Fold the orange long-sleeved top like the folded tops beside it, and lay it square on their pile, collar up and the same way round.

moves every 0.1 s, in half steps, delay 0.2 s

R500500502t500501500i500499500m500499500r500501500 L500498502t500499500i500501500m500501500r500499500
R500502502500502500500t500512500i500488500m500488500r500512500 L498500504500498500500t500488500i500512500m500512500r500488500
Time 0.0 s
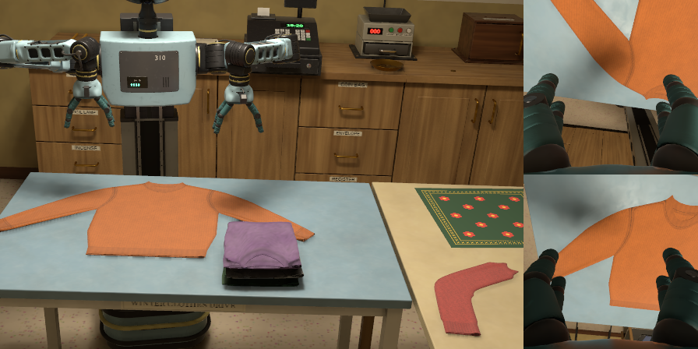C525 R378684737500600500598500520112t519434631i519566631m481566631r481434631e306641758 L492680729500600500402500479112t519566631i519434631m481434631r481566631e524636797

R502504504500504500500 L496504506500496500500t500488500
R506510506500510500500t500511499i500489499m500489499r500511499 L489510509500492500500t500489500i500511500m500511500r500489500
R512516509500516500500t500511499i500490499m500490499r500510499 L485518513500488500500t500489500i500511500m500511500r500489500
R515522513500524500500t500512500i500489500m500489500r500511500 L479526517500482500500t500489500i500511500m500511500r500489500
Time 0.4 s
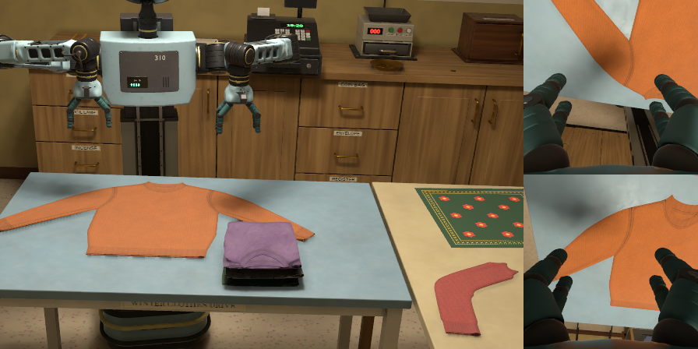C525 R379685737500600500598500519094t519445631i519555632m481555632r481445632e306641758 L491680729500600500402500478095t519555631i519444631m481444631r481556631e524636797

R519528515500530500500t500513500i500488500m500488500r500512500 L475532521500476500500t500489500i500511500m500511500r500489500
R521534517500536500500t500513500i500488500m500488500r500512500 L471538523500472500500t500489500i500511500m500511500r500489500
R523536517500540500500t500512500i500488500m500488500r500512500 L469540526500468500500t500489500i500511500m500511500r500489500
R525540517500540500500t500512500i500488500m500488500r500512500 L465544526500468500500t500489500i500511500m500511500r500489500
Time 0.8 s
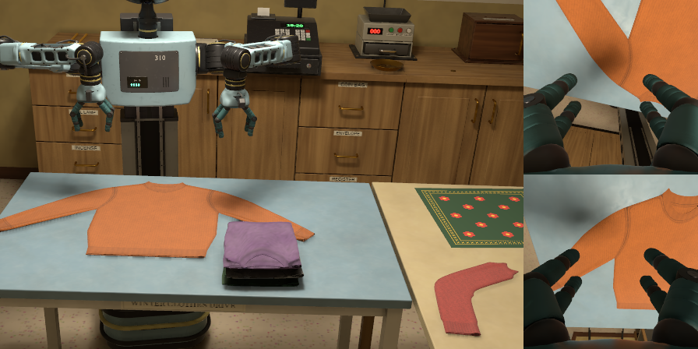C525 R381688738500600500600500506067t519460631i519543631m481543631r481457631e307641756 L488685731500600500405500468069t519542631i519456631m481456631r481544631e525637798

R527540517500542498500t500505500i500488500m500488500r500512500 L465544528500468500500t500490500i500511500m500511500r500488500
R527540517498542498500t500504500i500495500m500495500r500505500 L465544528500468502500t500495500i500505500m500505500r500494500
R525540517498542498500t500502500i500495500m500495500r500505500 L465544528500466502500t500496499i500506499m500506499r500494499
R525540519500542500500t500507499i500492498m500492498r500508498e521502483 L465544528500466502500t500496499i500506499m500505499r500495499
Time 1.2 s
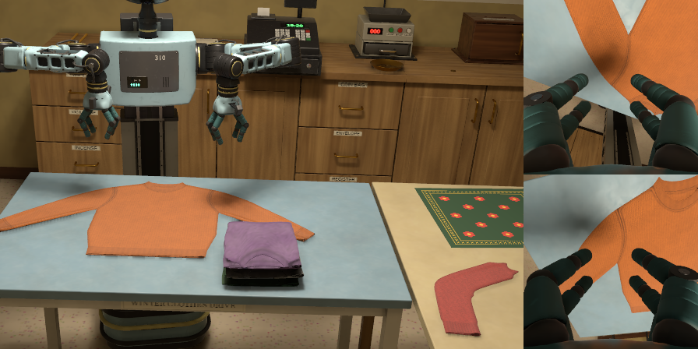C525 R385695741499600500599501484041t519472631i519529631m481529631r481471631e310642754 L483692735501600500412501452044t519528632i519469632m481469632r481531632e526639798

R525540519500540500500t500501500i500498500m500498500r500502500e523500483 L465544528500466500500t500491498i500513497m500513497r500487497
R527540517500542500500 L465544528500468500500t500497499i500505499m500505499r500495499
R527540517500540498500 L465544526500468500500t500503501i500499501m500499501r500502501
R525540517500542498500i500501500m500501500r500499500 L465544526500468500500e498506492
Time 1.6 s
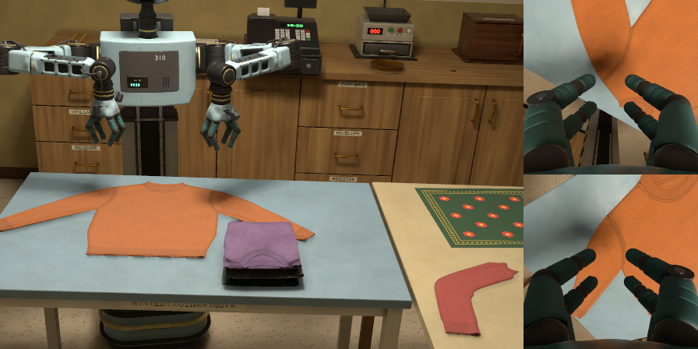C525 R389701743499600500592501461033t519476631i519525631m481525631r481475631e313643751 L477699739500600500423500437028t519522630i519478630m481477630r481522630e526641798

R525538517500542498500 L465544528500468502500i500496501r500504501e495504490
R525540519500542500500 L465544528500468500500
R525540519500542500500 L465542528500466502500i500499500m500499500
R525540519500540500500 L465544528500466500500
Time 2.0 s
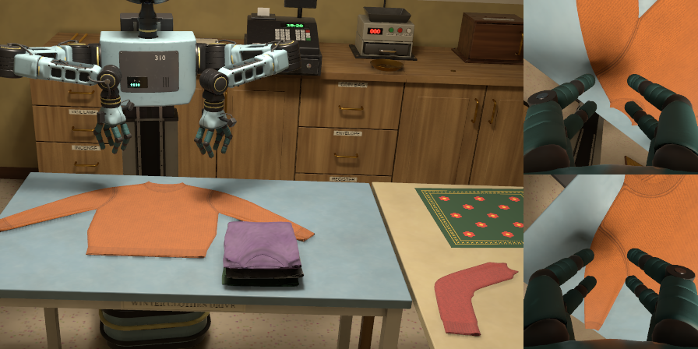C525 R394708746500600500581501441036t519474631i519526631m481526631r481474631e317644748 L472706743500600500435500424035t519526631i519475631m481475631r481526631e526642797

R525540517500542498500 L465544528500466500500
R527540517498542498500 L465544528500468500500
R527540517498542498500 L465544528500468500500
R525540517498540500500 L465542526500468502500
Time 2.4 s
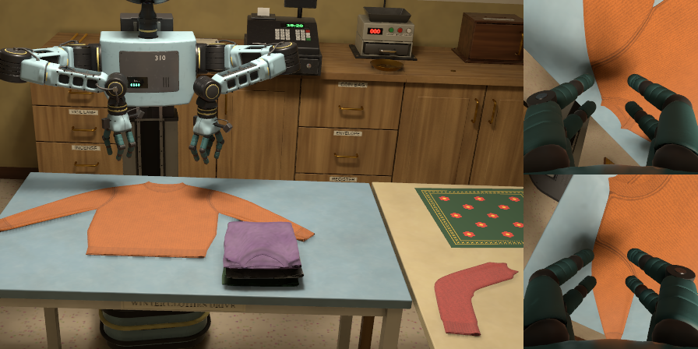C525 R398715748499600500565501424036t519474631i519526631m481526631r481474631e322646745 L466713747501600500450500413036t519526631i519474631m481474631r481526631e525643795

R525540519500540500500 L465544528500468502500
R525538517500540498500e533512486 L467544526500468502500
R525538517500540498500 L467542526500468500500
R521534515500536498500 L469538524500472500500
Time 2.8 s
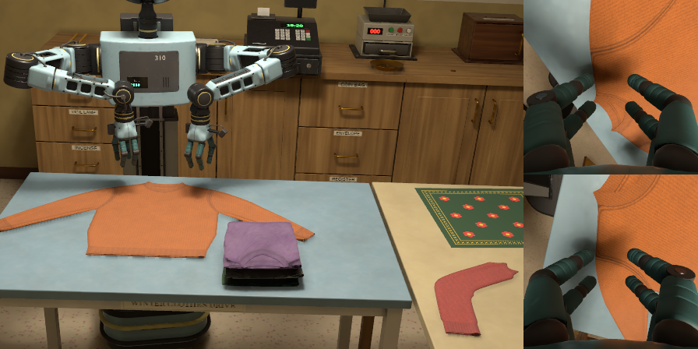C525 R402721751499600500547500411036t519474631i519526631m481526631r481474631e328649743 L461720751500600500466500406036t519526631i519474631m481474631r481526631e523645792

R519530515500532500500 L473534523500474500500
R515524513500526500500 L477526517500480500500
R512516509500518500500 L483518513500486500500
R506510506500512498500 L489510509500492500500
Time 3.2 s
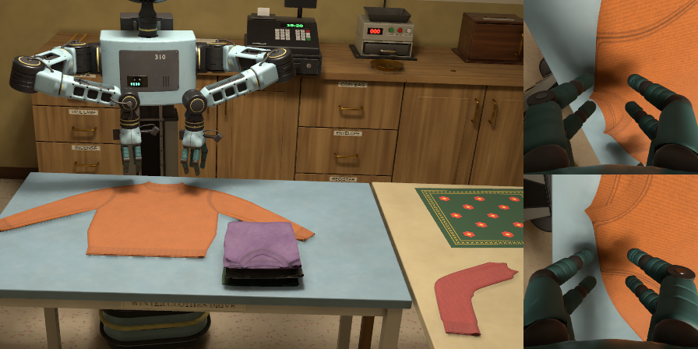C525 R406727753500600500528500404036t519474631i519526631m481526631r481474631e333651741 L456727755500600500482500402036t519526631i519474631m481474631r481526631e521647788

hold
hold
R500500502
hold
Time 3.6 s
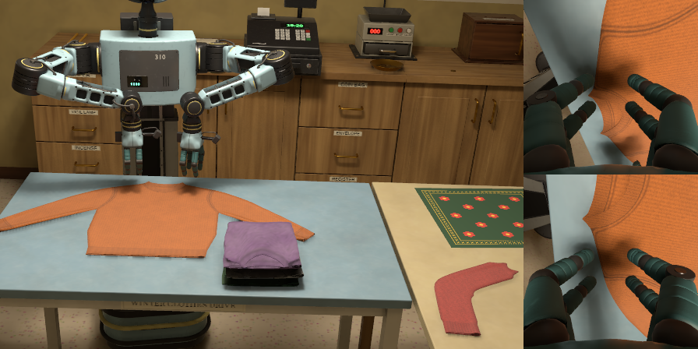C525 R407728754500600500521500402036t519474631i519526631m481526631r481474631e335652740 L454729756500600500487500401036t519526631i519474631m481474631r481526631e520649786

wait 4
R498498504
hold
hold
hold
R500506502 L498506502
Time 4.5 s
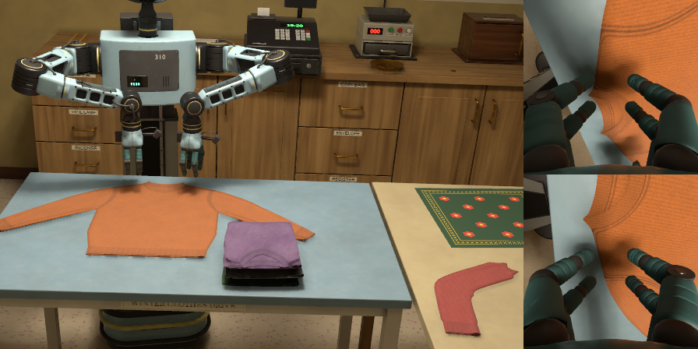C525 R407728754500600500521500402036t519474631i519526631m481526631r481474631e335652740 L454729756500600500486500401036t519526631i519474631m481474631r481526631e520649786

R500514500 L498514502
R500526500 L498526502
R500534500 L500534502
R498540500498500502500 L500540500498498502500
R498542500 L500542500
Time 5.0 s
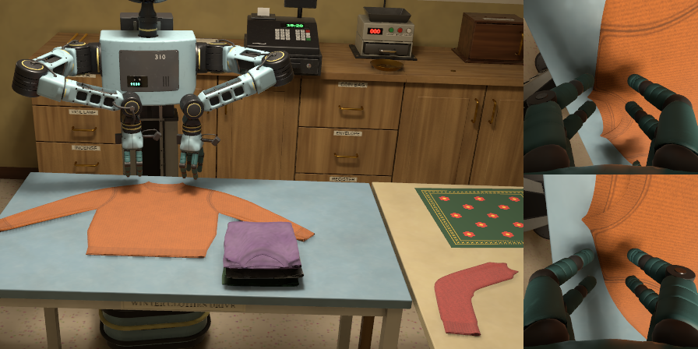C525 R407731754500600500521500402036t519474631i519526631m481526631r481474631e335653740 L454731756500600500486501401036t519526631i519474631m481474631r481526631e519649786

R498544500 L500542500
R500542500 L498540500
R500538500 L500536500
R498528500 L500528500
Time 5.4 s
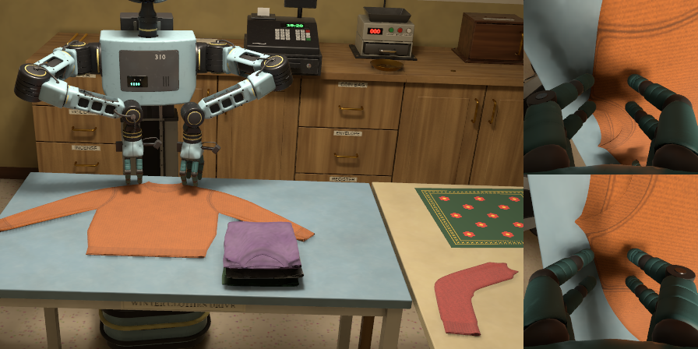C525 R407738753499600500521500402036t519474631i519526631m481526631r481474631e336657739 L454738755500600500487500401036t519526631i519474631m481474631r481526631e519653785

R498518500e500512500 L500518502e494504494
Re502496498
hold
hold
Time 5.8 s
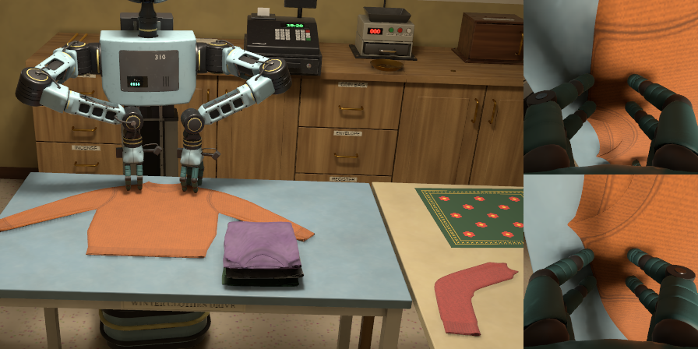C525 R407742753499600500521500402036t519474631i519526631m481526631r481474631e337660739 L454742755500600500487500401036t519526631i519474631m481474631r481526631e518655784

hold
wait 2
R500502502 L498502502
R500504502 L498504502
R500506502 L498506502
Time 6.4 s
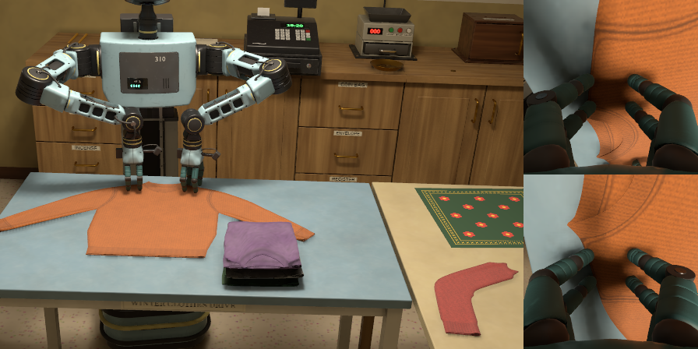C525 R407743753499600500521500402036t519474631i519526631m481526631r481474631e338659739 L454743755499600500487500401036t519526631i519474631m481474631r481526631e518655784

R500506502 L500506500
R500506502 L500506502
R498506502 L500506502
L500506502
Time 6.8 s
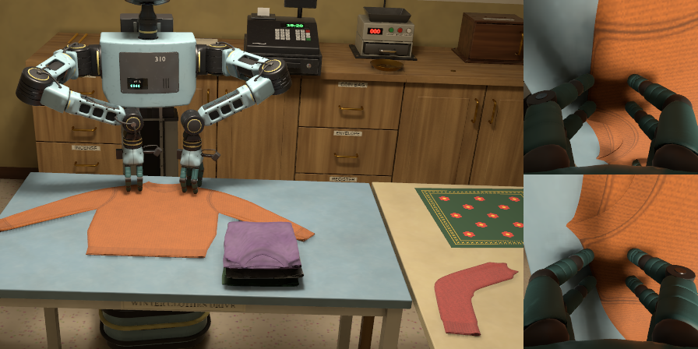C525 R407743753499600499521500402036t519474631i519526631m481526631r481474631e338659739 L454743755500600500487500401036t519526631i519474631m481474631r481526631e518656784

hold
hold
hold
hold
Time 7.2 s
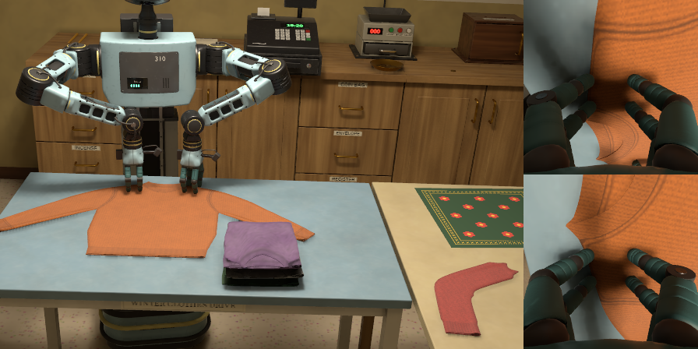C525 R407744753500600499521499402035t519474631i519526631m481526631r481474631e338659739 L454744755499600499487499401036t519526631i519474631m481474631r481526631e518656784

Rt500505500i500496500m500496500r500505500 Lt500495500i500505500m500505500r500495500
L500504502
Ri500496500m500496500 Lt500495500i500505500m500505500
Rt500504500i500496500m500496500r500505500 Lt500495500i500505500m500505500r500495500
Rt500504500i500496500m500496500r500505500 Lt500495500i500505500m500505500r500495500
Rt500504500m500496500 Lt500495500i500505500m500505500r500495500
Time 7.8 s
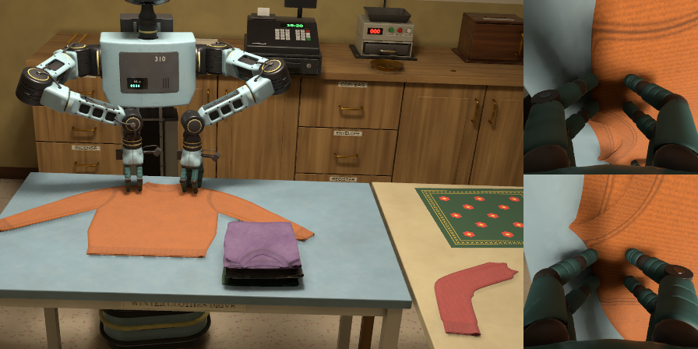C525 R407744753500600499521499402028t519479631i519523631m481523631r481478631e338659739 L454744755499600499487499401027t519522631i519479631m481478631r481522631e518656784

Rt500504500i500496500m500496500r500505500 Lt500495500i500505500m500505500r500495500
Rt500504500m500496500r500505500 Lt500495500i500505500m500505500r500495500
Rt500504500i500496500m500496500r500505500 Lt500495500i500505500m500505500r500495500
Rt500504500i500502500m500501500r500505500 Lt500495500i500505500m500505500r500495500
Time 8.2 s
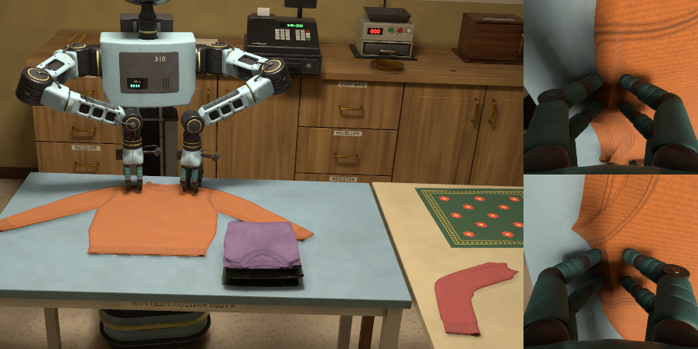C525 R407744753500600499521499402020t519484631i519520631m481520631r481484631e338659739 L454744755499600499487499401016t519516631i519485631m481483631r481518631e518656784

Rt500504500r500505500 Lt500495500i500505500m500505500r500495500
Rt500504500r500505500 L500504504t500495500i500505500m500505500r500495500
Rt500504501r500505500 Lt500495500i500505500m500506500r500494500
Rt500504501i500502501r500505500 Lt500494500i500506500m500506500r500494500
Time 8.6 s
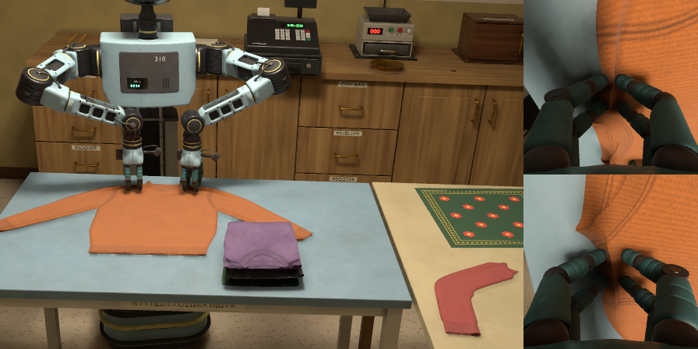C525 R407744753500600499521499402015t519488631i519519630m481519630r481490631e338659739 L454743755499600499487499401005t519511631i519490631m481488631r481514631e518656784

Rt500504500r500505500 Lt500499499i500507499m500506499r500493499
R500504500t500505500r500505500 Li500508499m500507499r500492499
Rt500505500r500505500 L500504502i500503498m500507499r500493499
Rt500505500r500504500 Lt500498499i500504498m500503498r500496498
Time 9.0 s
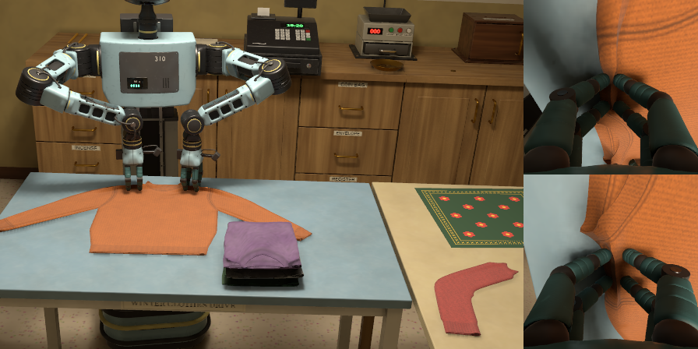C525 R407744753500600499522499402011t519493631i519521631m481519630r481494631e338659739 L454743755499600499487499401002t519510632i519492633m481491632r481511632e518656784

Rt500503498i500494499m500494499r500507497 Lt500487495i500519490m500518491r500481491
Rt500514492i500476491m500476491r500522486 Lt500477488i500533478m500532478r500467478
Rt500522484i500462479m500463479r500534472 Lt500470481i500542464m500541465r500458466
R498504504t500524482i500460474m500459473r500537466
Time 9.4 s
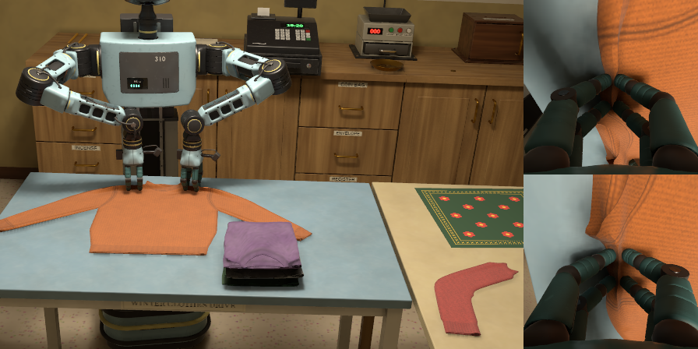C525 R407744753500600499521499402003t519499630i519519630m481518630r481500631e338659739 L454743755499600499487499401000t519510631i519494632m481492632r481510632e518656784

Li500541465
Ri500462474
R498506502 L500506502
hold
R498504502 L500504502
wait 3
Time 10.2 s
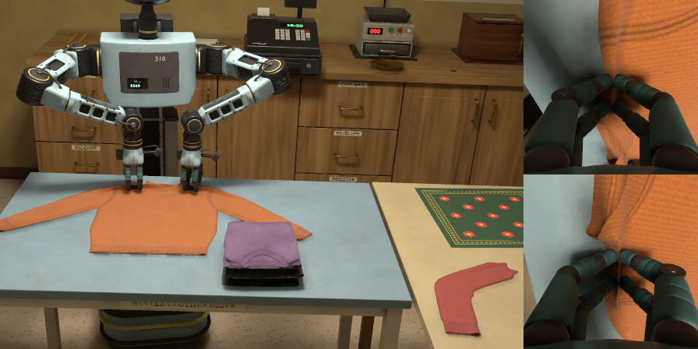C525 R407744753500600499521499402000t519500629i519516630m481517630r481501630e338659739 L454743755499600499487499401000t518510631i519495632m481493631r481509632e518656784

L500506502
hold
R498506502 L500504502
hold
R498504502
hold
hold
L500506502
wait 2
R498498502 L500498502
R498490502 L502490502
R498476500 L502476500502498498500
R498460500502502498500 L502460496
R498444496 L500446494500496498500
R498436494500504498500 L500438492500496498500
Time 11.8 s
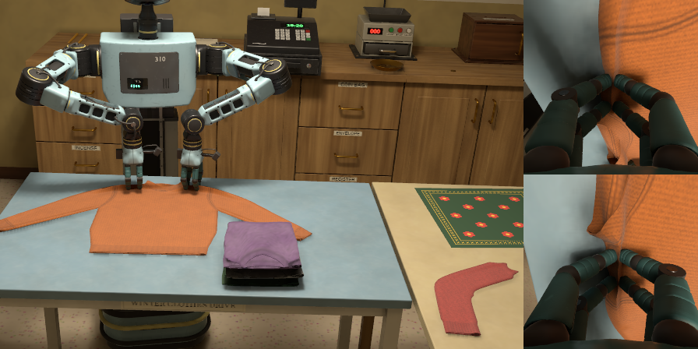C525 R407743753499600499521500402000t519500629i519516630m481517630r481501630e338659739 L454742755499600500487500401000t518510631i519495632m481493631r481509632e518655784

R501434490498506500500 L501434488498494498500
R501434484496508500500 L501434482496494498500
R501434480496508500500 L501434478494494500500
R499436476494506500500e492466506 L501436474494494500500
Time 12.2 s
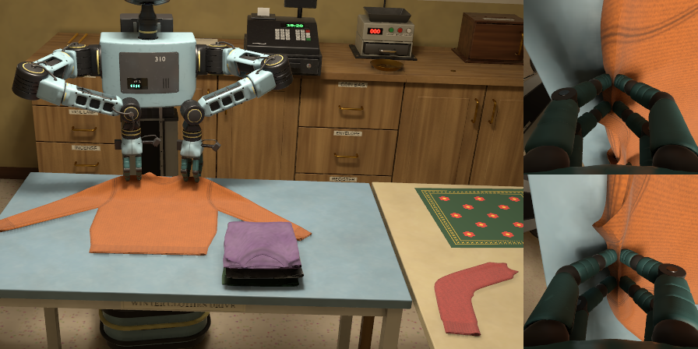C525 R407733752501600499520499402000t519500629i519516630m481517630r481501630e335655740 L454733754500600500490500401000t518510631i519495632m481493631r481509632e519652785

R500436470494506500500e496466506 L502436470494494500500
R500438466494506500500e492464508 L500438466494492500500
R502438462494508500500 L500438462e492474498
R500440458494508502500 L500440458494494500500e490472497
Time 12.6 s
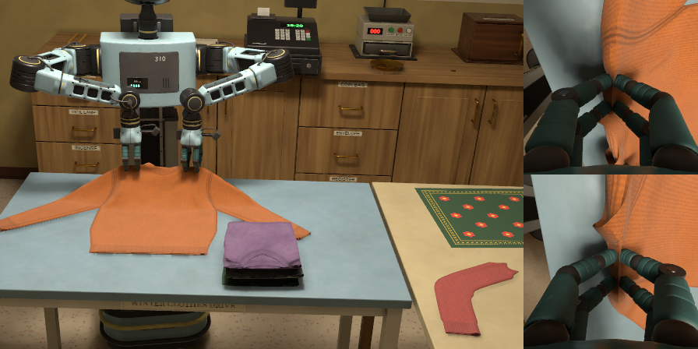C525 R407723748501600497516497401000t519500629i519516630m481517630r481501630e333650741 L455723750500600496493496400000t518510631i519495632m481493631r481509632e519647787

R502444456 L500444458494494500500
R500452458496506500500 L500452460494494500500
R502462466496504500500 L500462468
R499472476496504500500 L499472478498496500500
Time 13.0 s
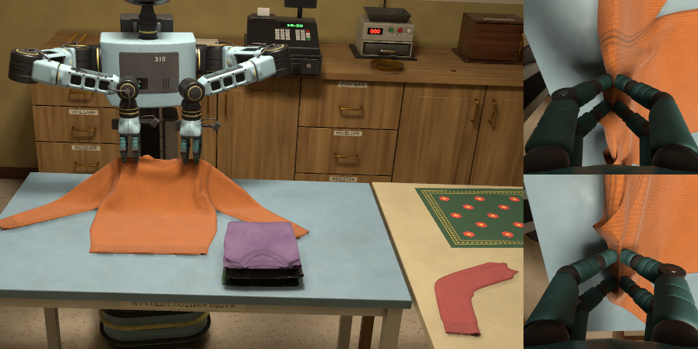C525 R407715742501600494512494401000t519500629i519516630m481517630r481501630e332644742 L455715744501600494496494400000t518510631i519495632m481493631r481509632e518643786

R499484486 L499484488498498500500
hold
hold
R500498502
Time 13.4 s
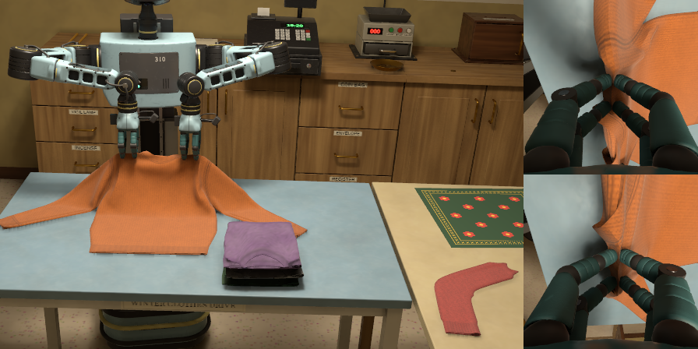C525 R407708736501600492510492401000t519500629i519516630m481517630r481501630e331643742 L455708738501600492499492400000t518510631i519495632m481493631r481509632e517641786

hold
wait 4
R500496498 L500494498
R500490494 L500488494
R499480484498502500500 L501478484498498500500
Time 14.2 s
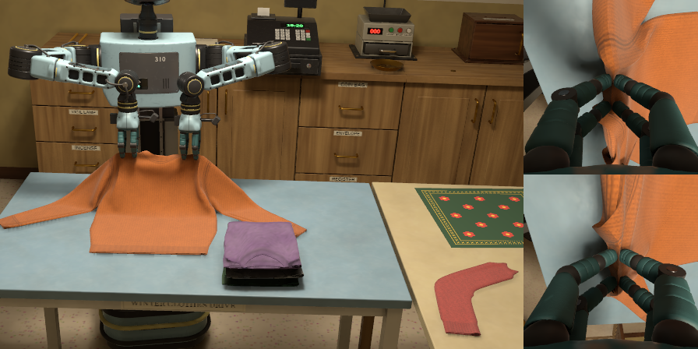C525 R408708736500600492510492401000t519500629i519516630m481517630r481501630e332643742 L455708738501600492499492400000t518510631i519495632m481493631r481509632e517641786

R499468476496502500500 L501468476496498500500m500540466
R500458466 L500458466
R500448458494504500500 L500448458494498500500
R500442452494504500500 L500442452494496500500
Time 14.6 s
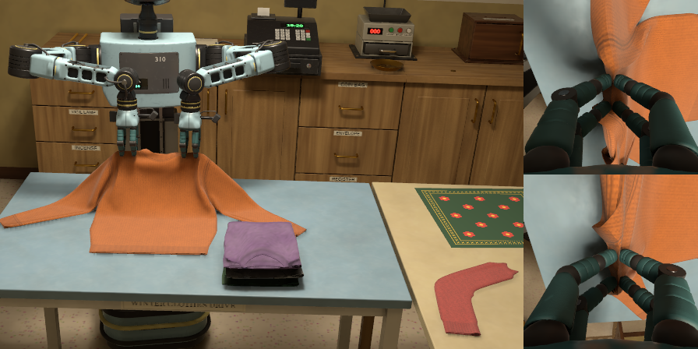C525 R408705733501600491509491401000t519500629i519516630m481517630r481501630e331642743 L455705735501600491500491400000t518510631i519495632m481493631r481509632e516640785

R501436450494504500500 L503438450494496500500
R503434450494504500500 L503434450494496500500
R503434450494504500500 L503432450494496500500
R503432450492504500500 L501432450492496500500
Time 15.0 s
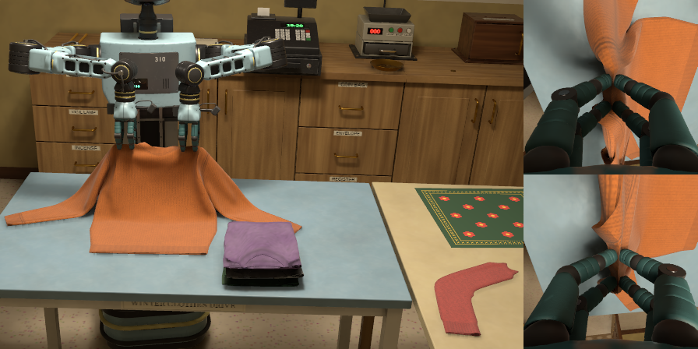C525 R408696725501599488507488401000t518500629i519516630m481517630r481501630e332639743 L456696727501599488501488401000t518510631i519495632m481493631r481509632e514637784

R500432452e514472505 L500432452
R500430452492504500500 L500432452492498500500
R500430454 L500430454492498502500
R500430454492502500500 L500430454
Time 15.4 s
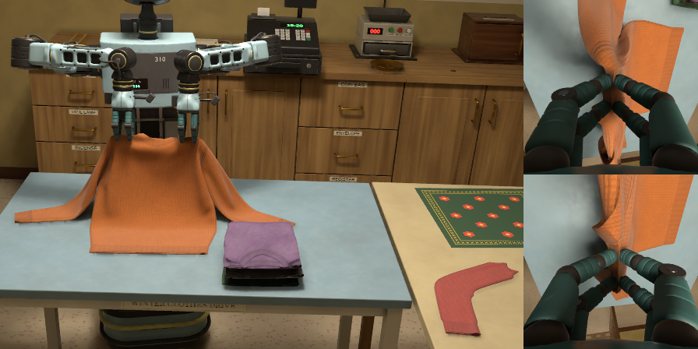C525 R408685717501599485505485401000t518500629i519516630m481517630r481501630e334636744 L456685719501599486503485401000t518510631i519495632m481493631r481509632e510634782

R500430454492502500500 L502430454494498500500
R502430454 L502428454492498500500
R500428456492500500500 L500428456
R500428458 L500428458492500500500
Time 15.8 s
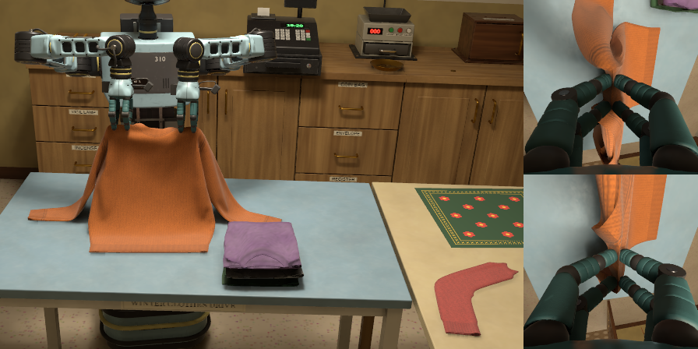C525 R409674709501598482504482402000t518500629i519516630m481517630r481501630e336632744 L456674711501598483504483402000t518510631i519495632m481493631r481509632e505631779

R500426458492500500500 L502428458492500500500
R502426458492500500500 L502426460492500500500
R502426460e540472508 L502426460492500500500
R502428462492500502500e542472510 L500428462
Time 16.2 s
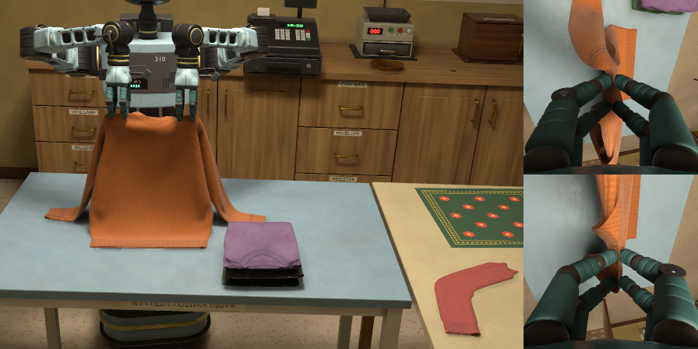C525 R409663702501598479504479402000t518500629i519516630m481517630r481501630e340628745 L456663704501598479504479402000t518510631i519495632m481493631r481509632e499628777

R500430464e541472512 L500430464494500500500
R500438468494500500500 L500436470494500498500
R499446474494500500500 L501446474494498498500
R499458482 L501458482494498498500
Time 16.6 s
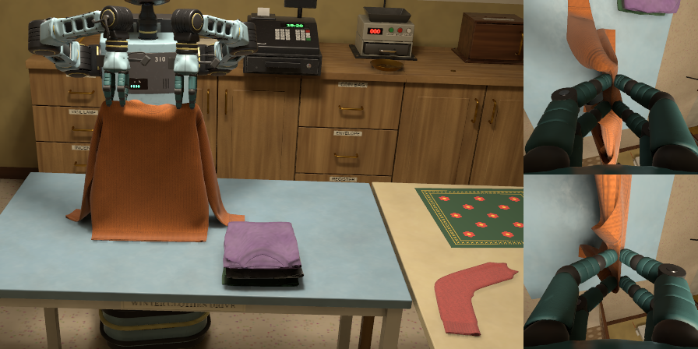C525 R409652695501597476504476403000t518500629i519516630m481517630r481501630e347624746 L457652697500597477504477403000t518510631i519495632m481493631r481509632e490624775

R501470488 L501470488
R500482494 L500482494496500500500
hold
hold
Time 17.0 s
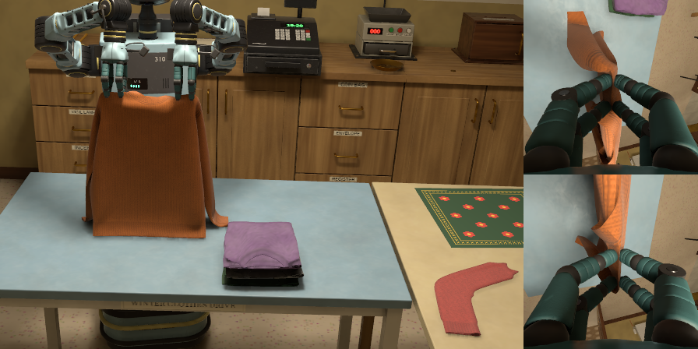C525 R409645692501597475504475403000t518500629i519516630m481517630r481501630e351621748 L457645693501597475504475403000t518510631i519495632m481493631r481509632e483622773

R500498504498500500500
hold
hold
hold
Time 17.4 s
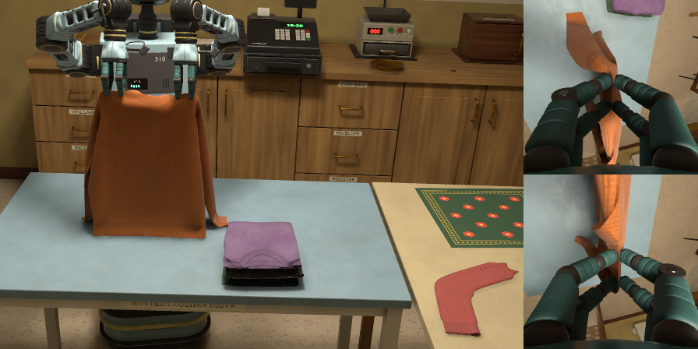C525 R410645691501597474504474403000t518500629i519516630m481517630r481501630e352621748 L457645693501597474504474404000t518510631i519495632m481493631r481509632e482622773

hold
hold
L502500506
hold
hold
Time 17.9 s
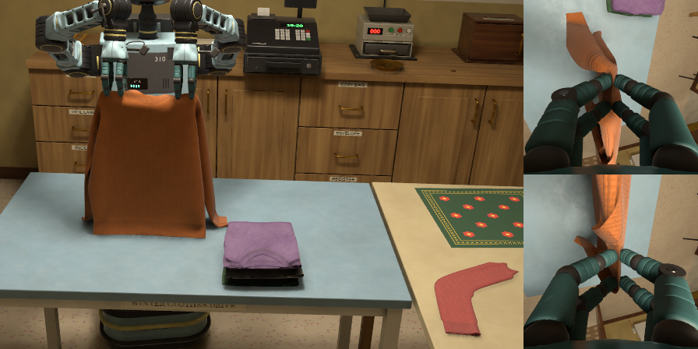C525 R410645691501597474504474404000t518500629i519516630m481517630r481501630e352621748 L457645693501597474504474404000t518510631i519495632m481493631r481509632e482622773

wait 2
R498496502 L500496504
R498486502e506488500 L500486504e492486500
R500468504e506472500 L500468504e492470500
R500450504e508456500 L500448504e488454497
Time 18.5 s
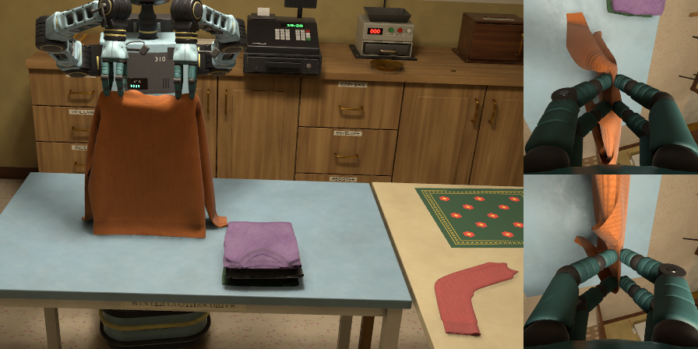C525 R410645691501597474504474404000t518500629i519516630m481517630r481501630e352621748 L457645693501597474504474404000t518510631i519495632m481493631r481509632e482622773

R500436504e510446501 L500436504e484446497
R500436504e510444501 L500436504e488446497
R498438504e508444500 L500438504e490446497
R498442502e506446498 L500444504e494448496
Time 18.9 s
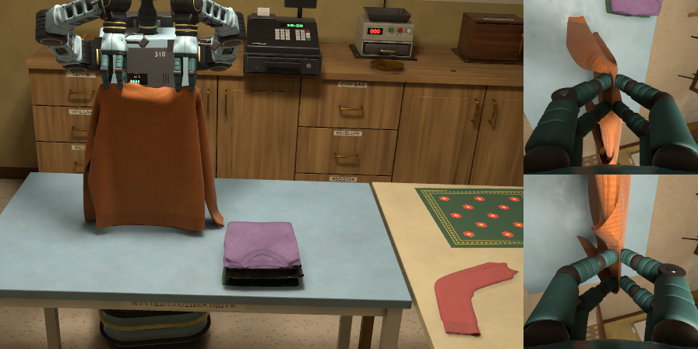C525 R410638691501597474504474404000t518500629i519516630m481517630r481501630e352615748 L457638693501597474504474404000t518510631i519495632m481493631r481509632e481616774

R498444502e504448498 L500444504e494448498
R500446502e504448498 L500446504e496448498
R500446504e504448498 L502446504e496448498
R500450504e502448498 L502450504e498450496
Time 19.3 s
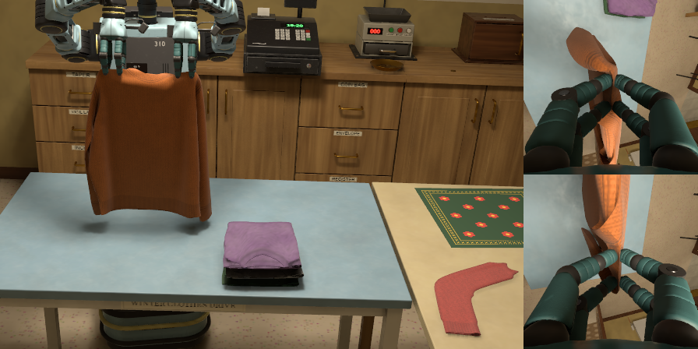C525 R409629691501597474504474404000t518500629i519516630m481517630r481501630e353606748 L457629693501597474504474404000t518510631i519495632m481493631r481509632e480607774

R500460504e498454496 L502460504e506454496
L500476504e506470496
hold
hold
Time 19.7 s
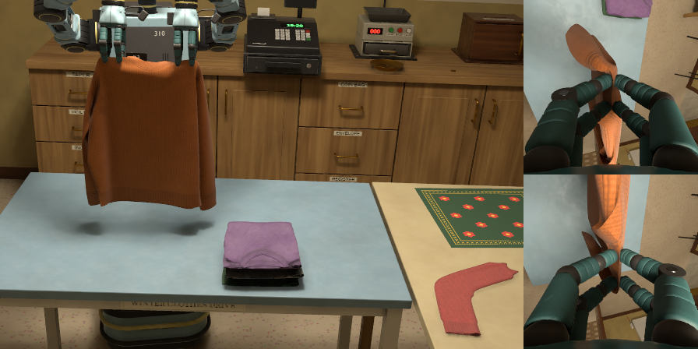C525 R410621691501597474504474404000t518500629i519516630m481517630r481501630e352598748 L457621693501597474504474404000t518510631i519495632m481493631r481509632e481599774

hold
hold
hold
hold
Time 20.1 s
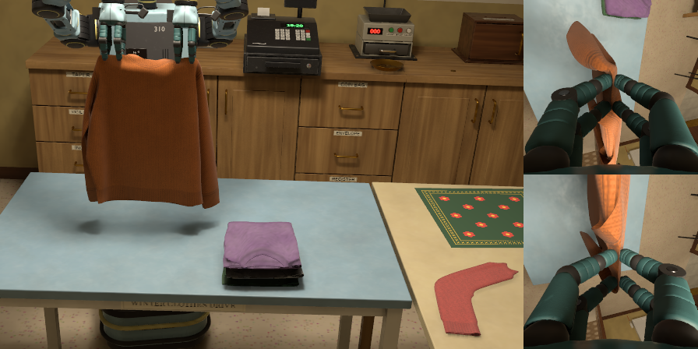C525 R410620691501597474504474404000t518500629i519516630m481517630r481501630e352596748 L457620693501597474504474404000t518510631i519495632m481493631r481509632e482597774

hold
hold
hold
hold
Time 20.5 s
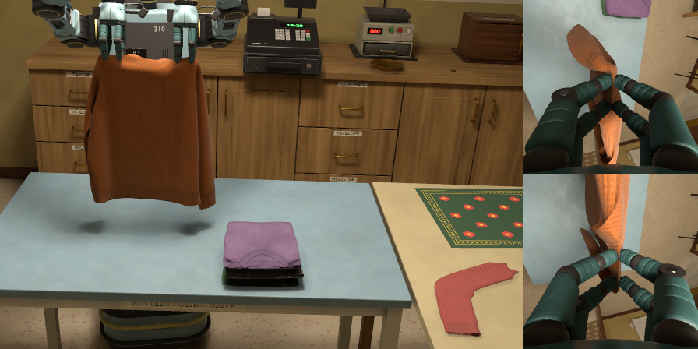C525 R410620691501597474504474404000t518500629i519516630m481517630r481501630e352596748 L457620693501597474504474404000t518510631i519495632m481493631r481509632e482597774

hold
hold
hold
hold
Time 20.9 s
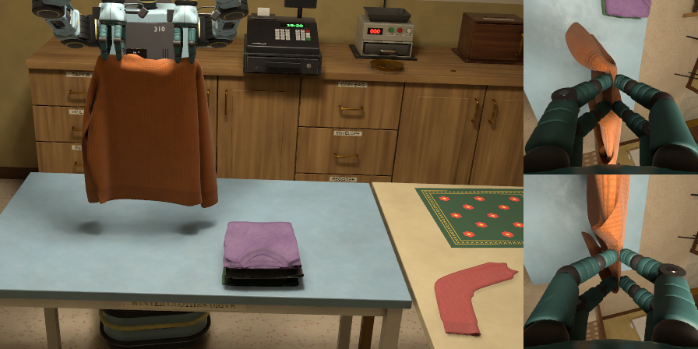C525 R410620691501597474504474404000t518500629i519516630m481517630r481501630e352596748 L457620693501597474504474404000t518510631i519495632m481493631r481509632e482597774

hold
hold
hold
hold
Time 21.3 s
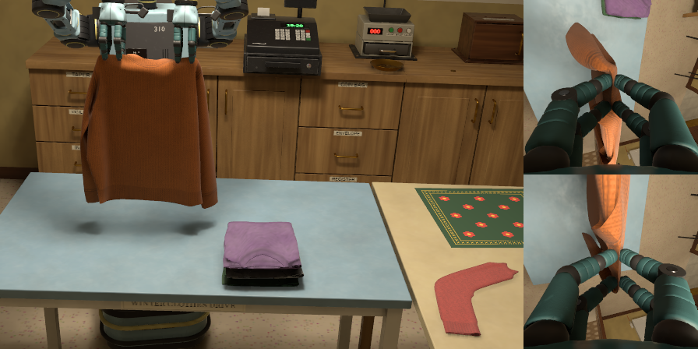C525 R410620691501597474504474404000t518500629i519516630m481517630r481501630e352596748 L457620693501597474504474404000t518510631i519495632m481493631r481509632e482597774

hold
hold
hold
hold
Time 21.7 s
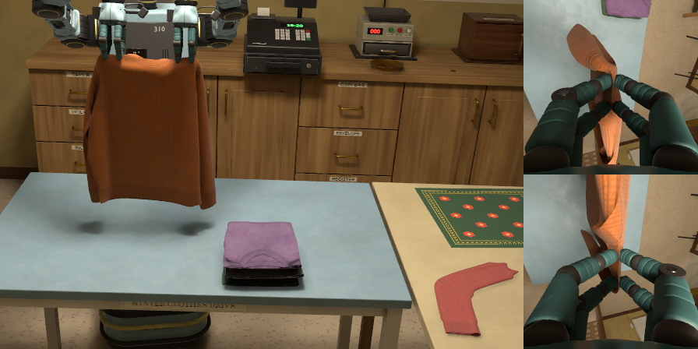C525 R410620691501597474504474404000t518500629i519516630m481517630r481501630e352596748 L457620693501597474504474404000t518510631i519495632m481493631r481509632e482597774

hold
hold
hold
R498498504
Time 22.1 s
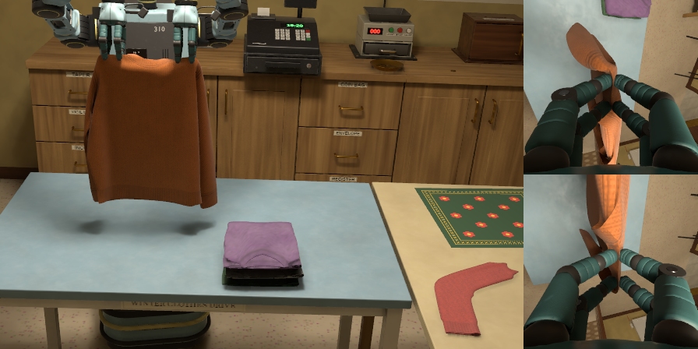C525 R410620691501597474504474404000t518500629i519516630m481517630r481501630e352596748 L457620693501597474504474404000t518510631i519495632m481493631r481509632e482597774

hold
hold
hold
hold
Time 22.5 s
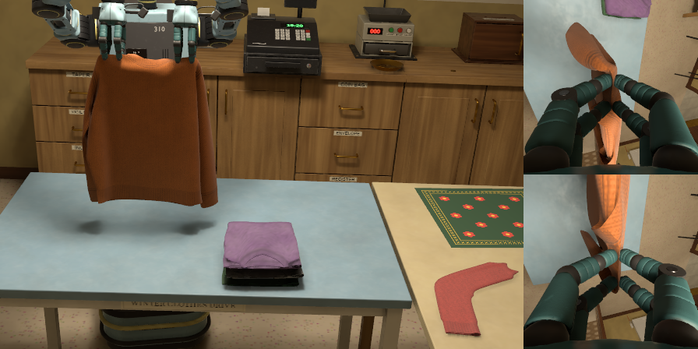C525 R410620691501597474504474404000t518500629i519516630m481517630r481501630e352596748 L457620693501597474504474404000t518510631i519495632m481493631r481509632e482597774

hold
hold
hold
R498498502500498500500 L498498508500498500500
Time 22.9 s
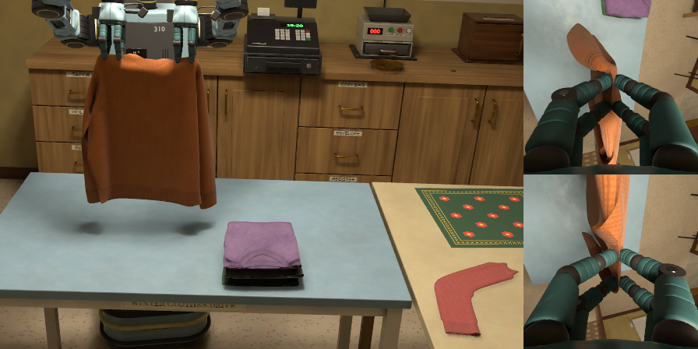C525 R409620691501597474504474404000t518500629i519516630m481517630r481501630e351596748 L457620693501597474504474404000t518510631i519495632m481493631r481509632e482597774

R496498500500496500500 L493498512500496500500
R492498498502492502500 L487498517502490500500
R488498495502486502500 L481500523504486502500
R484498493504482502500 L474500531504480502500
R482500491504478502500 L470500535504476502500
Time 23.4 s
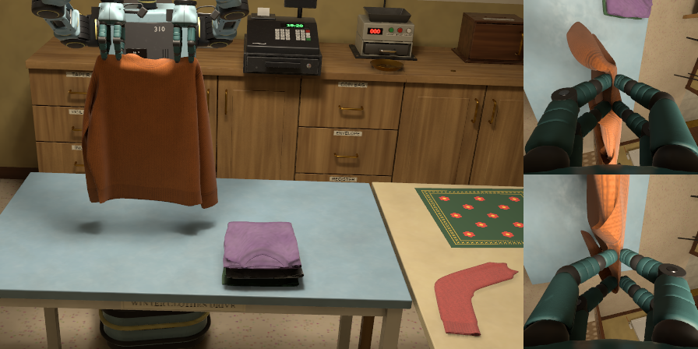C525 R409620691502597474506474404000t518500629i519516630m481517630r481501630e351596748 L456620694502597474506474404000t518510631i519495632m481493631r481509632e482596774

R480500491506474502500 L464498538506472502500
R478500491506472504500 L462500540506472502500
R477498489506472504500 L460500542508470504500
R477500489506472504500 L460500540508470504500
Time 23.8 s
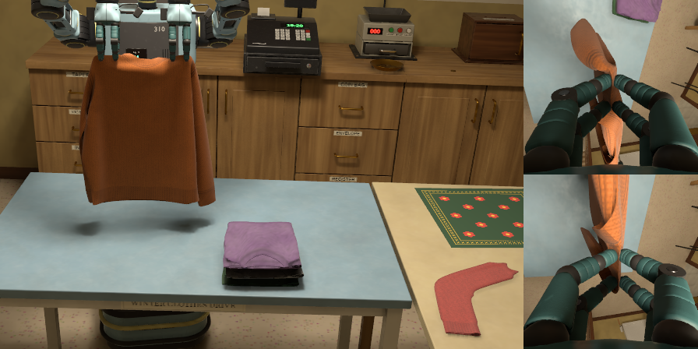C525 R407620689503597477517477404000t519500629i519516630m481517630r481501630e351597747 L452620698504597477518476404000t518510631i519495632m481493631r481509632e483595775

R478500491506472502500 L460500540508470504500
R478500493506470502500 L458500540506470502500
R478500493506470502500 L458500540506470502500
R478500495506470504500 L458500538508470502500
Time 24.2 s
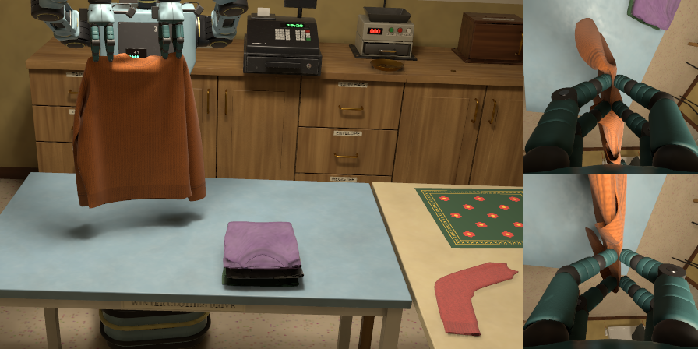C525 R403620687505598481532481407000t519500629i519516630m481517630r481501630e351598747 L446620704505598481534481408000t518510631i519495632m481493631r481509632e481594775

R478500495506472504500 L458500536508470504500
R480500497506472504500 L458500536508470504500
R480500497506472504500 L456500536506470504500
R480500497506470504500 L458500536506470502500
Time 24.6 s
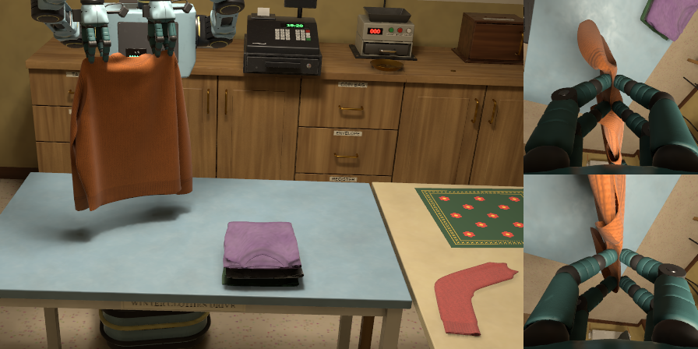C525 R400620685506599486547484413000t519500629i519516630m481517630r481501630e351599746 L439620710506599485549484414000t518510631i519495632m481493631r481509632e479592776

R480500497506470504500 L456500534506470502500
R480500499504470502500 L456502532508470502500
R482502499506470504500 L456502532508470504500
R480502499506472504500 L456502530506472506500
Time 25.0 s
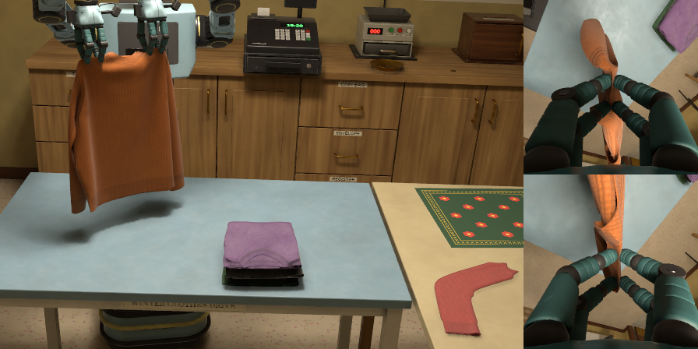C525 R396620684506599490561488421000t519500629i519516630m481517630r481501630e353600746 L432620715507599490563488423000t518509631i519495632m481493631r481509632e475592776

R482502501506472506500 L456502530506474506500
R482502503504472508500 L458502530504476508500
R484502505503472510500 L456502532506476508500
R484504507503472512500 L456502532503476510500
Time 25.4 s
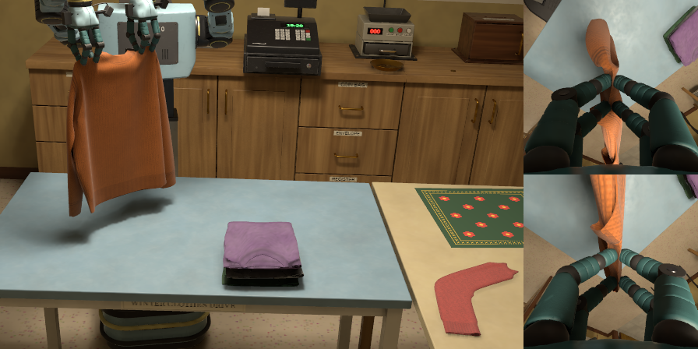C525 R393621683506600494573492432000t519500629i519516630m481517630r481501630e354600746 L424621719506600494574492433000t517509631i519495632m481493631r481509632e471591775

R484504509505472512500 L454502532505476510500
R481506511505472512500 L454504530503478510500
R483506511505472510500 L453504528504478508500
R483508513505472510500e498496502 L453504528504478508500
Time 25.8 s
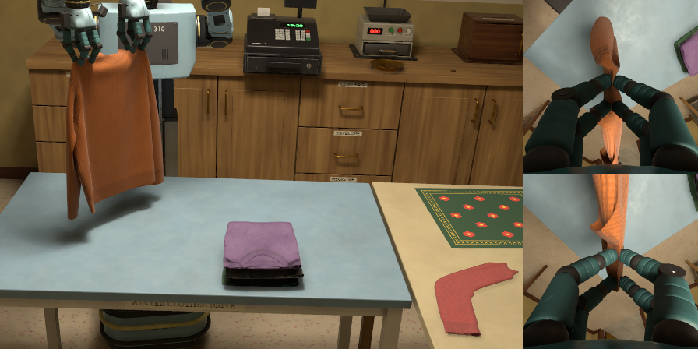C525 R390621684501600497583498444000t519500629i519516630m481517630r481501630e356600746 L417622724501600497583497444000t517509631i519495632m481493631r481509632e469591776

R483508513503474510500e494492504 L453504528506476508500
R481508515503474510500e490490503 L453504528505476510500
R481508515503474510500e488494501 L453506528503476510500
R483508515505472512500e492496502 L453506526503478510500
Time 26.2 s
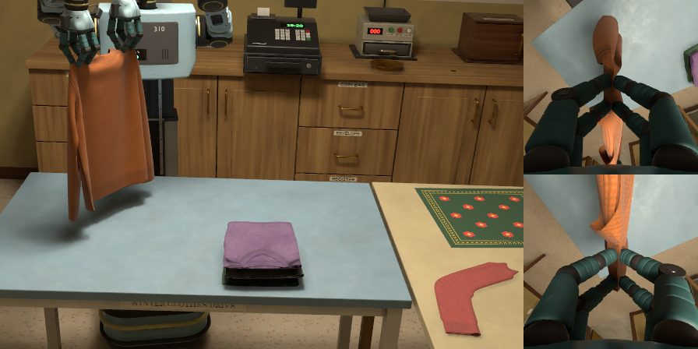C525 R388623685495600500590504457000t520500629i519516630m481517630r481501630e355600746 L409622727497600499589502454000t517509631i519495632m481493631r481509632e466591776

R483508515505472512500e492496502 L453506524503478510500
R483508513505472510500e492496502 L453506522503478510500
R481508513505472510500e492496504 L451506522505478510500
R481508511505472510500e492498502 L451506522506478508500
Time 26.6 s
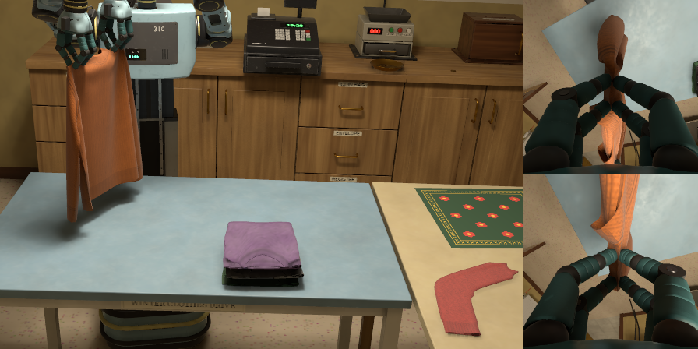C525 R385624686490600501595510469000t520500629i519516630m481517630r481501630e353599746 L402623731493600500593507465000t517509631i519495632m481493631r481509632e464591776

R479506511503476512500e492498502 L451506520506476508500
R480506509503482512500e494498502 L451508518503476510500t502472482
R482508509501486514500 L453508516503478510500
R482508507501490514500 L453508514503480512500
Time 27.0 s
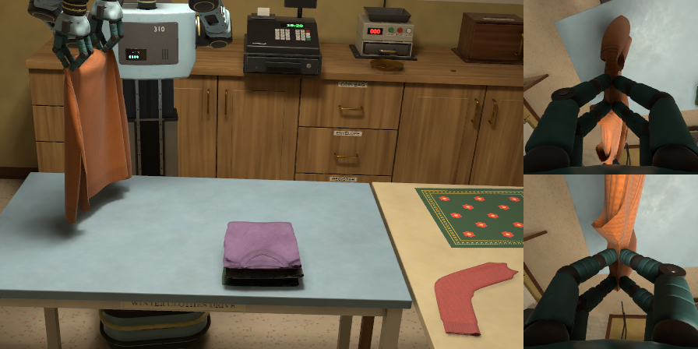C525 R381626688484599502598516486000t520500629i519516630m481517630r481501630e350598747 L393625734488599502597512478000t517509631i519495632m481493631r481509632e460591776

R482508507501490514500 L453508512501482514500
R480508507501492514500 L453508512501484518500
R480508507501490514500e494496504 L451510510501486518500
R480508507499492514500e494492506 L453510510501488520500
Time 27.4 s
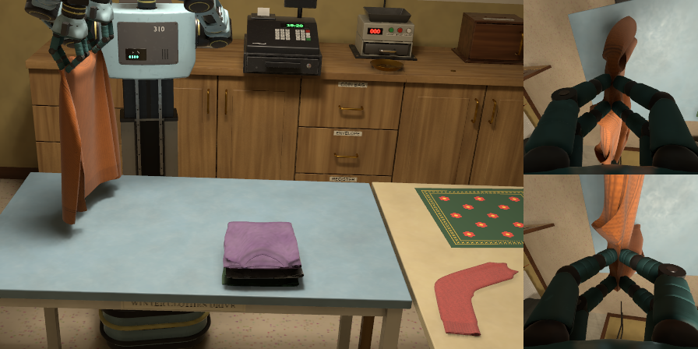C525 R378627688476597501597524493000t520500629i519515630m481516630r481501630e348597747 L385626735482598502598518490000t517509631i519495632m481493631r481509632e456592776

R480508505499490514500e496490506 L454512508501488520500
R480508505499492514500i500462475e496492506 L456512508501490518500
R482506505501492512500 L460510506501490516500
R484506505501494510500 L466508504499492514500
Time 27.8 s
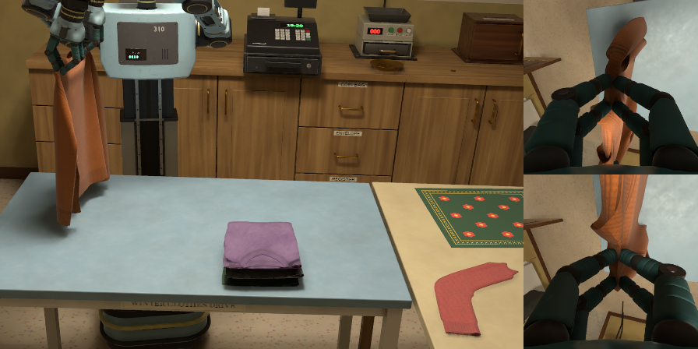C525 R374629689469595500595531498000t520500629i519515630m481516630r481501630e347596748 L377628736472596500596528497000t517509630i519495632m481493631r481509632e456593775

R488504503500496508500 L474506503499492512500
R492502504 L482504503
L492502504
R500498504500498502500
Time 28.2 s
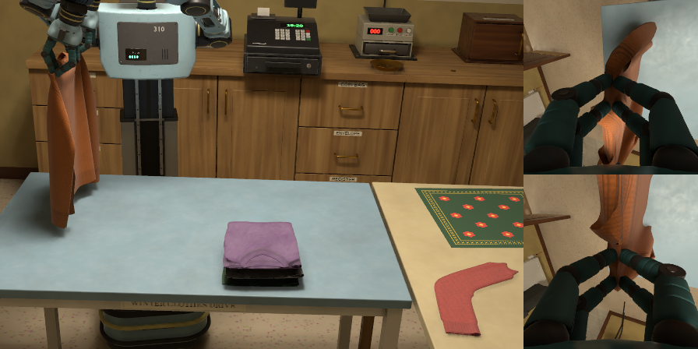C525 R371630689463593500593537501000t520500629i519515630m481516630r481501630e345595749 L370630736465594499594535501000t517509630i519495632m481493631r481509632e454595775

L502500504500500502500
hold
hold
L502498504
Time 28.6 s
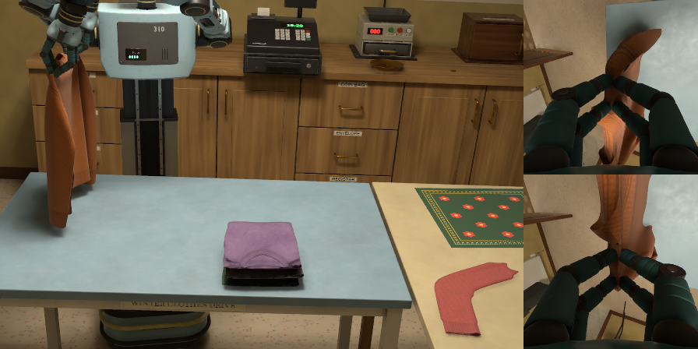C525 R370630689462593499593538502000t520500629i519515630m481516630r481501630e345595749 L369630736463593499593537503000t517509630i519495632m481493631r481509632e454595774

hold
hold
R504498506
hold
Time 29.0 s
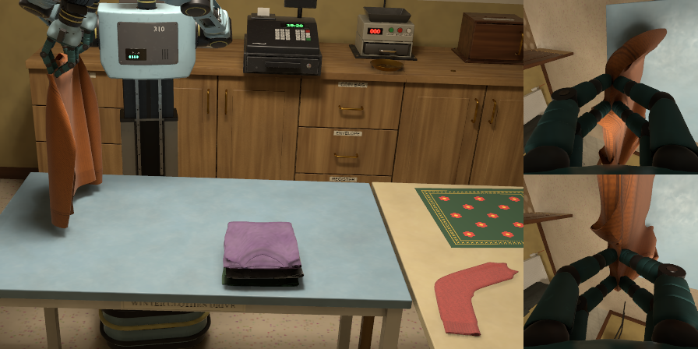C525 R370630689462593499593538502000t520500629i519515630m481516630r481501630e345595749 L369630736463593499593537502000t517509630i519495632m481493631r481509632e454595774

hold
hold
hold
hold
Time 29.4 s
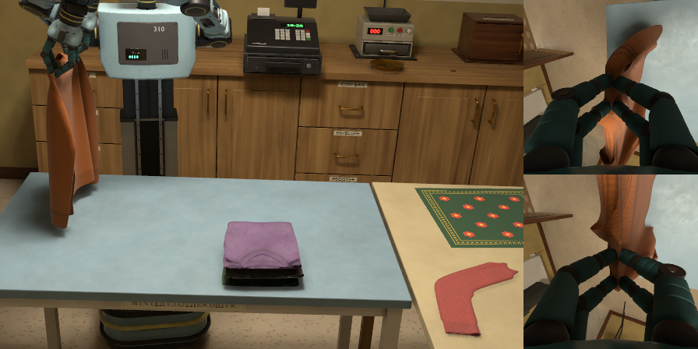C525 R370630689462593499593538502000t520500629i519515630m481516630r481501630e345595749 L369630736463593499593537502000t517509630i519495632m481493631r481509632e454595774

hold
hold
hold
hold
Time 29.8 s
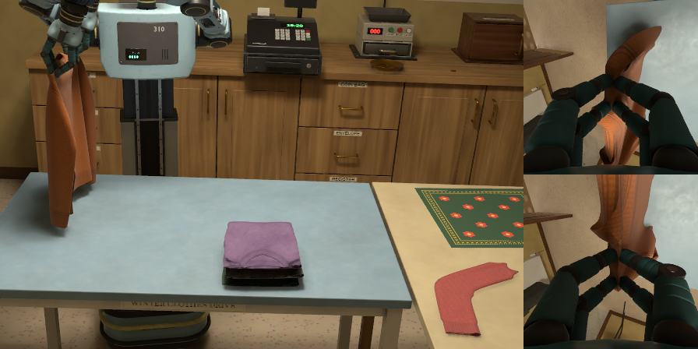C525 R370630689462593499593538502000t520500629i519515630m481516630r481501630e345595749 L369630736463593499593537502000t517509630i519495632m481493631r481509632e454595774

hold
hold
hold
hold
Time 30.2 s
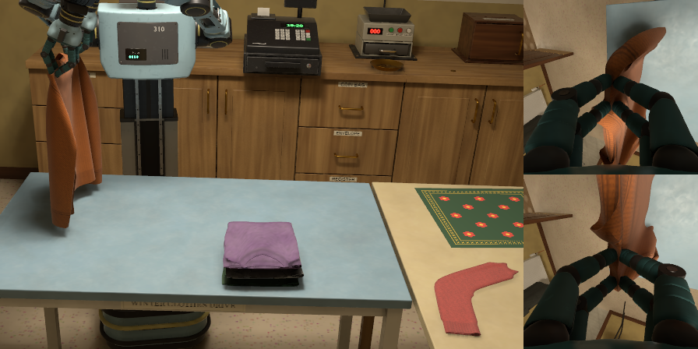C525 R370630689462593499593538502000t520500629i519515630m481516630r481501630e345595749 L369630736463593499593537502000t517509630i519495632m481493631r481509632e454595774

hold
hold
hold
hold
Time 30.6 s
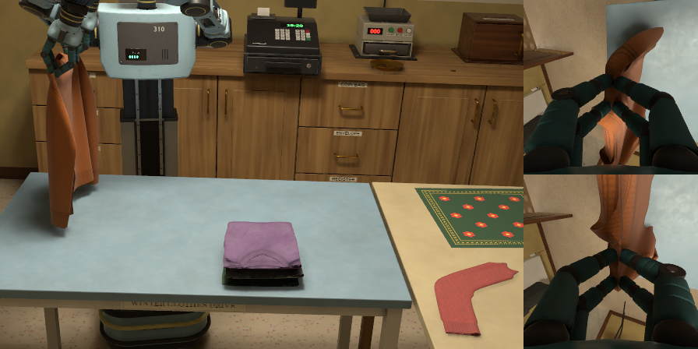C525 R370630689462593499593538502000t520500629i519515630m481516630r481501630e345595749 L369630736463593499593537502000t517509630i519495632m481493631r481509632e454595774

hold
hold
hold
hold
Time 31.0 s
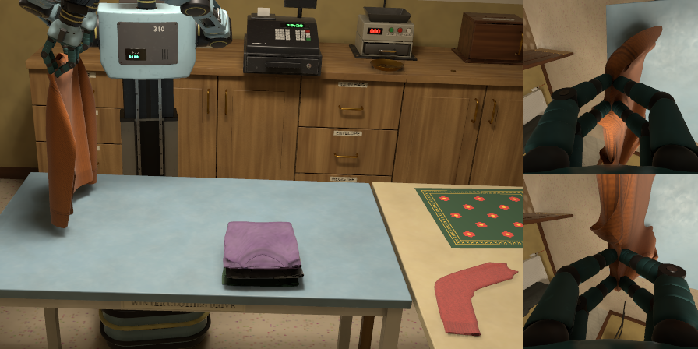C525 R370630689462593499593538502000t520500629i519515630m481516630r481501630e345595749 L369630736463593499593537502000t517509630i519495632m481493631r481509632e454595774

hold
hold
hold
hold
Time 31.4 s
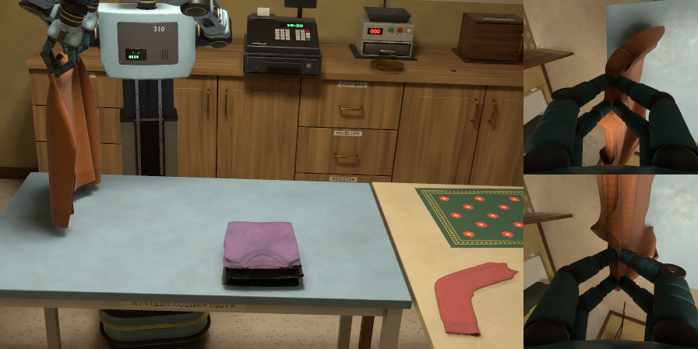C525 R370630689462593499593538502000t520500629i519515630m481516630r481501630e345595749 L369630736463593499593537502000t517509630i519495632m481493631r481509632e454595774

hold
hold
hold
hold
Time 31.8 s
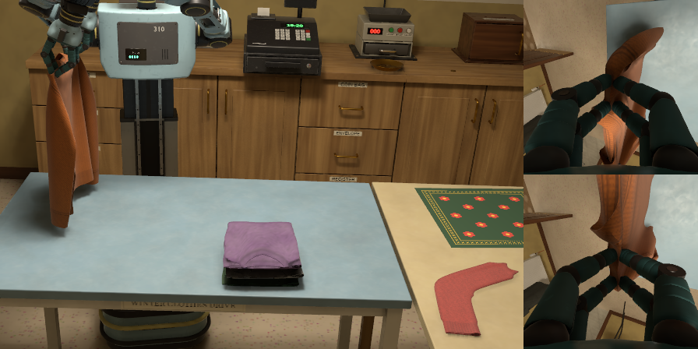C525 R370630689462593499593538502000t520500629i519515630m481516630r481501630e345595749 L369630736463593499593537502000t517509630i519495632m481493631r481509632e454595774

hold
hold
hold
hold
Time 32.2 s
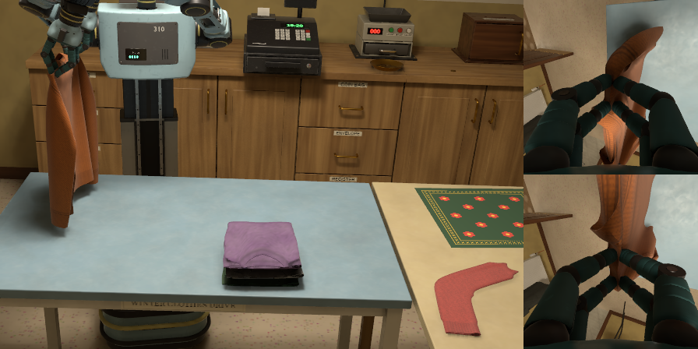C525 R370630689462593499593538502000t520500629i519515630m481516630r481501630e345595749 L369630736463593499593537502000t517509630i519495632m481493631r481509632e454595774

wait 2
R506498504500500498500 L506498504
R510500503500500496500 L512500503500500498500
R518502503500500492500 L520502503500500494500
R528504503499500488500 L528504503501500488500
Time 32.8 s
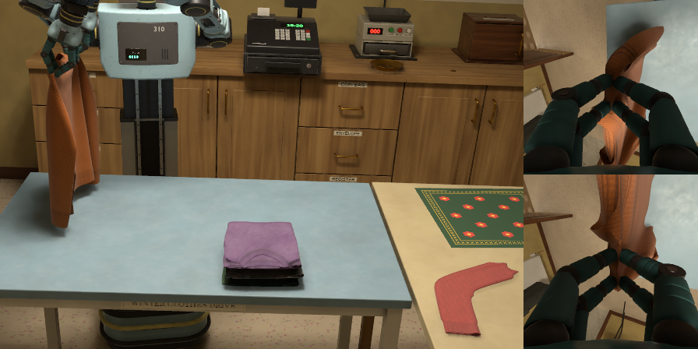C525 R370630689462593499593538502000t520500629i519515630m481516630r481501630e345595749 L369630736463593499593537502000t517509630i519495632m481493631r481509632e455595774

R536504504499500484500 L536504504501498484500
R542506504499500480500 L542506504501498480500
R546508502499500478500 L546508504501500478500
R550510503499498476500 L550510505501500478500
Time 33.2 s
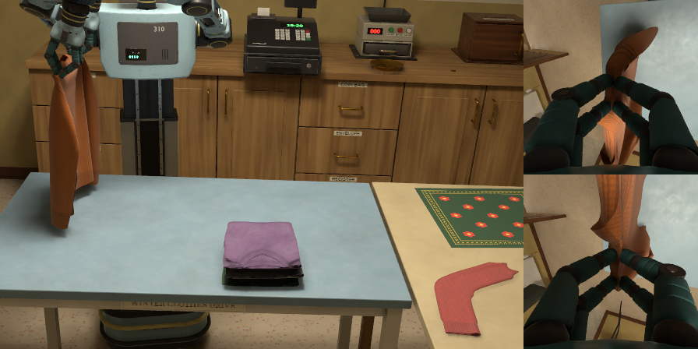C525 R374631689468595499595532502000t520500629i519515630m481516630r481501630e345596748 L372631736467595499594533503000t517509630i519495632m481493631r481509632e455594774

R550512503501498474500 L552510505501500476500
R552510503501498474500 L554512503501500476500
R552510505501500474500e506508494 L552512505501500474500
R552512505499500474500e502508496 L552514505501500474500
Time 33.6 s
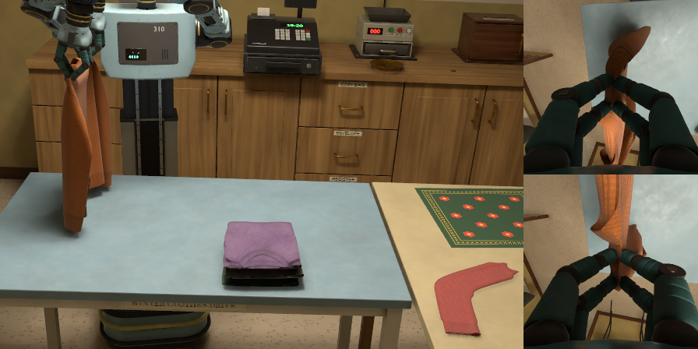C525 R381633689479598499598521503000t520500629i519515630m481517630r481501630e346598747 L380633736479598499598521503000t517509630i519495632m481493631r481509632e457593775

R550514505499500474500e500508496 L552514505501500474500
R550514505499500474500r500536467 L552514505501500474500
R550514505499500476500 L550516505501500476500
R550516505499500478500 L550518505501500478500
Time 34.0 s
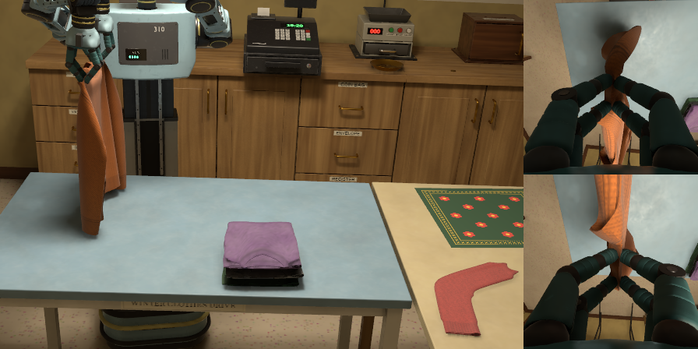C525 R390635689493600500600507503000t520500629i519515630m481517630r481501630e346599747 L388635736492600500600508503000t517509630i519495632m481493631r481509632e457592776

R550518505501500482500 L550520505501498482500
R550522505501500486500 L550520507501498486500
R550522507501500488500 L550522507501500488500
R548524504499500490500 L550524507501500490500
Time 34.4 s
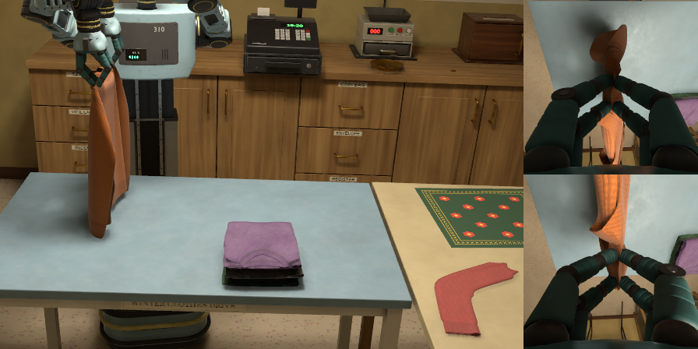C525 R397637689504600500600496503000t520500629i519515630m481517630r481501630e346601746 L395637736503600501600497503000t517509630i519495632m481493631r481509632e459592776

R546526504499500490500 L548526504501500490500
R546526504499500490500 L546528504501500490500
R546528504501500490500 L546530504501500490500
R546528504501500490500 L546530504500500492500
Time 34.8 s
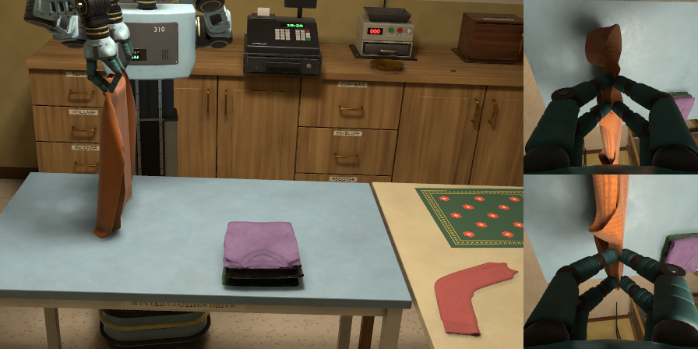C525 R405641689511599500599489503000t520500629i519515630m481517630r481501630e348603744 L404642737510600501599490503000t517509631i519495632m481493631r481509632e464591776

R546528504 L546528504500500494500
R546528504e528510495 L546528504
R546528504 L546528506500500496500
R546528504 L546530506
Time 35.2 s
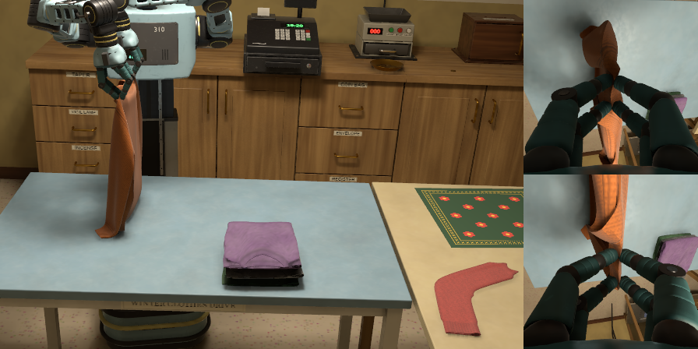C525 R411646689515599501599485503000t520500629i519515630m481517630r481501630e351606743 L410646737514599501599486503000t517509631i519495632m481493631r481509632e469591775

R546530506498500498500 L546530504
R544530504 L546530504
R544530504 L544530504
R544530504 L544532504500500498500
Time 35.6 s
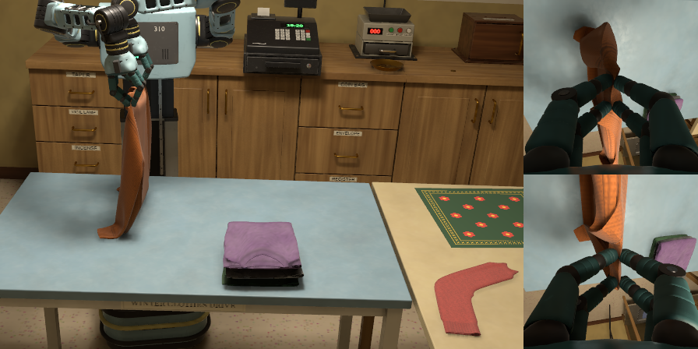C525 R420651690516599501599484503000t520500629i519515630m481517630r481501630e356607742 L418652737516599501599484503000t517509631i519495632m481493631r481509632e476592775

R542530504500500498500 L542532504
R542532504 L542532504
R540534504 L542532504
R542534504498500498500 L542534504e528506505
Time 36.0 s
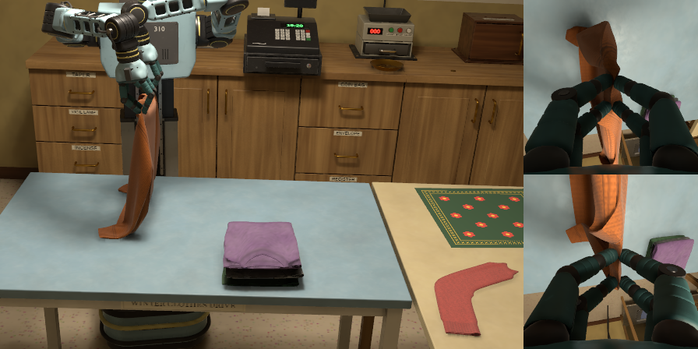C525 R426655690517599500599483503000t520500629i519515630m481517630r481501630e361610742 L424656738516599501599484503000t517509631i519495632m481493631r481509632e482593776

R540534504 L540534504
R540532504 L540534504
R538532504 L538532504
R536532506 L536532504
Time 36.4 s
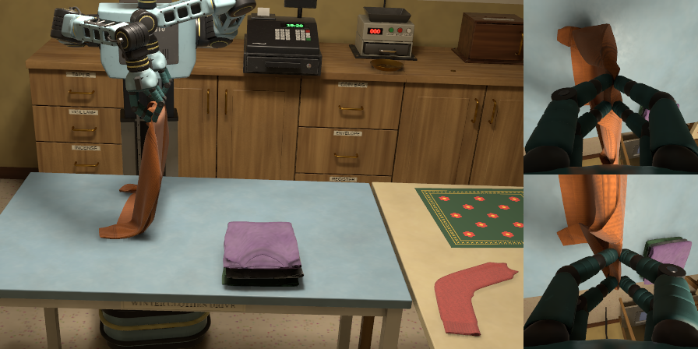C525 R433662690518598501598482503000t520500629i519515630m481517630r481501630e367614742 L432662738516599501599484503000t517509631i519495632m481493631r481509632e487594777

R532530504 L532530504
R526526505 L528526505
R520518505 L520520505
R512512505 L512514505
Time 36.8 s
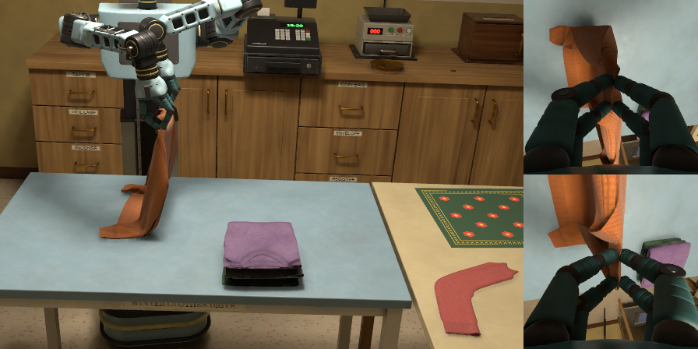C525 R439667690518598501598482503000t520500629i519515630m481517630r481501630e373617743 L438668738516599501599484503000t517509631i519495632m481493631r481509632e491595778

R506506502
L502502502
hold
hold
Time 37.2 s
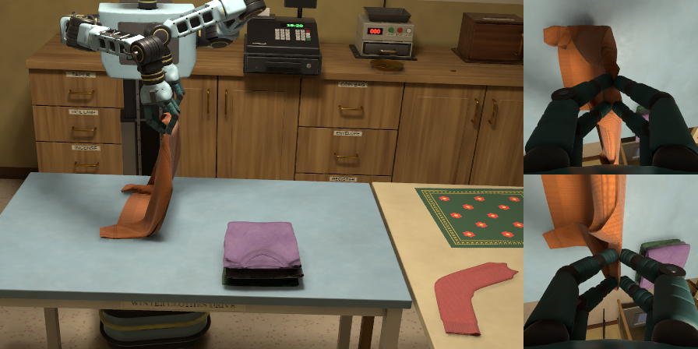C525 R442670691518598500598482503000t520500629i519515630m481517630r481501630e377619744 L440671738516599501599484503000t517509631i519495632m481493631r481509632e493596778

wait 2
R496498504
R494498504 L498498502
hold
R494498504
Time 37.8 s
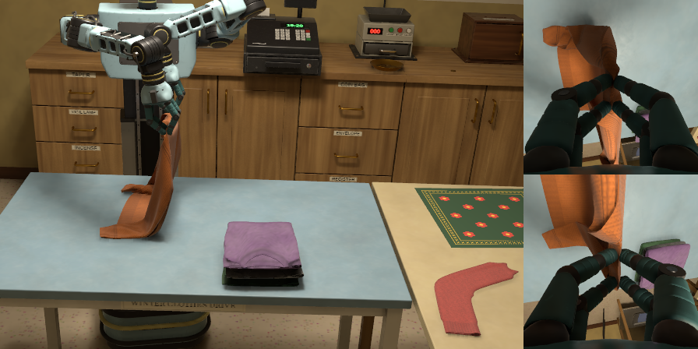C525 R442670690518598500598482503000t520500629i519515630m481517630r481501630e377619744 L440671738516599501599484503000t517509631i519495632m481493631r481509632e494596778

hold
hold
hold
hold
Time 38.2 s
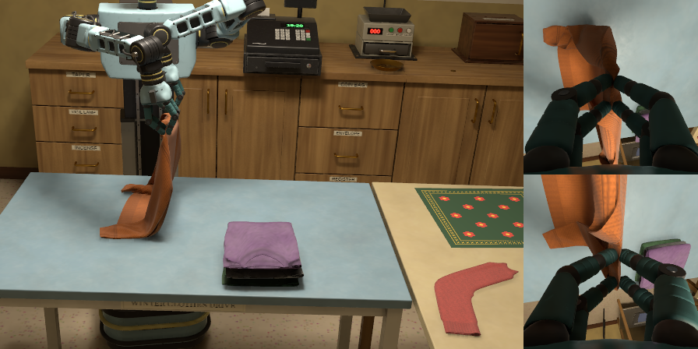C525 R442670690518598500598482503000t520500629i519515630m481517630r481501630e376619743 L440671738516599501599484503000t517509631i519495632m481493631r481509632e493596778

R496500504 L498498504
R492500504 L494498504 B501501501
R488498505 L490498505 B502503501
R484498507e482490495 L486500505 B503504502
R482498509 L484500507 B504505502
R476500509500502500500 L480500509 B505506503
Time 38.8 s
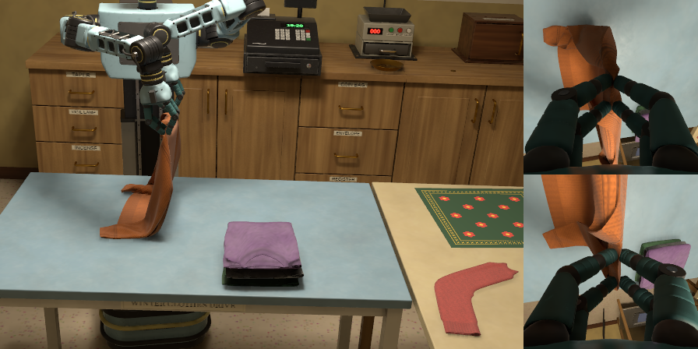C525 R442670690518598500598482503000t520500629i519515630m481517630r481501630e376619743 L440670738516599501599484503000t517509631i519495632m481493631r481509632e494596778

R469498510 L473498511 B505508503
R465498512 L469498512500502500500 B506509504
R463498514500502500500 L467498514 B507509504
R459498514 L463498514500504500500 B508510504
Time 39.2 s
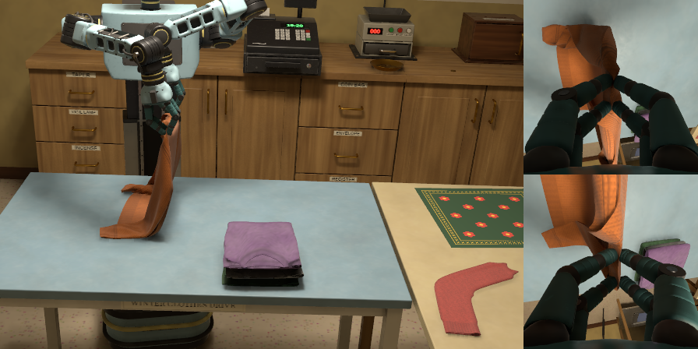C525 R442670690518598500598482503000t520500629i519515630m481517630r481501630e374617740 L441671738517599501599483504000t517509631i519495632m481493631r481509632e495596776

R455498514500502500500 L461500514 B508511504
R451498516 L457500514 B508512505
R451498518502502500500 L455500518500502500500 B509512506
R447498519502504500500e444488499 L453498518 B510513506
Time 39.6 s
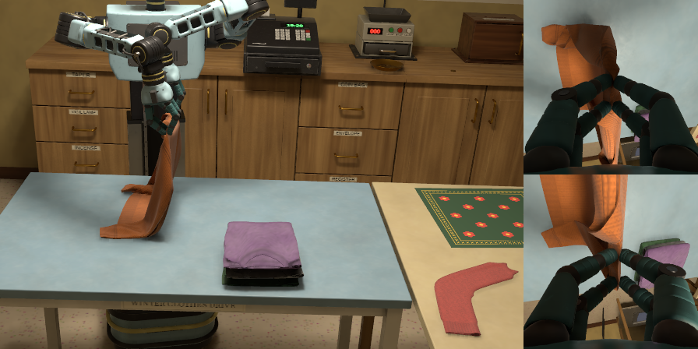C525 R443670690518598500598482503000t520500629i519515630m481517630r481501630e371615736 L441670738517599501599483503000t517509631i519495632m481493631r481509632e496596774

R445498517 L451498518500504500500 B510514506
R443500517500504500500 L451500518 B510514506
R443500519 L449500519500504500500 B510514506
R443498519500504500500 L449498519 B510514506
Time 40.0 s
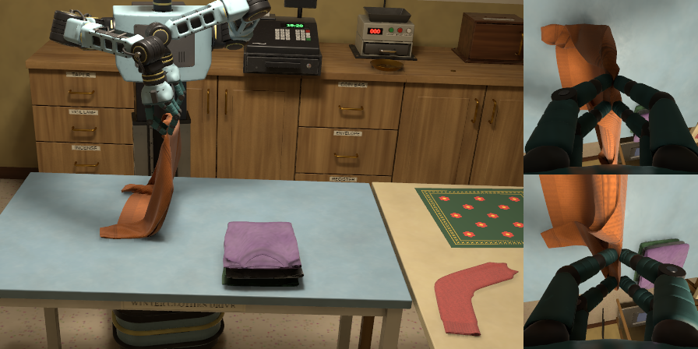C525 R443670690518598500598482503000t520500629i519515630m481517630r481501630e369613732 L441670738517599501598483504000t517509631i519495632m481493631r481509632e498596771

R441498519 L447498519 B510514506
R443498519 L449498519500504500500 B511514506
R443498517502502500500e447494511 L449500517 B511514506
R445498515502504502500 L451500518 B510514506
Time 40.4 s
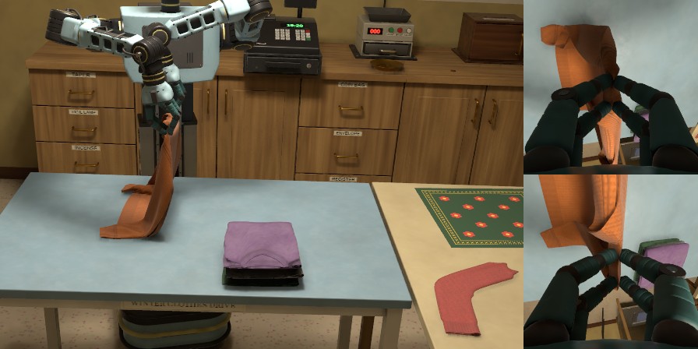C525 R443670690518598499598482503000t520500629i519515630m481517630r481501630e367612729 L441671738517599501598483503000t517509631i519495632m481493631r481509632e499596768

R447498515 L453500518500502502500 B509513506
R447498519 L453498520500502502500 B509513506
R449496517500502500500 L455498520 B509512505
R451498516500502500500 L457498516500504500500 B509512505
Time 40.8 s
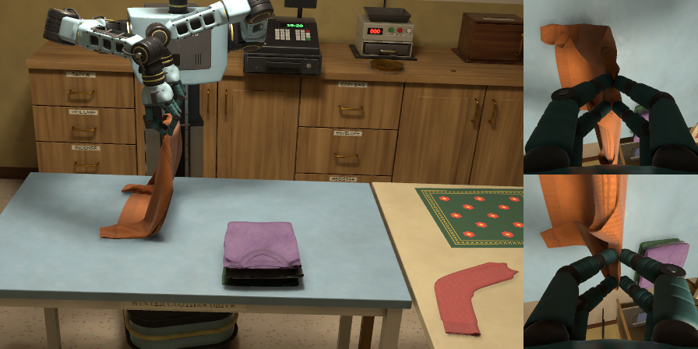C525 R443670690518598500598482503000t520500629i519515630m481517630r481501630e366611728 L441671737517598501598483504000t517509631i519495632m481493631r481509632e500596765

R455500514500504500500 L461500514 B508511505
R459500512 L465500514 B507510504
R465498514 L469498514 B506508504
R467496514 L471498515498502502500 B506507503
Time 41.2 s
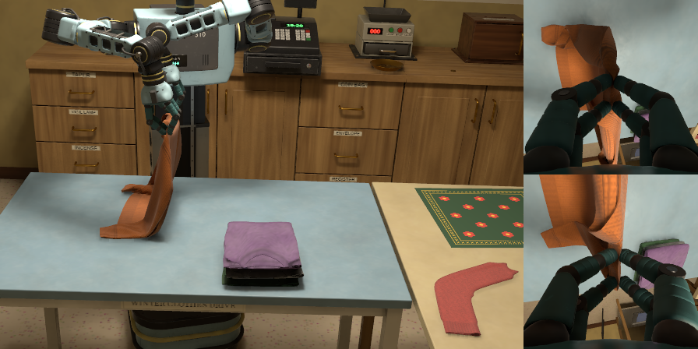C525 R443670690518598500598482503000t520500629i519515630m481517630r481501630e366611727 L441671738517599501598483503000t517509631i519495632m481493631r481509632e501597764

R471498513 L473498513 B505507503
R476498509500502500500 L478500509 B504506502
R484500507 L484498507500502500500 B503505502
R488498507 L488498507 B503503502
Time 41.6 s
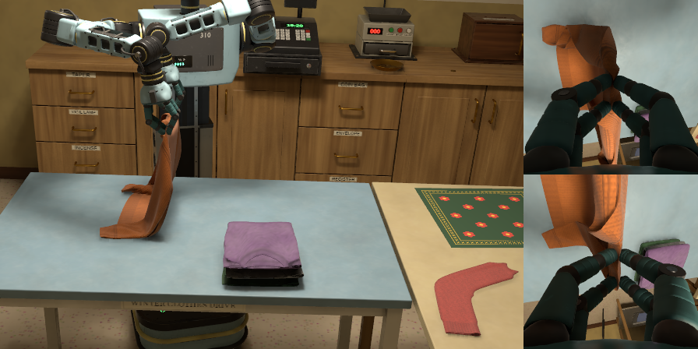C525 R442670690518598500598482503000t520500629i519515630m481517630r481501630e365612727 L441671738517599501599483503000t517509631i519495632m481493631r481509632e501597763

R490498505
hold
hold
hold
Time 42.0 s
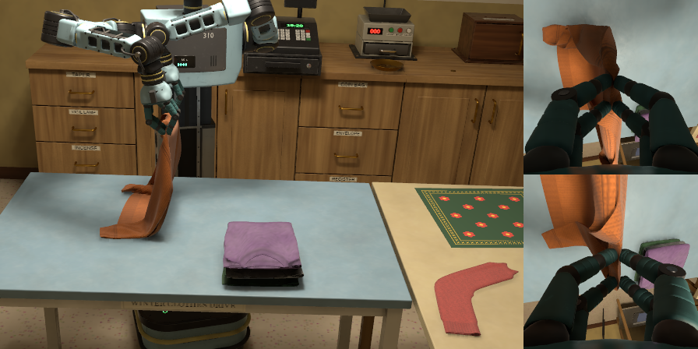C525 R442670690518598500598482503000t520500629i519515630m481517630r481501630e364612727 L440670738517599501599483503000t517509631i519495632m481493631r481509632e501597762

hold
hold
hold
hold
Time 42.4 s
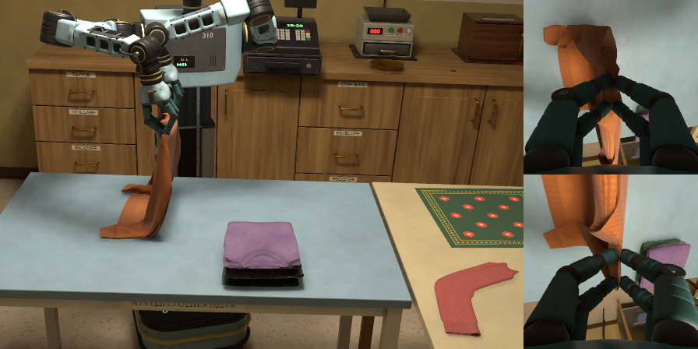C525 R441670690518598500598482503000t520500629i519515630m481517630r481501630e364612727 L440670738517599501599483503000t517509631i519495632m481493631r481509632e501597762

L500500504
hold
hold
hold
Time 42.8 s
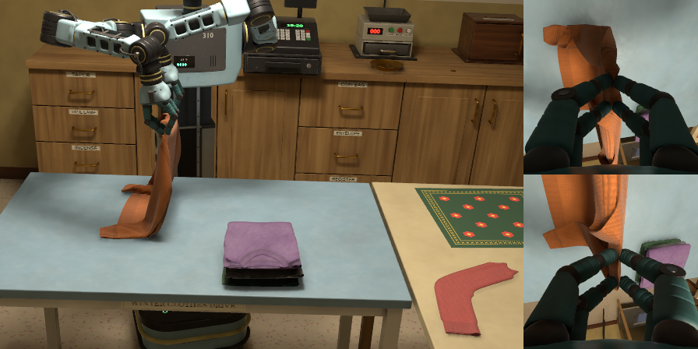C525 R441670690518598500598482503000t520500629i519515630m481517630r481501630e364612727 L440671738517599501599483503000t517509631i519495632m481493631r481509632e501597762

R506502502 L506502502
R510506503 L510506503
R518516503 L520514503
R528522503 L528522503
R538532504 L538530504
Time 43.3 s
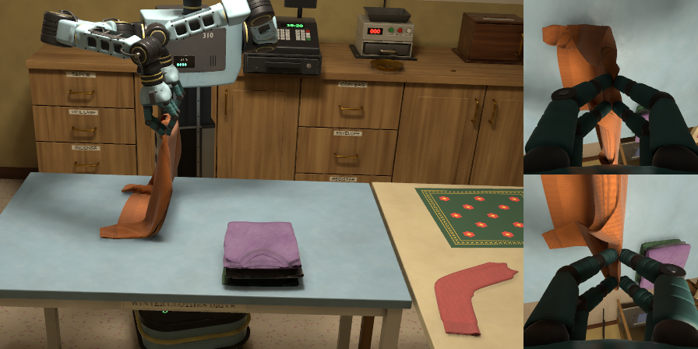C525 R442671690518598500598482503000t520500629i519515630m481517630r481501630e365612727 L441671738517599501599483503000t517509631i519495632m481493631r481509632e501597762

R546538504 L546538504
R550544505 L552544505
R554546505 L556546507
R556548505500500500500 L556548505
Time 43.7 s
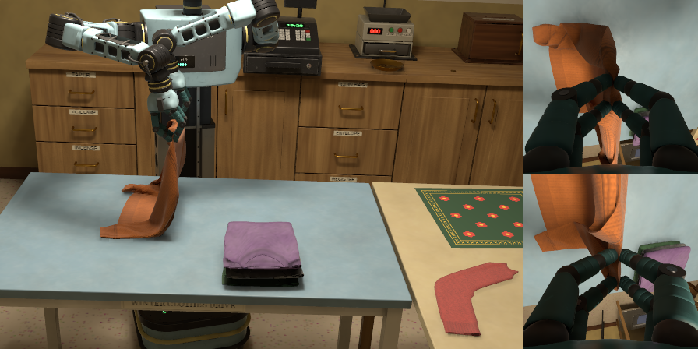C525 R448676690518598500598482503000t520500629i519515630m481517630r481501630e369614724 L446676738517599501599483503000t517509631i519495632m481493631r481509632e505598762

R556548505 L556548505
R556550505e555514483 L556548505
R556550505 L556548505
R556550505498500500500 L556548505
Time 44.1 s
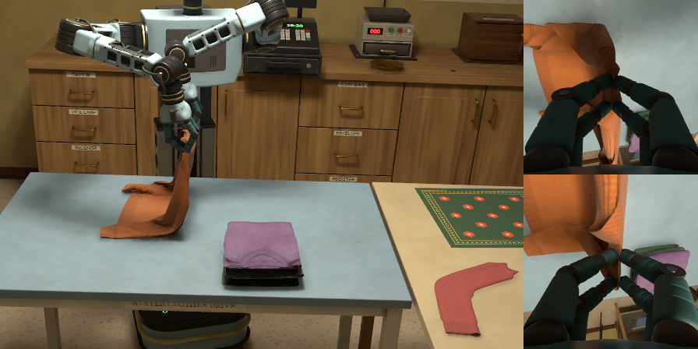C525 R456684691518598501598482503000t520500629i519515630m481517630r481501630e376616721 L455684738517599501599483503000t517509631i519495632m481493631r481509632e511599761

R556550505 L558550505
R556550505 L558550505
R556550505 L556550505
R556548505498500500500 L556548505
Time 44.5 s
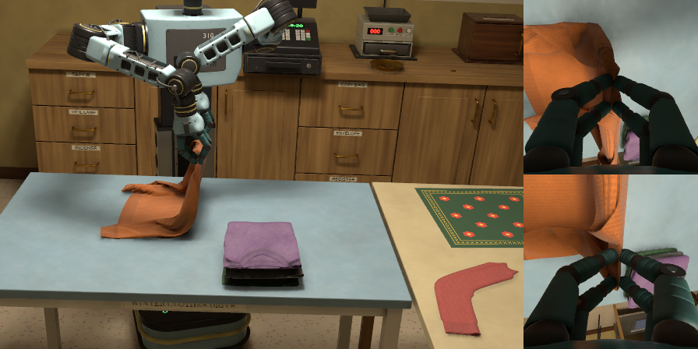C525 R465692691517599501598483503000t520500629i519515630m481517630r481501630e385619719 L464692739517599501599483503000t517509631i519495632m481493631r481509632e517601761

R556548505 L556548505
R556548505 L556548505
R556550503500500500500 L556550505500500500500
R556550503e570532504 L554550505
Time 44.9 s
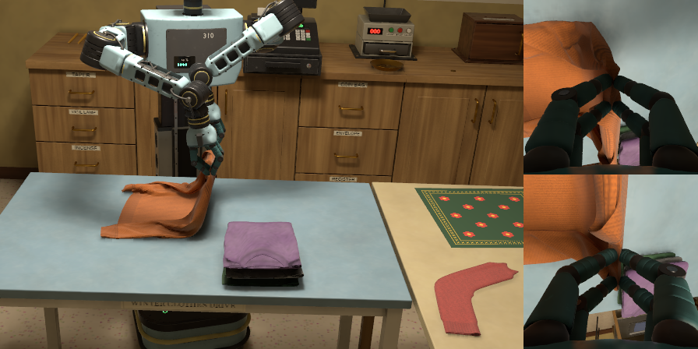C525 R474700691517599501599483503000t520500629i519515630m481517630r481501630e394624717 L473700739517599501599483503000t517509631i519495632m481493631r481509632e522603761

R554550503498500502500 L554550503
R554550505 L554550503500500502500
R554550505 L554552505
R554552505498498500500 L552552505500502502500
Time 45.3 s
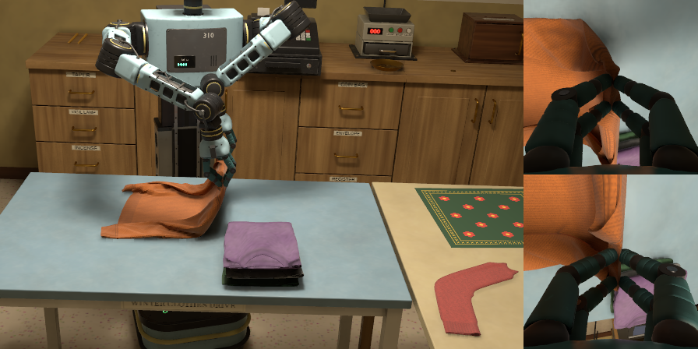C525 R483708692516599501599484503000t520500629i519515630m481517630r481501630e405629718 L481708739516599501599484503000t517509631i519495632m481493631r481509632e527606761

R552552503498496500500 L552552505500504500500
R548552502498494502500 L548550504500506500500e536536504
R546548504498494502500 L546548502500506502500e544546506
R540544504 L540544504500506502500e550554509
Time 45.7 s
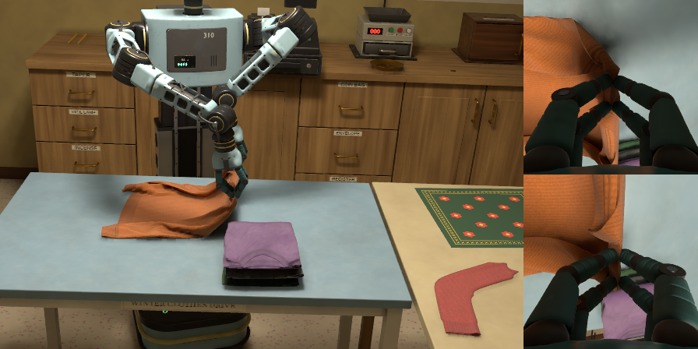C525 R490716692515599501599485504000t520500629i519515630m481517630r481501630e415635720 L489716739515599501599485502000t517509631i519495632m481493631r481509632e532610762

R536538504498496500500 L536540504e548554510
R526528503498496500500 L528530503e538546510
R518520503 L518520503500502500500e530536510
hold
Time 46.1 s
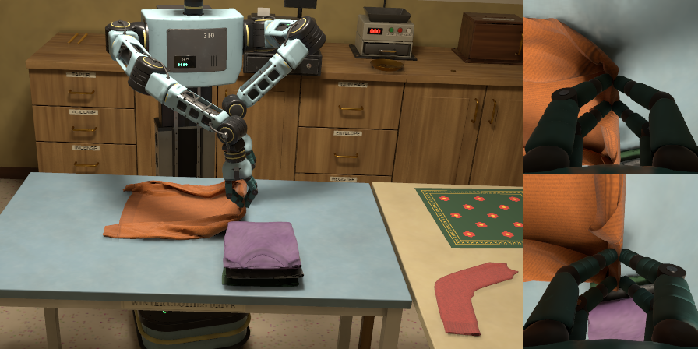C525 R498724692514599501599486507000t520500629i519515630m481517630r481501630e425643725 L496724740514599501599486498000t517509631i519495632m481493631r481509632e539617763

L502504502
hold
hold
hold
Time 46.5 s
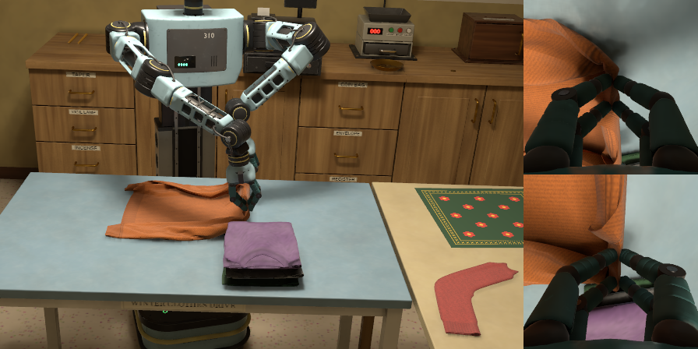C525 R500726692514599501599486508000t520500629i519515630m481517630r481501630e429646728 L498726740514599501599486498000t517509631i519495632m481493631r481509632e543621764

hold
R496498502 L496500502 B500501500
R492498504 L494500502 B501503500
R488498503 L490500503 B502504499
R484498503 L486498503 B503506499
R482500505 L480498503 B503508499
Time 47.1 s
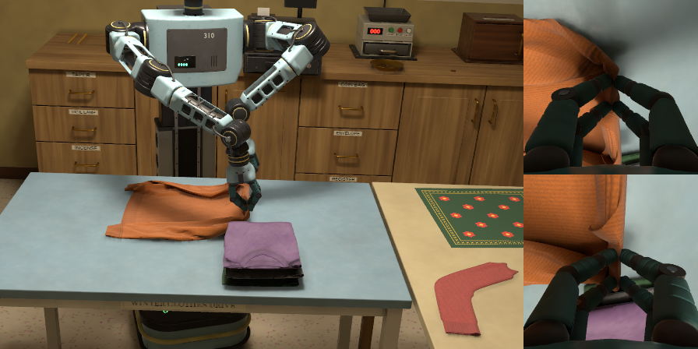C525 R500726692514599501599486508000t520500629i519515630m481517630r481501630e429646728 L498726740514599501599486498000t517509631i519495632m481493631r481509632e543622764

R476498505 L476498505 B504510499
R474498507 L474500507 B504511499
R468498506500498500500 L470500506 B505512499
R466498506 L466500506 B505513499
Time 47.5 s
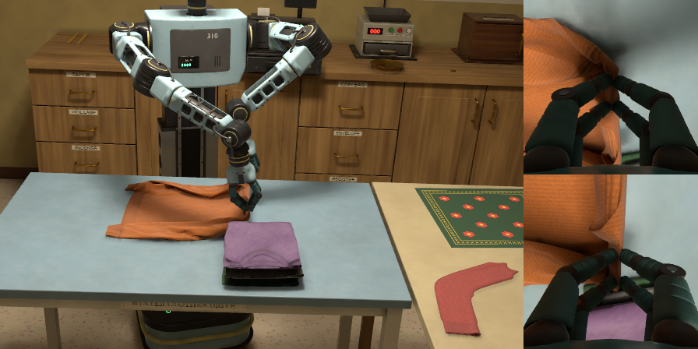C525 R500726692514599500599486508000t520500629i519515630m481517630r481501630e429644726 L499726739514599501599486497000t517509631i519495632m481493631r481509632e544622762

R464498506 L462498506500498500500 B505514499
R462498506e467484484 L460498506 B506515498
R460498508 L460498508 B506515498
R460498508 L460500508 B506516498
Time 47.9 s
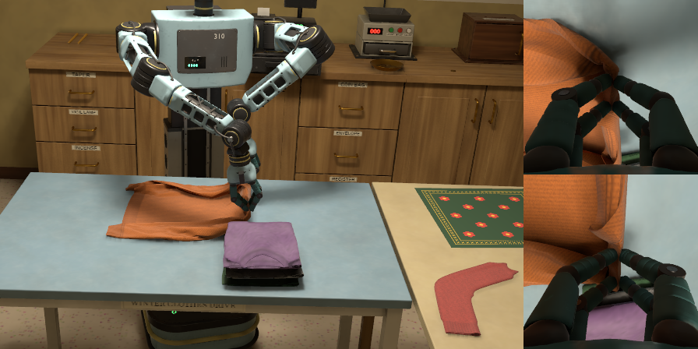C525 R500726692514599500599486508000t520500629i519515630m481517630r481501630e428642722 L499726740514599501599486497000t517509631i519495632m481493631r481509632e547623760

R458500508 L460500508 B506516499
R458498508 L458498508 B507516499
R460498506500498500500 L458498506 B507515498
R460498506 L458500506e482524491 B506515498
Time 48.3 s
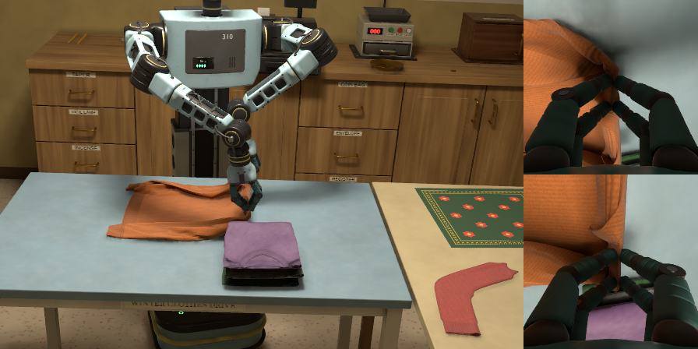C525 R501726692514599500599486508000t520500629i519515630m481517630r481501630e428639719 L499726740514599501599486497000t517509631i519495632m481493631r481509632e549624757

R462498506 L460500506e502554496 B505515498
R464498508 L462498508e512578503 B505514499
R466498508 L468498508498498500500e516584507 B505512499
R470500506 L472500507e512576509 B505511499
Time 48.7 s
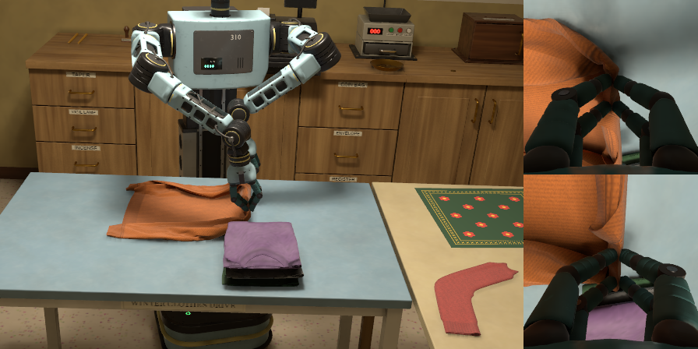C525 R500726692514599500599486508000t520500629i519515630m481517630r481501630e428638717 L499726739514599501599486497000t517509631i519495632m481493631r481509632e552628754

R472500505 L474500505e502558506 B504510499
R476498503 L476500505e500548506 B503509499
R480498505 L480500505e496536504 B503507499
R484498505 L484500505e498528504 B502505499
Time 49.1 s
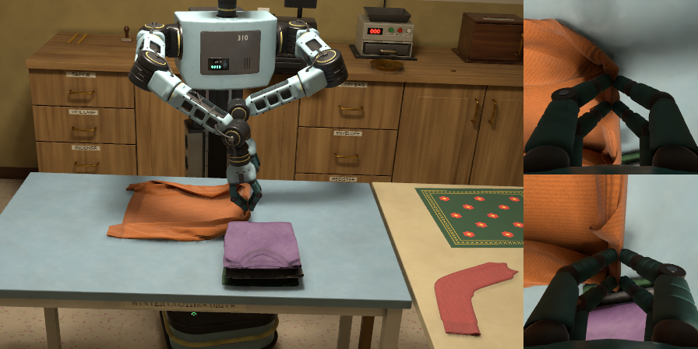C525 R500726692514599500599486508000t520500629i519515630m481517630r481501630e428636716 L499726740514599500599486497000t517509631i519495632m481493631r481509632e559640754

R488498503 L488500503e496518502 B502504500
hold
hold
R498500502
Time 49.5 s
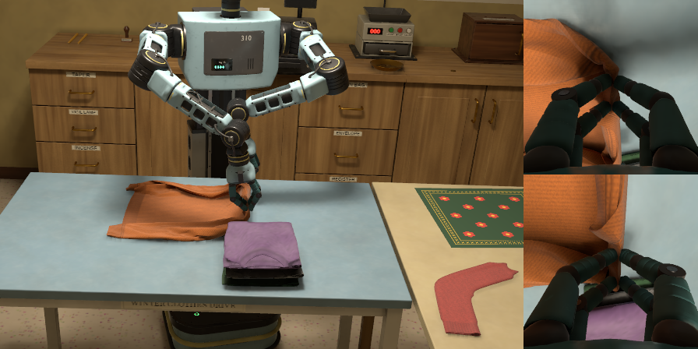C525 R500726692514599500599486508000t520500629i519515630m481517630r481501630e428636716 L498726740514599500599486497000t517509631i519495632m481493631r481509632e560645754

hold
hold
hold
hold
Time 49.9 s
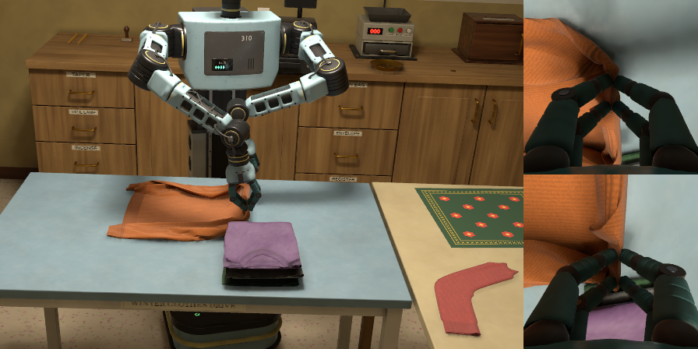C525 R500726692514599500599486508000t520500629i519515630m481517630r481501630e428636716 L498726740514599500599486497000t517509631i519495632m481493631r481509632e560645754

R504502502 L504502502
R508506502500498502500 L508506502500500502500
R516512503500498504500 L516514503500502504500
R522518503 L522520503
R530524504498496506500 L530526504500502506500
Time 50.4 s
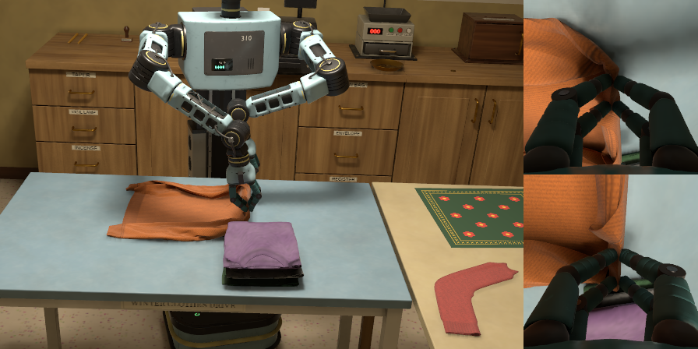C525 R500727692514599500599486508000t520500629i519515630m481517630r481501630e429636716 L499727740514599500599486497000t517509631i519495632m481493631r481509632e561645755

R534528504498496506500 L534528504500502506500
R536528502498496508500 L536530502502502508500
R536528502498496508500 L536530502502504508500
R536528502498494508500 L538530502502504508500
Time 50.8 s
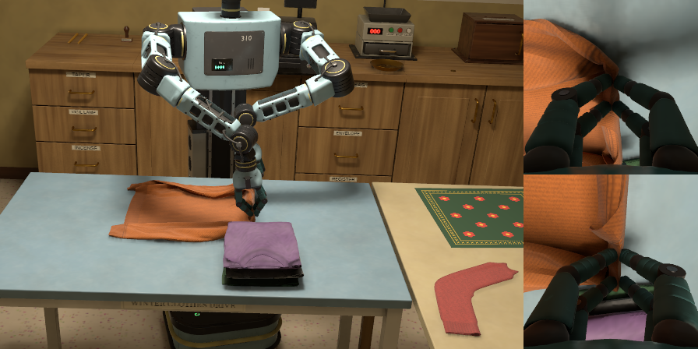C525 R504731692510599500599490510000t520500629i519515630m481517630r481501630e435639717 L503731740510599500599490496000t517509630i519495632m481493631r481509632e565646757

R538528504500494508500 L538528504500506508500
R538528504500494508500 L538528504500506508500
R538528504498494508500 L538528504500506508500
R536526504498494508500 L536526504500506508500
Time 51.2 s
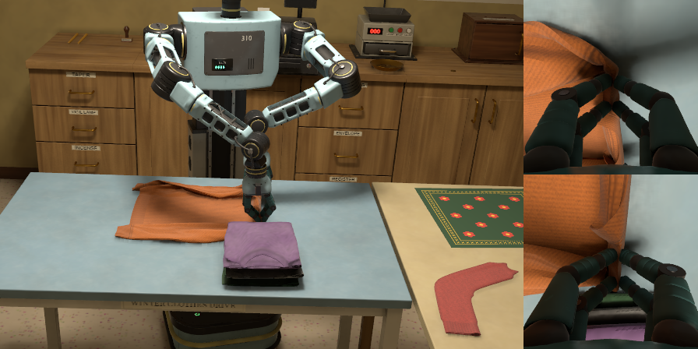C525 R510736692506600501599494513000t520500629i519515630m481517630r481501630e444644719 L509736740506600500600494493000t517509630i519495632m481493631r481509632e571648760

R534522502498494506500 L534522502
R526518503 L526518503500504506500
R520512503498496504500 L520514503
R510506503498498502500 L512508503500502502500
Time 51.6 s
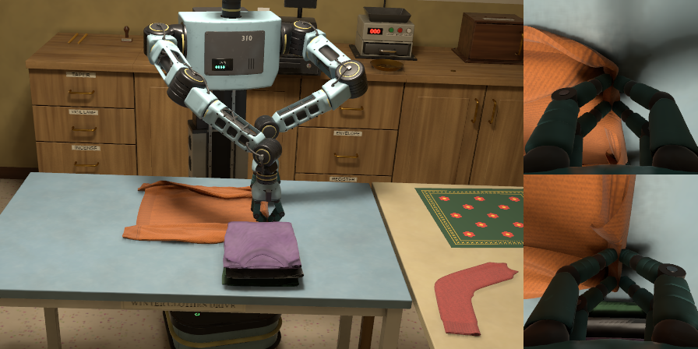C525 R516740693501600501599499516000t520500629i519515630m481516630r481501630e454650725 L515740740502600500600498490000t517509630i519495632m481493631r481509632e576649764

hold
hold
hold
hold
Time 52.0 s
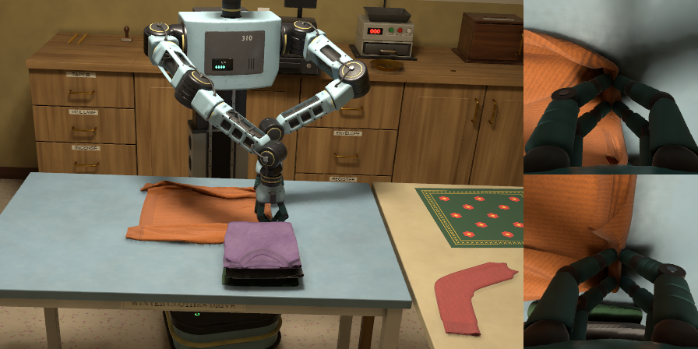C525 R518741693500600500599500517000t520500629i519515630m481516630r481501630e459653728 L517741740500600500599500489000t517509630i519495632m481493631r481509632e578649766

hold
hold
L500500500
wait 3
Rt499523483i500463475m500461474 Li500540466m500540467r500459467
Rt499513490i500472484m500470483r500524480 Lt501482489i500529478m500529479r500470479
R500500502t499491500i500493497m500491496r500497497 Lt501501498i500502495m500503495r500495495
Rt499476502i500509501m500508501r500475501 Lt501515500i500481499m500483499r500515499
Rt499474502i500513502m500512501r500472501 Lt501518501i500478500m500479500r500519500
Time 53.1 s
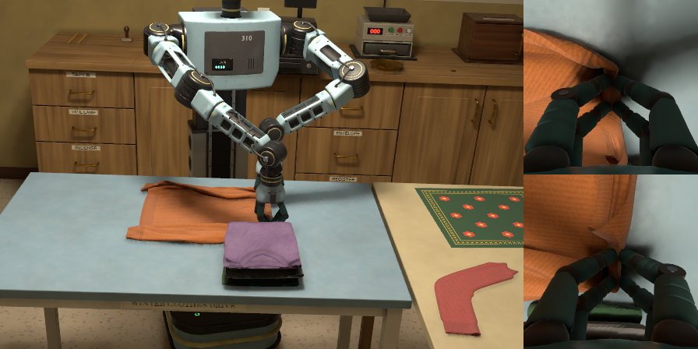C525 R518741693500600500599500517000t520499629i519515629m481516630r481500630e459653728 L517741740500600500599500489000t517510630i519494631m481493631r481509631e578649766

Rt500480502i500515503m500514502r500475501 Lt501516502i500479501m500479501r500520501
Rt500493500i500508501m500507501r500489500 Lt501506501i500490501m500490501r500509501
Rt500499500i500502500r500497500 Li500497500m500498500r500502500
Rt500501500r500501500 Lt500499500
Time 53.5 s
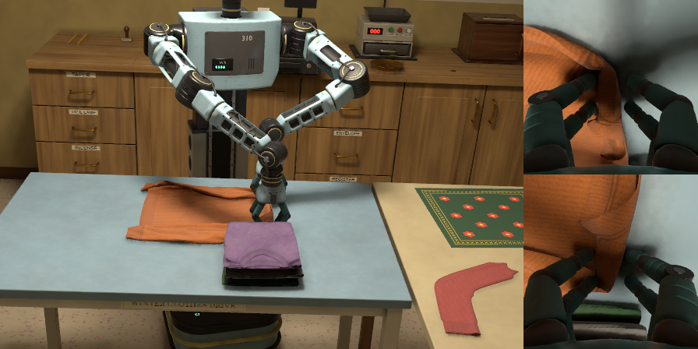C525 R518741693500600500599500517037t519472631i519526631m481526631r481473631e459653729 L517741740500600500599500489037t518527631i519474631m481473631r481527631e578649766

L500500502i500501500
R500498502m500499500 Lm500501500
L502498502
R502498502 L502498502
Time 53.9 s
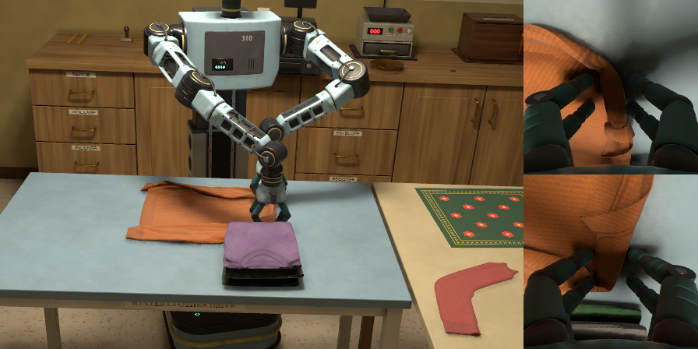C525 R518741693500600500599500517037t519473631i519527631m481527631r481473631e459653729 L517741740500600500599500489038t519527631i519473631m481473631r481527631e578649766

L504498502
R502498502
L502498502
R502498504 L502498502
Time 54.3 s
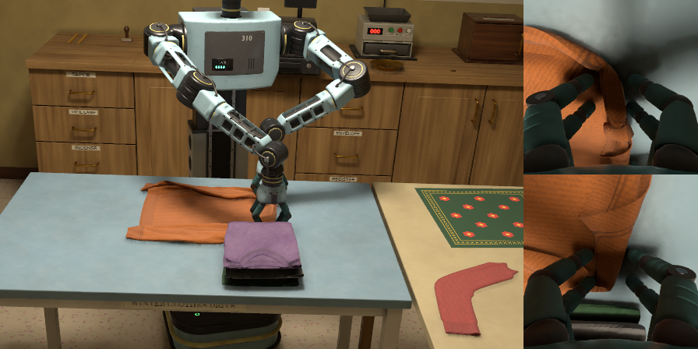C525 R519741693500600500599500517037t519473631i519527631m481526631r481473631e460653729 L518741740500600500599500489037t519527631i519473631m481473631r481527631e579649766

R502496504 L502498502
L502498502
R500498502
R500498502
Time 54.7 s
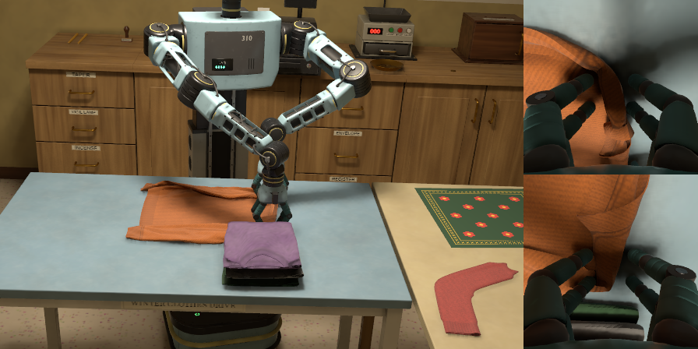C525 R520741693500600500599500517037t519473631i519527631m481526631r481473631e461653730 L518741740500600500599500489037t519527631i519473631m481473631r481527631e579649766

L500500502
hold
hold
hold
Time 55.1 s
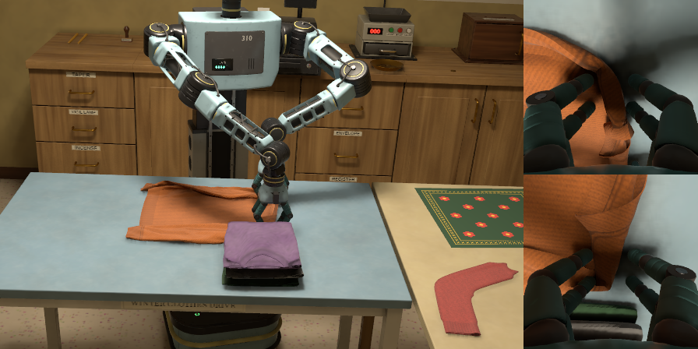C525 R520741693500600500599500517037t519473631i519527631m481526631r481473631e461654730 L518741740500600500599500489037t519527631i519473631m481473631r481527631e580649766

R498498502 L500498502
R502498502500500498500 L504498502500500498500
R506498502500502496500 L508498500500498496500
R512496503500504492500 L512498501500496494500
R516496503501506490500 L516498501499494490500
R518496503501506488500 L520496501499494488500
R520496503501506486500 L522496503499494486500e496490494
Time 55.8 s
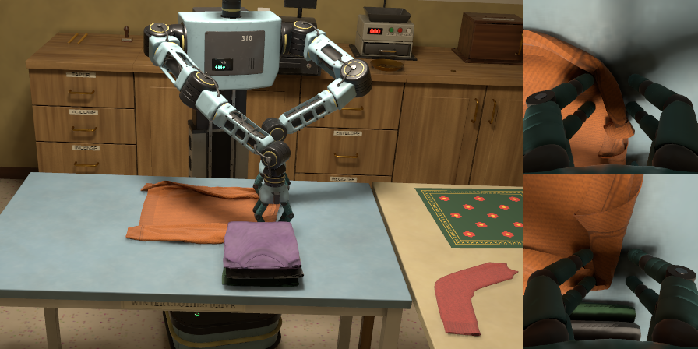C525 R521741693502600500599498516037t519473631i519527631m481526631r481473631e462654731 L520741740502600500599498490037t519527631i519474631m481473631r481527631e580649767

R522496503501506486500 L524496501501494486500e496490494
R522496503501506486500 L524496501501494486500e496490494
R522496503501506486500 L524496501501494486500e498492496
R522496505501504486500 L524498501501496486500e496496496
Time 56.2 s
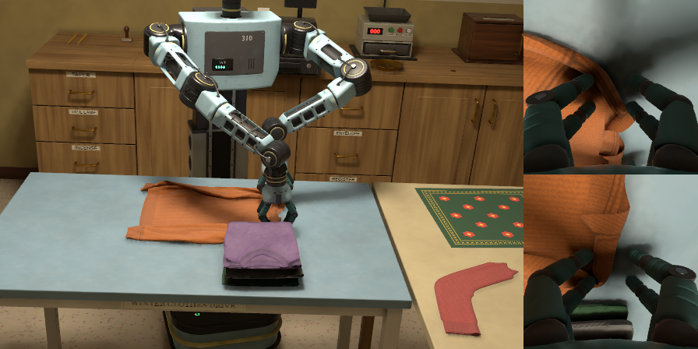C525 R525741693508600500599492513037t519473631i519527631m481526631r481473631e462654731 L523741740508600500599492493037t519527631i519474631m481473631r481527631e580648766

R522494505501502486500 L524498503499498486500e496496496
R522494503501500486500 L524498503499500486500e498498498
R522496503501500484500 L524496503501500486500e498504500
R522496503499500484500 L524496501501500486500e502510504
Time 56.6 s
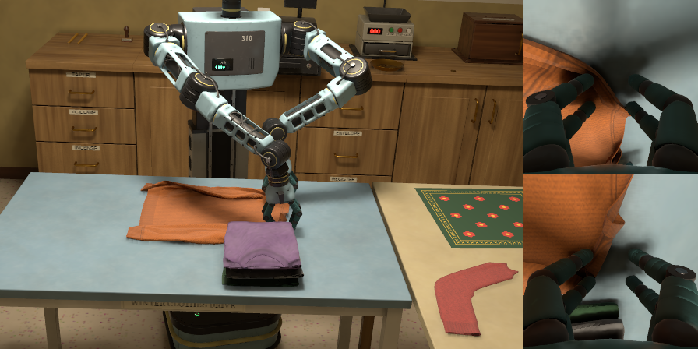C525 R529741693515599501598485510037t519473631i519527631m481526631r481473631e462655731 L528740740515599501599485496037t519527631i519473631m481473631r481527631e579647765

R522496503499500486500 L524496501501500486500e502514506
R520494503499500488500 L520496501501500486500
R518494503501500488500 L518496503501500488500
R512496503 L514498503501500490500
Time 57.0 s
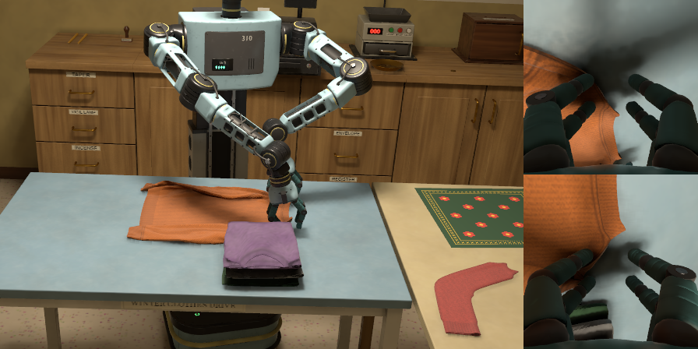C525 R533740693523597501597477510037t519473631i519527631m481526631r481473631e461655731 L532740741523597501597477496037t519527631i519473631m481473631r481527631e580648766

R508496502500500494500 L510498503
R504498504500500496500
hold
hold
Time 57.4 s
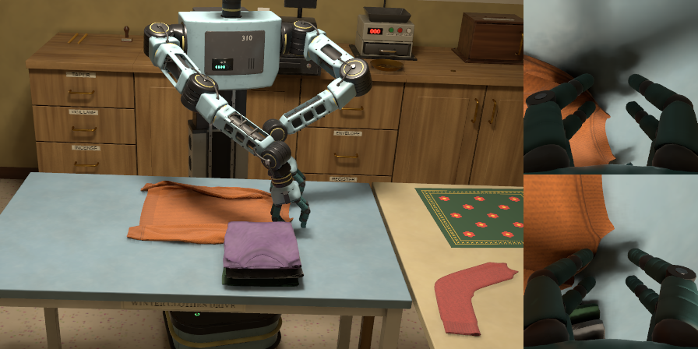C525 R536740693528596501596472510037t519473631i519527631m481526631r481473631e462656732 L535740741528596501596472495037t519527631i519473631m481473631r481527631e580648766

hold
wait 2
R496492504t500496500i500504500m500504500r500496500 L498494502t500502500i500498500m500498500r500502500
R492484504498498502500t500493500i500508500m500508500r500493500 L498488502500502502500
R490470505498494506500 L496476502500506504500i500498500
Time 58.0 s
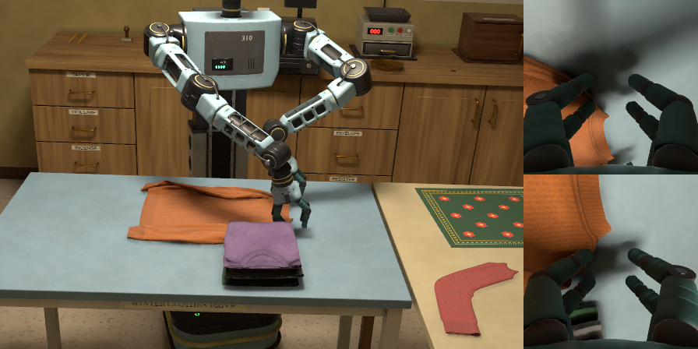C525 R537740693529596501595471510037t519473631i519527631m481526631r481473631e462656732 L535740741529596501596472495037t519527631i519473631m481473631r481527631e580648766

R484456507498490508500 L494466502502510508500
R482442509497486512500i500502500e481450471 L494454504501512510500
R475434513495484514500e474442469 L494448506503516512500
R471434517495480514500e473440471 L494444504503518514500
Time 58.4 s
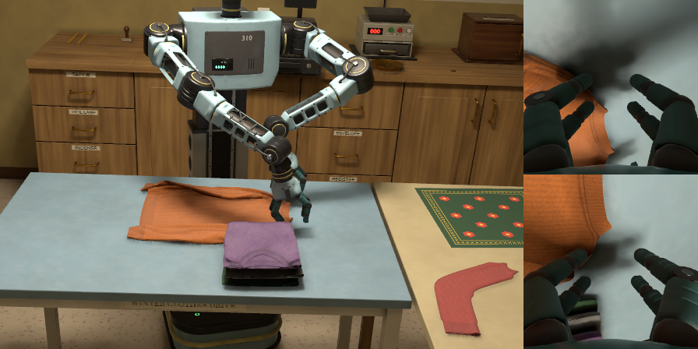C525 R535735694526597501596474513051t519466631i519534631m481534631r481467631e460653729 L535736741526597500596474492041t519529631i519472631m481472631r481529631e581646767

R465438518495476514500 L494446506503520514500
R463444522495468512500 L494450506503524510500
R461450524496462508500 L494454506504526506500
R459454526498458506500 L494456506504530504500
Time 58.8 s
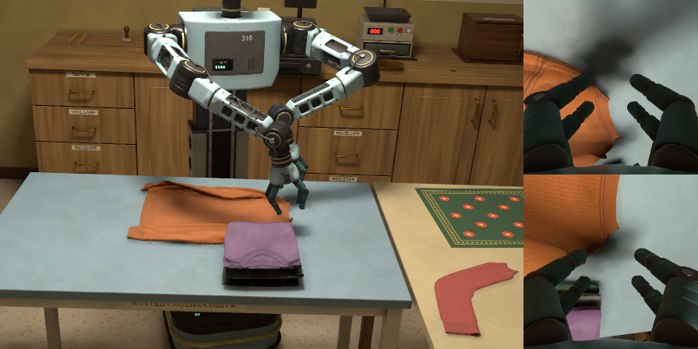C525 R531725696519598500595481525051t519466631i519534631m481534631r481466631e455644724 L534728741519598500597482482041t519529631i519472631m481472631r481529631e586641770

R457456526498456506500 L494456508504530504500
R454456530498454506500 L494456508504530504500
R452458532498454504500 L494458508504530504500
R450460535498454504500e455464486 L493458510504530504500e506486508
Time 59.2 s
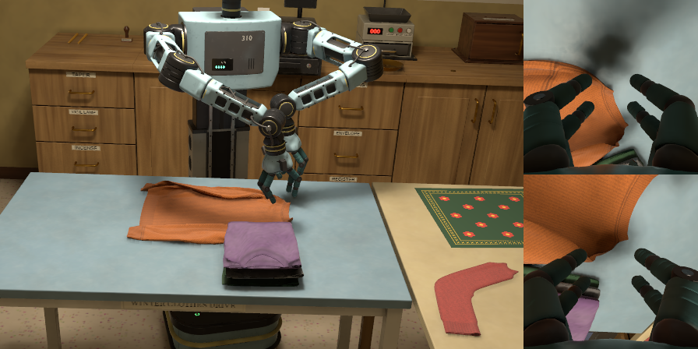C525 R526719699516599501589485543051t519466631i519534631m481534631r481466631e448637720 L533721742516599499594485469041t519529631i519472631m481472631r481529631e588637772

R450462535498454504500 L493460510502530504500e510472509
R448462537496454506500 L493460510502530504500
R448462539496454506500 L493462510502530504500
R444466543496456504500 L493464512504532504500
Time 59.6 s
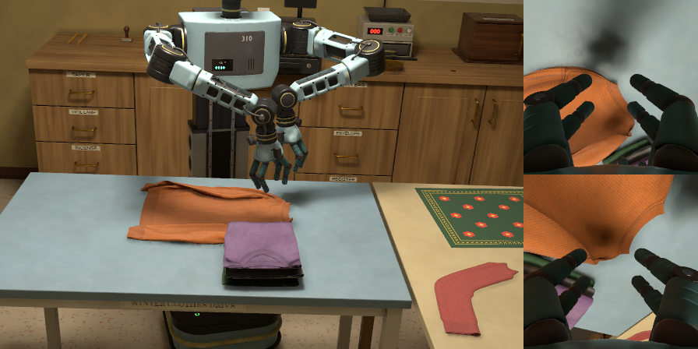C525 R517712704513599503574488566051t519466631i519534631m481534631r481466631e440631717 L532714743513599498587488451041t519529631i519472631m481472631r481529631e590634774

R444468545498456504500 L495464510504532504500
R442470547498454504500 L495464512504532504500
R439470549498454506500 L493466512502530504500
R437472551498454506500 L493468514504530504500
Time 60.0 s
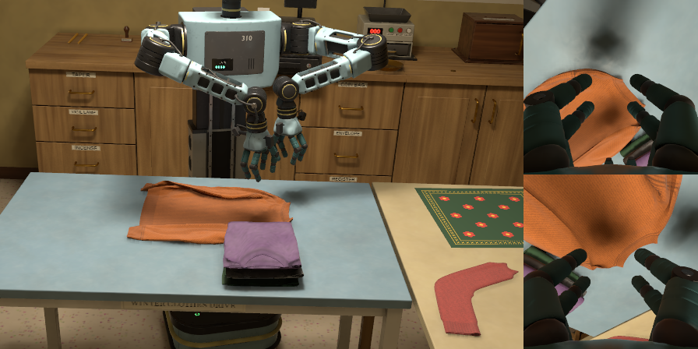C525 R509707711510599503556492582051t519466631i519534631m481534631r481466631e432626716 L531708745510600497577491437041t519529631i519472631m481472631r481529631e592630776

R435474555498454506500 L493470514504530504500
R433476557498454506500e452474506 L495472514504530502500
R433478559498454504500e452474508 L495474514502530504500
R431480561496454504500 L495478514502530504500
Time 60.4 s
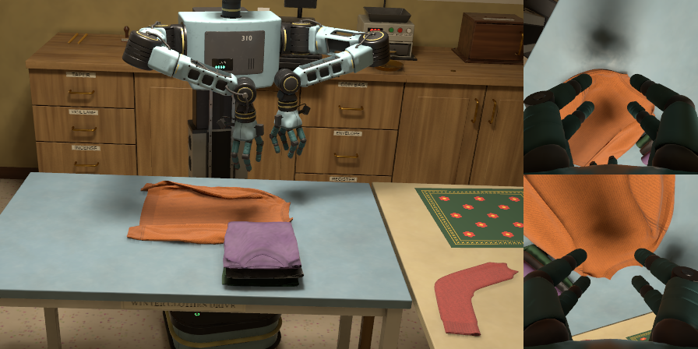C525 R499702719507600503534495594051t519466631i519534631m481534631r481466631e424622716 L531703746507600497566494425041t519529631i519472631m481472631r481529631e593628778

R429482562496454504500 L495480514502530504500
R424484566498454506500 L495482516504532504500
R424486566498454506500 L495484516504532504500
R424490568498456506500 L495486516504530504500
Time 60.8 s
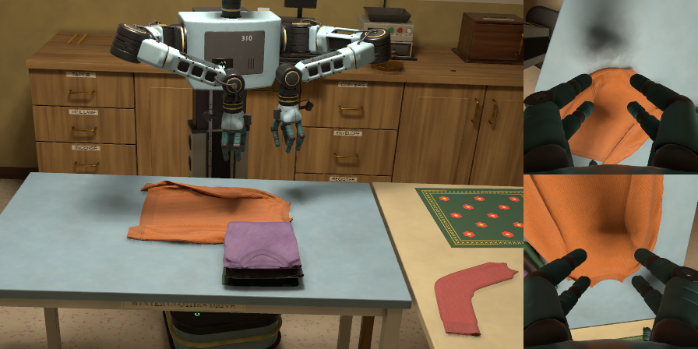C525 R488699728505600502510498599051t519466631i519534631m481534631r481466631e415618717 L530700748504600498552496415041t519529631i519472631m481472631r481529631e595626780

R426492566498458506500e455484516 L495490516502528504500
R431494561498462504500e459488518 L495494516502524502500
R439496555498468504500 L497496514502522502500
R454498544498476504500 L497498510502516502500
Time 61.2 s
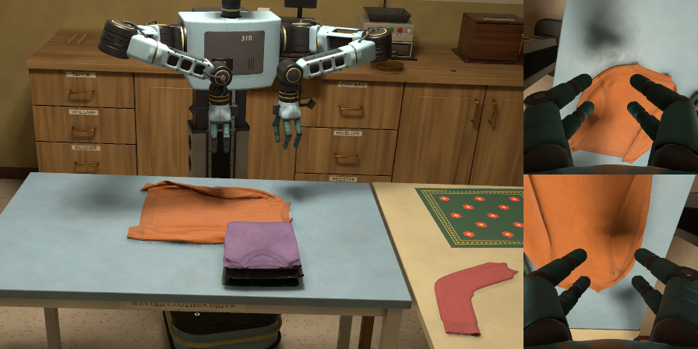C525 R476698738502600501486500599051t519466631i519534631m481534631r481466631e407616720 L529698751501600499538498407041t519529631i519472631m481472631r481529631e596626782

R466500530500482504500 L498498508502512502500
R481500519
hold
hold
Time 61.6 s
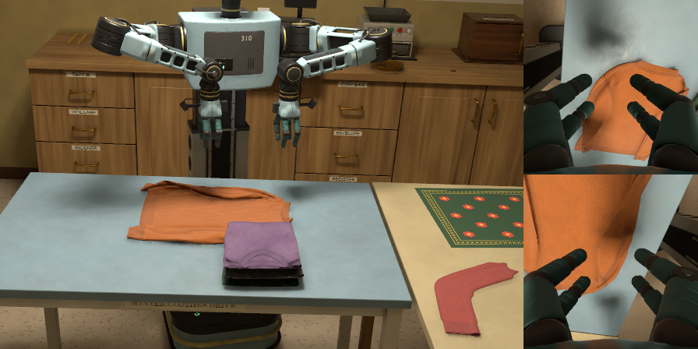C525 R469697744501600500473501596051t519466631i519534631m481534631r481466631e401615722 L529697752500600500529500404041t519529631i519472631m481472631r481529631e596626783

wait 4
R502500500
hold
hold
hold
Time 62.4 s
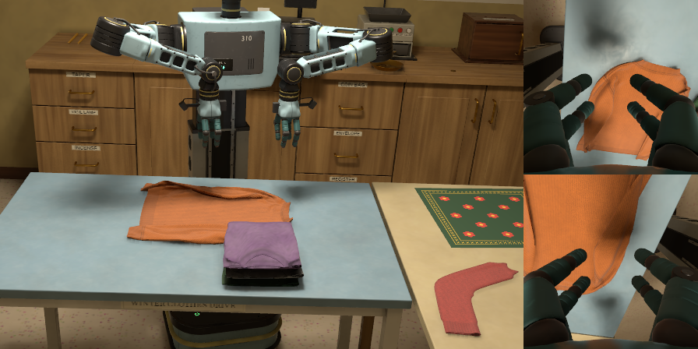C525 R468697745500600500472500596051t519466631i519534631m481534631r481466631e401615722 L529697752500600500528500404041t519529631i519472631m481472631r481529631e596626783

hold
B499497495
B497488482
R496500502 B494476463
B492466448
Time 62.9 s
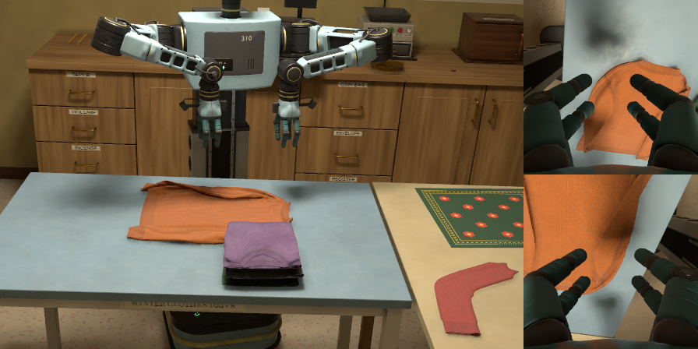C525 R468697745500600500472500596051t519466631i519534631m481534631r481466631e401615722 L529697752500600500528500404041t519529631i519472631m481472631r481529631e596626783

B490460439
B490460439
B491465447
B493475462
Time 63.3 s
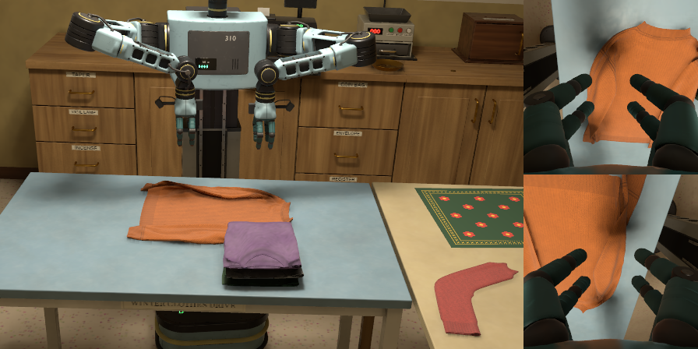C525 R445697746500600500485500599051t519466631i519534631m481534631r481466631e375615733 L506697745500600500515500401041t519529631i519472631m481472631r481529631e577626766

B497488482
hold
hold
hold
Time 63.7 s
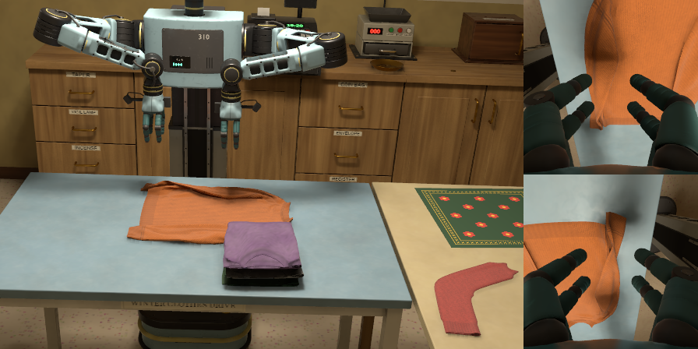C525 R425697750501600500497500600051t519466631i519534631m481534631r481466631e356615744 L485697743501600500503500400041t519529631i519472631m481472631r481529631e560626756

hold
hold
hold
hold
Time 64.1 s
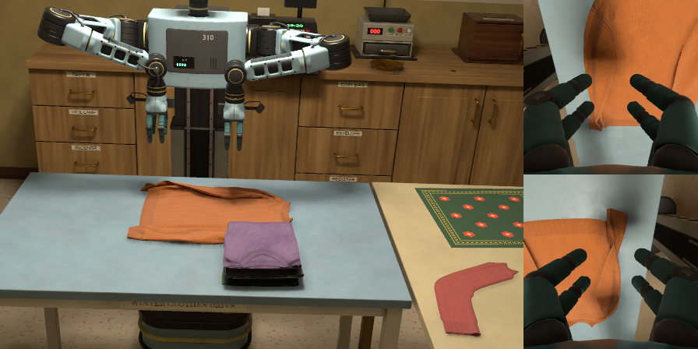C525 R427697749500600500496500600051t519466631i519534631m481534631r481466631e356615744 L488698742500600500504500400041t519529631i519472631m481472631r481529631e560626756

hold
hold
hold
hold
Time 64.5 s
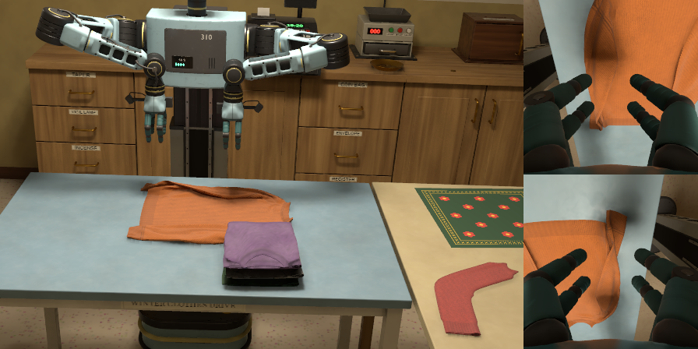C525 R427697750500600500496500600051t519466631i519534631m481534631r481466631e356615744 L487697742500600500504500400041t519529631i519472631m481472631r481529631e560626756

R498502502 L498502502
R500514502e500516500 L500514502e500516500
R500532502e500534500 L500532502e500532500
R500552502e500550498 L500550502e500550500
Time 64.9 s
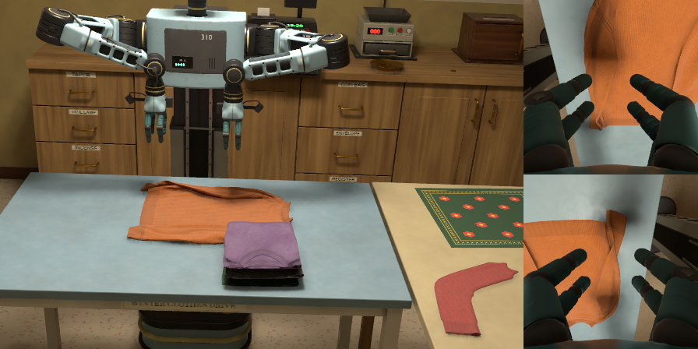C525 R427697750500600500496500600051t519466631i519534631m481534631r481466631e356615744 L487697742500600500504500400041t519529631i519472631m481472631r481529631e560626756

R500562502e502558496 L500562502e498558498
R500560502e502556496 L500560502e498558498
R500554502e502552498 L500554502e500552500
R500552502e500552500 L500552502e500552500
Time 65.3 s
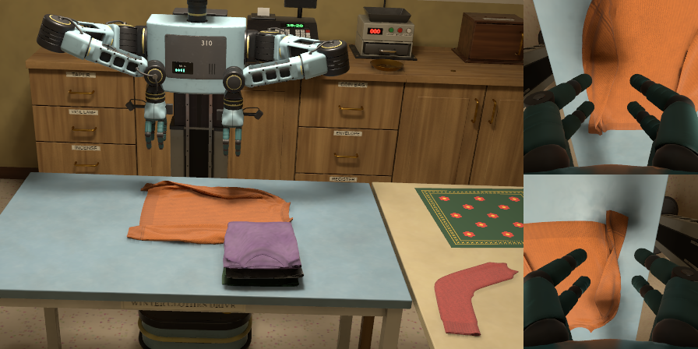C525 R427704750500600500496500600051t519466631i519534631m481534631r481466631e356621744 L487704742500600500504500400041t519529631i519472631m481472631r481529631e560632755

R500552502e500554500 L500552502e500554500
R500548502e498552502 L500548502e500552500
R500534502e496542504 L500534502e500542502
hold
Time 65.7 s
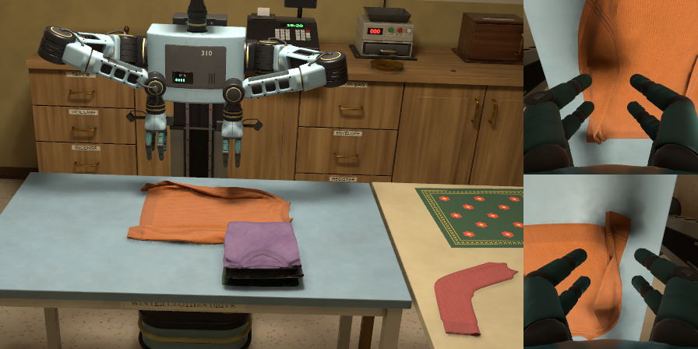C525 R427713750500600500496500600051t519466631i519534631m481534631r481466631e356630744 L487713742500600500504500400041t519529631i519472631m481472631r481529631e560641755

hold
hold
hold
hold
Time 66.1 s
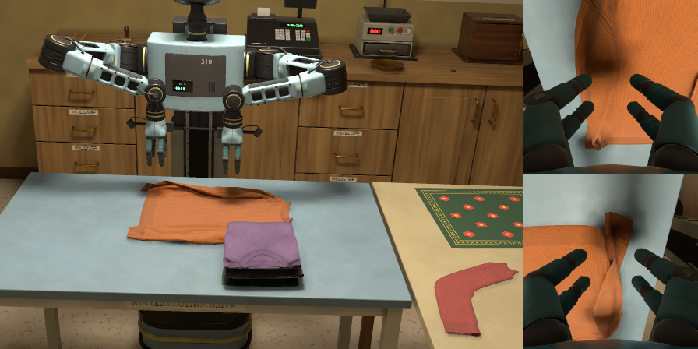C525 R427717750500600500496500600051t519466631i519534631m481534631r481466631e356635744 L487717742500600500504500400041t519529631i519472631m481472631r481529631e560646756

R500504502 L496502500502502500500
R500508502 L490504497506502500500
R500514500 L480508495512504499500
R502520500 L472514493518506499500
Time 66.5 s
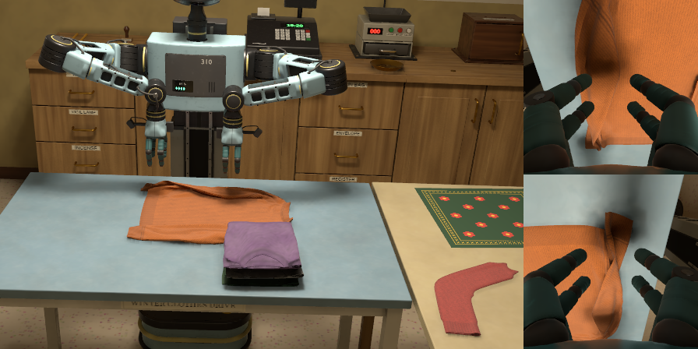C525 R427718750500600500496500600051t519466631i519534631m481534631r481466631e356635744 L487717742500600500503500400041t519529631i519472631m481472631r481529631e560646755

R502528500 L464520490524510497500
R502534500 L461524488530512498500
R502536500 L459528488532512498500
R502536498 L461530488534514498500
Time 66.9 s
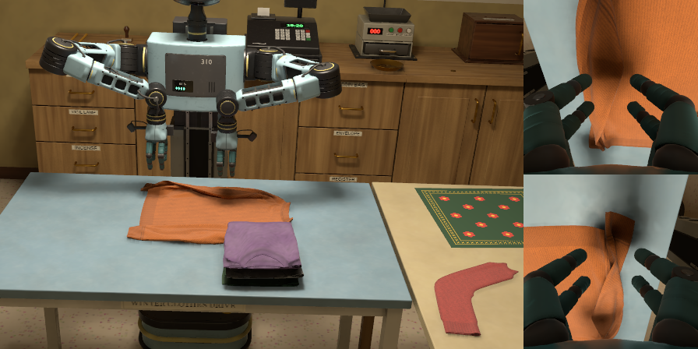C525 R427720749500600500497500600051t519466631i519534631m481534631r481466631e357636743 L483719741501600509501509400041t519529631i519472631m481472631r481529631e556647751

R502538500 L462532492534514498500
R504538500 L466532492534514498500
R504536500 L470532494532512498500
R502536500 L474534495532512498500
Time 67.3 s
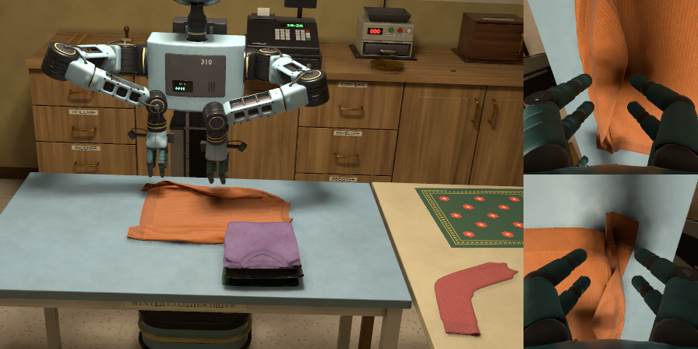C525 R427727749500600500496500600052t519466631i519534631m481534631r481466631e359639741 L476725739505595530493530405041t519529631i519472631m481472631r481529631e546652744

R502536502 L478536497528510497500
R502536502 L482538499522508499500
R502536502500502500500 L484538503518504499500
R502534500 L486540507514504501500
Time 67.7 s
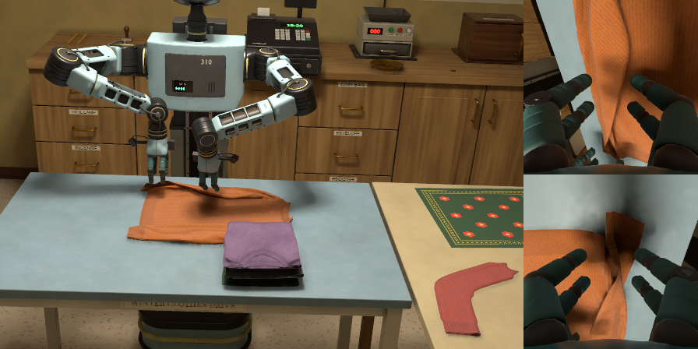C525 R428733749500600500496500600052t519466631i519534631m481534631r481466631e360643739 L472730738508589546487546412041t519529631i519472631m481472631r481529631e537658740

R502530500e510512493 L489538509514502501500
R500526500 L491534510512502501500
R500520502 L496526508
R500514502 L498518506506502498500
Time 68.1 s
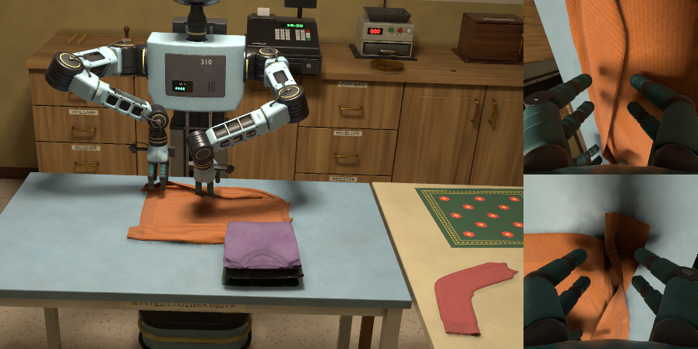C525 R428739748500600501497499600052t519466631i519534631m481534631r481466631e362646738 L470736739510584554486554417041t519529631i519472631m481472631r481529631e531663739

hold
hold
hold
L500500502
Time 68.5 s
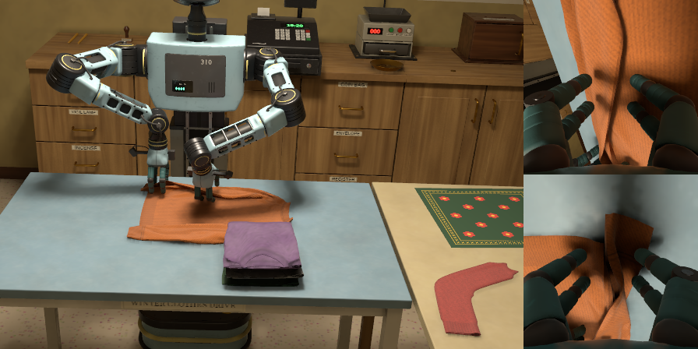C525 R428741748500600500497500600052t519466631i519534631m481534631r481466631e363647737 L470739740511582557485558420041t519529631i519472631m481472631r481529631e529666738

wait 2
R502500502 L502500506
R502502502 L502500508
R502504502 L503500514
R502506502498500500500 L503500518
R500508502 L505500520500500502500
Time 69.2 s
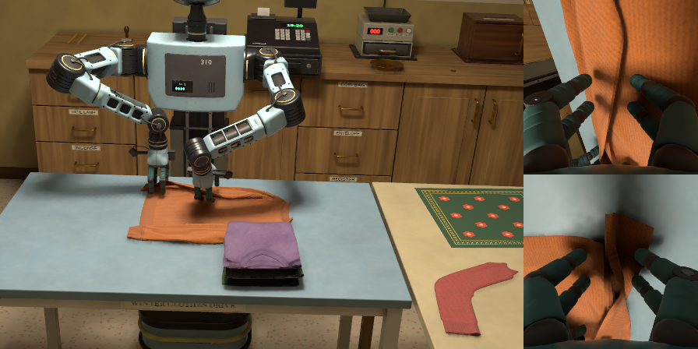C525 R428741748500600500497500600052t519466631i519534631m481534631r481466631e363647737 L470739740511582556485557419041t519529631i519472631m481472631r481529631e529666738

R500508502 L505500522
R500508502 L505500522
R502508502 L505500522500498500500
R502506502 L503500520
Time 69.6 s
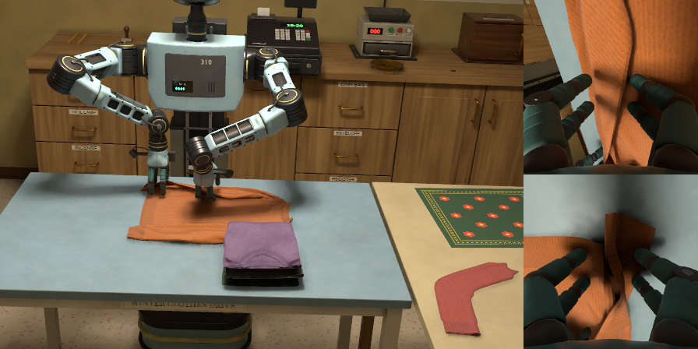C525 R428742748500600500497500600052t519466631i519534631m481534631r481466631e364648737 L470739743510582556485557419041t519529631i519472631m481472631r481529631e530666739

R502504502 L503500516
hold
R500502502
hold
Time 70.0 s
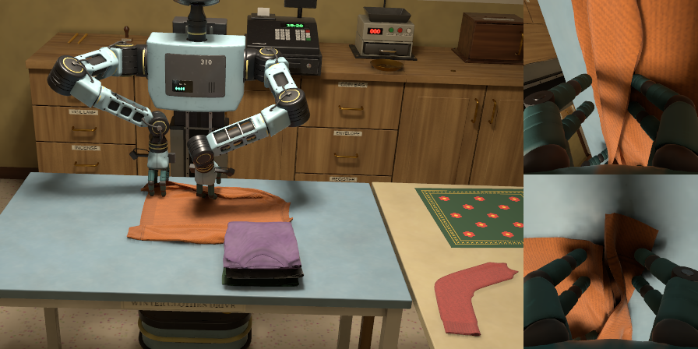C525 R428743748500600500497500600051t519466631i519534631m481534631r481466631e364649737 L471739746510582556485557419041t519529631i519472631m481472631r481529631e532666739

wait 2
Rt500505500i500495500m500495500r500505500 Lt500495500i500505500m500504500r500495500
R500500500
R500500498t500505500m500495500 Lt500495500i500505500m500504500
Rt500505500i500495500m500495500r500505500 L500500502t500495500i500505500m500504500r500495500
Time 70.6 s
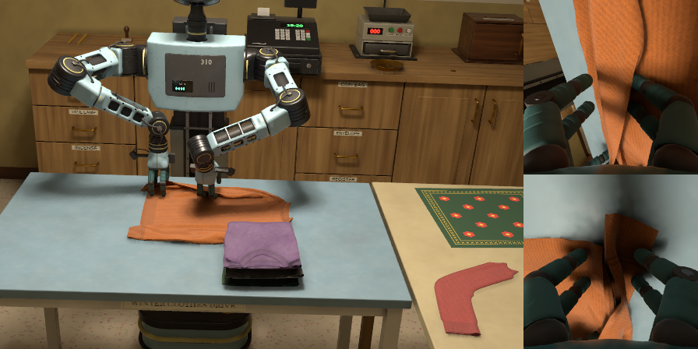C525 R428744748500600499497501600048t519468631i519532631m481532631r481468631e364649737 L471740746510582556486557419037t519526631i519474631m481473631r481527631e532666739

R500502498t500505500i500495500m500495500 Lt500495500i500505500m500504500
R500502498t500505500m500495500r500504500 Lt500495500i500505500m500504500r500495500
R500502498t500505500i500495500m500495500r500504500 L502500502t500495500i500505500m500504500r500496500
R500502498t500505500i500495500m500495500r500504500 Lt500495500i500505500m500504500r500496500
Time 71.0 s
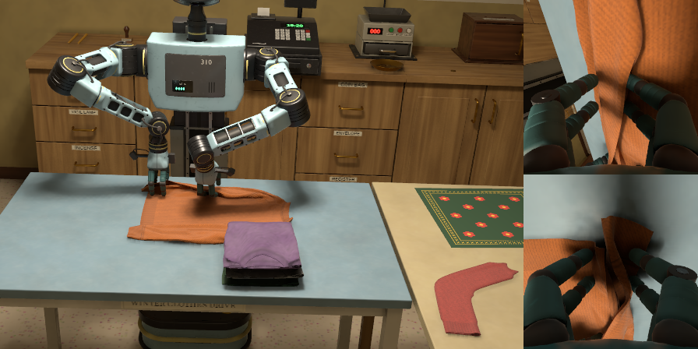C525 R428743748500600500497500600039t519473631i519528631m481528631r481472631e364649737 L471740746510582556486557419026t519521631i519479631m481477631r481522631e532666739

R500502498t500505500i500495500m500495500r500504500 Lt500495500i500505500m500504500r500496500
R500502498t500505500i500495500m500495500r500504500 L500500502t500495500i500505500m500504500r500496500
R500502498t500505500i500495500m500495500r500504500 Lt500495500i500505500m500504500r500496500
R500502498t500505500i500495500m500495500r500504500 L500500502t500495500i500505500m500504500r500496500
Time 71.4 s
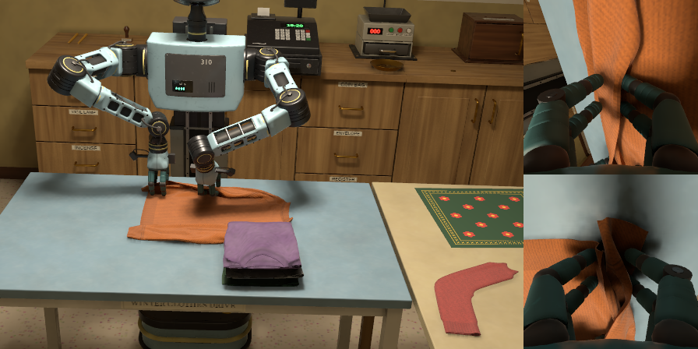C525 R428743747500600500497500600027t519479631i519522631m481522631r481477631e364649737 L471740746510582556486557419013t519514631i519485631m481482631r481517631e532666740

R500502498t500505500i500496500m500495500r500504500 L500500502500502500500t500495500i500505500m500504500r500496500
R500502498t500505500i500496500m500495500r500504500 Lt500495500i500505500m500504500r500496500
R500502498t500505500i500496500m500495500r500499500 Lt500494500i500505500m500504500r500496500
R500502498t500505500i500496500m500495500 L502500502t500494499i500506499m500504500r500496500
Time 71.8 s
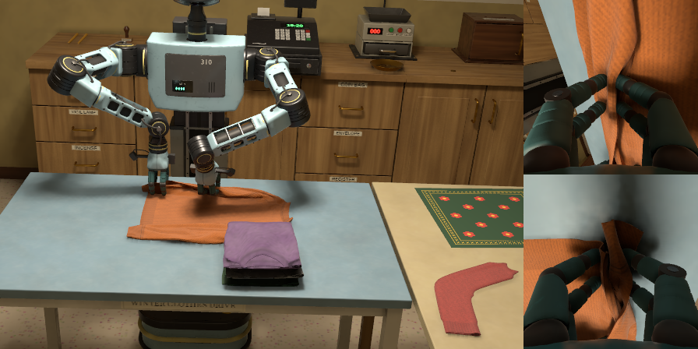C525 R428743746500600499497501600017t519484631i519517631m481516631r481481631e364649737 L471740746510582556485557419002t519508631i519490631m481487631r481512631e532666739

R500502498t500505500i500496500m500495500 Lt500493499i500507499m500504500r500496500
R500504498t500505500i500496500m500494500 Lt500497498i500503498m500504500r500495500
R500504498t500505500i500495500m500494500 Lt500498498i500503498m500504500r500495500
R500504498502498500500t500505500i500495500m500494500 L500500502m500505500r500494500
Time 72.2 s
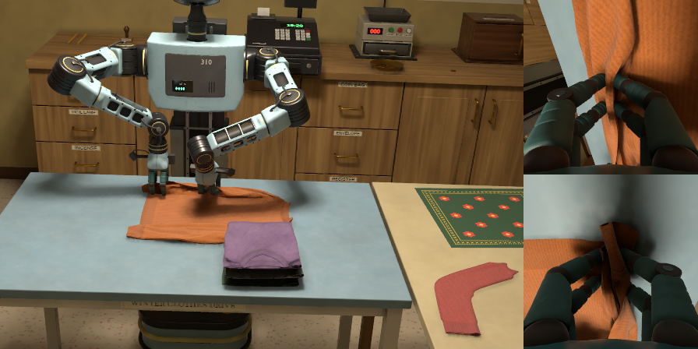C525 R428743746500600499497501600007t519489631i519513631m481511631r481481631e364649737 L471740746510582556485557419001t519506633i519490633m481491631r481509631e532666739

Rt500503500i500501500m500494500 Lm500506500r500493499
Rt500500499m500494500 Lm500507499r500492499
Rt500506497i500490496m500492496r500507498 Lt500494497i500510496m500511495r500489495
Rt500517491i500474487m500477485r500524490 L500500500t500482491i500526486m500527484r500472483
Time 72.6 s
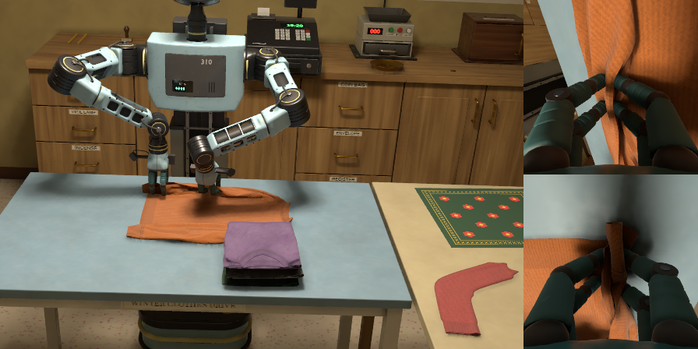C525 R429743745500600500496500600004t519492632i519512631m481505632r481480631e364649737 L471740747510582556485557419001t519507632i519490632m481491633r481508633e532666739

Rt500526484i500462474m500467472r500537479 Lt500473483i500539472m500540469r500460468
Rt500529481i500460469m500465468r500538475 Lt500470479i500542466m500543463r500456462
R500502502i500460469
R500500502 L500498500m500543464
R500498500 L500494500
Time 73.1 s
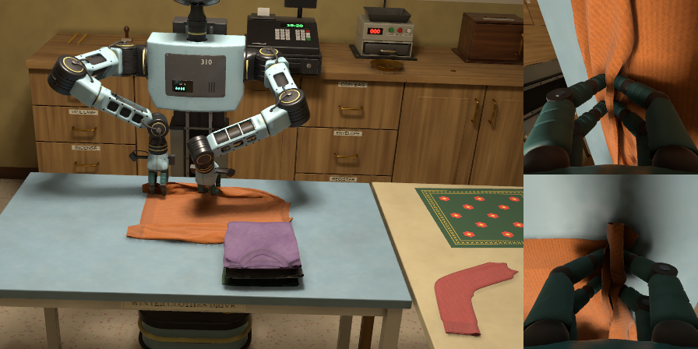C525 R429744745500600500496500600001t519493631i519510630m481501630r481485630e364649737 L471740746510582556485557419000t519506631i519491631m481492633r481507633e532666739

R500492498502502498500 L500488496498498500500i500541467
R498486496504502498500 L500482492496496500500
R498480492506502498500 L501478488
R501478488508500500500 L501478484496496500500
R501478484508500500500 L501480480496496500500
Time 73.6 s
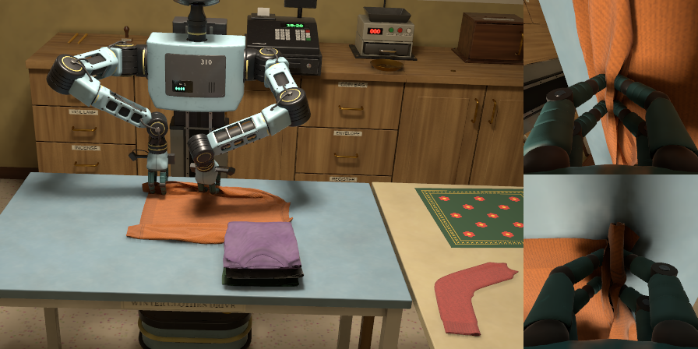C525 R428742745500600502497498600001t519493631i519510630m481501630r481485630e363648737 L471738745510583556486556419000t519506631i519491631m481492633r481507633e532666739

R501482482508502500500 L501482476496494502500
R501486480510502501500 L499486472494494502500
R501488476510502501500 L500490470494494502500
R501490472510502501500 L500494466494494500500
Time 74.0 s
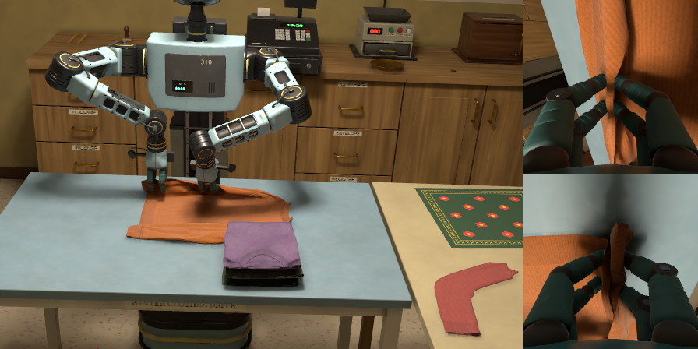C525 R428739742500600506497494600001t519493631i519510630m481501630r481485630e362646738 L471735742508584554488555417000t519506631i519491631m481492633r481507633e533664739

R502492470510502501500 L500496464494494500500
R502494468512502501500 L500496462494494500500
R502496468512502501500 L500498462494494502500
R502498470510502501500 L502498464
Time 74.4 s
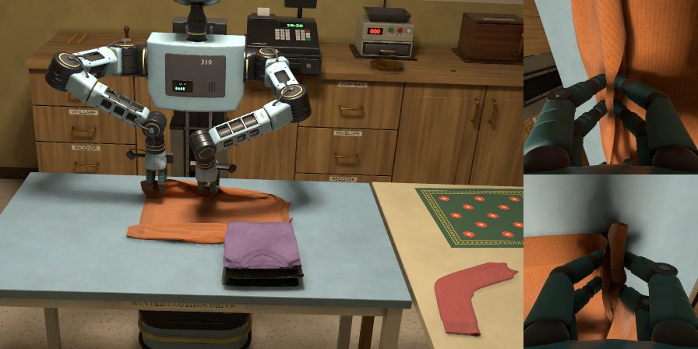C525 R429738738500599512498488599001t519493631i519510630m481501630r481485629e362646738 L471734736506585552491552415000t519506631i519491631m481492633r481507633e533663739

R503500472510502499500e510504495 L502502466496496500500
R503502472508502498500 L502506466498496500500
R501506472508502498500 L500512468498496500500
R501510472508502500500 L500516470498496500500
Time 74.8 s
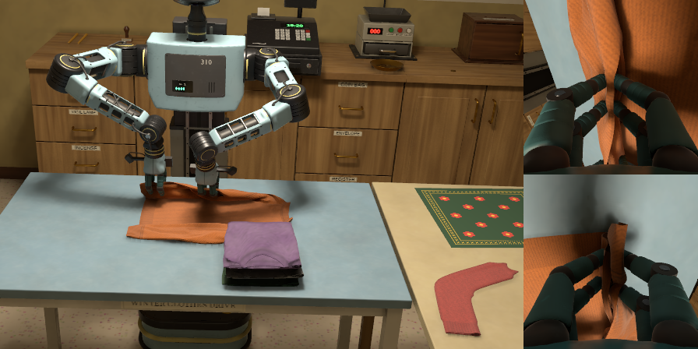C525 R429738733500598519499481598001t519493631i519510630m481501630r481485629e363647737 L471734730504586550493550414000t519506631i519491631m481492633r481507633e532662739

R501514474 L499518472498496500500
R501514478506500500500 L501518476
R501514482504500498500 L501516480
R501510488504500498500 L501514486500498500500
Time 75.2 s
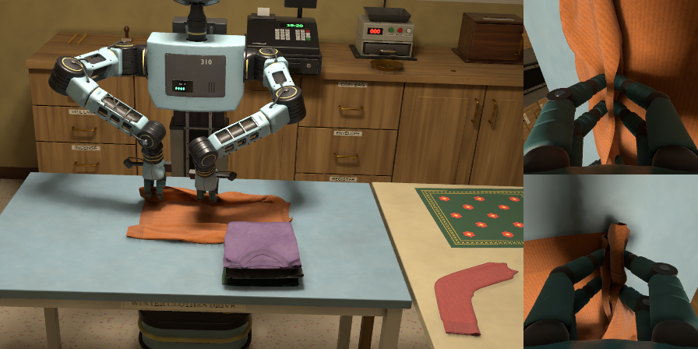C525 R429739728500597523500477597001t519493631i519510630m481501630r481485629e365649736 L471737725503587550494550414000t519506631i519491631m481492633r481507633e529664738

R500508492 L501510490
hold
hold
L500500502498500500500
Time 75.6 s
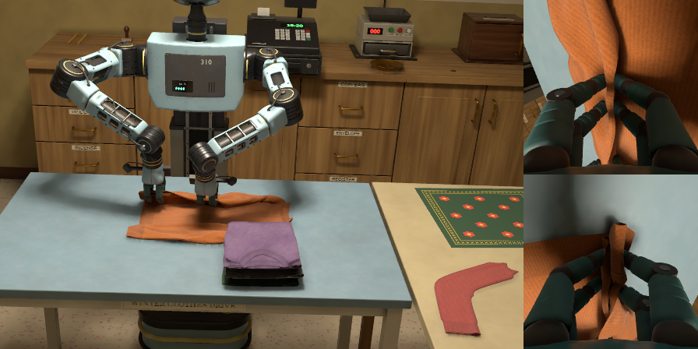C525 R429741726501597525500475597001t519493631i519510630m481501630r481485629e366651736 L471739722503586550495550414000t519506631i519491631m481492633r481507633e527665738

hold
hold
hold
hold
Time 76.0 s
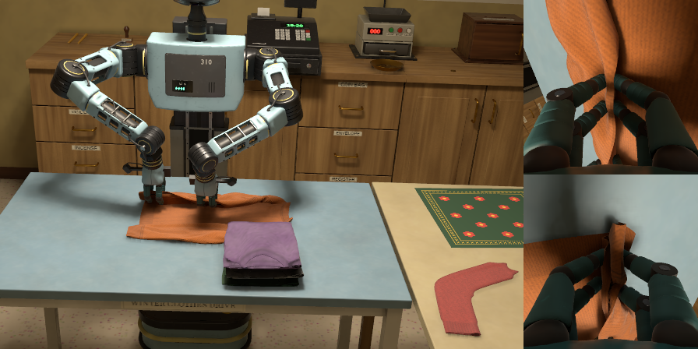C525 R429741726501597525500475597001t519493631i519510630m481501630r481485629e366651736 L471740722503587550495550413000t519506631i519491631m481492633r481507633e527665738

hold
R500500500502500502500 L502498498
R502500498 L504498494498498500500
R504500496 L505498490496498502500
R504498496 L505500488494498502500
R504498496 L505500488
R502498496 L505500490496498500500
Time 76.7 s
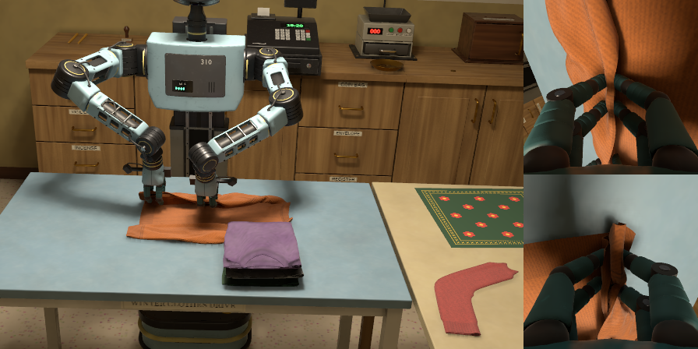C525 R430741725500597526500474597001t519493631i519510630m481501630r481485629e367651736 L471739721503587549496549413000t519506631i519491631m481492633r481507633e527665738

L502498492
hold
hold
hold
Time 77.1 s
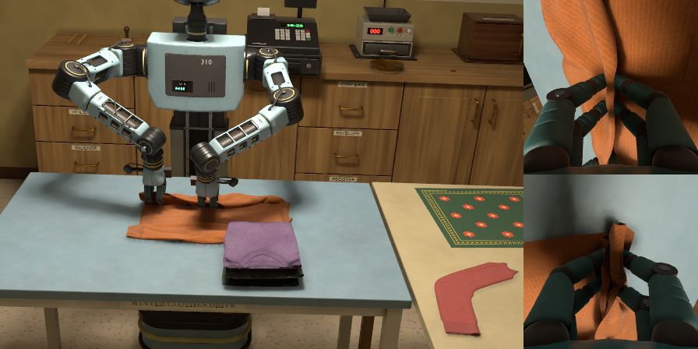C525 R430741725500597526500474597001t519493631i519510630m481501630r481485629e367652735 L472740719502588547496547412000t519506631i519491631m481492633r481507633e527665738

hold
Rt500526483i500462472m500467471r500535477 Lt500473482i500539470m500541467r500459466
Rt500512492i500478486m500484487r500522489 Lt500488491i500523485m500524483r500476482
Rt500490499i500504498m500512499r500499499 L500500502498500500500t500511498i500495497m500495496r500506496
Rt500479501i500519501m500527501r500487502 Lt500522500i500480500m500480499r500521499
R500498500498500500500t500477501i500522501m500528501r500483502 L500500500t500523501i500476501m500477500r500524499
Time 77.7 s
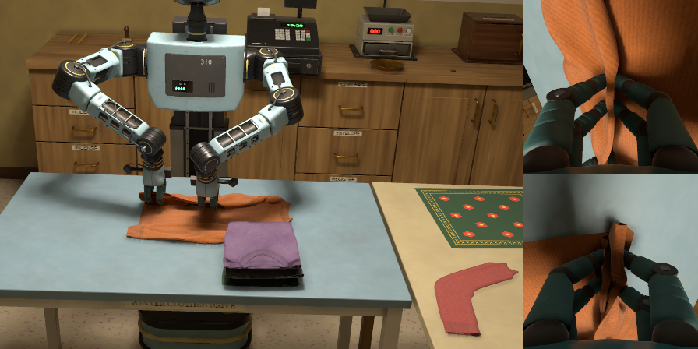C525 R430741724500597526500474597001t519492630i519510630m481503630r481485629e367652735 L472739719502588547497547412000t519508630i519492631m481492632r481507632e527665738

R500498498t500485501m500520501r500486502 L502498496498500500500t500514501i500482502m500482501r500519501
R500498494t500496500i500507500m500508500r500494500 L500498494496500500500t500504500i500493500m500493500r500508500
R500498492496500502500m500501500r500499500 L500498492i500499500r500501500
R501498490i500499500m500499500r500502500 L501498490496500502500
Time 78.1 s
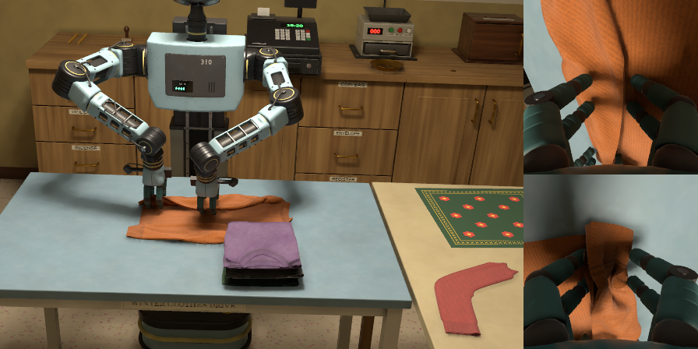C525 R430741724500597525500475597043t519470631i519529631m481529631r481471631e367651735 L472740718502589546497546411042t519530631i519471631m481471631r481529631e527665738

R501498490t500504499i500492499m500492499r500508499 L501498488
R501498488496500500500t500508498i500486497m500487497r500514497 L501496486496500502500
R501496488496500500500t500508498m500487497 L501496486494500500500
R501496484492500500500t500505500i500493499m500493499r500506499 L501496482492498500500
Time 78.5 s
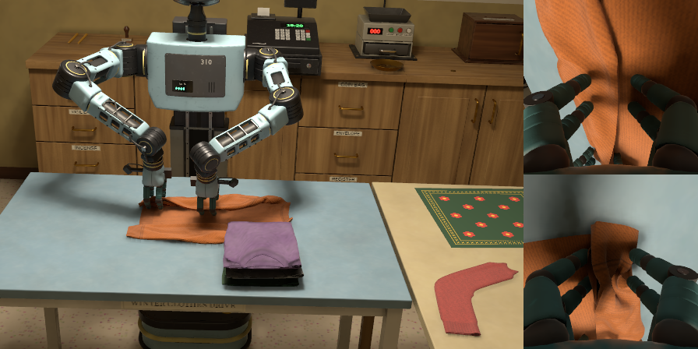C525 R430741722499597524500476597037t519473630i519526630m481526630r481475630e368651735 L472739716501590544496545411042t519529631i519471631m481471631r481529631e527664738

R499496480490498499500i500499501m500498501 L501496478490498499500
R499496476488498499500m500501501r500499501 L501494474488498499500
R499496474488498499500m500502502e504492498 L502492470486498499500
R497494474490498499500i500501501r500498501e506488498 L502490470486498499500
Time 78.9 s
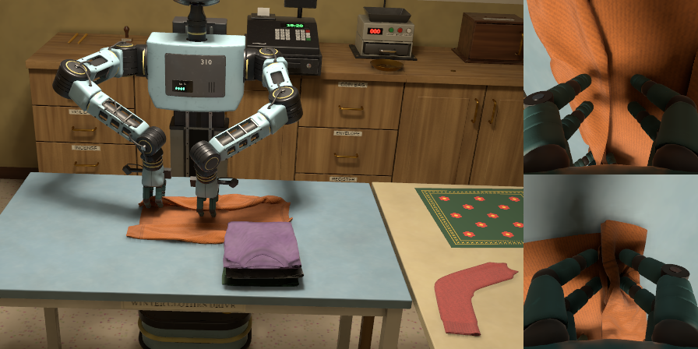C525 R430740719500598520500480598022t519479630i519517629m481517629r481483629e368651735 L472739713501591541497541409042t519529631i519471631m481471631r481529631e527664737

R497492474490498499500t500500501i500502501m500502501r500498501e506486498 L501488472484498499500
R495484474490498499500t500492501i500511501m500510501r500489502e502486500 L501484474484498499500
R495474474490498499500i500510501e498486502 L501476476484498501500
R493464476490498501500e492484504 L501470478484498501500e508472498
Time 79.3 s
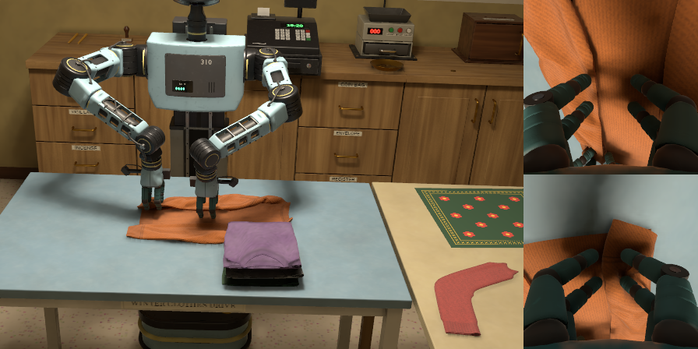C525 R430740715500599515499485599024t519479630i519519630m481519630r481481630e368649735 L472738708501594534498534406042t519529631i519471631m481471631r481529631e526662737

R491458478m500504500e490484505 L503464480484498501500
R491456480494498500500e492478506 L503464484486498499500
R493458482494498500500e492480506 L503466486488498499500
R495466488 L501472490
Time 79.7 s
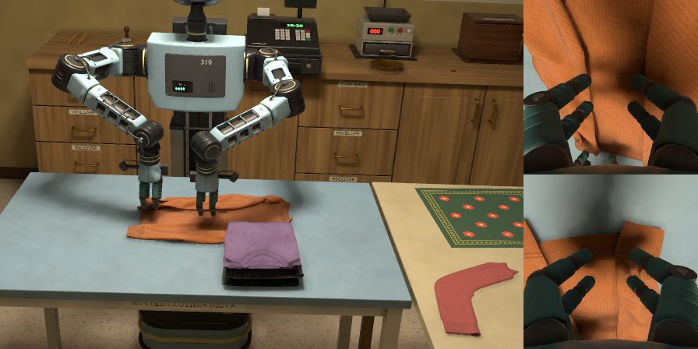C525 R429734710500600510498490599040t519472631i519528631m481528631r481472631e367647736 L472733704501597525499525403042t519529631i519471631m481471631r481529631e528658737

R496474492496500500500 L502480494494500500500
L502488498
R498492500
hold
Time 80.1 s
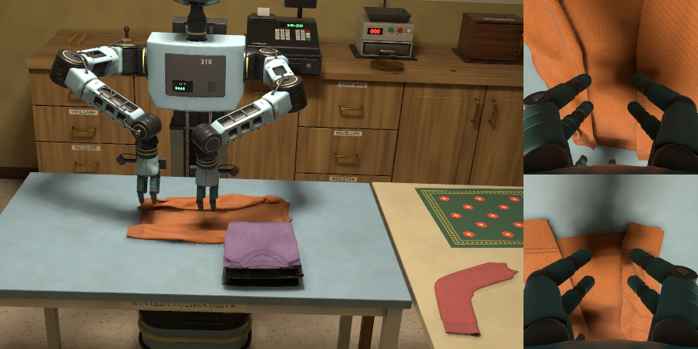C525 R428729708500600508497492600041t519472631i519528631m481529631r481472631e366644737 L473729702501598521500521402042t519529631i519471631m481471631r481529631e529655737

L500498502
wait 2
R500500494 L500500498
R503500488 L499500490498500502500
R503502474498500500500 L499502478494500502500
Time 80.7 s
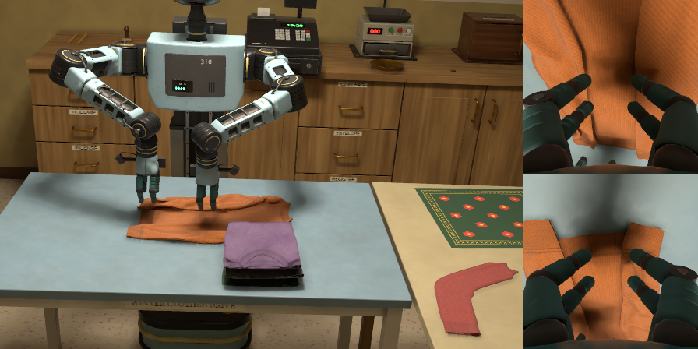C525 R427729708500600507497493600041t519472631i519528631m481529631r481472631e365643737 L473729701501598520500520402042t519529631i519471631m481471631r481529631e529654737

R504504462 L498502468492500502500
R505504450496500500500 L498504460490500499500
R505504444494500500500 L496504454488500499500
R505504440 L496504452488500499500
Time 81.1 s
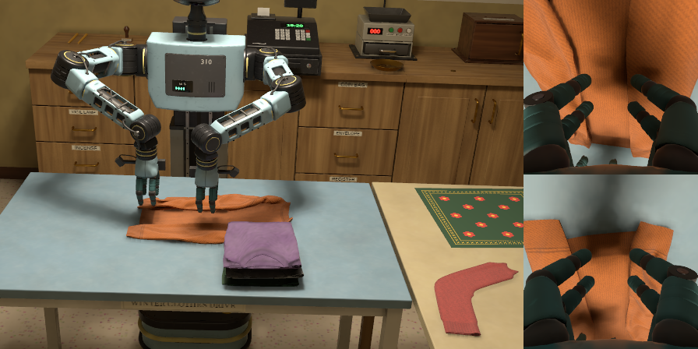C525 R428729703500600507497493600041t519472631i519528631m481529631r481472631e367644736 L472729698500598518500518402042t519529631i519471631m481471631r481529631e528655737

R507506440494500502500 L497504450488500501500
R507504438494498502500 L497504450488500501500
R507504440494498500500e541510486 L497506450486498501500
R505504440494500500500e539514488 L499506450486498501500
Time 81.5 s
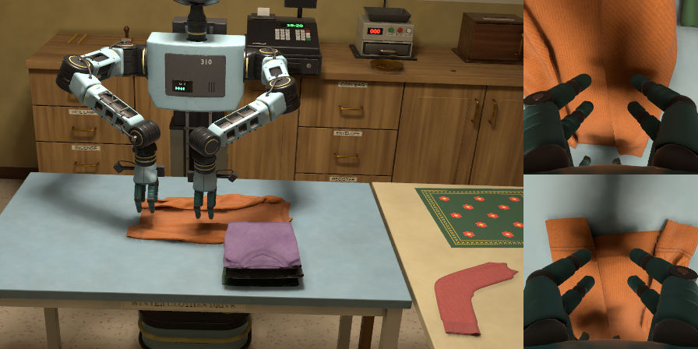C525 R429730693500600505497495600041t519471631i519528631m481529631r481472631e371647734 L472730689500599512500512401042t519529631i519471631m481471631r481529631e524656736

R505504440494500500500e541518488 L497506450486500501500
R505504442494500500500e541518490 L496504452486500501500
R505504448494500500500 L496502456488500499500
R502504458 L498502466490500499500
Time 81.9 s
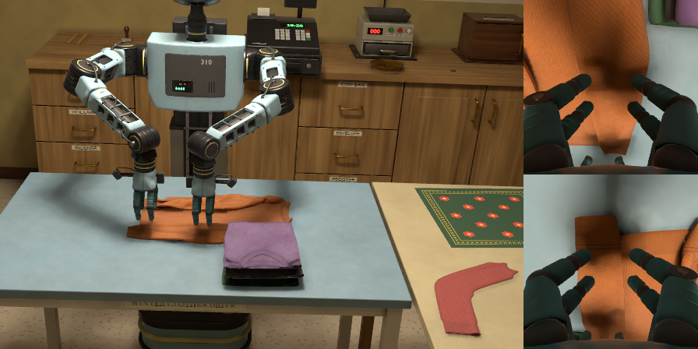C525 R430731683500600503497497600041t519471631i519528631m481529631r481472631e377649732 L471731681500600506500506400042t519529631i519471631m481471631r481529631e520657735

R502502470 L499502476
R503500484
L500500494
hold
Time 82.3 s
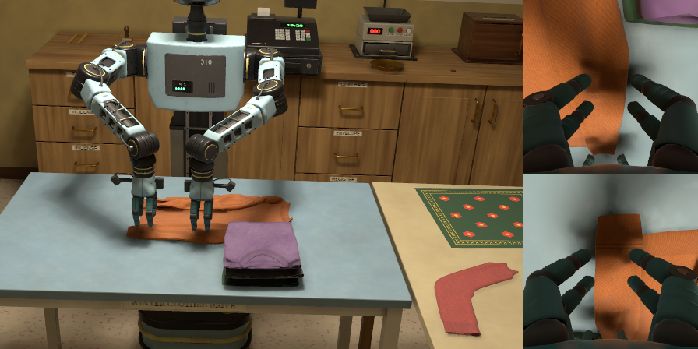C525 R430732676500600501497499600041t519471631i519528631m481529631r481472631e382651731 L471732675500600501500501400042t519529631i519471631m481471631r481529631e515658735

L500498502498500500500
hold
hold
hold
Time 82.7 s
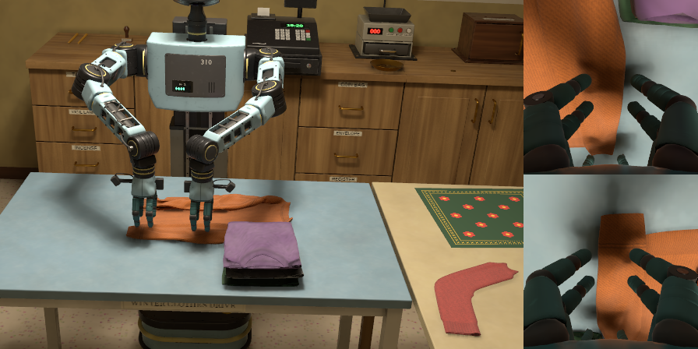C525 R430732676500600501497499600041t519471631i519528631m481529631r481472631e383652731 L471732674500600500500500400042t519529631i519471631m481471631r481529631e514659735

R500504502t500503500i500496499m500496499r500505499 L502504502t500497499i500505499m500505499r500495499
R500510502t500510498i500484496m500484496r500516496 L502510502t500488497i500519495m500519495r500481495
R500520502498502500500t500504500i500493499m500493499r500507499 L504518502t500496500i500507499m500507499r500493499
R498526502t500511497i500483495m500483495r500517495 L504526504t500487497i500520494m500520494r500480494
R498530502498504500500t500496501i500507502m500506502r500493502 L504530504t500504502i500492503m500493503r500508503
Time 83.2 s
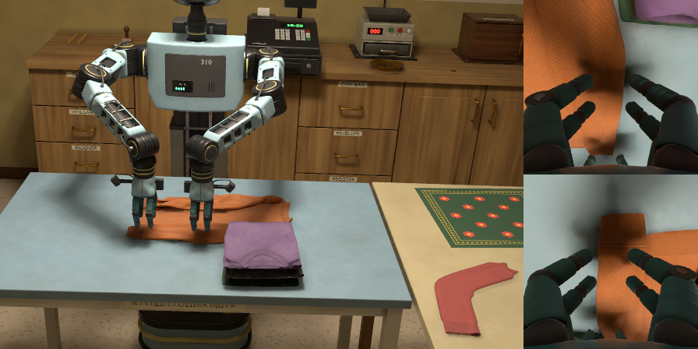C525 R430732676500600500497500600032t519475630i519524630m481524630r481477630e383652731 L471732674500600500500500400032t519525630i519477630m481476630r481523630e514659735

R500532504t500495501 L504532504m500491503
R500532504500504500500 L504532502
R500532504500504500500i500505501 L504532502498502500500i500494501r500506501
R500528502 L504528502
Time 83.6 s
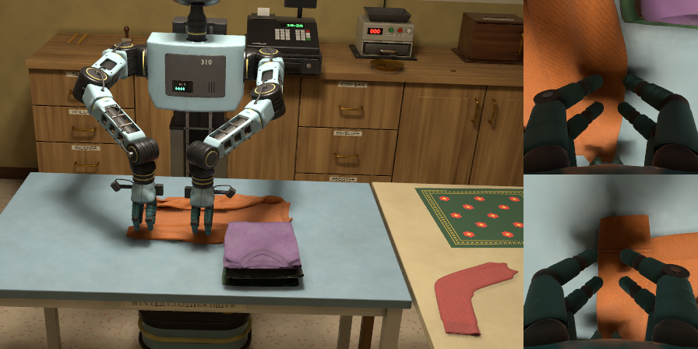C525 R430737676500600500498500600028t519477630i519521630m481520630r481480630e384655731 L471737674500600500500500400026t519523630i519480630m481481630r481520630e513661735

R500522502 L504522502
R500514502498502500500
L502506504
hold
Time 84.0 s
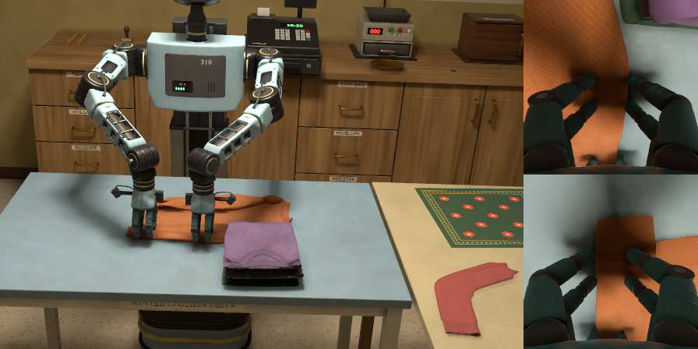C525 R430742676500600500500500600034t519475631i519525631m481525631r481475631e385658731 L472742674500600500499500400035t519525631i519475631m481475631r481525631e512664736

hold
Rm500501500
hold
Lm500499500
hold
Ri500501501 L502498504
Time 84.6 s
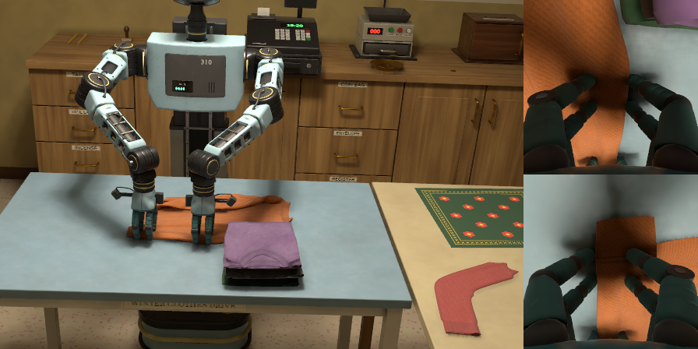C525 R430743676500600499501501600034t519475631i519525631m481525631r481475631e385658731 L472743674500600500499500400035t519525631i519475631m481475631r481526631e512664736

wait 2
L500498504
hold
Rm500501501
Ri500501500
hold
R500502502m500501500 L502500504
L502502504
L502504504
L502506502
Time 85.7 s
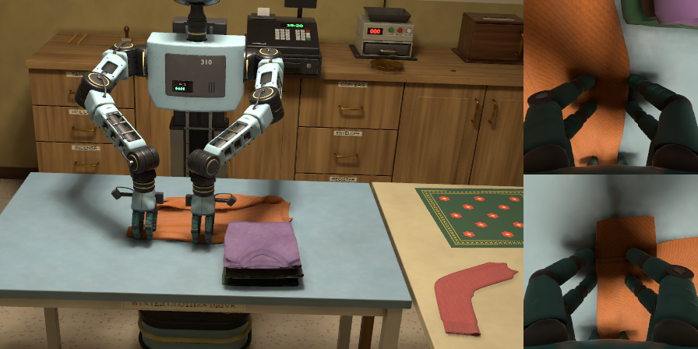C525 R430743676500600499501501600034t519475631i519525631m481525631r481475631e385658731 L472743674500600500499500400035t519526631i519475631m481475631r481526631e512664736

R500502504
L500504502
R500504502m500502500
hold
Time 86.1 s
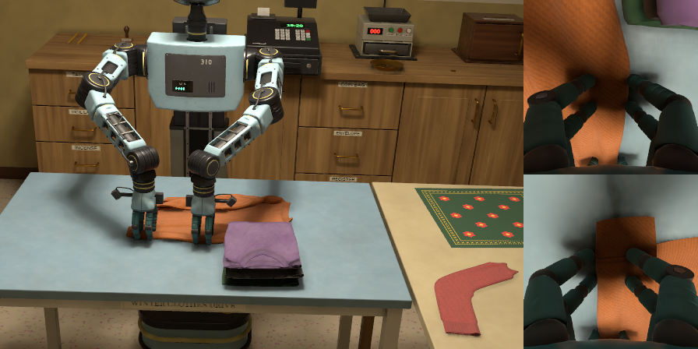C525 R430743676500600499501501600034t519475631i519525631m481525631r481475631e385658731 L472743674500600500499500400034t519525631i519475631m481475631r481526631e512665736

Ri500502500
R500502502
Li500499500
Rt500504500i500496500m500496500r500505500 Lt500495500i500504500m500504500r500495500
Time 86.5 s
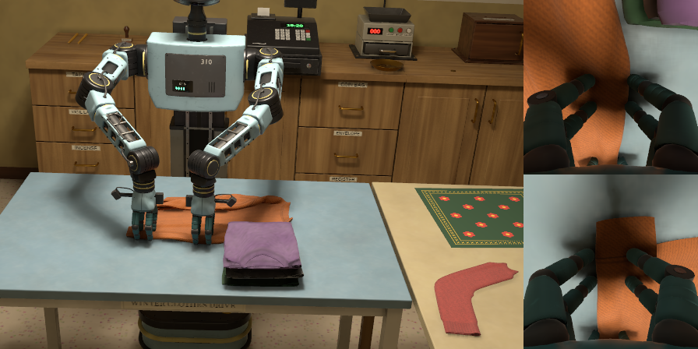C525 R430743676500600500501500600035t519475631i519525631m481526631r481475631e385658731 L472743674500600500499500400034t519525631i519475631m481475631r481526631e512665736

R500502504 L502502504
R500502506t500504500m500496500r500505500 L502502506t500495500i500504500m500505500r500495500
R500502506t500504500i500496500m500496500r500505500 L502504506t500495500i500504500m500504500r500495500
R500502506t500504500i500496500m500496500r500505500 L502504506t500495500i500504500m500504500r500495500
R500502506t500504501m500496501r500505500 L500502508t500495500i500504500m500504500r500495500
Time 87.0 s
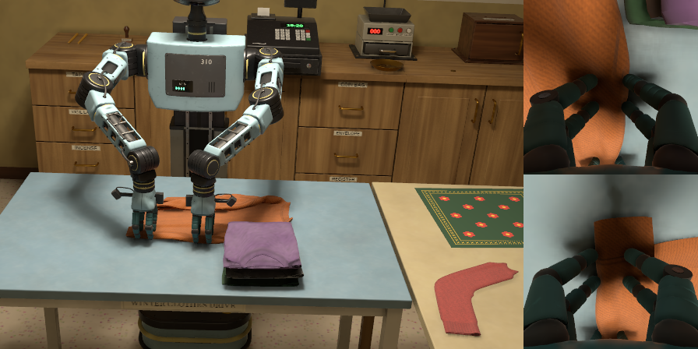C525 R430743676500600500501500600027t519479631i519522631m481522631r481480631e385658731 L472743675500600500499500400026t519520631i519478631m481478631r481521631e512665736

R500504508t500504501i500496501m500496501r500505500 L502504508t500495500i500504500m500504500r500495500
R500504508t500505500m500495500r500505500 L502504508t500495500i500504500m500504500r500495500
R500504508t500506500i500496501m500494500r500505500 Lt500495500i500504501m500504501r500495500
R500504506t500506500i500495500m500495500r500505500 L500502506t500495500i500499501m500498501r500495500
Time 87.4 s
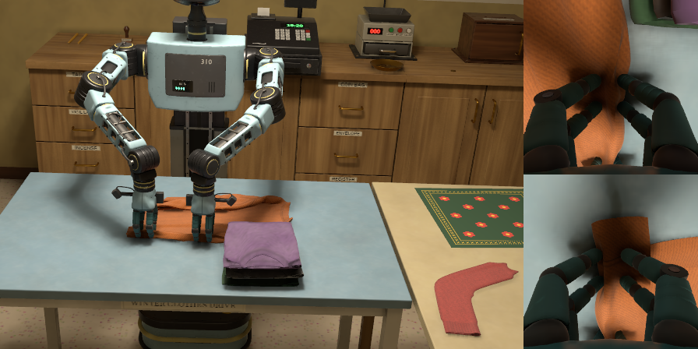C525 R430743677500600499501501600018t519484632i519518631m481518631r481485631e384658731 L472743676500600500499500400016t519514631i519482631m481482631r481515631e513664736

R500504506t500506500i500495500m500495500r500505500 L500504506t500495500r500494500
R500504506t500506500i500495500m500495500r500505500 L500504508t500494500m500497500r500494500
R498504506t500506500i500496501m500495500r500506500 L500504508t500494500r500494500
R498504508t500506500i500496501m500495500r500506500 L499504510t500494499r500494499
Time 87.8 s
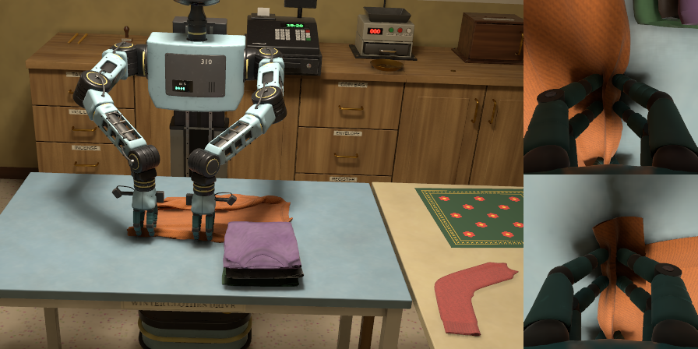C525 R430743678500600500501500600005t519491632i519513631m481513631r481491631e383658731 L472743677500600500499500400008t519508631i519484631m481484631r481510631e514664736

Rt500506499i500495500m500494499r500507499 Lt500494499r500494499
R500504506i500494500m500493500r500508499 Lt500498499i500501500m500500501r500497499
Rt500504498i500497499m500497499r500505498 L502502504t500488494i500518493m500517494r500483491
Rt500516492i500480490m500480490r500522488 Lt500478486i500533482m500532483r500469478
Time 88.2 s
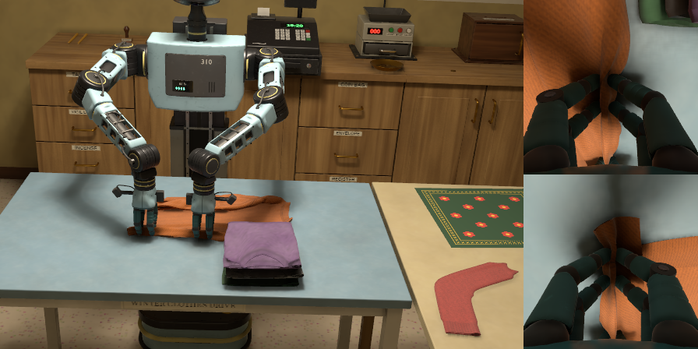C525 R430743679500600499501501600000t518494633i519511632m481511632r481492633e382657731 L472743678500600500499500400004t519503632i519483631m481482631r481504631e515664736

Rt500526484i500466477m500466477r500537474 Lt500472479i500541472m500540473r500463467
Rt500533477i500457466m500457466r500544462 Lm500539473r500463467
Ri500458466m500458466
hold
hold
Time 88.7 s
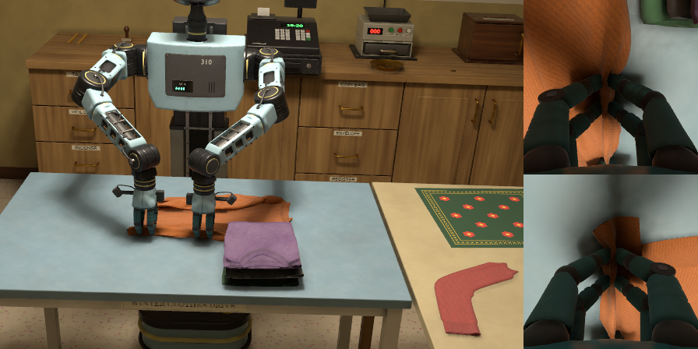C525 R430743679500600499501501600000t518495632i519510632m481509632r481494633e382657731 L472743678500600500499500400000t519503631i519487630m481486630r481502630e516664736

R498502504 L500498504
R498500504 L500494504
R498494504 L500488504
R500488506502500500500 L500482506500498500500
R500484508502498500500 L498476508
R500482508 L497474510
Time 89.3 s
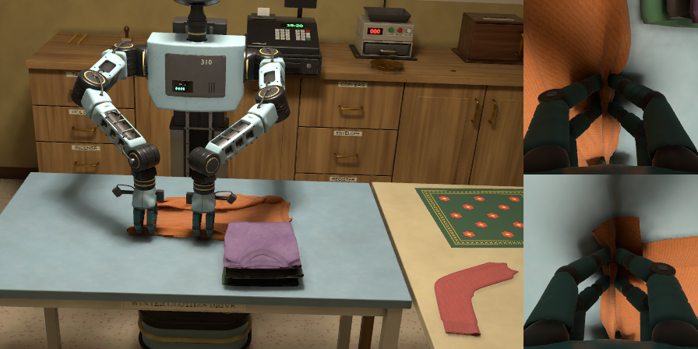C525 R430742679500600499501501600000t518495632i519510632m481509632r481494633e382657731 L472742678500600500499500400000t519503631i519487630m481486630r481502630e517663736

R499480510 L499472514500498500500
R499482510500498500500 L499474516500498500500
R499482512500496500500 L499474520500496500500
R499484514 L499478524
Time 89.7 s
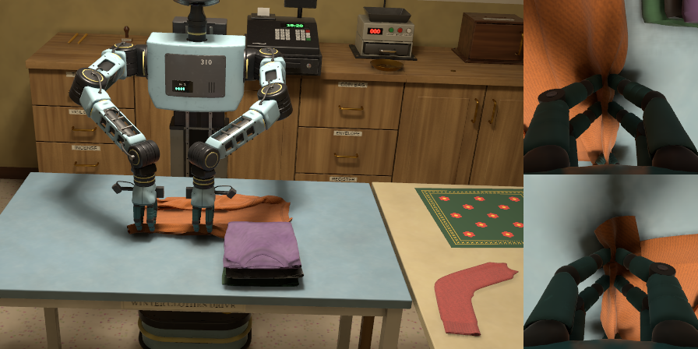C525 R430740680500600500500500600000t518495632i519510632m481509632r481494633e381655731 L471738679500600500500500400000t519503631i519487630m481486630r481502630e518661736

R499484516500496500500 L499478528500496500500
R501486518500496500500 L500480530
R501488516 L501484526
R501492512 L501488520502498500500
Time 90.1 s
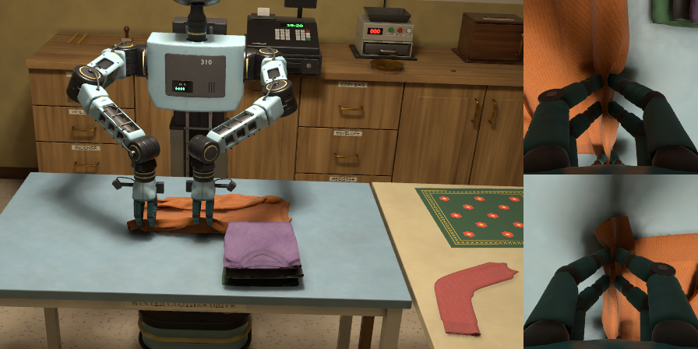C525 R430737682500600500498500600000t518495632i519510632m481509632r481494633e379654732 L471735683500600499502499400000t519503631i519487630m481486630r481502630e522658736

R500494508 L499492514
L500496508
hold
hold
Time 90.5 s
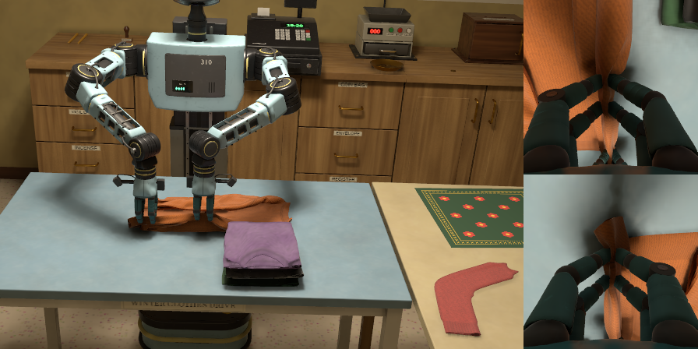C525 R430736684500600500497500600000t518495632i519510632m481509632r481494633e377653732 L471733686500600500503500400000t519503631i519487630m481486630r481502630e525656736

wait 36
R500500506498498500500 L500498508496498500500
R502500508494498500500 L499498514494498500500
R501500512490496499500 L499500522490496499500
R501500516486494499500 L500502530488496499500
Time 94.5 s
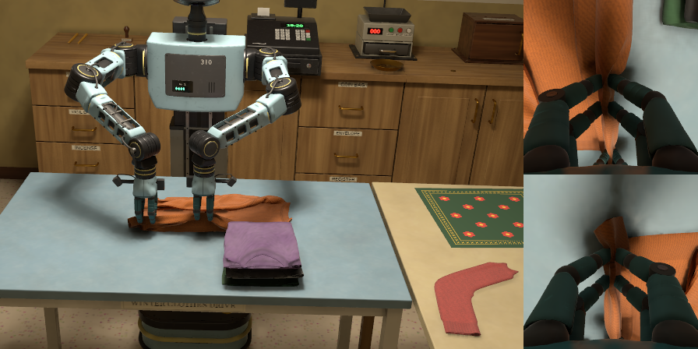C525 R430736684500600500497500600000t518495632i519510632m481509632r481494633e377652732 L471733686500600500503500400000t519503631i519487630m481486630r481502630e525656736

R499500520484494499500 L500502536484494499500
R499500522484494499500 L498504540484494499500
R501502522484494499500e486482505 L498506540484494499500
R501504520484494499500e486486505 L498508538484494499500
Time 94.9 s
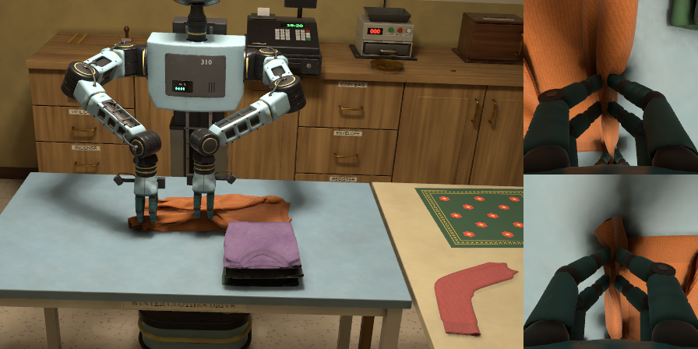C525 R430736685500600494494506600000t518495632i519510632m481509632r481494633e374651733 L471734689501600494505494400000t519503631i519487630m481486630r481502630e529655737

R501508520484494499500e488486505 L500512538484494499500
R499512522484494499500 L498516536484494499500
R499514520484496499500 L498522534484496499500
R499516518486496497500 L498524532486496499500
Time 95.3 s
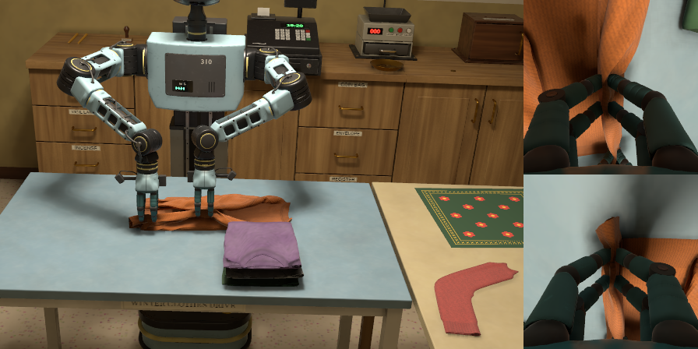C525 R430737688501599485491515598000t518495632i519510632m481509632r481494633e372648734 L470735695501599484509484402000t519503631i519487630m481486630r481502630e532653738

R501514516488496497500 L499522526488496499500
R499512512 L499518520
R500506508494498500500
L500504508498500500500
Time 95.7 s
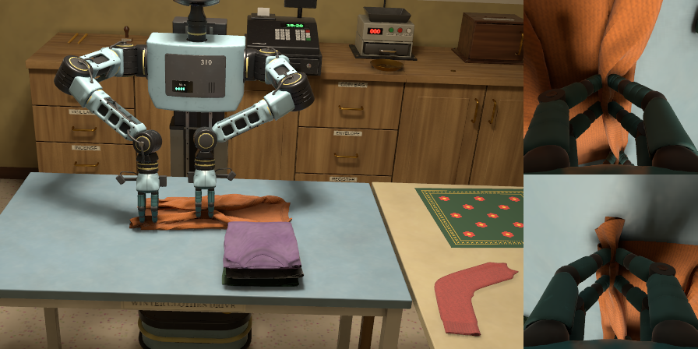C525 R430739691503597477489523597000t518495632i519510632m481509632r481494633e370648735 L470739700503597476511476403000t519503631i519487630m481486630r481502630e534653739

R500500504
hold
hold
hold
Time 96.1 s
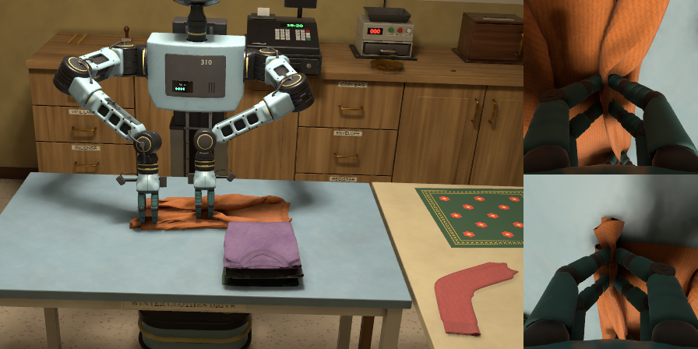C525 R430740691503597474488526596000t518495632i519510632m481509632r481494633e369648735 L470740701503597475512475404000t519503631i519487630m481486630r481502630e534654739

hold
hold
L500500500
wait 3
L502498502498500500500
hold
hold
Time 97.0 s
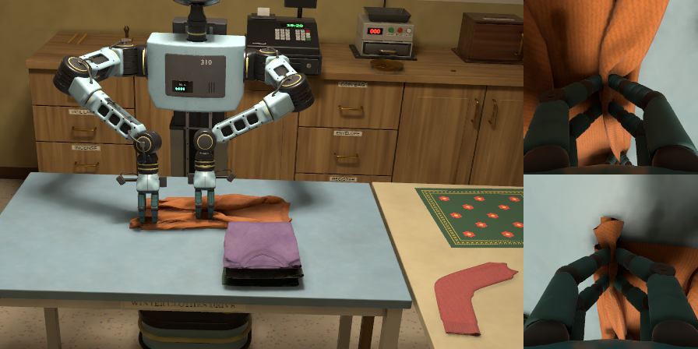C525 R430740691503597474488526596000t518495632i519510632m481509632r481494633e369648735 L470740701503597475512475404000t519503631i519487630m481486630r481502630e534654739

L500500500
hold
L500500502
hold
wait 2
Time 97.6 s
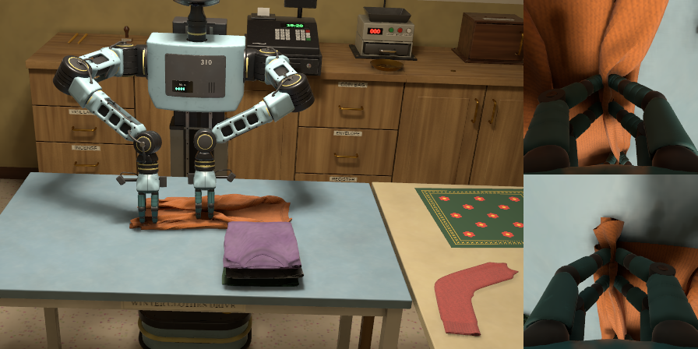C525 R430740691503597474488526596000t518495632i519510632m481509632r481494633e369648735 L470740700503597474512474404000t519503631i519487630m481486630r481502630e534654739

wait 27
R502500504
R502500508 L500498504
R501500512 L500498506
R499500516
R499498518 L502500508e494494498
R501498518 L502500508e494492498
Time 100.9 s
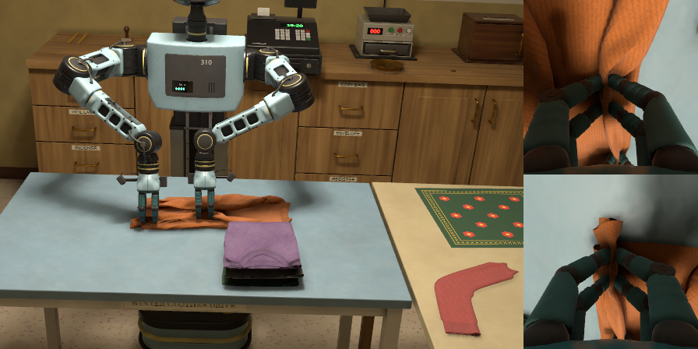C525 R430740692503597474488526596000t518495632i519510632m481509632r481494633e369648735 L470740701503597474512474404000t519503631i519487630m481486630r481502630e534654739

R501498518 Le494494498
R501500514 L500498508500500498500
hold
hold
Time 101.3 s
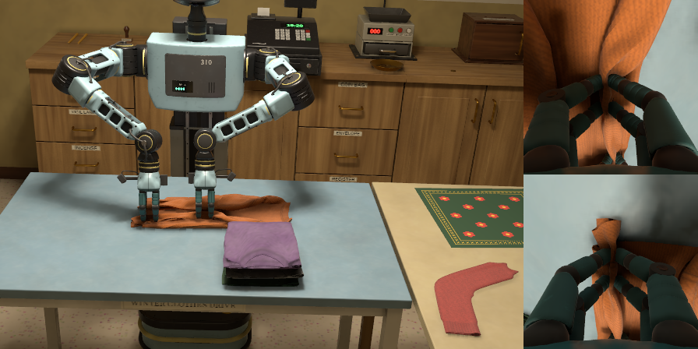C525 R430740695503597474488526596000t518495632i519510632m481509632r481494633e368648735 L470740702503596474512474404000t519503631i519487630m481486630r481502630e533653738

hold
hold
R500498504502500500500t500529479i500461470m500461470r500540466 Lt500475482i500536476m500536476r500466471
R500498506504500500500t500513490i500477486m500478486r500522484 L500500504504500502500t500491492i500521489m500521489r500483487
R500498508506500500500t500491497i500503497m500503497r500495496 L500500506506500502500t500512499i500499499m500500499r500509499
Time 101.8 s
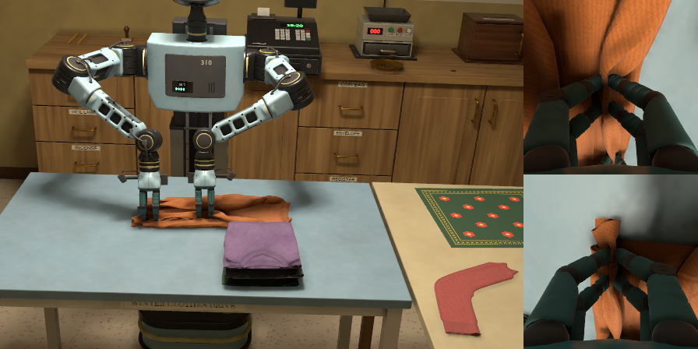C525 R430740695503597474488526596000t518495632i519510632m481509632r481494633e368648735 L470740702504596474511474404000t519503631i519487630m481486630r481502630e533653738

R502498508510502501500t500482499i500515500m500515500r500483499 L500500508510500503500t500521501i500489502m500490502r500521501
R501498510512502501500t500481501i500518501m500517501r500481500 L499500510512500501500t500521501i500486503m500487502r500522501
R501498510512502501500t500487501i500514501m500514501r500484500 L499500510514502501500t500513501r500517501
R499498510512500501500t500496500i500506500m500506500r500494500 L499498510514502503500t500503500i500495500m500495500r500507500
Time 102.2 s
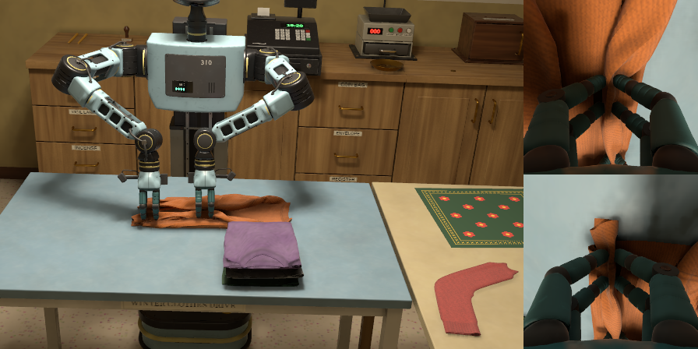C525 R430740696503597476488524596003t518491630i519509629m481510630r481491630e368648735 L470740702503597476511476404006t519509630i519488629m481487629r481507630e533653738

R499498510512500501500i500501500m500501500 L499498510514502503500i500499500m500499500r500501500
R499500512514502501500t500501500r500501500 L499500510512500503500
R499500512514502501500t500503499i500496499m500495499r500504499 L499500510512500501500
R499500510512502503500t500507498i500490497m500489497r500510497 L500500508510500501500r500499500
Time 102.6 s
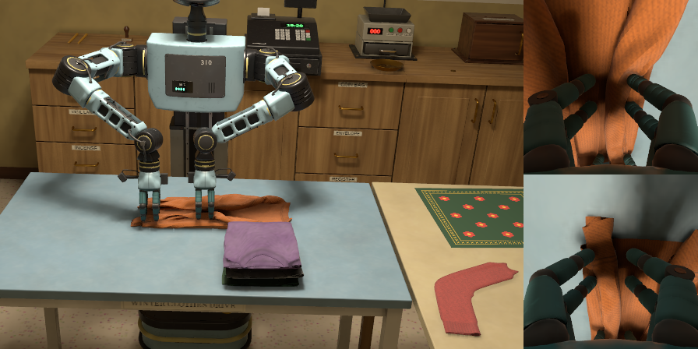C525 R430740698502599484489516598034t518475631i519525631m481525631r481475631e368648735 L470740704502599484511484402034t519525631i519475631m481475631r481526631e534653738

Rt500509498i500486496m500486496r500514496 L500498508508502500500
Rt500506499i500491498m500491498r500509498
R500498502502500500500t500502500i500497500m500497500r500503500
Rt500500501i500501502m500501502r500499502
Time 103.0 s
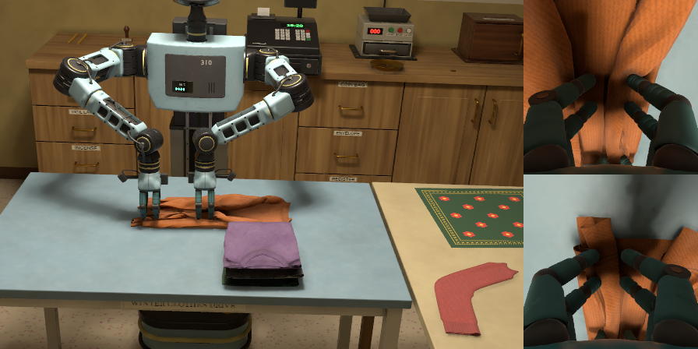C525 R430740699501600490490510599019t518481629i519517629m481516629r481483629e369649735 L470740705501599490511490401033t519525631i519476631m481475631r481525631e533654738

R500498502i500502502m500503502r500498502
Ri500502501r500498501
Rt500500501i500502501r500498501
L502500502502500500500
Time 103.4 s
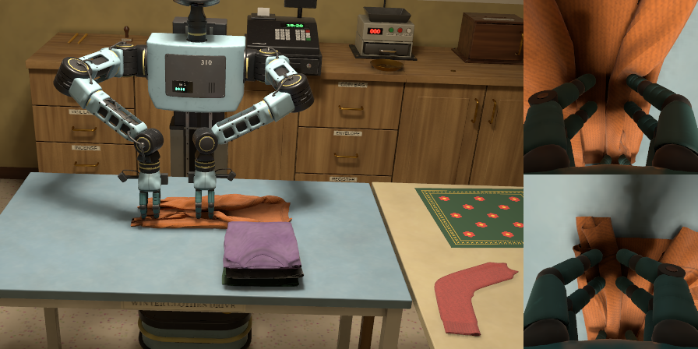C525 R430740699501600492490509599015t518483630i519515630m481515630r481485630e369649735 L470740706501600491510491401033t519525631i519476631m481475631r481524631e533654738

R500498504502500500500m500501501
R500498506504500500500 L502500506506500500500
R500500508508502500500 L499500510510500503500
R501500512512502501500 L499500512514500503500
R501500516516502503500 L501502516516500503500
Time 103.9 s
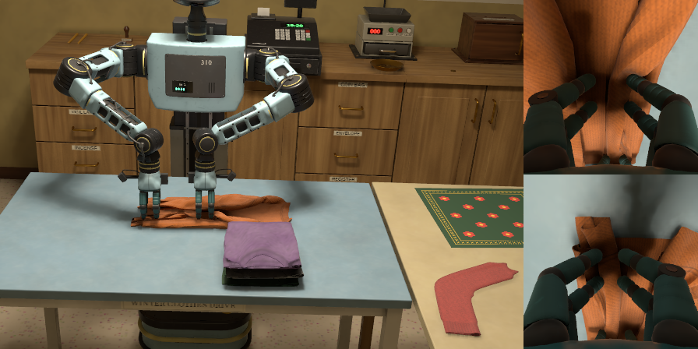C525 R430740700501600492490508599016t518483631i519516630m481516631r481484630e369649735 L470740706501600492510492401033t519525631i519476631m481475631r481524631e533654738

R501500518520502503500 L501502518520502501500
R499500520522502503500 L501502520522502501500
R499500522522502501500e510506497 L499500522522502501500
R499498524520500501500 L499500524520502503500
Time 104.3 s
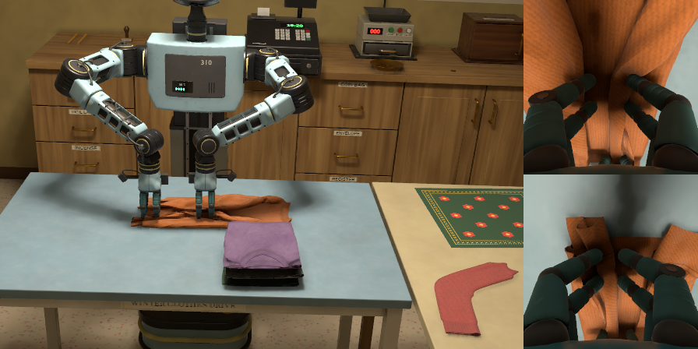C525 R430740702500600500491500600017t518483631i519516630m481516631r481484630e370650734 L470741708500600500510500401033t519525631i519476631m481475631r481524631e534656739

R499498526518500501500 L499498526518502503500
R501498528516500503500 L499498528516500503500
R498498530514500503500 L499498528514500501500
R498496532512500501500 L498498530512500501500
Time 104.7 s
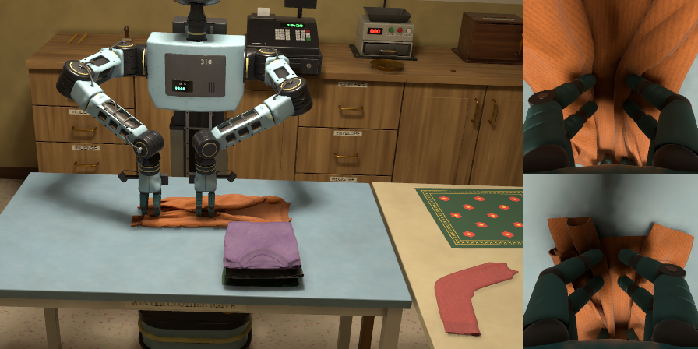C525 R430740705499599511491489599016t518483631i519516630m481516631r481484630e371651734 L469741711499599512509512401033t519525631i519476631m481475631r481524631e533657738

R498496532512500501500 L498496530512500501500
R498496532512500501500 L498496530512500501500
R499496528512500501500 L500494530512500501500
R501494526510500501500 L501494526510500501500
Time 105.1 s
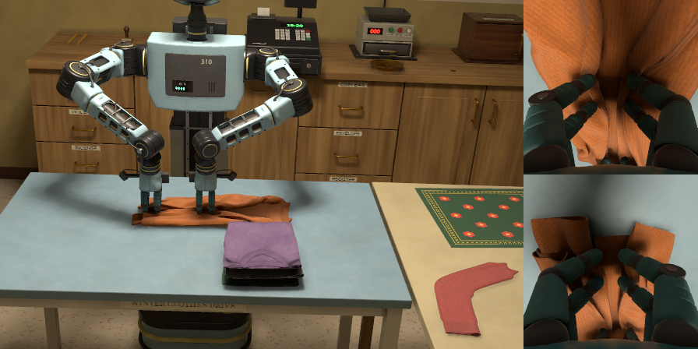C525 R429740710498598519492481598016t518483631i519516630m481516631r481484630e371652734 L469740716498598519509519402033t519525631i519476631m481475631r481525631e533658739

R501490522 L503490524
R503482522t500492500i500508501m500508500r500492501 L503484522
R505474520498500500500 L505474520498500500500
R505466518496500500500 L505466518496500500500
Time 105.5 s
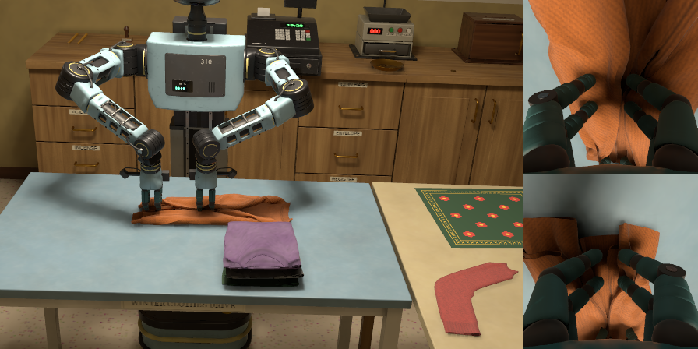C525 R429739714498597524492476597016t518483631i519516630m481516631r481484630e370652734 L469739720498597524508524403033t519525631i519476631m481475631r481525631e534658739

R507462516494500500500e494474504 L507462514494500500500
R507460512e496470504 L507460512
R506466508496500500500e500476502 L506466508496500500500
R504474506e498486502 L504474506
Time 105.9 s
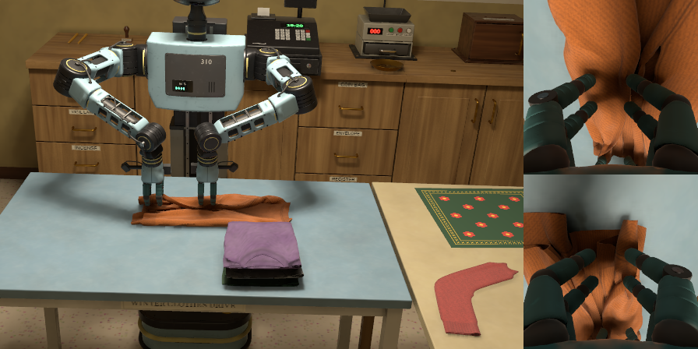C525 R430735717498597522492478597032t518476631i519523631m481523631r481476631e368649735 L470735723498597523509523403033t519525631i519476631m481475631r481525631e537655740

R502484504 L504484504
R502490504
hold
L500498502
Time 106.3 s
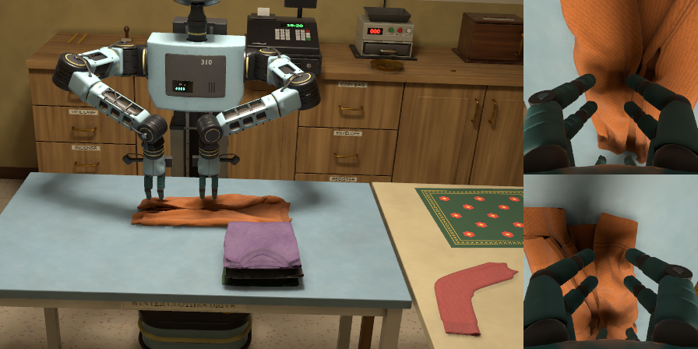C525 R431730718498598521492479597032t518475631i519524631m481524631r481476631e368646735 L471730724498598521509521403033t519525631i519476631m481475631r481525631e539653741

hold
hold
B501503497
B503512488
B506525474
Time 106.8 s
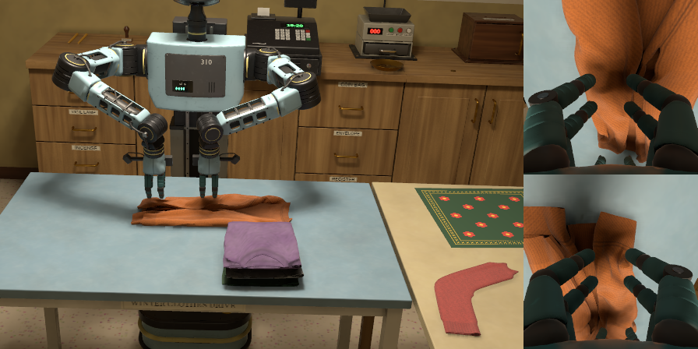C525 R431730718498598521492479597032t518475631i519524631m481524631r481476631e368646735 L471730724498598521509521403033t519525631i519476631m481475631r481525631e539653741

B510538460
B513548449
B516556441
B517561435
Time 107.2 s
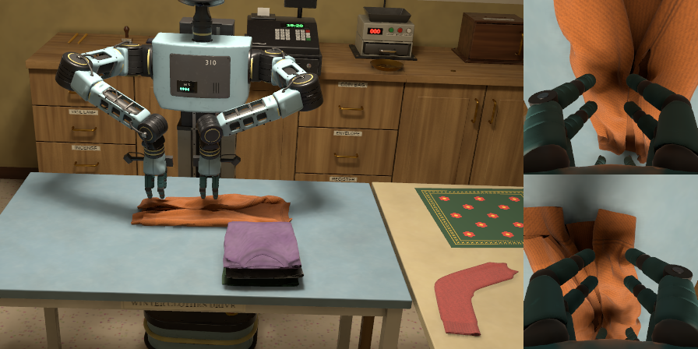C525 R433730718500598521498479598032t518475631i519524631m481524631r481476631e372646739 L473730721499598521502521402033t519525631i519476631m481475631r481525631e543653733

B518563433
B518562434
B517558439
B514551446
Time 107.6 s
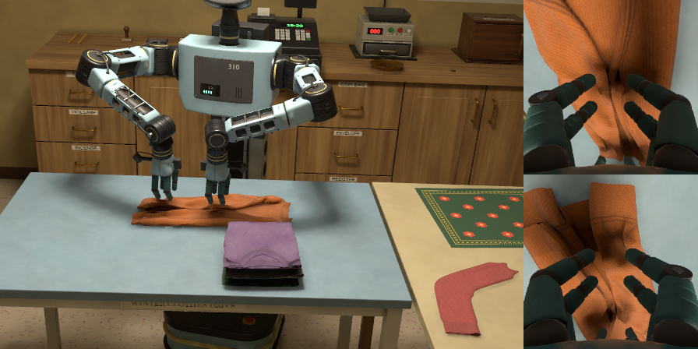C525 R440730716503598520516479597032t518475631i519524631m481524631r481476631e383646748 L480730712503598521485521403033t519525631i519476631m481475631r481525631e550653711

B511541457
B507528470
B504515484
hold
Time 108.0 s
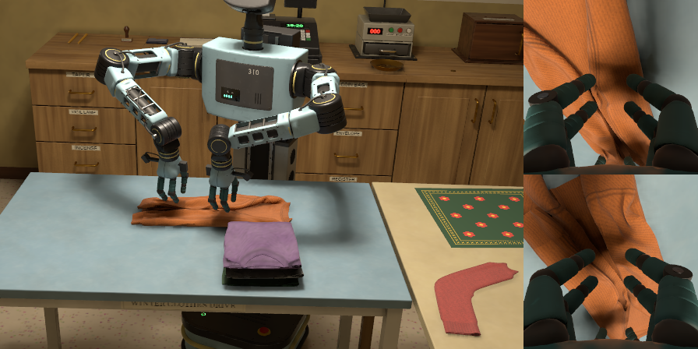C525 R446730712506598520531479593032t518475631i519524631m481524631r481476631e394646754 L485730702506598520470521407033t519525631i519476631m481475631r481525631e554653691

hold
hold
hold
R502500500
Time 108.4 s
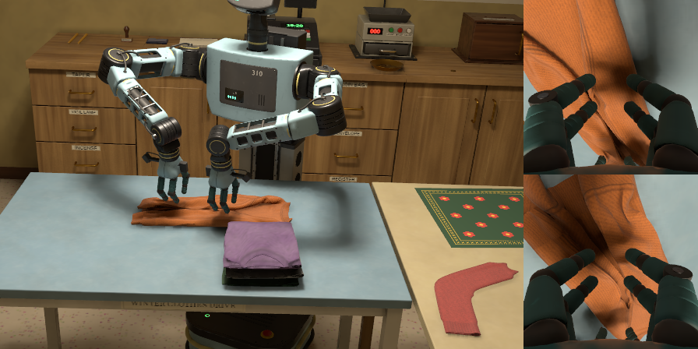C525 R446730712507598519533479592032t518475631i519524631m481524631r481476631e396646755 L485730701507598520467521408033t519525631i519476631m481475631r481525631e554653688

hold
hold
Rt500499500i500502500m500502500r500498500 Lt500501500i500499500m500499500r500501500
R506498506500502500500t500498500i500503500m500503500r500497500 L504498502500502500500t500502500i500498500m500498500r500502500
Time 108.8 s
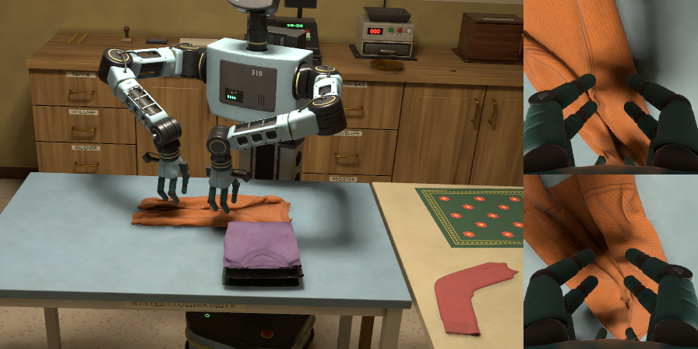C525 R446730712507598520533479592032t518475631i519524631m481524631r481476631e396646755 L485730701507598520467521408033t519525631i519476631m481475631r481525631e554653688

R512496509498504502500r500498500 L508496500498504502500
R523494515496510502500 L514494499498508502500
R533492522496516504500 L518492497496512504500
R545490528494520504500 L524490497496518504500
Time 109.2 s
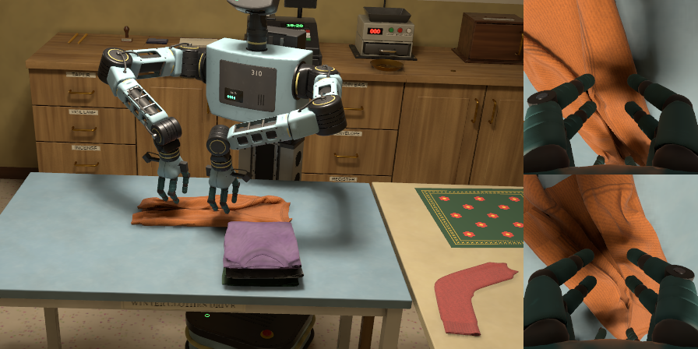C525 R447730713507598519534479592036t518474631i519526631m481526631r481474631e396646755 L485730701507598520466521408036t519526631i519474631m481474631r481526631e554653688

R552490535494524506500 L528490495494520504500
R558490537492528506500 L534490496492524504500
R564490539492530506500e519480485 L536490496492526506500
R566490539492532506500 L536490496492526506500
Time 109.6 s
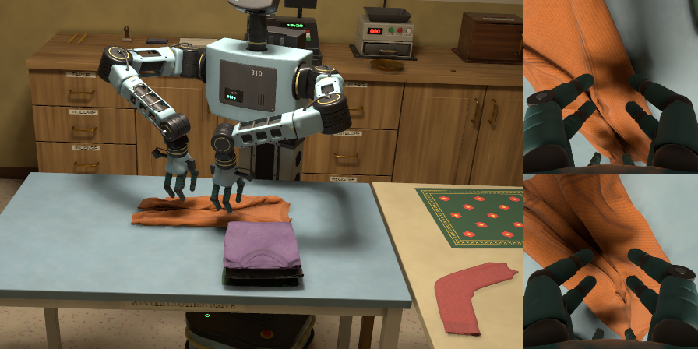C525 R452729716506599515543483589037t518473631i519527631m481527631r481474631e397644755 L488729700506598517459518411037t519526631i519474631m481474631r481526631e558651688

R568490538492532506500 L536490496492526506500
R568492538492532506500 L538492498492526506500
R568494534492530506500 L538494498492526506500
R568494532492530506500 L536494500492526504500
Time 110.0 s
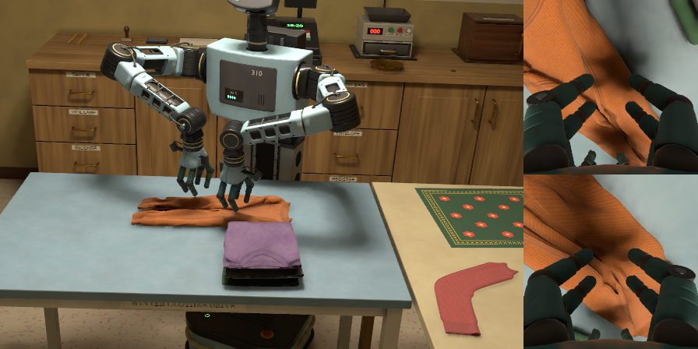C525 R463727722505599510558489581037t518473631i519527631m481527631r481474631e400641752 L494727699505599512446512417037t519526631i519474631m481474631r481526631e564650688

R571494530492532506500 L536496500492526504500
R571496526492532506500e558486463 L536496502492528504500
R573498524492532506500 L536496502494528506500
R573500520494532504500 L536496504494526506500
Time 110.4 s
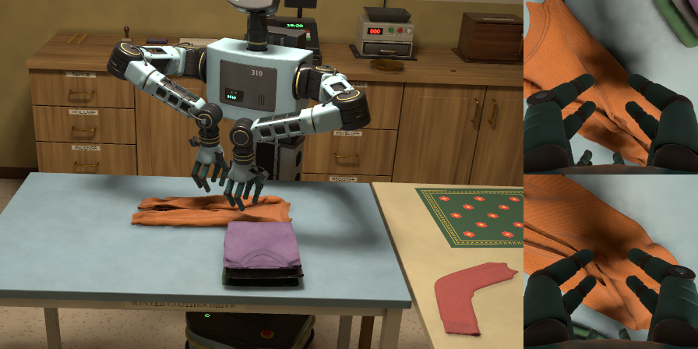C525 R473726727502600504571495570037t518473631i519527631m481527631r481474631e407639747 L500726699504600506434507425037t519527631i519474631m481474631r481526631e570649690

R573500520496532502500 L536498504494526506500
R571500518498532500500 L536500506494530504500
R571502518500532500500 L534500506496534502500
R571504516500532498500 L534502506498536500500
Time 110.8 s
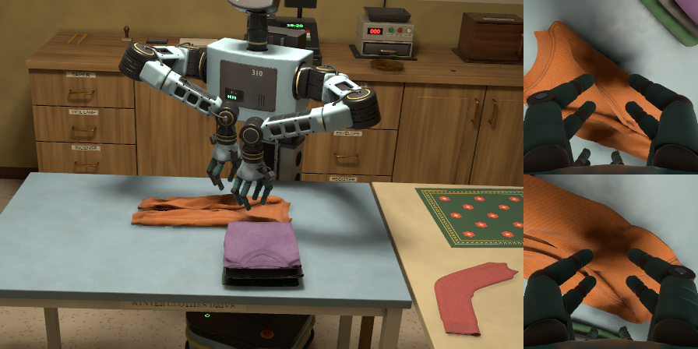C525 R485726730500600500583500556037t518473631i519527631m481527631r481474631e417637741 L505726699501600502424502435037t519527631i519474631m481474631r481526631e578648692

R573504516500532498500 L534502506498538500500
R573504516500532498500 L536506506500540500500
R573506516500532498500e567508483 L536506508500540500500
R573508514500532498500e569510486 L534508508500540500500e531498516
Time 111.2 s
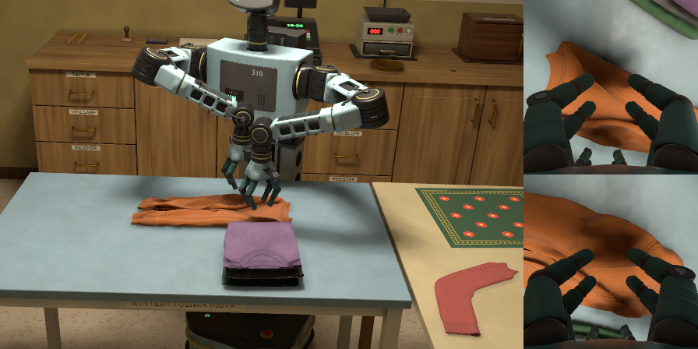C525 R496727732500600500591500541037t518473631i519527631m481527631r481474631e427640737 L511726699500600500413500451037t519526631i519474631m481474631r481526631e584649694

R571508512498532500500 L534508508500540500500
R571510512498532500500 L532510508500538500500
R568510509498530500500 L532512508500536500500
R562510507500526498500e550534495 L528512509500532498500
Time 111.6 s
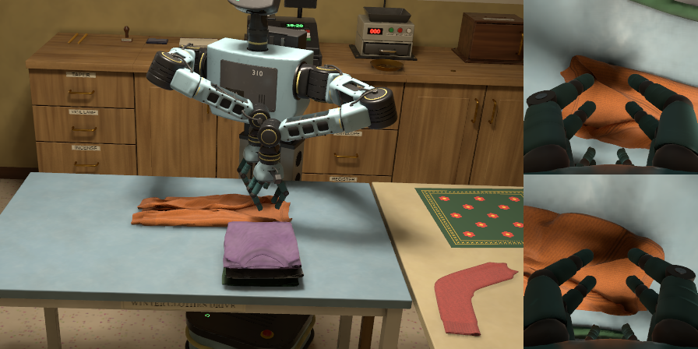C525 R508728734500600500597500524037t518473631i519527631m481527631r481474631e439641734 L517728700500600500404500472037t519526631i519474631m481474631r481526631e589649697

R554508507500522498500e536542496 L524510507500530498500
R540506504500518498500e522542497 L518506507498522498500
R528504503498512498500e516534499 L512504505500516500500
Re506526498
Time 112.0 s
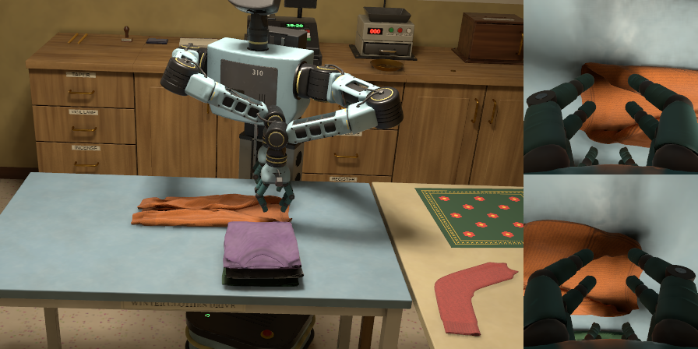C525 R519730735499600500600501509037t518473631i519527631m481527631r481474631e448646733 L522730701500600500400500490037t519526631i519474631m481474631r481526631e593649699

L504500502500504500500
hold
hold
R498500502500500500500
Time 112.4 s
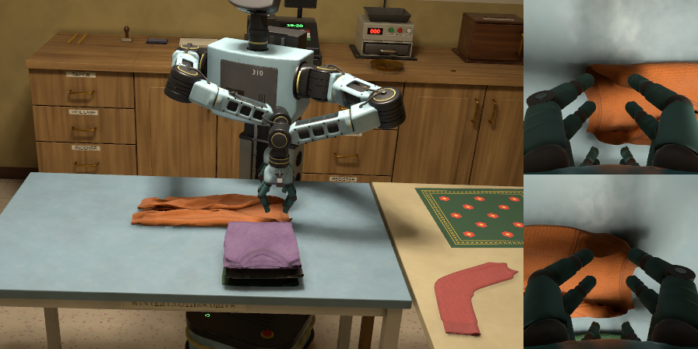C525 R522730735500600500600500503037t518473631i519527631m481527631r481474631e450650733 L523730701500600500400500497037t519526631i519474631m481474631r481526631e595649700

hold
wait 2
R498498504 L496498504
hold
hold
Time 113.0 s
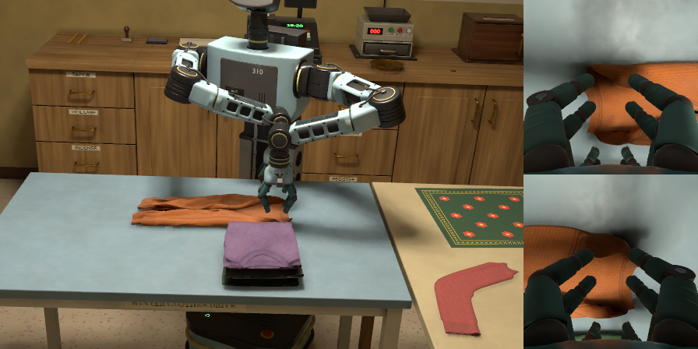C525 R522730735500600500600500503037t518473631i519527631m481527631r481474631e450651733 L523730701500600500400500497037t519526631i519474631m481474631r481526631e595649700

hold
hold
R500506502 L500506504
R500512500e498522500 L500512504e500504498
R500522500e494542502 L500522506
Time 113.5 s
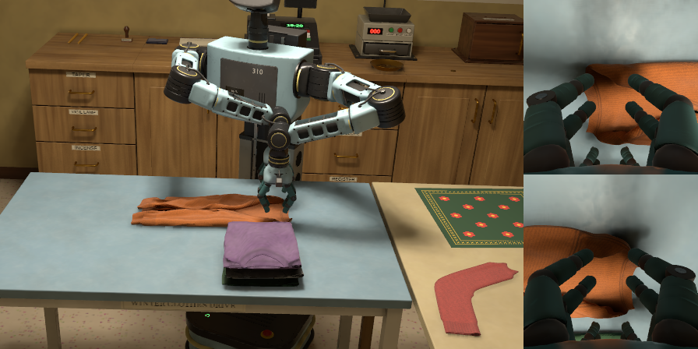C525 R522730735500600500600500503037t518473631i519527631m481527631r481474631e450651733 L523730701500600500400500497037t519527631i519474631m481474631r481526631e594649700

R500530500e496552502 L500530506
R500536498e494562506 L502534506
R500538498e494564508 L502538506
R502538498e495562510 L502536504
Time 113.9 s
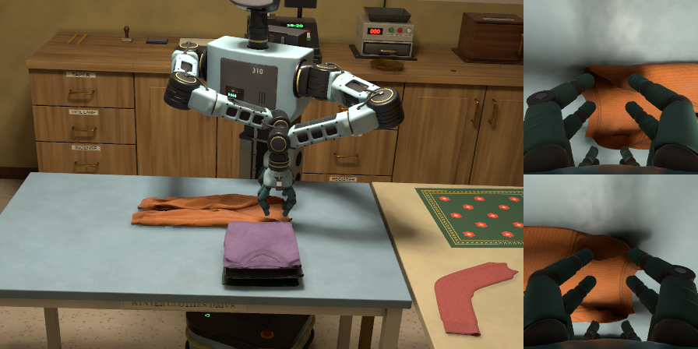C525 R522734735500600500600500503037t518473631i519527631m481527631r481474631e449655733 L523734702500600500400500497037t519527631i519474631m481474631r481526631e594650700

R500538500e502546508 L502538506
R500532500e502538508 L502532504
R500526500e502528506 L500524504
Re498524506 L500514504
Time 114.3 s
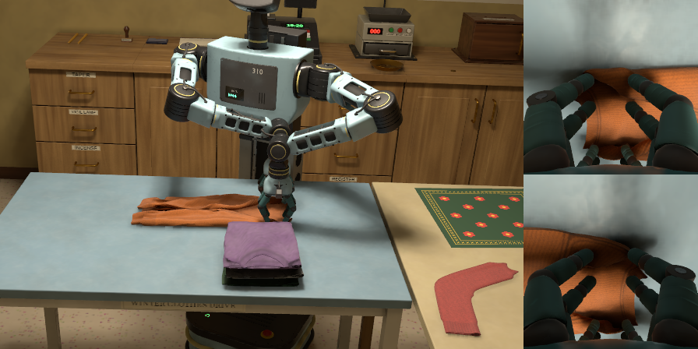C525 R522740734500600500600500503037t518473631i519527631m481527631r481474631e449665734 L523740702500600500400500497037t519527631i519474631m481474631r481526631e592652699

R500508502
L500502504
hold
hold
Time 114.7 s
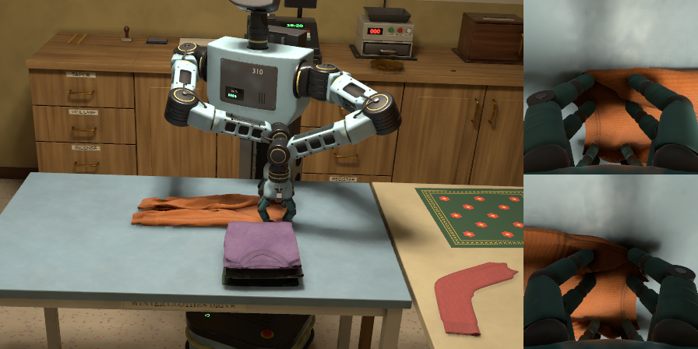C525 R523743734500600500600500503037t518473631i519527631m481527631r481474631e449669735 L524743702500600500400500497037t519527631i519474631m481474631r481526631e592653698

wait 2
R500500502 L500502502t499500500
R500502502
R500504502t500500501 L500504502
R498506502
R498506502
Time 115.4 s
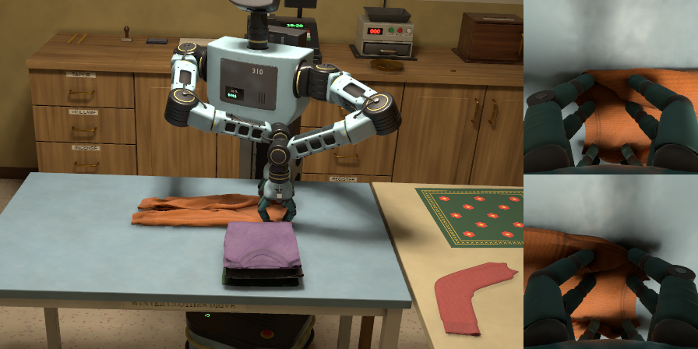C525 R523743734500600500600500503037t518473631i519527631m481527631r481474631e449669735 L524743702500600500400500497037t518527631i519474631m481474631r481526631e592654698

hold
L500504504t500500501
Rt501499500 Lt501500501
hold
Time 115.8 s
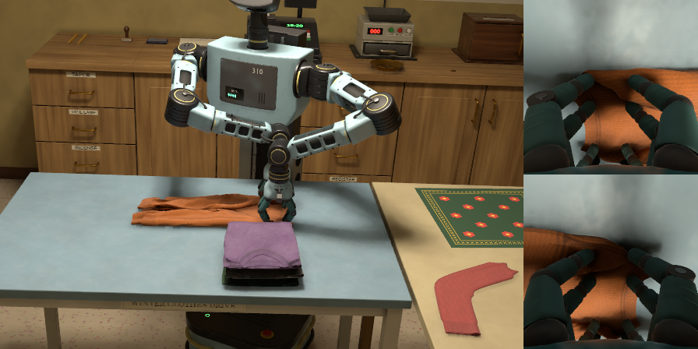C525 R523743734500600500600500503036t518474631i519527631m481527631r481474631e449669735 L524743702500600500400500497037t518527631i519474631m481474631r481526631e592654698

hold
R500502502 L500504502
Lt500501500
Rt500499500r500499500
Rm500499500
R498502502t500505500i500495500m500495500r500505500 Lt500495500i500505500m500505500r500495500
R496504502 L498502502
Ri500495500m500495500r500505500 L496502502i500505500m500505500r500495500
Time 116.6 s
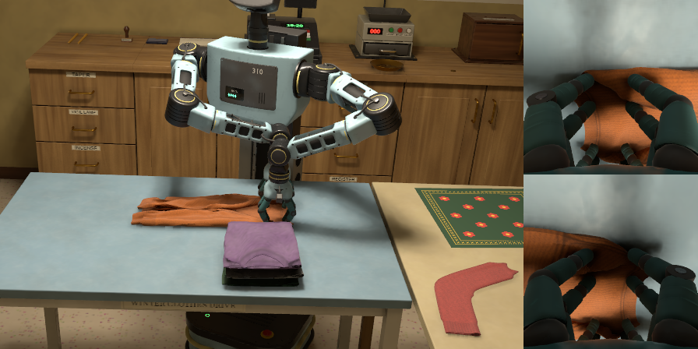C525 R523743734500600500600500503037t519473631i519527631m481527631r481473631e449669736 L524743703499600500400499497036t519526631i519474631m481474631r481526631e592654698

R496504502t500505500i500495500m500495500r500506500 L496504502t500495500i500505500m500505500r500495500
R496502502i500495500m500495500r500506500 Lt500495500i500505500m500505500r500495500
R496504502t500505500i500495500m500495500r500506500 L498504502t500495500i500505500m500505500r500495500
R496504502t500504500i500495500m500495500r500506500 L498504502t500495500i500506500m500505500r500495500
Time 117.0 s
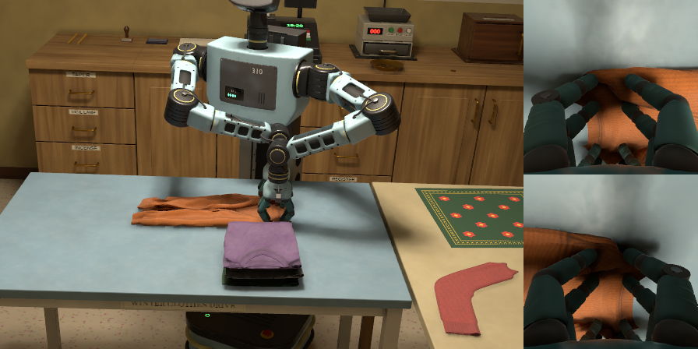C525 R522743734500600500600500503027t519478631i519521631m481521631r481478631e448669736 L523743702499600500400499497027t519522631i519479631m481479631r481521631e591654698

R496504502t500504500i500495500m500495500r500506499 L498504502t500501500i500506500m500505500r500495500
R496504502t500504500i500495500m500495500r500506499 L498504502i500506499m500505500r500495500
R496504502t500504500i500495500m500495500r500506499 L496504502i500507499m500505500r500495500
R494504502t500504500i500495500m500495500r500506500 Li500507499m500505500r500495500
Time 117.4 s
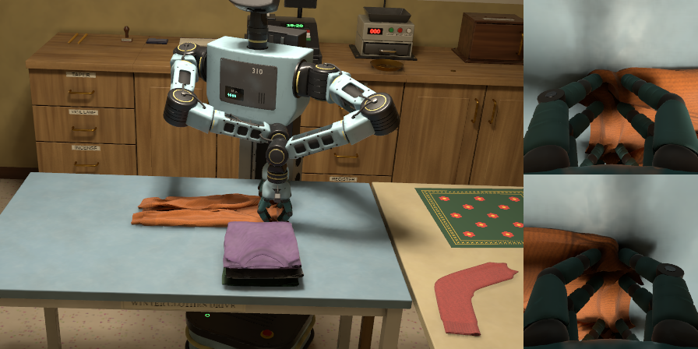C525 R522743734500600500600500503018t519482631i519516631m481517631r481483632e448669735 L522743702499600500400499497020t519519631i519483632m481484631r481516631e591654698

Rt500504501i500495500m500494500r500505500 L494502502m500505500r500495500
R494504502t500504501i500495500m500494500r500506500 L494502502i500506500m500506500r500494500
R494504502500502500500t500505500i500494500m500493499r500507499 Li500506500m500506500r500494500
R494504502t500506500i500494500m500492499r500507499 L496504500i500506500m500506500r500494500
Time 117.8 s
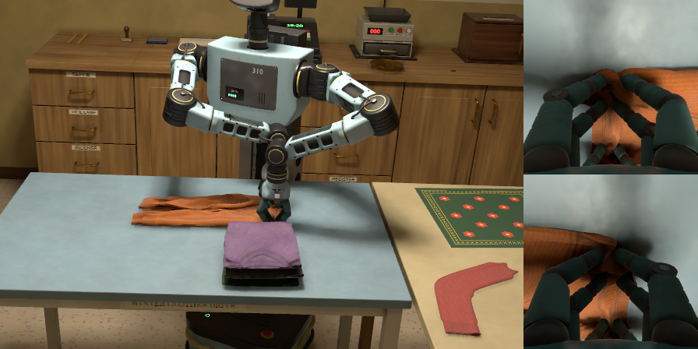C525 R521743734500600500600500503007t519487631i519510631m481513632r481488632e447669735 L522743703500600500400500497014t519519630i519489631m481489631r481510631e590654697

Rt500501499i500493499m500492498r500507499 L496504500i500507499m500507499r500493499
Ri500493499m500492499r500507499 Li500508499m500503499r500492499
Ri500497498m500497499r500505499 Lt500497499i500509496m500511495r500489495
Rt500513495i500482490m500482491r500518491 Lt500485495i500524485m500528484r500473484
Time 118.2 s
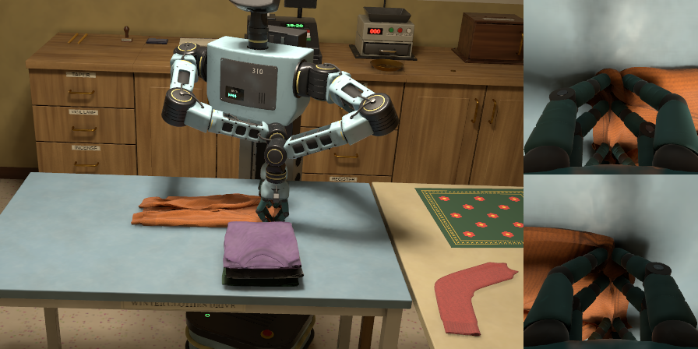C525 R520743734500600500600500503002t519489632i519507633m481510632r481491632e446669735 L521743703500600500400500497011t519520631i519493632m481491633r481508633e589654697

Rt500524488i500468478m500467478r500532478 Lt500475488i500535471m500541469r500461469
Rt500531481i500459464m500458465r500542465 Lt500474486i500536468m500545463r500457463
hold
hold
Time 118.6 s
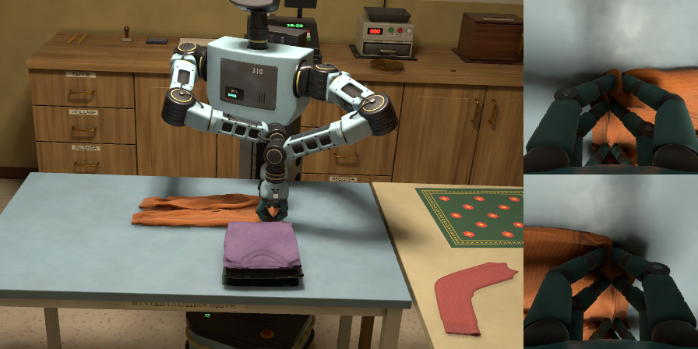C525 R520743734500600500600500502000t519489631i519506632m481508632r481492632e446669735 L521743703500600500400500497001t519516629i519499630m481491632r481506632e589654697

R498500502 L500500502
R498494502 L498492502
R494482502 L496482500498500500500
R492470502 L492470500m500542464
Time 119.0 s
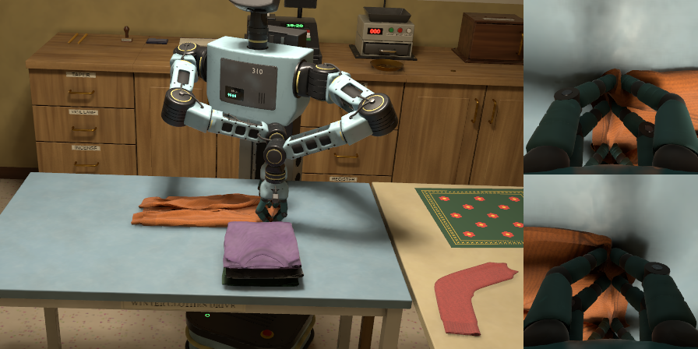C525 R520743734500600500600500502000t519489631i519505632m481508632r481493632e446669735 L521743703500600500400500497000t519516629i519499630m481493632r481507633e589654697

R488458503500498500500 L488458501
R484450501 L486450503
R480444501 L480444503
R474442501 L476442501
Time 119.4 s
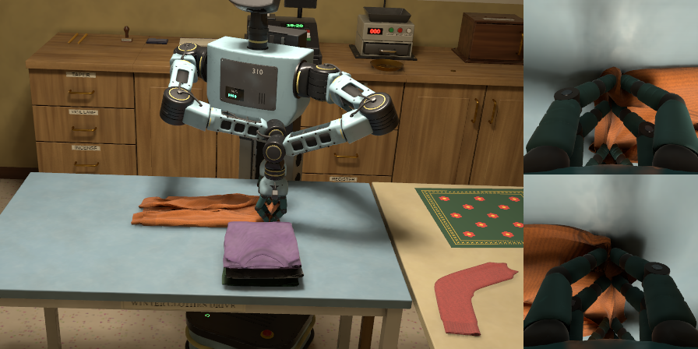C525 R519739734500600500600500503000t519489631i519505632m481508632r481493632e445667735 L520739702500600500400500497000t519516629i519499630m481494632r481507633e589653697

R470442500 L470440502
R466442502 L466440502
R462444502 L462442502
R460444502 L460444502
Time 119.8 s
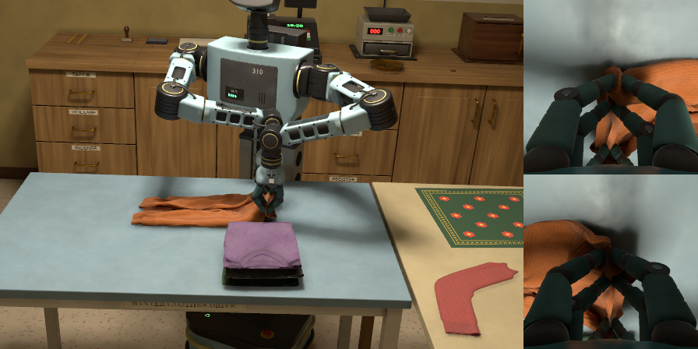C525 R516730734500600500600500503000t519489631i519505632m481508632r481493632e440663734 L517731702500600499400500497000t519516629i519499630m481494632r481507633e588649696

R460448500 L458448502e463472484
R456450500 L456448500e461470486
R454450500 L454450500
R452452500 L452450500
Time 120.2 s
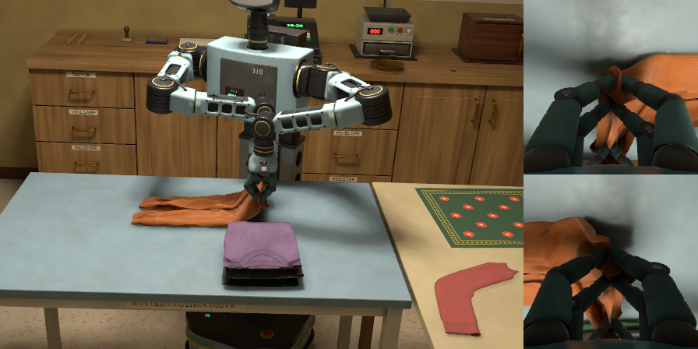C525 R510721734500600500600500503000t519489631i519505632m481508632r481493632e434659735 L511722702499600500400499496000t519516629i519499630m481493632r481507633e584646694

R450452501 L450452501
R448456499e447472515 L448454501
R446460499 L446460501
R444464499 L444464501
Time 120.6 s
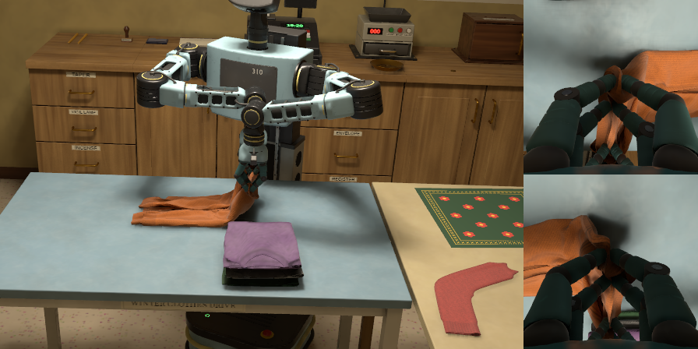C525 R502714733500600500600500503000t519489631i519505632m481508632r481493632e426656736 L504714702500600500400500497000t519516629i519499630m481494632r481507633e577641692

R442470501 L440468499
R440474499 L440474499
R438478499 L438478499
R438482499 L438482499
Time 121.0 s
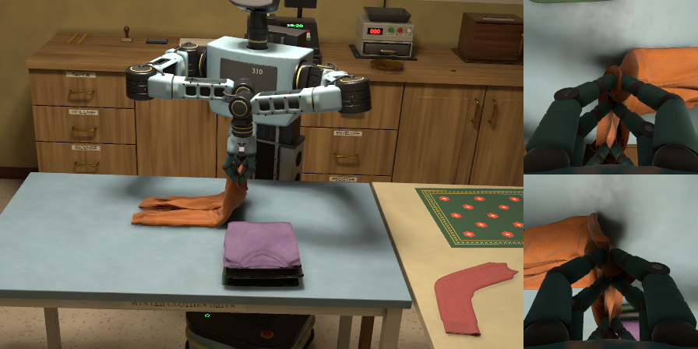C525 R494708733500600500600500503000t519489631i519505632m481508632r481493632e418652739 L495708701500600500400500497000t519516629i519499630m481494632r481507633e569639690

R438486501500498500500 L438484501500498500500
R440488501 L440486501
R444492501 L446490501
R452494500 L452494502r500456462
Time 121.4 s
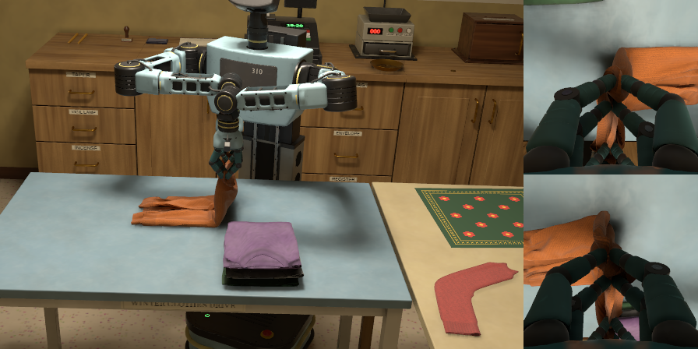C525 R484705732500600500600500504000t519489631i519505632m481508632r481493632e408651744 L485705701500600500400500497000t519515629i519499630m481494632r481507633e559637689

R464496500 L464496500498500502500
R474498501 L474498501
hold
hold
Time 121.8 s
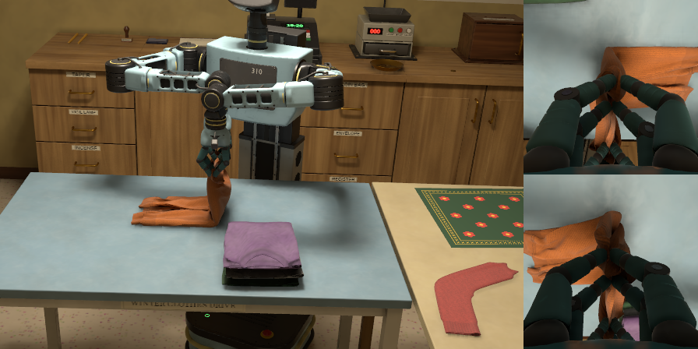C525 R476704732501600500600499504000t519489631i519505632m481508632r481493632e401651750 L477704700501600500400501496000t519515629i519499630m481494632r481507633e552637689

hold
hold
hold
hold
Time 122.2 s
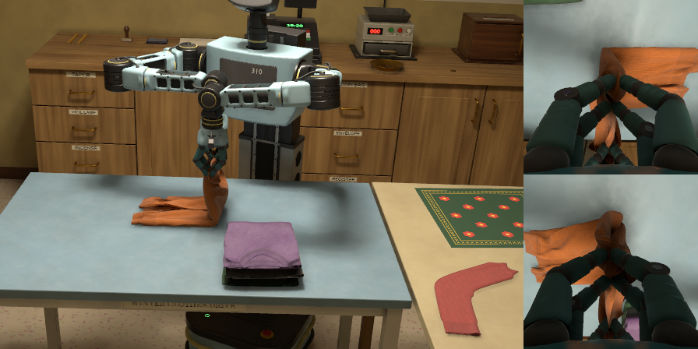C525 R474704732500600500600500504000t519489631i519505632m481508632r481493632e400651751 L475703700500600499400500496000t519515629i519499630m481494632r481507633e550637689

Lr500457463
R502498502 L502500502
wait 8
R496500502 L498500500
R490500501 L492500500
R480502501 L480502501
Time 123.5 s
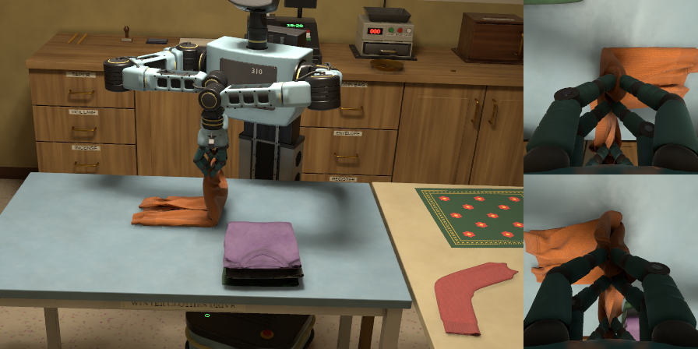C525 R474703732500600500600500504000t519489631i519505632m481508632r481493632e400651751 L475704700500600499400500496000t518515629i519499630m481494632r481507632e550637689

R470504500 L470504500
R458508500 L458508500
R450512499 L450512497500498500500
R444514499500498502500 L446514497
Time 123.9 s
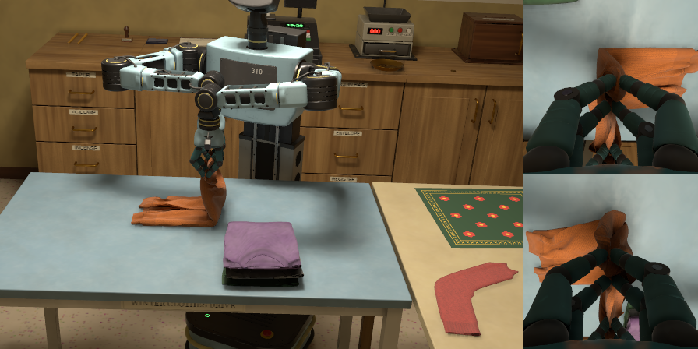C525 R471704731500600500600500504000t519489631i519505632m481508632r481493632e398651753 L472704700500600500400500496000t518515629i519499630m481494632r481507632e548638689

R442518499 L444518497
R442520499 L444520499
R444522497 L444522499500500502500
R446526497 L446526497
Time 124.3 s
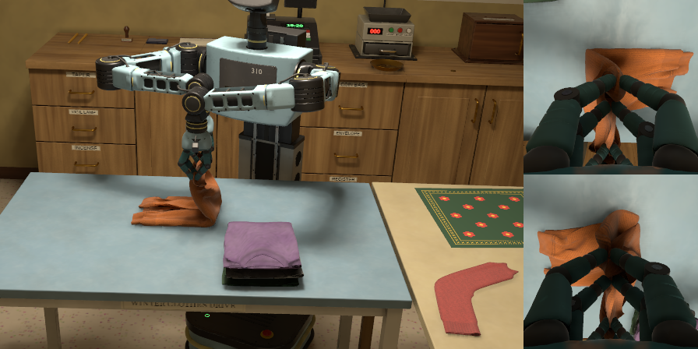C525 R462706731500600500600500505000t519489631i519505632m481508632r481493632e392652759 L463707699501600500400501495000t518515629i519499630m481494632r481507632e539640691

R446528497 L446530497
R448534497 L448534497m500541465
R448538497 L448538497
R450542497 L450542497
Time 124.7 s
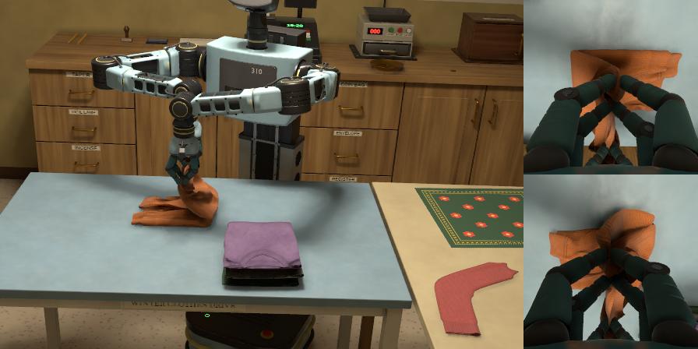C525 R453711730500600500600500505000t519489631i519505632m481508632r481493632e387654767 L455711699501600500400501495000t519515629i519499630m481494631r481506632e531643693

R452542498e484510537 L454544498500498502500
R458544500e486508533 L460546498m500540466
R462546498 L464548500
R464548498 L466548498
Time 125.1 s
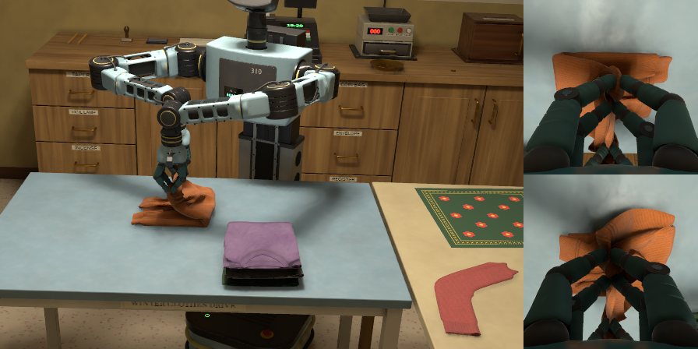C525 R444717730500600500600500505000t519489631i519505632m481508632r481493632e384656774 L446718698501600501400501494000t519515629i519499630m481495631r481507633e522647696

R466550498 L468550498
R470552500 L470552498
R472550499 L474550499
R478548499 L478548499
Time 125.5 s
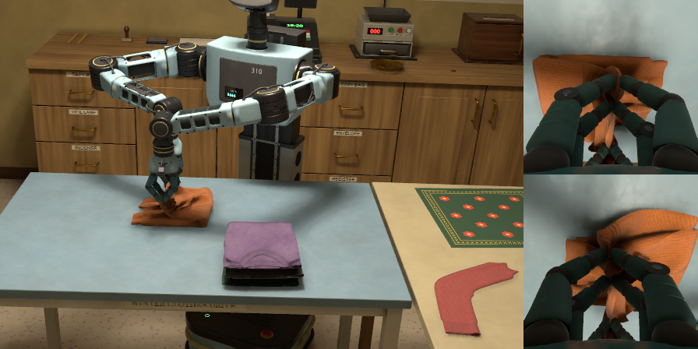C525 R439725729500600500600500505000t519489631i519505632m481508632r481493632e382658778 L440726698501600501400501494000t519515629i519499630m481495631r481507633e516653700

R484540499500498500500 L484540499
R488532499 L490532499
R492522500 L494522500
L498514500
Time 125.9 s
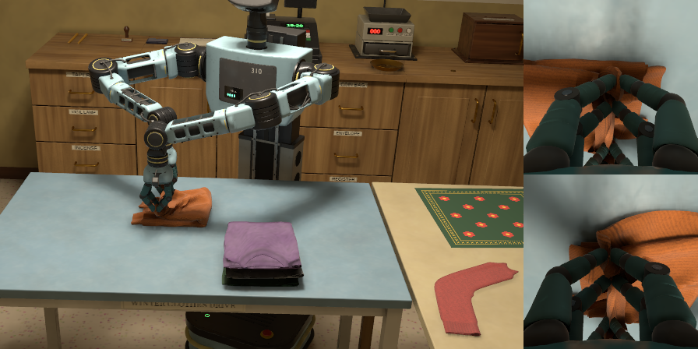C525 R435732729500600500600500505000t519489631i519505632m481508632r481493632e382661780 L437732697500600501400500494000t519515629i519499630m481496631r481507633e511658705

hold
hold
R502500502 Lr500456462
hold
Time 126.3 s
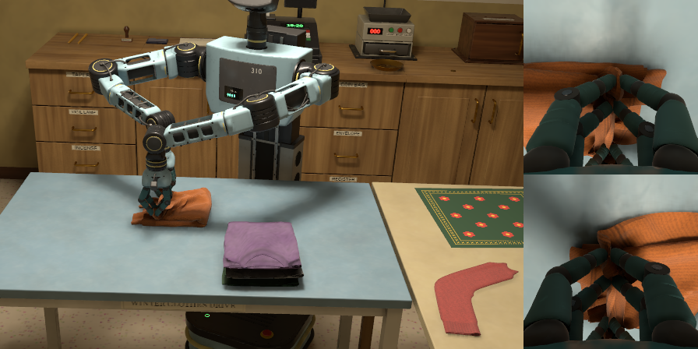C525 R434735729500600500600500506000t519489631i519505632m481508632r481493632e382662781 L436736697500600500400500494000t519515629i519499630m481496630r481508633e509660706

hold
hold
hold
hold
hold
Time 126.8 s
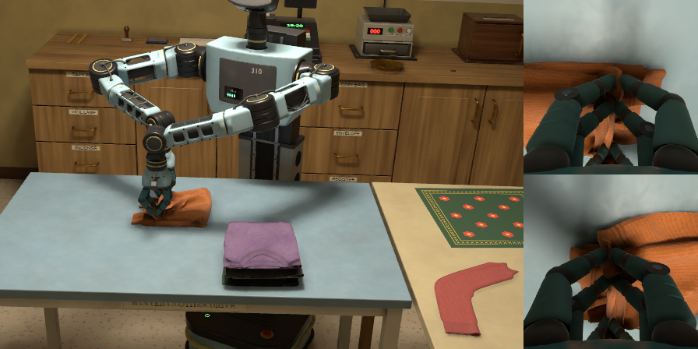C525 R434735729500600500600500506000t519489631i519505632m481508632r481493632e382662781 L436735697500600500400500494000t519515629i519500630m481497630r481508633e509660706

hold
Lm500538468
hold
hold
hold
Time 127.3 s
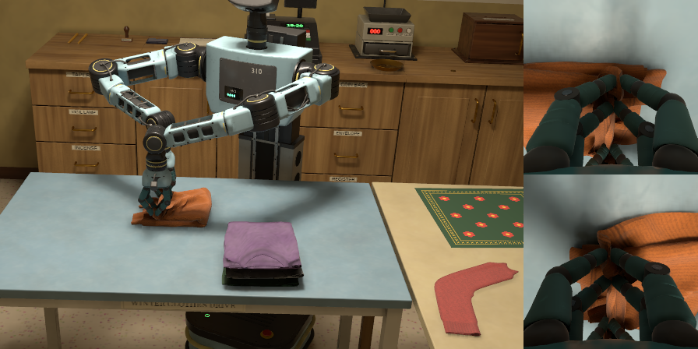C525 R434735729500600500600500506000t519489631i519505632m481508632r481493632e382662781 L436736697500600500400500494000t519516629i519500630m481497630r481508633e509660706

L504498500
hold
hold
hold
hold
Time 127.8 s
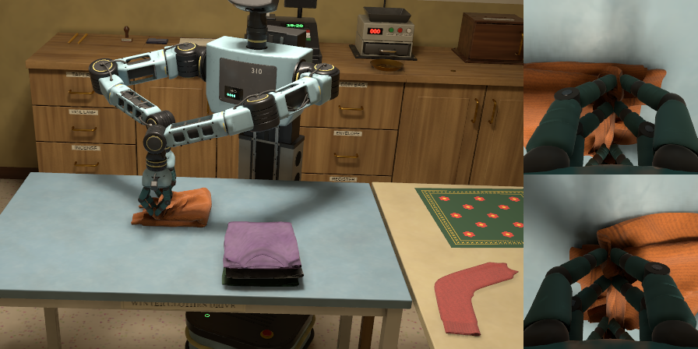C525 R434735729500600500600500506000t519489631i519505632m481508632r481493632e382662781 L436735697500600500400500494000t519516629i519500629m481497630r481508633e509660706

hold
hold
hold
hold
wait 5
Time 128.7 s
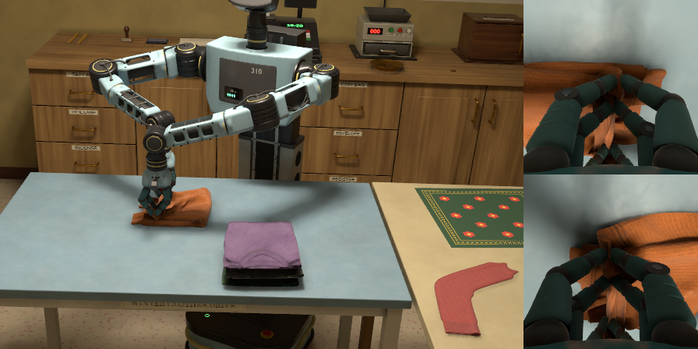C525 R434735729500600500600500506000t519489631i519505632m481508632r481493632e381662781 L436735697500600500400500494000t519516629i519500629m481497630r481509633e509660706

hold
Lr500455461
hold
hold
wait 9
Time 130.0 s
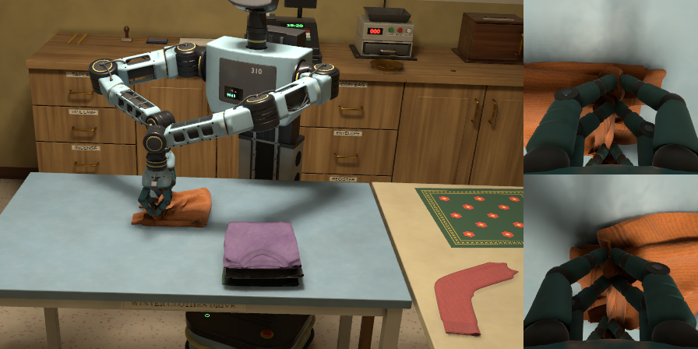C525 R434735729500600500600500506000t519489631i519505632m481508632r481493632e381662781 L436736697500600500400500494000t519516629i519500629m481498629r481509634e509660706

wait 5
R500496500500500502500 L500496500
R496494498 L498494500
R492492498498500504500 L492490498500500502500
R488490495498500506500 L488488495500498504500
R484492495 L486490495498498506500
R484494495500498506500 L486492497498498506500
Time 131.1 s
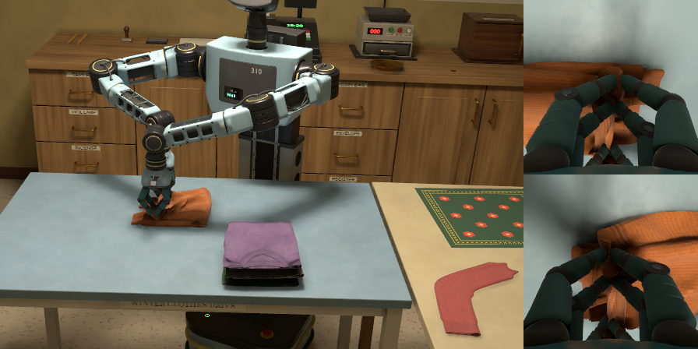C525 R433735728500600500600500506000t519489631i519505632m481508632r481493632e381661781 L435735697500600500400500494000t519516629i519500629m481498629r481509634e509660706

R484500497500498506500 L486498497498500508500
R486504497500500508500 L486502497500500508500
R488510497500500508500 L488508497500500508500
R488512497500500508500 L488514497500500508500
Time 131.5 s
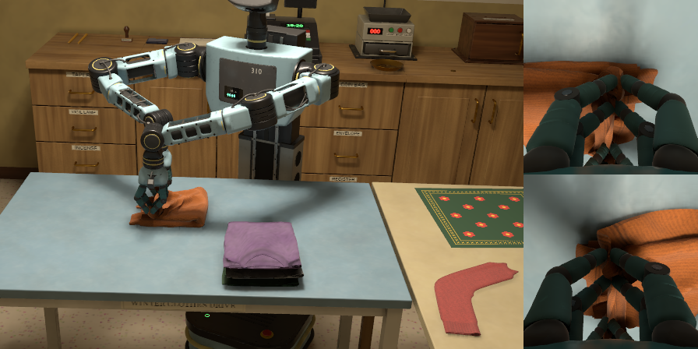C525 R430734727497600500600504507000t519489631i519505632m481508632r481493632e381661781 L432734696497600500400497493000t519516629i519500629m481498629r481509634e508660707

R492514500500500508500 L492514500500500508500
R494512500 L494514500
hold
R500504502
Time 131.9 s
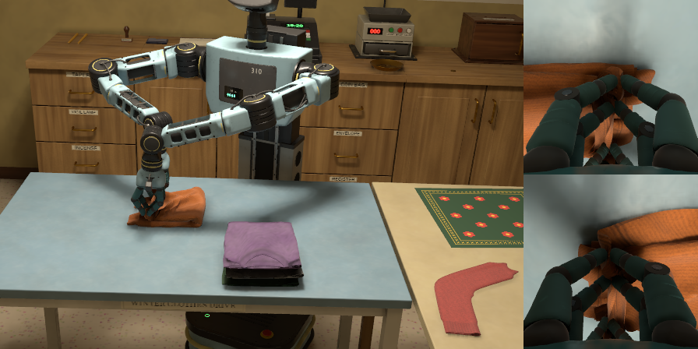C525 R428736727493600499600507507000t519489631i519505632m481508632r481493632e381661781 L430736695493600500400493493000t519516629i519500629m481498629r481509634e507661708

hold
hold
hold
hold
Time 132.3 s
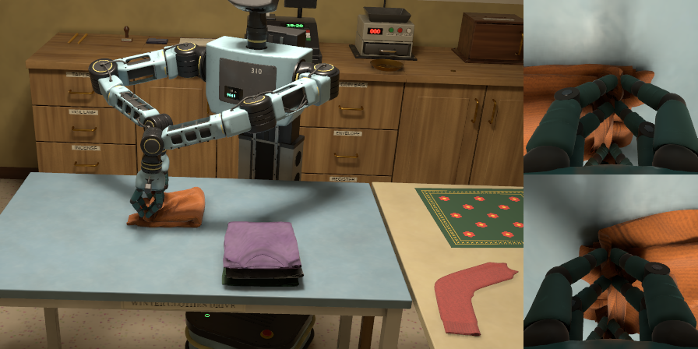C525 R427737727491600499599509507000t519489631i519505632m481508632r481493632e382662781 L429737695492600499401492493000t519516629i519500629m481498629r481509634e507662709

hold
hold
L504498500
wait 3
Rt500529482i500461467m500460467r500539467 Lt500475487i500533471m500535470r500456464
R500500500t500517490i500475482m500474482r500525482 Lt500485493i500518485m500521485r500471479
Rt500497498i500503496m500501496r500498496 L500498502t500501500i500491499m500493499r500499494
R498500500t500485500i500520499m500518499r500482499 Lt500510502i500475502m500477502r500517498
R498498502500500502500t500482501i500523500m500521500r500479500 L498500502500500502500t500513503i500473502m500474502r500518498
R498498502m500521501 Lt500511502i500478502m500478502r500517500
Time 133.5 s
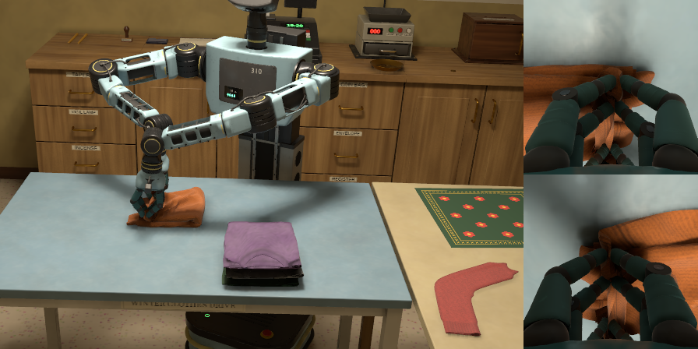C525 R427737727491600499599509507001t519489630i519506630m481508630r481492630e382662781 L429737695492600499401492493002t519515628i519498629m481497629r481510633e507662708

R498498502t500495501i500508501m500515501r500493501 L498500502t500503501i500491501m500491501r500507500
R498500500t500500501m500505500 L500498502500500502500i500498500
R498500500500500502500t500501500 L498498502i500501500
R498500500i500499500m500498500
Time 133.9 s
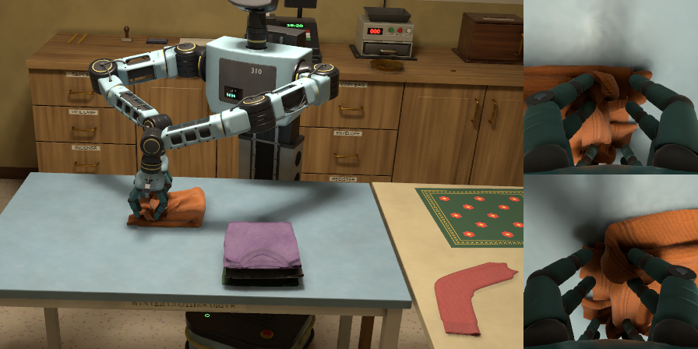C525 R426737727491600499599509507039t519472631i519527631m481530631r481473631e381662781 L429737695491600499401491493040t519528631i519472631m481473631r481527631e507662709

R498498500m500497501 L498498502500500502500
R498498500 Lm500501500
R498498502m500497500 L500500502
L500500502t500500499
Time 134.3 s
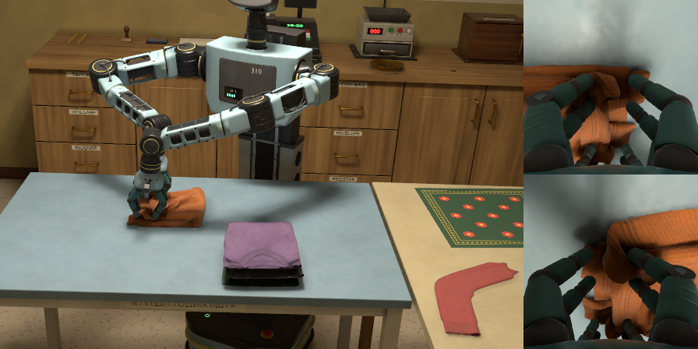C525 R426737727490599499599510506038t519473631i519527631m481530631r481473631e381662781 L428737695490600500401490493038t519527632i519473631m481473631r481527631e506662709

hold
hold
hold
hold
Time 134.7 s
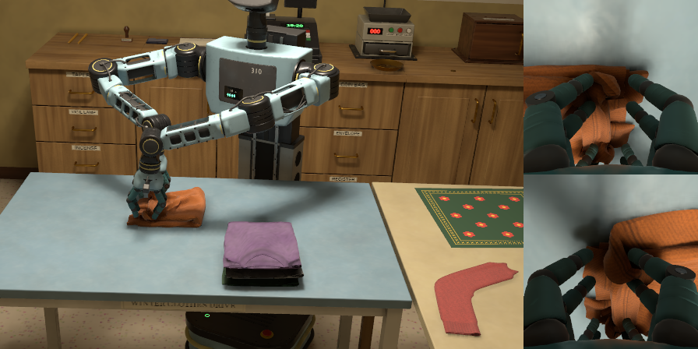C525 R425737727490599499599510506037t519473631i519527631m481527631r481473631e381662781 L427737695490599500401490493038t519527631i519473631m481473631r481527631e506662710

hold
hold
R502498500
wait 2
R502500500500500502500 L502498500500500502500
R498500500500500504500 L498498500500500504500
R494500500500500506500 L494498500500500506500
R488500499500500508500 L490500501500500508500
R484500499499500512500 L486500501497500512500
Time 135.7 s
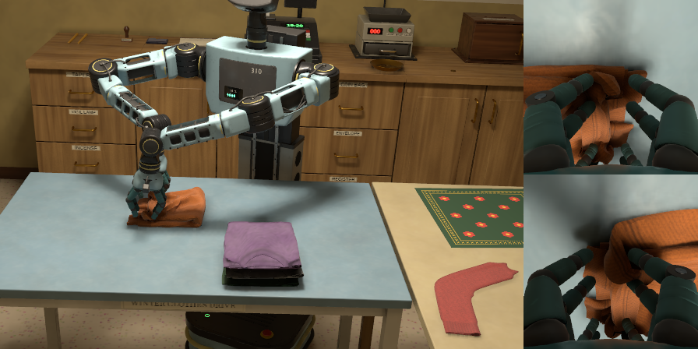C525 R425737727489599499599511507037t519473631i519527631m481527631r481473631e381662781 L427737695489599499401489493038t519527631i519473631m481473631r481527631e506662710

R482500501499500514500 L482500501497500514500
R478500499499498516500 L478500499497500516500
R476500501499498516500 L476500499499500516500
R476500499499500516500 L476500499499500516500m500500499
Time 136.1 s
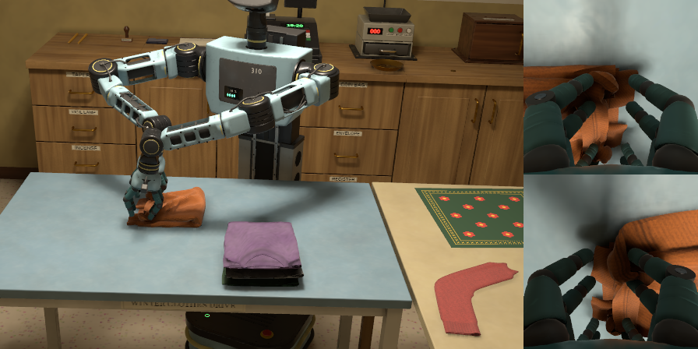C525 R422737726483599499598517507037t519473631i519527631m481527631r481473631e382662781 L424737695483599499402483493038t519527631i519473631m481473631r481527631e506663710

R476500501499500516500e500494494 L476498501499500516500
R476498501499500514500e500490494 L476498501499500516500
R476498501499500514500e500494496 L476498501499500516500
R476498501499500514500e500498498 L476500501499500516500
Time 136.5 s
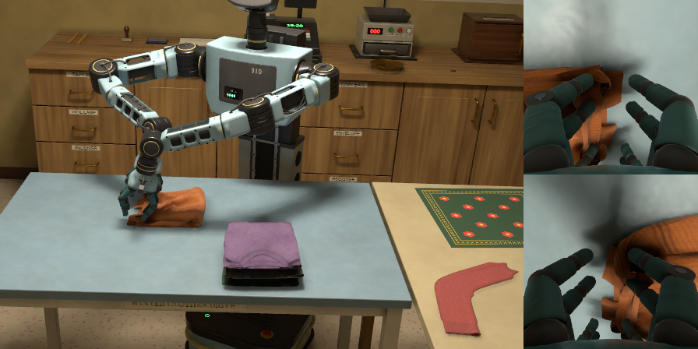C525 R418737726475597498597525507037t519473631i519527631m481527631r481473631e382661780 L420737695475597498403475493038t519527631i519473631m481473631r481527631e506664710

R474498501499500516500e502498494 L476500501499500516500
R474498501499500516500 L476498501499500516500
R476498501499500516500 L476496501499500516500
R476496499499500516500 L476496501497500516500i500501500
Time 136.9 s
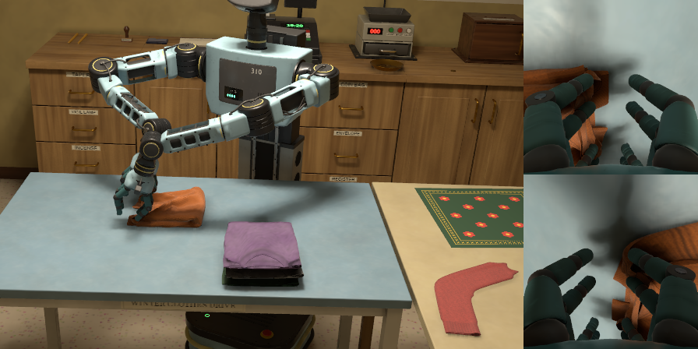C525 R414737726469595498595531507037t519473631i519527631m481527631r481473631e382660780 L416737695468595498405468494038t519527631i519473631m481473631r481527631e506665710

R478496501499500516500 L478496501497500516500
R478496501497500516500 L480496501499500516500
R482496501497500514500 L484496501499500514500
R486496499499500510500 L488496499499500510500
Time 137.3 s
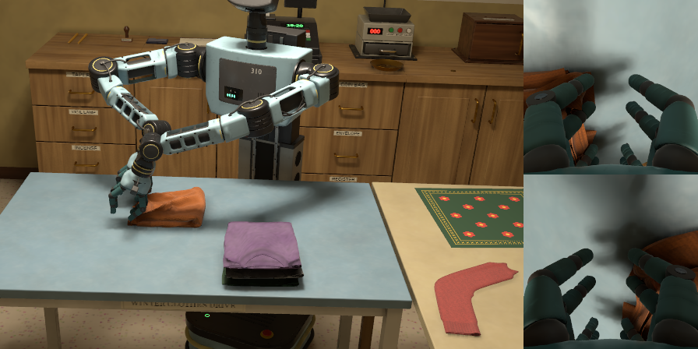C525 R409737726460592497591540507037t519473631i519527631m481527631r481473631e382660779 L411737694460592497409460494037t519527631i519474631m481473631r481527631e506666711

R492498500500500508500 L492496500500500508500
hold
hold
R502498502
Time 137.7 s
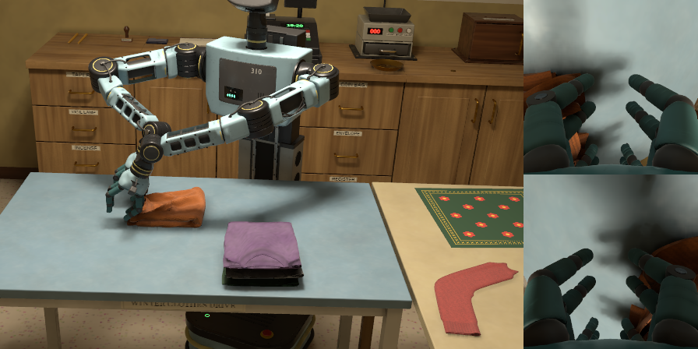C525 R406736726455589497589545506037t519473631i519527631m481527631r481473631e382660779 L408736694455589497411455494037t519527631i519474631m481473631r481527631e506667712

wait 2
R502494502t500494500i500506500m500506500r500494500 L504494502t500506500i500493500m500493500r500506500
R502486502500500498500t500491500i500509500m500509500r500491500 L506488502500500498500t500509500i500490500m500491500r500509500
R504474502500500496500 L508474502500500496500
R506464502500500494500 L508464502500500494500
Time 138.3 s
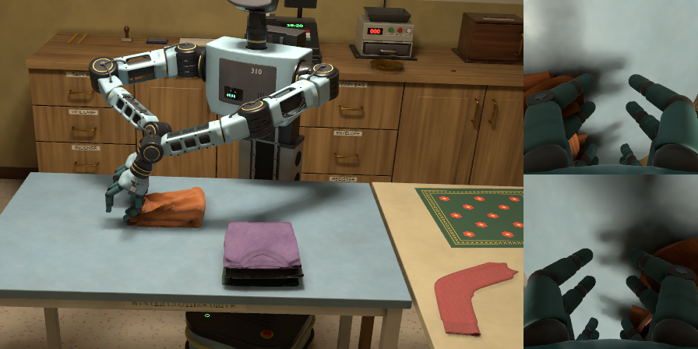C525 R406736726454589497589546506039t519472631i519528631m481528631r481472631e382660779 L408736694454589497411454494039t519528631i519473631m481472631r481528631e506667711

R510458503501500490500 L512458505501500490500
R514458503501502488500 L516458505501500488500
R518462503501502484500 L522462505501500484500
R522466503501500480500 L526466503501500480500
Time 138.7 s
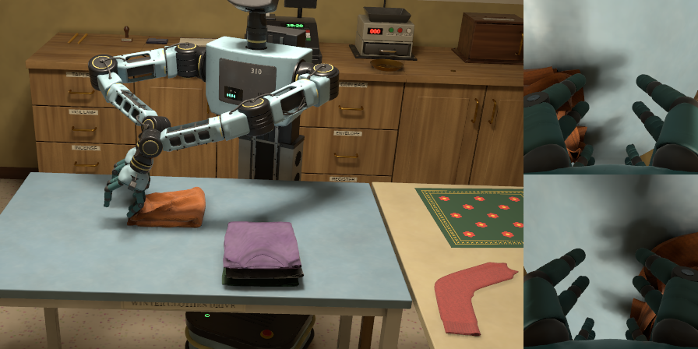C525 R407732726457590497590543506054t519464631i519535631m481535631r481465631e381658781 L409732694457590497410457494055t519536631i519465631m481465630r481535631e506664710

R528472503501500478500 L530470504501500476500
R534474504503500476500 L536474504501500474500
R540476502503500476500 L542476504501500474500
R546478502501500474500 L548478502501500474500
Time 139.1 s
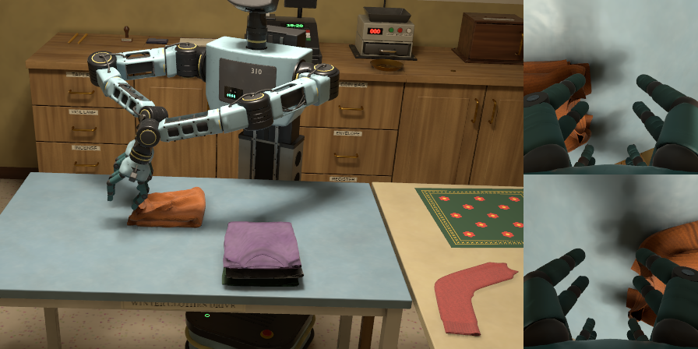C525 R409727726465593497593536506055t519464631i519535631m481536631r481464631e380656784 L412727695464593497407464494056t519536631i519464631m481465630r481536631e505660710

R554480501501500474500 L554480501501500476500
R558484503501500474500 L560484501501500476500
R564486501501500474500 L564486501501500474500
R566488501501500476500 L568488503501500474500
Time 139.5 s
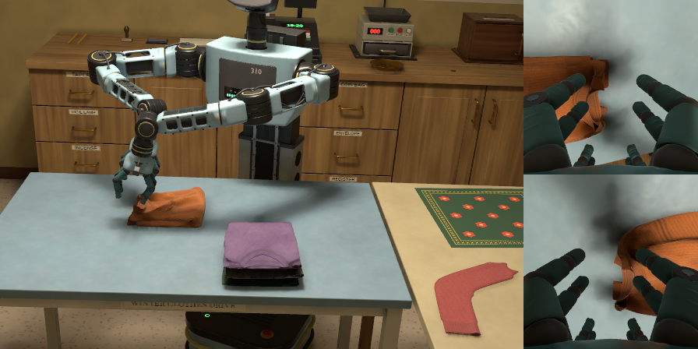C525 R416723727479598499598521507055t519464631i519535631m481536631r481464631e380655785 L419723695479598498402479493056t519536631i519464631m481465630r481536631e505657710

R566490501501500478500 L566490503503500476500
R562494501501500480500 L562494503503500480500
R550496501501500484500 L552496501503500484500
R536498502501500488500e503496490 L538498500501500488500
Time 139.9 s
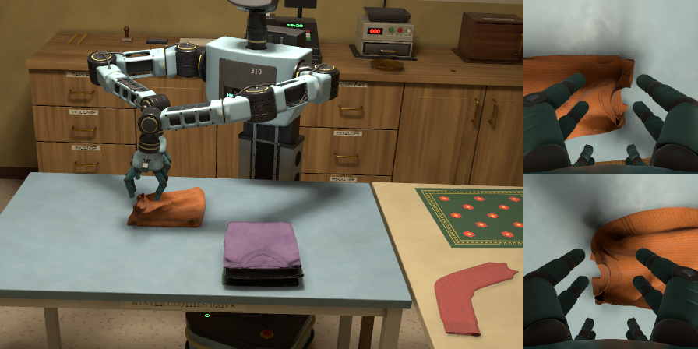C525 R426721727492600499599508507055t519464631i519535631m481536631r481464631e380656783 L429721695492600499401492493056t519536631i519464631m481465630r481536631e508654706

R522498501e502496492 L524498501
hold
hold
hold
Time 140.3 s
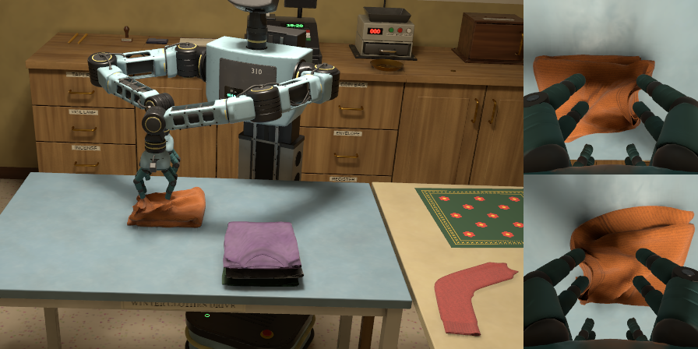C525 R433721727499600500600501507055t519464631i519535631m481536631r481464631e381656781 L435721695499600500400499493056t519536631i519464631m481465630r481536631e511653704

hold
R504500502 L506500502
R508500502 L508500502 B501498500
R512500503 L512500503 B502496500
R516498501 L514498501e508490492 B502494500
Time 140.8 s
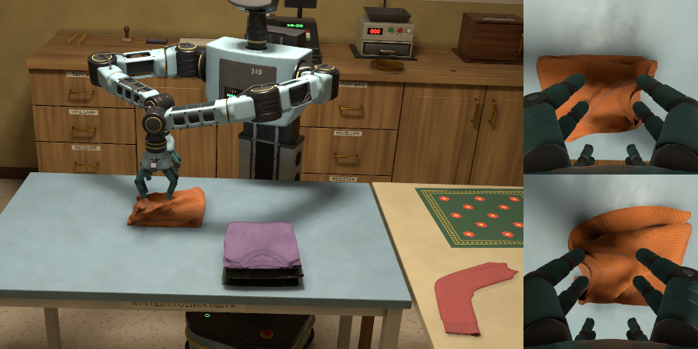C525 R434721727500600500600500507055t519464631i519535631m481536631r481464631e381656781 L436721695500600500400500493056t519536631i519464631m481465630r481536631e511653704

R518498501 L520498501 B503493500
R526498501 L526498501 B504492500
R530500502 L532498502 B505490500
R534500500 L534500500 B505488500
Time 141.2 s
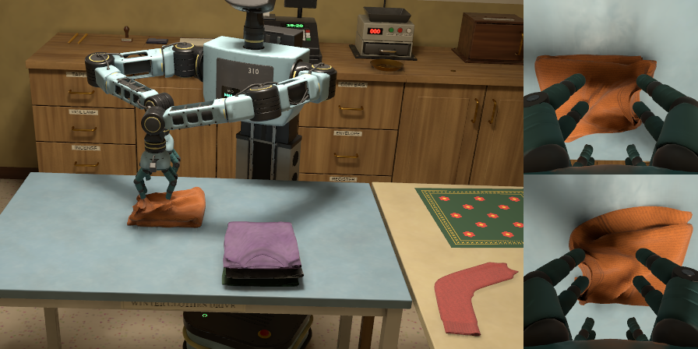C525 R433721727500600500600500507055t519464631i519535631m481536631r481464631e379656780 L435721696500600500400500493056t519536631i519464631m481465630r481536631e511651702

R536498502 L538500502 B506487500
R540498504 L540500502 B506486500
R542498502 L544498502 B507485500
R546500502 L546498502 B507485500
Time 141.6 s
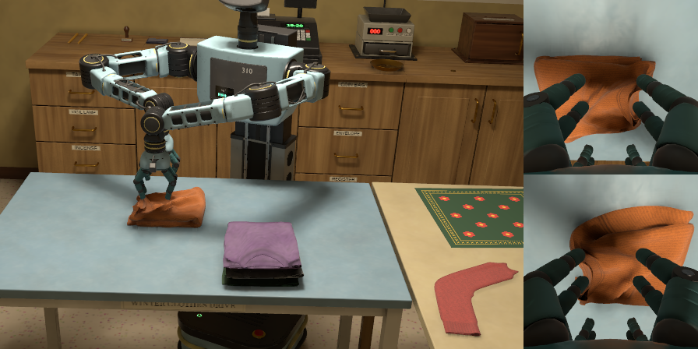C525 R433721727500600500600500507055t519464631i519535631m481536631r481464631e375656776 L435721695500600499400500493056t519536631i519464631m481465630r481536631e510650699

R546500502 L546498502 B507485500
R546500502 L546498502 B507485500
R546498502 L546498502 B507485500
R544498502 L544498502 B507485500
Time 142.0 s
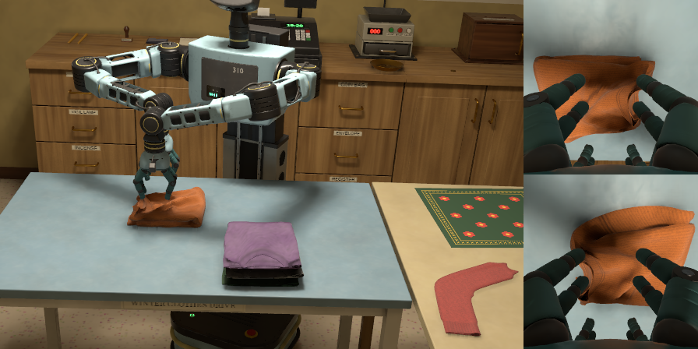C525 R433721727500600500600500507055t519464631i519535631m481536631r481464631e371657770 L435721695499600499400499493056t519536631i519464631m481465630r481536631e510648695

R544498502 L544500502 B506486500
R542498502 L542498502 B506487500
R538500502 L540498502 B506488500
R534500502 L536498502 B505489500
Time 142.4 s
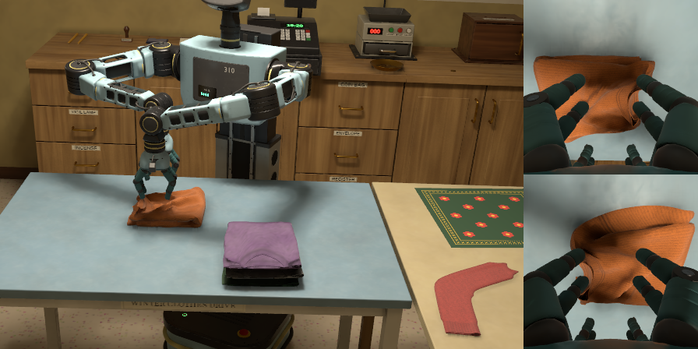C525 R433721727500600500600500507055t519464631i519535631m481536631r481464631e367658765 L435721695500600499400500493056t519536631i519464631m481465630r481536631e510647692

R530500502 L530500502 B504490500
R526498503 L526500501 B503492500
R522498503 L522500503 B503494500
R516498503 L516500501 B502496500
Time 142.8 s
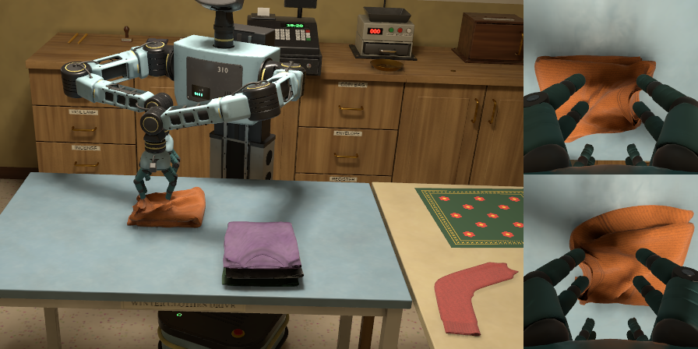C525 R433721727500600500600500507055t519464631i519535631m481536631r481464631e365659760 L435721695500600500400500493056t519536631i519464631m481465630r481536631e510646690

R512500501 L512500501 B501497500
hold
L504498502
hold
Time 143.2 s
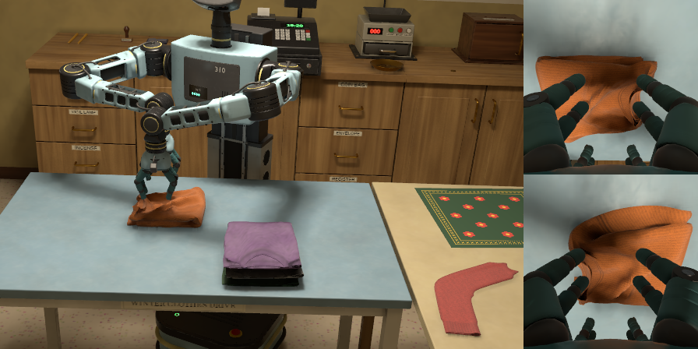C525 R433721727500600500600500507055t519464631i519535631m481536631r481464631e364659758 L436721695500600500400500493056t519536631i519464631m481465630r481536631e510646689

hold
hold
R496502502 L496502502
R490506501500500502500 L490506501500500502500
R480516503500500506500 L478514503500500506500
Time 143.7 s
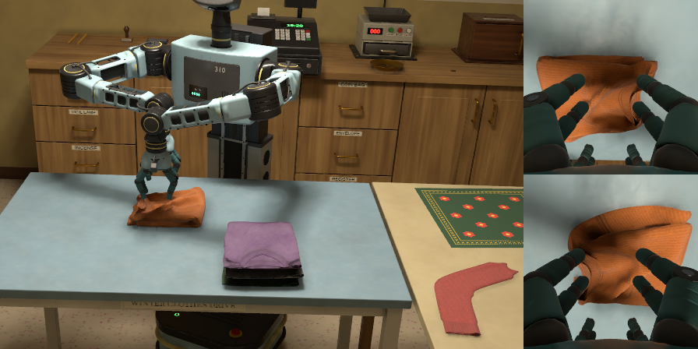C525 R434721727500600500600500507055t519464631i519535631m481536631r481464631e365659758 L436721695500600500400500493056t519536631i519464631m481465630r481536631e510646689

R472522503500502508500 L470522502500502508500
R466530502499502510500 L464528502500502508500
R466534502499502510500 L462532502499502510500
R468538502499502510500 L466536502499502510500
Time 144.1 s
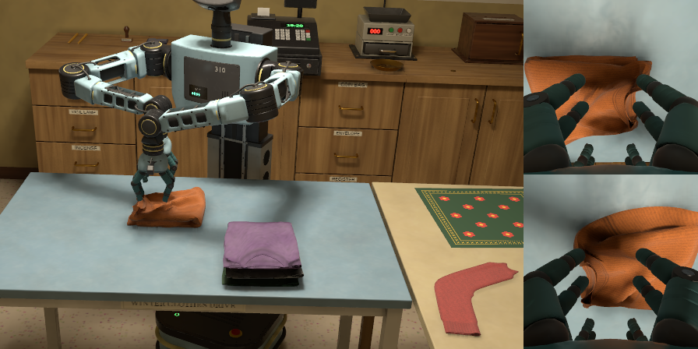C525 R430724727497600500600503506055t519464631i519535631m481536631r481464631e364660760 L432724695497600500400497494056t519536631i519464631m481465630r481536631e508647690

R470538502499502510500 L468538502499502510500
R474540503 L474540503499502510500
R478542503500500508500 L478542503
R482542503 L482542501498500506500
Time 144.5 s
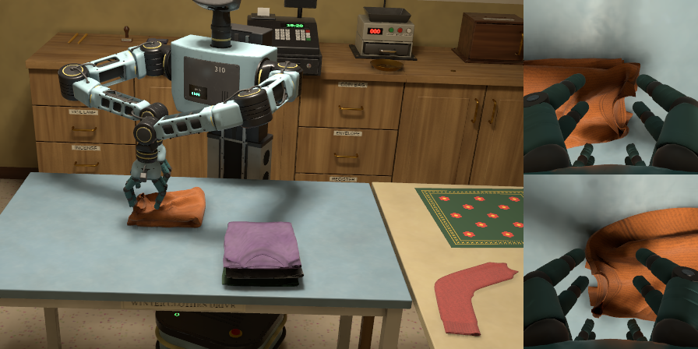C525 R425729727493600500600507505055t519464631i519535631m481536631r481464631e363661762 L427729695493600500400493495056t519536631i519464631m481465630r481536631e504651691

R486542501 L486542501
R490536501 L490536501
R494528502 L494528500
L498516502500500502500
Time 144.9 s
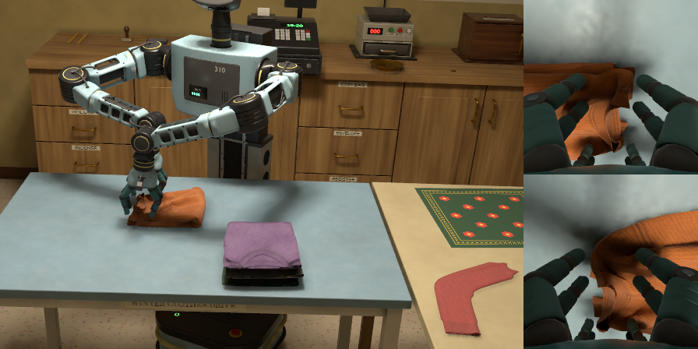C525 R422736727490599500599510505055t519464631i519535631m481536631r481464631e362664763 L423736695490600499401490495056t519536631i519464631m481465630r481536631e501656692

hold
Lm500500501
hold
Lm500500501
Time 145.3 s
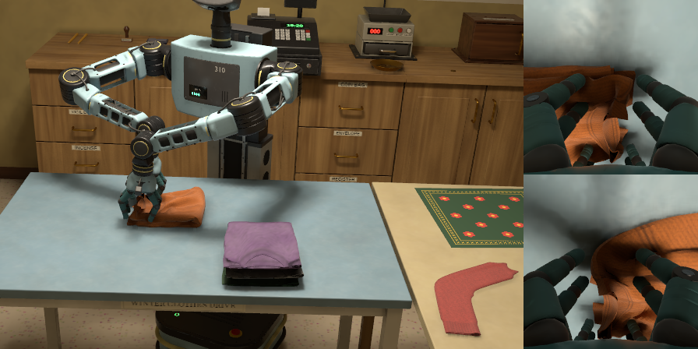C525 R421739727490599500599510505055t519464631i519535631m481536631r481464631e362665763 L422739695490599499401490495056t519536631i519464631m481464630r481536631e500658693

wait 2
R500500500 L500500500
R498500500 L498500500
R494500500 L494500502
R488500501 L488500501
R484500501 L484500501
R480500501 L480500501m500501499
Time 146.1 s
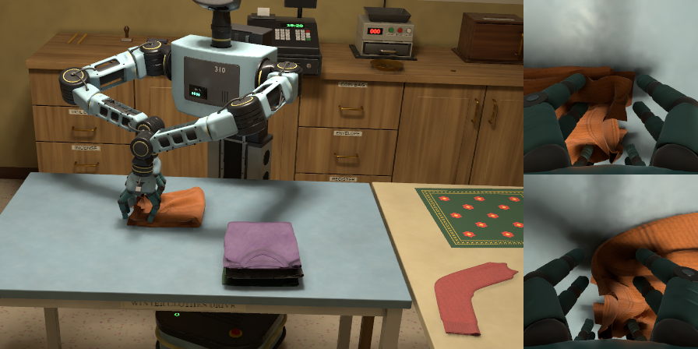C525 R420739727490599500599510505055t519464631i519535631m481536631r481464631e362665764 L422739695490599499401490495056t519536631i519464631m481464632r481536631e500658693

R478500501 L478500501
R476500501 L478502501
R476502501 L476502501
R476502501 L476502501
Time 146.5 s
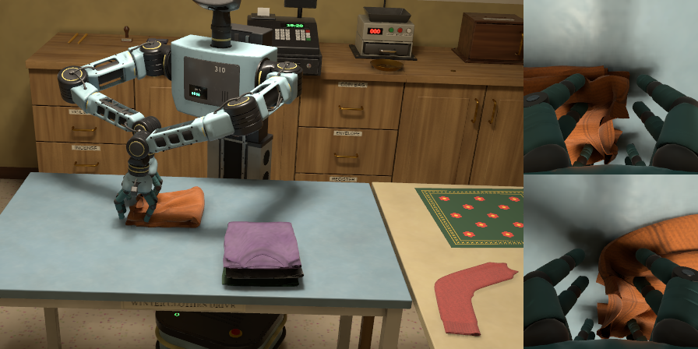C525 R417739727490599500599510505055t519464631i519535631m481536631r481464631e360665766 L419739695490599500401490495056t519536631i519464631m481464631r481536631e497659694

R476502503 L476502499
R476502503 L476502499
R476502503 L476502499i500501500
R476502503 L476502499
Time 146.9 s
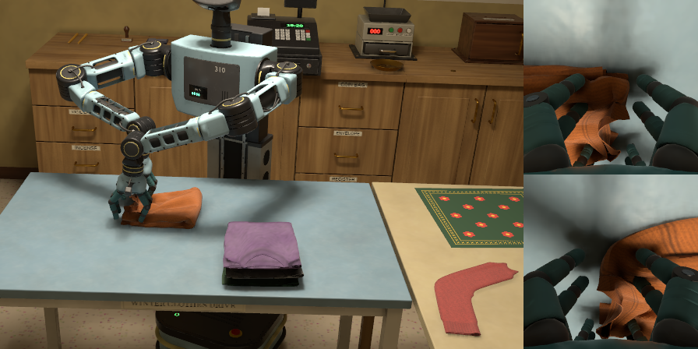C525 R413740727490599500599510505055t519464631i519535631m481536631r481464631e359664769 L415740695490599500401490495056t519536631i519464631m481464631r481536631e493660697

R476502503 L476502499
R476500503 L476502499
R476500503 L476502499m500502501
R476500503 L476502497
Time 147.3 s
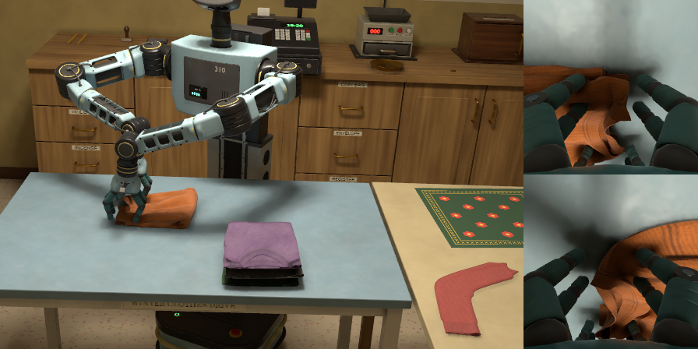C525 R409740727490599500599510505055t519464631i519536631m481536631r481464631e357664772 L411740694490599500401490495056t519536631i519464631m481464631r481536631e489661699

R476502503 L474502497
R476502503 L476502497
R476502503 L476502497
R476500503e493490514 L478502497
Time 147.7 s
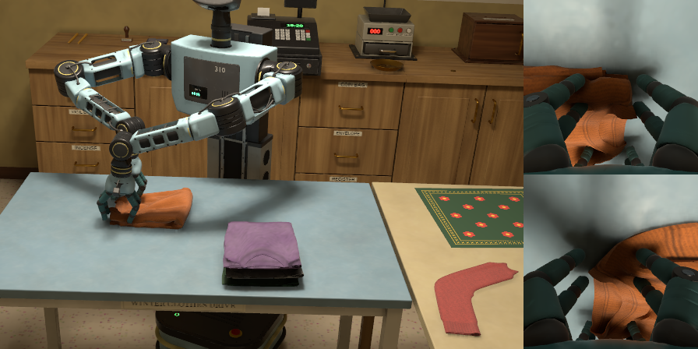C525 R405740727490599500599510505055t519464631i519536631m481536631r481464631e355663775 L407740694490600500401490495056t519536631i519464631m481463631r481536631e485663702

R478500503m500499501 L480502497
R482500503 L482502497m500503500
R488500503 L486502499i500502500
R492500504m500499500 L492502498
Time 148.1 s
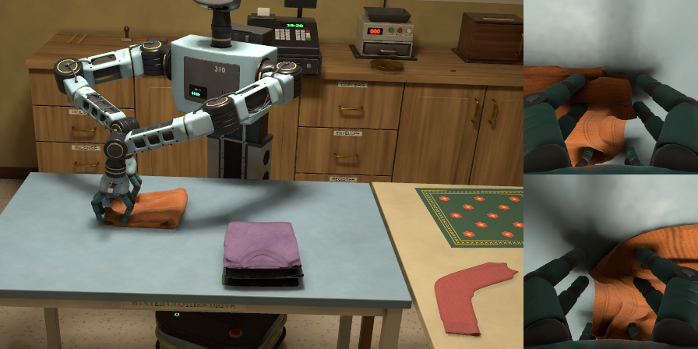C525 R401741728490599500599510505055t519464631i519536631m481536631r481464631e354662778 L403740693490600500401490495056t519536631i519464631m481463631r481536631e481664706

L496502500
hold
Li500501500
hold
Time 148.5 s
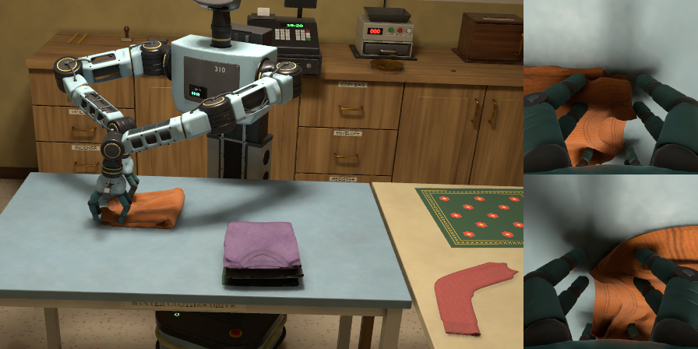C525 R399741728490599500599510505055t519464631i519536631m481536632r481464631e354661779 L401741693490600500401490495055t519536631i519464631m481464631r481536631e479665709

hold
R502494500m500499499 L502496500
R502486500500500500500 L502488500
R502474498 L504478500500500500500m500503499
R504466498500500498500m500499500 L506468502500500498500
R506462496500500496500 L508464502i500499500
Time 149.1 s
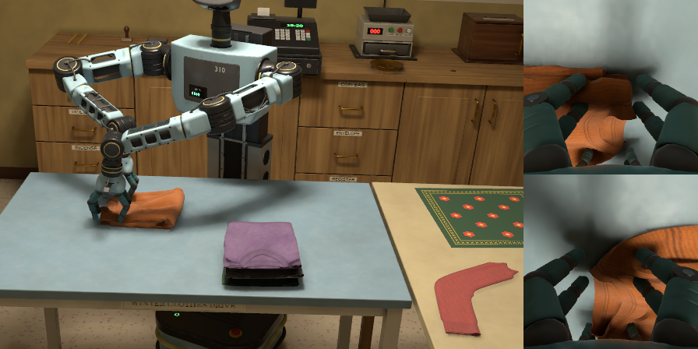C525 R399740728490599500599510505055t519464631i519536631m481536631r481464631e353661779 L401740693490599500401490495055t519536631i519465631m481464631r481536631e479664709

R510464497m500501500 L510462503500500496500i500499500m500499500
R516468497500502494500 L516466505500500494500
R522470495500502492500 L524470503500500492500
R532472496500500492500 L534474506500500492500m500498500
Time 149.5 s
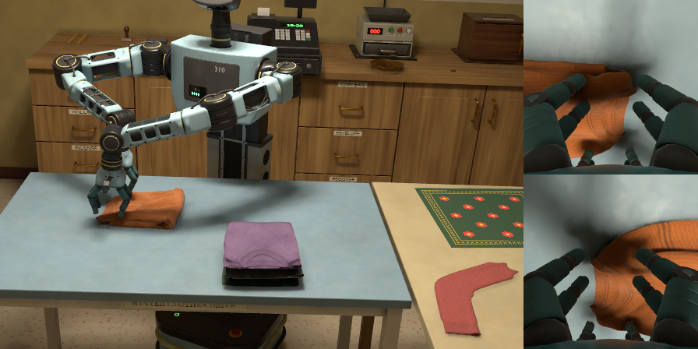C525 R400734727492600500600508505055t519464631i519536631m481535631r481464631e353659780 L401734693491600500401491495055t519536631i519464631m481466631r481536631e480661707

R540476496500500492500 L542478504500500492500
R548482496500500492500 L548480504500500492500
R550486497500500492500 L552486505500500492500
R544490496 L546490504500500492500
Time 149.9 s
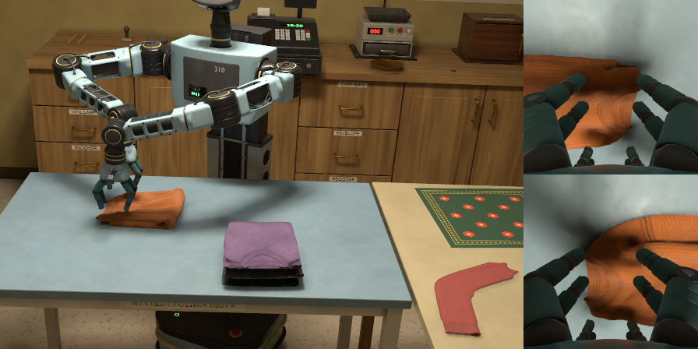C525 R404730727496600500600504505055t519464631i519536631m481536631r481464631e353658779 L406730694495600499400495495056t519536631i519464631m481464631r481536631e482658704

R536494498500500496500 L536494504
R524496499 L524496503
hold
hold
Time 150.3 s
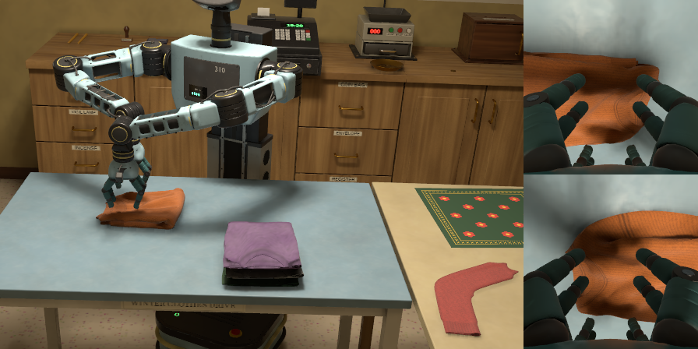C525 R411729726499600500600501504055t519464631i519536631m481536631r481464631e355659775 L413729694499600499400499495056t519536631i519464631m481464631r481536631e487656700

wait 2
R504504500t500493500i500507500m500507500r500493500 L502504502t500507500i500493500m500493500r500507500
R506512500500502500500 L504510502500502500500
R508520502500504498500i500506500 L504520502500504500500
R510528503e504506492 L506526502500506500500
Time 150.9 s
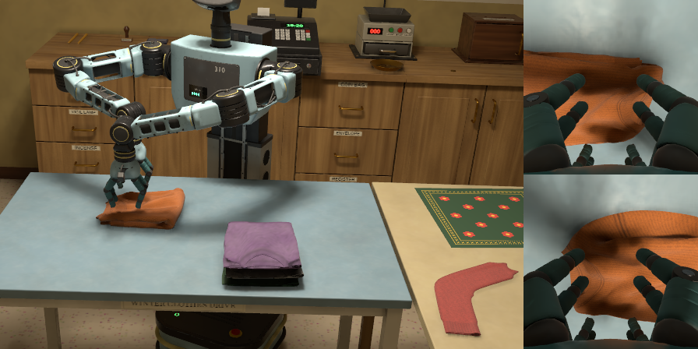C525 R412729726499600500600501504058t519463631i519537631m481537631r481463631e355659774 L414729695499600500400499495059t519538631i519463631m481463631r481537631e488655699

R512532503498506500500 L506530502500506500500
R514534501498506500500 L506532504500506500500
R514532501500506500500 L506534502500508500500
R514532501500506500500 L506532504
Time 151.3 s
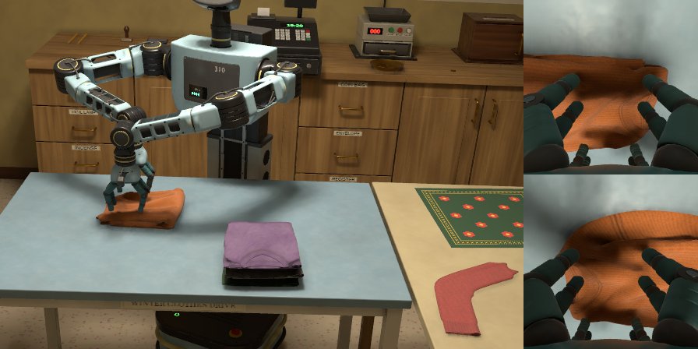C525 R413733726500600500600500502068t519458631i519542631m481543631r481458631e356660773 L414733695500600500400500497069t519543631i519458631m481458631r481542631e488657699

R512528503500506500500 L506528502500506500500
R510522503 L504522502500504500500
R506514500
R504506500 L504506502500502500500
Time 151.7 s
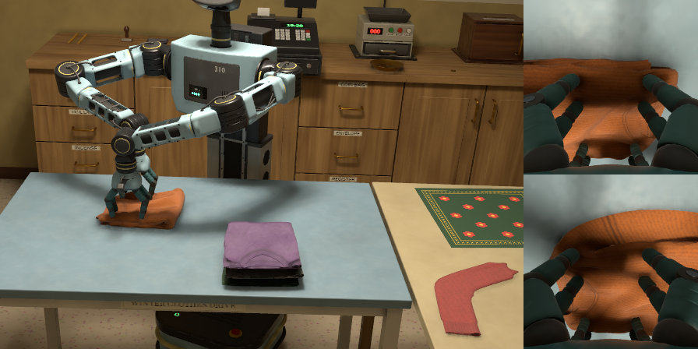C525 R415738726500600500600500499069t519458631i519542631m481543631r481458631e357663771 L414738695500600500400500501069t519543631i519458631m481458631r481542631e488660700

hold
hold
Rm500500501 Lm500499501
R502502502i500501500 L502502502
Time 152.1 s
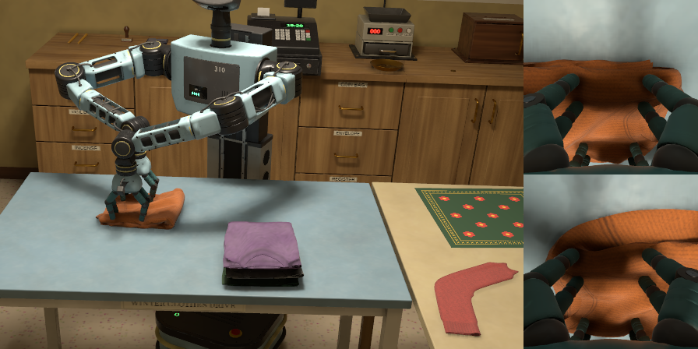C525 R415740726500600500600500498069t519458631i519542631m481543631r481458631e357664771 L415740695500600500400500502069t519543631i519457631m481458631r481542631e487661700

hold
R502504502 L502504502i500499500
R502504500m500501500
R502504500 L504504500
Lt500500501
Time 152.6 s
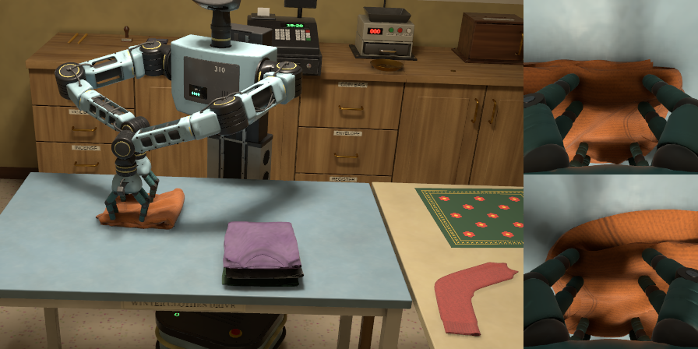C525 R415740726500600500600500498069t519458631i519542631m481542632r481458631e357664771 L414740695500600500400500502069t519543631i519457631m481457631r481542631e487661701

hold
R502504500 L502502500
L502504500
Ri500502500m500501499
Lm500500499
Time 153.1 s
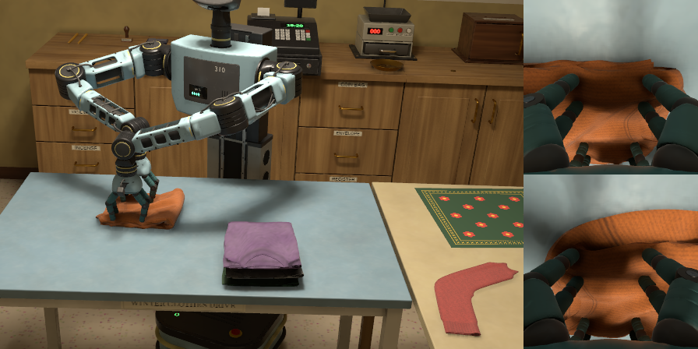C525 R415741726500600500600500498069t519458631i519542631m481543631r481458631e357664771 L415740695500600500400500503069t519543632i519457631m481457631r481542631e487661701

R502502502
Lt500501499
Lm500499500
hold
Rm500500501
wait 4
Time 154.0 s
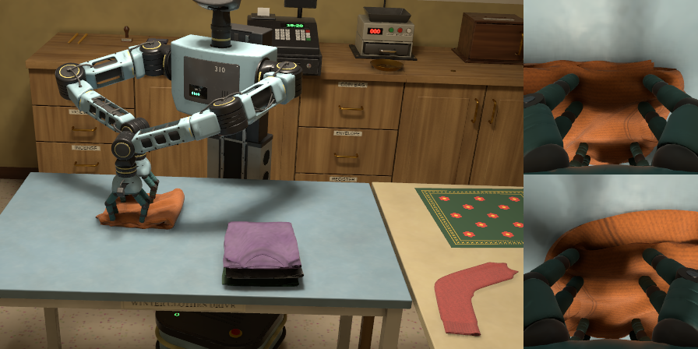C525 R415741726501600500600499498069t519458631i519543631m481543631r481458631e357664771 L415741695501600500400501503070t519543631i519457631m481457631r481542631e487662701

Lm500499501
Rt500505500i500496500m500496500r500505500 L504502500t500494501i500505501m500506501r500495500
R504502500i500495500 Li500505500
R504504500t500505500i500495500m500495500 L504504500t500495500i500505500m500505500r500495500
R502504500t500505500i500495500m500495500r500505500 Lt500495500i500505500m500504500r500495500
Rt500505500i500495500m500495500r500505500 Lt500495500i500505500m500505500r500495500
Rt500505500i500495500m500495500r500505500 Lt500495500i500505500r500495500
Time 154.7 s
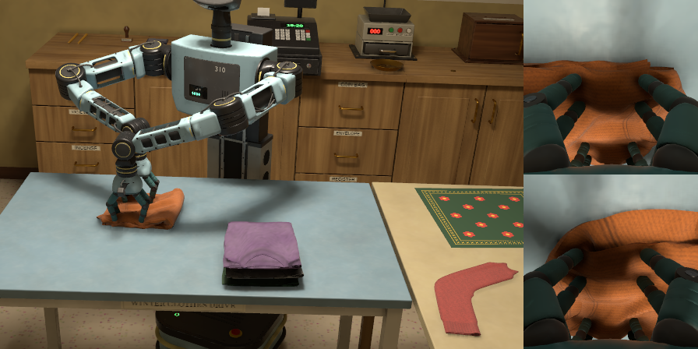C525 R416741726501600500600499498061t519463631i519540631m481540631r481462631e358664771 L415741695501600500400501503061t519538631i519460631m481460631r481538631e487662701

R500504500t500505500i500495500m500495500r500505500 Lt500495500i500505500m500505500r500495500
Rt500505500i500495500m500495500r500505500 L500504500t500495500i500505500m500505500r500495500
Rt500505500i500495500m500495500r500505500 Lt500495500i500505500m500505500r500495500
R500504502t500505500i500500501m500495500r500505500 Lt500495500i500505500m500505500r500495500
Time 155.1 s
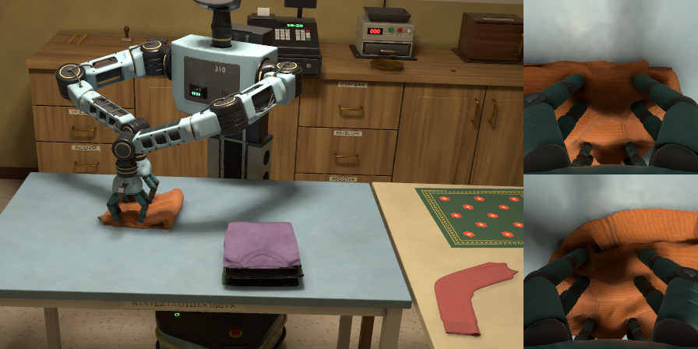C525 R416741726501600500600499498053t519468631i519537631m481536631r481466631e358664771 L415741695501600500400501503054t519533631i519463631m481463631r481533631e487662701

Rt500505500m500495500r500505500 Lt500495500i500499500m500505500r500495500
Rt500505500m500501500r500506500 Lt500494500i500499500m500505500r500495500
Rt500505500m500501500r500506500 Lt500494500m500505500r500495500
R500506500t500505500i500500499r500506500 L502504500t500494500r500495500
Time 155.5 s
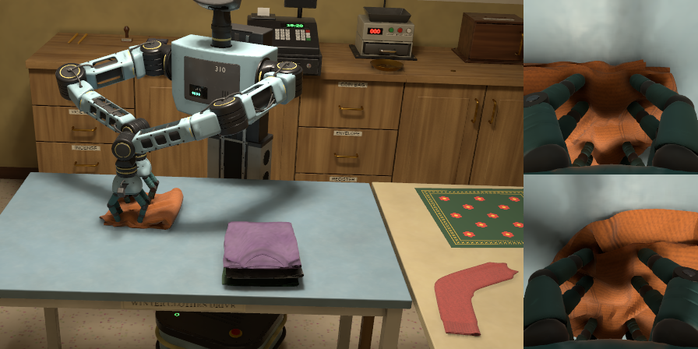C525 R416741726501600500600499498048t519474631i519538631m481533631r481471632e358664771 L415741695501600500400501503049t519528631i519463631m481465631r481528631e487662701

Rt500505500r500506500 Lt500494500m500505500r500495500
R502504500t500505500r500506500 Lt500494500r500494500
Rt500505500r500506499 Lt500493499
Rt500505500i500500501r500506500 Lt500493499m500500499r500494500
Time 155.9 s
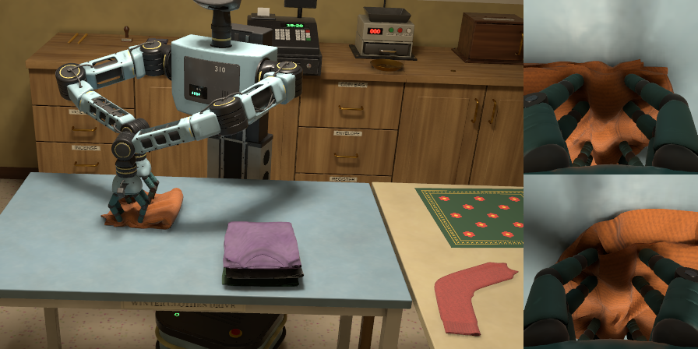C525 R416742726501600500600499498043t519479631i519539631m481535631r481476632e358664771 L415741695501600500400501503044t519523632i519462631m481465631r481523631e487662701

Rt500505500r500506500 Lt500494499r500494499
R502504502t500505500r500506500 Lt500494500r500494500
Rt500506500r500506499 Lt500495500m500500501r500494500
Rt500506500r500507499 Lt500495500r500495500
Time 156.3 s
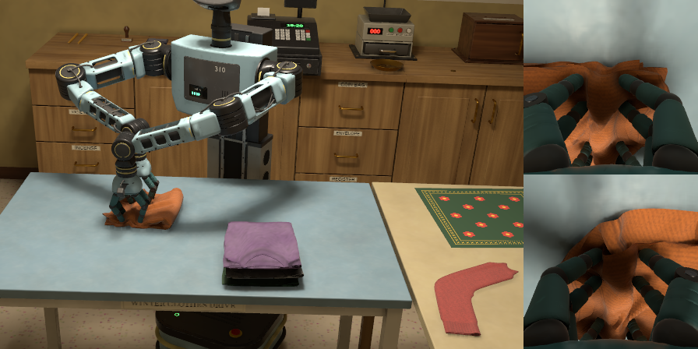C525 R416742726501600500600499498037t519485631i519539631m481535631r481482632e358664771 L415741695501600500400501503037t519516631i519462631m481464631r481516631e487662701

Rt500506499 Lt500494499r500494499
Rt500506500r500506500 L504506500t500494500r500494500
Rt500506500r500505500 Lt500494500i500501500r500494500
Rt500506500r500506500 L504504500t500494500r500495500
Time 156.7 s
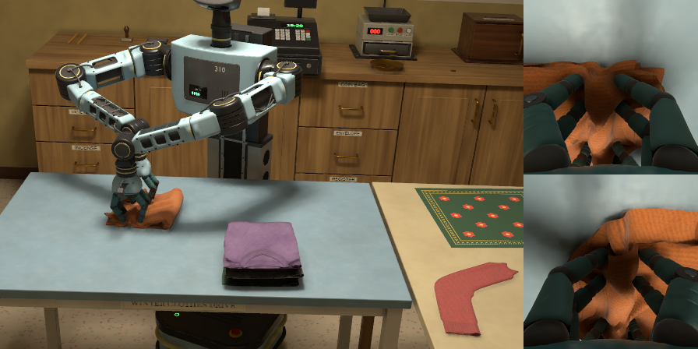C525 R416742726501600500600499498031t519492631i519539631m481535631r481487631e358664771 L415741695501600500400501503033t519511631i519462631m481464631r481511631e487662701

Rt500506499r500506499 Lt500493499i500501500m500500499r500494499
Rr500507499 Lt500493499r500493499
Rr500507499 Lt500494499i500501500r500493499
Lt500494497i500509500m500509500r500492496
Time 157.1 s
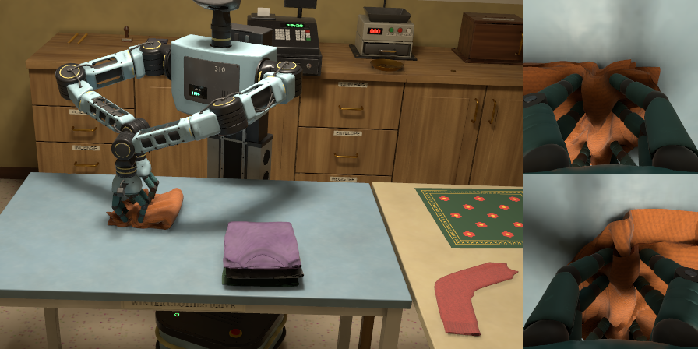C525 R416742726501600500600499498026t519497632i519539631m481535631r481491632e358664771 L415741695501600500400501503029t519506632i519461631m481463631r481507632e487662701

Rr500506500 Lt500483490i500529494m500529494r500476485
Rt500505497i500491499m500491499r500509496 Lt500475482i500545485m500544484r500465472
Rt500516490i500472494m500472493r500524484 L502504500t500476482i500546480m500544479r500467470
Rt500524483i500456485m500457483r500535471 Lt500480485m500540480r500471473
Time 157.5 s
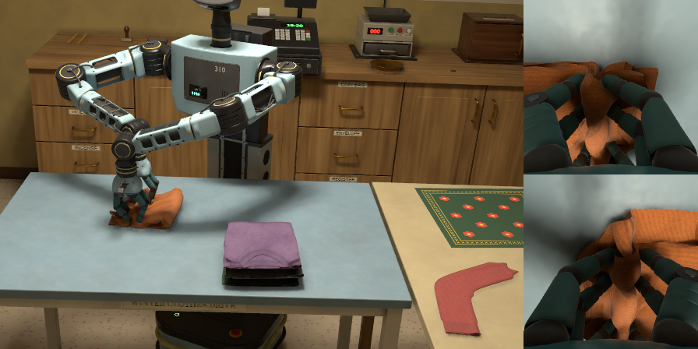C525 R416741726501600500600499498024t519499631i519539631m481535631r481495632e358664771 L415741695501600500400501503009t519495627i519470630m481472630r481495627e487662701

Rt500523483i500456481m500457479r500534469 Lt500481486r500471474
R498504500t499520485m500459480r500532472
Ri500460482
Lr500471473
hold
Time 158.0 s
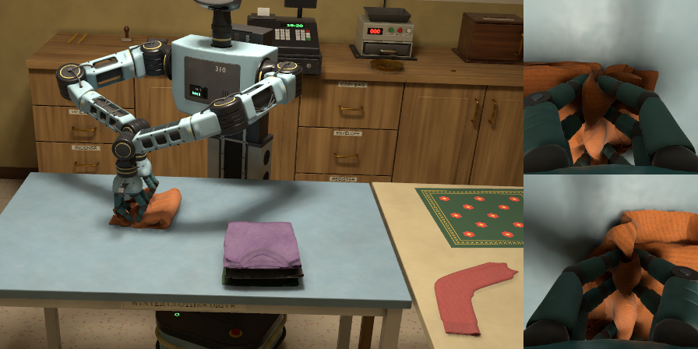C525 R416742726501600500600499498006t519507627i519529630m481527630r481503627e358665771 L415741695501600500400501502005t519493626i519472630m481474630r481493626e487662701

R498506502
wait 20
R500500502 L500502500
R500496502 L500496500
R500486500 L502488500
R502478500t500519485 L504480500i500540481
R504470502r500531472 L506472500
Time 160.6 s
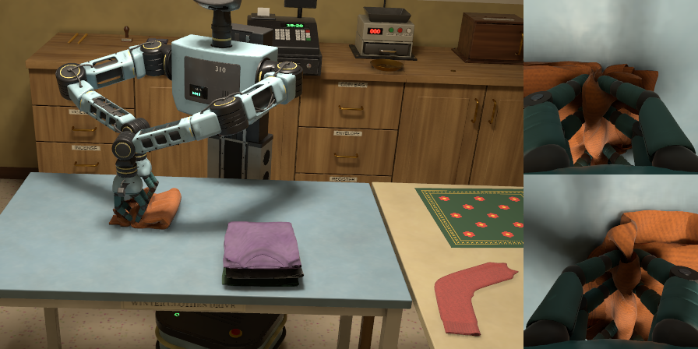C525 R416741726501600500600499498005t518507627i519529630m481527630r481504627e358664771 L415741695501600500400501502005t519493626i519472630m481474630r481493626e487662701

R508466502500502502500 L508466500500500504500
R510464503 L510464501
R512462501 L512462501
R514462501500500502500 L514464501
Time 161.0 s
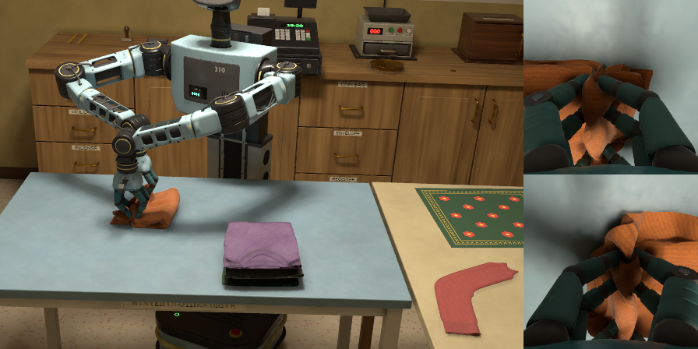C525 R416737726501600500600499498005t518507627i519528630m481527630r481504627e357663771 L415737695500600500400500503004t519493626i519473630m481474630r481493626e489659699

R516464501 L516464499
R518464501 L520466499
R522466501 L522466499
R522466499 L522468501
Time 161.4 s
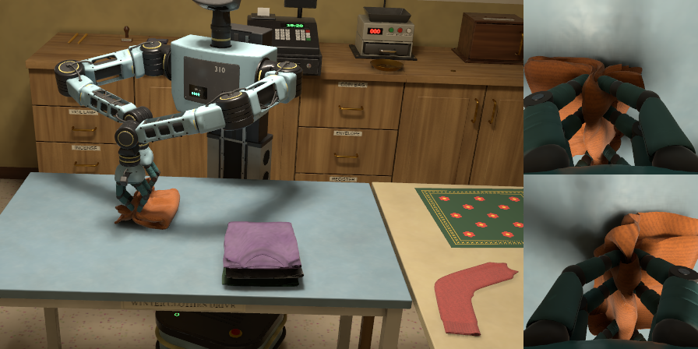C525 R418732726500600500600500497005t518507627i519528630m481527630r481504627e357661770 L417732695499600500400499502004t519493626i519473630m481474630r481493626e492656697

R524470499 L522472501
R520476501 L518476501
R516482501 L514482501
L510490501
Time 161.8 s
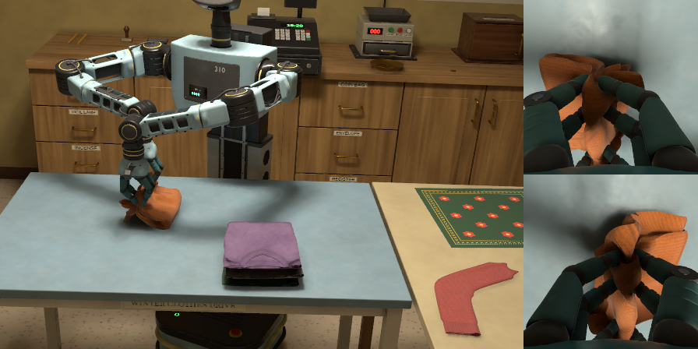C525 R420727726500600500600500497005t518507627i519528630m481527630r481504627e358659768 L420727695499600500400499502004t519493626i519473630m481474630r481493626e495653695

hold
hold
hold
hold
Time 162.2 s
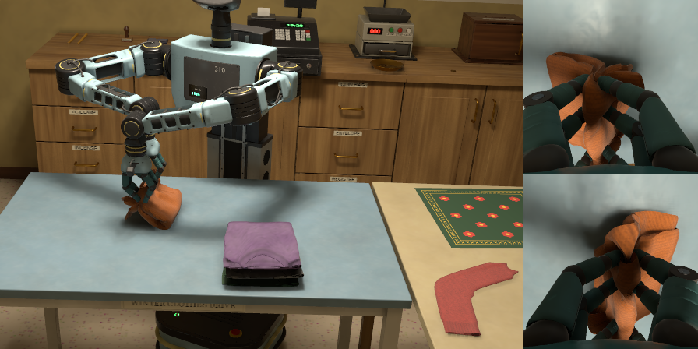C525 R422724726500600500600500497005t518507627i519528630m481527630r481504627e359659766 L422724695499600500400499502004t519493626i519473630m481474630r481493626e497652694

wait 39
R504496500 L504496502
R506494502 L506492502
R510488503500498500500 L508486500500498500500
R514482503 L510480501
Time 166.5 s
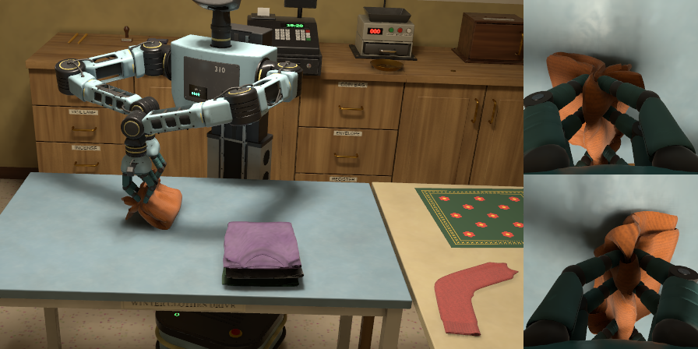C525 R422724726500600500600500497004t518507627i519528630m481527630r481504627e359659766 L422725695499600500400499502004t519493626i519473630m481474630r481493626e497652694

R518476503500496500500 L512474501
R520472503 L514470501500496500500
R522468503500496500500 L516466501
R522466501502496500500 L520464501500496498500
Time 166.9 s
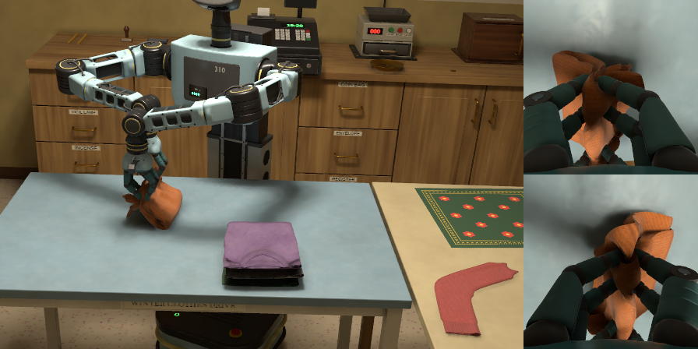C525 R424722726500600500600500498004t518507627i519528630m481527630r481504627e359658765 L423722695499600500400499502004t519493626i519473630m481474630r481493626e498650693

R520466501502494500500 L520464499500496498500
R518466501 L522464499500496498500
R516466499500494500500 L522466499500494500500
R514466499e509478486 L522464499
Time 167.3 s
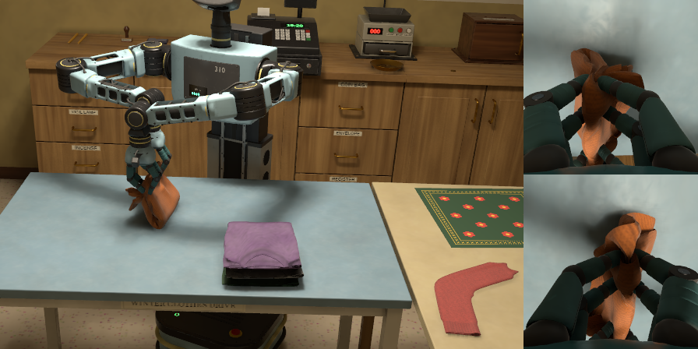C525 R427717726500600500600500501004t518507627i519528630m481527630r481504627e361656763 L425717695500600500400500499004t518493626i519473630m481474630r481493626e501647692

R512466497500494500500 L522466499500494500500
R512468497 L522466499
R510468497500494500500 L524468497500496498500
R508468496500494500500 L524468497500494498500
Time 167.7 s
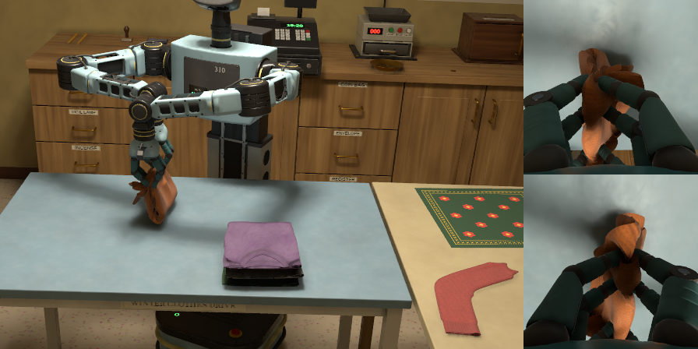C525 R429712726500600500600500503004t518507627i519527630m481527630r481504627e362653761 L428711694500600500400500497004t518493626i519473630m481474630r481493626e504644691

R506466494500488500500 L526468497500488498500
R502466492500480500500 L524468497500480500500
R501466490500472500500 L526466495500472500500
R499464488500466500500 L528468493500468500500
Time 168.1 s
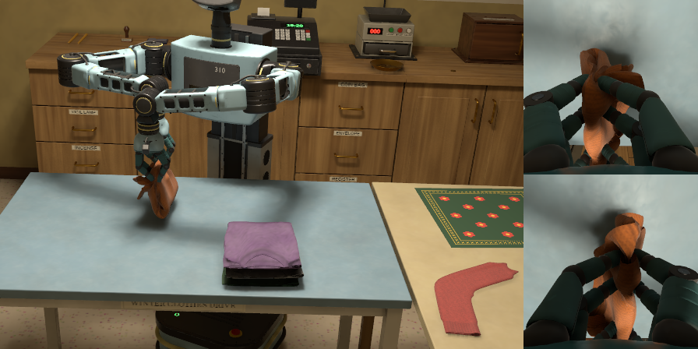C525 R430707725500600500600500507004t519507627i519528630m481527630r481504627e363651760 L432707694500600500400500493004t518493626i519473630m481474630r481493626e508642690

R497464486500464500500 L530466492500468498500
R497464484500464502500 L530468492500468498500
R495466482500464502500 L530468492500468500500
R495468480500464502500 L530470494500468500500
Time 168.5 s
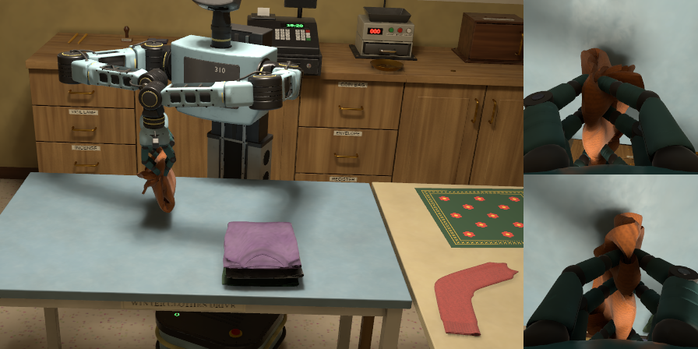C525 R430701723500600501597500523004t519507627i519528630m481527630r481504627e363649759 L436701693500600500402500478004t518493626i519473630m481474630r481493626e512639690

R493472480500464500500 L530472494500468500500
R495474478500462500500m500459479 L530476498502468500500
R495480480500462500500 L528480499500466500500
R495484478500460500500 L528482501500464500500
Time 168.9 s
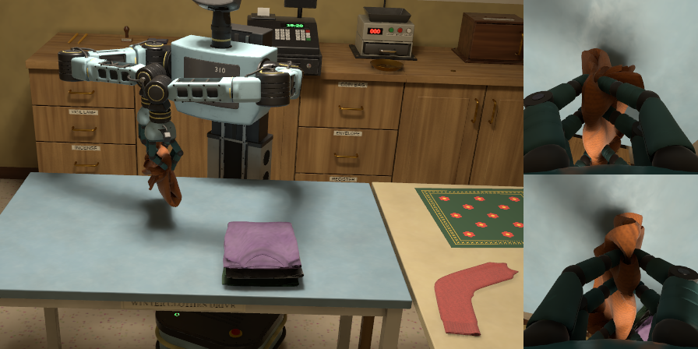C525 R429696720500600501591500542004t519507627i519527630m481527630r481505627e364647758 L441697691500600500408500461004t518493626i519473630m481474630r481492626e517637689

R495488480498460500500 L528484505500460498500
R495488478498458500500 L528486505500458498500
R495490478498458500500e506492492 L528488507500456498500e520484503
R495490476500458502500 L526488507500454500500
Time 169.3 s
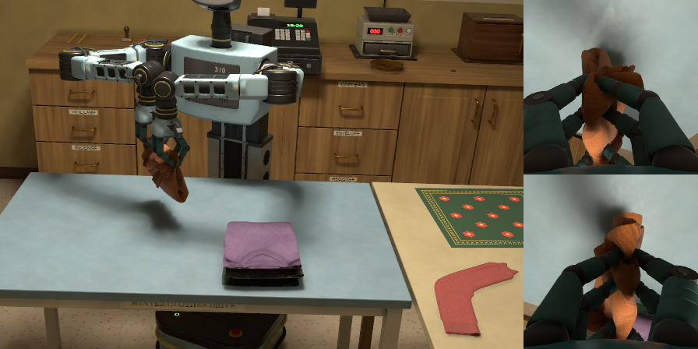C525 R428694716500600501580499560004t519507627i519527630m481527630r481505627e365647757 L445694691500600500417500444003t517493626i519473630m481474630r481492626e521635689

R495490476500458502500 L526490507500454500500
R497490474500458500500 L526490509502454500500
R497492474500460500500 L526492509500456500500
R497494476498462500500 L524492509500458500500
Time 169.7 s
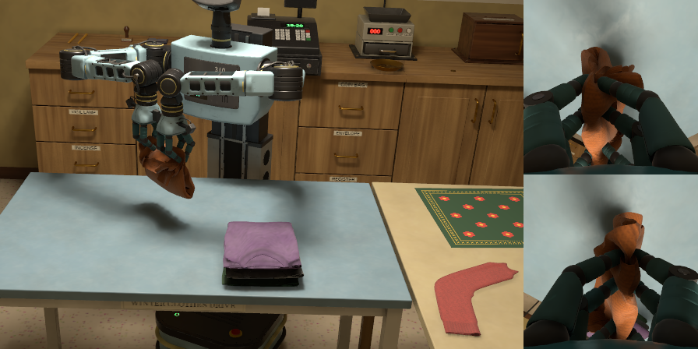C525 R427692712500600501564500576004t519507626i519527630m481527630r481505627e366646756 L449692692500600500433500426003t517493626i519473630m481474630r481492626e525632689

R495496478498466500500 L522496509500462500500
R495498482498470500500 L518496507500466500500
R497498486500476500500 L514498507500474498500
R499498490500482500500 L510498505500482498500
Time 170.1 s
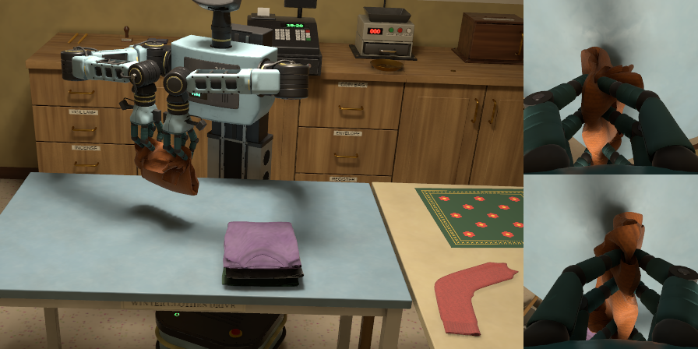C525 R426691708500600501547500588004t519508626i519527630m481527630r481505627e367646755 L453691693500600500452500412003t517492626i519473630m481474630r481492626e529631690

L506498504
hold
L502498504502498500500
hold
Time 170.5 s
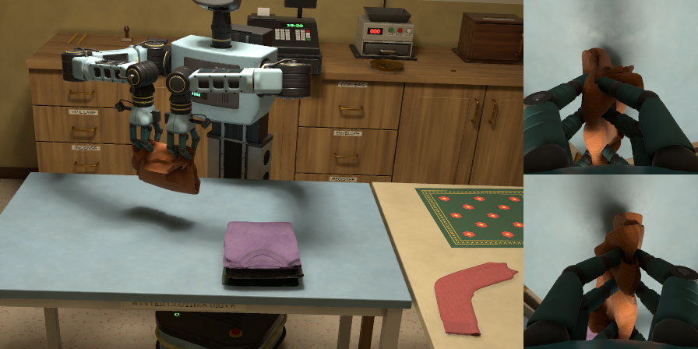C525 R426691705500600501537499593004t520508626i519527630m481527630r481506627e368646754 L454691694501600500462500407003t517492626i519473630m481474630r481492626e530631690

hold
hold
hold
hold
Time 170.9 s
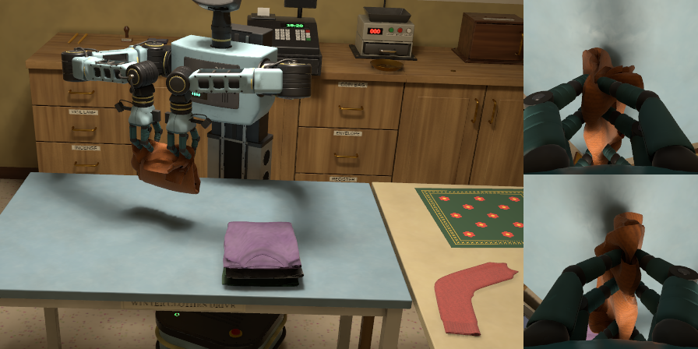C525 R426691705500600501537500593004t520508626i519527630m481527630r481506627e368646754 L454691694501600501463501407003t517492626i519473630m481474630r481492626e530631690

R500500504 L500498502
hold
hold
hold
hold
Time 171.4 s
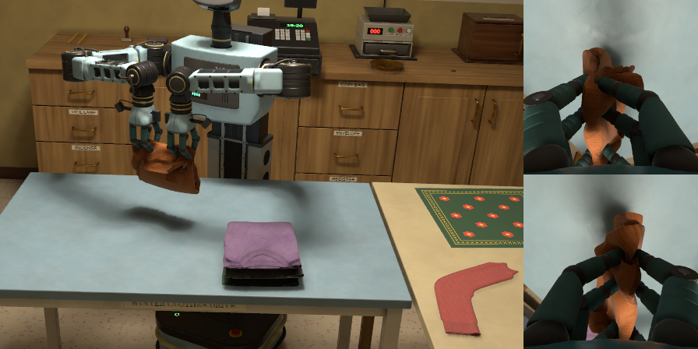C525 R426691705500600500537500593004t520508626i519527630m481527630r481506627e368646754 L454691694501600501463501407003t517492626i519473630m481474630r481492626e530631690

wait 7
B500504507
B501512522
B501522539
L510500499500498502500 B502531553
Rt499518486 B502537564
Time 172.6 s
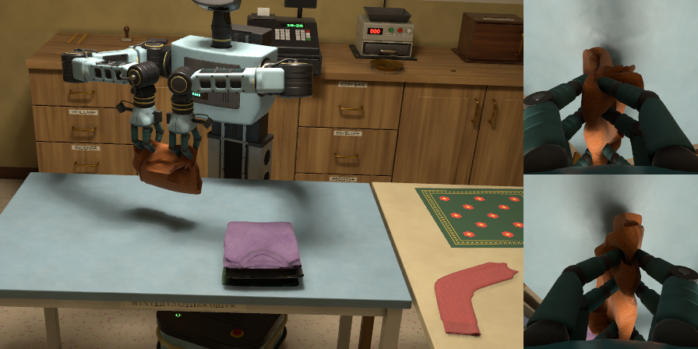C525 R427691705500600500536500593004t520508626i519527630m481527630r481506627e371646750 L456691694501600501464501407003t517492626i519473630m481474630r481492626e534631690

B501541571
B501542573
B501541570
B501537563
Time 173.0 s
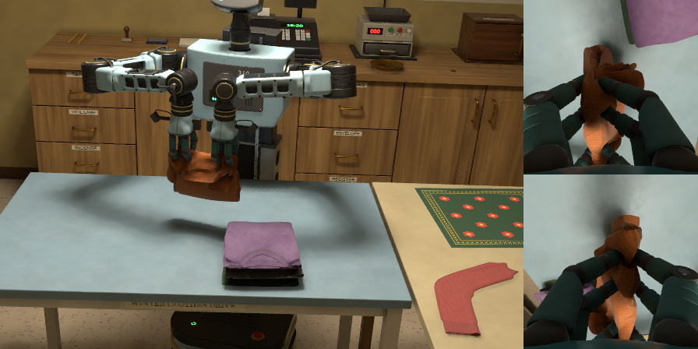C525 R460692690500600501518499598003t520508626i519527630m481527630r481506626e393646727 L490691684500600501482501402003t517492626i519473630m481474630r481492626e565631696

B501530553
B501522539
B501512522
hold
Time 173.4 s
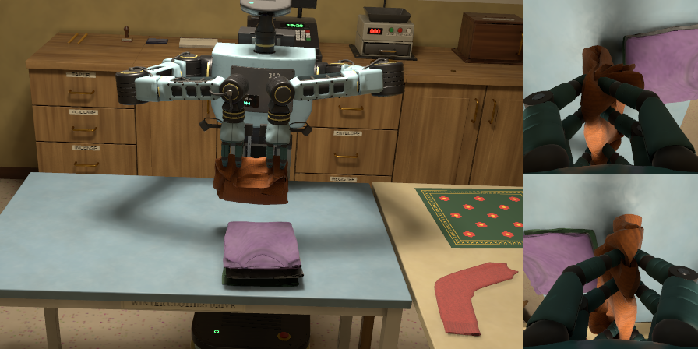C525 R494691683499600501499499600003t520508626i519527630m481527630r481506626e421646706 L524691683500600501501501400003t517492626i519473630m481474630r481491626e596631708

L492498502
hold
hold
R506498502
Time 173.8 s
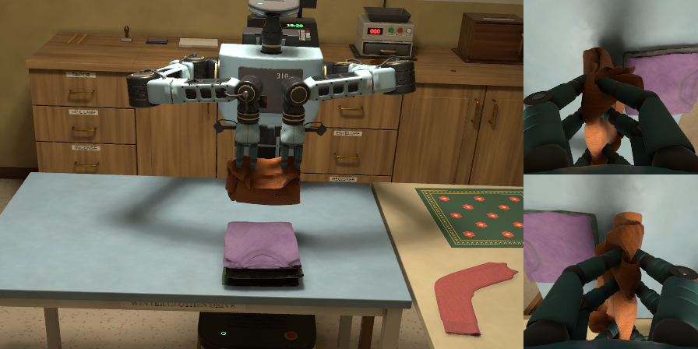C525 R500691682500600500495500600003t520508626i519527630m481527630r481506626e427646703 L531691683500600501505501400003t517492626i519473630m481474630r481491626e601631711

hold
hold
hold
hold
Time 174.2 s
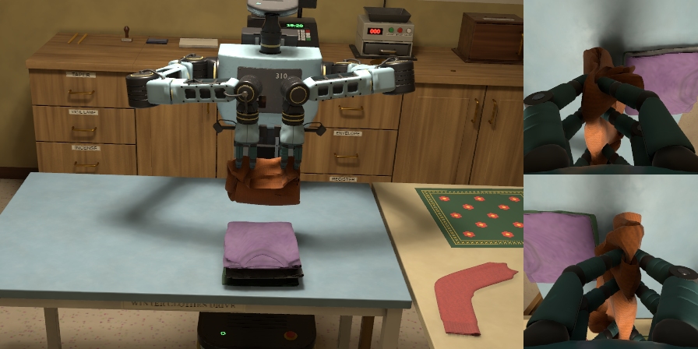C525 R500691682500600500496499600003t520508626i519527630m481527630r481506626e427646703 L531691683500600501505501400003t517492626i519474630m481474630r481491626e601631711

hold
hold
hold
hold
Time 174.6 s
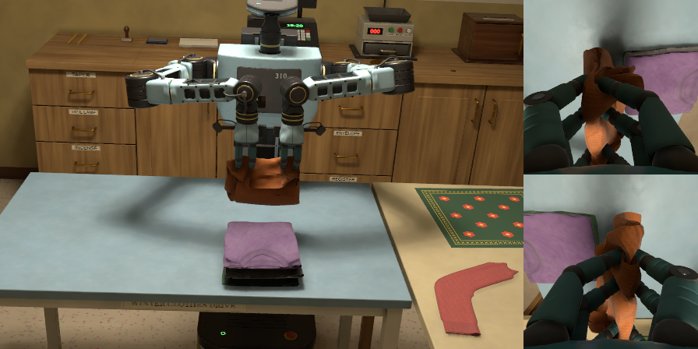C525 R500691682500600500496500600003t520508626i519527630m481527630r481506626e427646703 L530691683500600501505501400003t517492626i519474630m481474630r481492626e601631711

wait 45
Rr500529474
hold
hold
hold
hold
hold
hold
hold
hold
hold
hold
hold
hold
hold
hold
hold
hold
hold
hold
hold
hold
hold
R498498500 L498498500
R496498496 L496498496
R495496490 L495496490
R491494484500498500500 L491494484500498500500
R487492477 L489494477
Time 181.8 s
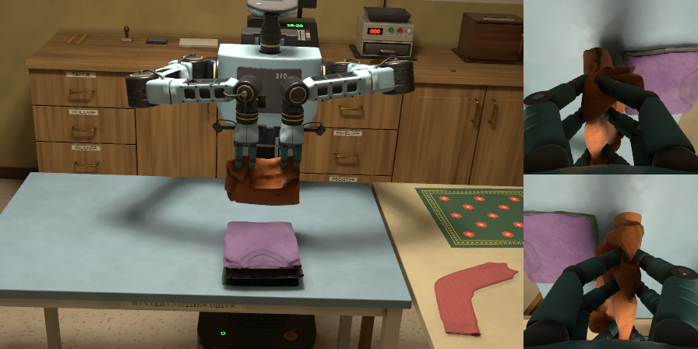C525 R499691682500600500496500600003t520508626i519527630m481527630r481506626e427646703 L530691683500600501505501400003t517492626i519474630m481474630r481491626e601631710

R485492471498496500500 L485494473498498500500
R486494467 L486494467498496500500
R486494463498496500500 L488494465
R490496463 L490496463
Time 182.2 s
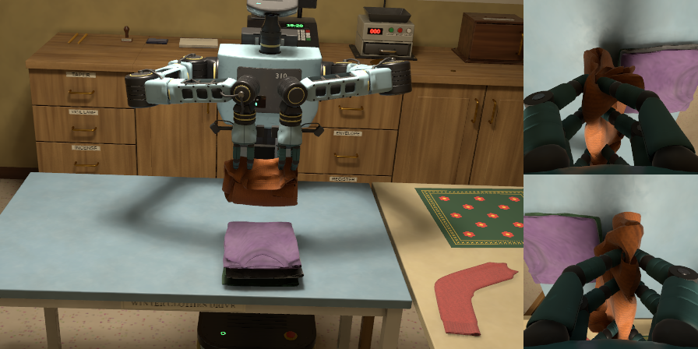C525 R498691679500600501495499600003t520508626i519527630m481528630r481506626e427646703 L529690680500600501505501400003t517492626i519474630m481474630r481491626e599631709

R492496464 L494498464498498502500
R496498464 L496500464
R496500464498498500500 L500502464
R500504464 L502506464
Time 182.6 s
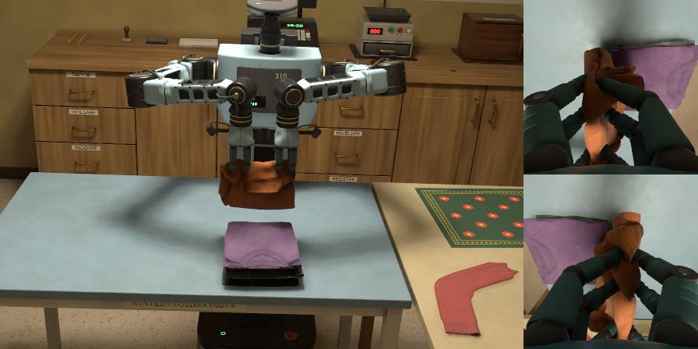C525 R496690672500600500494500600003t520508626i519527630m481528630r481506626e427646703 L527690673500600500506500400003t517492626i519474630m481474630r481491626e595631708

R500508462 L502510464
R502512462 L502512464
R504516462 L504516464
R504518464 L504518466
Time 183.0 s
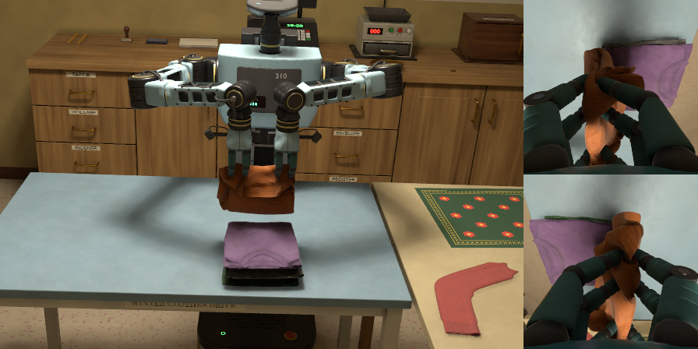C525 R496691666500600500493500600003t520508626i519527630m481528630r481506626e429647702 L527691667500600500507500400003t517492626i519474630m481474630r481491626e593633706

R504518466 L504518466
R504520468 L504520468
R502522470 L504522470
R501524472 L503526472
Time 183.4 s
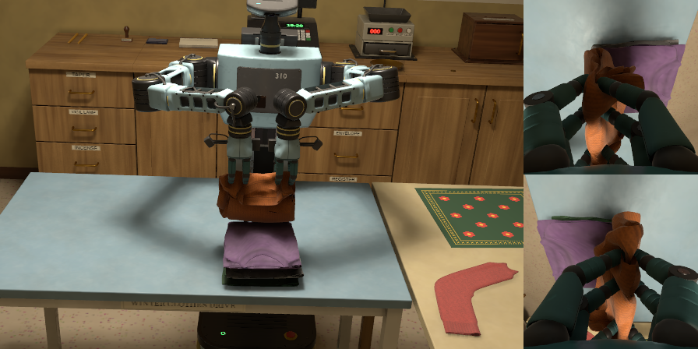C525 R496693659500600500493500600003t520508626i519527630m481528630r481506626e432648701 L527694661500600500507500400003t517492626i519474630m481474630r481491626e590635705

R501526472 L503526472
R501528472 L501528474
R503530474e524506493 L501530474
R501530474 L501530476
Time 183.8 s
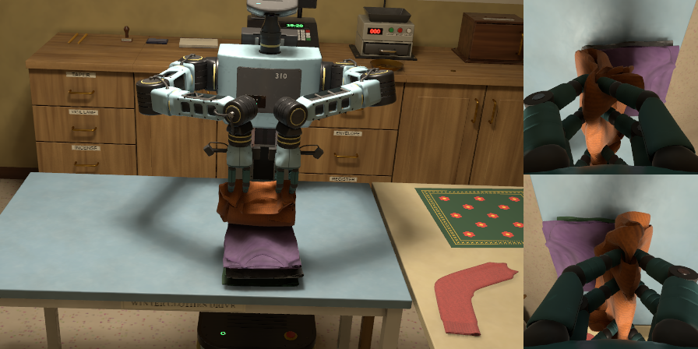C525 R497697654500600500493500600003t520508626i519527630m481528630r481506626e435649700 L528698656500600500507500400003t517492626i519474630m481474630r481491626e588637704

R501530476 L503530476
R501530476 L503530478
R501532476 L503530476
R503532478 L501532478
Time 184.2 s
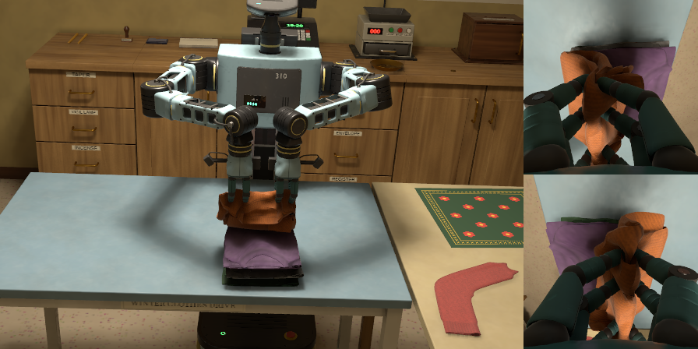C525 R497702650500600500493500600003t520508626i519527630m481528630r481506626e438651699 L528703652500600500507500400003t517492626i519474630m481474630r481491626e585640703

R503532478 L501534480
R501534482 L503534482
R501534484 L503534484
R501536486 L501534488
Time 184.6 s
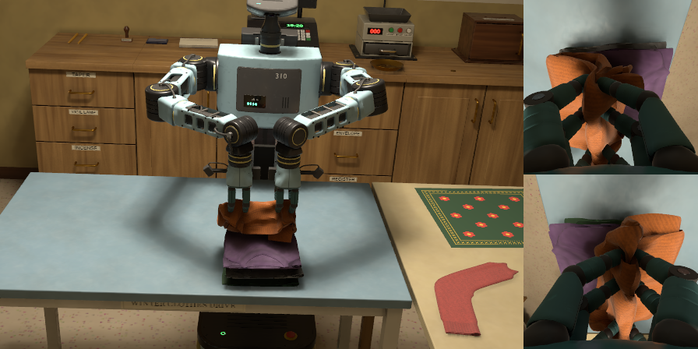C525 R497708646500600500493500600003t520508626i519527630m481528630r481506626e441653698 L528708648500600500507500400003t517492626i519474630m481474630r481491626e582643702

R501536490 L501534490
R500536492 L500536492
R500536494 L502536494
R500532496 L500534496
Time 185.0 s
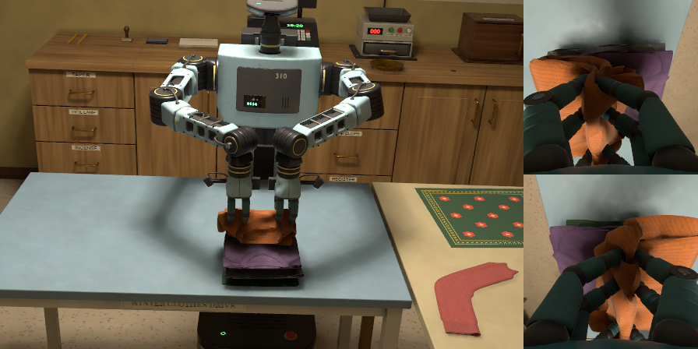C525 R498714643500600500493500600003t520508626i519527630m481528630r481506626e444656698 L528713645500600500507500400003t517492626i519474630m481474630r481491626e580647701

R500530498 L502530498
R500524500 L502524498
R500520500 L502520500
hold
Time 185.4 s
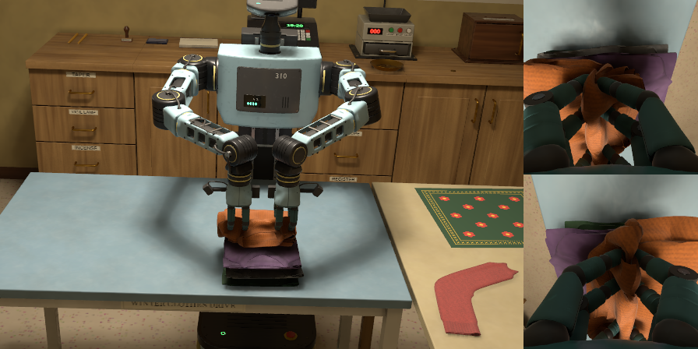C525 R498718642500600500493500600003t520508626i519527630m481528630r481507626e445658698 L528718644500600500507500400003t517492626i519473630m481474630r481491626e578650701

hold
hold
hold
hold
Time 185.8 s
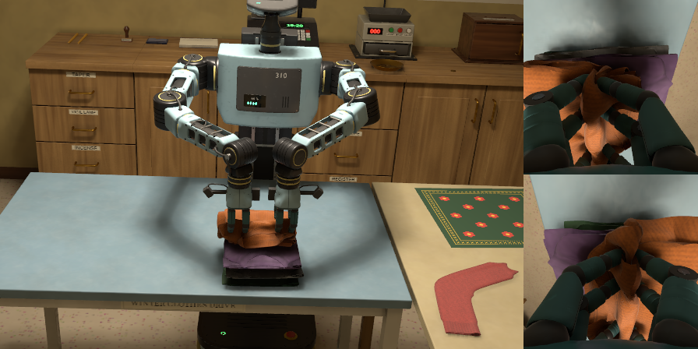C525 R498720641501600500493500600003t520508626i519527630m481528630r481507626e446659698 L529719644500600500507500400003t517492626i519473630m481474630r481491626e578650701

R500508502500498502500 L500512502
hold
hold
hold
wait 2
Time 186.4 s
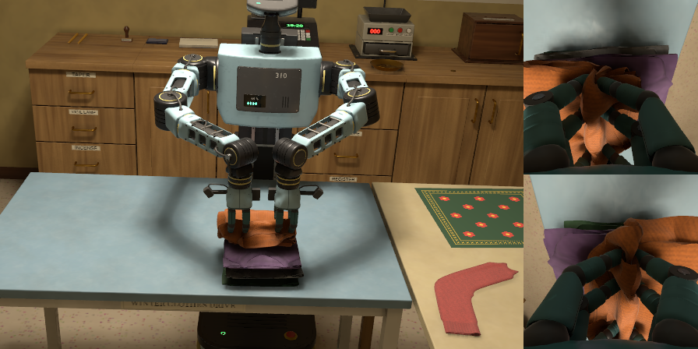C525 R498720642500600500493500600003t520508626i519527630m481528630r481507626e446659698 L528719644500600500507500400003t517492626i519473630m481474630r481491626e578650701

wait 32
L502510502
R500506500 L502510502500498498500
R500504500 L502508500
R500502500 L502508500
R500500502500498502500 L502506502
R500500502 L504506502
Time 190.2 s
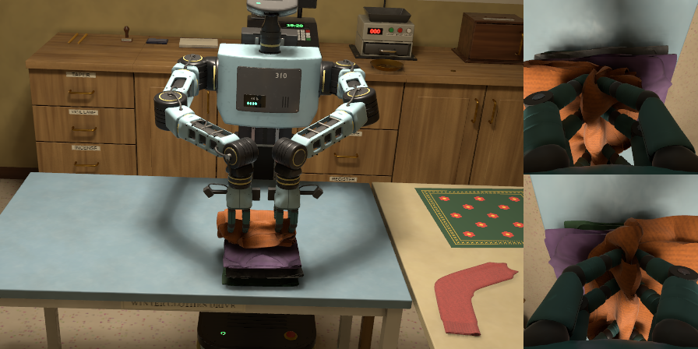C525 R498720641500600500493500600003t520508626i519527630m481528630r481507626e447659698 L528719644500600500507500400003t517492626i519473630m481474630r481491626e577650701

hold
hold
hold
hold
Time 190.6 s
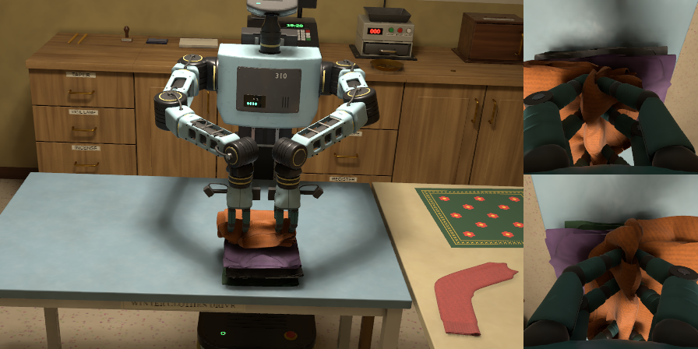C525 R498719641500600500492500600003t520508626i519527630m481528630r481507626e447659698 L529719644500600500508500400003t517492626i519473630m481474630r481491626e578650701

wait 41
R500502500500500500500 Lr500472474
Rt499509493i500468487m500465485r500520484 Lt502491492i500533486m500533485r500481483
Rt499483504i500489498m500487497r500490502 Lt501517504i500511497m500511497r500511502
Rt499458506i500511501m500510501r500458506 L502506500t501542506i500488501m500488501r500544506
Rt499455504i500519501m500517501r500455505 Lt501545505i500480501m500480501r500551505
Rt499462499i500524501m500521500r500453499 Lt500541499i500476501m500476501r500549500
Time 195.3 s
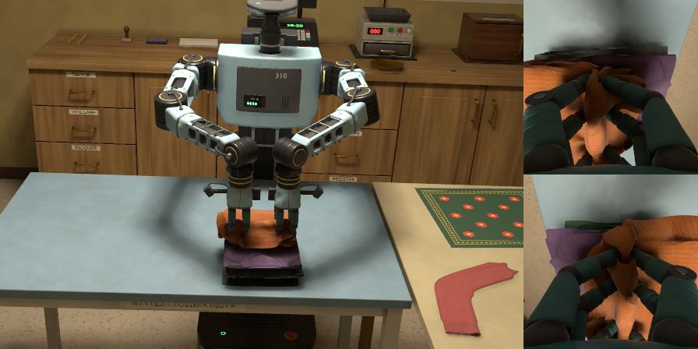C525 R498719641500600500492500600010t519498629i519524630m481526630r481500628e447659698 L529719644500600500508500400010t518502628i519476629m481476630r481498627e578650701

Rt500482498i500519499m500518499r500468496 Lt500529496i500481500m500480500r500537495
R500500504t500494500i500514499m500513499r500489499 Lt500519496i500486499m500485499r500525494
Rt500501500r500502500 Lt501500500m500489499r500511497
Rr500505501 Lt500490502i500504500m500504500r500490502
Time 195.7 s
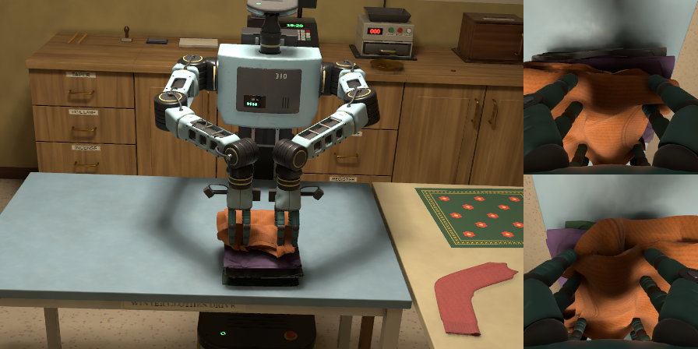C525 R498720641500600500492500600073t518455631i519545631m481544631r481453630e447659698 L529720643500600500508500400077t518549630i519456631m481457631r481548630e578650701

R500500502t500506500i500489501m500490501r500511501 Lt500478502i500526499m500526499r500468503
Rt500512500i500476500m500477500r500520500 L500502502t500471498i500543493m500544492r500452496
R500502500t500516499i500470498m500471498r500524498 Lt500471495i500544488m500545488r500455490
Ri500480498m500480498r500516498 L500502498t500479495i500528491m500530491r500471491
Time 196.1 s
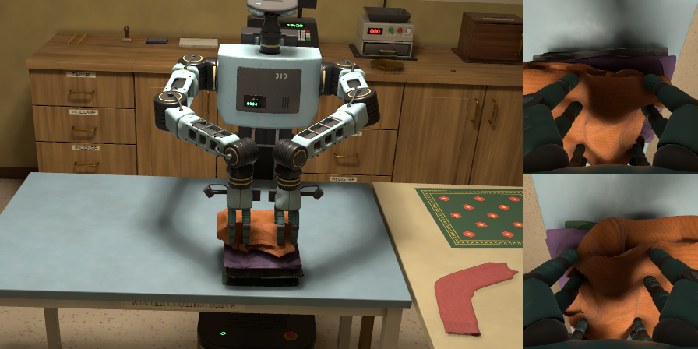C525 R498720641500600500492500600072t518459631i519547631m481546631r481458631e447659698 L529720643500600500508500400060t519539631i519463631m481462631r481539631e578650701

Rt500510499i500488498m500488498r500510498 Lt500489498i500510498m500512497r500488497
R500502500t500507499 Lt500496501i500500502m500506500r500494500
R500502500t500504500i500497500m500498500r500502500 L500502500t500500502i500498503m500503501r500497501
Ri500499501r500500501 Li500497503m500502501r500499501
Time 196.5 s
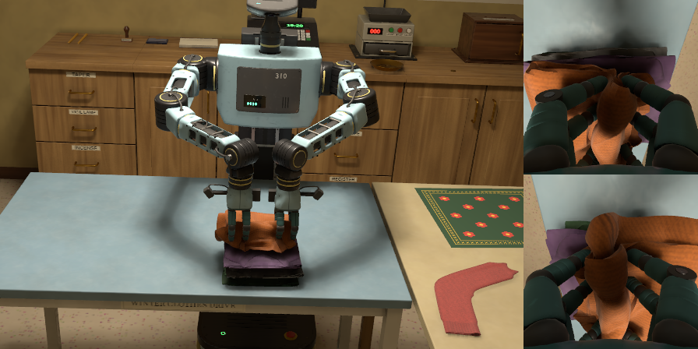C525 R498720641500600500492500600033t518475630i519524629m481524630r481477629e447659698 L529720643500600500508500400013t519518628i519489626m481485627r481517628e577651701

Ri500500501m500500501 Lt500501501i500497502m500501501r500499501
R500502500t500500501i500500501r500499501 L500502500i500497502m500501501r500500501
Rm500500501 Lm500501501
R500502498 L502502500t500500501i500497501m500500501
L502502500r500499500
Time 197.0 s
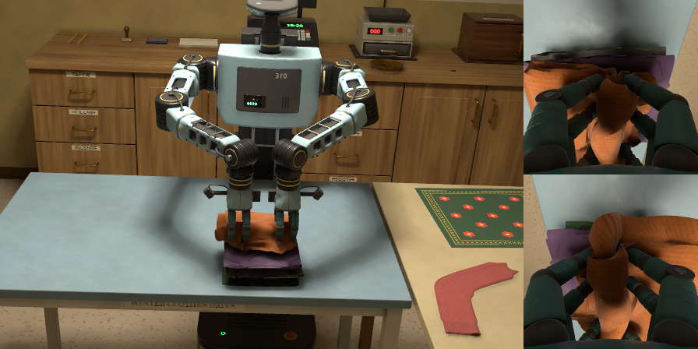C525 R498720641500600500492500600032t518477630i519525630m481525631r481476630e447659698 L529720643500600500508500400020t519520630i519485629m481483630r481520630e577651701

Rt500501500
R500502500i500499500 Lr500499500
L500502500i500499501
R500504500
R500502498 Lr500499500
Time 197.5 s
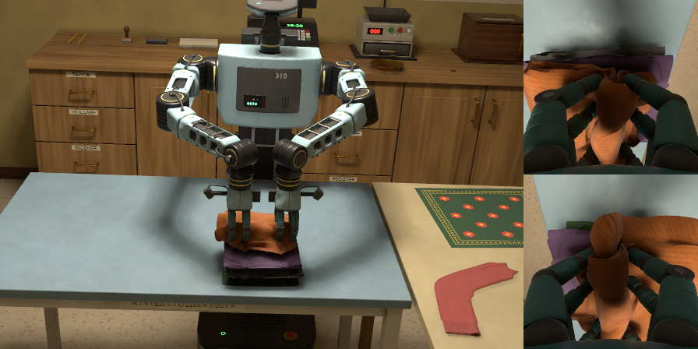C525 R498720640500600500492500600032t518477631i519525631m481525631r481476630e448659698 L529720642500600500508500400022t519521631i519483630m481482631r481520631e577651701

L502504500
R500502498 L502502500
Ri500499500 Lr500499500
L500502498
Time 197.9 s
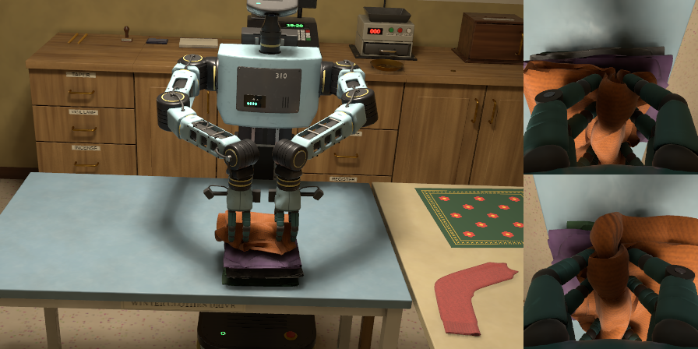C525 R498720640500600500492500600032t518477631i519526631m481526631r481476630e448659698 L529720642500600500508500400022t519521631i519483630m481482631r481520631e576651701

hold
hold
hold
R500504498
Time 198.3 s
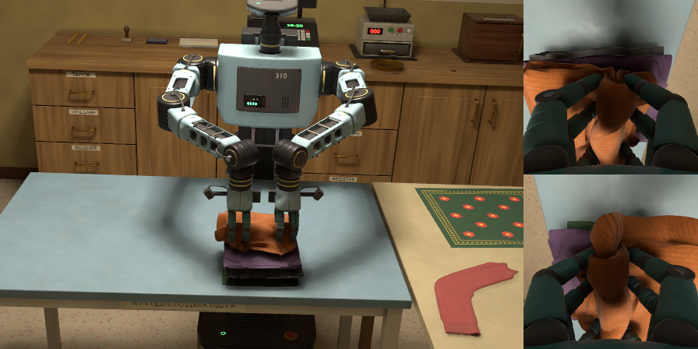C525 R498720640500600500492500600032t518477631i519526631m481526631r481476630e449659698 L529720642500600500508500400022t519521631i519483631m481482631r481521631e576651701

hold
hold
R500502500
hold
hold
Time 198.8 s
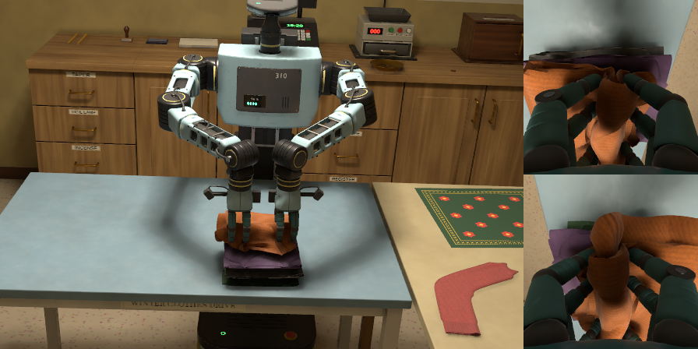C525 R498720640500600500492500600033t518477631i519526631m481526631r481476630e449659698 L529720642500600500508500400022t519521631i519483631m481481631r481521631e576651701

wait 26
Rt500498500i500500501m500501500r500498501 L502502502t500502500i500497500m500499500r500502500
Rt500489501i500508501m500508500r500490501 Lt500511501i500486501m500488501r500511501
R500502502t500480501i500517500m500517500r500481501 Lt500521501i500475501m500477501r500522501
Rt500480500i500518500m500519500r500480500 Lt500522500i500474500m500475500r500523500
Ri500518499m500517499 Lt500515499i500477499m500477499r500520498
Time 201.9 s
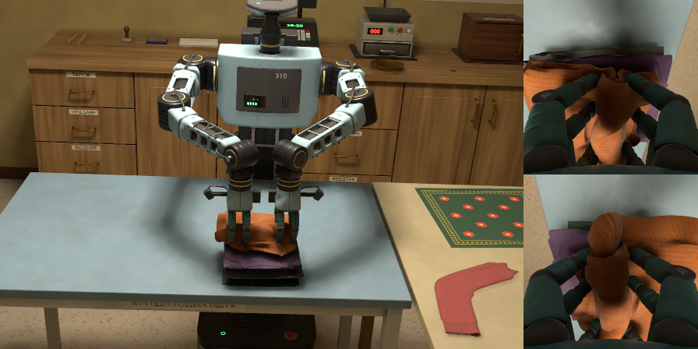C525 R498720639500600500492500600042t518471632i519529632m481529631r481471631e449659698 L529720642500600500508500400035t519528632i519477631m481477631r481526632e576651701

Ri500515499m500514499 L500500506i500482498m500481498r500509499
Ri500512499m500511499 Li500487498m500485498
Ri500509499m500508499 Li500491499
Li500495500r500499500
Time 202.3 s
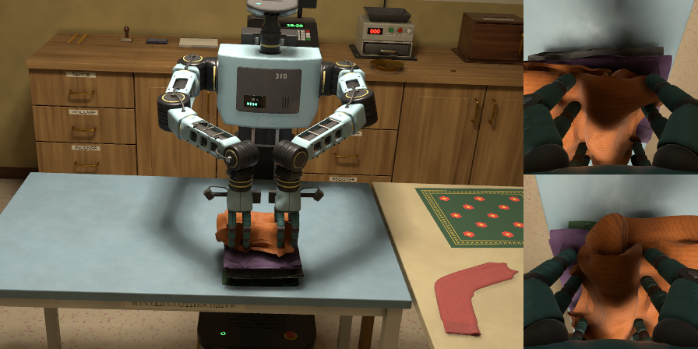C525 R498720639500600500492500600074t518454631i519545631m481545631r481455631e449659698 L529720641500600500508500400076t519546631i519454631m481455631r481547631e576651701

Ri500503500m500503500 Li500499500m500497500
Ri500501500m500501500 Lt500497500i500507501m500506501r500495500
R498500506t500501500i500499500m500499500r500501500 L502500506t500492500i500516502m500515502r500489500
Rt500505500i500491501m500491501r500507500 Lt500488500i500522501m500522501r500482500
Rt500508500i500485501m500486501r500513500 L502498506i500517500m500517500r500487499
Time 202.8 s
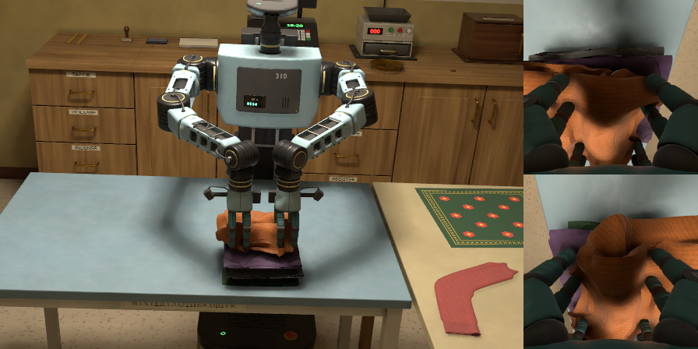C525 R498720639500600500492500600082t518454631i519552631m481551631r481454631e449659698 L529720642500600500508500400082t519546631i519448630m481448630r481546631e576651701

Rt500508500i500486501m500487501r500512500 L500500504t500493499i500511499m500512499r500491499
R500502502t500506500i500490500m500491500 Lt500493499i500507499m500508499r500494499
Rt500505499m500493499r500505499 L500502502r500496500
Rt500504499i500495499 L500500504i500503500r500498500
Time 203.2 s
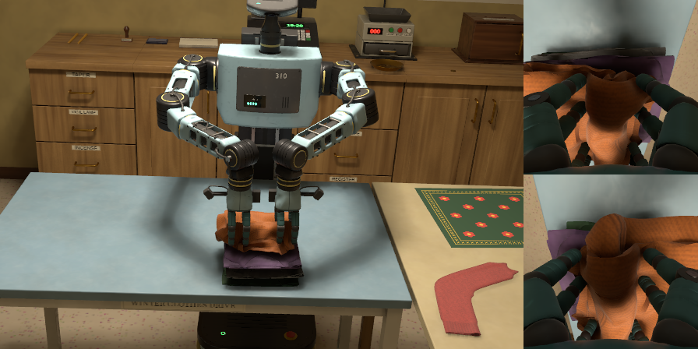C525 R498720640500600500492500600065t518461631i519542631m481541632r481464631e448659698 L529720643500600500508500400052t519534631i519466631m481465631r481531631e577651701

R500500502t500503500 Lt500498500
Rt500502500i500496500r500501500 L500500504
R500500502 L500502504i500501500m500502500
Rt500501500
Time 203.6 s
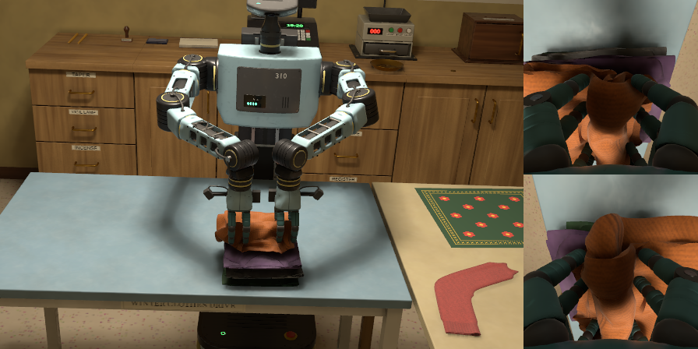C525 R498720640500600501492499600055t518466630i519538631m481536631r481468630e448659698 L529720643500600500508500400044t519529630i519469631m481468631r481528631e577651701

L500500504
R500500504 L500500506
hold
Li500499500
L500500504r500500501
R500502502i500498500
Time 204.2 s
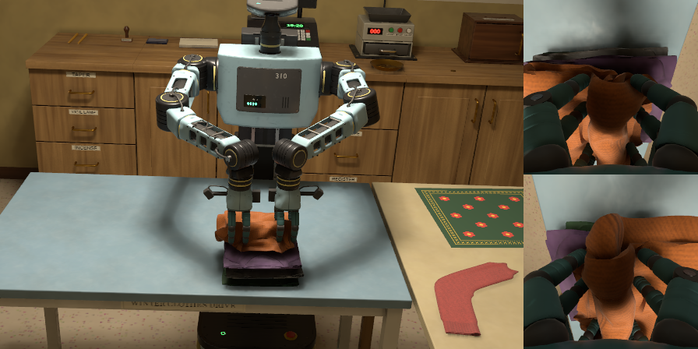C525 R498720640500600500492500600053t518468631i519537631m481536631r481469631e448659698 L529720643500600500508500400043t519529630i519470631m481468631r481528631e578650701

hold
R500500502
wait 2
R500496502 L500498502
R502492504 L500492502
R502484504500502500500 L500484502
R502476506 L502476502
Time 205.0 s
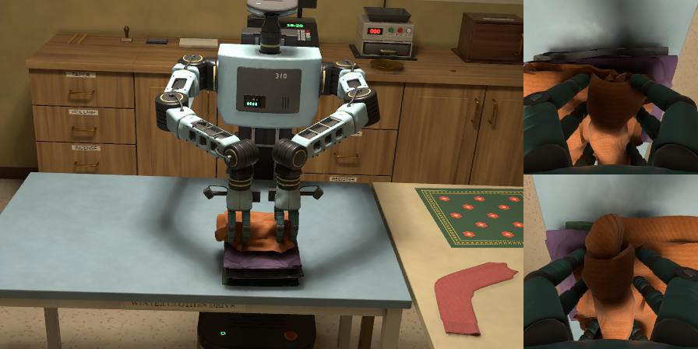C525 R498720640500600500492500600053t518468631i519537631m481535631r481469631e448659698 L529720643500600500508500400044t519529630i519469631m481469631r481529632e578650701

R500466504 L502468502
R500460504498500500500 L502460500
R500454502496500500500t500501500 L502454498496500502500
R500452498494500500500 L502452494494500502500i500501500
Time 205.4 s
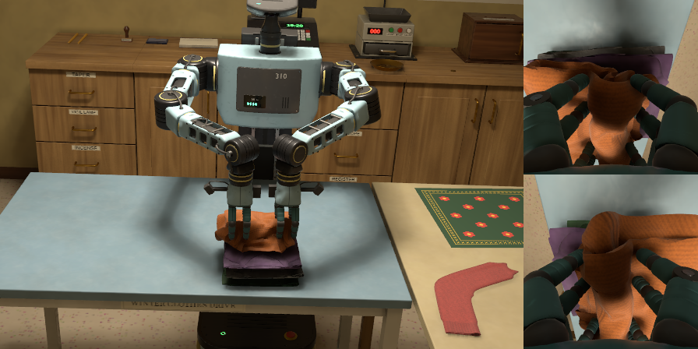C525 R498717641500600500493500600052t518468631i519536631m481534631r481469631e447658698 L529716643500600500508500400044t519529630i519469631m481469631r481529632e578649701

R500452492492500500500t500494500i500502500m500504500r500493500 L503454490492500500500r500500499
R501454488490500499500t500485500i500511500m500512500r500485500 L501456486490500499500
R503464484488500499500 L501466484488500499500t500512501i500490501m500490501r500512500
R501472480486500499500t500492500 L501474480486500499500t500518501i500484500m500484500r500518500
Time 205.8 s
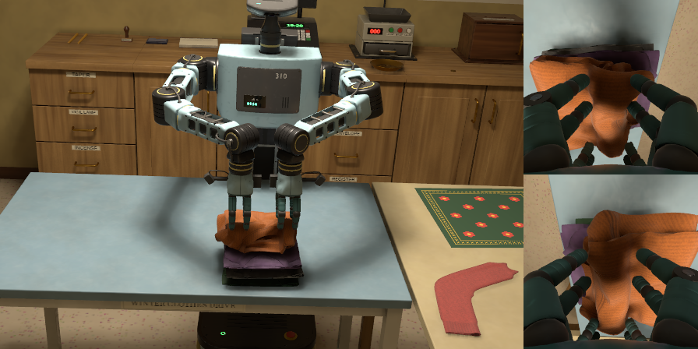C525 R498709640500600497493503600055t518465631i519536631m481536631r481466631e446655698 L529709642500600497508497400043t519529630i519469631m481469631r481529631e580645701

R501480474484500499500m500504500r500496500 L501484476484500499500i500486500m500486500
R502486470482500499500 L502488470484500499500
R504490464482500499500 L502492464482500499500
R502494462482500499500 L504492462482500499500
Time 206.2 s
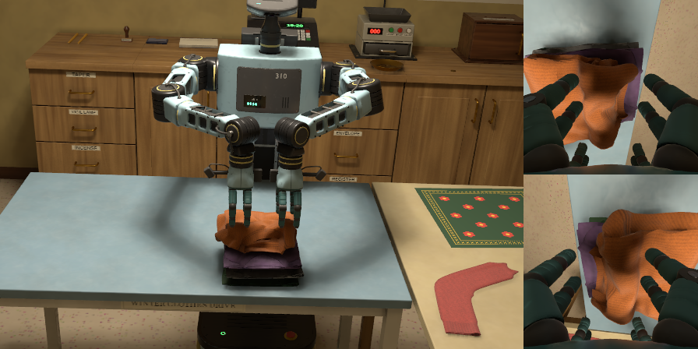C525 R498705636500600491493509599076t518454631i519546631m481545631r481455631e446653698 L529705639500600491508491401071t519544631i519457631m481457631r481543631e580643701

R504494460484500497500 L504494462482500499500
R502496462484500499500 L504496464484500499500
R502496470488500499500 L504498470488500499500
R501498480490500499500 L501498480
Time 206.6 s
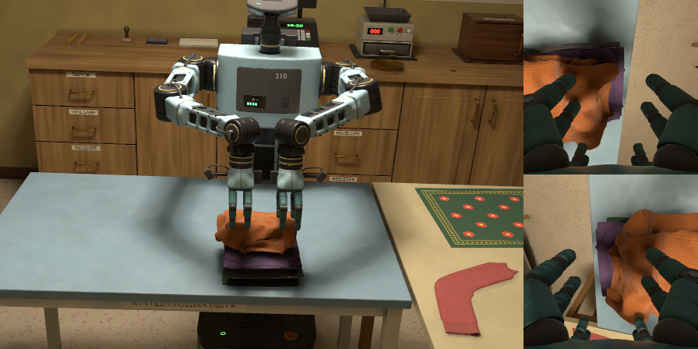C525 R499704629501598481493519598076t518454631i519546631m481546631r481454631e447652697 L530704632501598481508481402076t519546631i519454631m481454631r481546631e578643701

L501498490
hold
L502498500498500500500
R500498502
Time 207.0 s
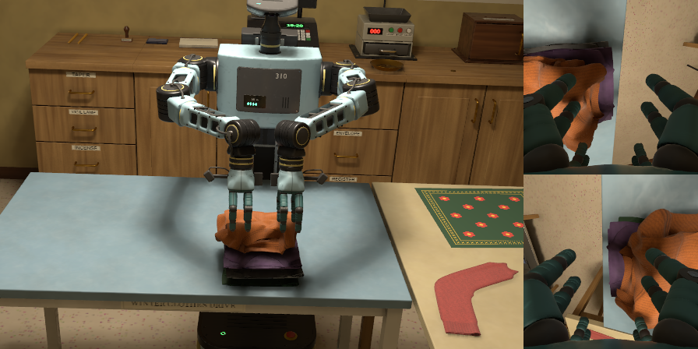C525 R499704625501597476493524597076t518454631i519546631m481546631r481454631e449652697 L530704628501597477507477403076t519546631i519454631m481454631r481546631e577643701

L502500502
hold
hold
hold
R500500500 L500498500
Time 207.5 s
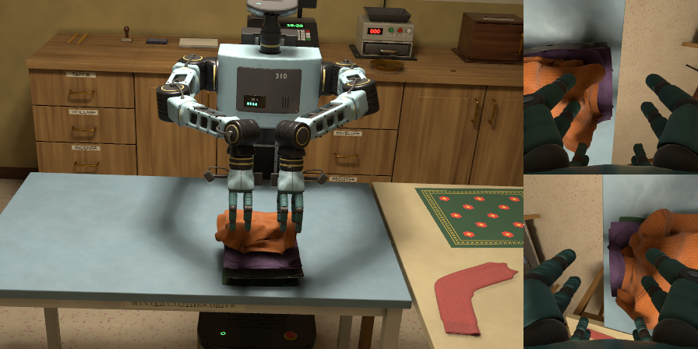C525 R499704625502597476493524597076t518454631i519546631m481546631r481454631e449652697 L530704627501597476507476403076t519546631i519454631m481454631r481546631e577643701

R500500496 L500498498498500500500
R501500490498500500500 L501498490
R501500484496500500500 L501500486496500500500
R501502476 L501502480494500498500
R501504472494500500500 L501504476
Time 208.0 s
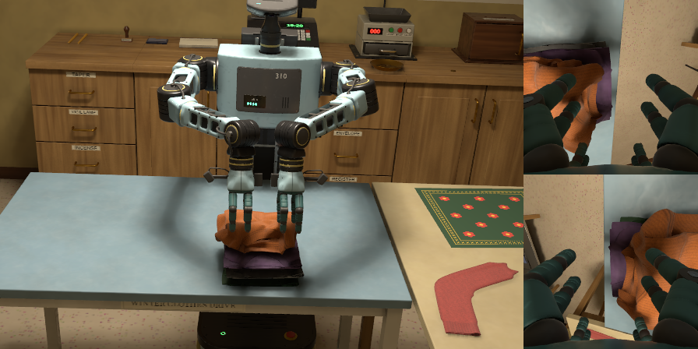C525 R499704625502597476493524597076t518454631i519546631m481546631r481454631e450652697 L530704627501597476507476403076t519546631i519454631m481454631r481546631e576644701

R501504472494500500500 L503506474492500498500
R501506474492500500500 L503508476492500500500
R501508480492500500500 L503508482492500500500
R501510486492500500500 L501510490492500500500
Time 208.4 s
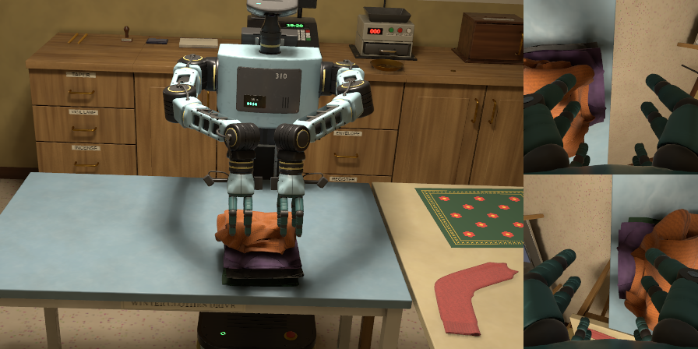C525 R500704620502596474493526596076t518454631i519546631m481546631r481454631e454653697 L530705623502596474507474404076t519546631i519454631m481454631r481546631e572645701

R500512492 L500514496
R500516498 L500520500
R500522502 L500526502
R500528502498500500500 L500528504
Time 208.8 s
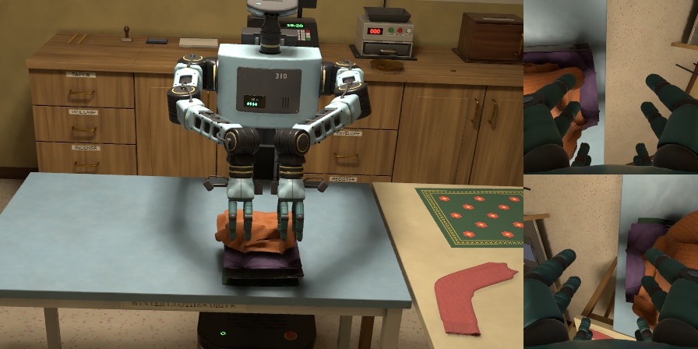C525 R500706616502595470493530595076t518454631i519546631m481546631r481454631e456653697 L531706620503595470507470405076t519546631i519454631m481454631r481546631e571646701

R500532504 L500528504
R500532504 L500526504
R500526506 L502522508
R500520508 L501516512
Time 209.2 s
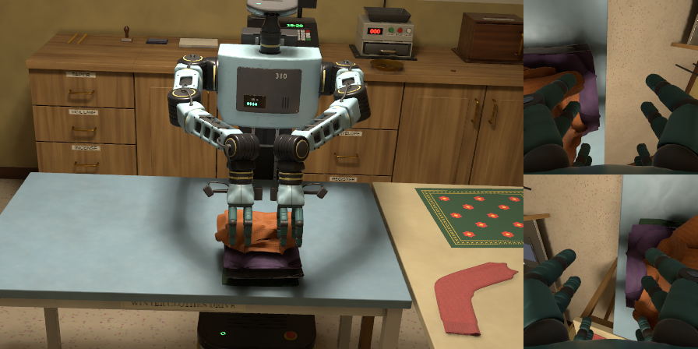C525 R500710616502595469493531595076t518454631i519546631m481546631r481454631e457656697 L531711619503595469507469405076t519546631i519454631m481454631r481546631e571648701

R499514516e490500499 L501510518
R499510522 L499506524
R497506526 L499504528
R497504528 L499502528
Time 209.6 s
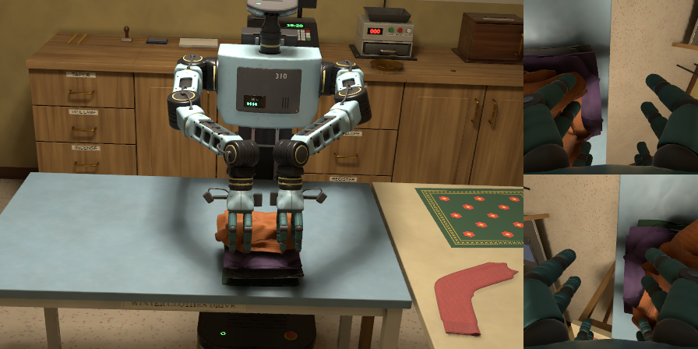C525 R500714617502595469493531595076t518454631i519546631m481546631r481454631e456657697 L531714620503595469507469405076t519546631i519454631m481454631r481546631e572650700

R497502524 L499500524
R499500520 L501500518
hold
hold
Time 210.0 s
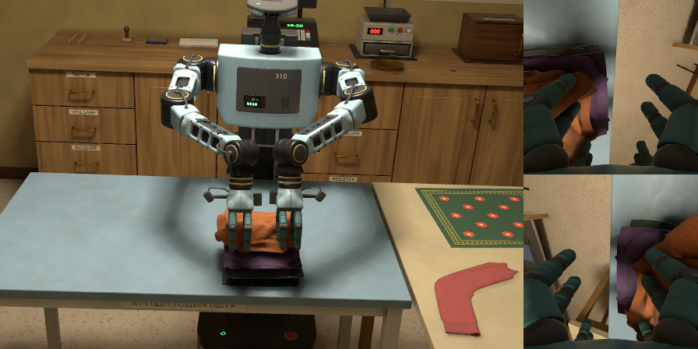C525 R500715620502595469493531595076t518454631i519546631m481546631r481454631e451657697 L530715624503595469507469405076t519546631i519454631m481454631r481546631e576648701

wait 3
L500498504
hold
R500500502 L500500504
L500500502
Li500499500
R500502504 L500502502
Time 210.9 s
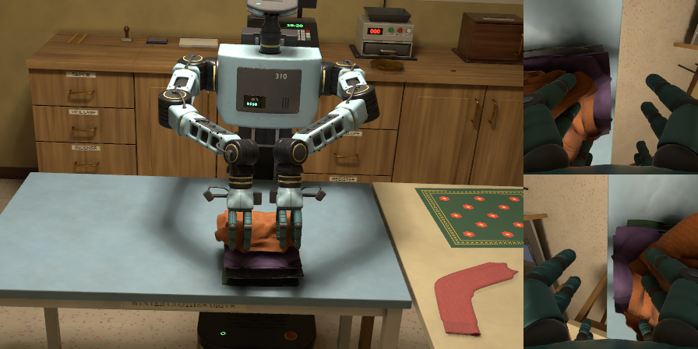C525 R500715621502595469493531595076t518454631i519546631m481546631r481454631e449657698 L530715625503595469507469405076t519546631i519454631m481454631r481546631e577648701

hold
hold
R500500502 L502500502
R500500502 L502502502
R500502502
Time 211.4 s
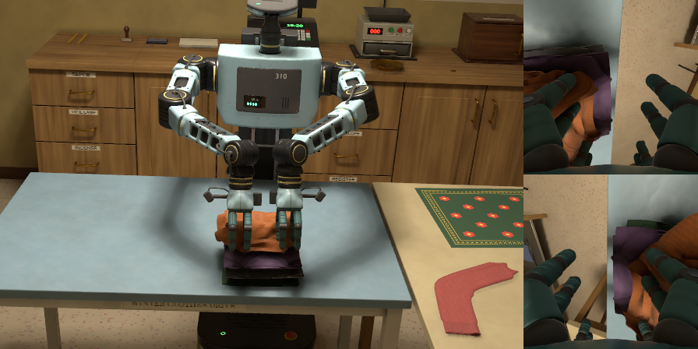C525 R500716621502595469493531595076t518454631i519546631m481546631r481454631e450657698 L530715625503595469507469405077t519546631i519454631m481454631r481546631e577648701

hold
L500500502
R500500502
hold
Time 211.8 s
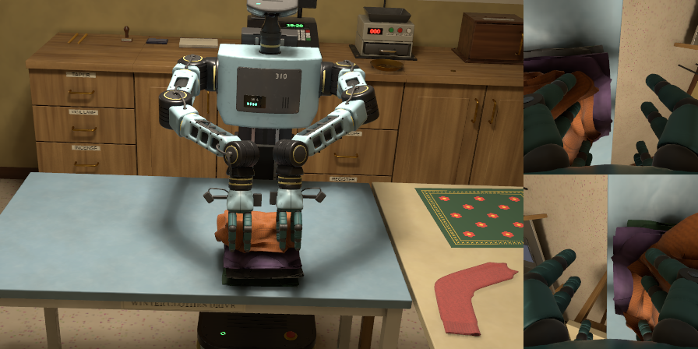C525 R500716621502595469493531595076t518454631i519546631m481546631r481454631e450657698 L530716625503595469507469405077t519546631i519454631m481454631r481546631e577649701

L500500504
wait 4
L500500502m500499500
R500500502
hold
R500502502 L500500502
hold
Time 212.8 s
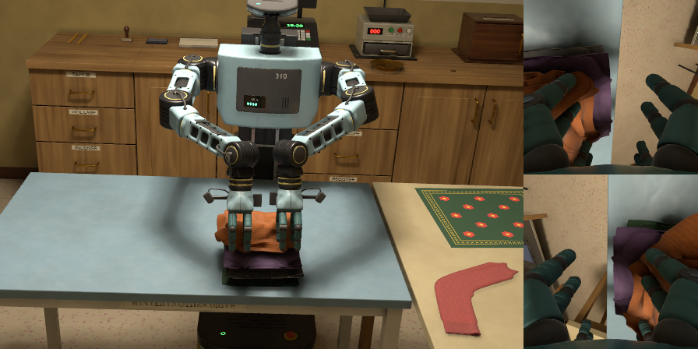C525 R500717621502595469493531595076t518454631i519546631m481546631r481454631e450657698 L530716625503595469507469405077t519546631i519454631m481454631r481546631e576649701

hold
hold
R498500502 L500500502i500499499
R498502502 Lm500499500
hold
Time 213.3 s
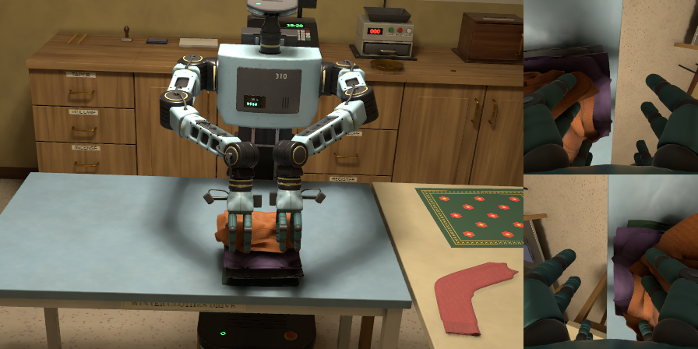C525 R500717621502595469493531595076t518454631i519546631m481546631r481454631e450658698 L530716625503595469507469405077t519546631i519454631m481454631r481546631e576649701

hold
R500500504 L502500504
Li500500501
R500500502
R500500502 L500500502
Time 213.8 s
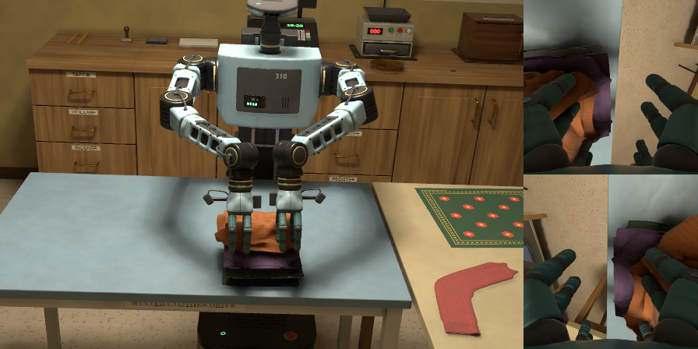C525 R499717621502595469493531595076t518454631i519546631m481546631r481454631e450658698 L530716625503595469507469405077t519546631i519453630m481454631r481546631e576649701

hold
hold
R500500504
hold
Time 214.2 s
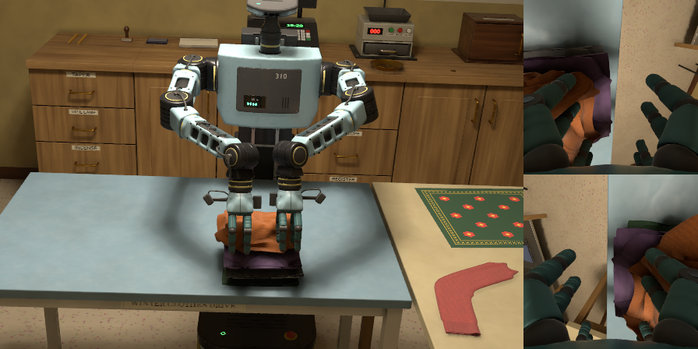C525 R499718620502595469493531595076t518454631i519546631m481546631r481454631e451658698 L530716625503595469507469405077t519546631i519454631m481454631r481546631e576649701

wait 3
R500500500 L500500502
L502500500498500500500
R500500498498500500500 L502500498
R500500496 L502500496
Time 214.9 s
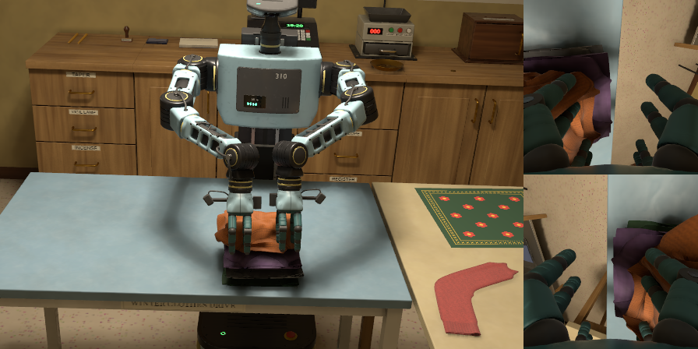C525 R499718620502595469493531595076t518454631i519546631m481546631r481454631e451658698 L530717625503595469507469405077t519546631i519454631m481454631r481546631e576649701

R500500494 L500498494496500500500
R500498492496500500500 L500498492
R500498492 L500498492496500500500
R500498492496500500500 L501498490496500500500
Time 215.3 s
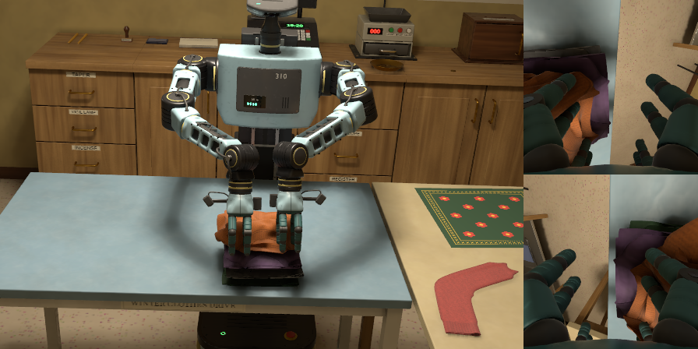C525 R499718619502595469493531595076t518454631i519546631m481546631r481454631e452658698 L530717624503595468507468405077t519546631i519453631m481453631r481546631e576649701

R500498492496500500500 L501498490496500500500
R500498492496500500500 L503498490496500500500m500501500
R500500492496500500500 L503498490496500500500
R500500492496500500500 L503500490496500500500
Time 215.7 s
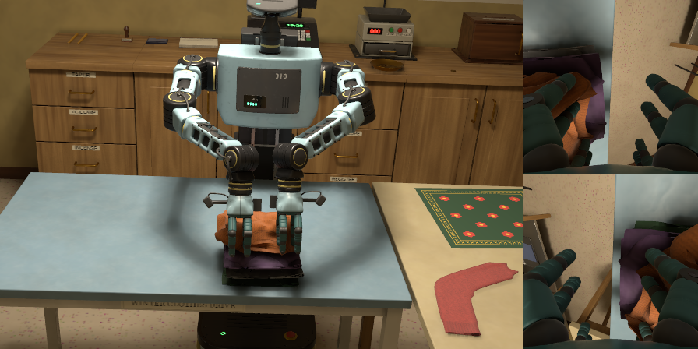C525 R500718617502594467493533594076t518454631i519546631m481546631r481454631e453658698 L530717621503594467507467406077t519546631i519453631m481453631r481546631e574650701

R500500492496500500500 L501500490496500500500
R500498492496500500500 L501500490496500500500
R500498492496500500500 L501500490496500500500
R500498492496500500500 L501500490496500500500
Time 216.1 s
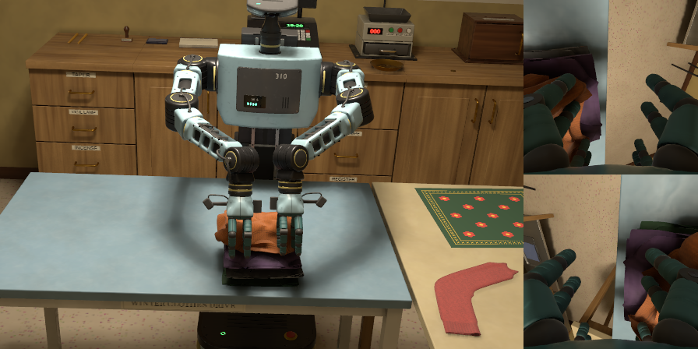C525 R500718616502594465493535593076t518454631i519546631m481546631r481454631e454659698 L531717619503594465507465407077t519546631i519453631m481454631r481546631e573651700

R500500492496500500500 L501500490496500500500
R500500492496500500500 L503498490496500500500
R500500492496500500500 L500498492496500500500
R500500492496500500500 L502498492496500500500
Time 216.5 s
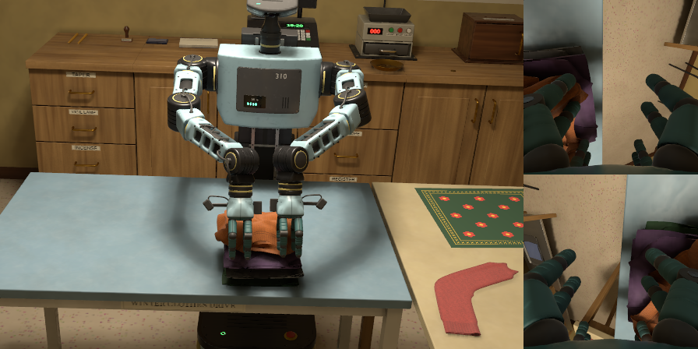C525 R500718614503593463493537593076t518454631i519546631m481546631r481454631e456659698 L531717617503593463507463407077t519546631i519453631m481454631r481546631e571651700

R500500494 L500500494496500500500
R500500496 L502500494
R500500498498500500500
L502500498
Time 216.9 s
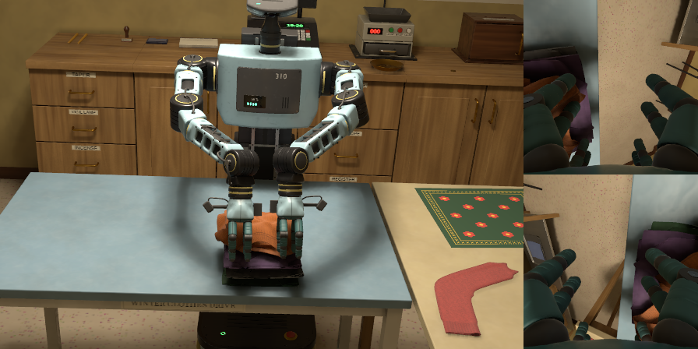C525 R500719612503592462493538592076t518454631i519546631m481546631r481454631e458659698 L531717615503592462507461408077t519546631i519453631m481454631r481546631e570652700

hold
L500500502
hold
hold
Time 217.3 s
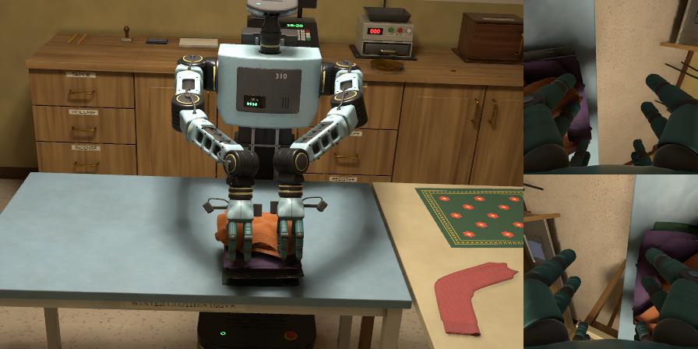C525 R500719611503592461493539592076t518454631i519546631m481546631r481454631e458659698 L531717614503592461507461408077t519546631i519453631m481454631r481546631e569653701

R500494504 L500496504
R500490502 L500490504
R498480502 L500482504
R498472500502500500500 L502476504502500500500
R498464500 L502468504
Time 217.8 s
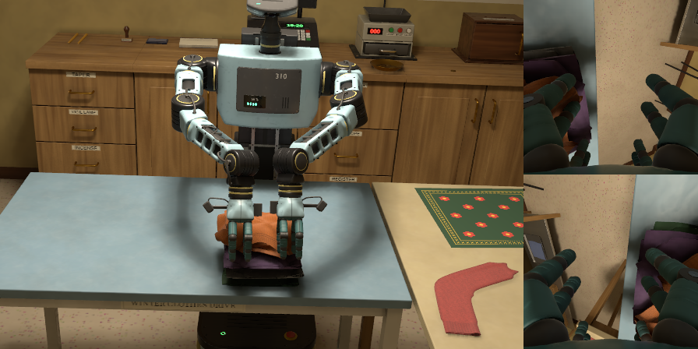C525 R500718611503592461493539592076t518454631i519546631m481546631r481454631e458659698 L531717614503592461507461408077t519546631i519453631m481454631r481546631e569652701

R500460500504500500500 L502464504504500500500
R500460502 L500462504
R500462506504500500500 L500464504504500502500
R499460510506500500500 L500464508506502500500
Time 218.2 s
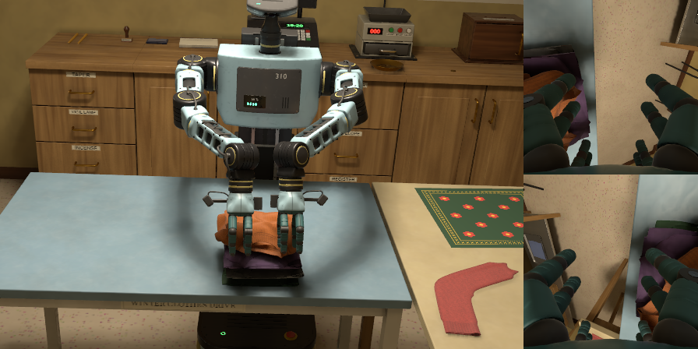C525 R500713610503593463493537593076t518454631i519546631m481546631r481454631e460657698 L531712614503593462507462408077t519546631i519453631m481454631r481546631e569651700

R499460516508500500500 L499462512508502500500
R497462524508500500500 L501464522510500501500
R496464532510500503500 L501466528510500501500
R496468538510500501500 L500472534510500501500
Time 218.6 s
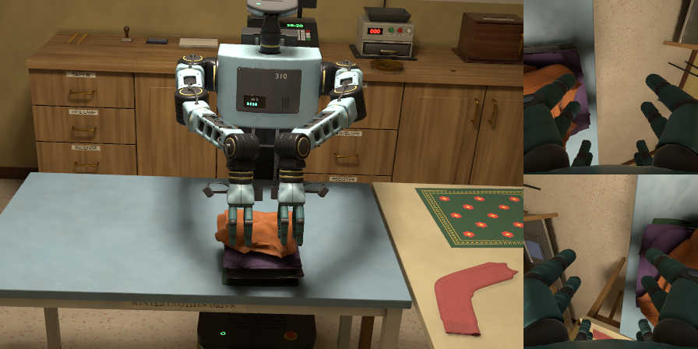C525 R500707611503594466493534594076t518454631i519546631m481546631r481454631e461654698 L531706615502594465506465406077t519546631i519453631m481454631r481546631e568648701

R496474542510500501500 L498478536510500501500
R496484544512500501500 L500486538512500501500
R496490542512500501500 L498492536512500501500
R496496540512500501500 L498496536512500501500
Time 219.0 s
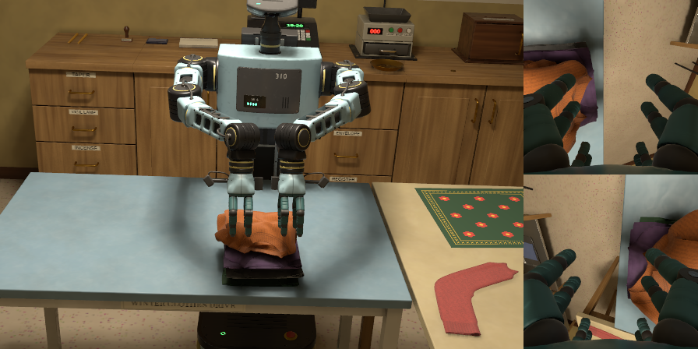C525 R500702617502596470493530595076t518454631i519546631m481546631r481454631e457652697 L531702620502596471506470405077t519546631i519453631m481454631r481546631e571645701

R498498536512500501500 L498498532512500501500
R496500530 L501498526
R499500522508500500500 L499500520506500500500
L501500514
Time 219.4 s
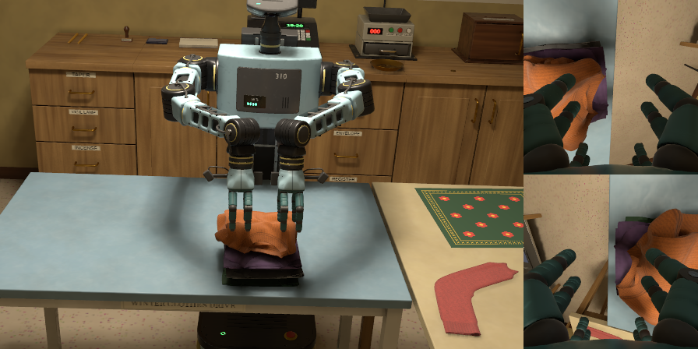C525 R499702622502597476493524597076t518454631i519546631m481546631r481454631e452652697 L530702625502597477507477403077t519546631i519453631m481454631r481546631e573644701

R500498508
hold
hold
L500498504
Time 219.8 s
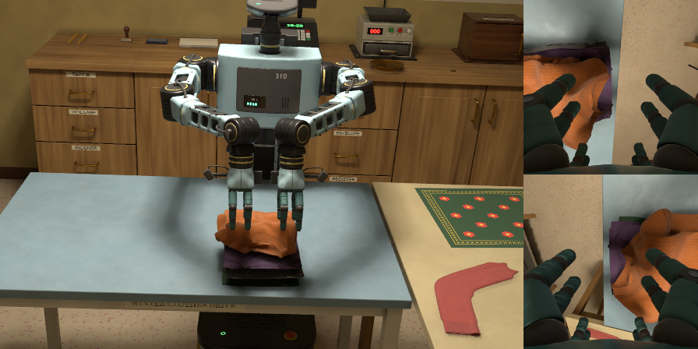C525 R499702624502598479493521597076t518454631i519546631m481546631r481454631e452652697 L530702627502598478507478403077t519546631i519453631m481454631r481546631e575644701

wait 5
R500500504
L502500504
R500504504498500500500 L502502504
R500506502 L502506504
R500510502496500500500 L500510504498500500500
R500512502 L500512504
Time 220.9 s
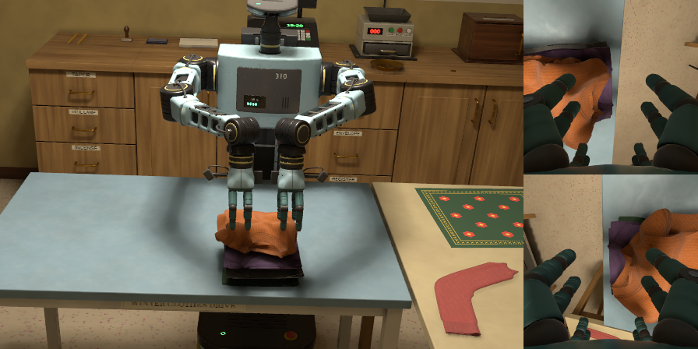C525 R499702624502598479493521597076t518454631i519546631m481546631r481454631e452652697 L530702627502598478507478403077t519546631i519453631m481454631r481546631e575644701

R500514504496500500500 L500514504496500500500
R500514504496500500500e496500500 L500514502496500500500
R500514502496500500500 L500514502496498500500
R500512502496500500500 L500514502496498500500
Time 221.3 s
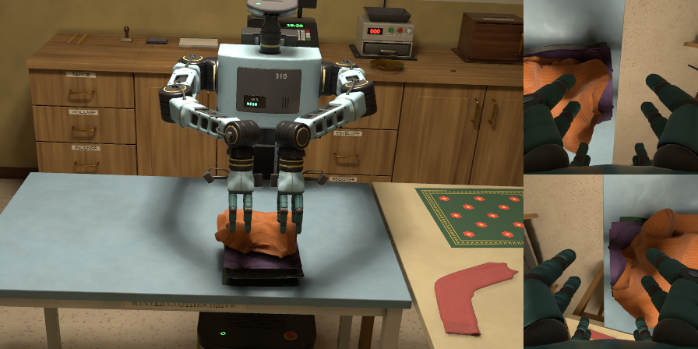C525 R499704624502597477493523597076t518454631i519546631m481546631r481454631e451653697 L530704627502597477507477403077t519546631i519453631m481454631r481546631e575644701

R500514502496500500500 L500512502496500500500
R500514502496500500500 L502514502496500500500
R500514502496500500500 L502514504496500500500
R500514502496500500500 L502514504496500500500
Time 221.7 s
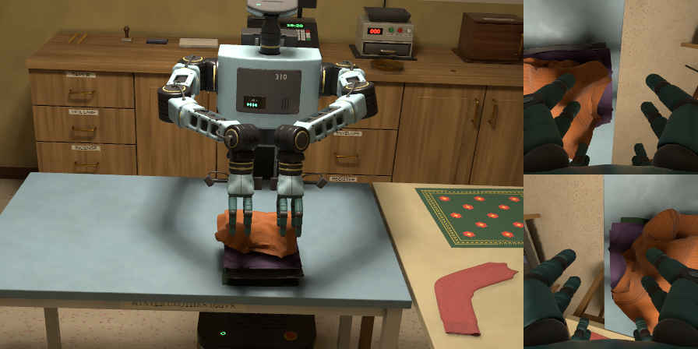C525 R499706624502597475493525597076t518454631i519546631m481546631r481454631e449653697 L530706627502597476507475403077t519546631i519453631m481454631r481546631e576645701

R500514504496500500500 L502514502496500500500
R500514504 L500514502
R500514502 L500514502
R500514502498500500500 L500514502498500500500
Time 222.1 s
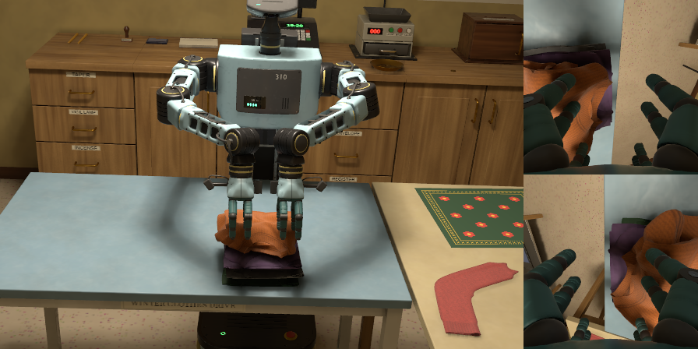C525 R499709624502596473493527596076t518454631i519546631m481546631r481454631e448654697 L530709627502596473507473404077t519546631i519453631m481454631r481546631e577646701

R500514502 L500514502
R500514502498500500500 L500516502
R500514502 L500514502498500500500
R500516502498500500500 L500514502
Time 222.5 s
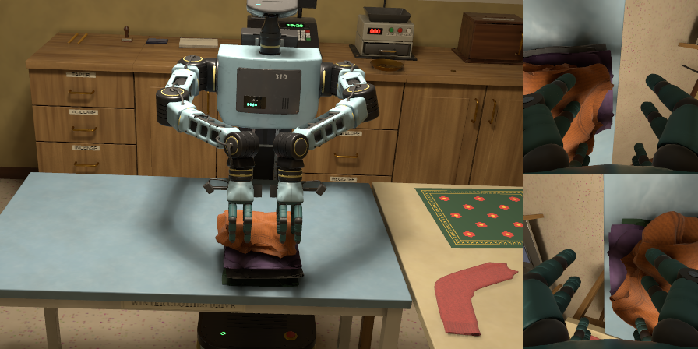C525 R499711624502596472493528596076t518454631i519546631m481546631r481454631e448655697 L530711626502596473507473404077t519546631i519453631m481454631r481546631e577647701

R500516502 L502514502498500500500
R500516502498500500500 L502516502m500499500
R500514502 L502516502
R500514502498500500500m500500501 L500516502498500500500i500501500
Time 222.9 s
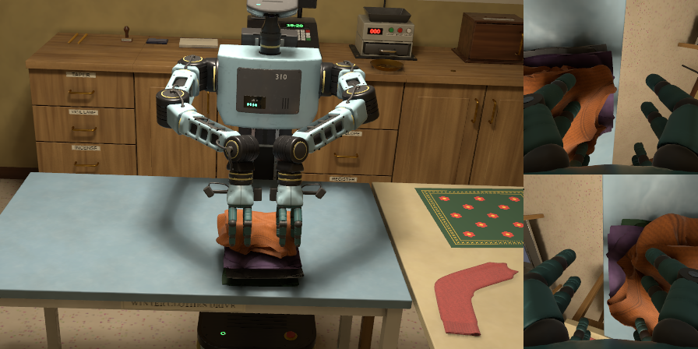C525 R499714624502596471493529596076t518454631i519546631m481546631r481454631e448656698 L530714626502596472507472404077t519546631i519453631m481454631r481546631e577648701

R500514502 L500516502
R500516502498500500500 L500516502
R500498502500500500500m500501500 L500498502500500500500
Rm500502500 Li500499500
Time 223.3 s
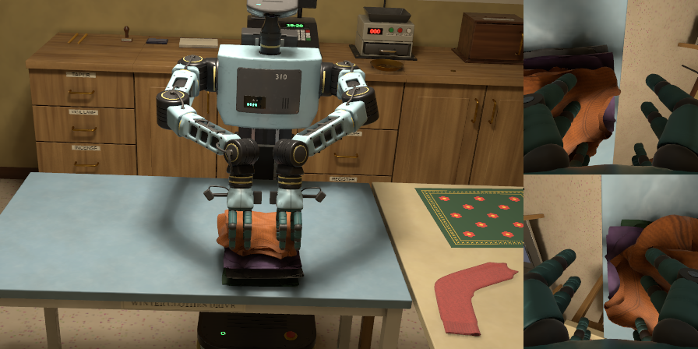C525 R499716624502596471493529595076t518454631i519546631m481546631r481454631e448658698 L530716626502596472507471404076t519546631i519454631m481454631r481546631e577650701

L500494502498500500500m500498500
hold
R500498502498500500500m500502500 Lm500498500
Li500498500m500498500
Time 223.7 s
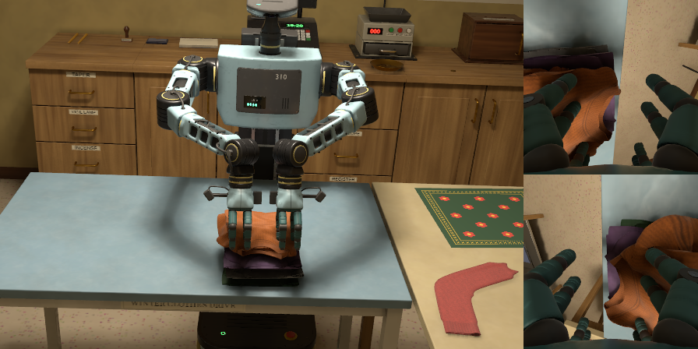C525 R499716623502596471493529596076t518454631i519546631m481545632r481454631e448658698 L530716626502596472507472404076t519546631i519455631m481454631r481546631e577650701

Rm500502499
hold
Rm500502499 Lm500498500
hold
R498502504m500502500
L502502502m500498500
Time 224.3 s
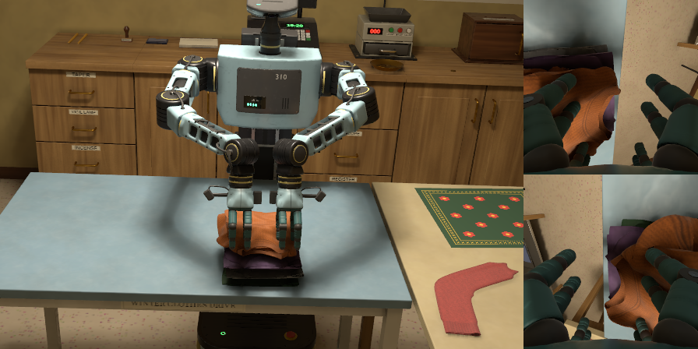C525 R499716623502596471493529595076t518454631i519546631m481546631r481454631e448658698 L530716626502596471507471405076t519546631i519454631m481454631r481546631e577649701

hold
R500500502
Li500498499m500497500
R500502502 L500500502
R500502502
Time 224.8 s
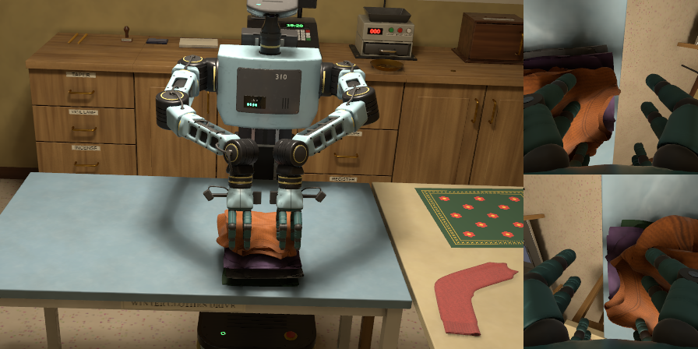C525 R499716624502596471493529595076t518454631i519546631m481547631r481454631e448658698 L530716626502596471507471405076t519546631i519454631m481454631r481546631e577649701

R500502500 L500502502498500500500m500498500
R500500498498500500500 L500502500i500499500
R500500496m500501501 L502502498i500499501
R500500494496500500500 L502500496496500500500
R500500492 L500500494
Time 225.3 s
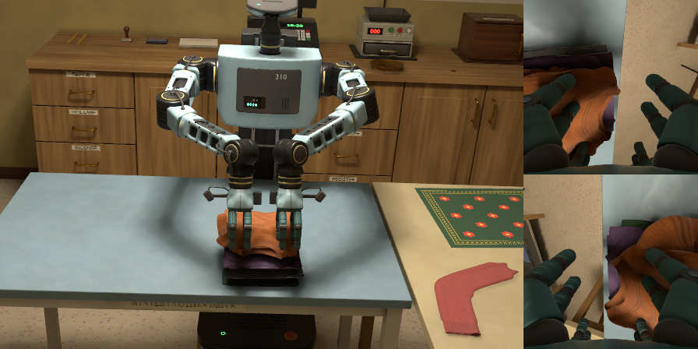C525 R499716623502596471493529595076t518454631i519546631m481547631r481454631e448658698 L530716626502596471507471405077t519546631i519453630m481453631r481546631e577650701

R500500492496500500500 L500500492496500500500m500499500
R501500490496500500500 L501500490496500500500
R501498490 L503498490496500500500
R501498490496500500500 L502498492494500500500i500501500
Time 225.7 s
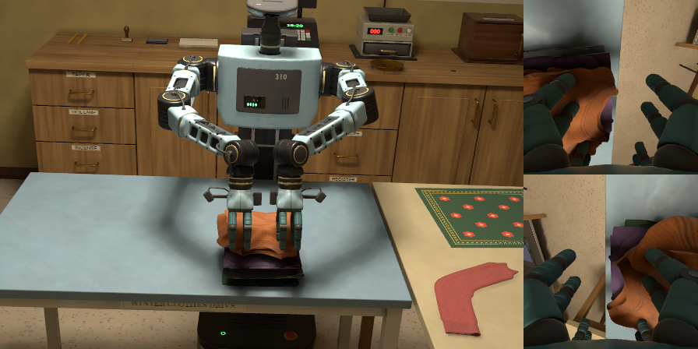C525 R500716622502595469493531595076t518454631i519546631m481547632r481454631e449658698 L530716625502595470507470405078t519546631i519452631m481453631r481546631e577650701

R501498490494498500500m500499500 L500498492m500501500
R500498492 L500498492
R500498492m500499499 L500498492496500500500
R500498492496500500500m500499499 L500500492496500500500i500501500
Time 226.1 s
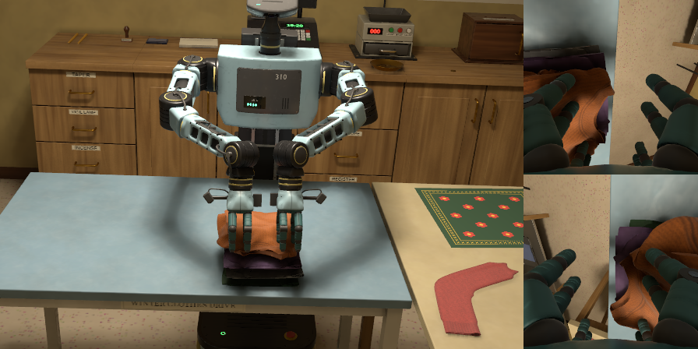C525 R500716620503595468493532594076t518454631i519546631m481548632r481454631e450658698 L531716623502595468507468406078t519546631i519453631m481452631r481546631e576650701

R501498490 L502500492
R501498490496500500500 L502502492496500500500
R500500492496500500500 L500502492496500500500m500501500
R500500492496500500500 L500502494496500500500
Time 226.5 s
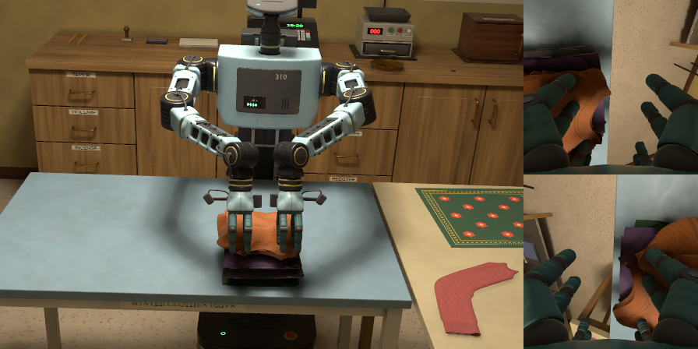C525 R500716618503594466493534594076t518454631i519546631m481547631r481454631e451658698 L531716621502594467507466406077t519546631i519453631m481453631r481546631e575650701

R500502494 L500502494
R500502496
R500502498498500500500 L502502500498500500500
hold
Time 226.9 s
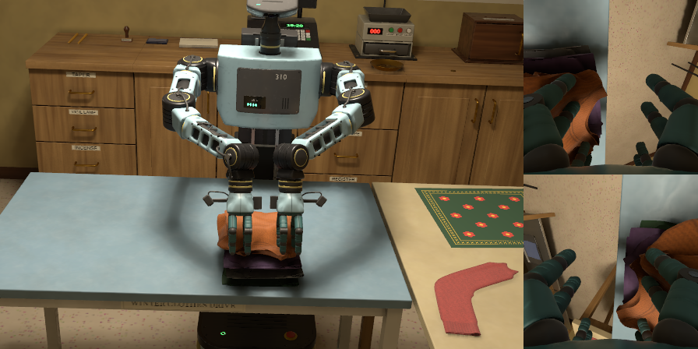C525 R500716616503593464493536593076t518454631i519547631m481546631r481454631e452658697 L531716620502594465507465407077t519546631i519453631m481453631r481546631e574651700

L502500502
hold
R500498504
hold
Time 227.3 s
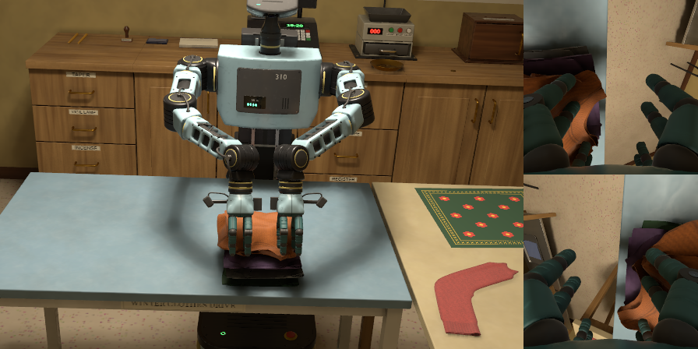C525 R500717616503593464493536593076t518454631i519547631m481546631r481454631e453659698 L531717619502593464507464407077t519546631i519453631m481453631r481546631e574651700

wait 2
R500494502 L500494504
R500488502 L500488504
R500476500 L500478504
R500466500500502500500 L500470504
R500456502 L500460506
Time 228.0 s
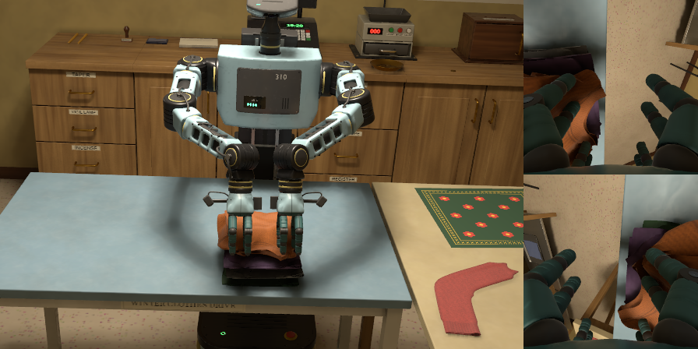C525 R500716615503593464493536593076t518454631i519547631m481546631r481454631e453658697 L531716619502593464507464407077t519546631i519453631m481453631r481546631e574651700

R498454504502502502500 L502454508
R491452510508500502500 L505452514506500500500
R483454517514500503500 L509454520514500501500
R472458529520500501500 L519456527520500501500
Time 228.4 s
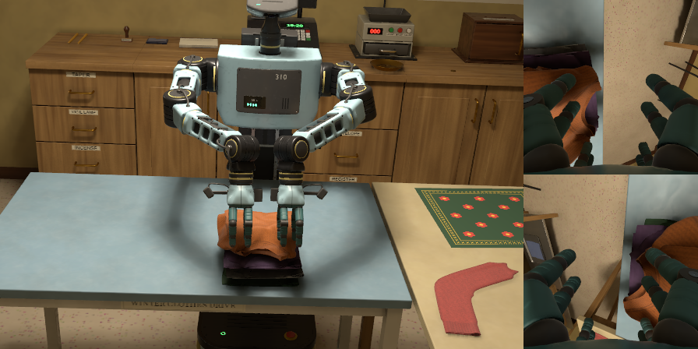C525 R500709615502593464494536593076t518454631i519547631m481546631r481454631e453656697 L531710620503593464507464407077t519546631i519454631m481453631r481546631e575648701

R462462538522500501500 L528460533524500501500
R456470546522500501500 L534468540524500501500
R453478550522500501500 L538476544524500501500
R453486550520500501500 L538486546520500501500
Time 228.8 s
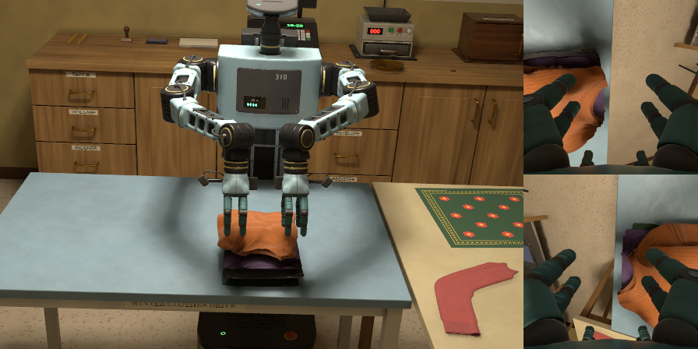C525 R496703619502596474493526596076t518454631i519547631m481546631r481454631e452653697 L534703624502596474507474404077t519547631i519454631m481454631r481546631e577645701

R453492548518500501500 L536492546518500501500
R456496546516500501500 L534496546514500501500
R456500546514500501500 L534500546512500501500
R456502546512500503500e453498510 L532502546512500501500
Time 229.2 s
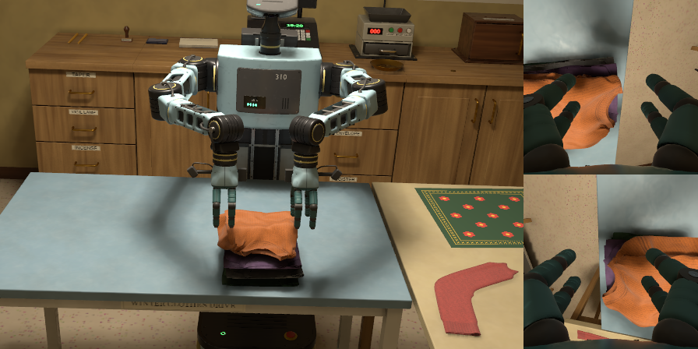C525 R488701627501599483493517598076t518454631i519547631m481546631r481454631e444652698 L539701631501599484507484402077t519547631i519454631m481454631r481546631e583643702

R455504548512500503500 L532502548512500501500
R455504548512500503500 L531502550512500501500
R455504548514500501500 L533504552512500501500
R456506546512500501500 L533506552512500501500
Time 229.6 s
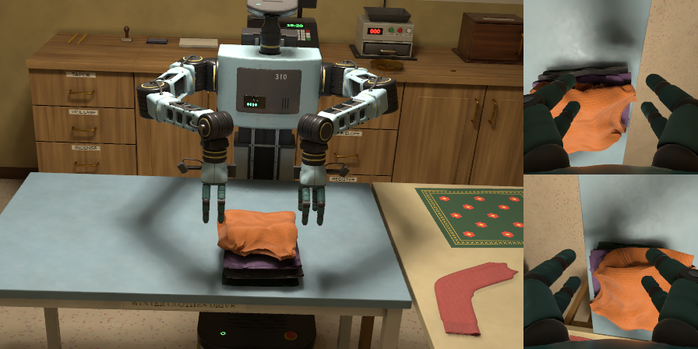C525 R481701633500599489493511599076t518454631i519547631m481546631r481454631e435652700 L544701638501599490507490401077t519547631i519454631m481454631r481546631e590642704

R458508544512500501500 L531508550512500501500
R462508540510500501500 L528508545510500501500
R466508536510500501500 L522508539510500501500
R472506529 L516506531
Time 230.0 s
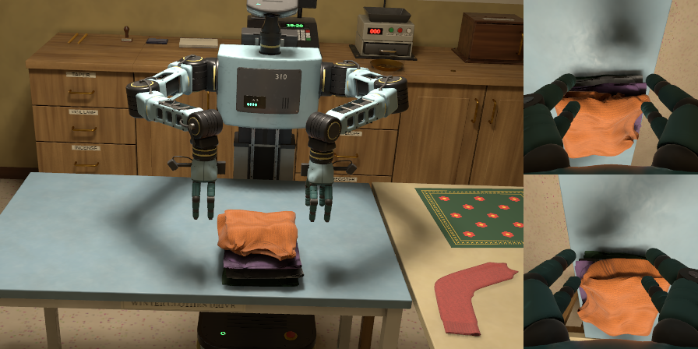C525 R474702640500600495493505600076t518454631i519547631m481546631r481454631e427652702 L549702646500600496507496400077t519547631i519454631m481454631r481546631e598642706

R481504521506500500500 L511504523
L507502514
hold
hold
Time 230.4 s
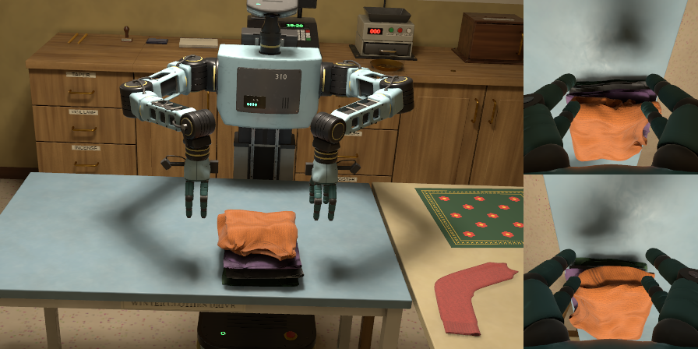C525 R470703644500600499493501600076t518454631i519547631m481546631r481454631e422653705 L552704650500600499507499400077t519547631i519454631m481454631r481546631e602643708

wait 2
R500504504 L500502504
R500510506 L498508506
R499522510 L496516508
R499532512 L492524508502498500500
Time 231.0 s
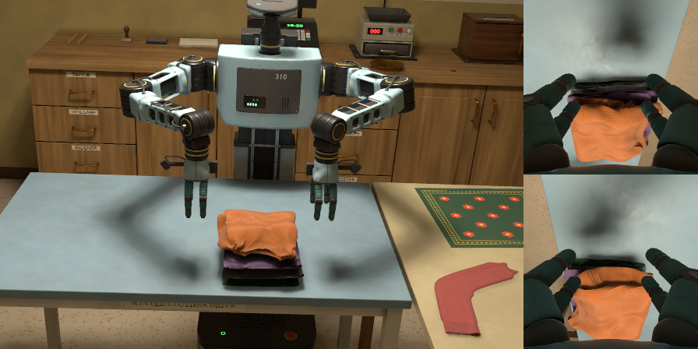C525 R470704645500600500493500600076t518454631i519547631m481546631r481454631e422653705 L552704651500600499507499400077t519547631i519454631m481454631r481546631e603643709

R499542514 L489530509
R501548514 L488532509
R503550512 L486534509
R505550512 L486536509
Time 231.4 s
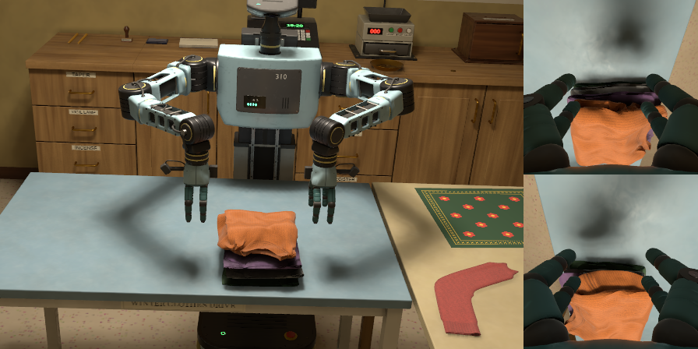C525 R470708646500600500493500600076t518454631i519547631m481546631r481454631e421656705 L551707652500600500508500400077t519547631i519454631m481454631r481546631e602644708

R505550512 L486538509
R505550510e504518500 L486536507
R508550508e506514498 L486536507
R510550509 L484536505
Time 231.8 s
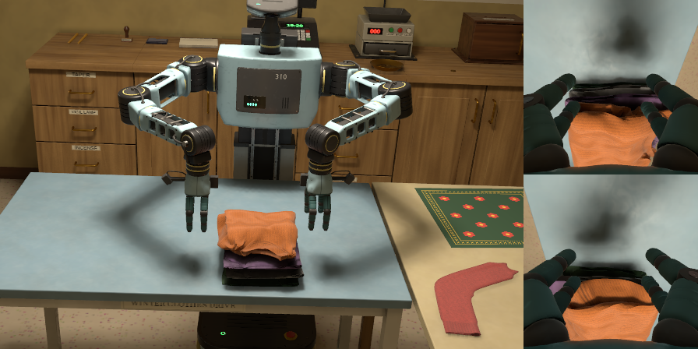C525 R471716648500600500493500600076t518454631i519547631m481546631r481454631e421659706 L549713653500600500508500400077t519547631i519454631m481454631r481546631e601646707

R512548509 L484534505
R512544507 L486532503
R510534507 L488524503
R506526504 L492518504
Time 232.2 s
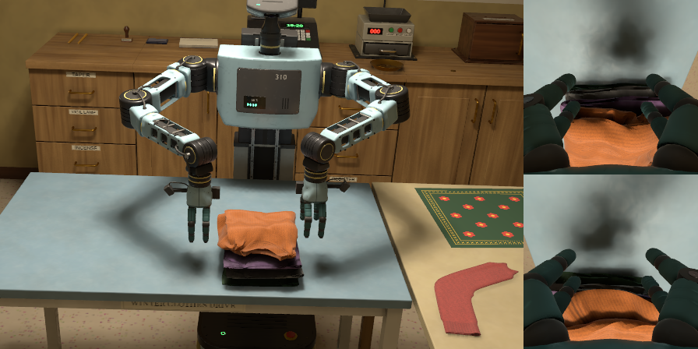C525 R472724649500600500493500600076t518454631i519547631m481546631r481454631e421662706 L546719653500600500508500400077t519547631i519454631m481454631r481546631e599649706

R504514504
hold
hold
L500500502
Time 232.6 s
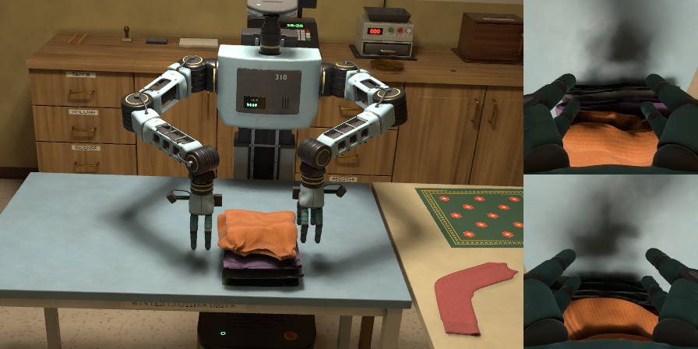C525 R473729649500600500493500600076t518454631i519547631m481546631r481454631e422664706 L544722653500600500508500400077t519547631i519454631m481454631r481546631e598651706

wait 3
R502500502
R504502502
R508504502
R510504503
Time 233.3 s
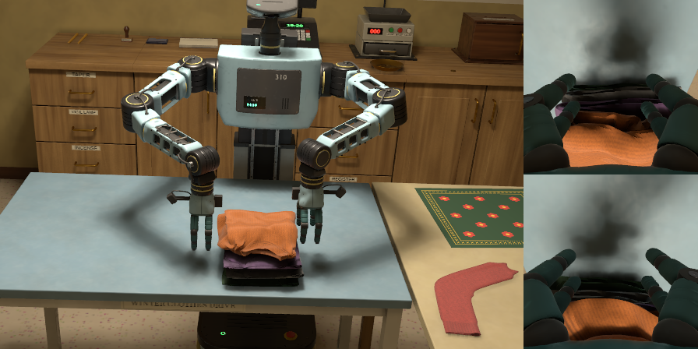C525 R473730649500600500493500600076t518454631i519547631m481546631r481454631e422664706 L544723653500600500508500400077t519547631i519454631m481454631r481546631e598651706

R512504503500500498500
R514502503
R516502503
R516500503
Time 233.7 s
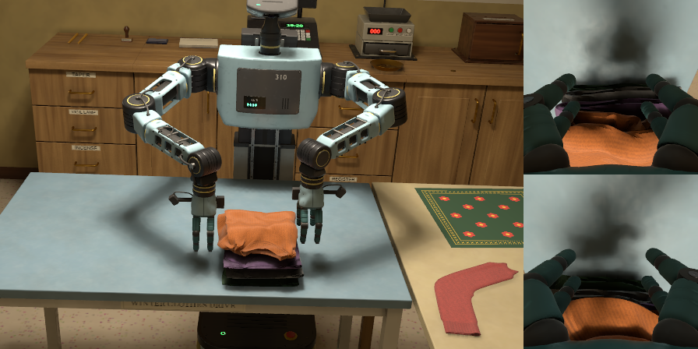C525 R475731649500600500493500600076t518454631i519547631m481546631r481454631e423664706 L544723653500600500508500400077t519547631i519454631m481454631r481546631e598651706

R516498505
R516494505
R514492505
R514490503
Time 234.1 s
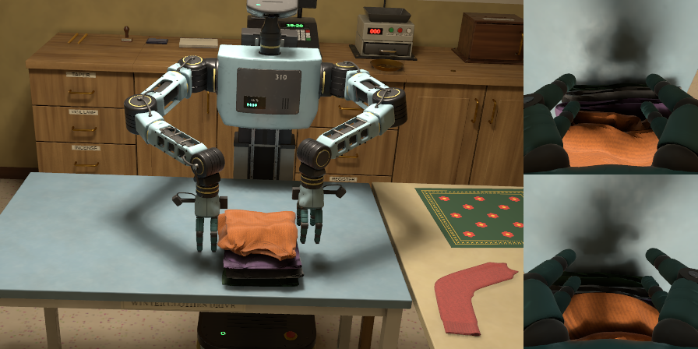C525 R477731649501600500493500600076t518454631i519547631m481546631r481454631e425665705 L544723653500600500508500400077t519547631i519454631m481454631r481546631e598651706

R512488503
R512488503
R512488503
R512488503
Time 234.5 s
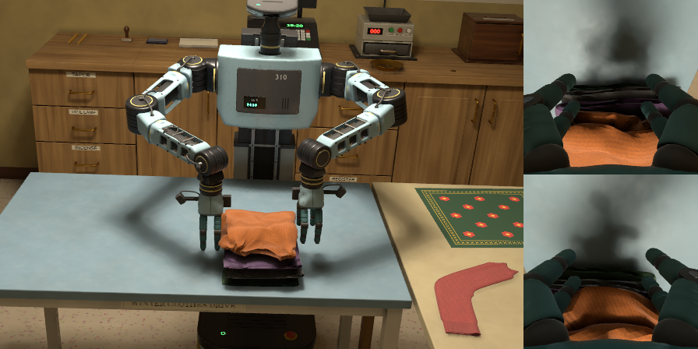C525 R479729650500600500493500600076t518454631i519547631m481546631r481454631e426664704 L544723653500600500508500400077t519547631i519454631m481454631r481546631e598651706

R512488503
R512486503
R512486503
R512486505
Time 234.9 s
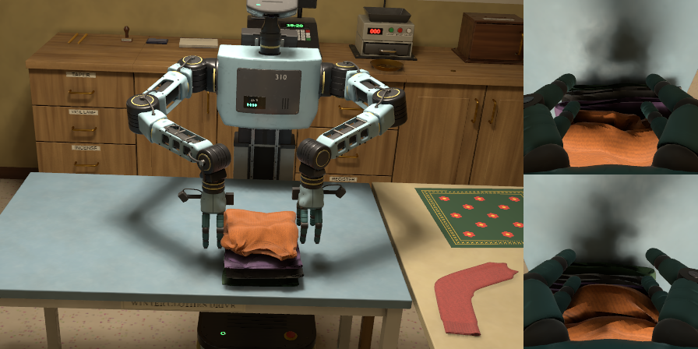C525 R481728650501600500493500600076t518454631i519547631m481546631r481454631e427664704 L544723653500600500508500400077t519547631i519454631m481454631r481546631e598651706

R512486505
R510488503
R510488503
R508490502
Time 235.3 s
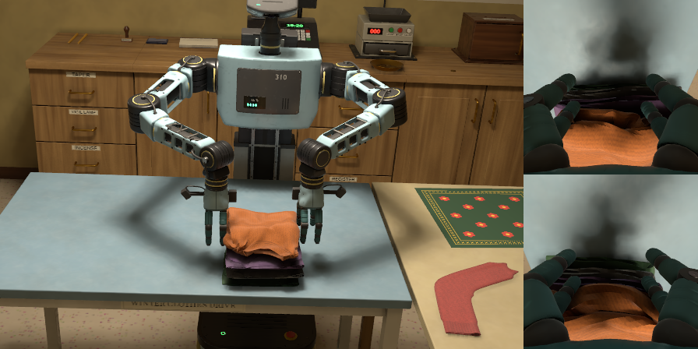C525 R483726650500600500493500600076t518454631i519547631m481546631r481454631e428663703 L544723653500600500508500400077t519547631i519454631m481454631r481546631e598651706

R506492502
hold
R502496502
hold
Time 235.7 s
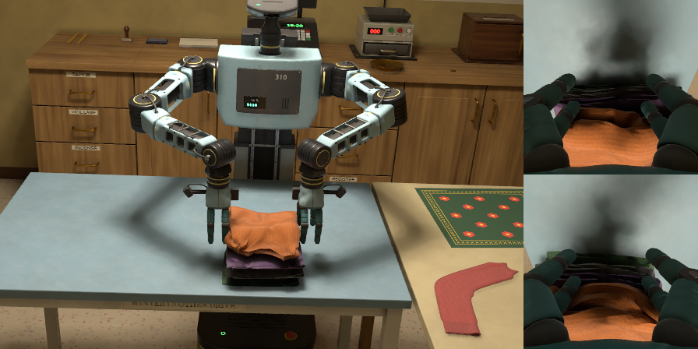C525 R484724650501600500493500600076t518454631i519547631m481546631r481454631e428663703 L544723653500600500508500400077t519547631i519454631m481454631r481546631e598651706

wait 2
R496498504 L504498502
R490498503 L510496503
R480496503 L518494503500502500500
R472494501502500502500 L524490503
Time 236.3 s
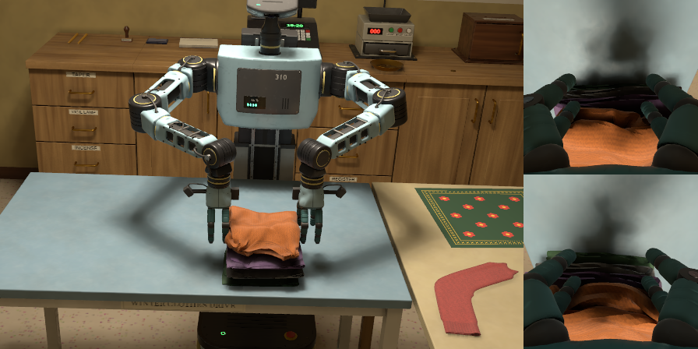C525 R484724650501600500493500600076t518454631i519547631m481546631r481454631e428663703 L544723653500600500508500400077t519547631i519454631m481454631r481546631e598651706

R468490500 L524486501
R468486498 L520480499
R472476497 L516472497
R474466493 L512462495e502478502
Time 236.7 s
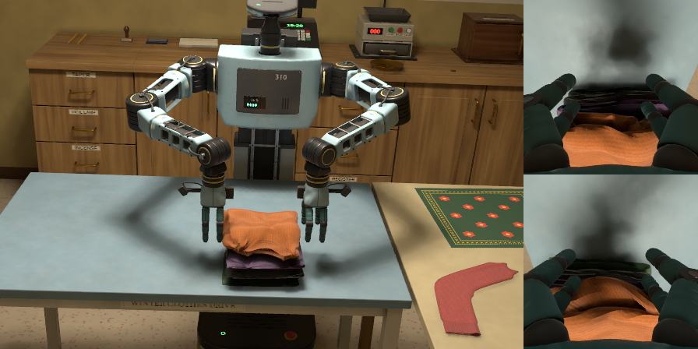C525 R480723650500600501493499600076t518454631i519547631m481546631r481454631e426662704 L548721653500600500507500400077t519547631i519454631m481454631r481546631e600650707

R480456493 L510456493
R482448493 L508452492
R488446493 L506450494
R490444491 L504452494
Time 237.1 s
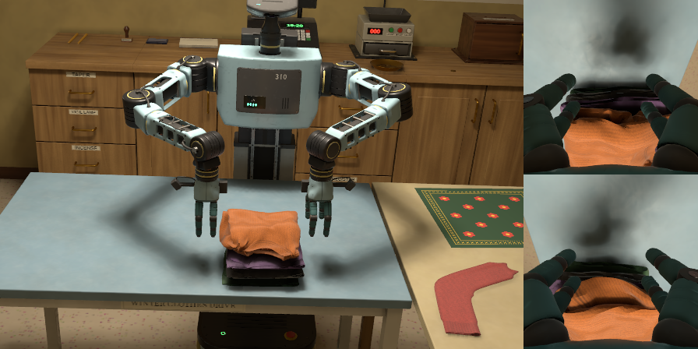C525 R476719649500600501493499600076t518454631i519547631m481546631r481454631e424660704 L550717652500600500507500400077t519547631i519454631m481454631r481546631e602648707

R496446494 L502452496
R498448494 L502454496
R500448494e508472494 L502454496
R500450494 L502452496
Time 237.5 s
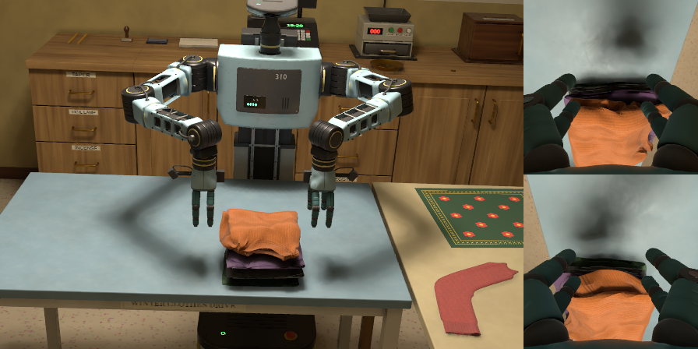C525 R475710647500600501493499600076t518454631i519547631m481546631r481454631e424657704 L551708651500600500507500400077t519547631i519454631m481454631r481546631e602644708

R500450494 L500454496
R500450494 L500456498
R500456496 L498460498
R500460498 L498466500
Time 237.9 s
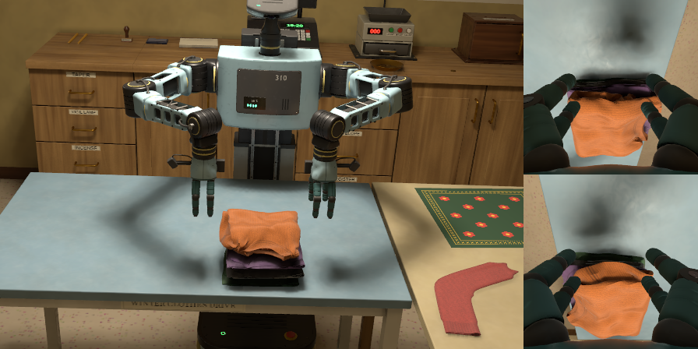C525 R475702646500600501493499600076t518454631i519547631m481546631r481454631e425653704 L551701650500600500507500400077t519547631i519454631m481454631r481546631e601642708

R500470498 L498472500
R500478500 L500480502
L500488502
R500494502
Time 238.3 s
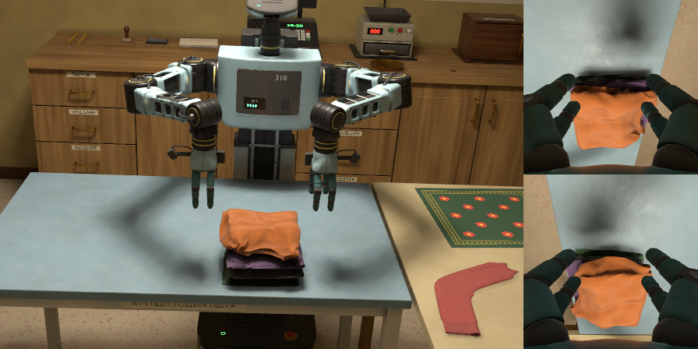C525 R475696645500600501493499600076t518454631i519547631m481546631r481454631e426650703 L551696649500600501507501400077t519547631i519454631m481454631r481546631e600640708

hold
R500498502
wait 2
L496500498498500500500
L490500491496500500500
L479500481494500500500
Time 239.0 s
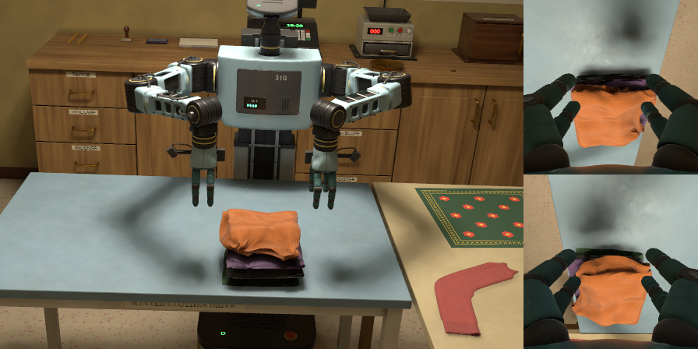C525 R475695645500600501493499600076t518454631i519547631m481546631r481454631e426650703 L551695649500600501507501400077t519547631i519454631m481454631r481546631e600640708

L471502474490500499500
L462504468488500499500
L460506466486500499500
L458508468486500499500
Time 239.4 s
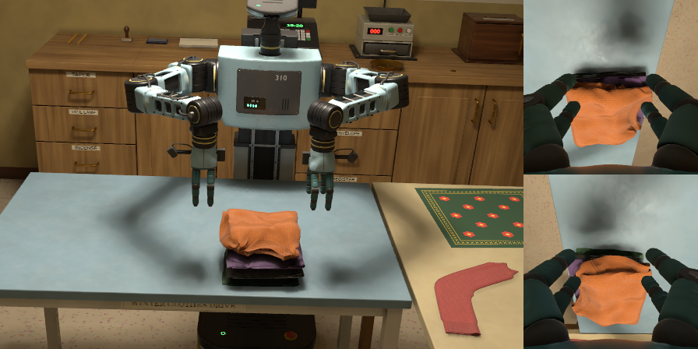C525 R475695645500600501493499600076t518454631i519547631m481546631r481454631e426650703 L548695647500600498507498400077t519547631i519454631m481454631r481546631e597640707

L457510470486500499500
L457512474486500499500
L459514478486500499500
L459516484486500499500
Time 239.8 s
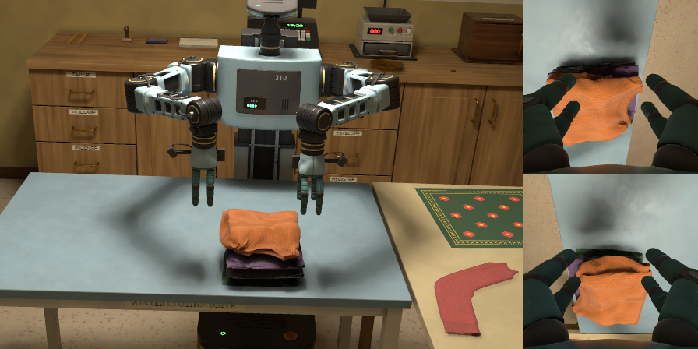C525 R475695645500600501493499600076t518454631i519547631m481546631r481454631e426650703 L542696641501600491507491401077t519547631i519454631m481454631r481546631e591640704

L461518486484500499500
L462522490484500499500
L464526494484500499500
L466534498486500501500
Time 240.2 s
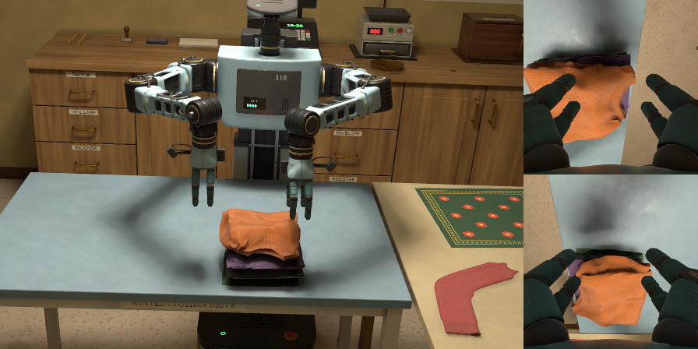C525 R475695645500600501493499600076t518454631i519547631m481546631r481454631e426650703 L536699637501599485507485401077t519547631i519454631m481454631r481546631e586641703

L468538500486500501500
L478530501
L488516503
hold
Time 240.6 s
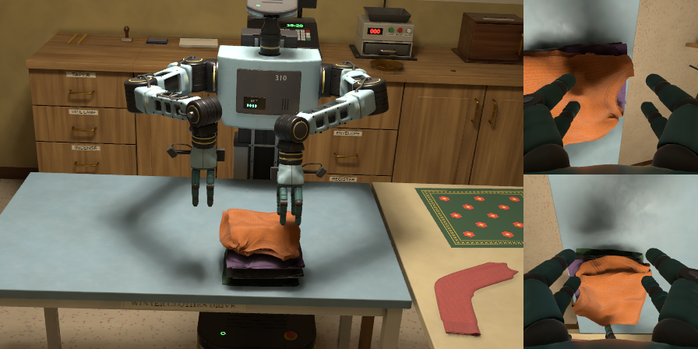C525 R474695645500600501493499600076t518454631i519547631m481546631r481454631e426650703 L529704636502597476507476403077t519547631i519454631m481454631r481546631e583643702

L500500504498500500500
hold
hold
hold
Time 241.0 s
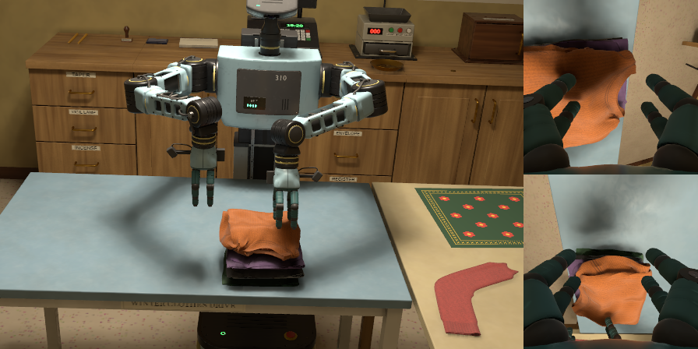C525 R474695645500600501493499600076t518454631i519547631m481546631r481454631e426650703 L528706636502597474507474404077t519547631i519454631m481454631r481546631e583644702

hold
hold
L502498500
Le492496498
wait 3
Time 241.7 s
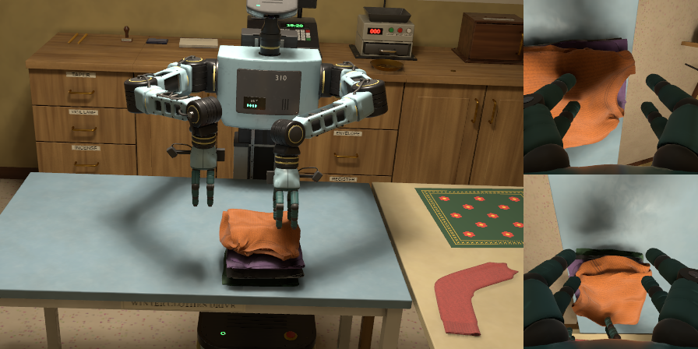C525 R475695645500600501493499600076t518454631i519547631m481546631r481454631e426650703 L528706635502596474507474404077t519547631i519454631m481454631r481546631e583644702

hold
L502500502
L502504502
L502508502
L502512502
L502512502
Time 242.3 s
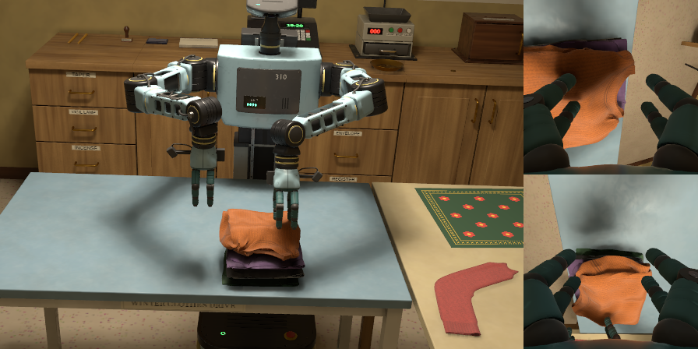C525 R474695645500600501493499600076t518454631i519547631m481546631r481454631e426649703 L528706635502596474507474404077t519547631i519454631m481454631r481546631e583643702

L500514502
L500514504
L500514504
L502514504
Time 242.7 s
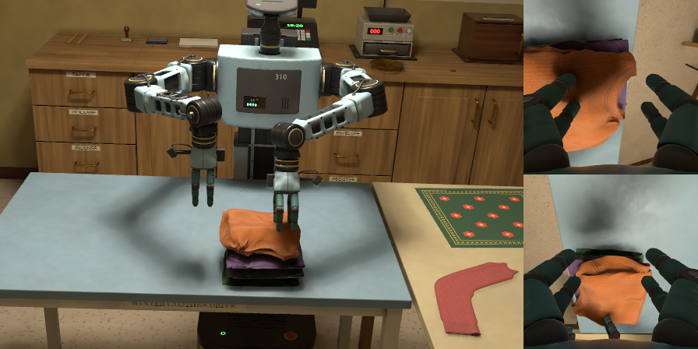C525 R474695645500600501493499600076t518454631i519547631m481546631r481454631e426649703 L528708635502596474507474404077t519547631i519454631m481454631r481546631e582644702

L502514502
L502514502
L502514502
L500514502
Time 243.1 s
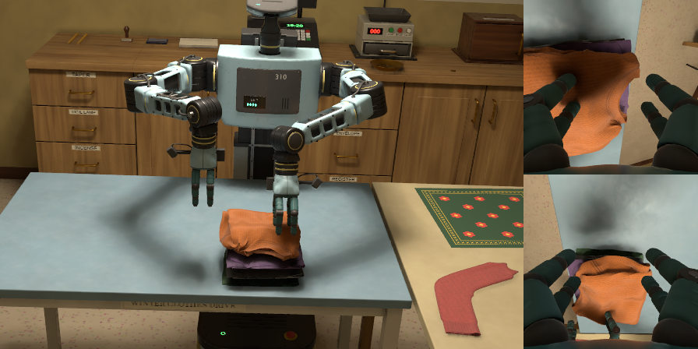C525 R474695645500600501493499600076t518454631i519547631m481546631r481454631e426649703 L528711635502596474507474404077t519547631i519454631m481454631r481546631e582645702

L500514502500500500500
L500514502
L502514502
L502514502i500499500
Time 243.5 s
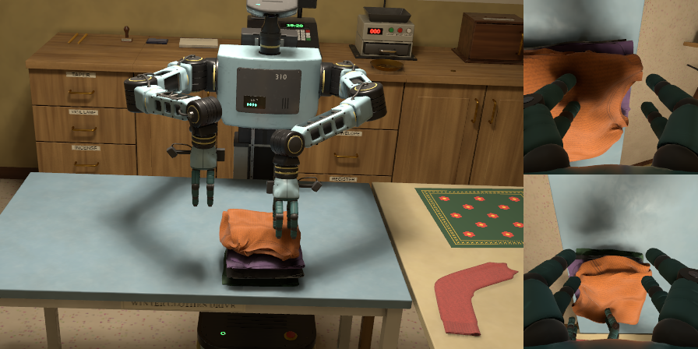C525 R474695645500600501493499600076t518454631i519547631m481546631r481454631e426649703 L528713635502597474507474404076t519547631i519454631m481454631r481546631e582646701

L502514502
L502514502
L502516502
L502516502
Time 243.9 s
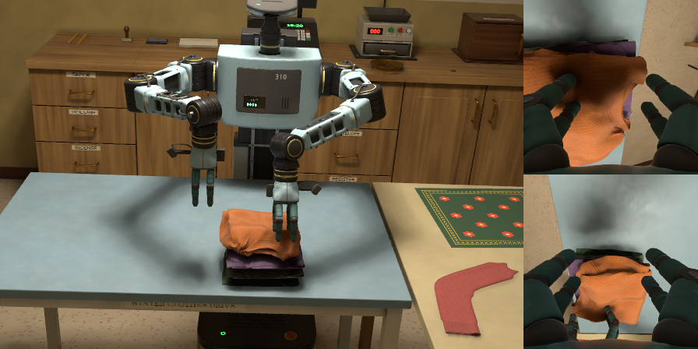C525 R474695645500600501493499600076t518454631i519547631m481546631r481454631e426649703 L528715635502597474507474404076t519547631i519454631m481454631r481546631e582648701

L502518500
L502496500i500497500
Lm500499500
hold
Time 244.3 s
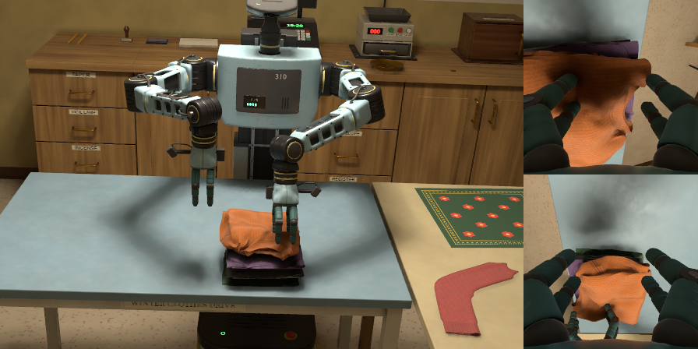C525 R474695645500600501493499600076t518454631i519547631m481546631r481454631e426649703 L528717635502597475507474404075t519547631i519455631m481454631r481546631e581648701

Li500497501
hold
hold
Rt500498500i500502500m500502500r500498500 L502496502t500503500i500494500m500497500r500503500
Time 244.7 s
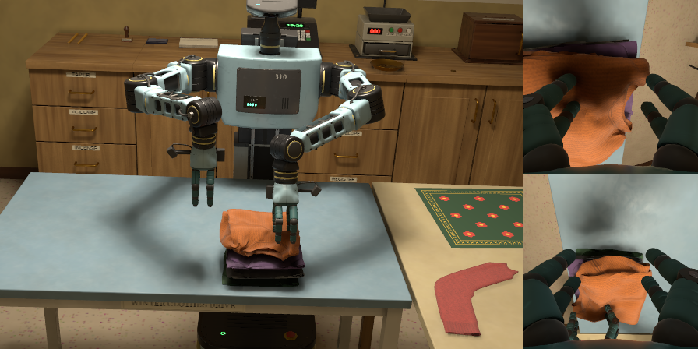C525 R474695645500600501493499600076t518454631i519547631m481546631r481454631e426649703 L528716635502597475507475404076t519547631i519454631m481453631r481546631e581648701

R500496504t500486500i500513500m500514500r500486500 L502490502t500515500i500481499m500483500r500515500
R500492506t500483501i500519500m500519500r500480500 L502478504500500500500t500518500i500473497m500475498r500519500
R500488508t500486500m500516500 L502466504t499514500i500474495m500476497
R499484510498500500500t500492500 L502452506t499506499i500481493m500483495
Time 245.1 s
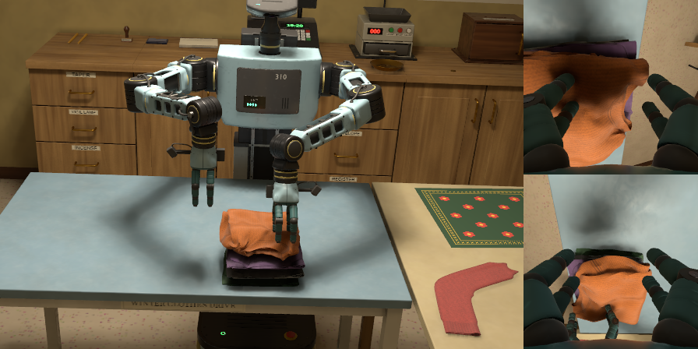C525 R474695645500600501493499600084t518449631i519550631m481550631r481450631e426649703 L528716635502597474507474404087t519552632i519449632m481449632r481551631e581648701

R499482512 L502446508502500500500i500490496
R499480512 L505442510504500500500i500505502m500497498
R499480514 L507442510506500502500i500510504m500506502
R499480514 L517446515508500500500i500511504m500509503
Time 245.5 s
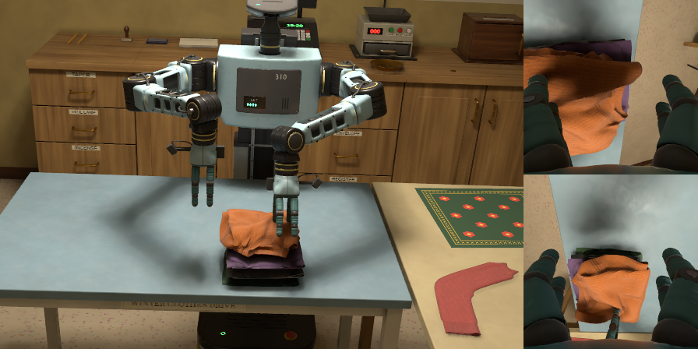C525 R474693646500600500493500600112t518434631i519566631m481566631r481434631e425648704 L528709635502597475507475404112t518565631i519423626m481425628r481566631e582645702

R499480516 L527448519510500501500m500508503
R499480516 L537452528512500501500
R497480518 L544452532512500501500
R497480518 L550456535512500501500
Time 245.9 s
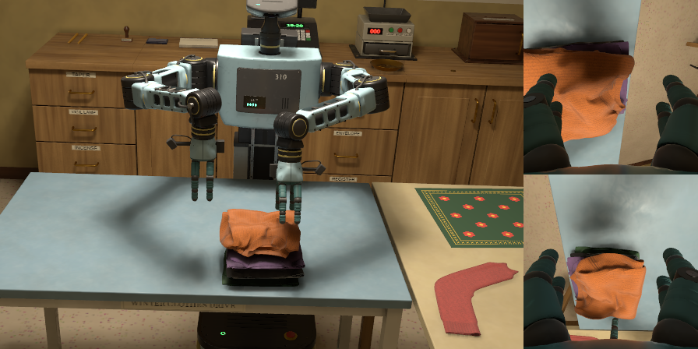C525 R474690647500600500493500600112t518434631i519566631m481566631r481434631e424647704 L530701637502598478507478403112t518566631i519433631m481432631r481566631e585641702

R497480518 L554458537512500501500
R497482518 L552460539512500501500
R495482518 L548462539514500501500
R495482518 L544462540512500501500
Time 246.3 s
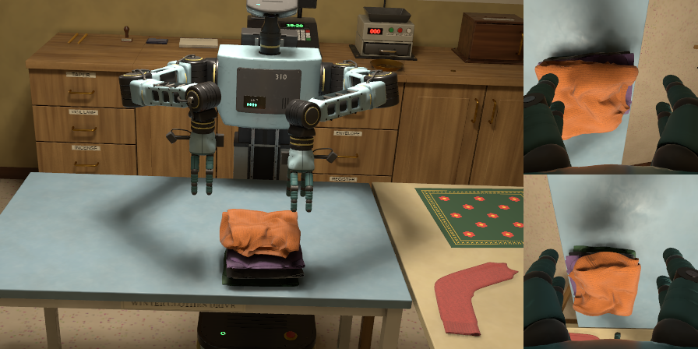C525 R473687650500600500493500600112t518434631i519566631m481566631r481434631e422647705 L537694642501599484507484402112t518566631i519434631m481433631r481566631e592638705

R495482518 L542464542512500501500
R497482518 L540466544510500501500
R497482518 L540468546510500501500
R497482518 L538470548510500501500
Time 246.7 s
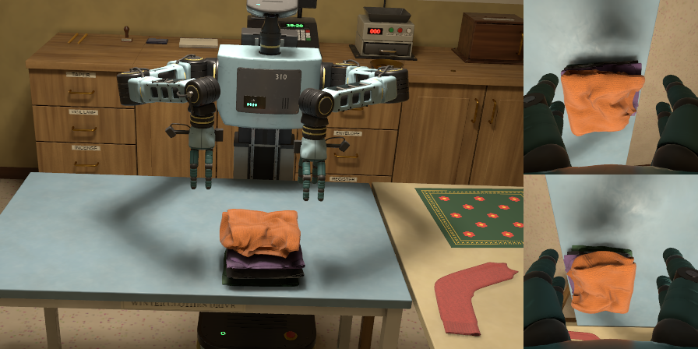C525 R473684652500600500493500600112t518434631i519566631m481566631r481434631e420646706 L544688648500600490507490401112t518566631i519434631m481433631r481566631e599636708

R495484518 L536472548510500501500
R495486516 L532476544510500499500
R497488514 L526480539508500498500
R497490512 L520486531
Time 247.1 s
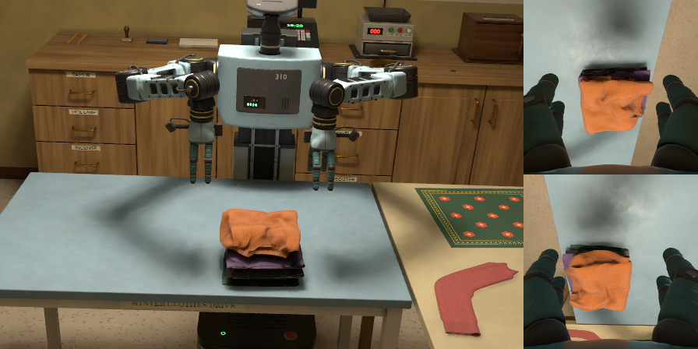C525 R472681655500600500493500600112t518434631i519566631m481566631r481434631e419645707 L550683656500600495507495400112t518566631i519434631m481433631r481566631e605634712

L515490523506500500500
hold
R500498504
hold
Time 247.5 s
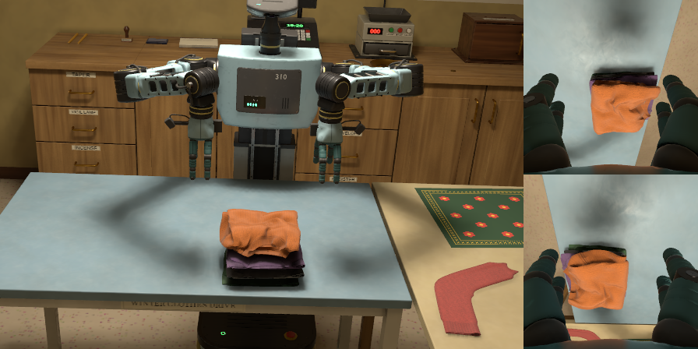C525 R472680656500600500493500600112t518434631i519566631m481566631r481434631e418645708 L554680661500600498507498400112t518566631i519434631m481433631r481566631e609633714

hold
hold
L496500498498500500500t500494500i500506500m500507500r500494500
L492502494t500487500i500512500m500513500r500488500
L485506483496500500500t500488500i500512500r500488500
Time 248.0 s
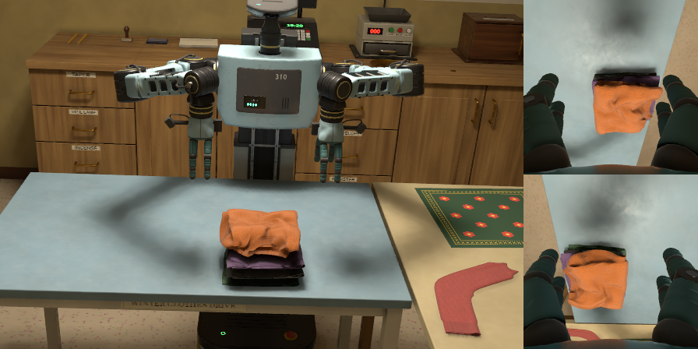C525 R471680656500600500493500600112t518434631i519566631m481566631r481434631e418645708 L554680661500600500507500400112t518566631i519434631m481433631r481566631e609633715

L477512475494500500500t500488500i500511500m500510499r500489500
L470516466492500500500t500495500i500510500m500510500r500490500
L466522460490498499500t500495500i500505500m500504500r500496500
L464524456490498499500i500504500m500504500r500496500
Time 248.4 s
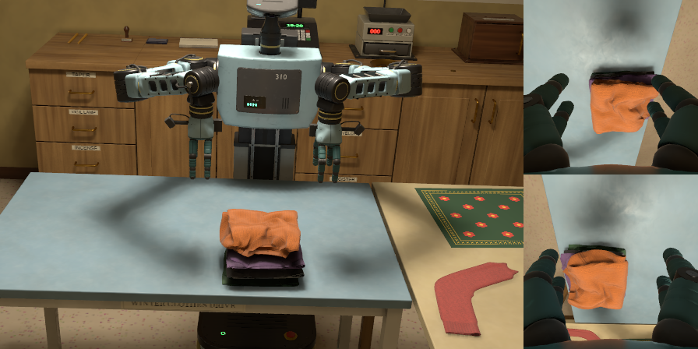C525 R472680656500600500493500600112t518434631i519566631m481566631r481434631e418645708 L552681659500600498507498400089t518551631i519447631m481446631r481553631e607634713

L462528454490500499500t500493500i500508500m500509500r500491500
L462530454490500499500t500499500i500502500m500502500r500498500
L464532456488500499500
L466532456488500499500
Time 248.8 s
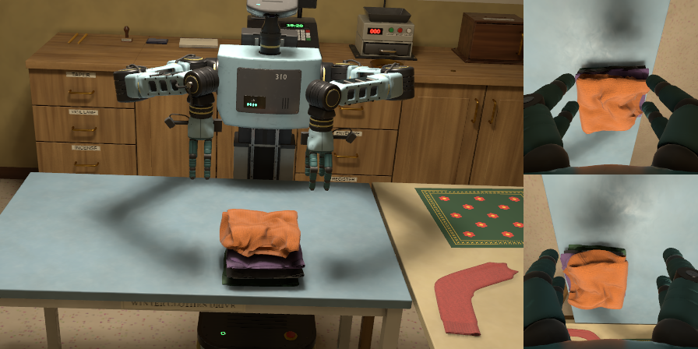C525 R471680656500600500493500600112t518434631i519566631m481566631r481434631e418645708 L547685652500600494507494400076t518546631i519454631m481454631r481546631e601635709

L466534458488500499500
L466536458488500499500i500499500
L468536460488500499500
L470540460486500499500
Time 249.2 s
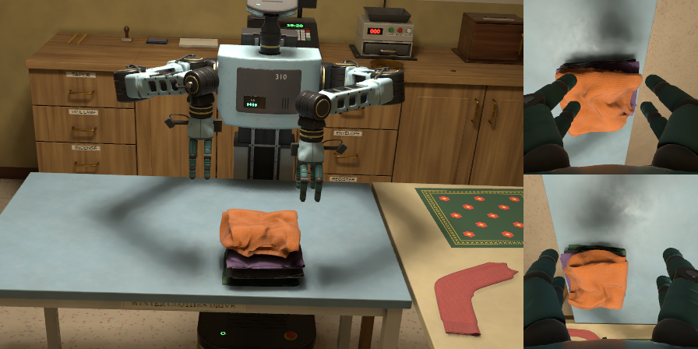C525 R471680656500600500493500600112t518434631i519566631m481566631r481434631e418645708 L541690644501599489507489401075t518546631i519455631m481454631r481546631e594637706

L470542462484500499500
L472544463484500499500
L472546465484500499500
L474548465484500499500
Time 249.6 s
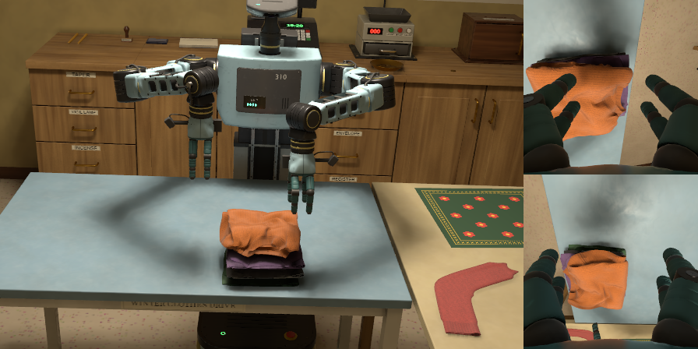C525 R471680656500600500493500600112t518434631i519566631m481566631r481434631e418645708 L536696637502598483507483402076t518546631i519454631m481454631r481546631e588640703

L476550469484500499500
L483536477
hold
hold
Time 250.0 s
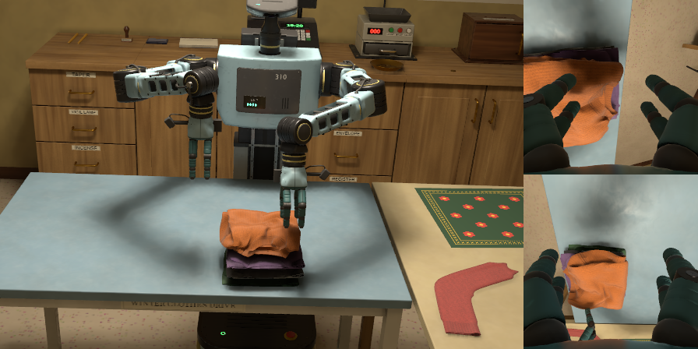C525 R471680656500600500493500600112t518434631i519566631m481566631r481434631e418645708 L532703632502597476507476403076t518546631i519454631m481454631r481546631e582644702

hold
hold
L502506502
L502514502498500500500
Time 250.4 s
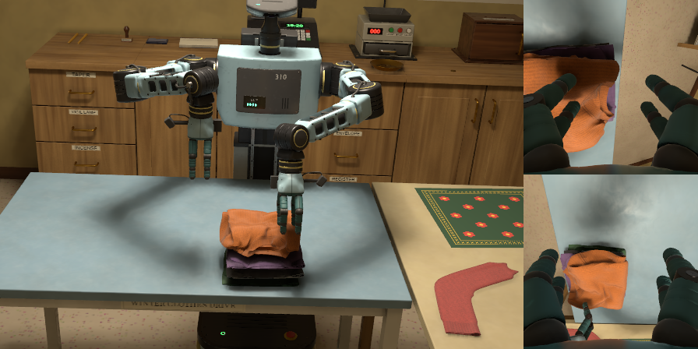C525 R471680656500600500493500600112t518434631i519566631m481566631r481434631e418645708 L530707629502596472507472404076t518546631i519454631m481454631r481546631e580646701

L502520502
L500520502
L500520502498500502500
L500518500
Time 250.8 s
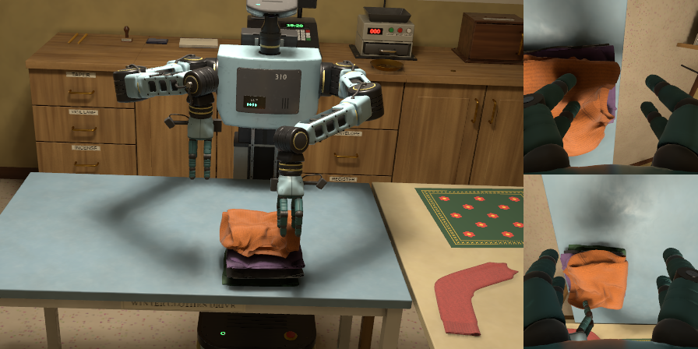C525 R471680656500600500493500600112t518434631i519566631m481566631r481434631e418645708 L530709629503596472507472404076t518546631i519454631m481454631r481546631e581646701

L502518500498500500500
L502516500498500500500
L502514500
L502512498496500500500e492502498
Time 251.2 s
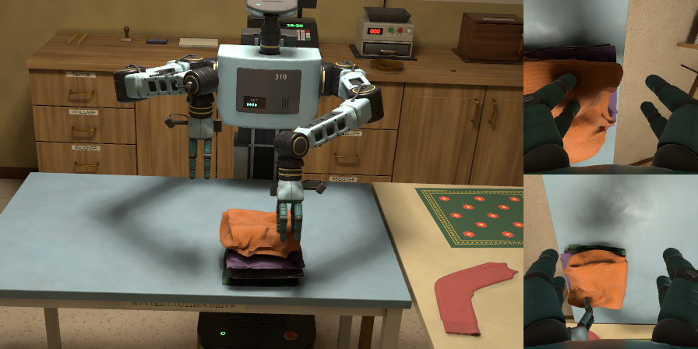C525 R471680656500600500493500600112t518434631i519566631m481566631r481434631e418645708 L530712629502596471507471405076t518546631i519454631m481454631r481546631e581648701

L502512498
L502510498
L502510498
L502508498498500500500
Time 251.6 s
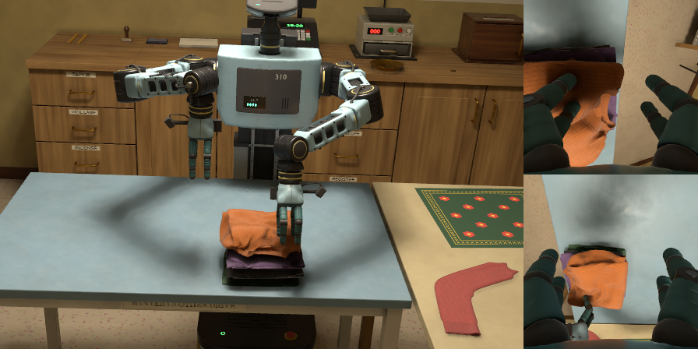C525 R471680656500600500493500600112t518434631i519566631m481566631r481434631e418645708 L530714628503595470507470405076t518546631i519454631m481454631r481546631e580648701

L502508496496500500500
L504506494
L505506490496500500500
L507504488496500500500
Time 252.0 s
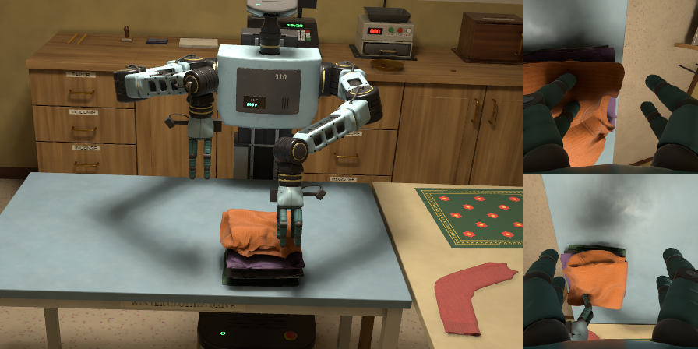C525 R471680657500600500493500600112t518434631i519566631m481566631r481434631e418645708 L531715628503595469507469405076t518546631i519454631m481454631r481546631e580649701

L507506484494500500500
L507506484i500501500m500501500
L507506482494500500500
L509504484
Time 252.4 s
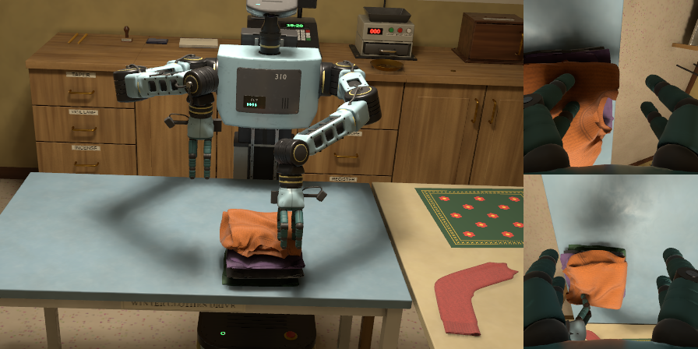C525 R471680657500600500493500600112t518434631i519566631m481566631r481434631e418645708 L531716626503595468507467406078t518546631i519452631m481453631r481546631e579649701

L509504484494500500500i500503500
L507504484494500502500i500504501
L507504484492500502500
L507504486i500504501m500502500
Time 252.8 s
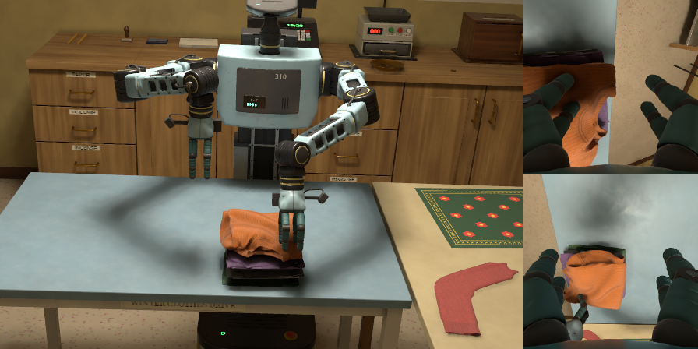C525 R471680657500600500493500600112t518434631i519566631m481566631r481434631e418645708 L532716623503594466507466406078t518546631i519452630m481453631r481546631e578650701

L507504488494500500500
L507504490
L504502492
L504502496496500500500
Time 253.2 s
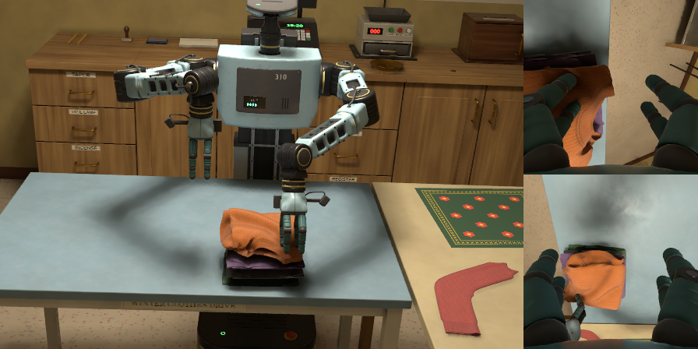C525 R471680656500600500493500600112t518434631i519566631m481566631r481434631e418645708 L533716621503593464507464407076t518546631i519454631m481454631r481546631e578651701

L502500498i500501500
Lm500499500
hold
hold
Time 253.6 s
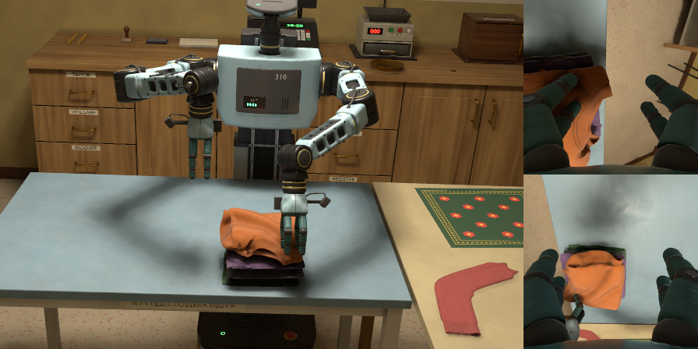C525 R471680656500600500493500600112t518434631i519566631m481566631r481434631e418645708 L533717620503593463507463408075t518546631i519455631m481455631r481546631e577651701

L500494502i500500499
L502486504i500499500
L502476504500502500500i500499500m500499500
L502468506
L500462506
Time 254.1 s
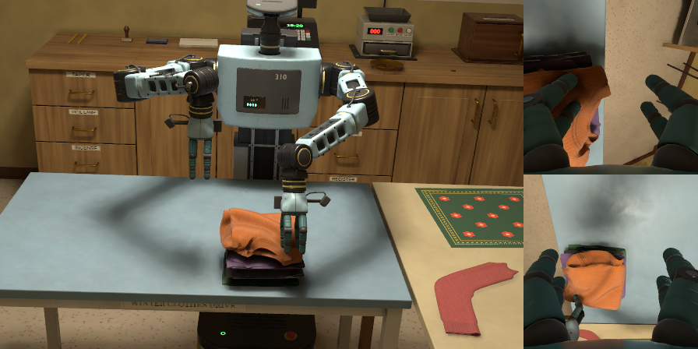C525 R471680656500600500493500600112t518434631i519566631m481566631r481434631e418645708 L533716619503593462507462408075t518546631i519455631m481454631r481546631e577651701

L500458506
L502458508502500500500
L502458508504500500500
L504458508506500500500
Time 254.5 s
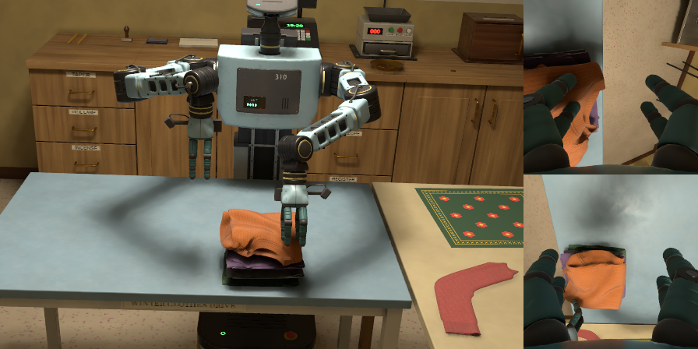C525 R471680656500600500493500600112t518434631i519566631m481566631r481434631e418645708 L533711620503593462506462408076t518546631i519454631m481454631r481546631e578648701

L504462508506500500500
L504472506
L504482506
hold
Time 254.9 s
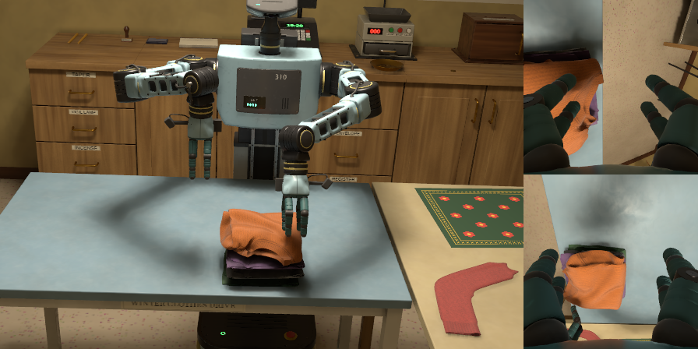C525 R471680656500600500493500600112t518434631i519566631m481566631r481434631e418645708 L533704621502594465506465407076t518546631i519454631m481454631r481546631e579645701

hold
hold
L509484516504500500500t500506500i500494500m500494500r500506500
L516468531510500501500t500518500i500482500m500482500r500518500
L524456543514500501500t500518500i500481500m500481500r500519500
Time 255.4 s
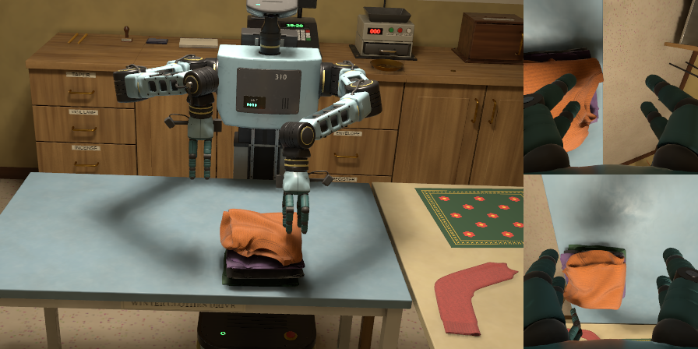C525 R471680656500600500493500600112t518434631i519566631m481566631r481434631e418645708 L534702621502594466506466406076t518546631i519454631m481454631r481546631e579644701

L527452551516500501500t500512500
L527454553516500501500
L529454554516500501500
L529458554518500501500
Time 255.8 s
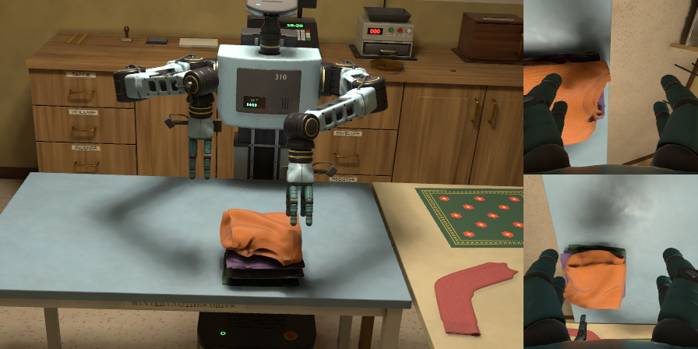C525 R471680656500600500493500600112t518434631i519566631m481566631r481434631e418645708 L536697626502596471507471405112t518565631i519436631m481435631r481564632e584641702

L529460556518500501500
L529464556518500501500
L529466558516500501500
L531470558516498501500
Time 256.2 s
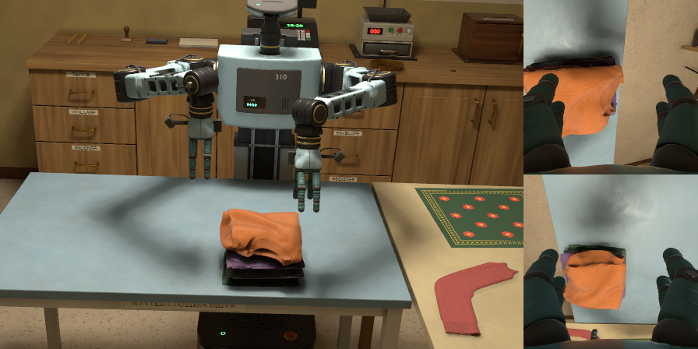C525 R471680656500600500493500600112t518434631i519566631m481566631r481434631e418645708 L541690635502598479507479402112t518566631i519434631m481434631r481566631e590637705

L531472560516500501500
L531474562516500501500
L531474564514500501500
L531476564514500501500
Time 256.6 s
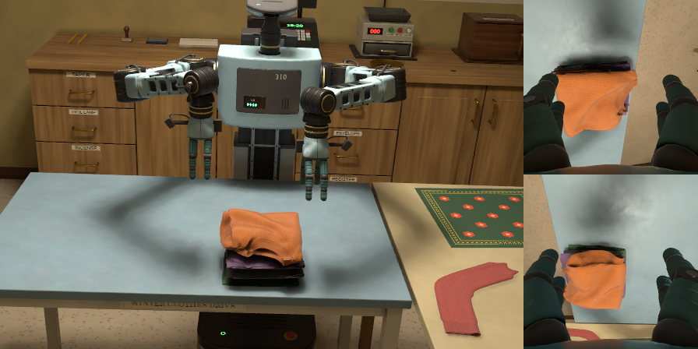C525 R471680656500600500493500600112t518434631i519566631m481566631r481434631e418645708 L545686644501599487507487401112t518566631i519434631m481434631r481566631e597635707

L531480562514500501500
L529482558514500501500
L527486551512500501500
L520490541510500501500
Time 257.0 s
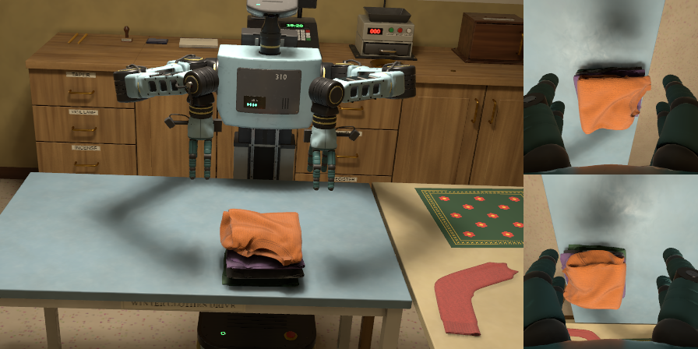C525 R471680656500600500493500600112t518434631i519566631m481566631r481434631e418645708 L550682653500600493507493400112t518566631i519434631m481434631r481566631e604634711

L514492531
hold
L503498510
L502500506502500500500
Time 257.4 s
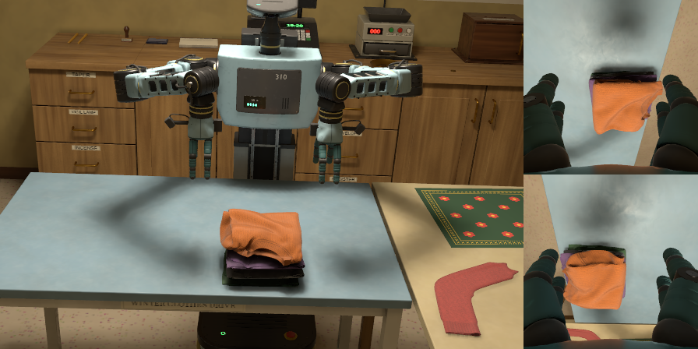C525 R472680656500600500493500600112t518434631i519566631m481566631r481434631e418645708 L553680660500600498507498400112t518566631i519434631m481434631r481566631e608634714

Le498496500
hold
hold
hold
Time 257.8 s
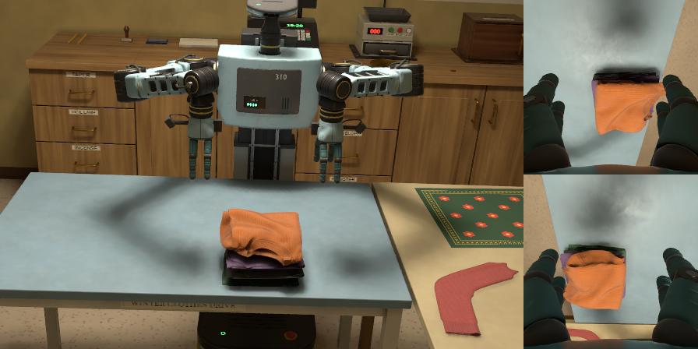C525 R471680656500600500493500600112t518434631i519566631m481566631r481434631e418645708 L554680661500600500507500400112t518566631i519434631m481434631r481566631e609633714

L500498502
hold
hold
hold
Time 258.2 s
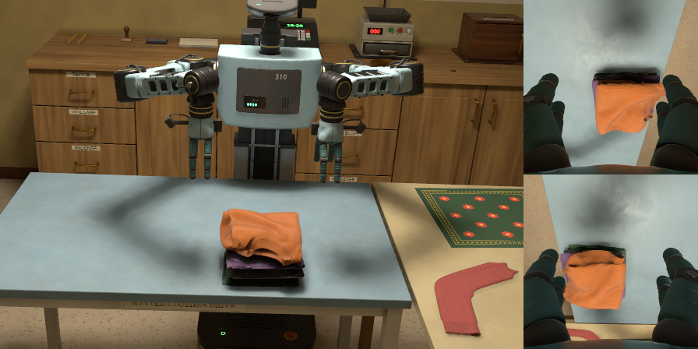C525 R471680656500600500493500600112t518434631i519566631m481566631r481434631e418645708 L554680661500600500507500400112t518566631i519434631m481434631r481566631e609633715

hold
hold
hold
hold
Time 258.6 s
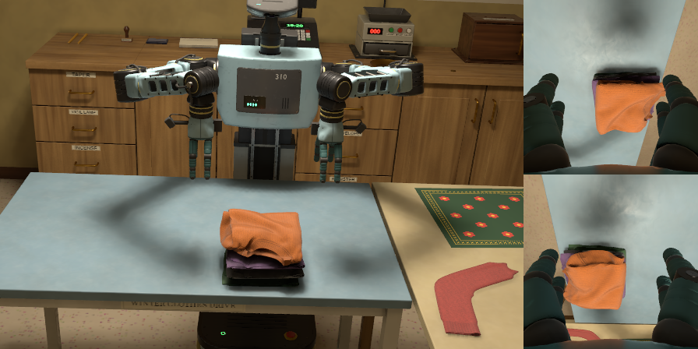C525 R471680656500600500493500600112t518434631i519566631m481566631r481434631e418645708 L554680661500600500507500400112t518566631i519434631m481434631r481566631e609633714

hold
hold
hold
hold
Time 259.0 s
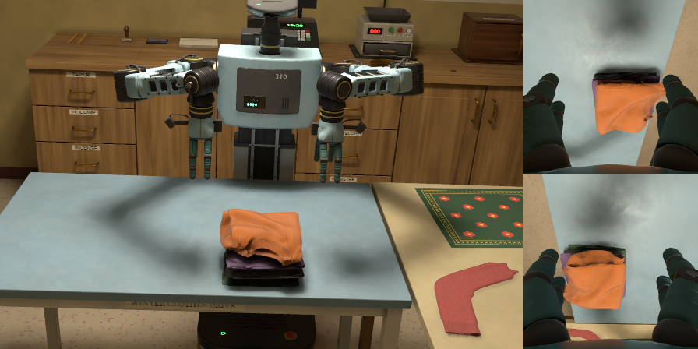C525 R471680656500600500493500600112t518434631i519566631m481566631r481434631e418645708 L554680661500600500507500400112t518566631i519434631m481434631r481566631e609633714

done
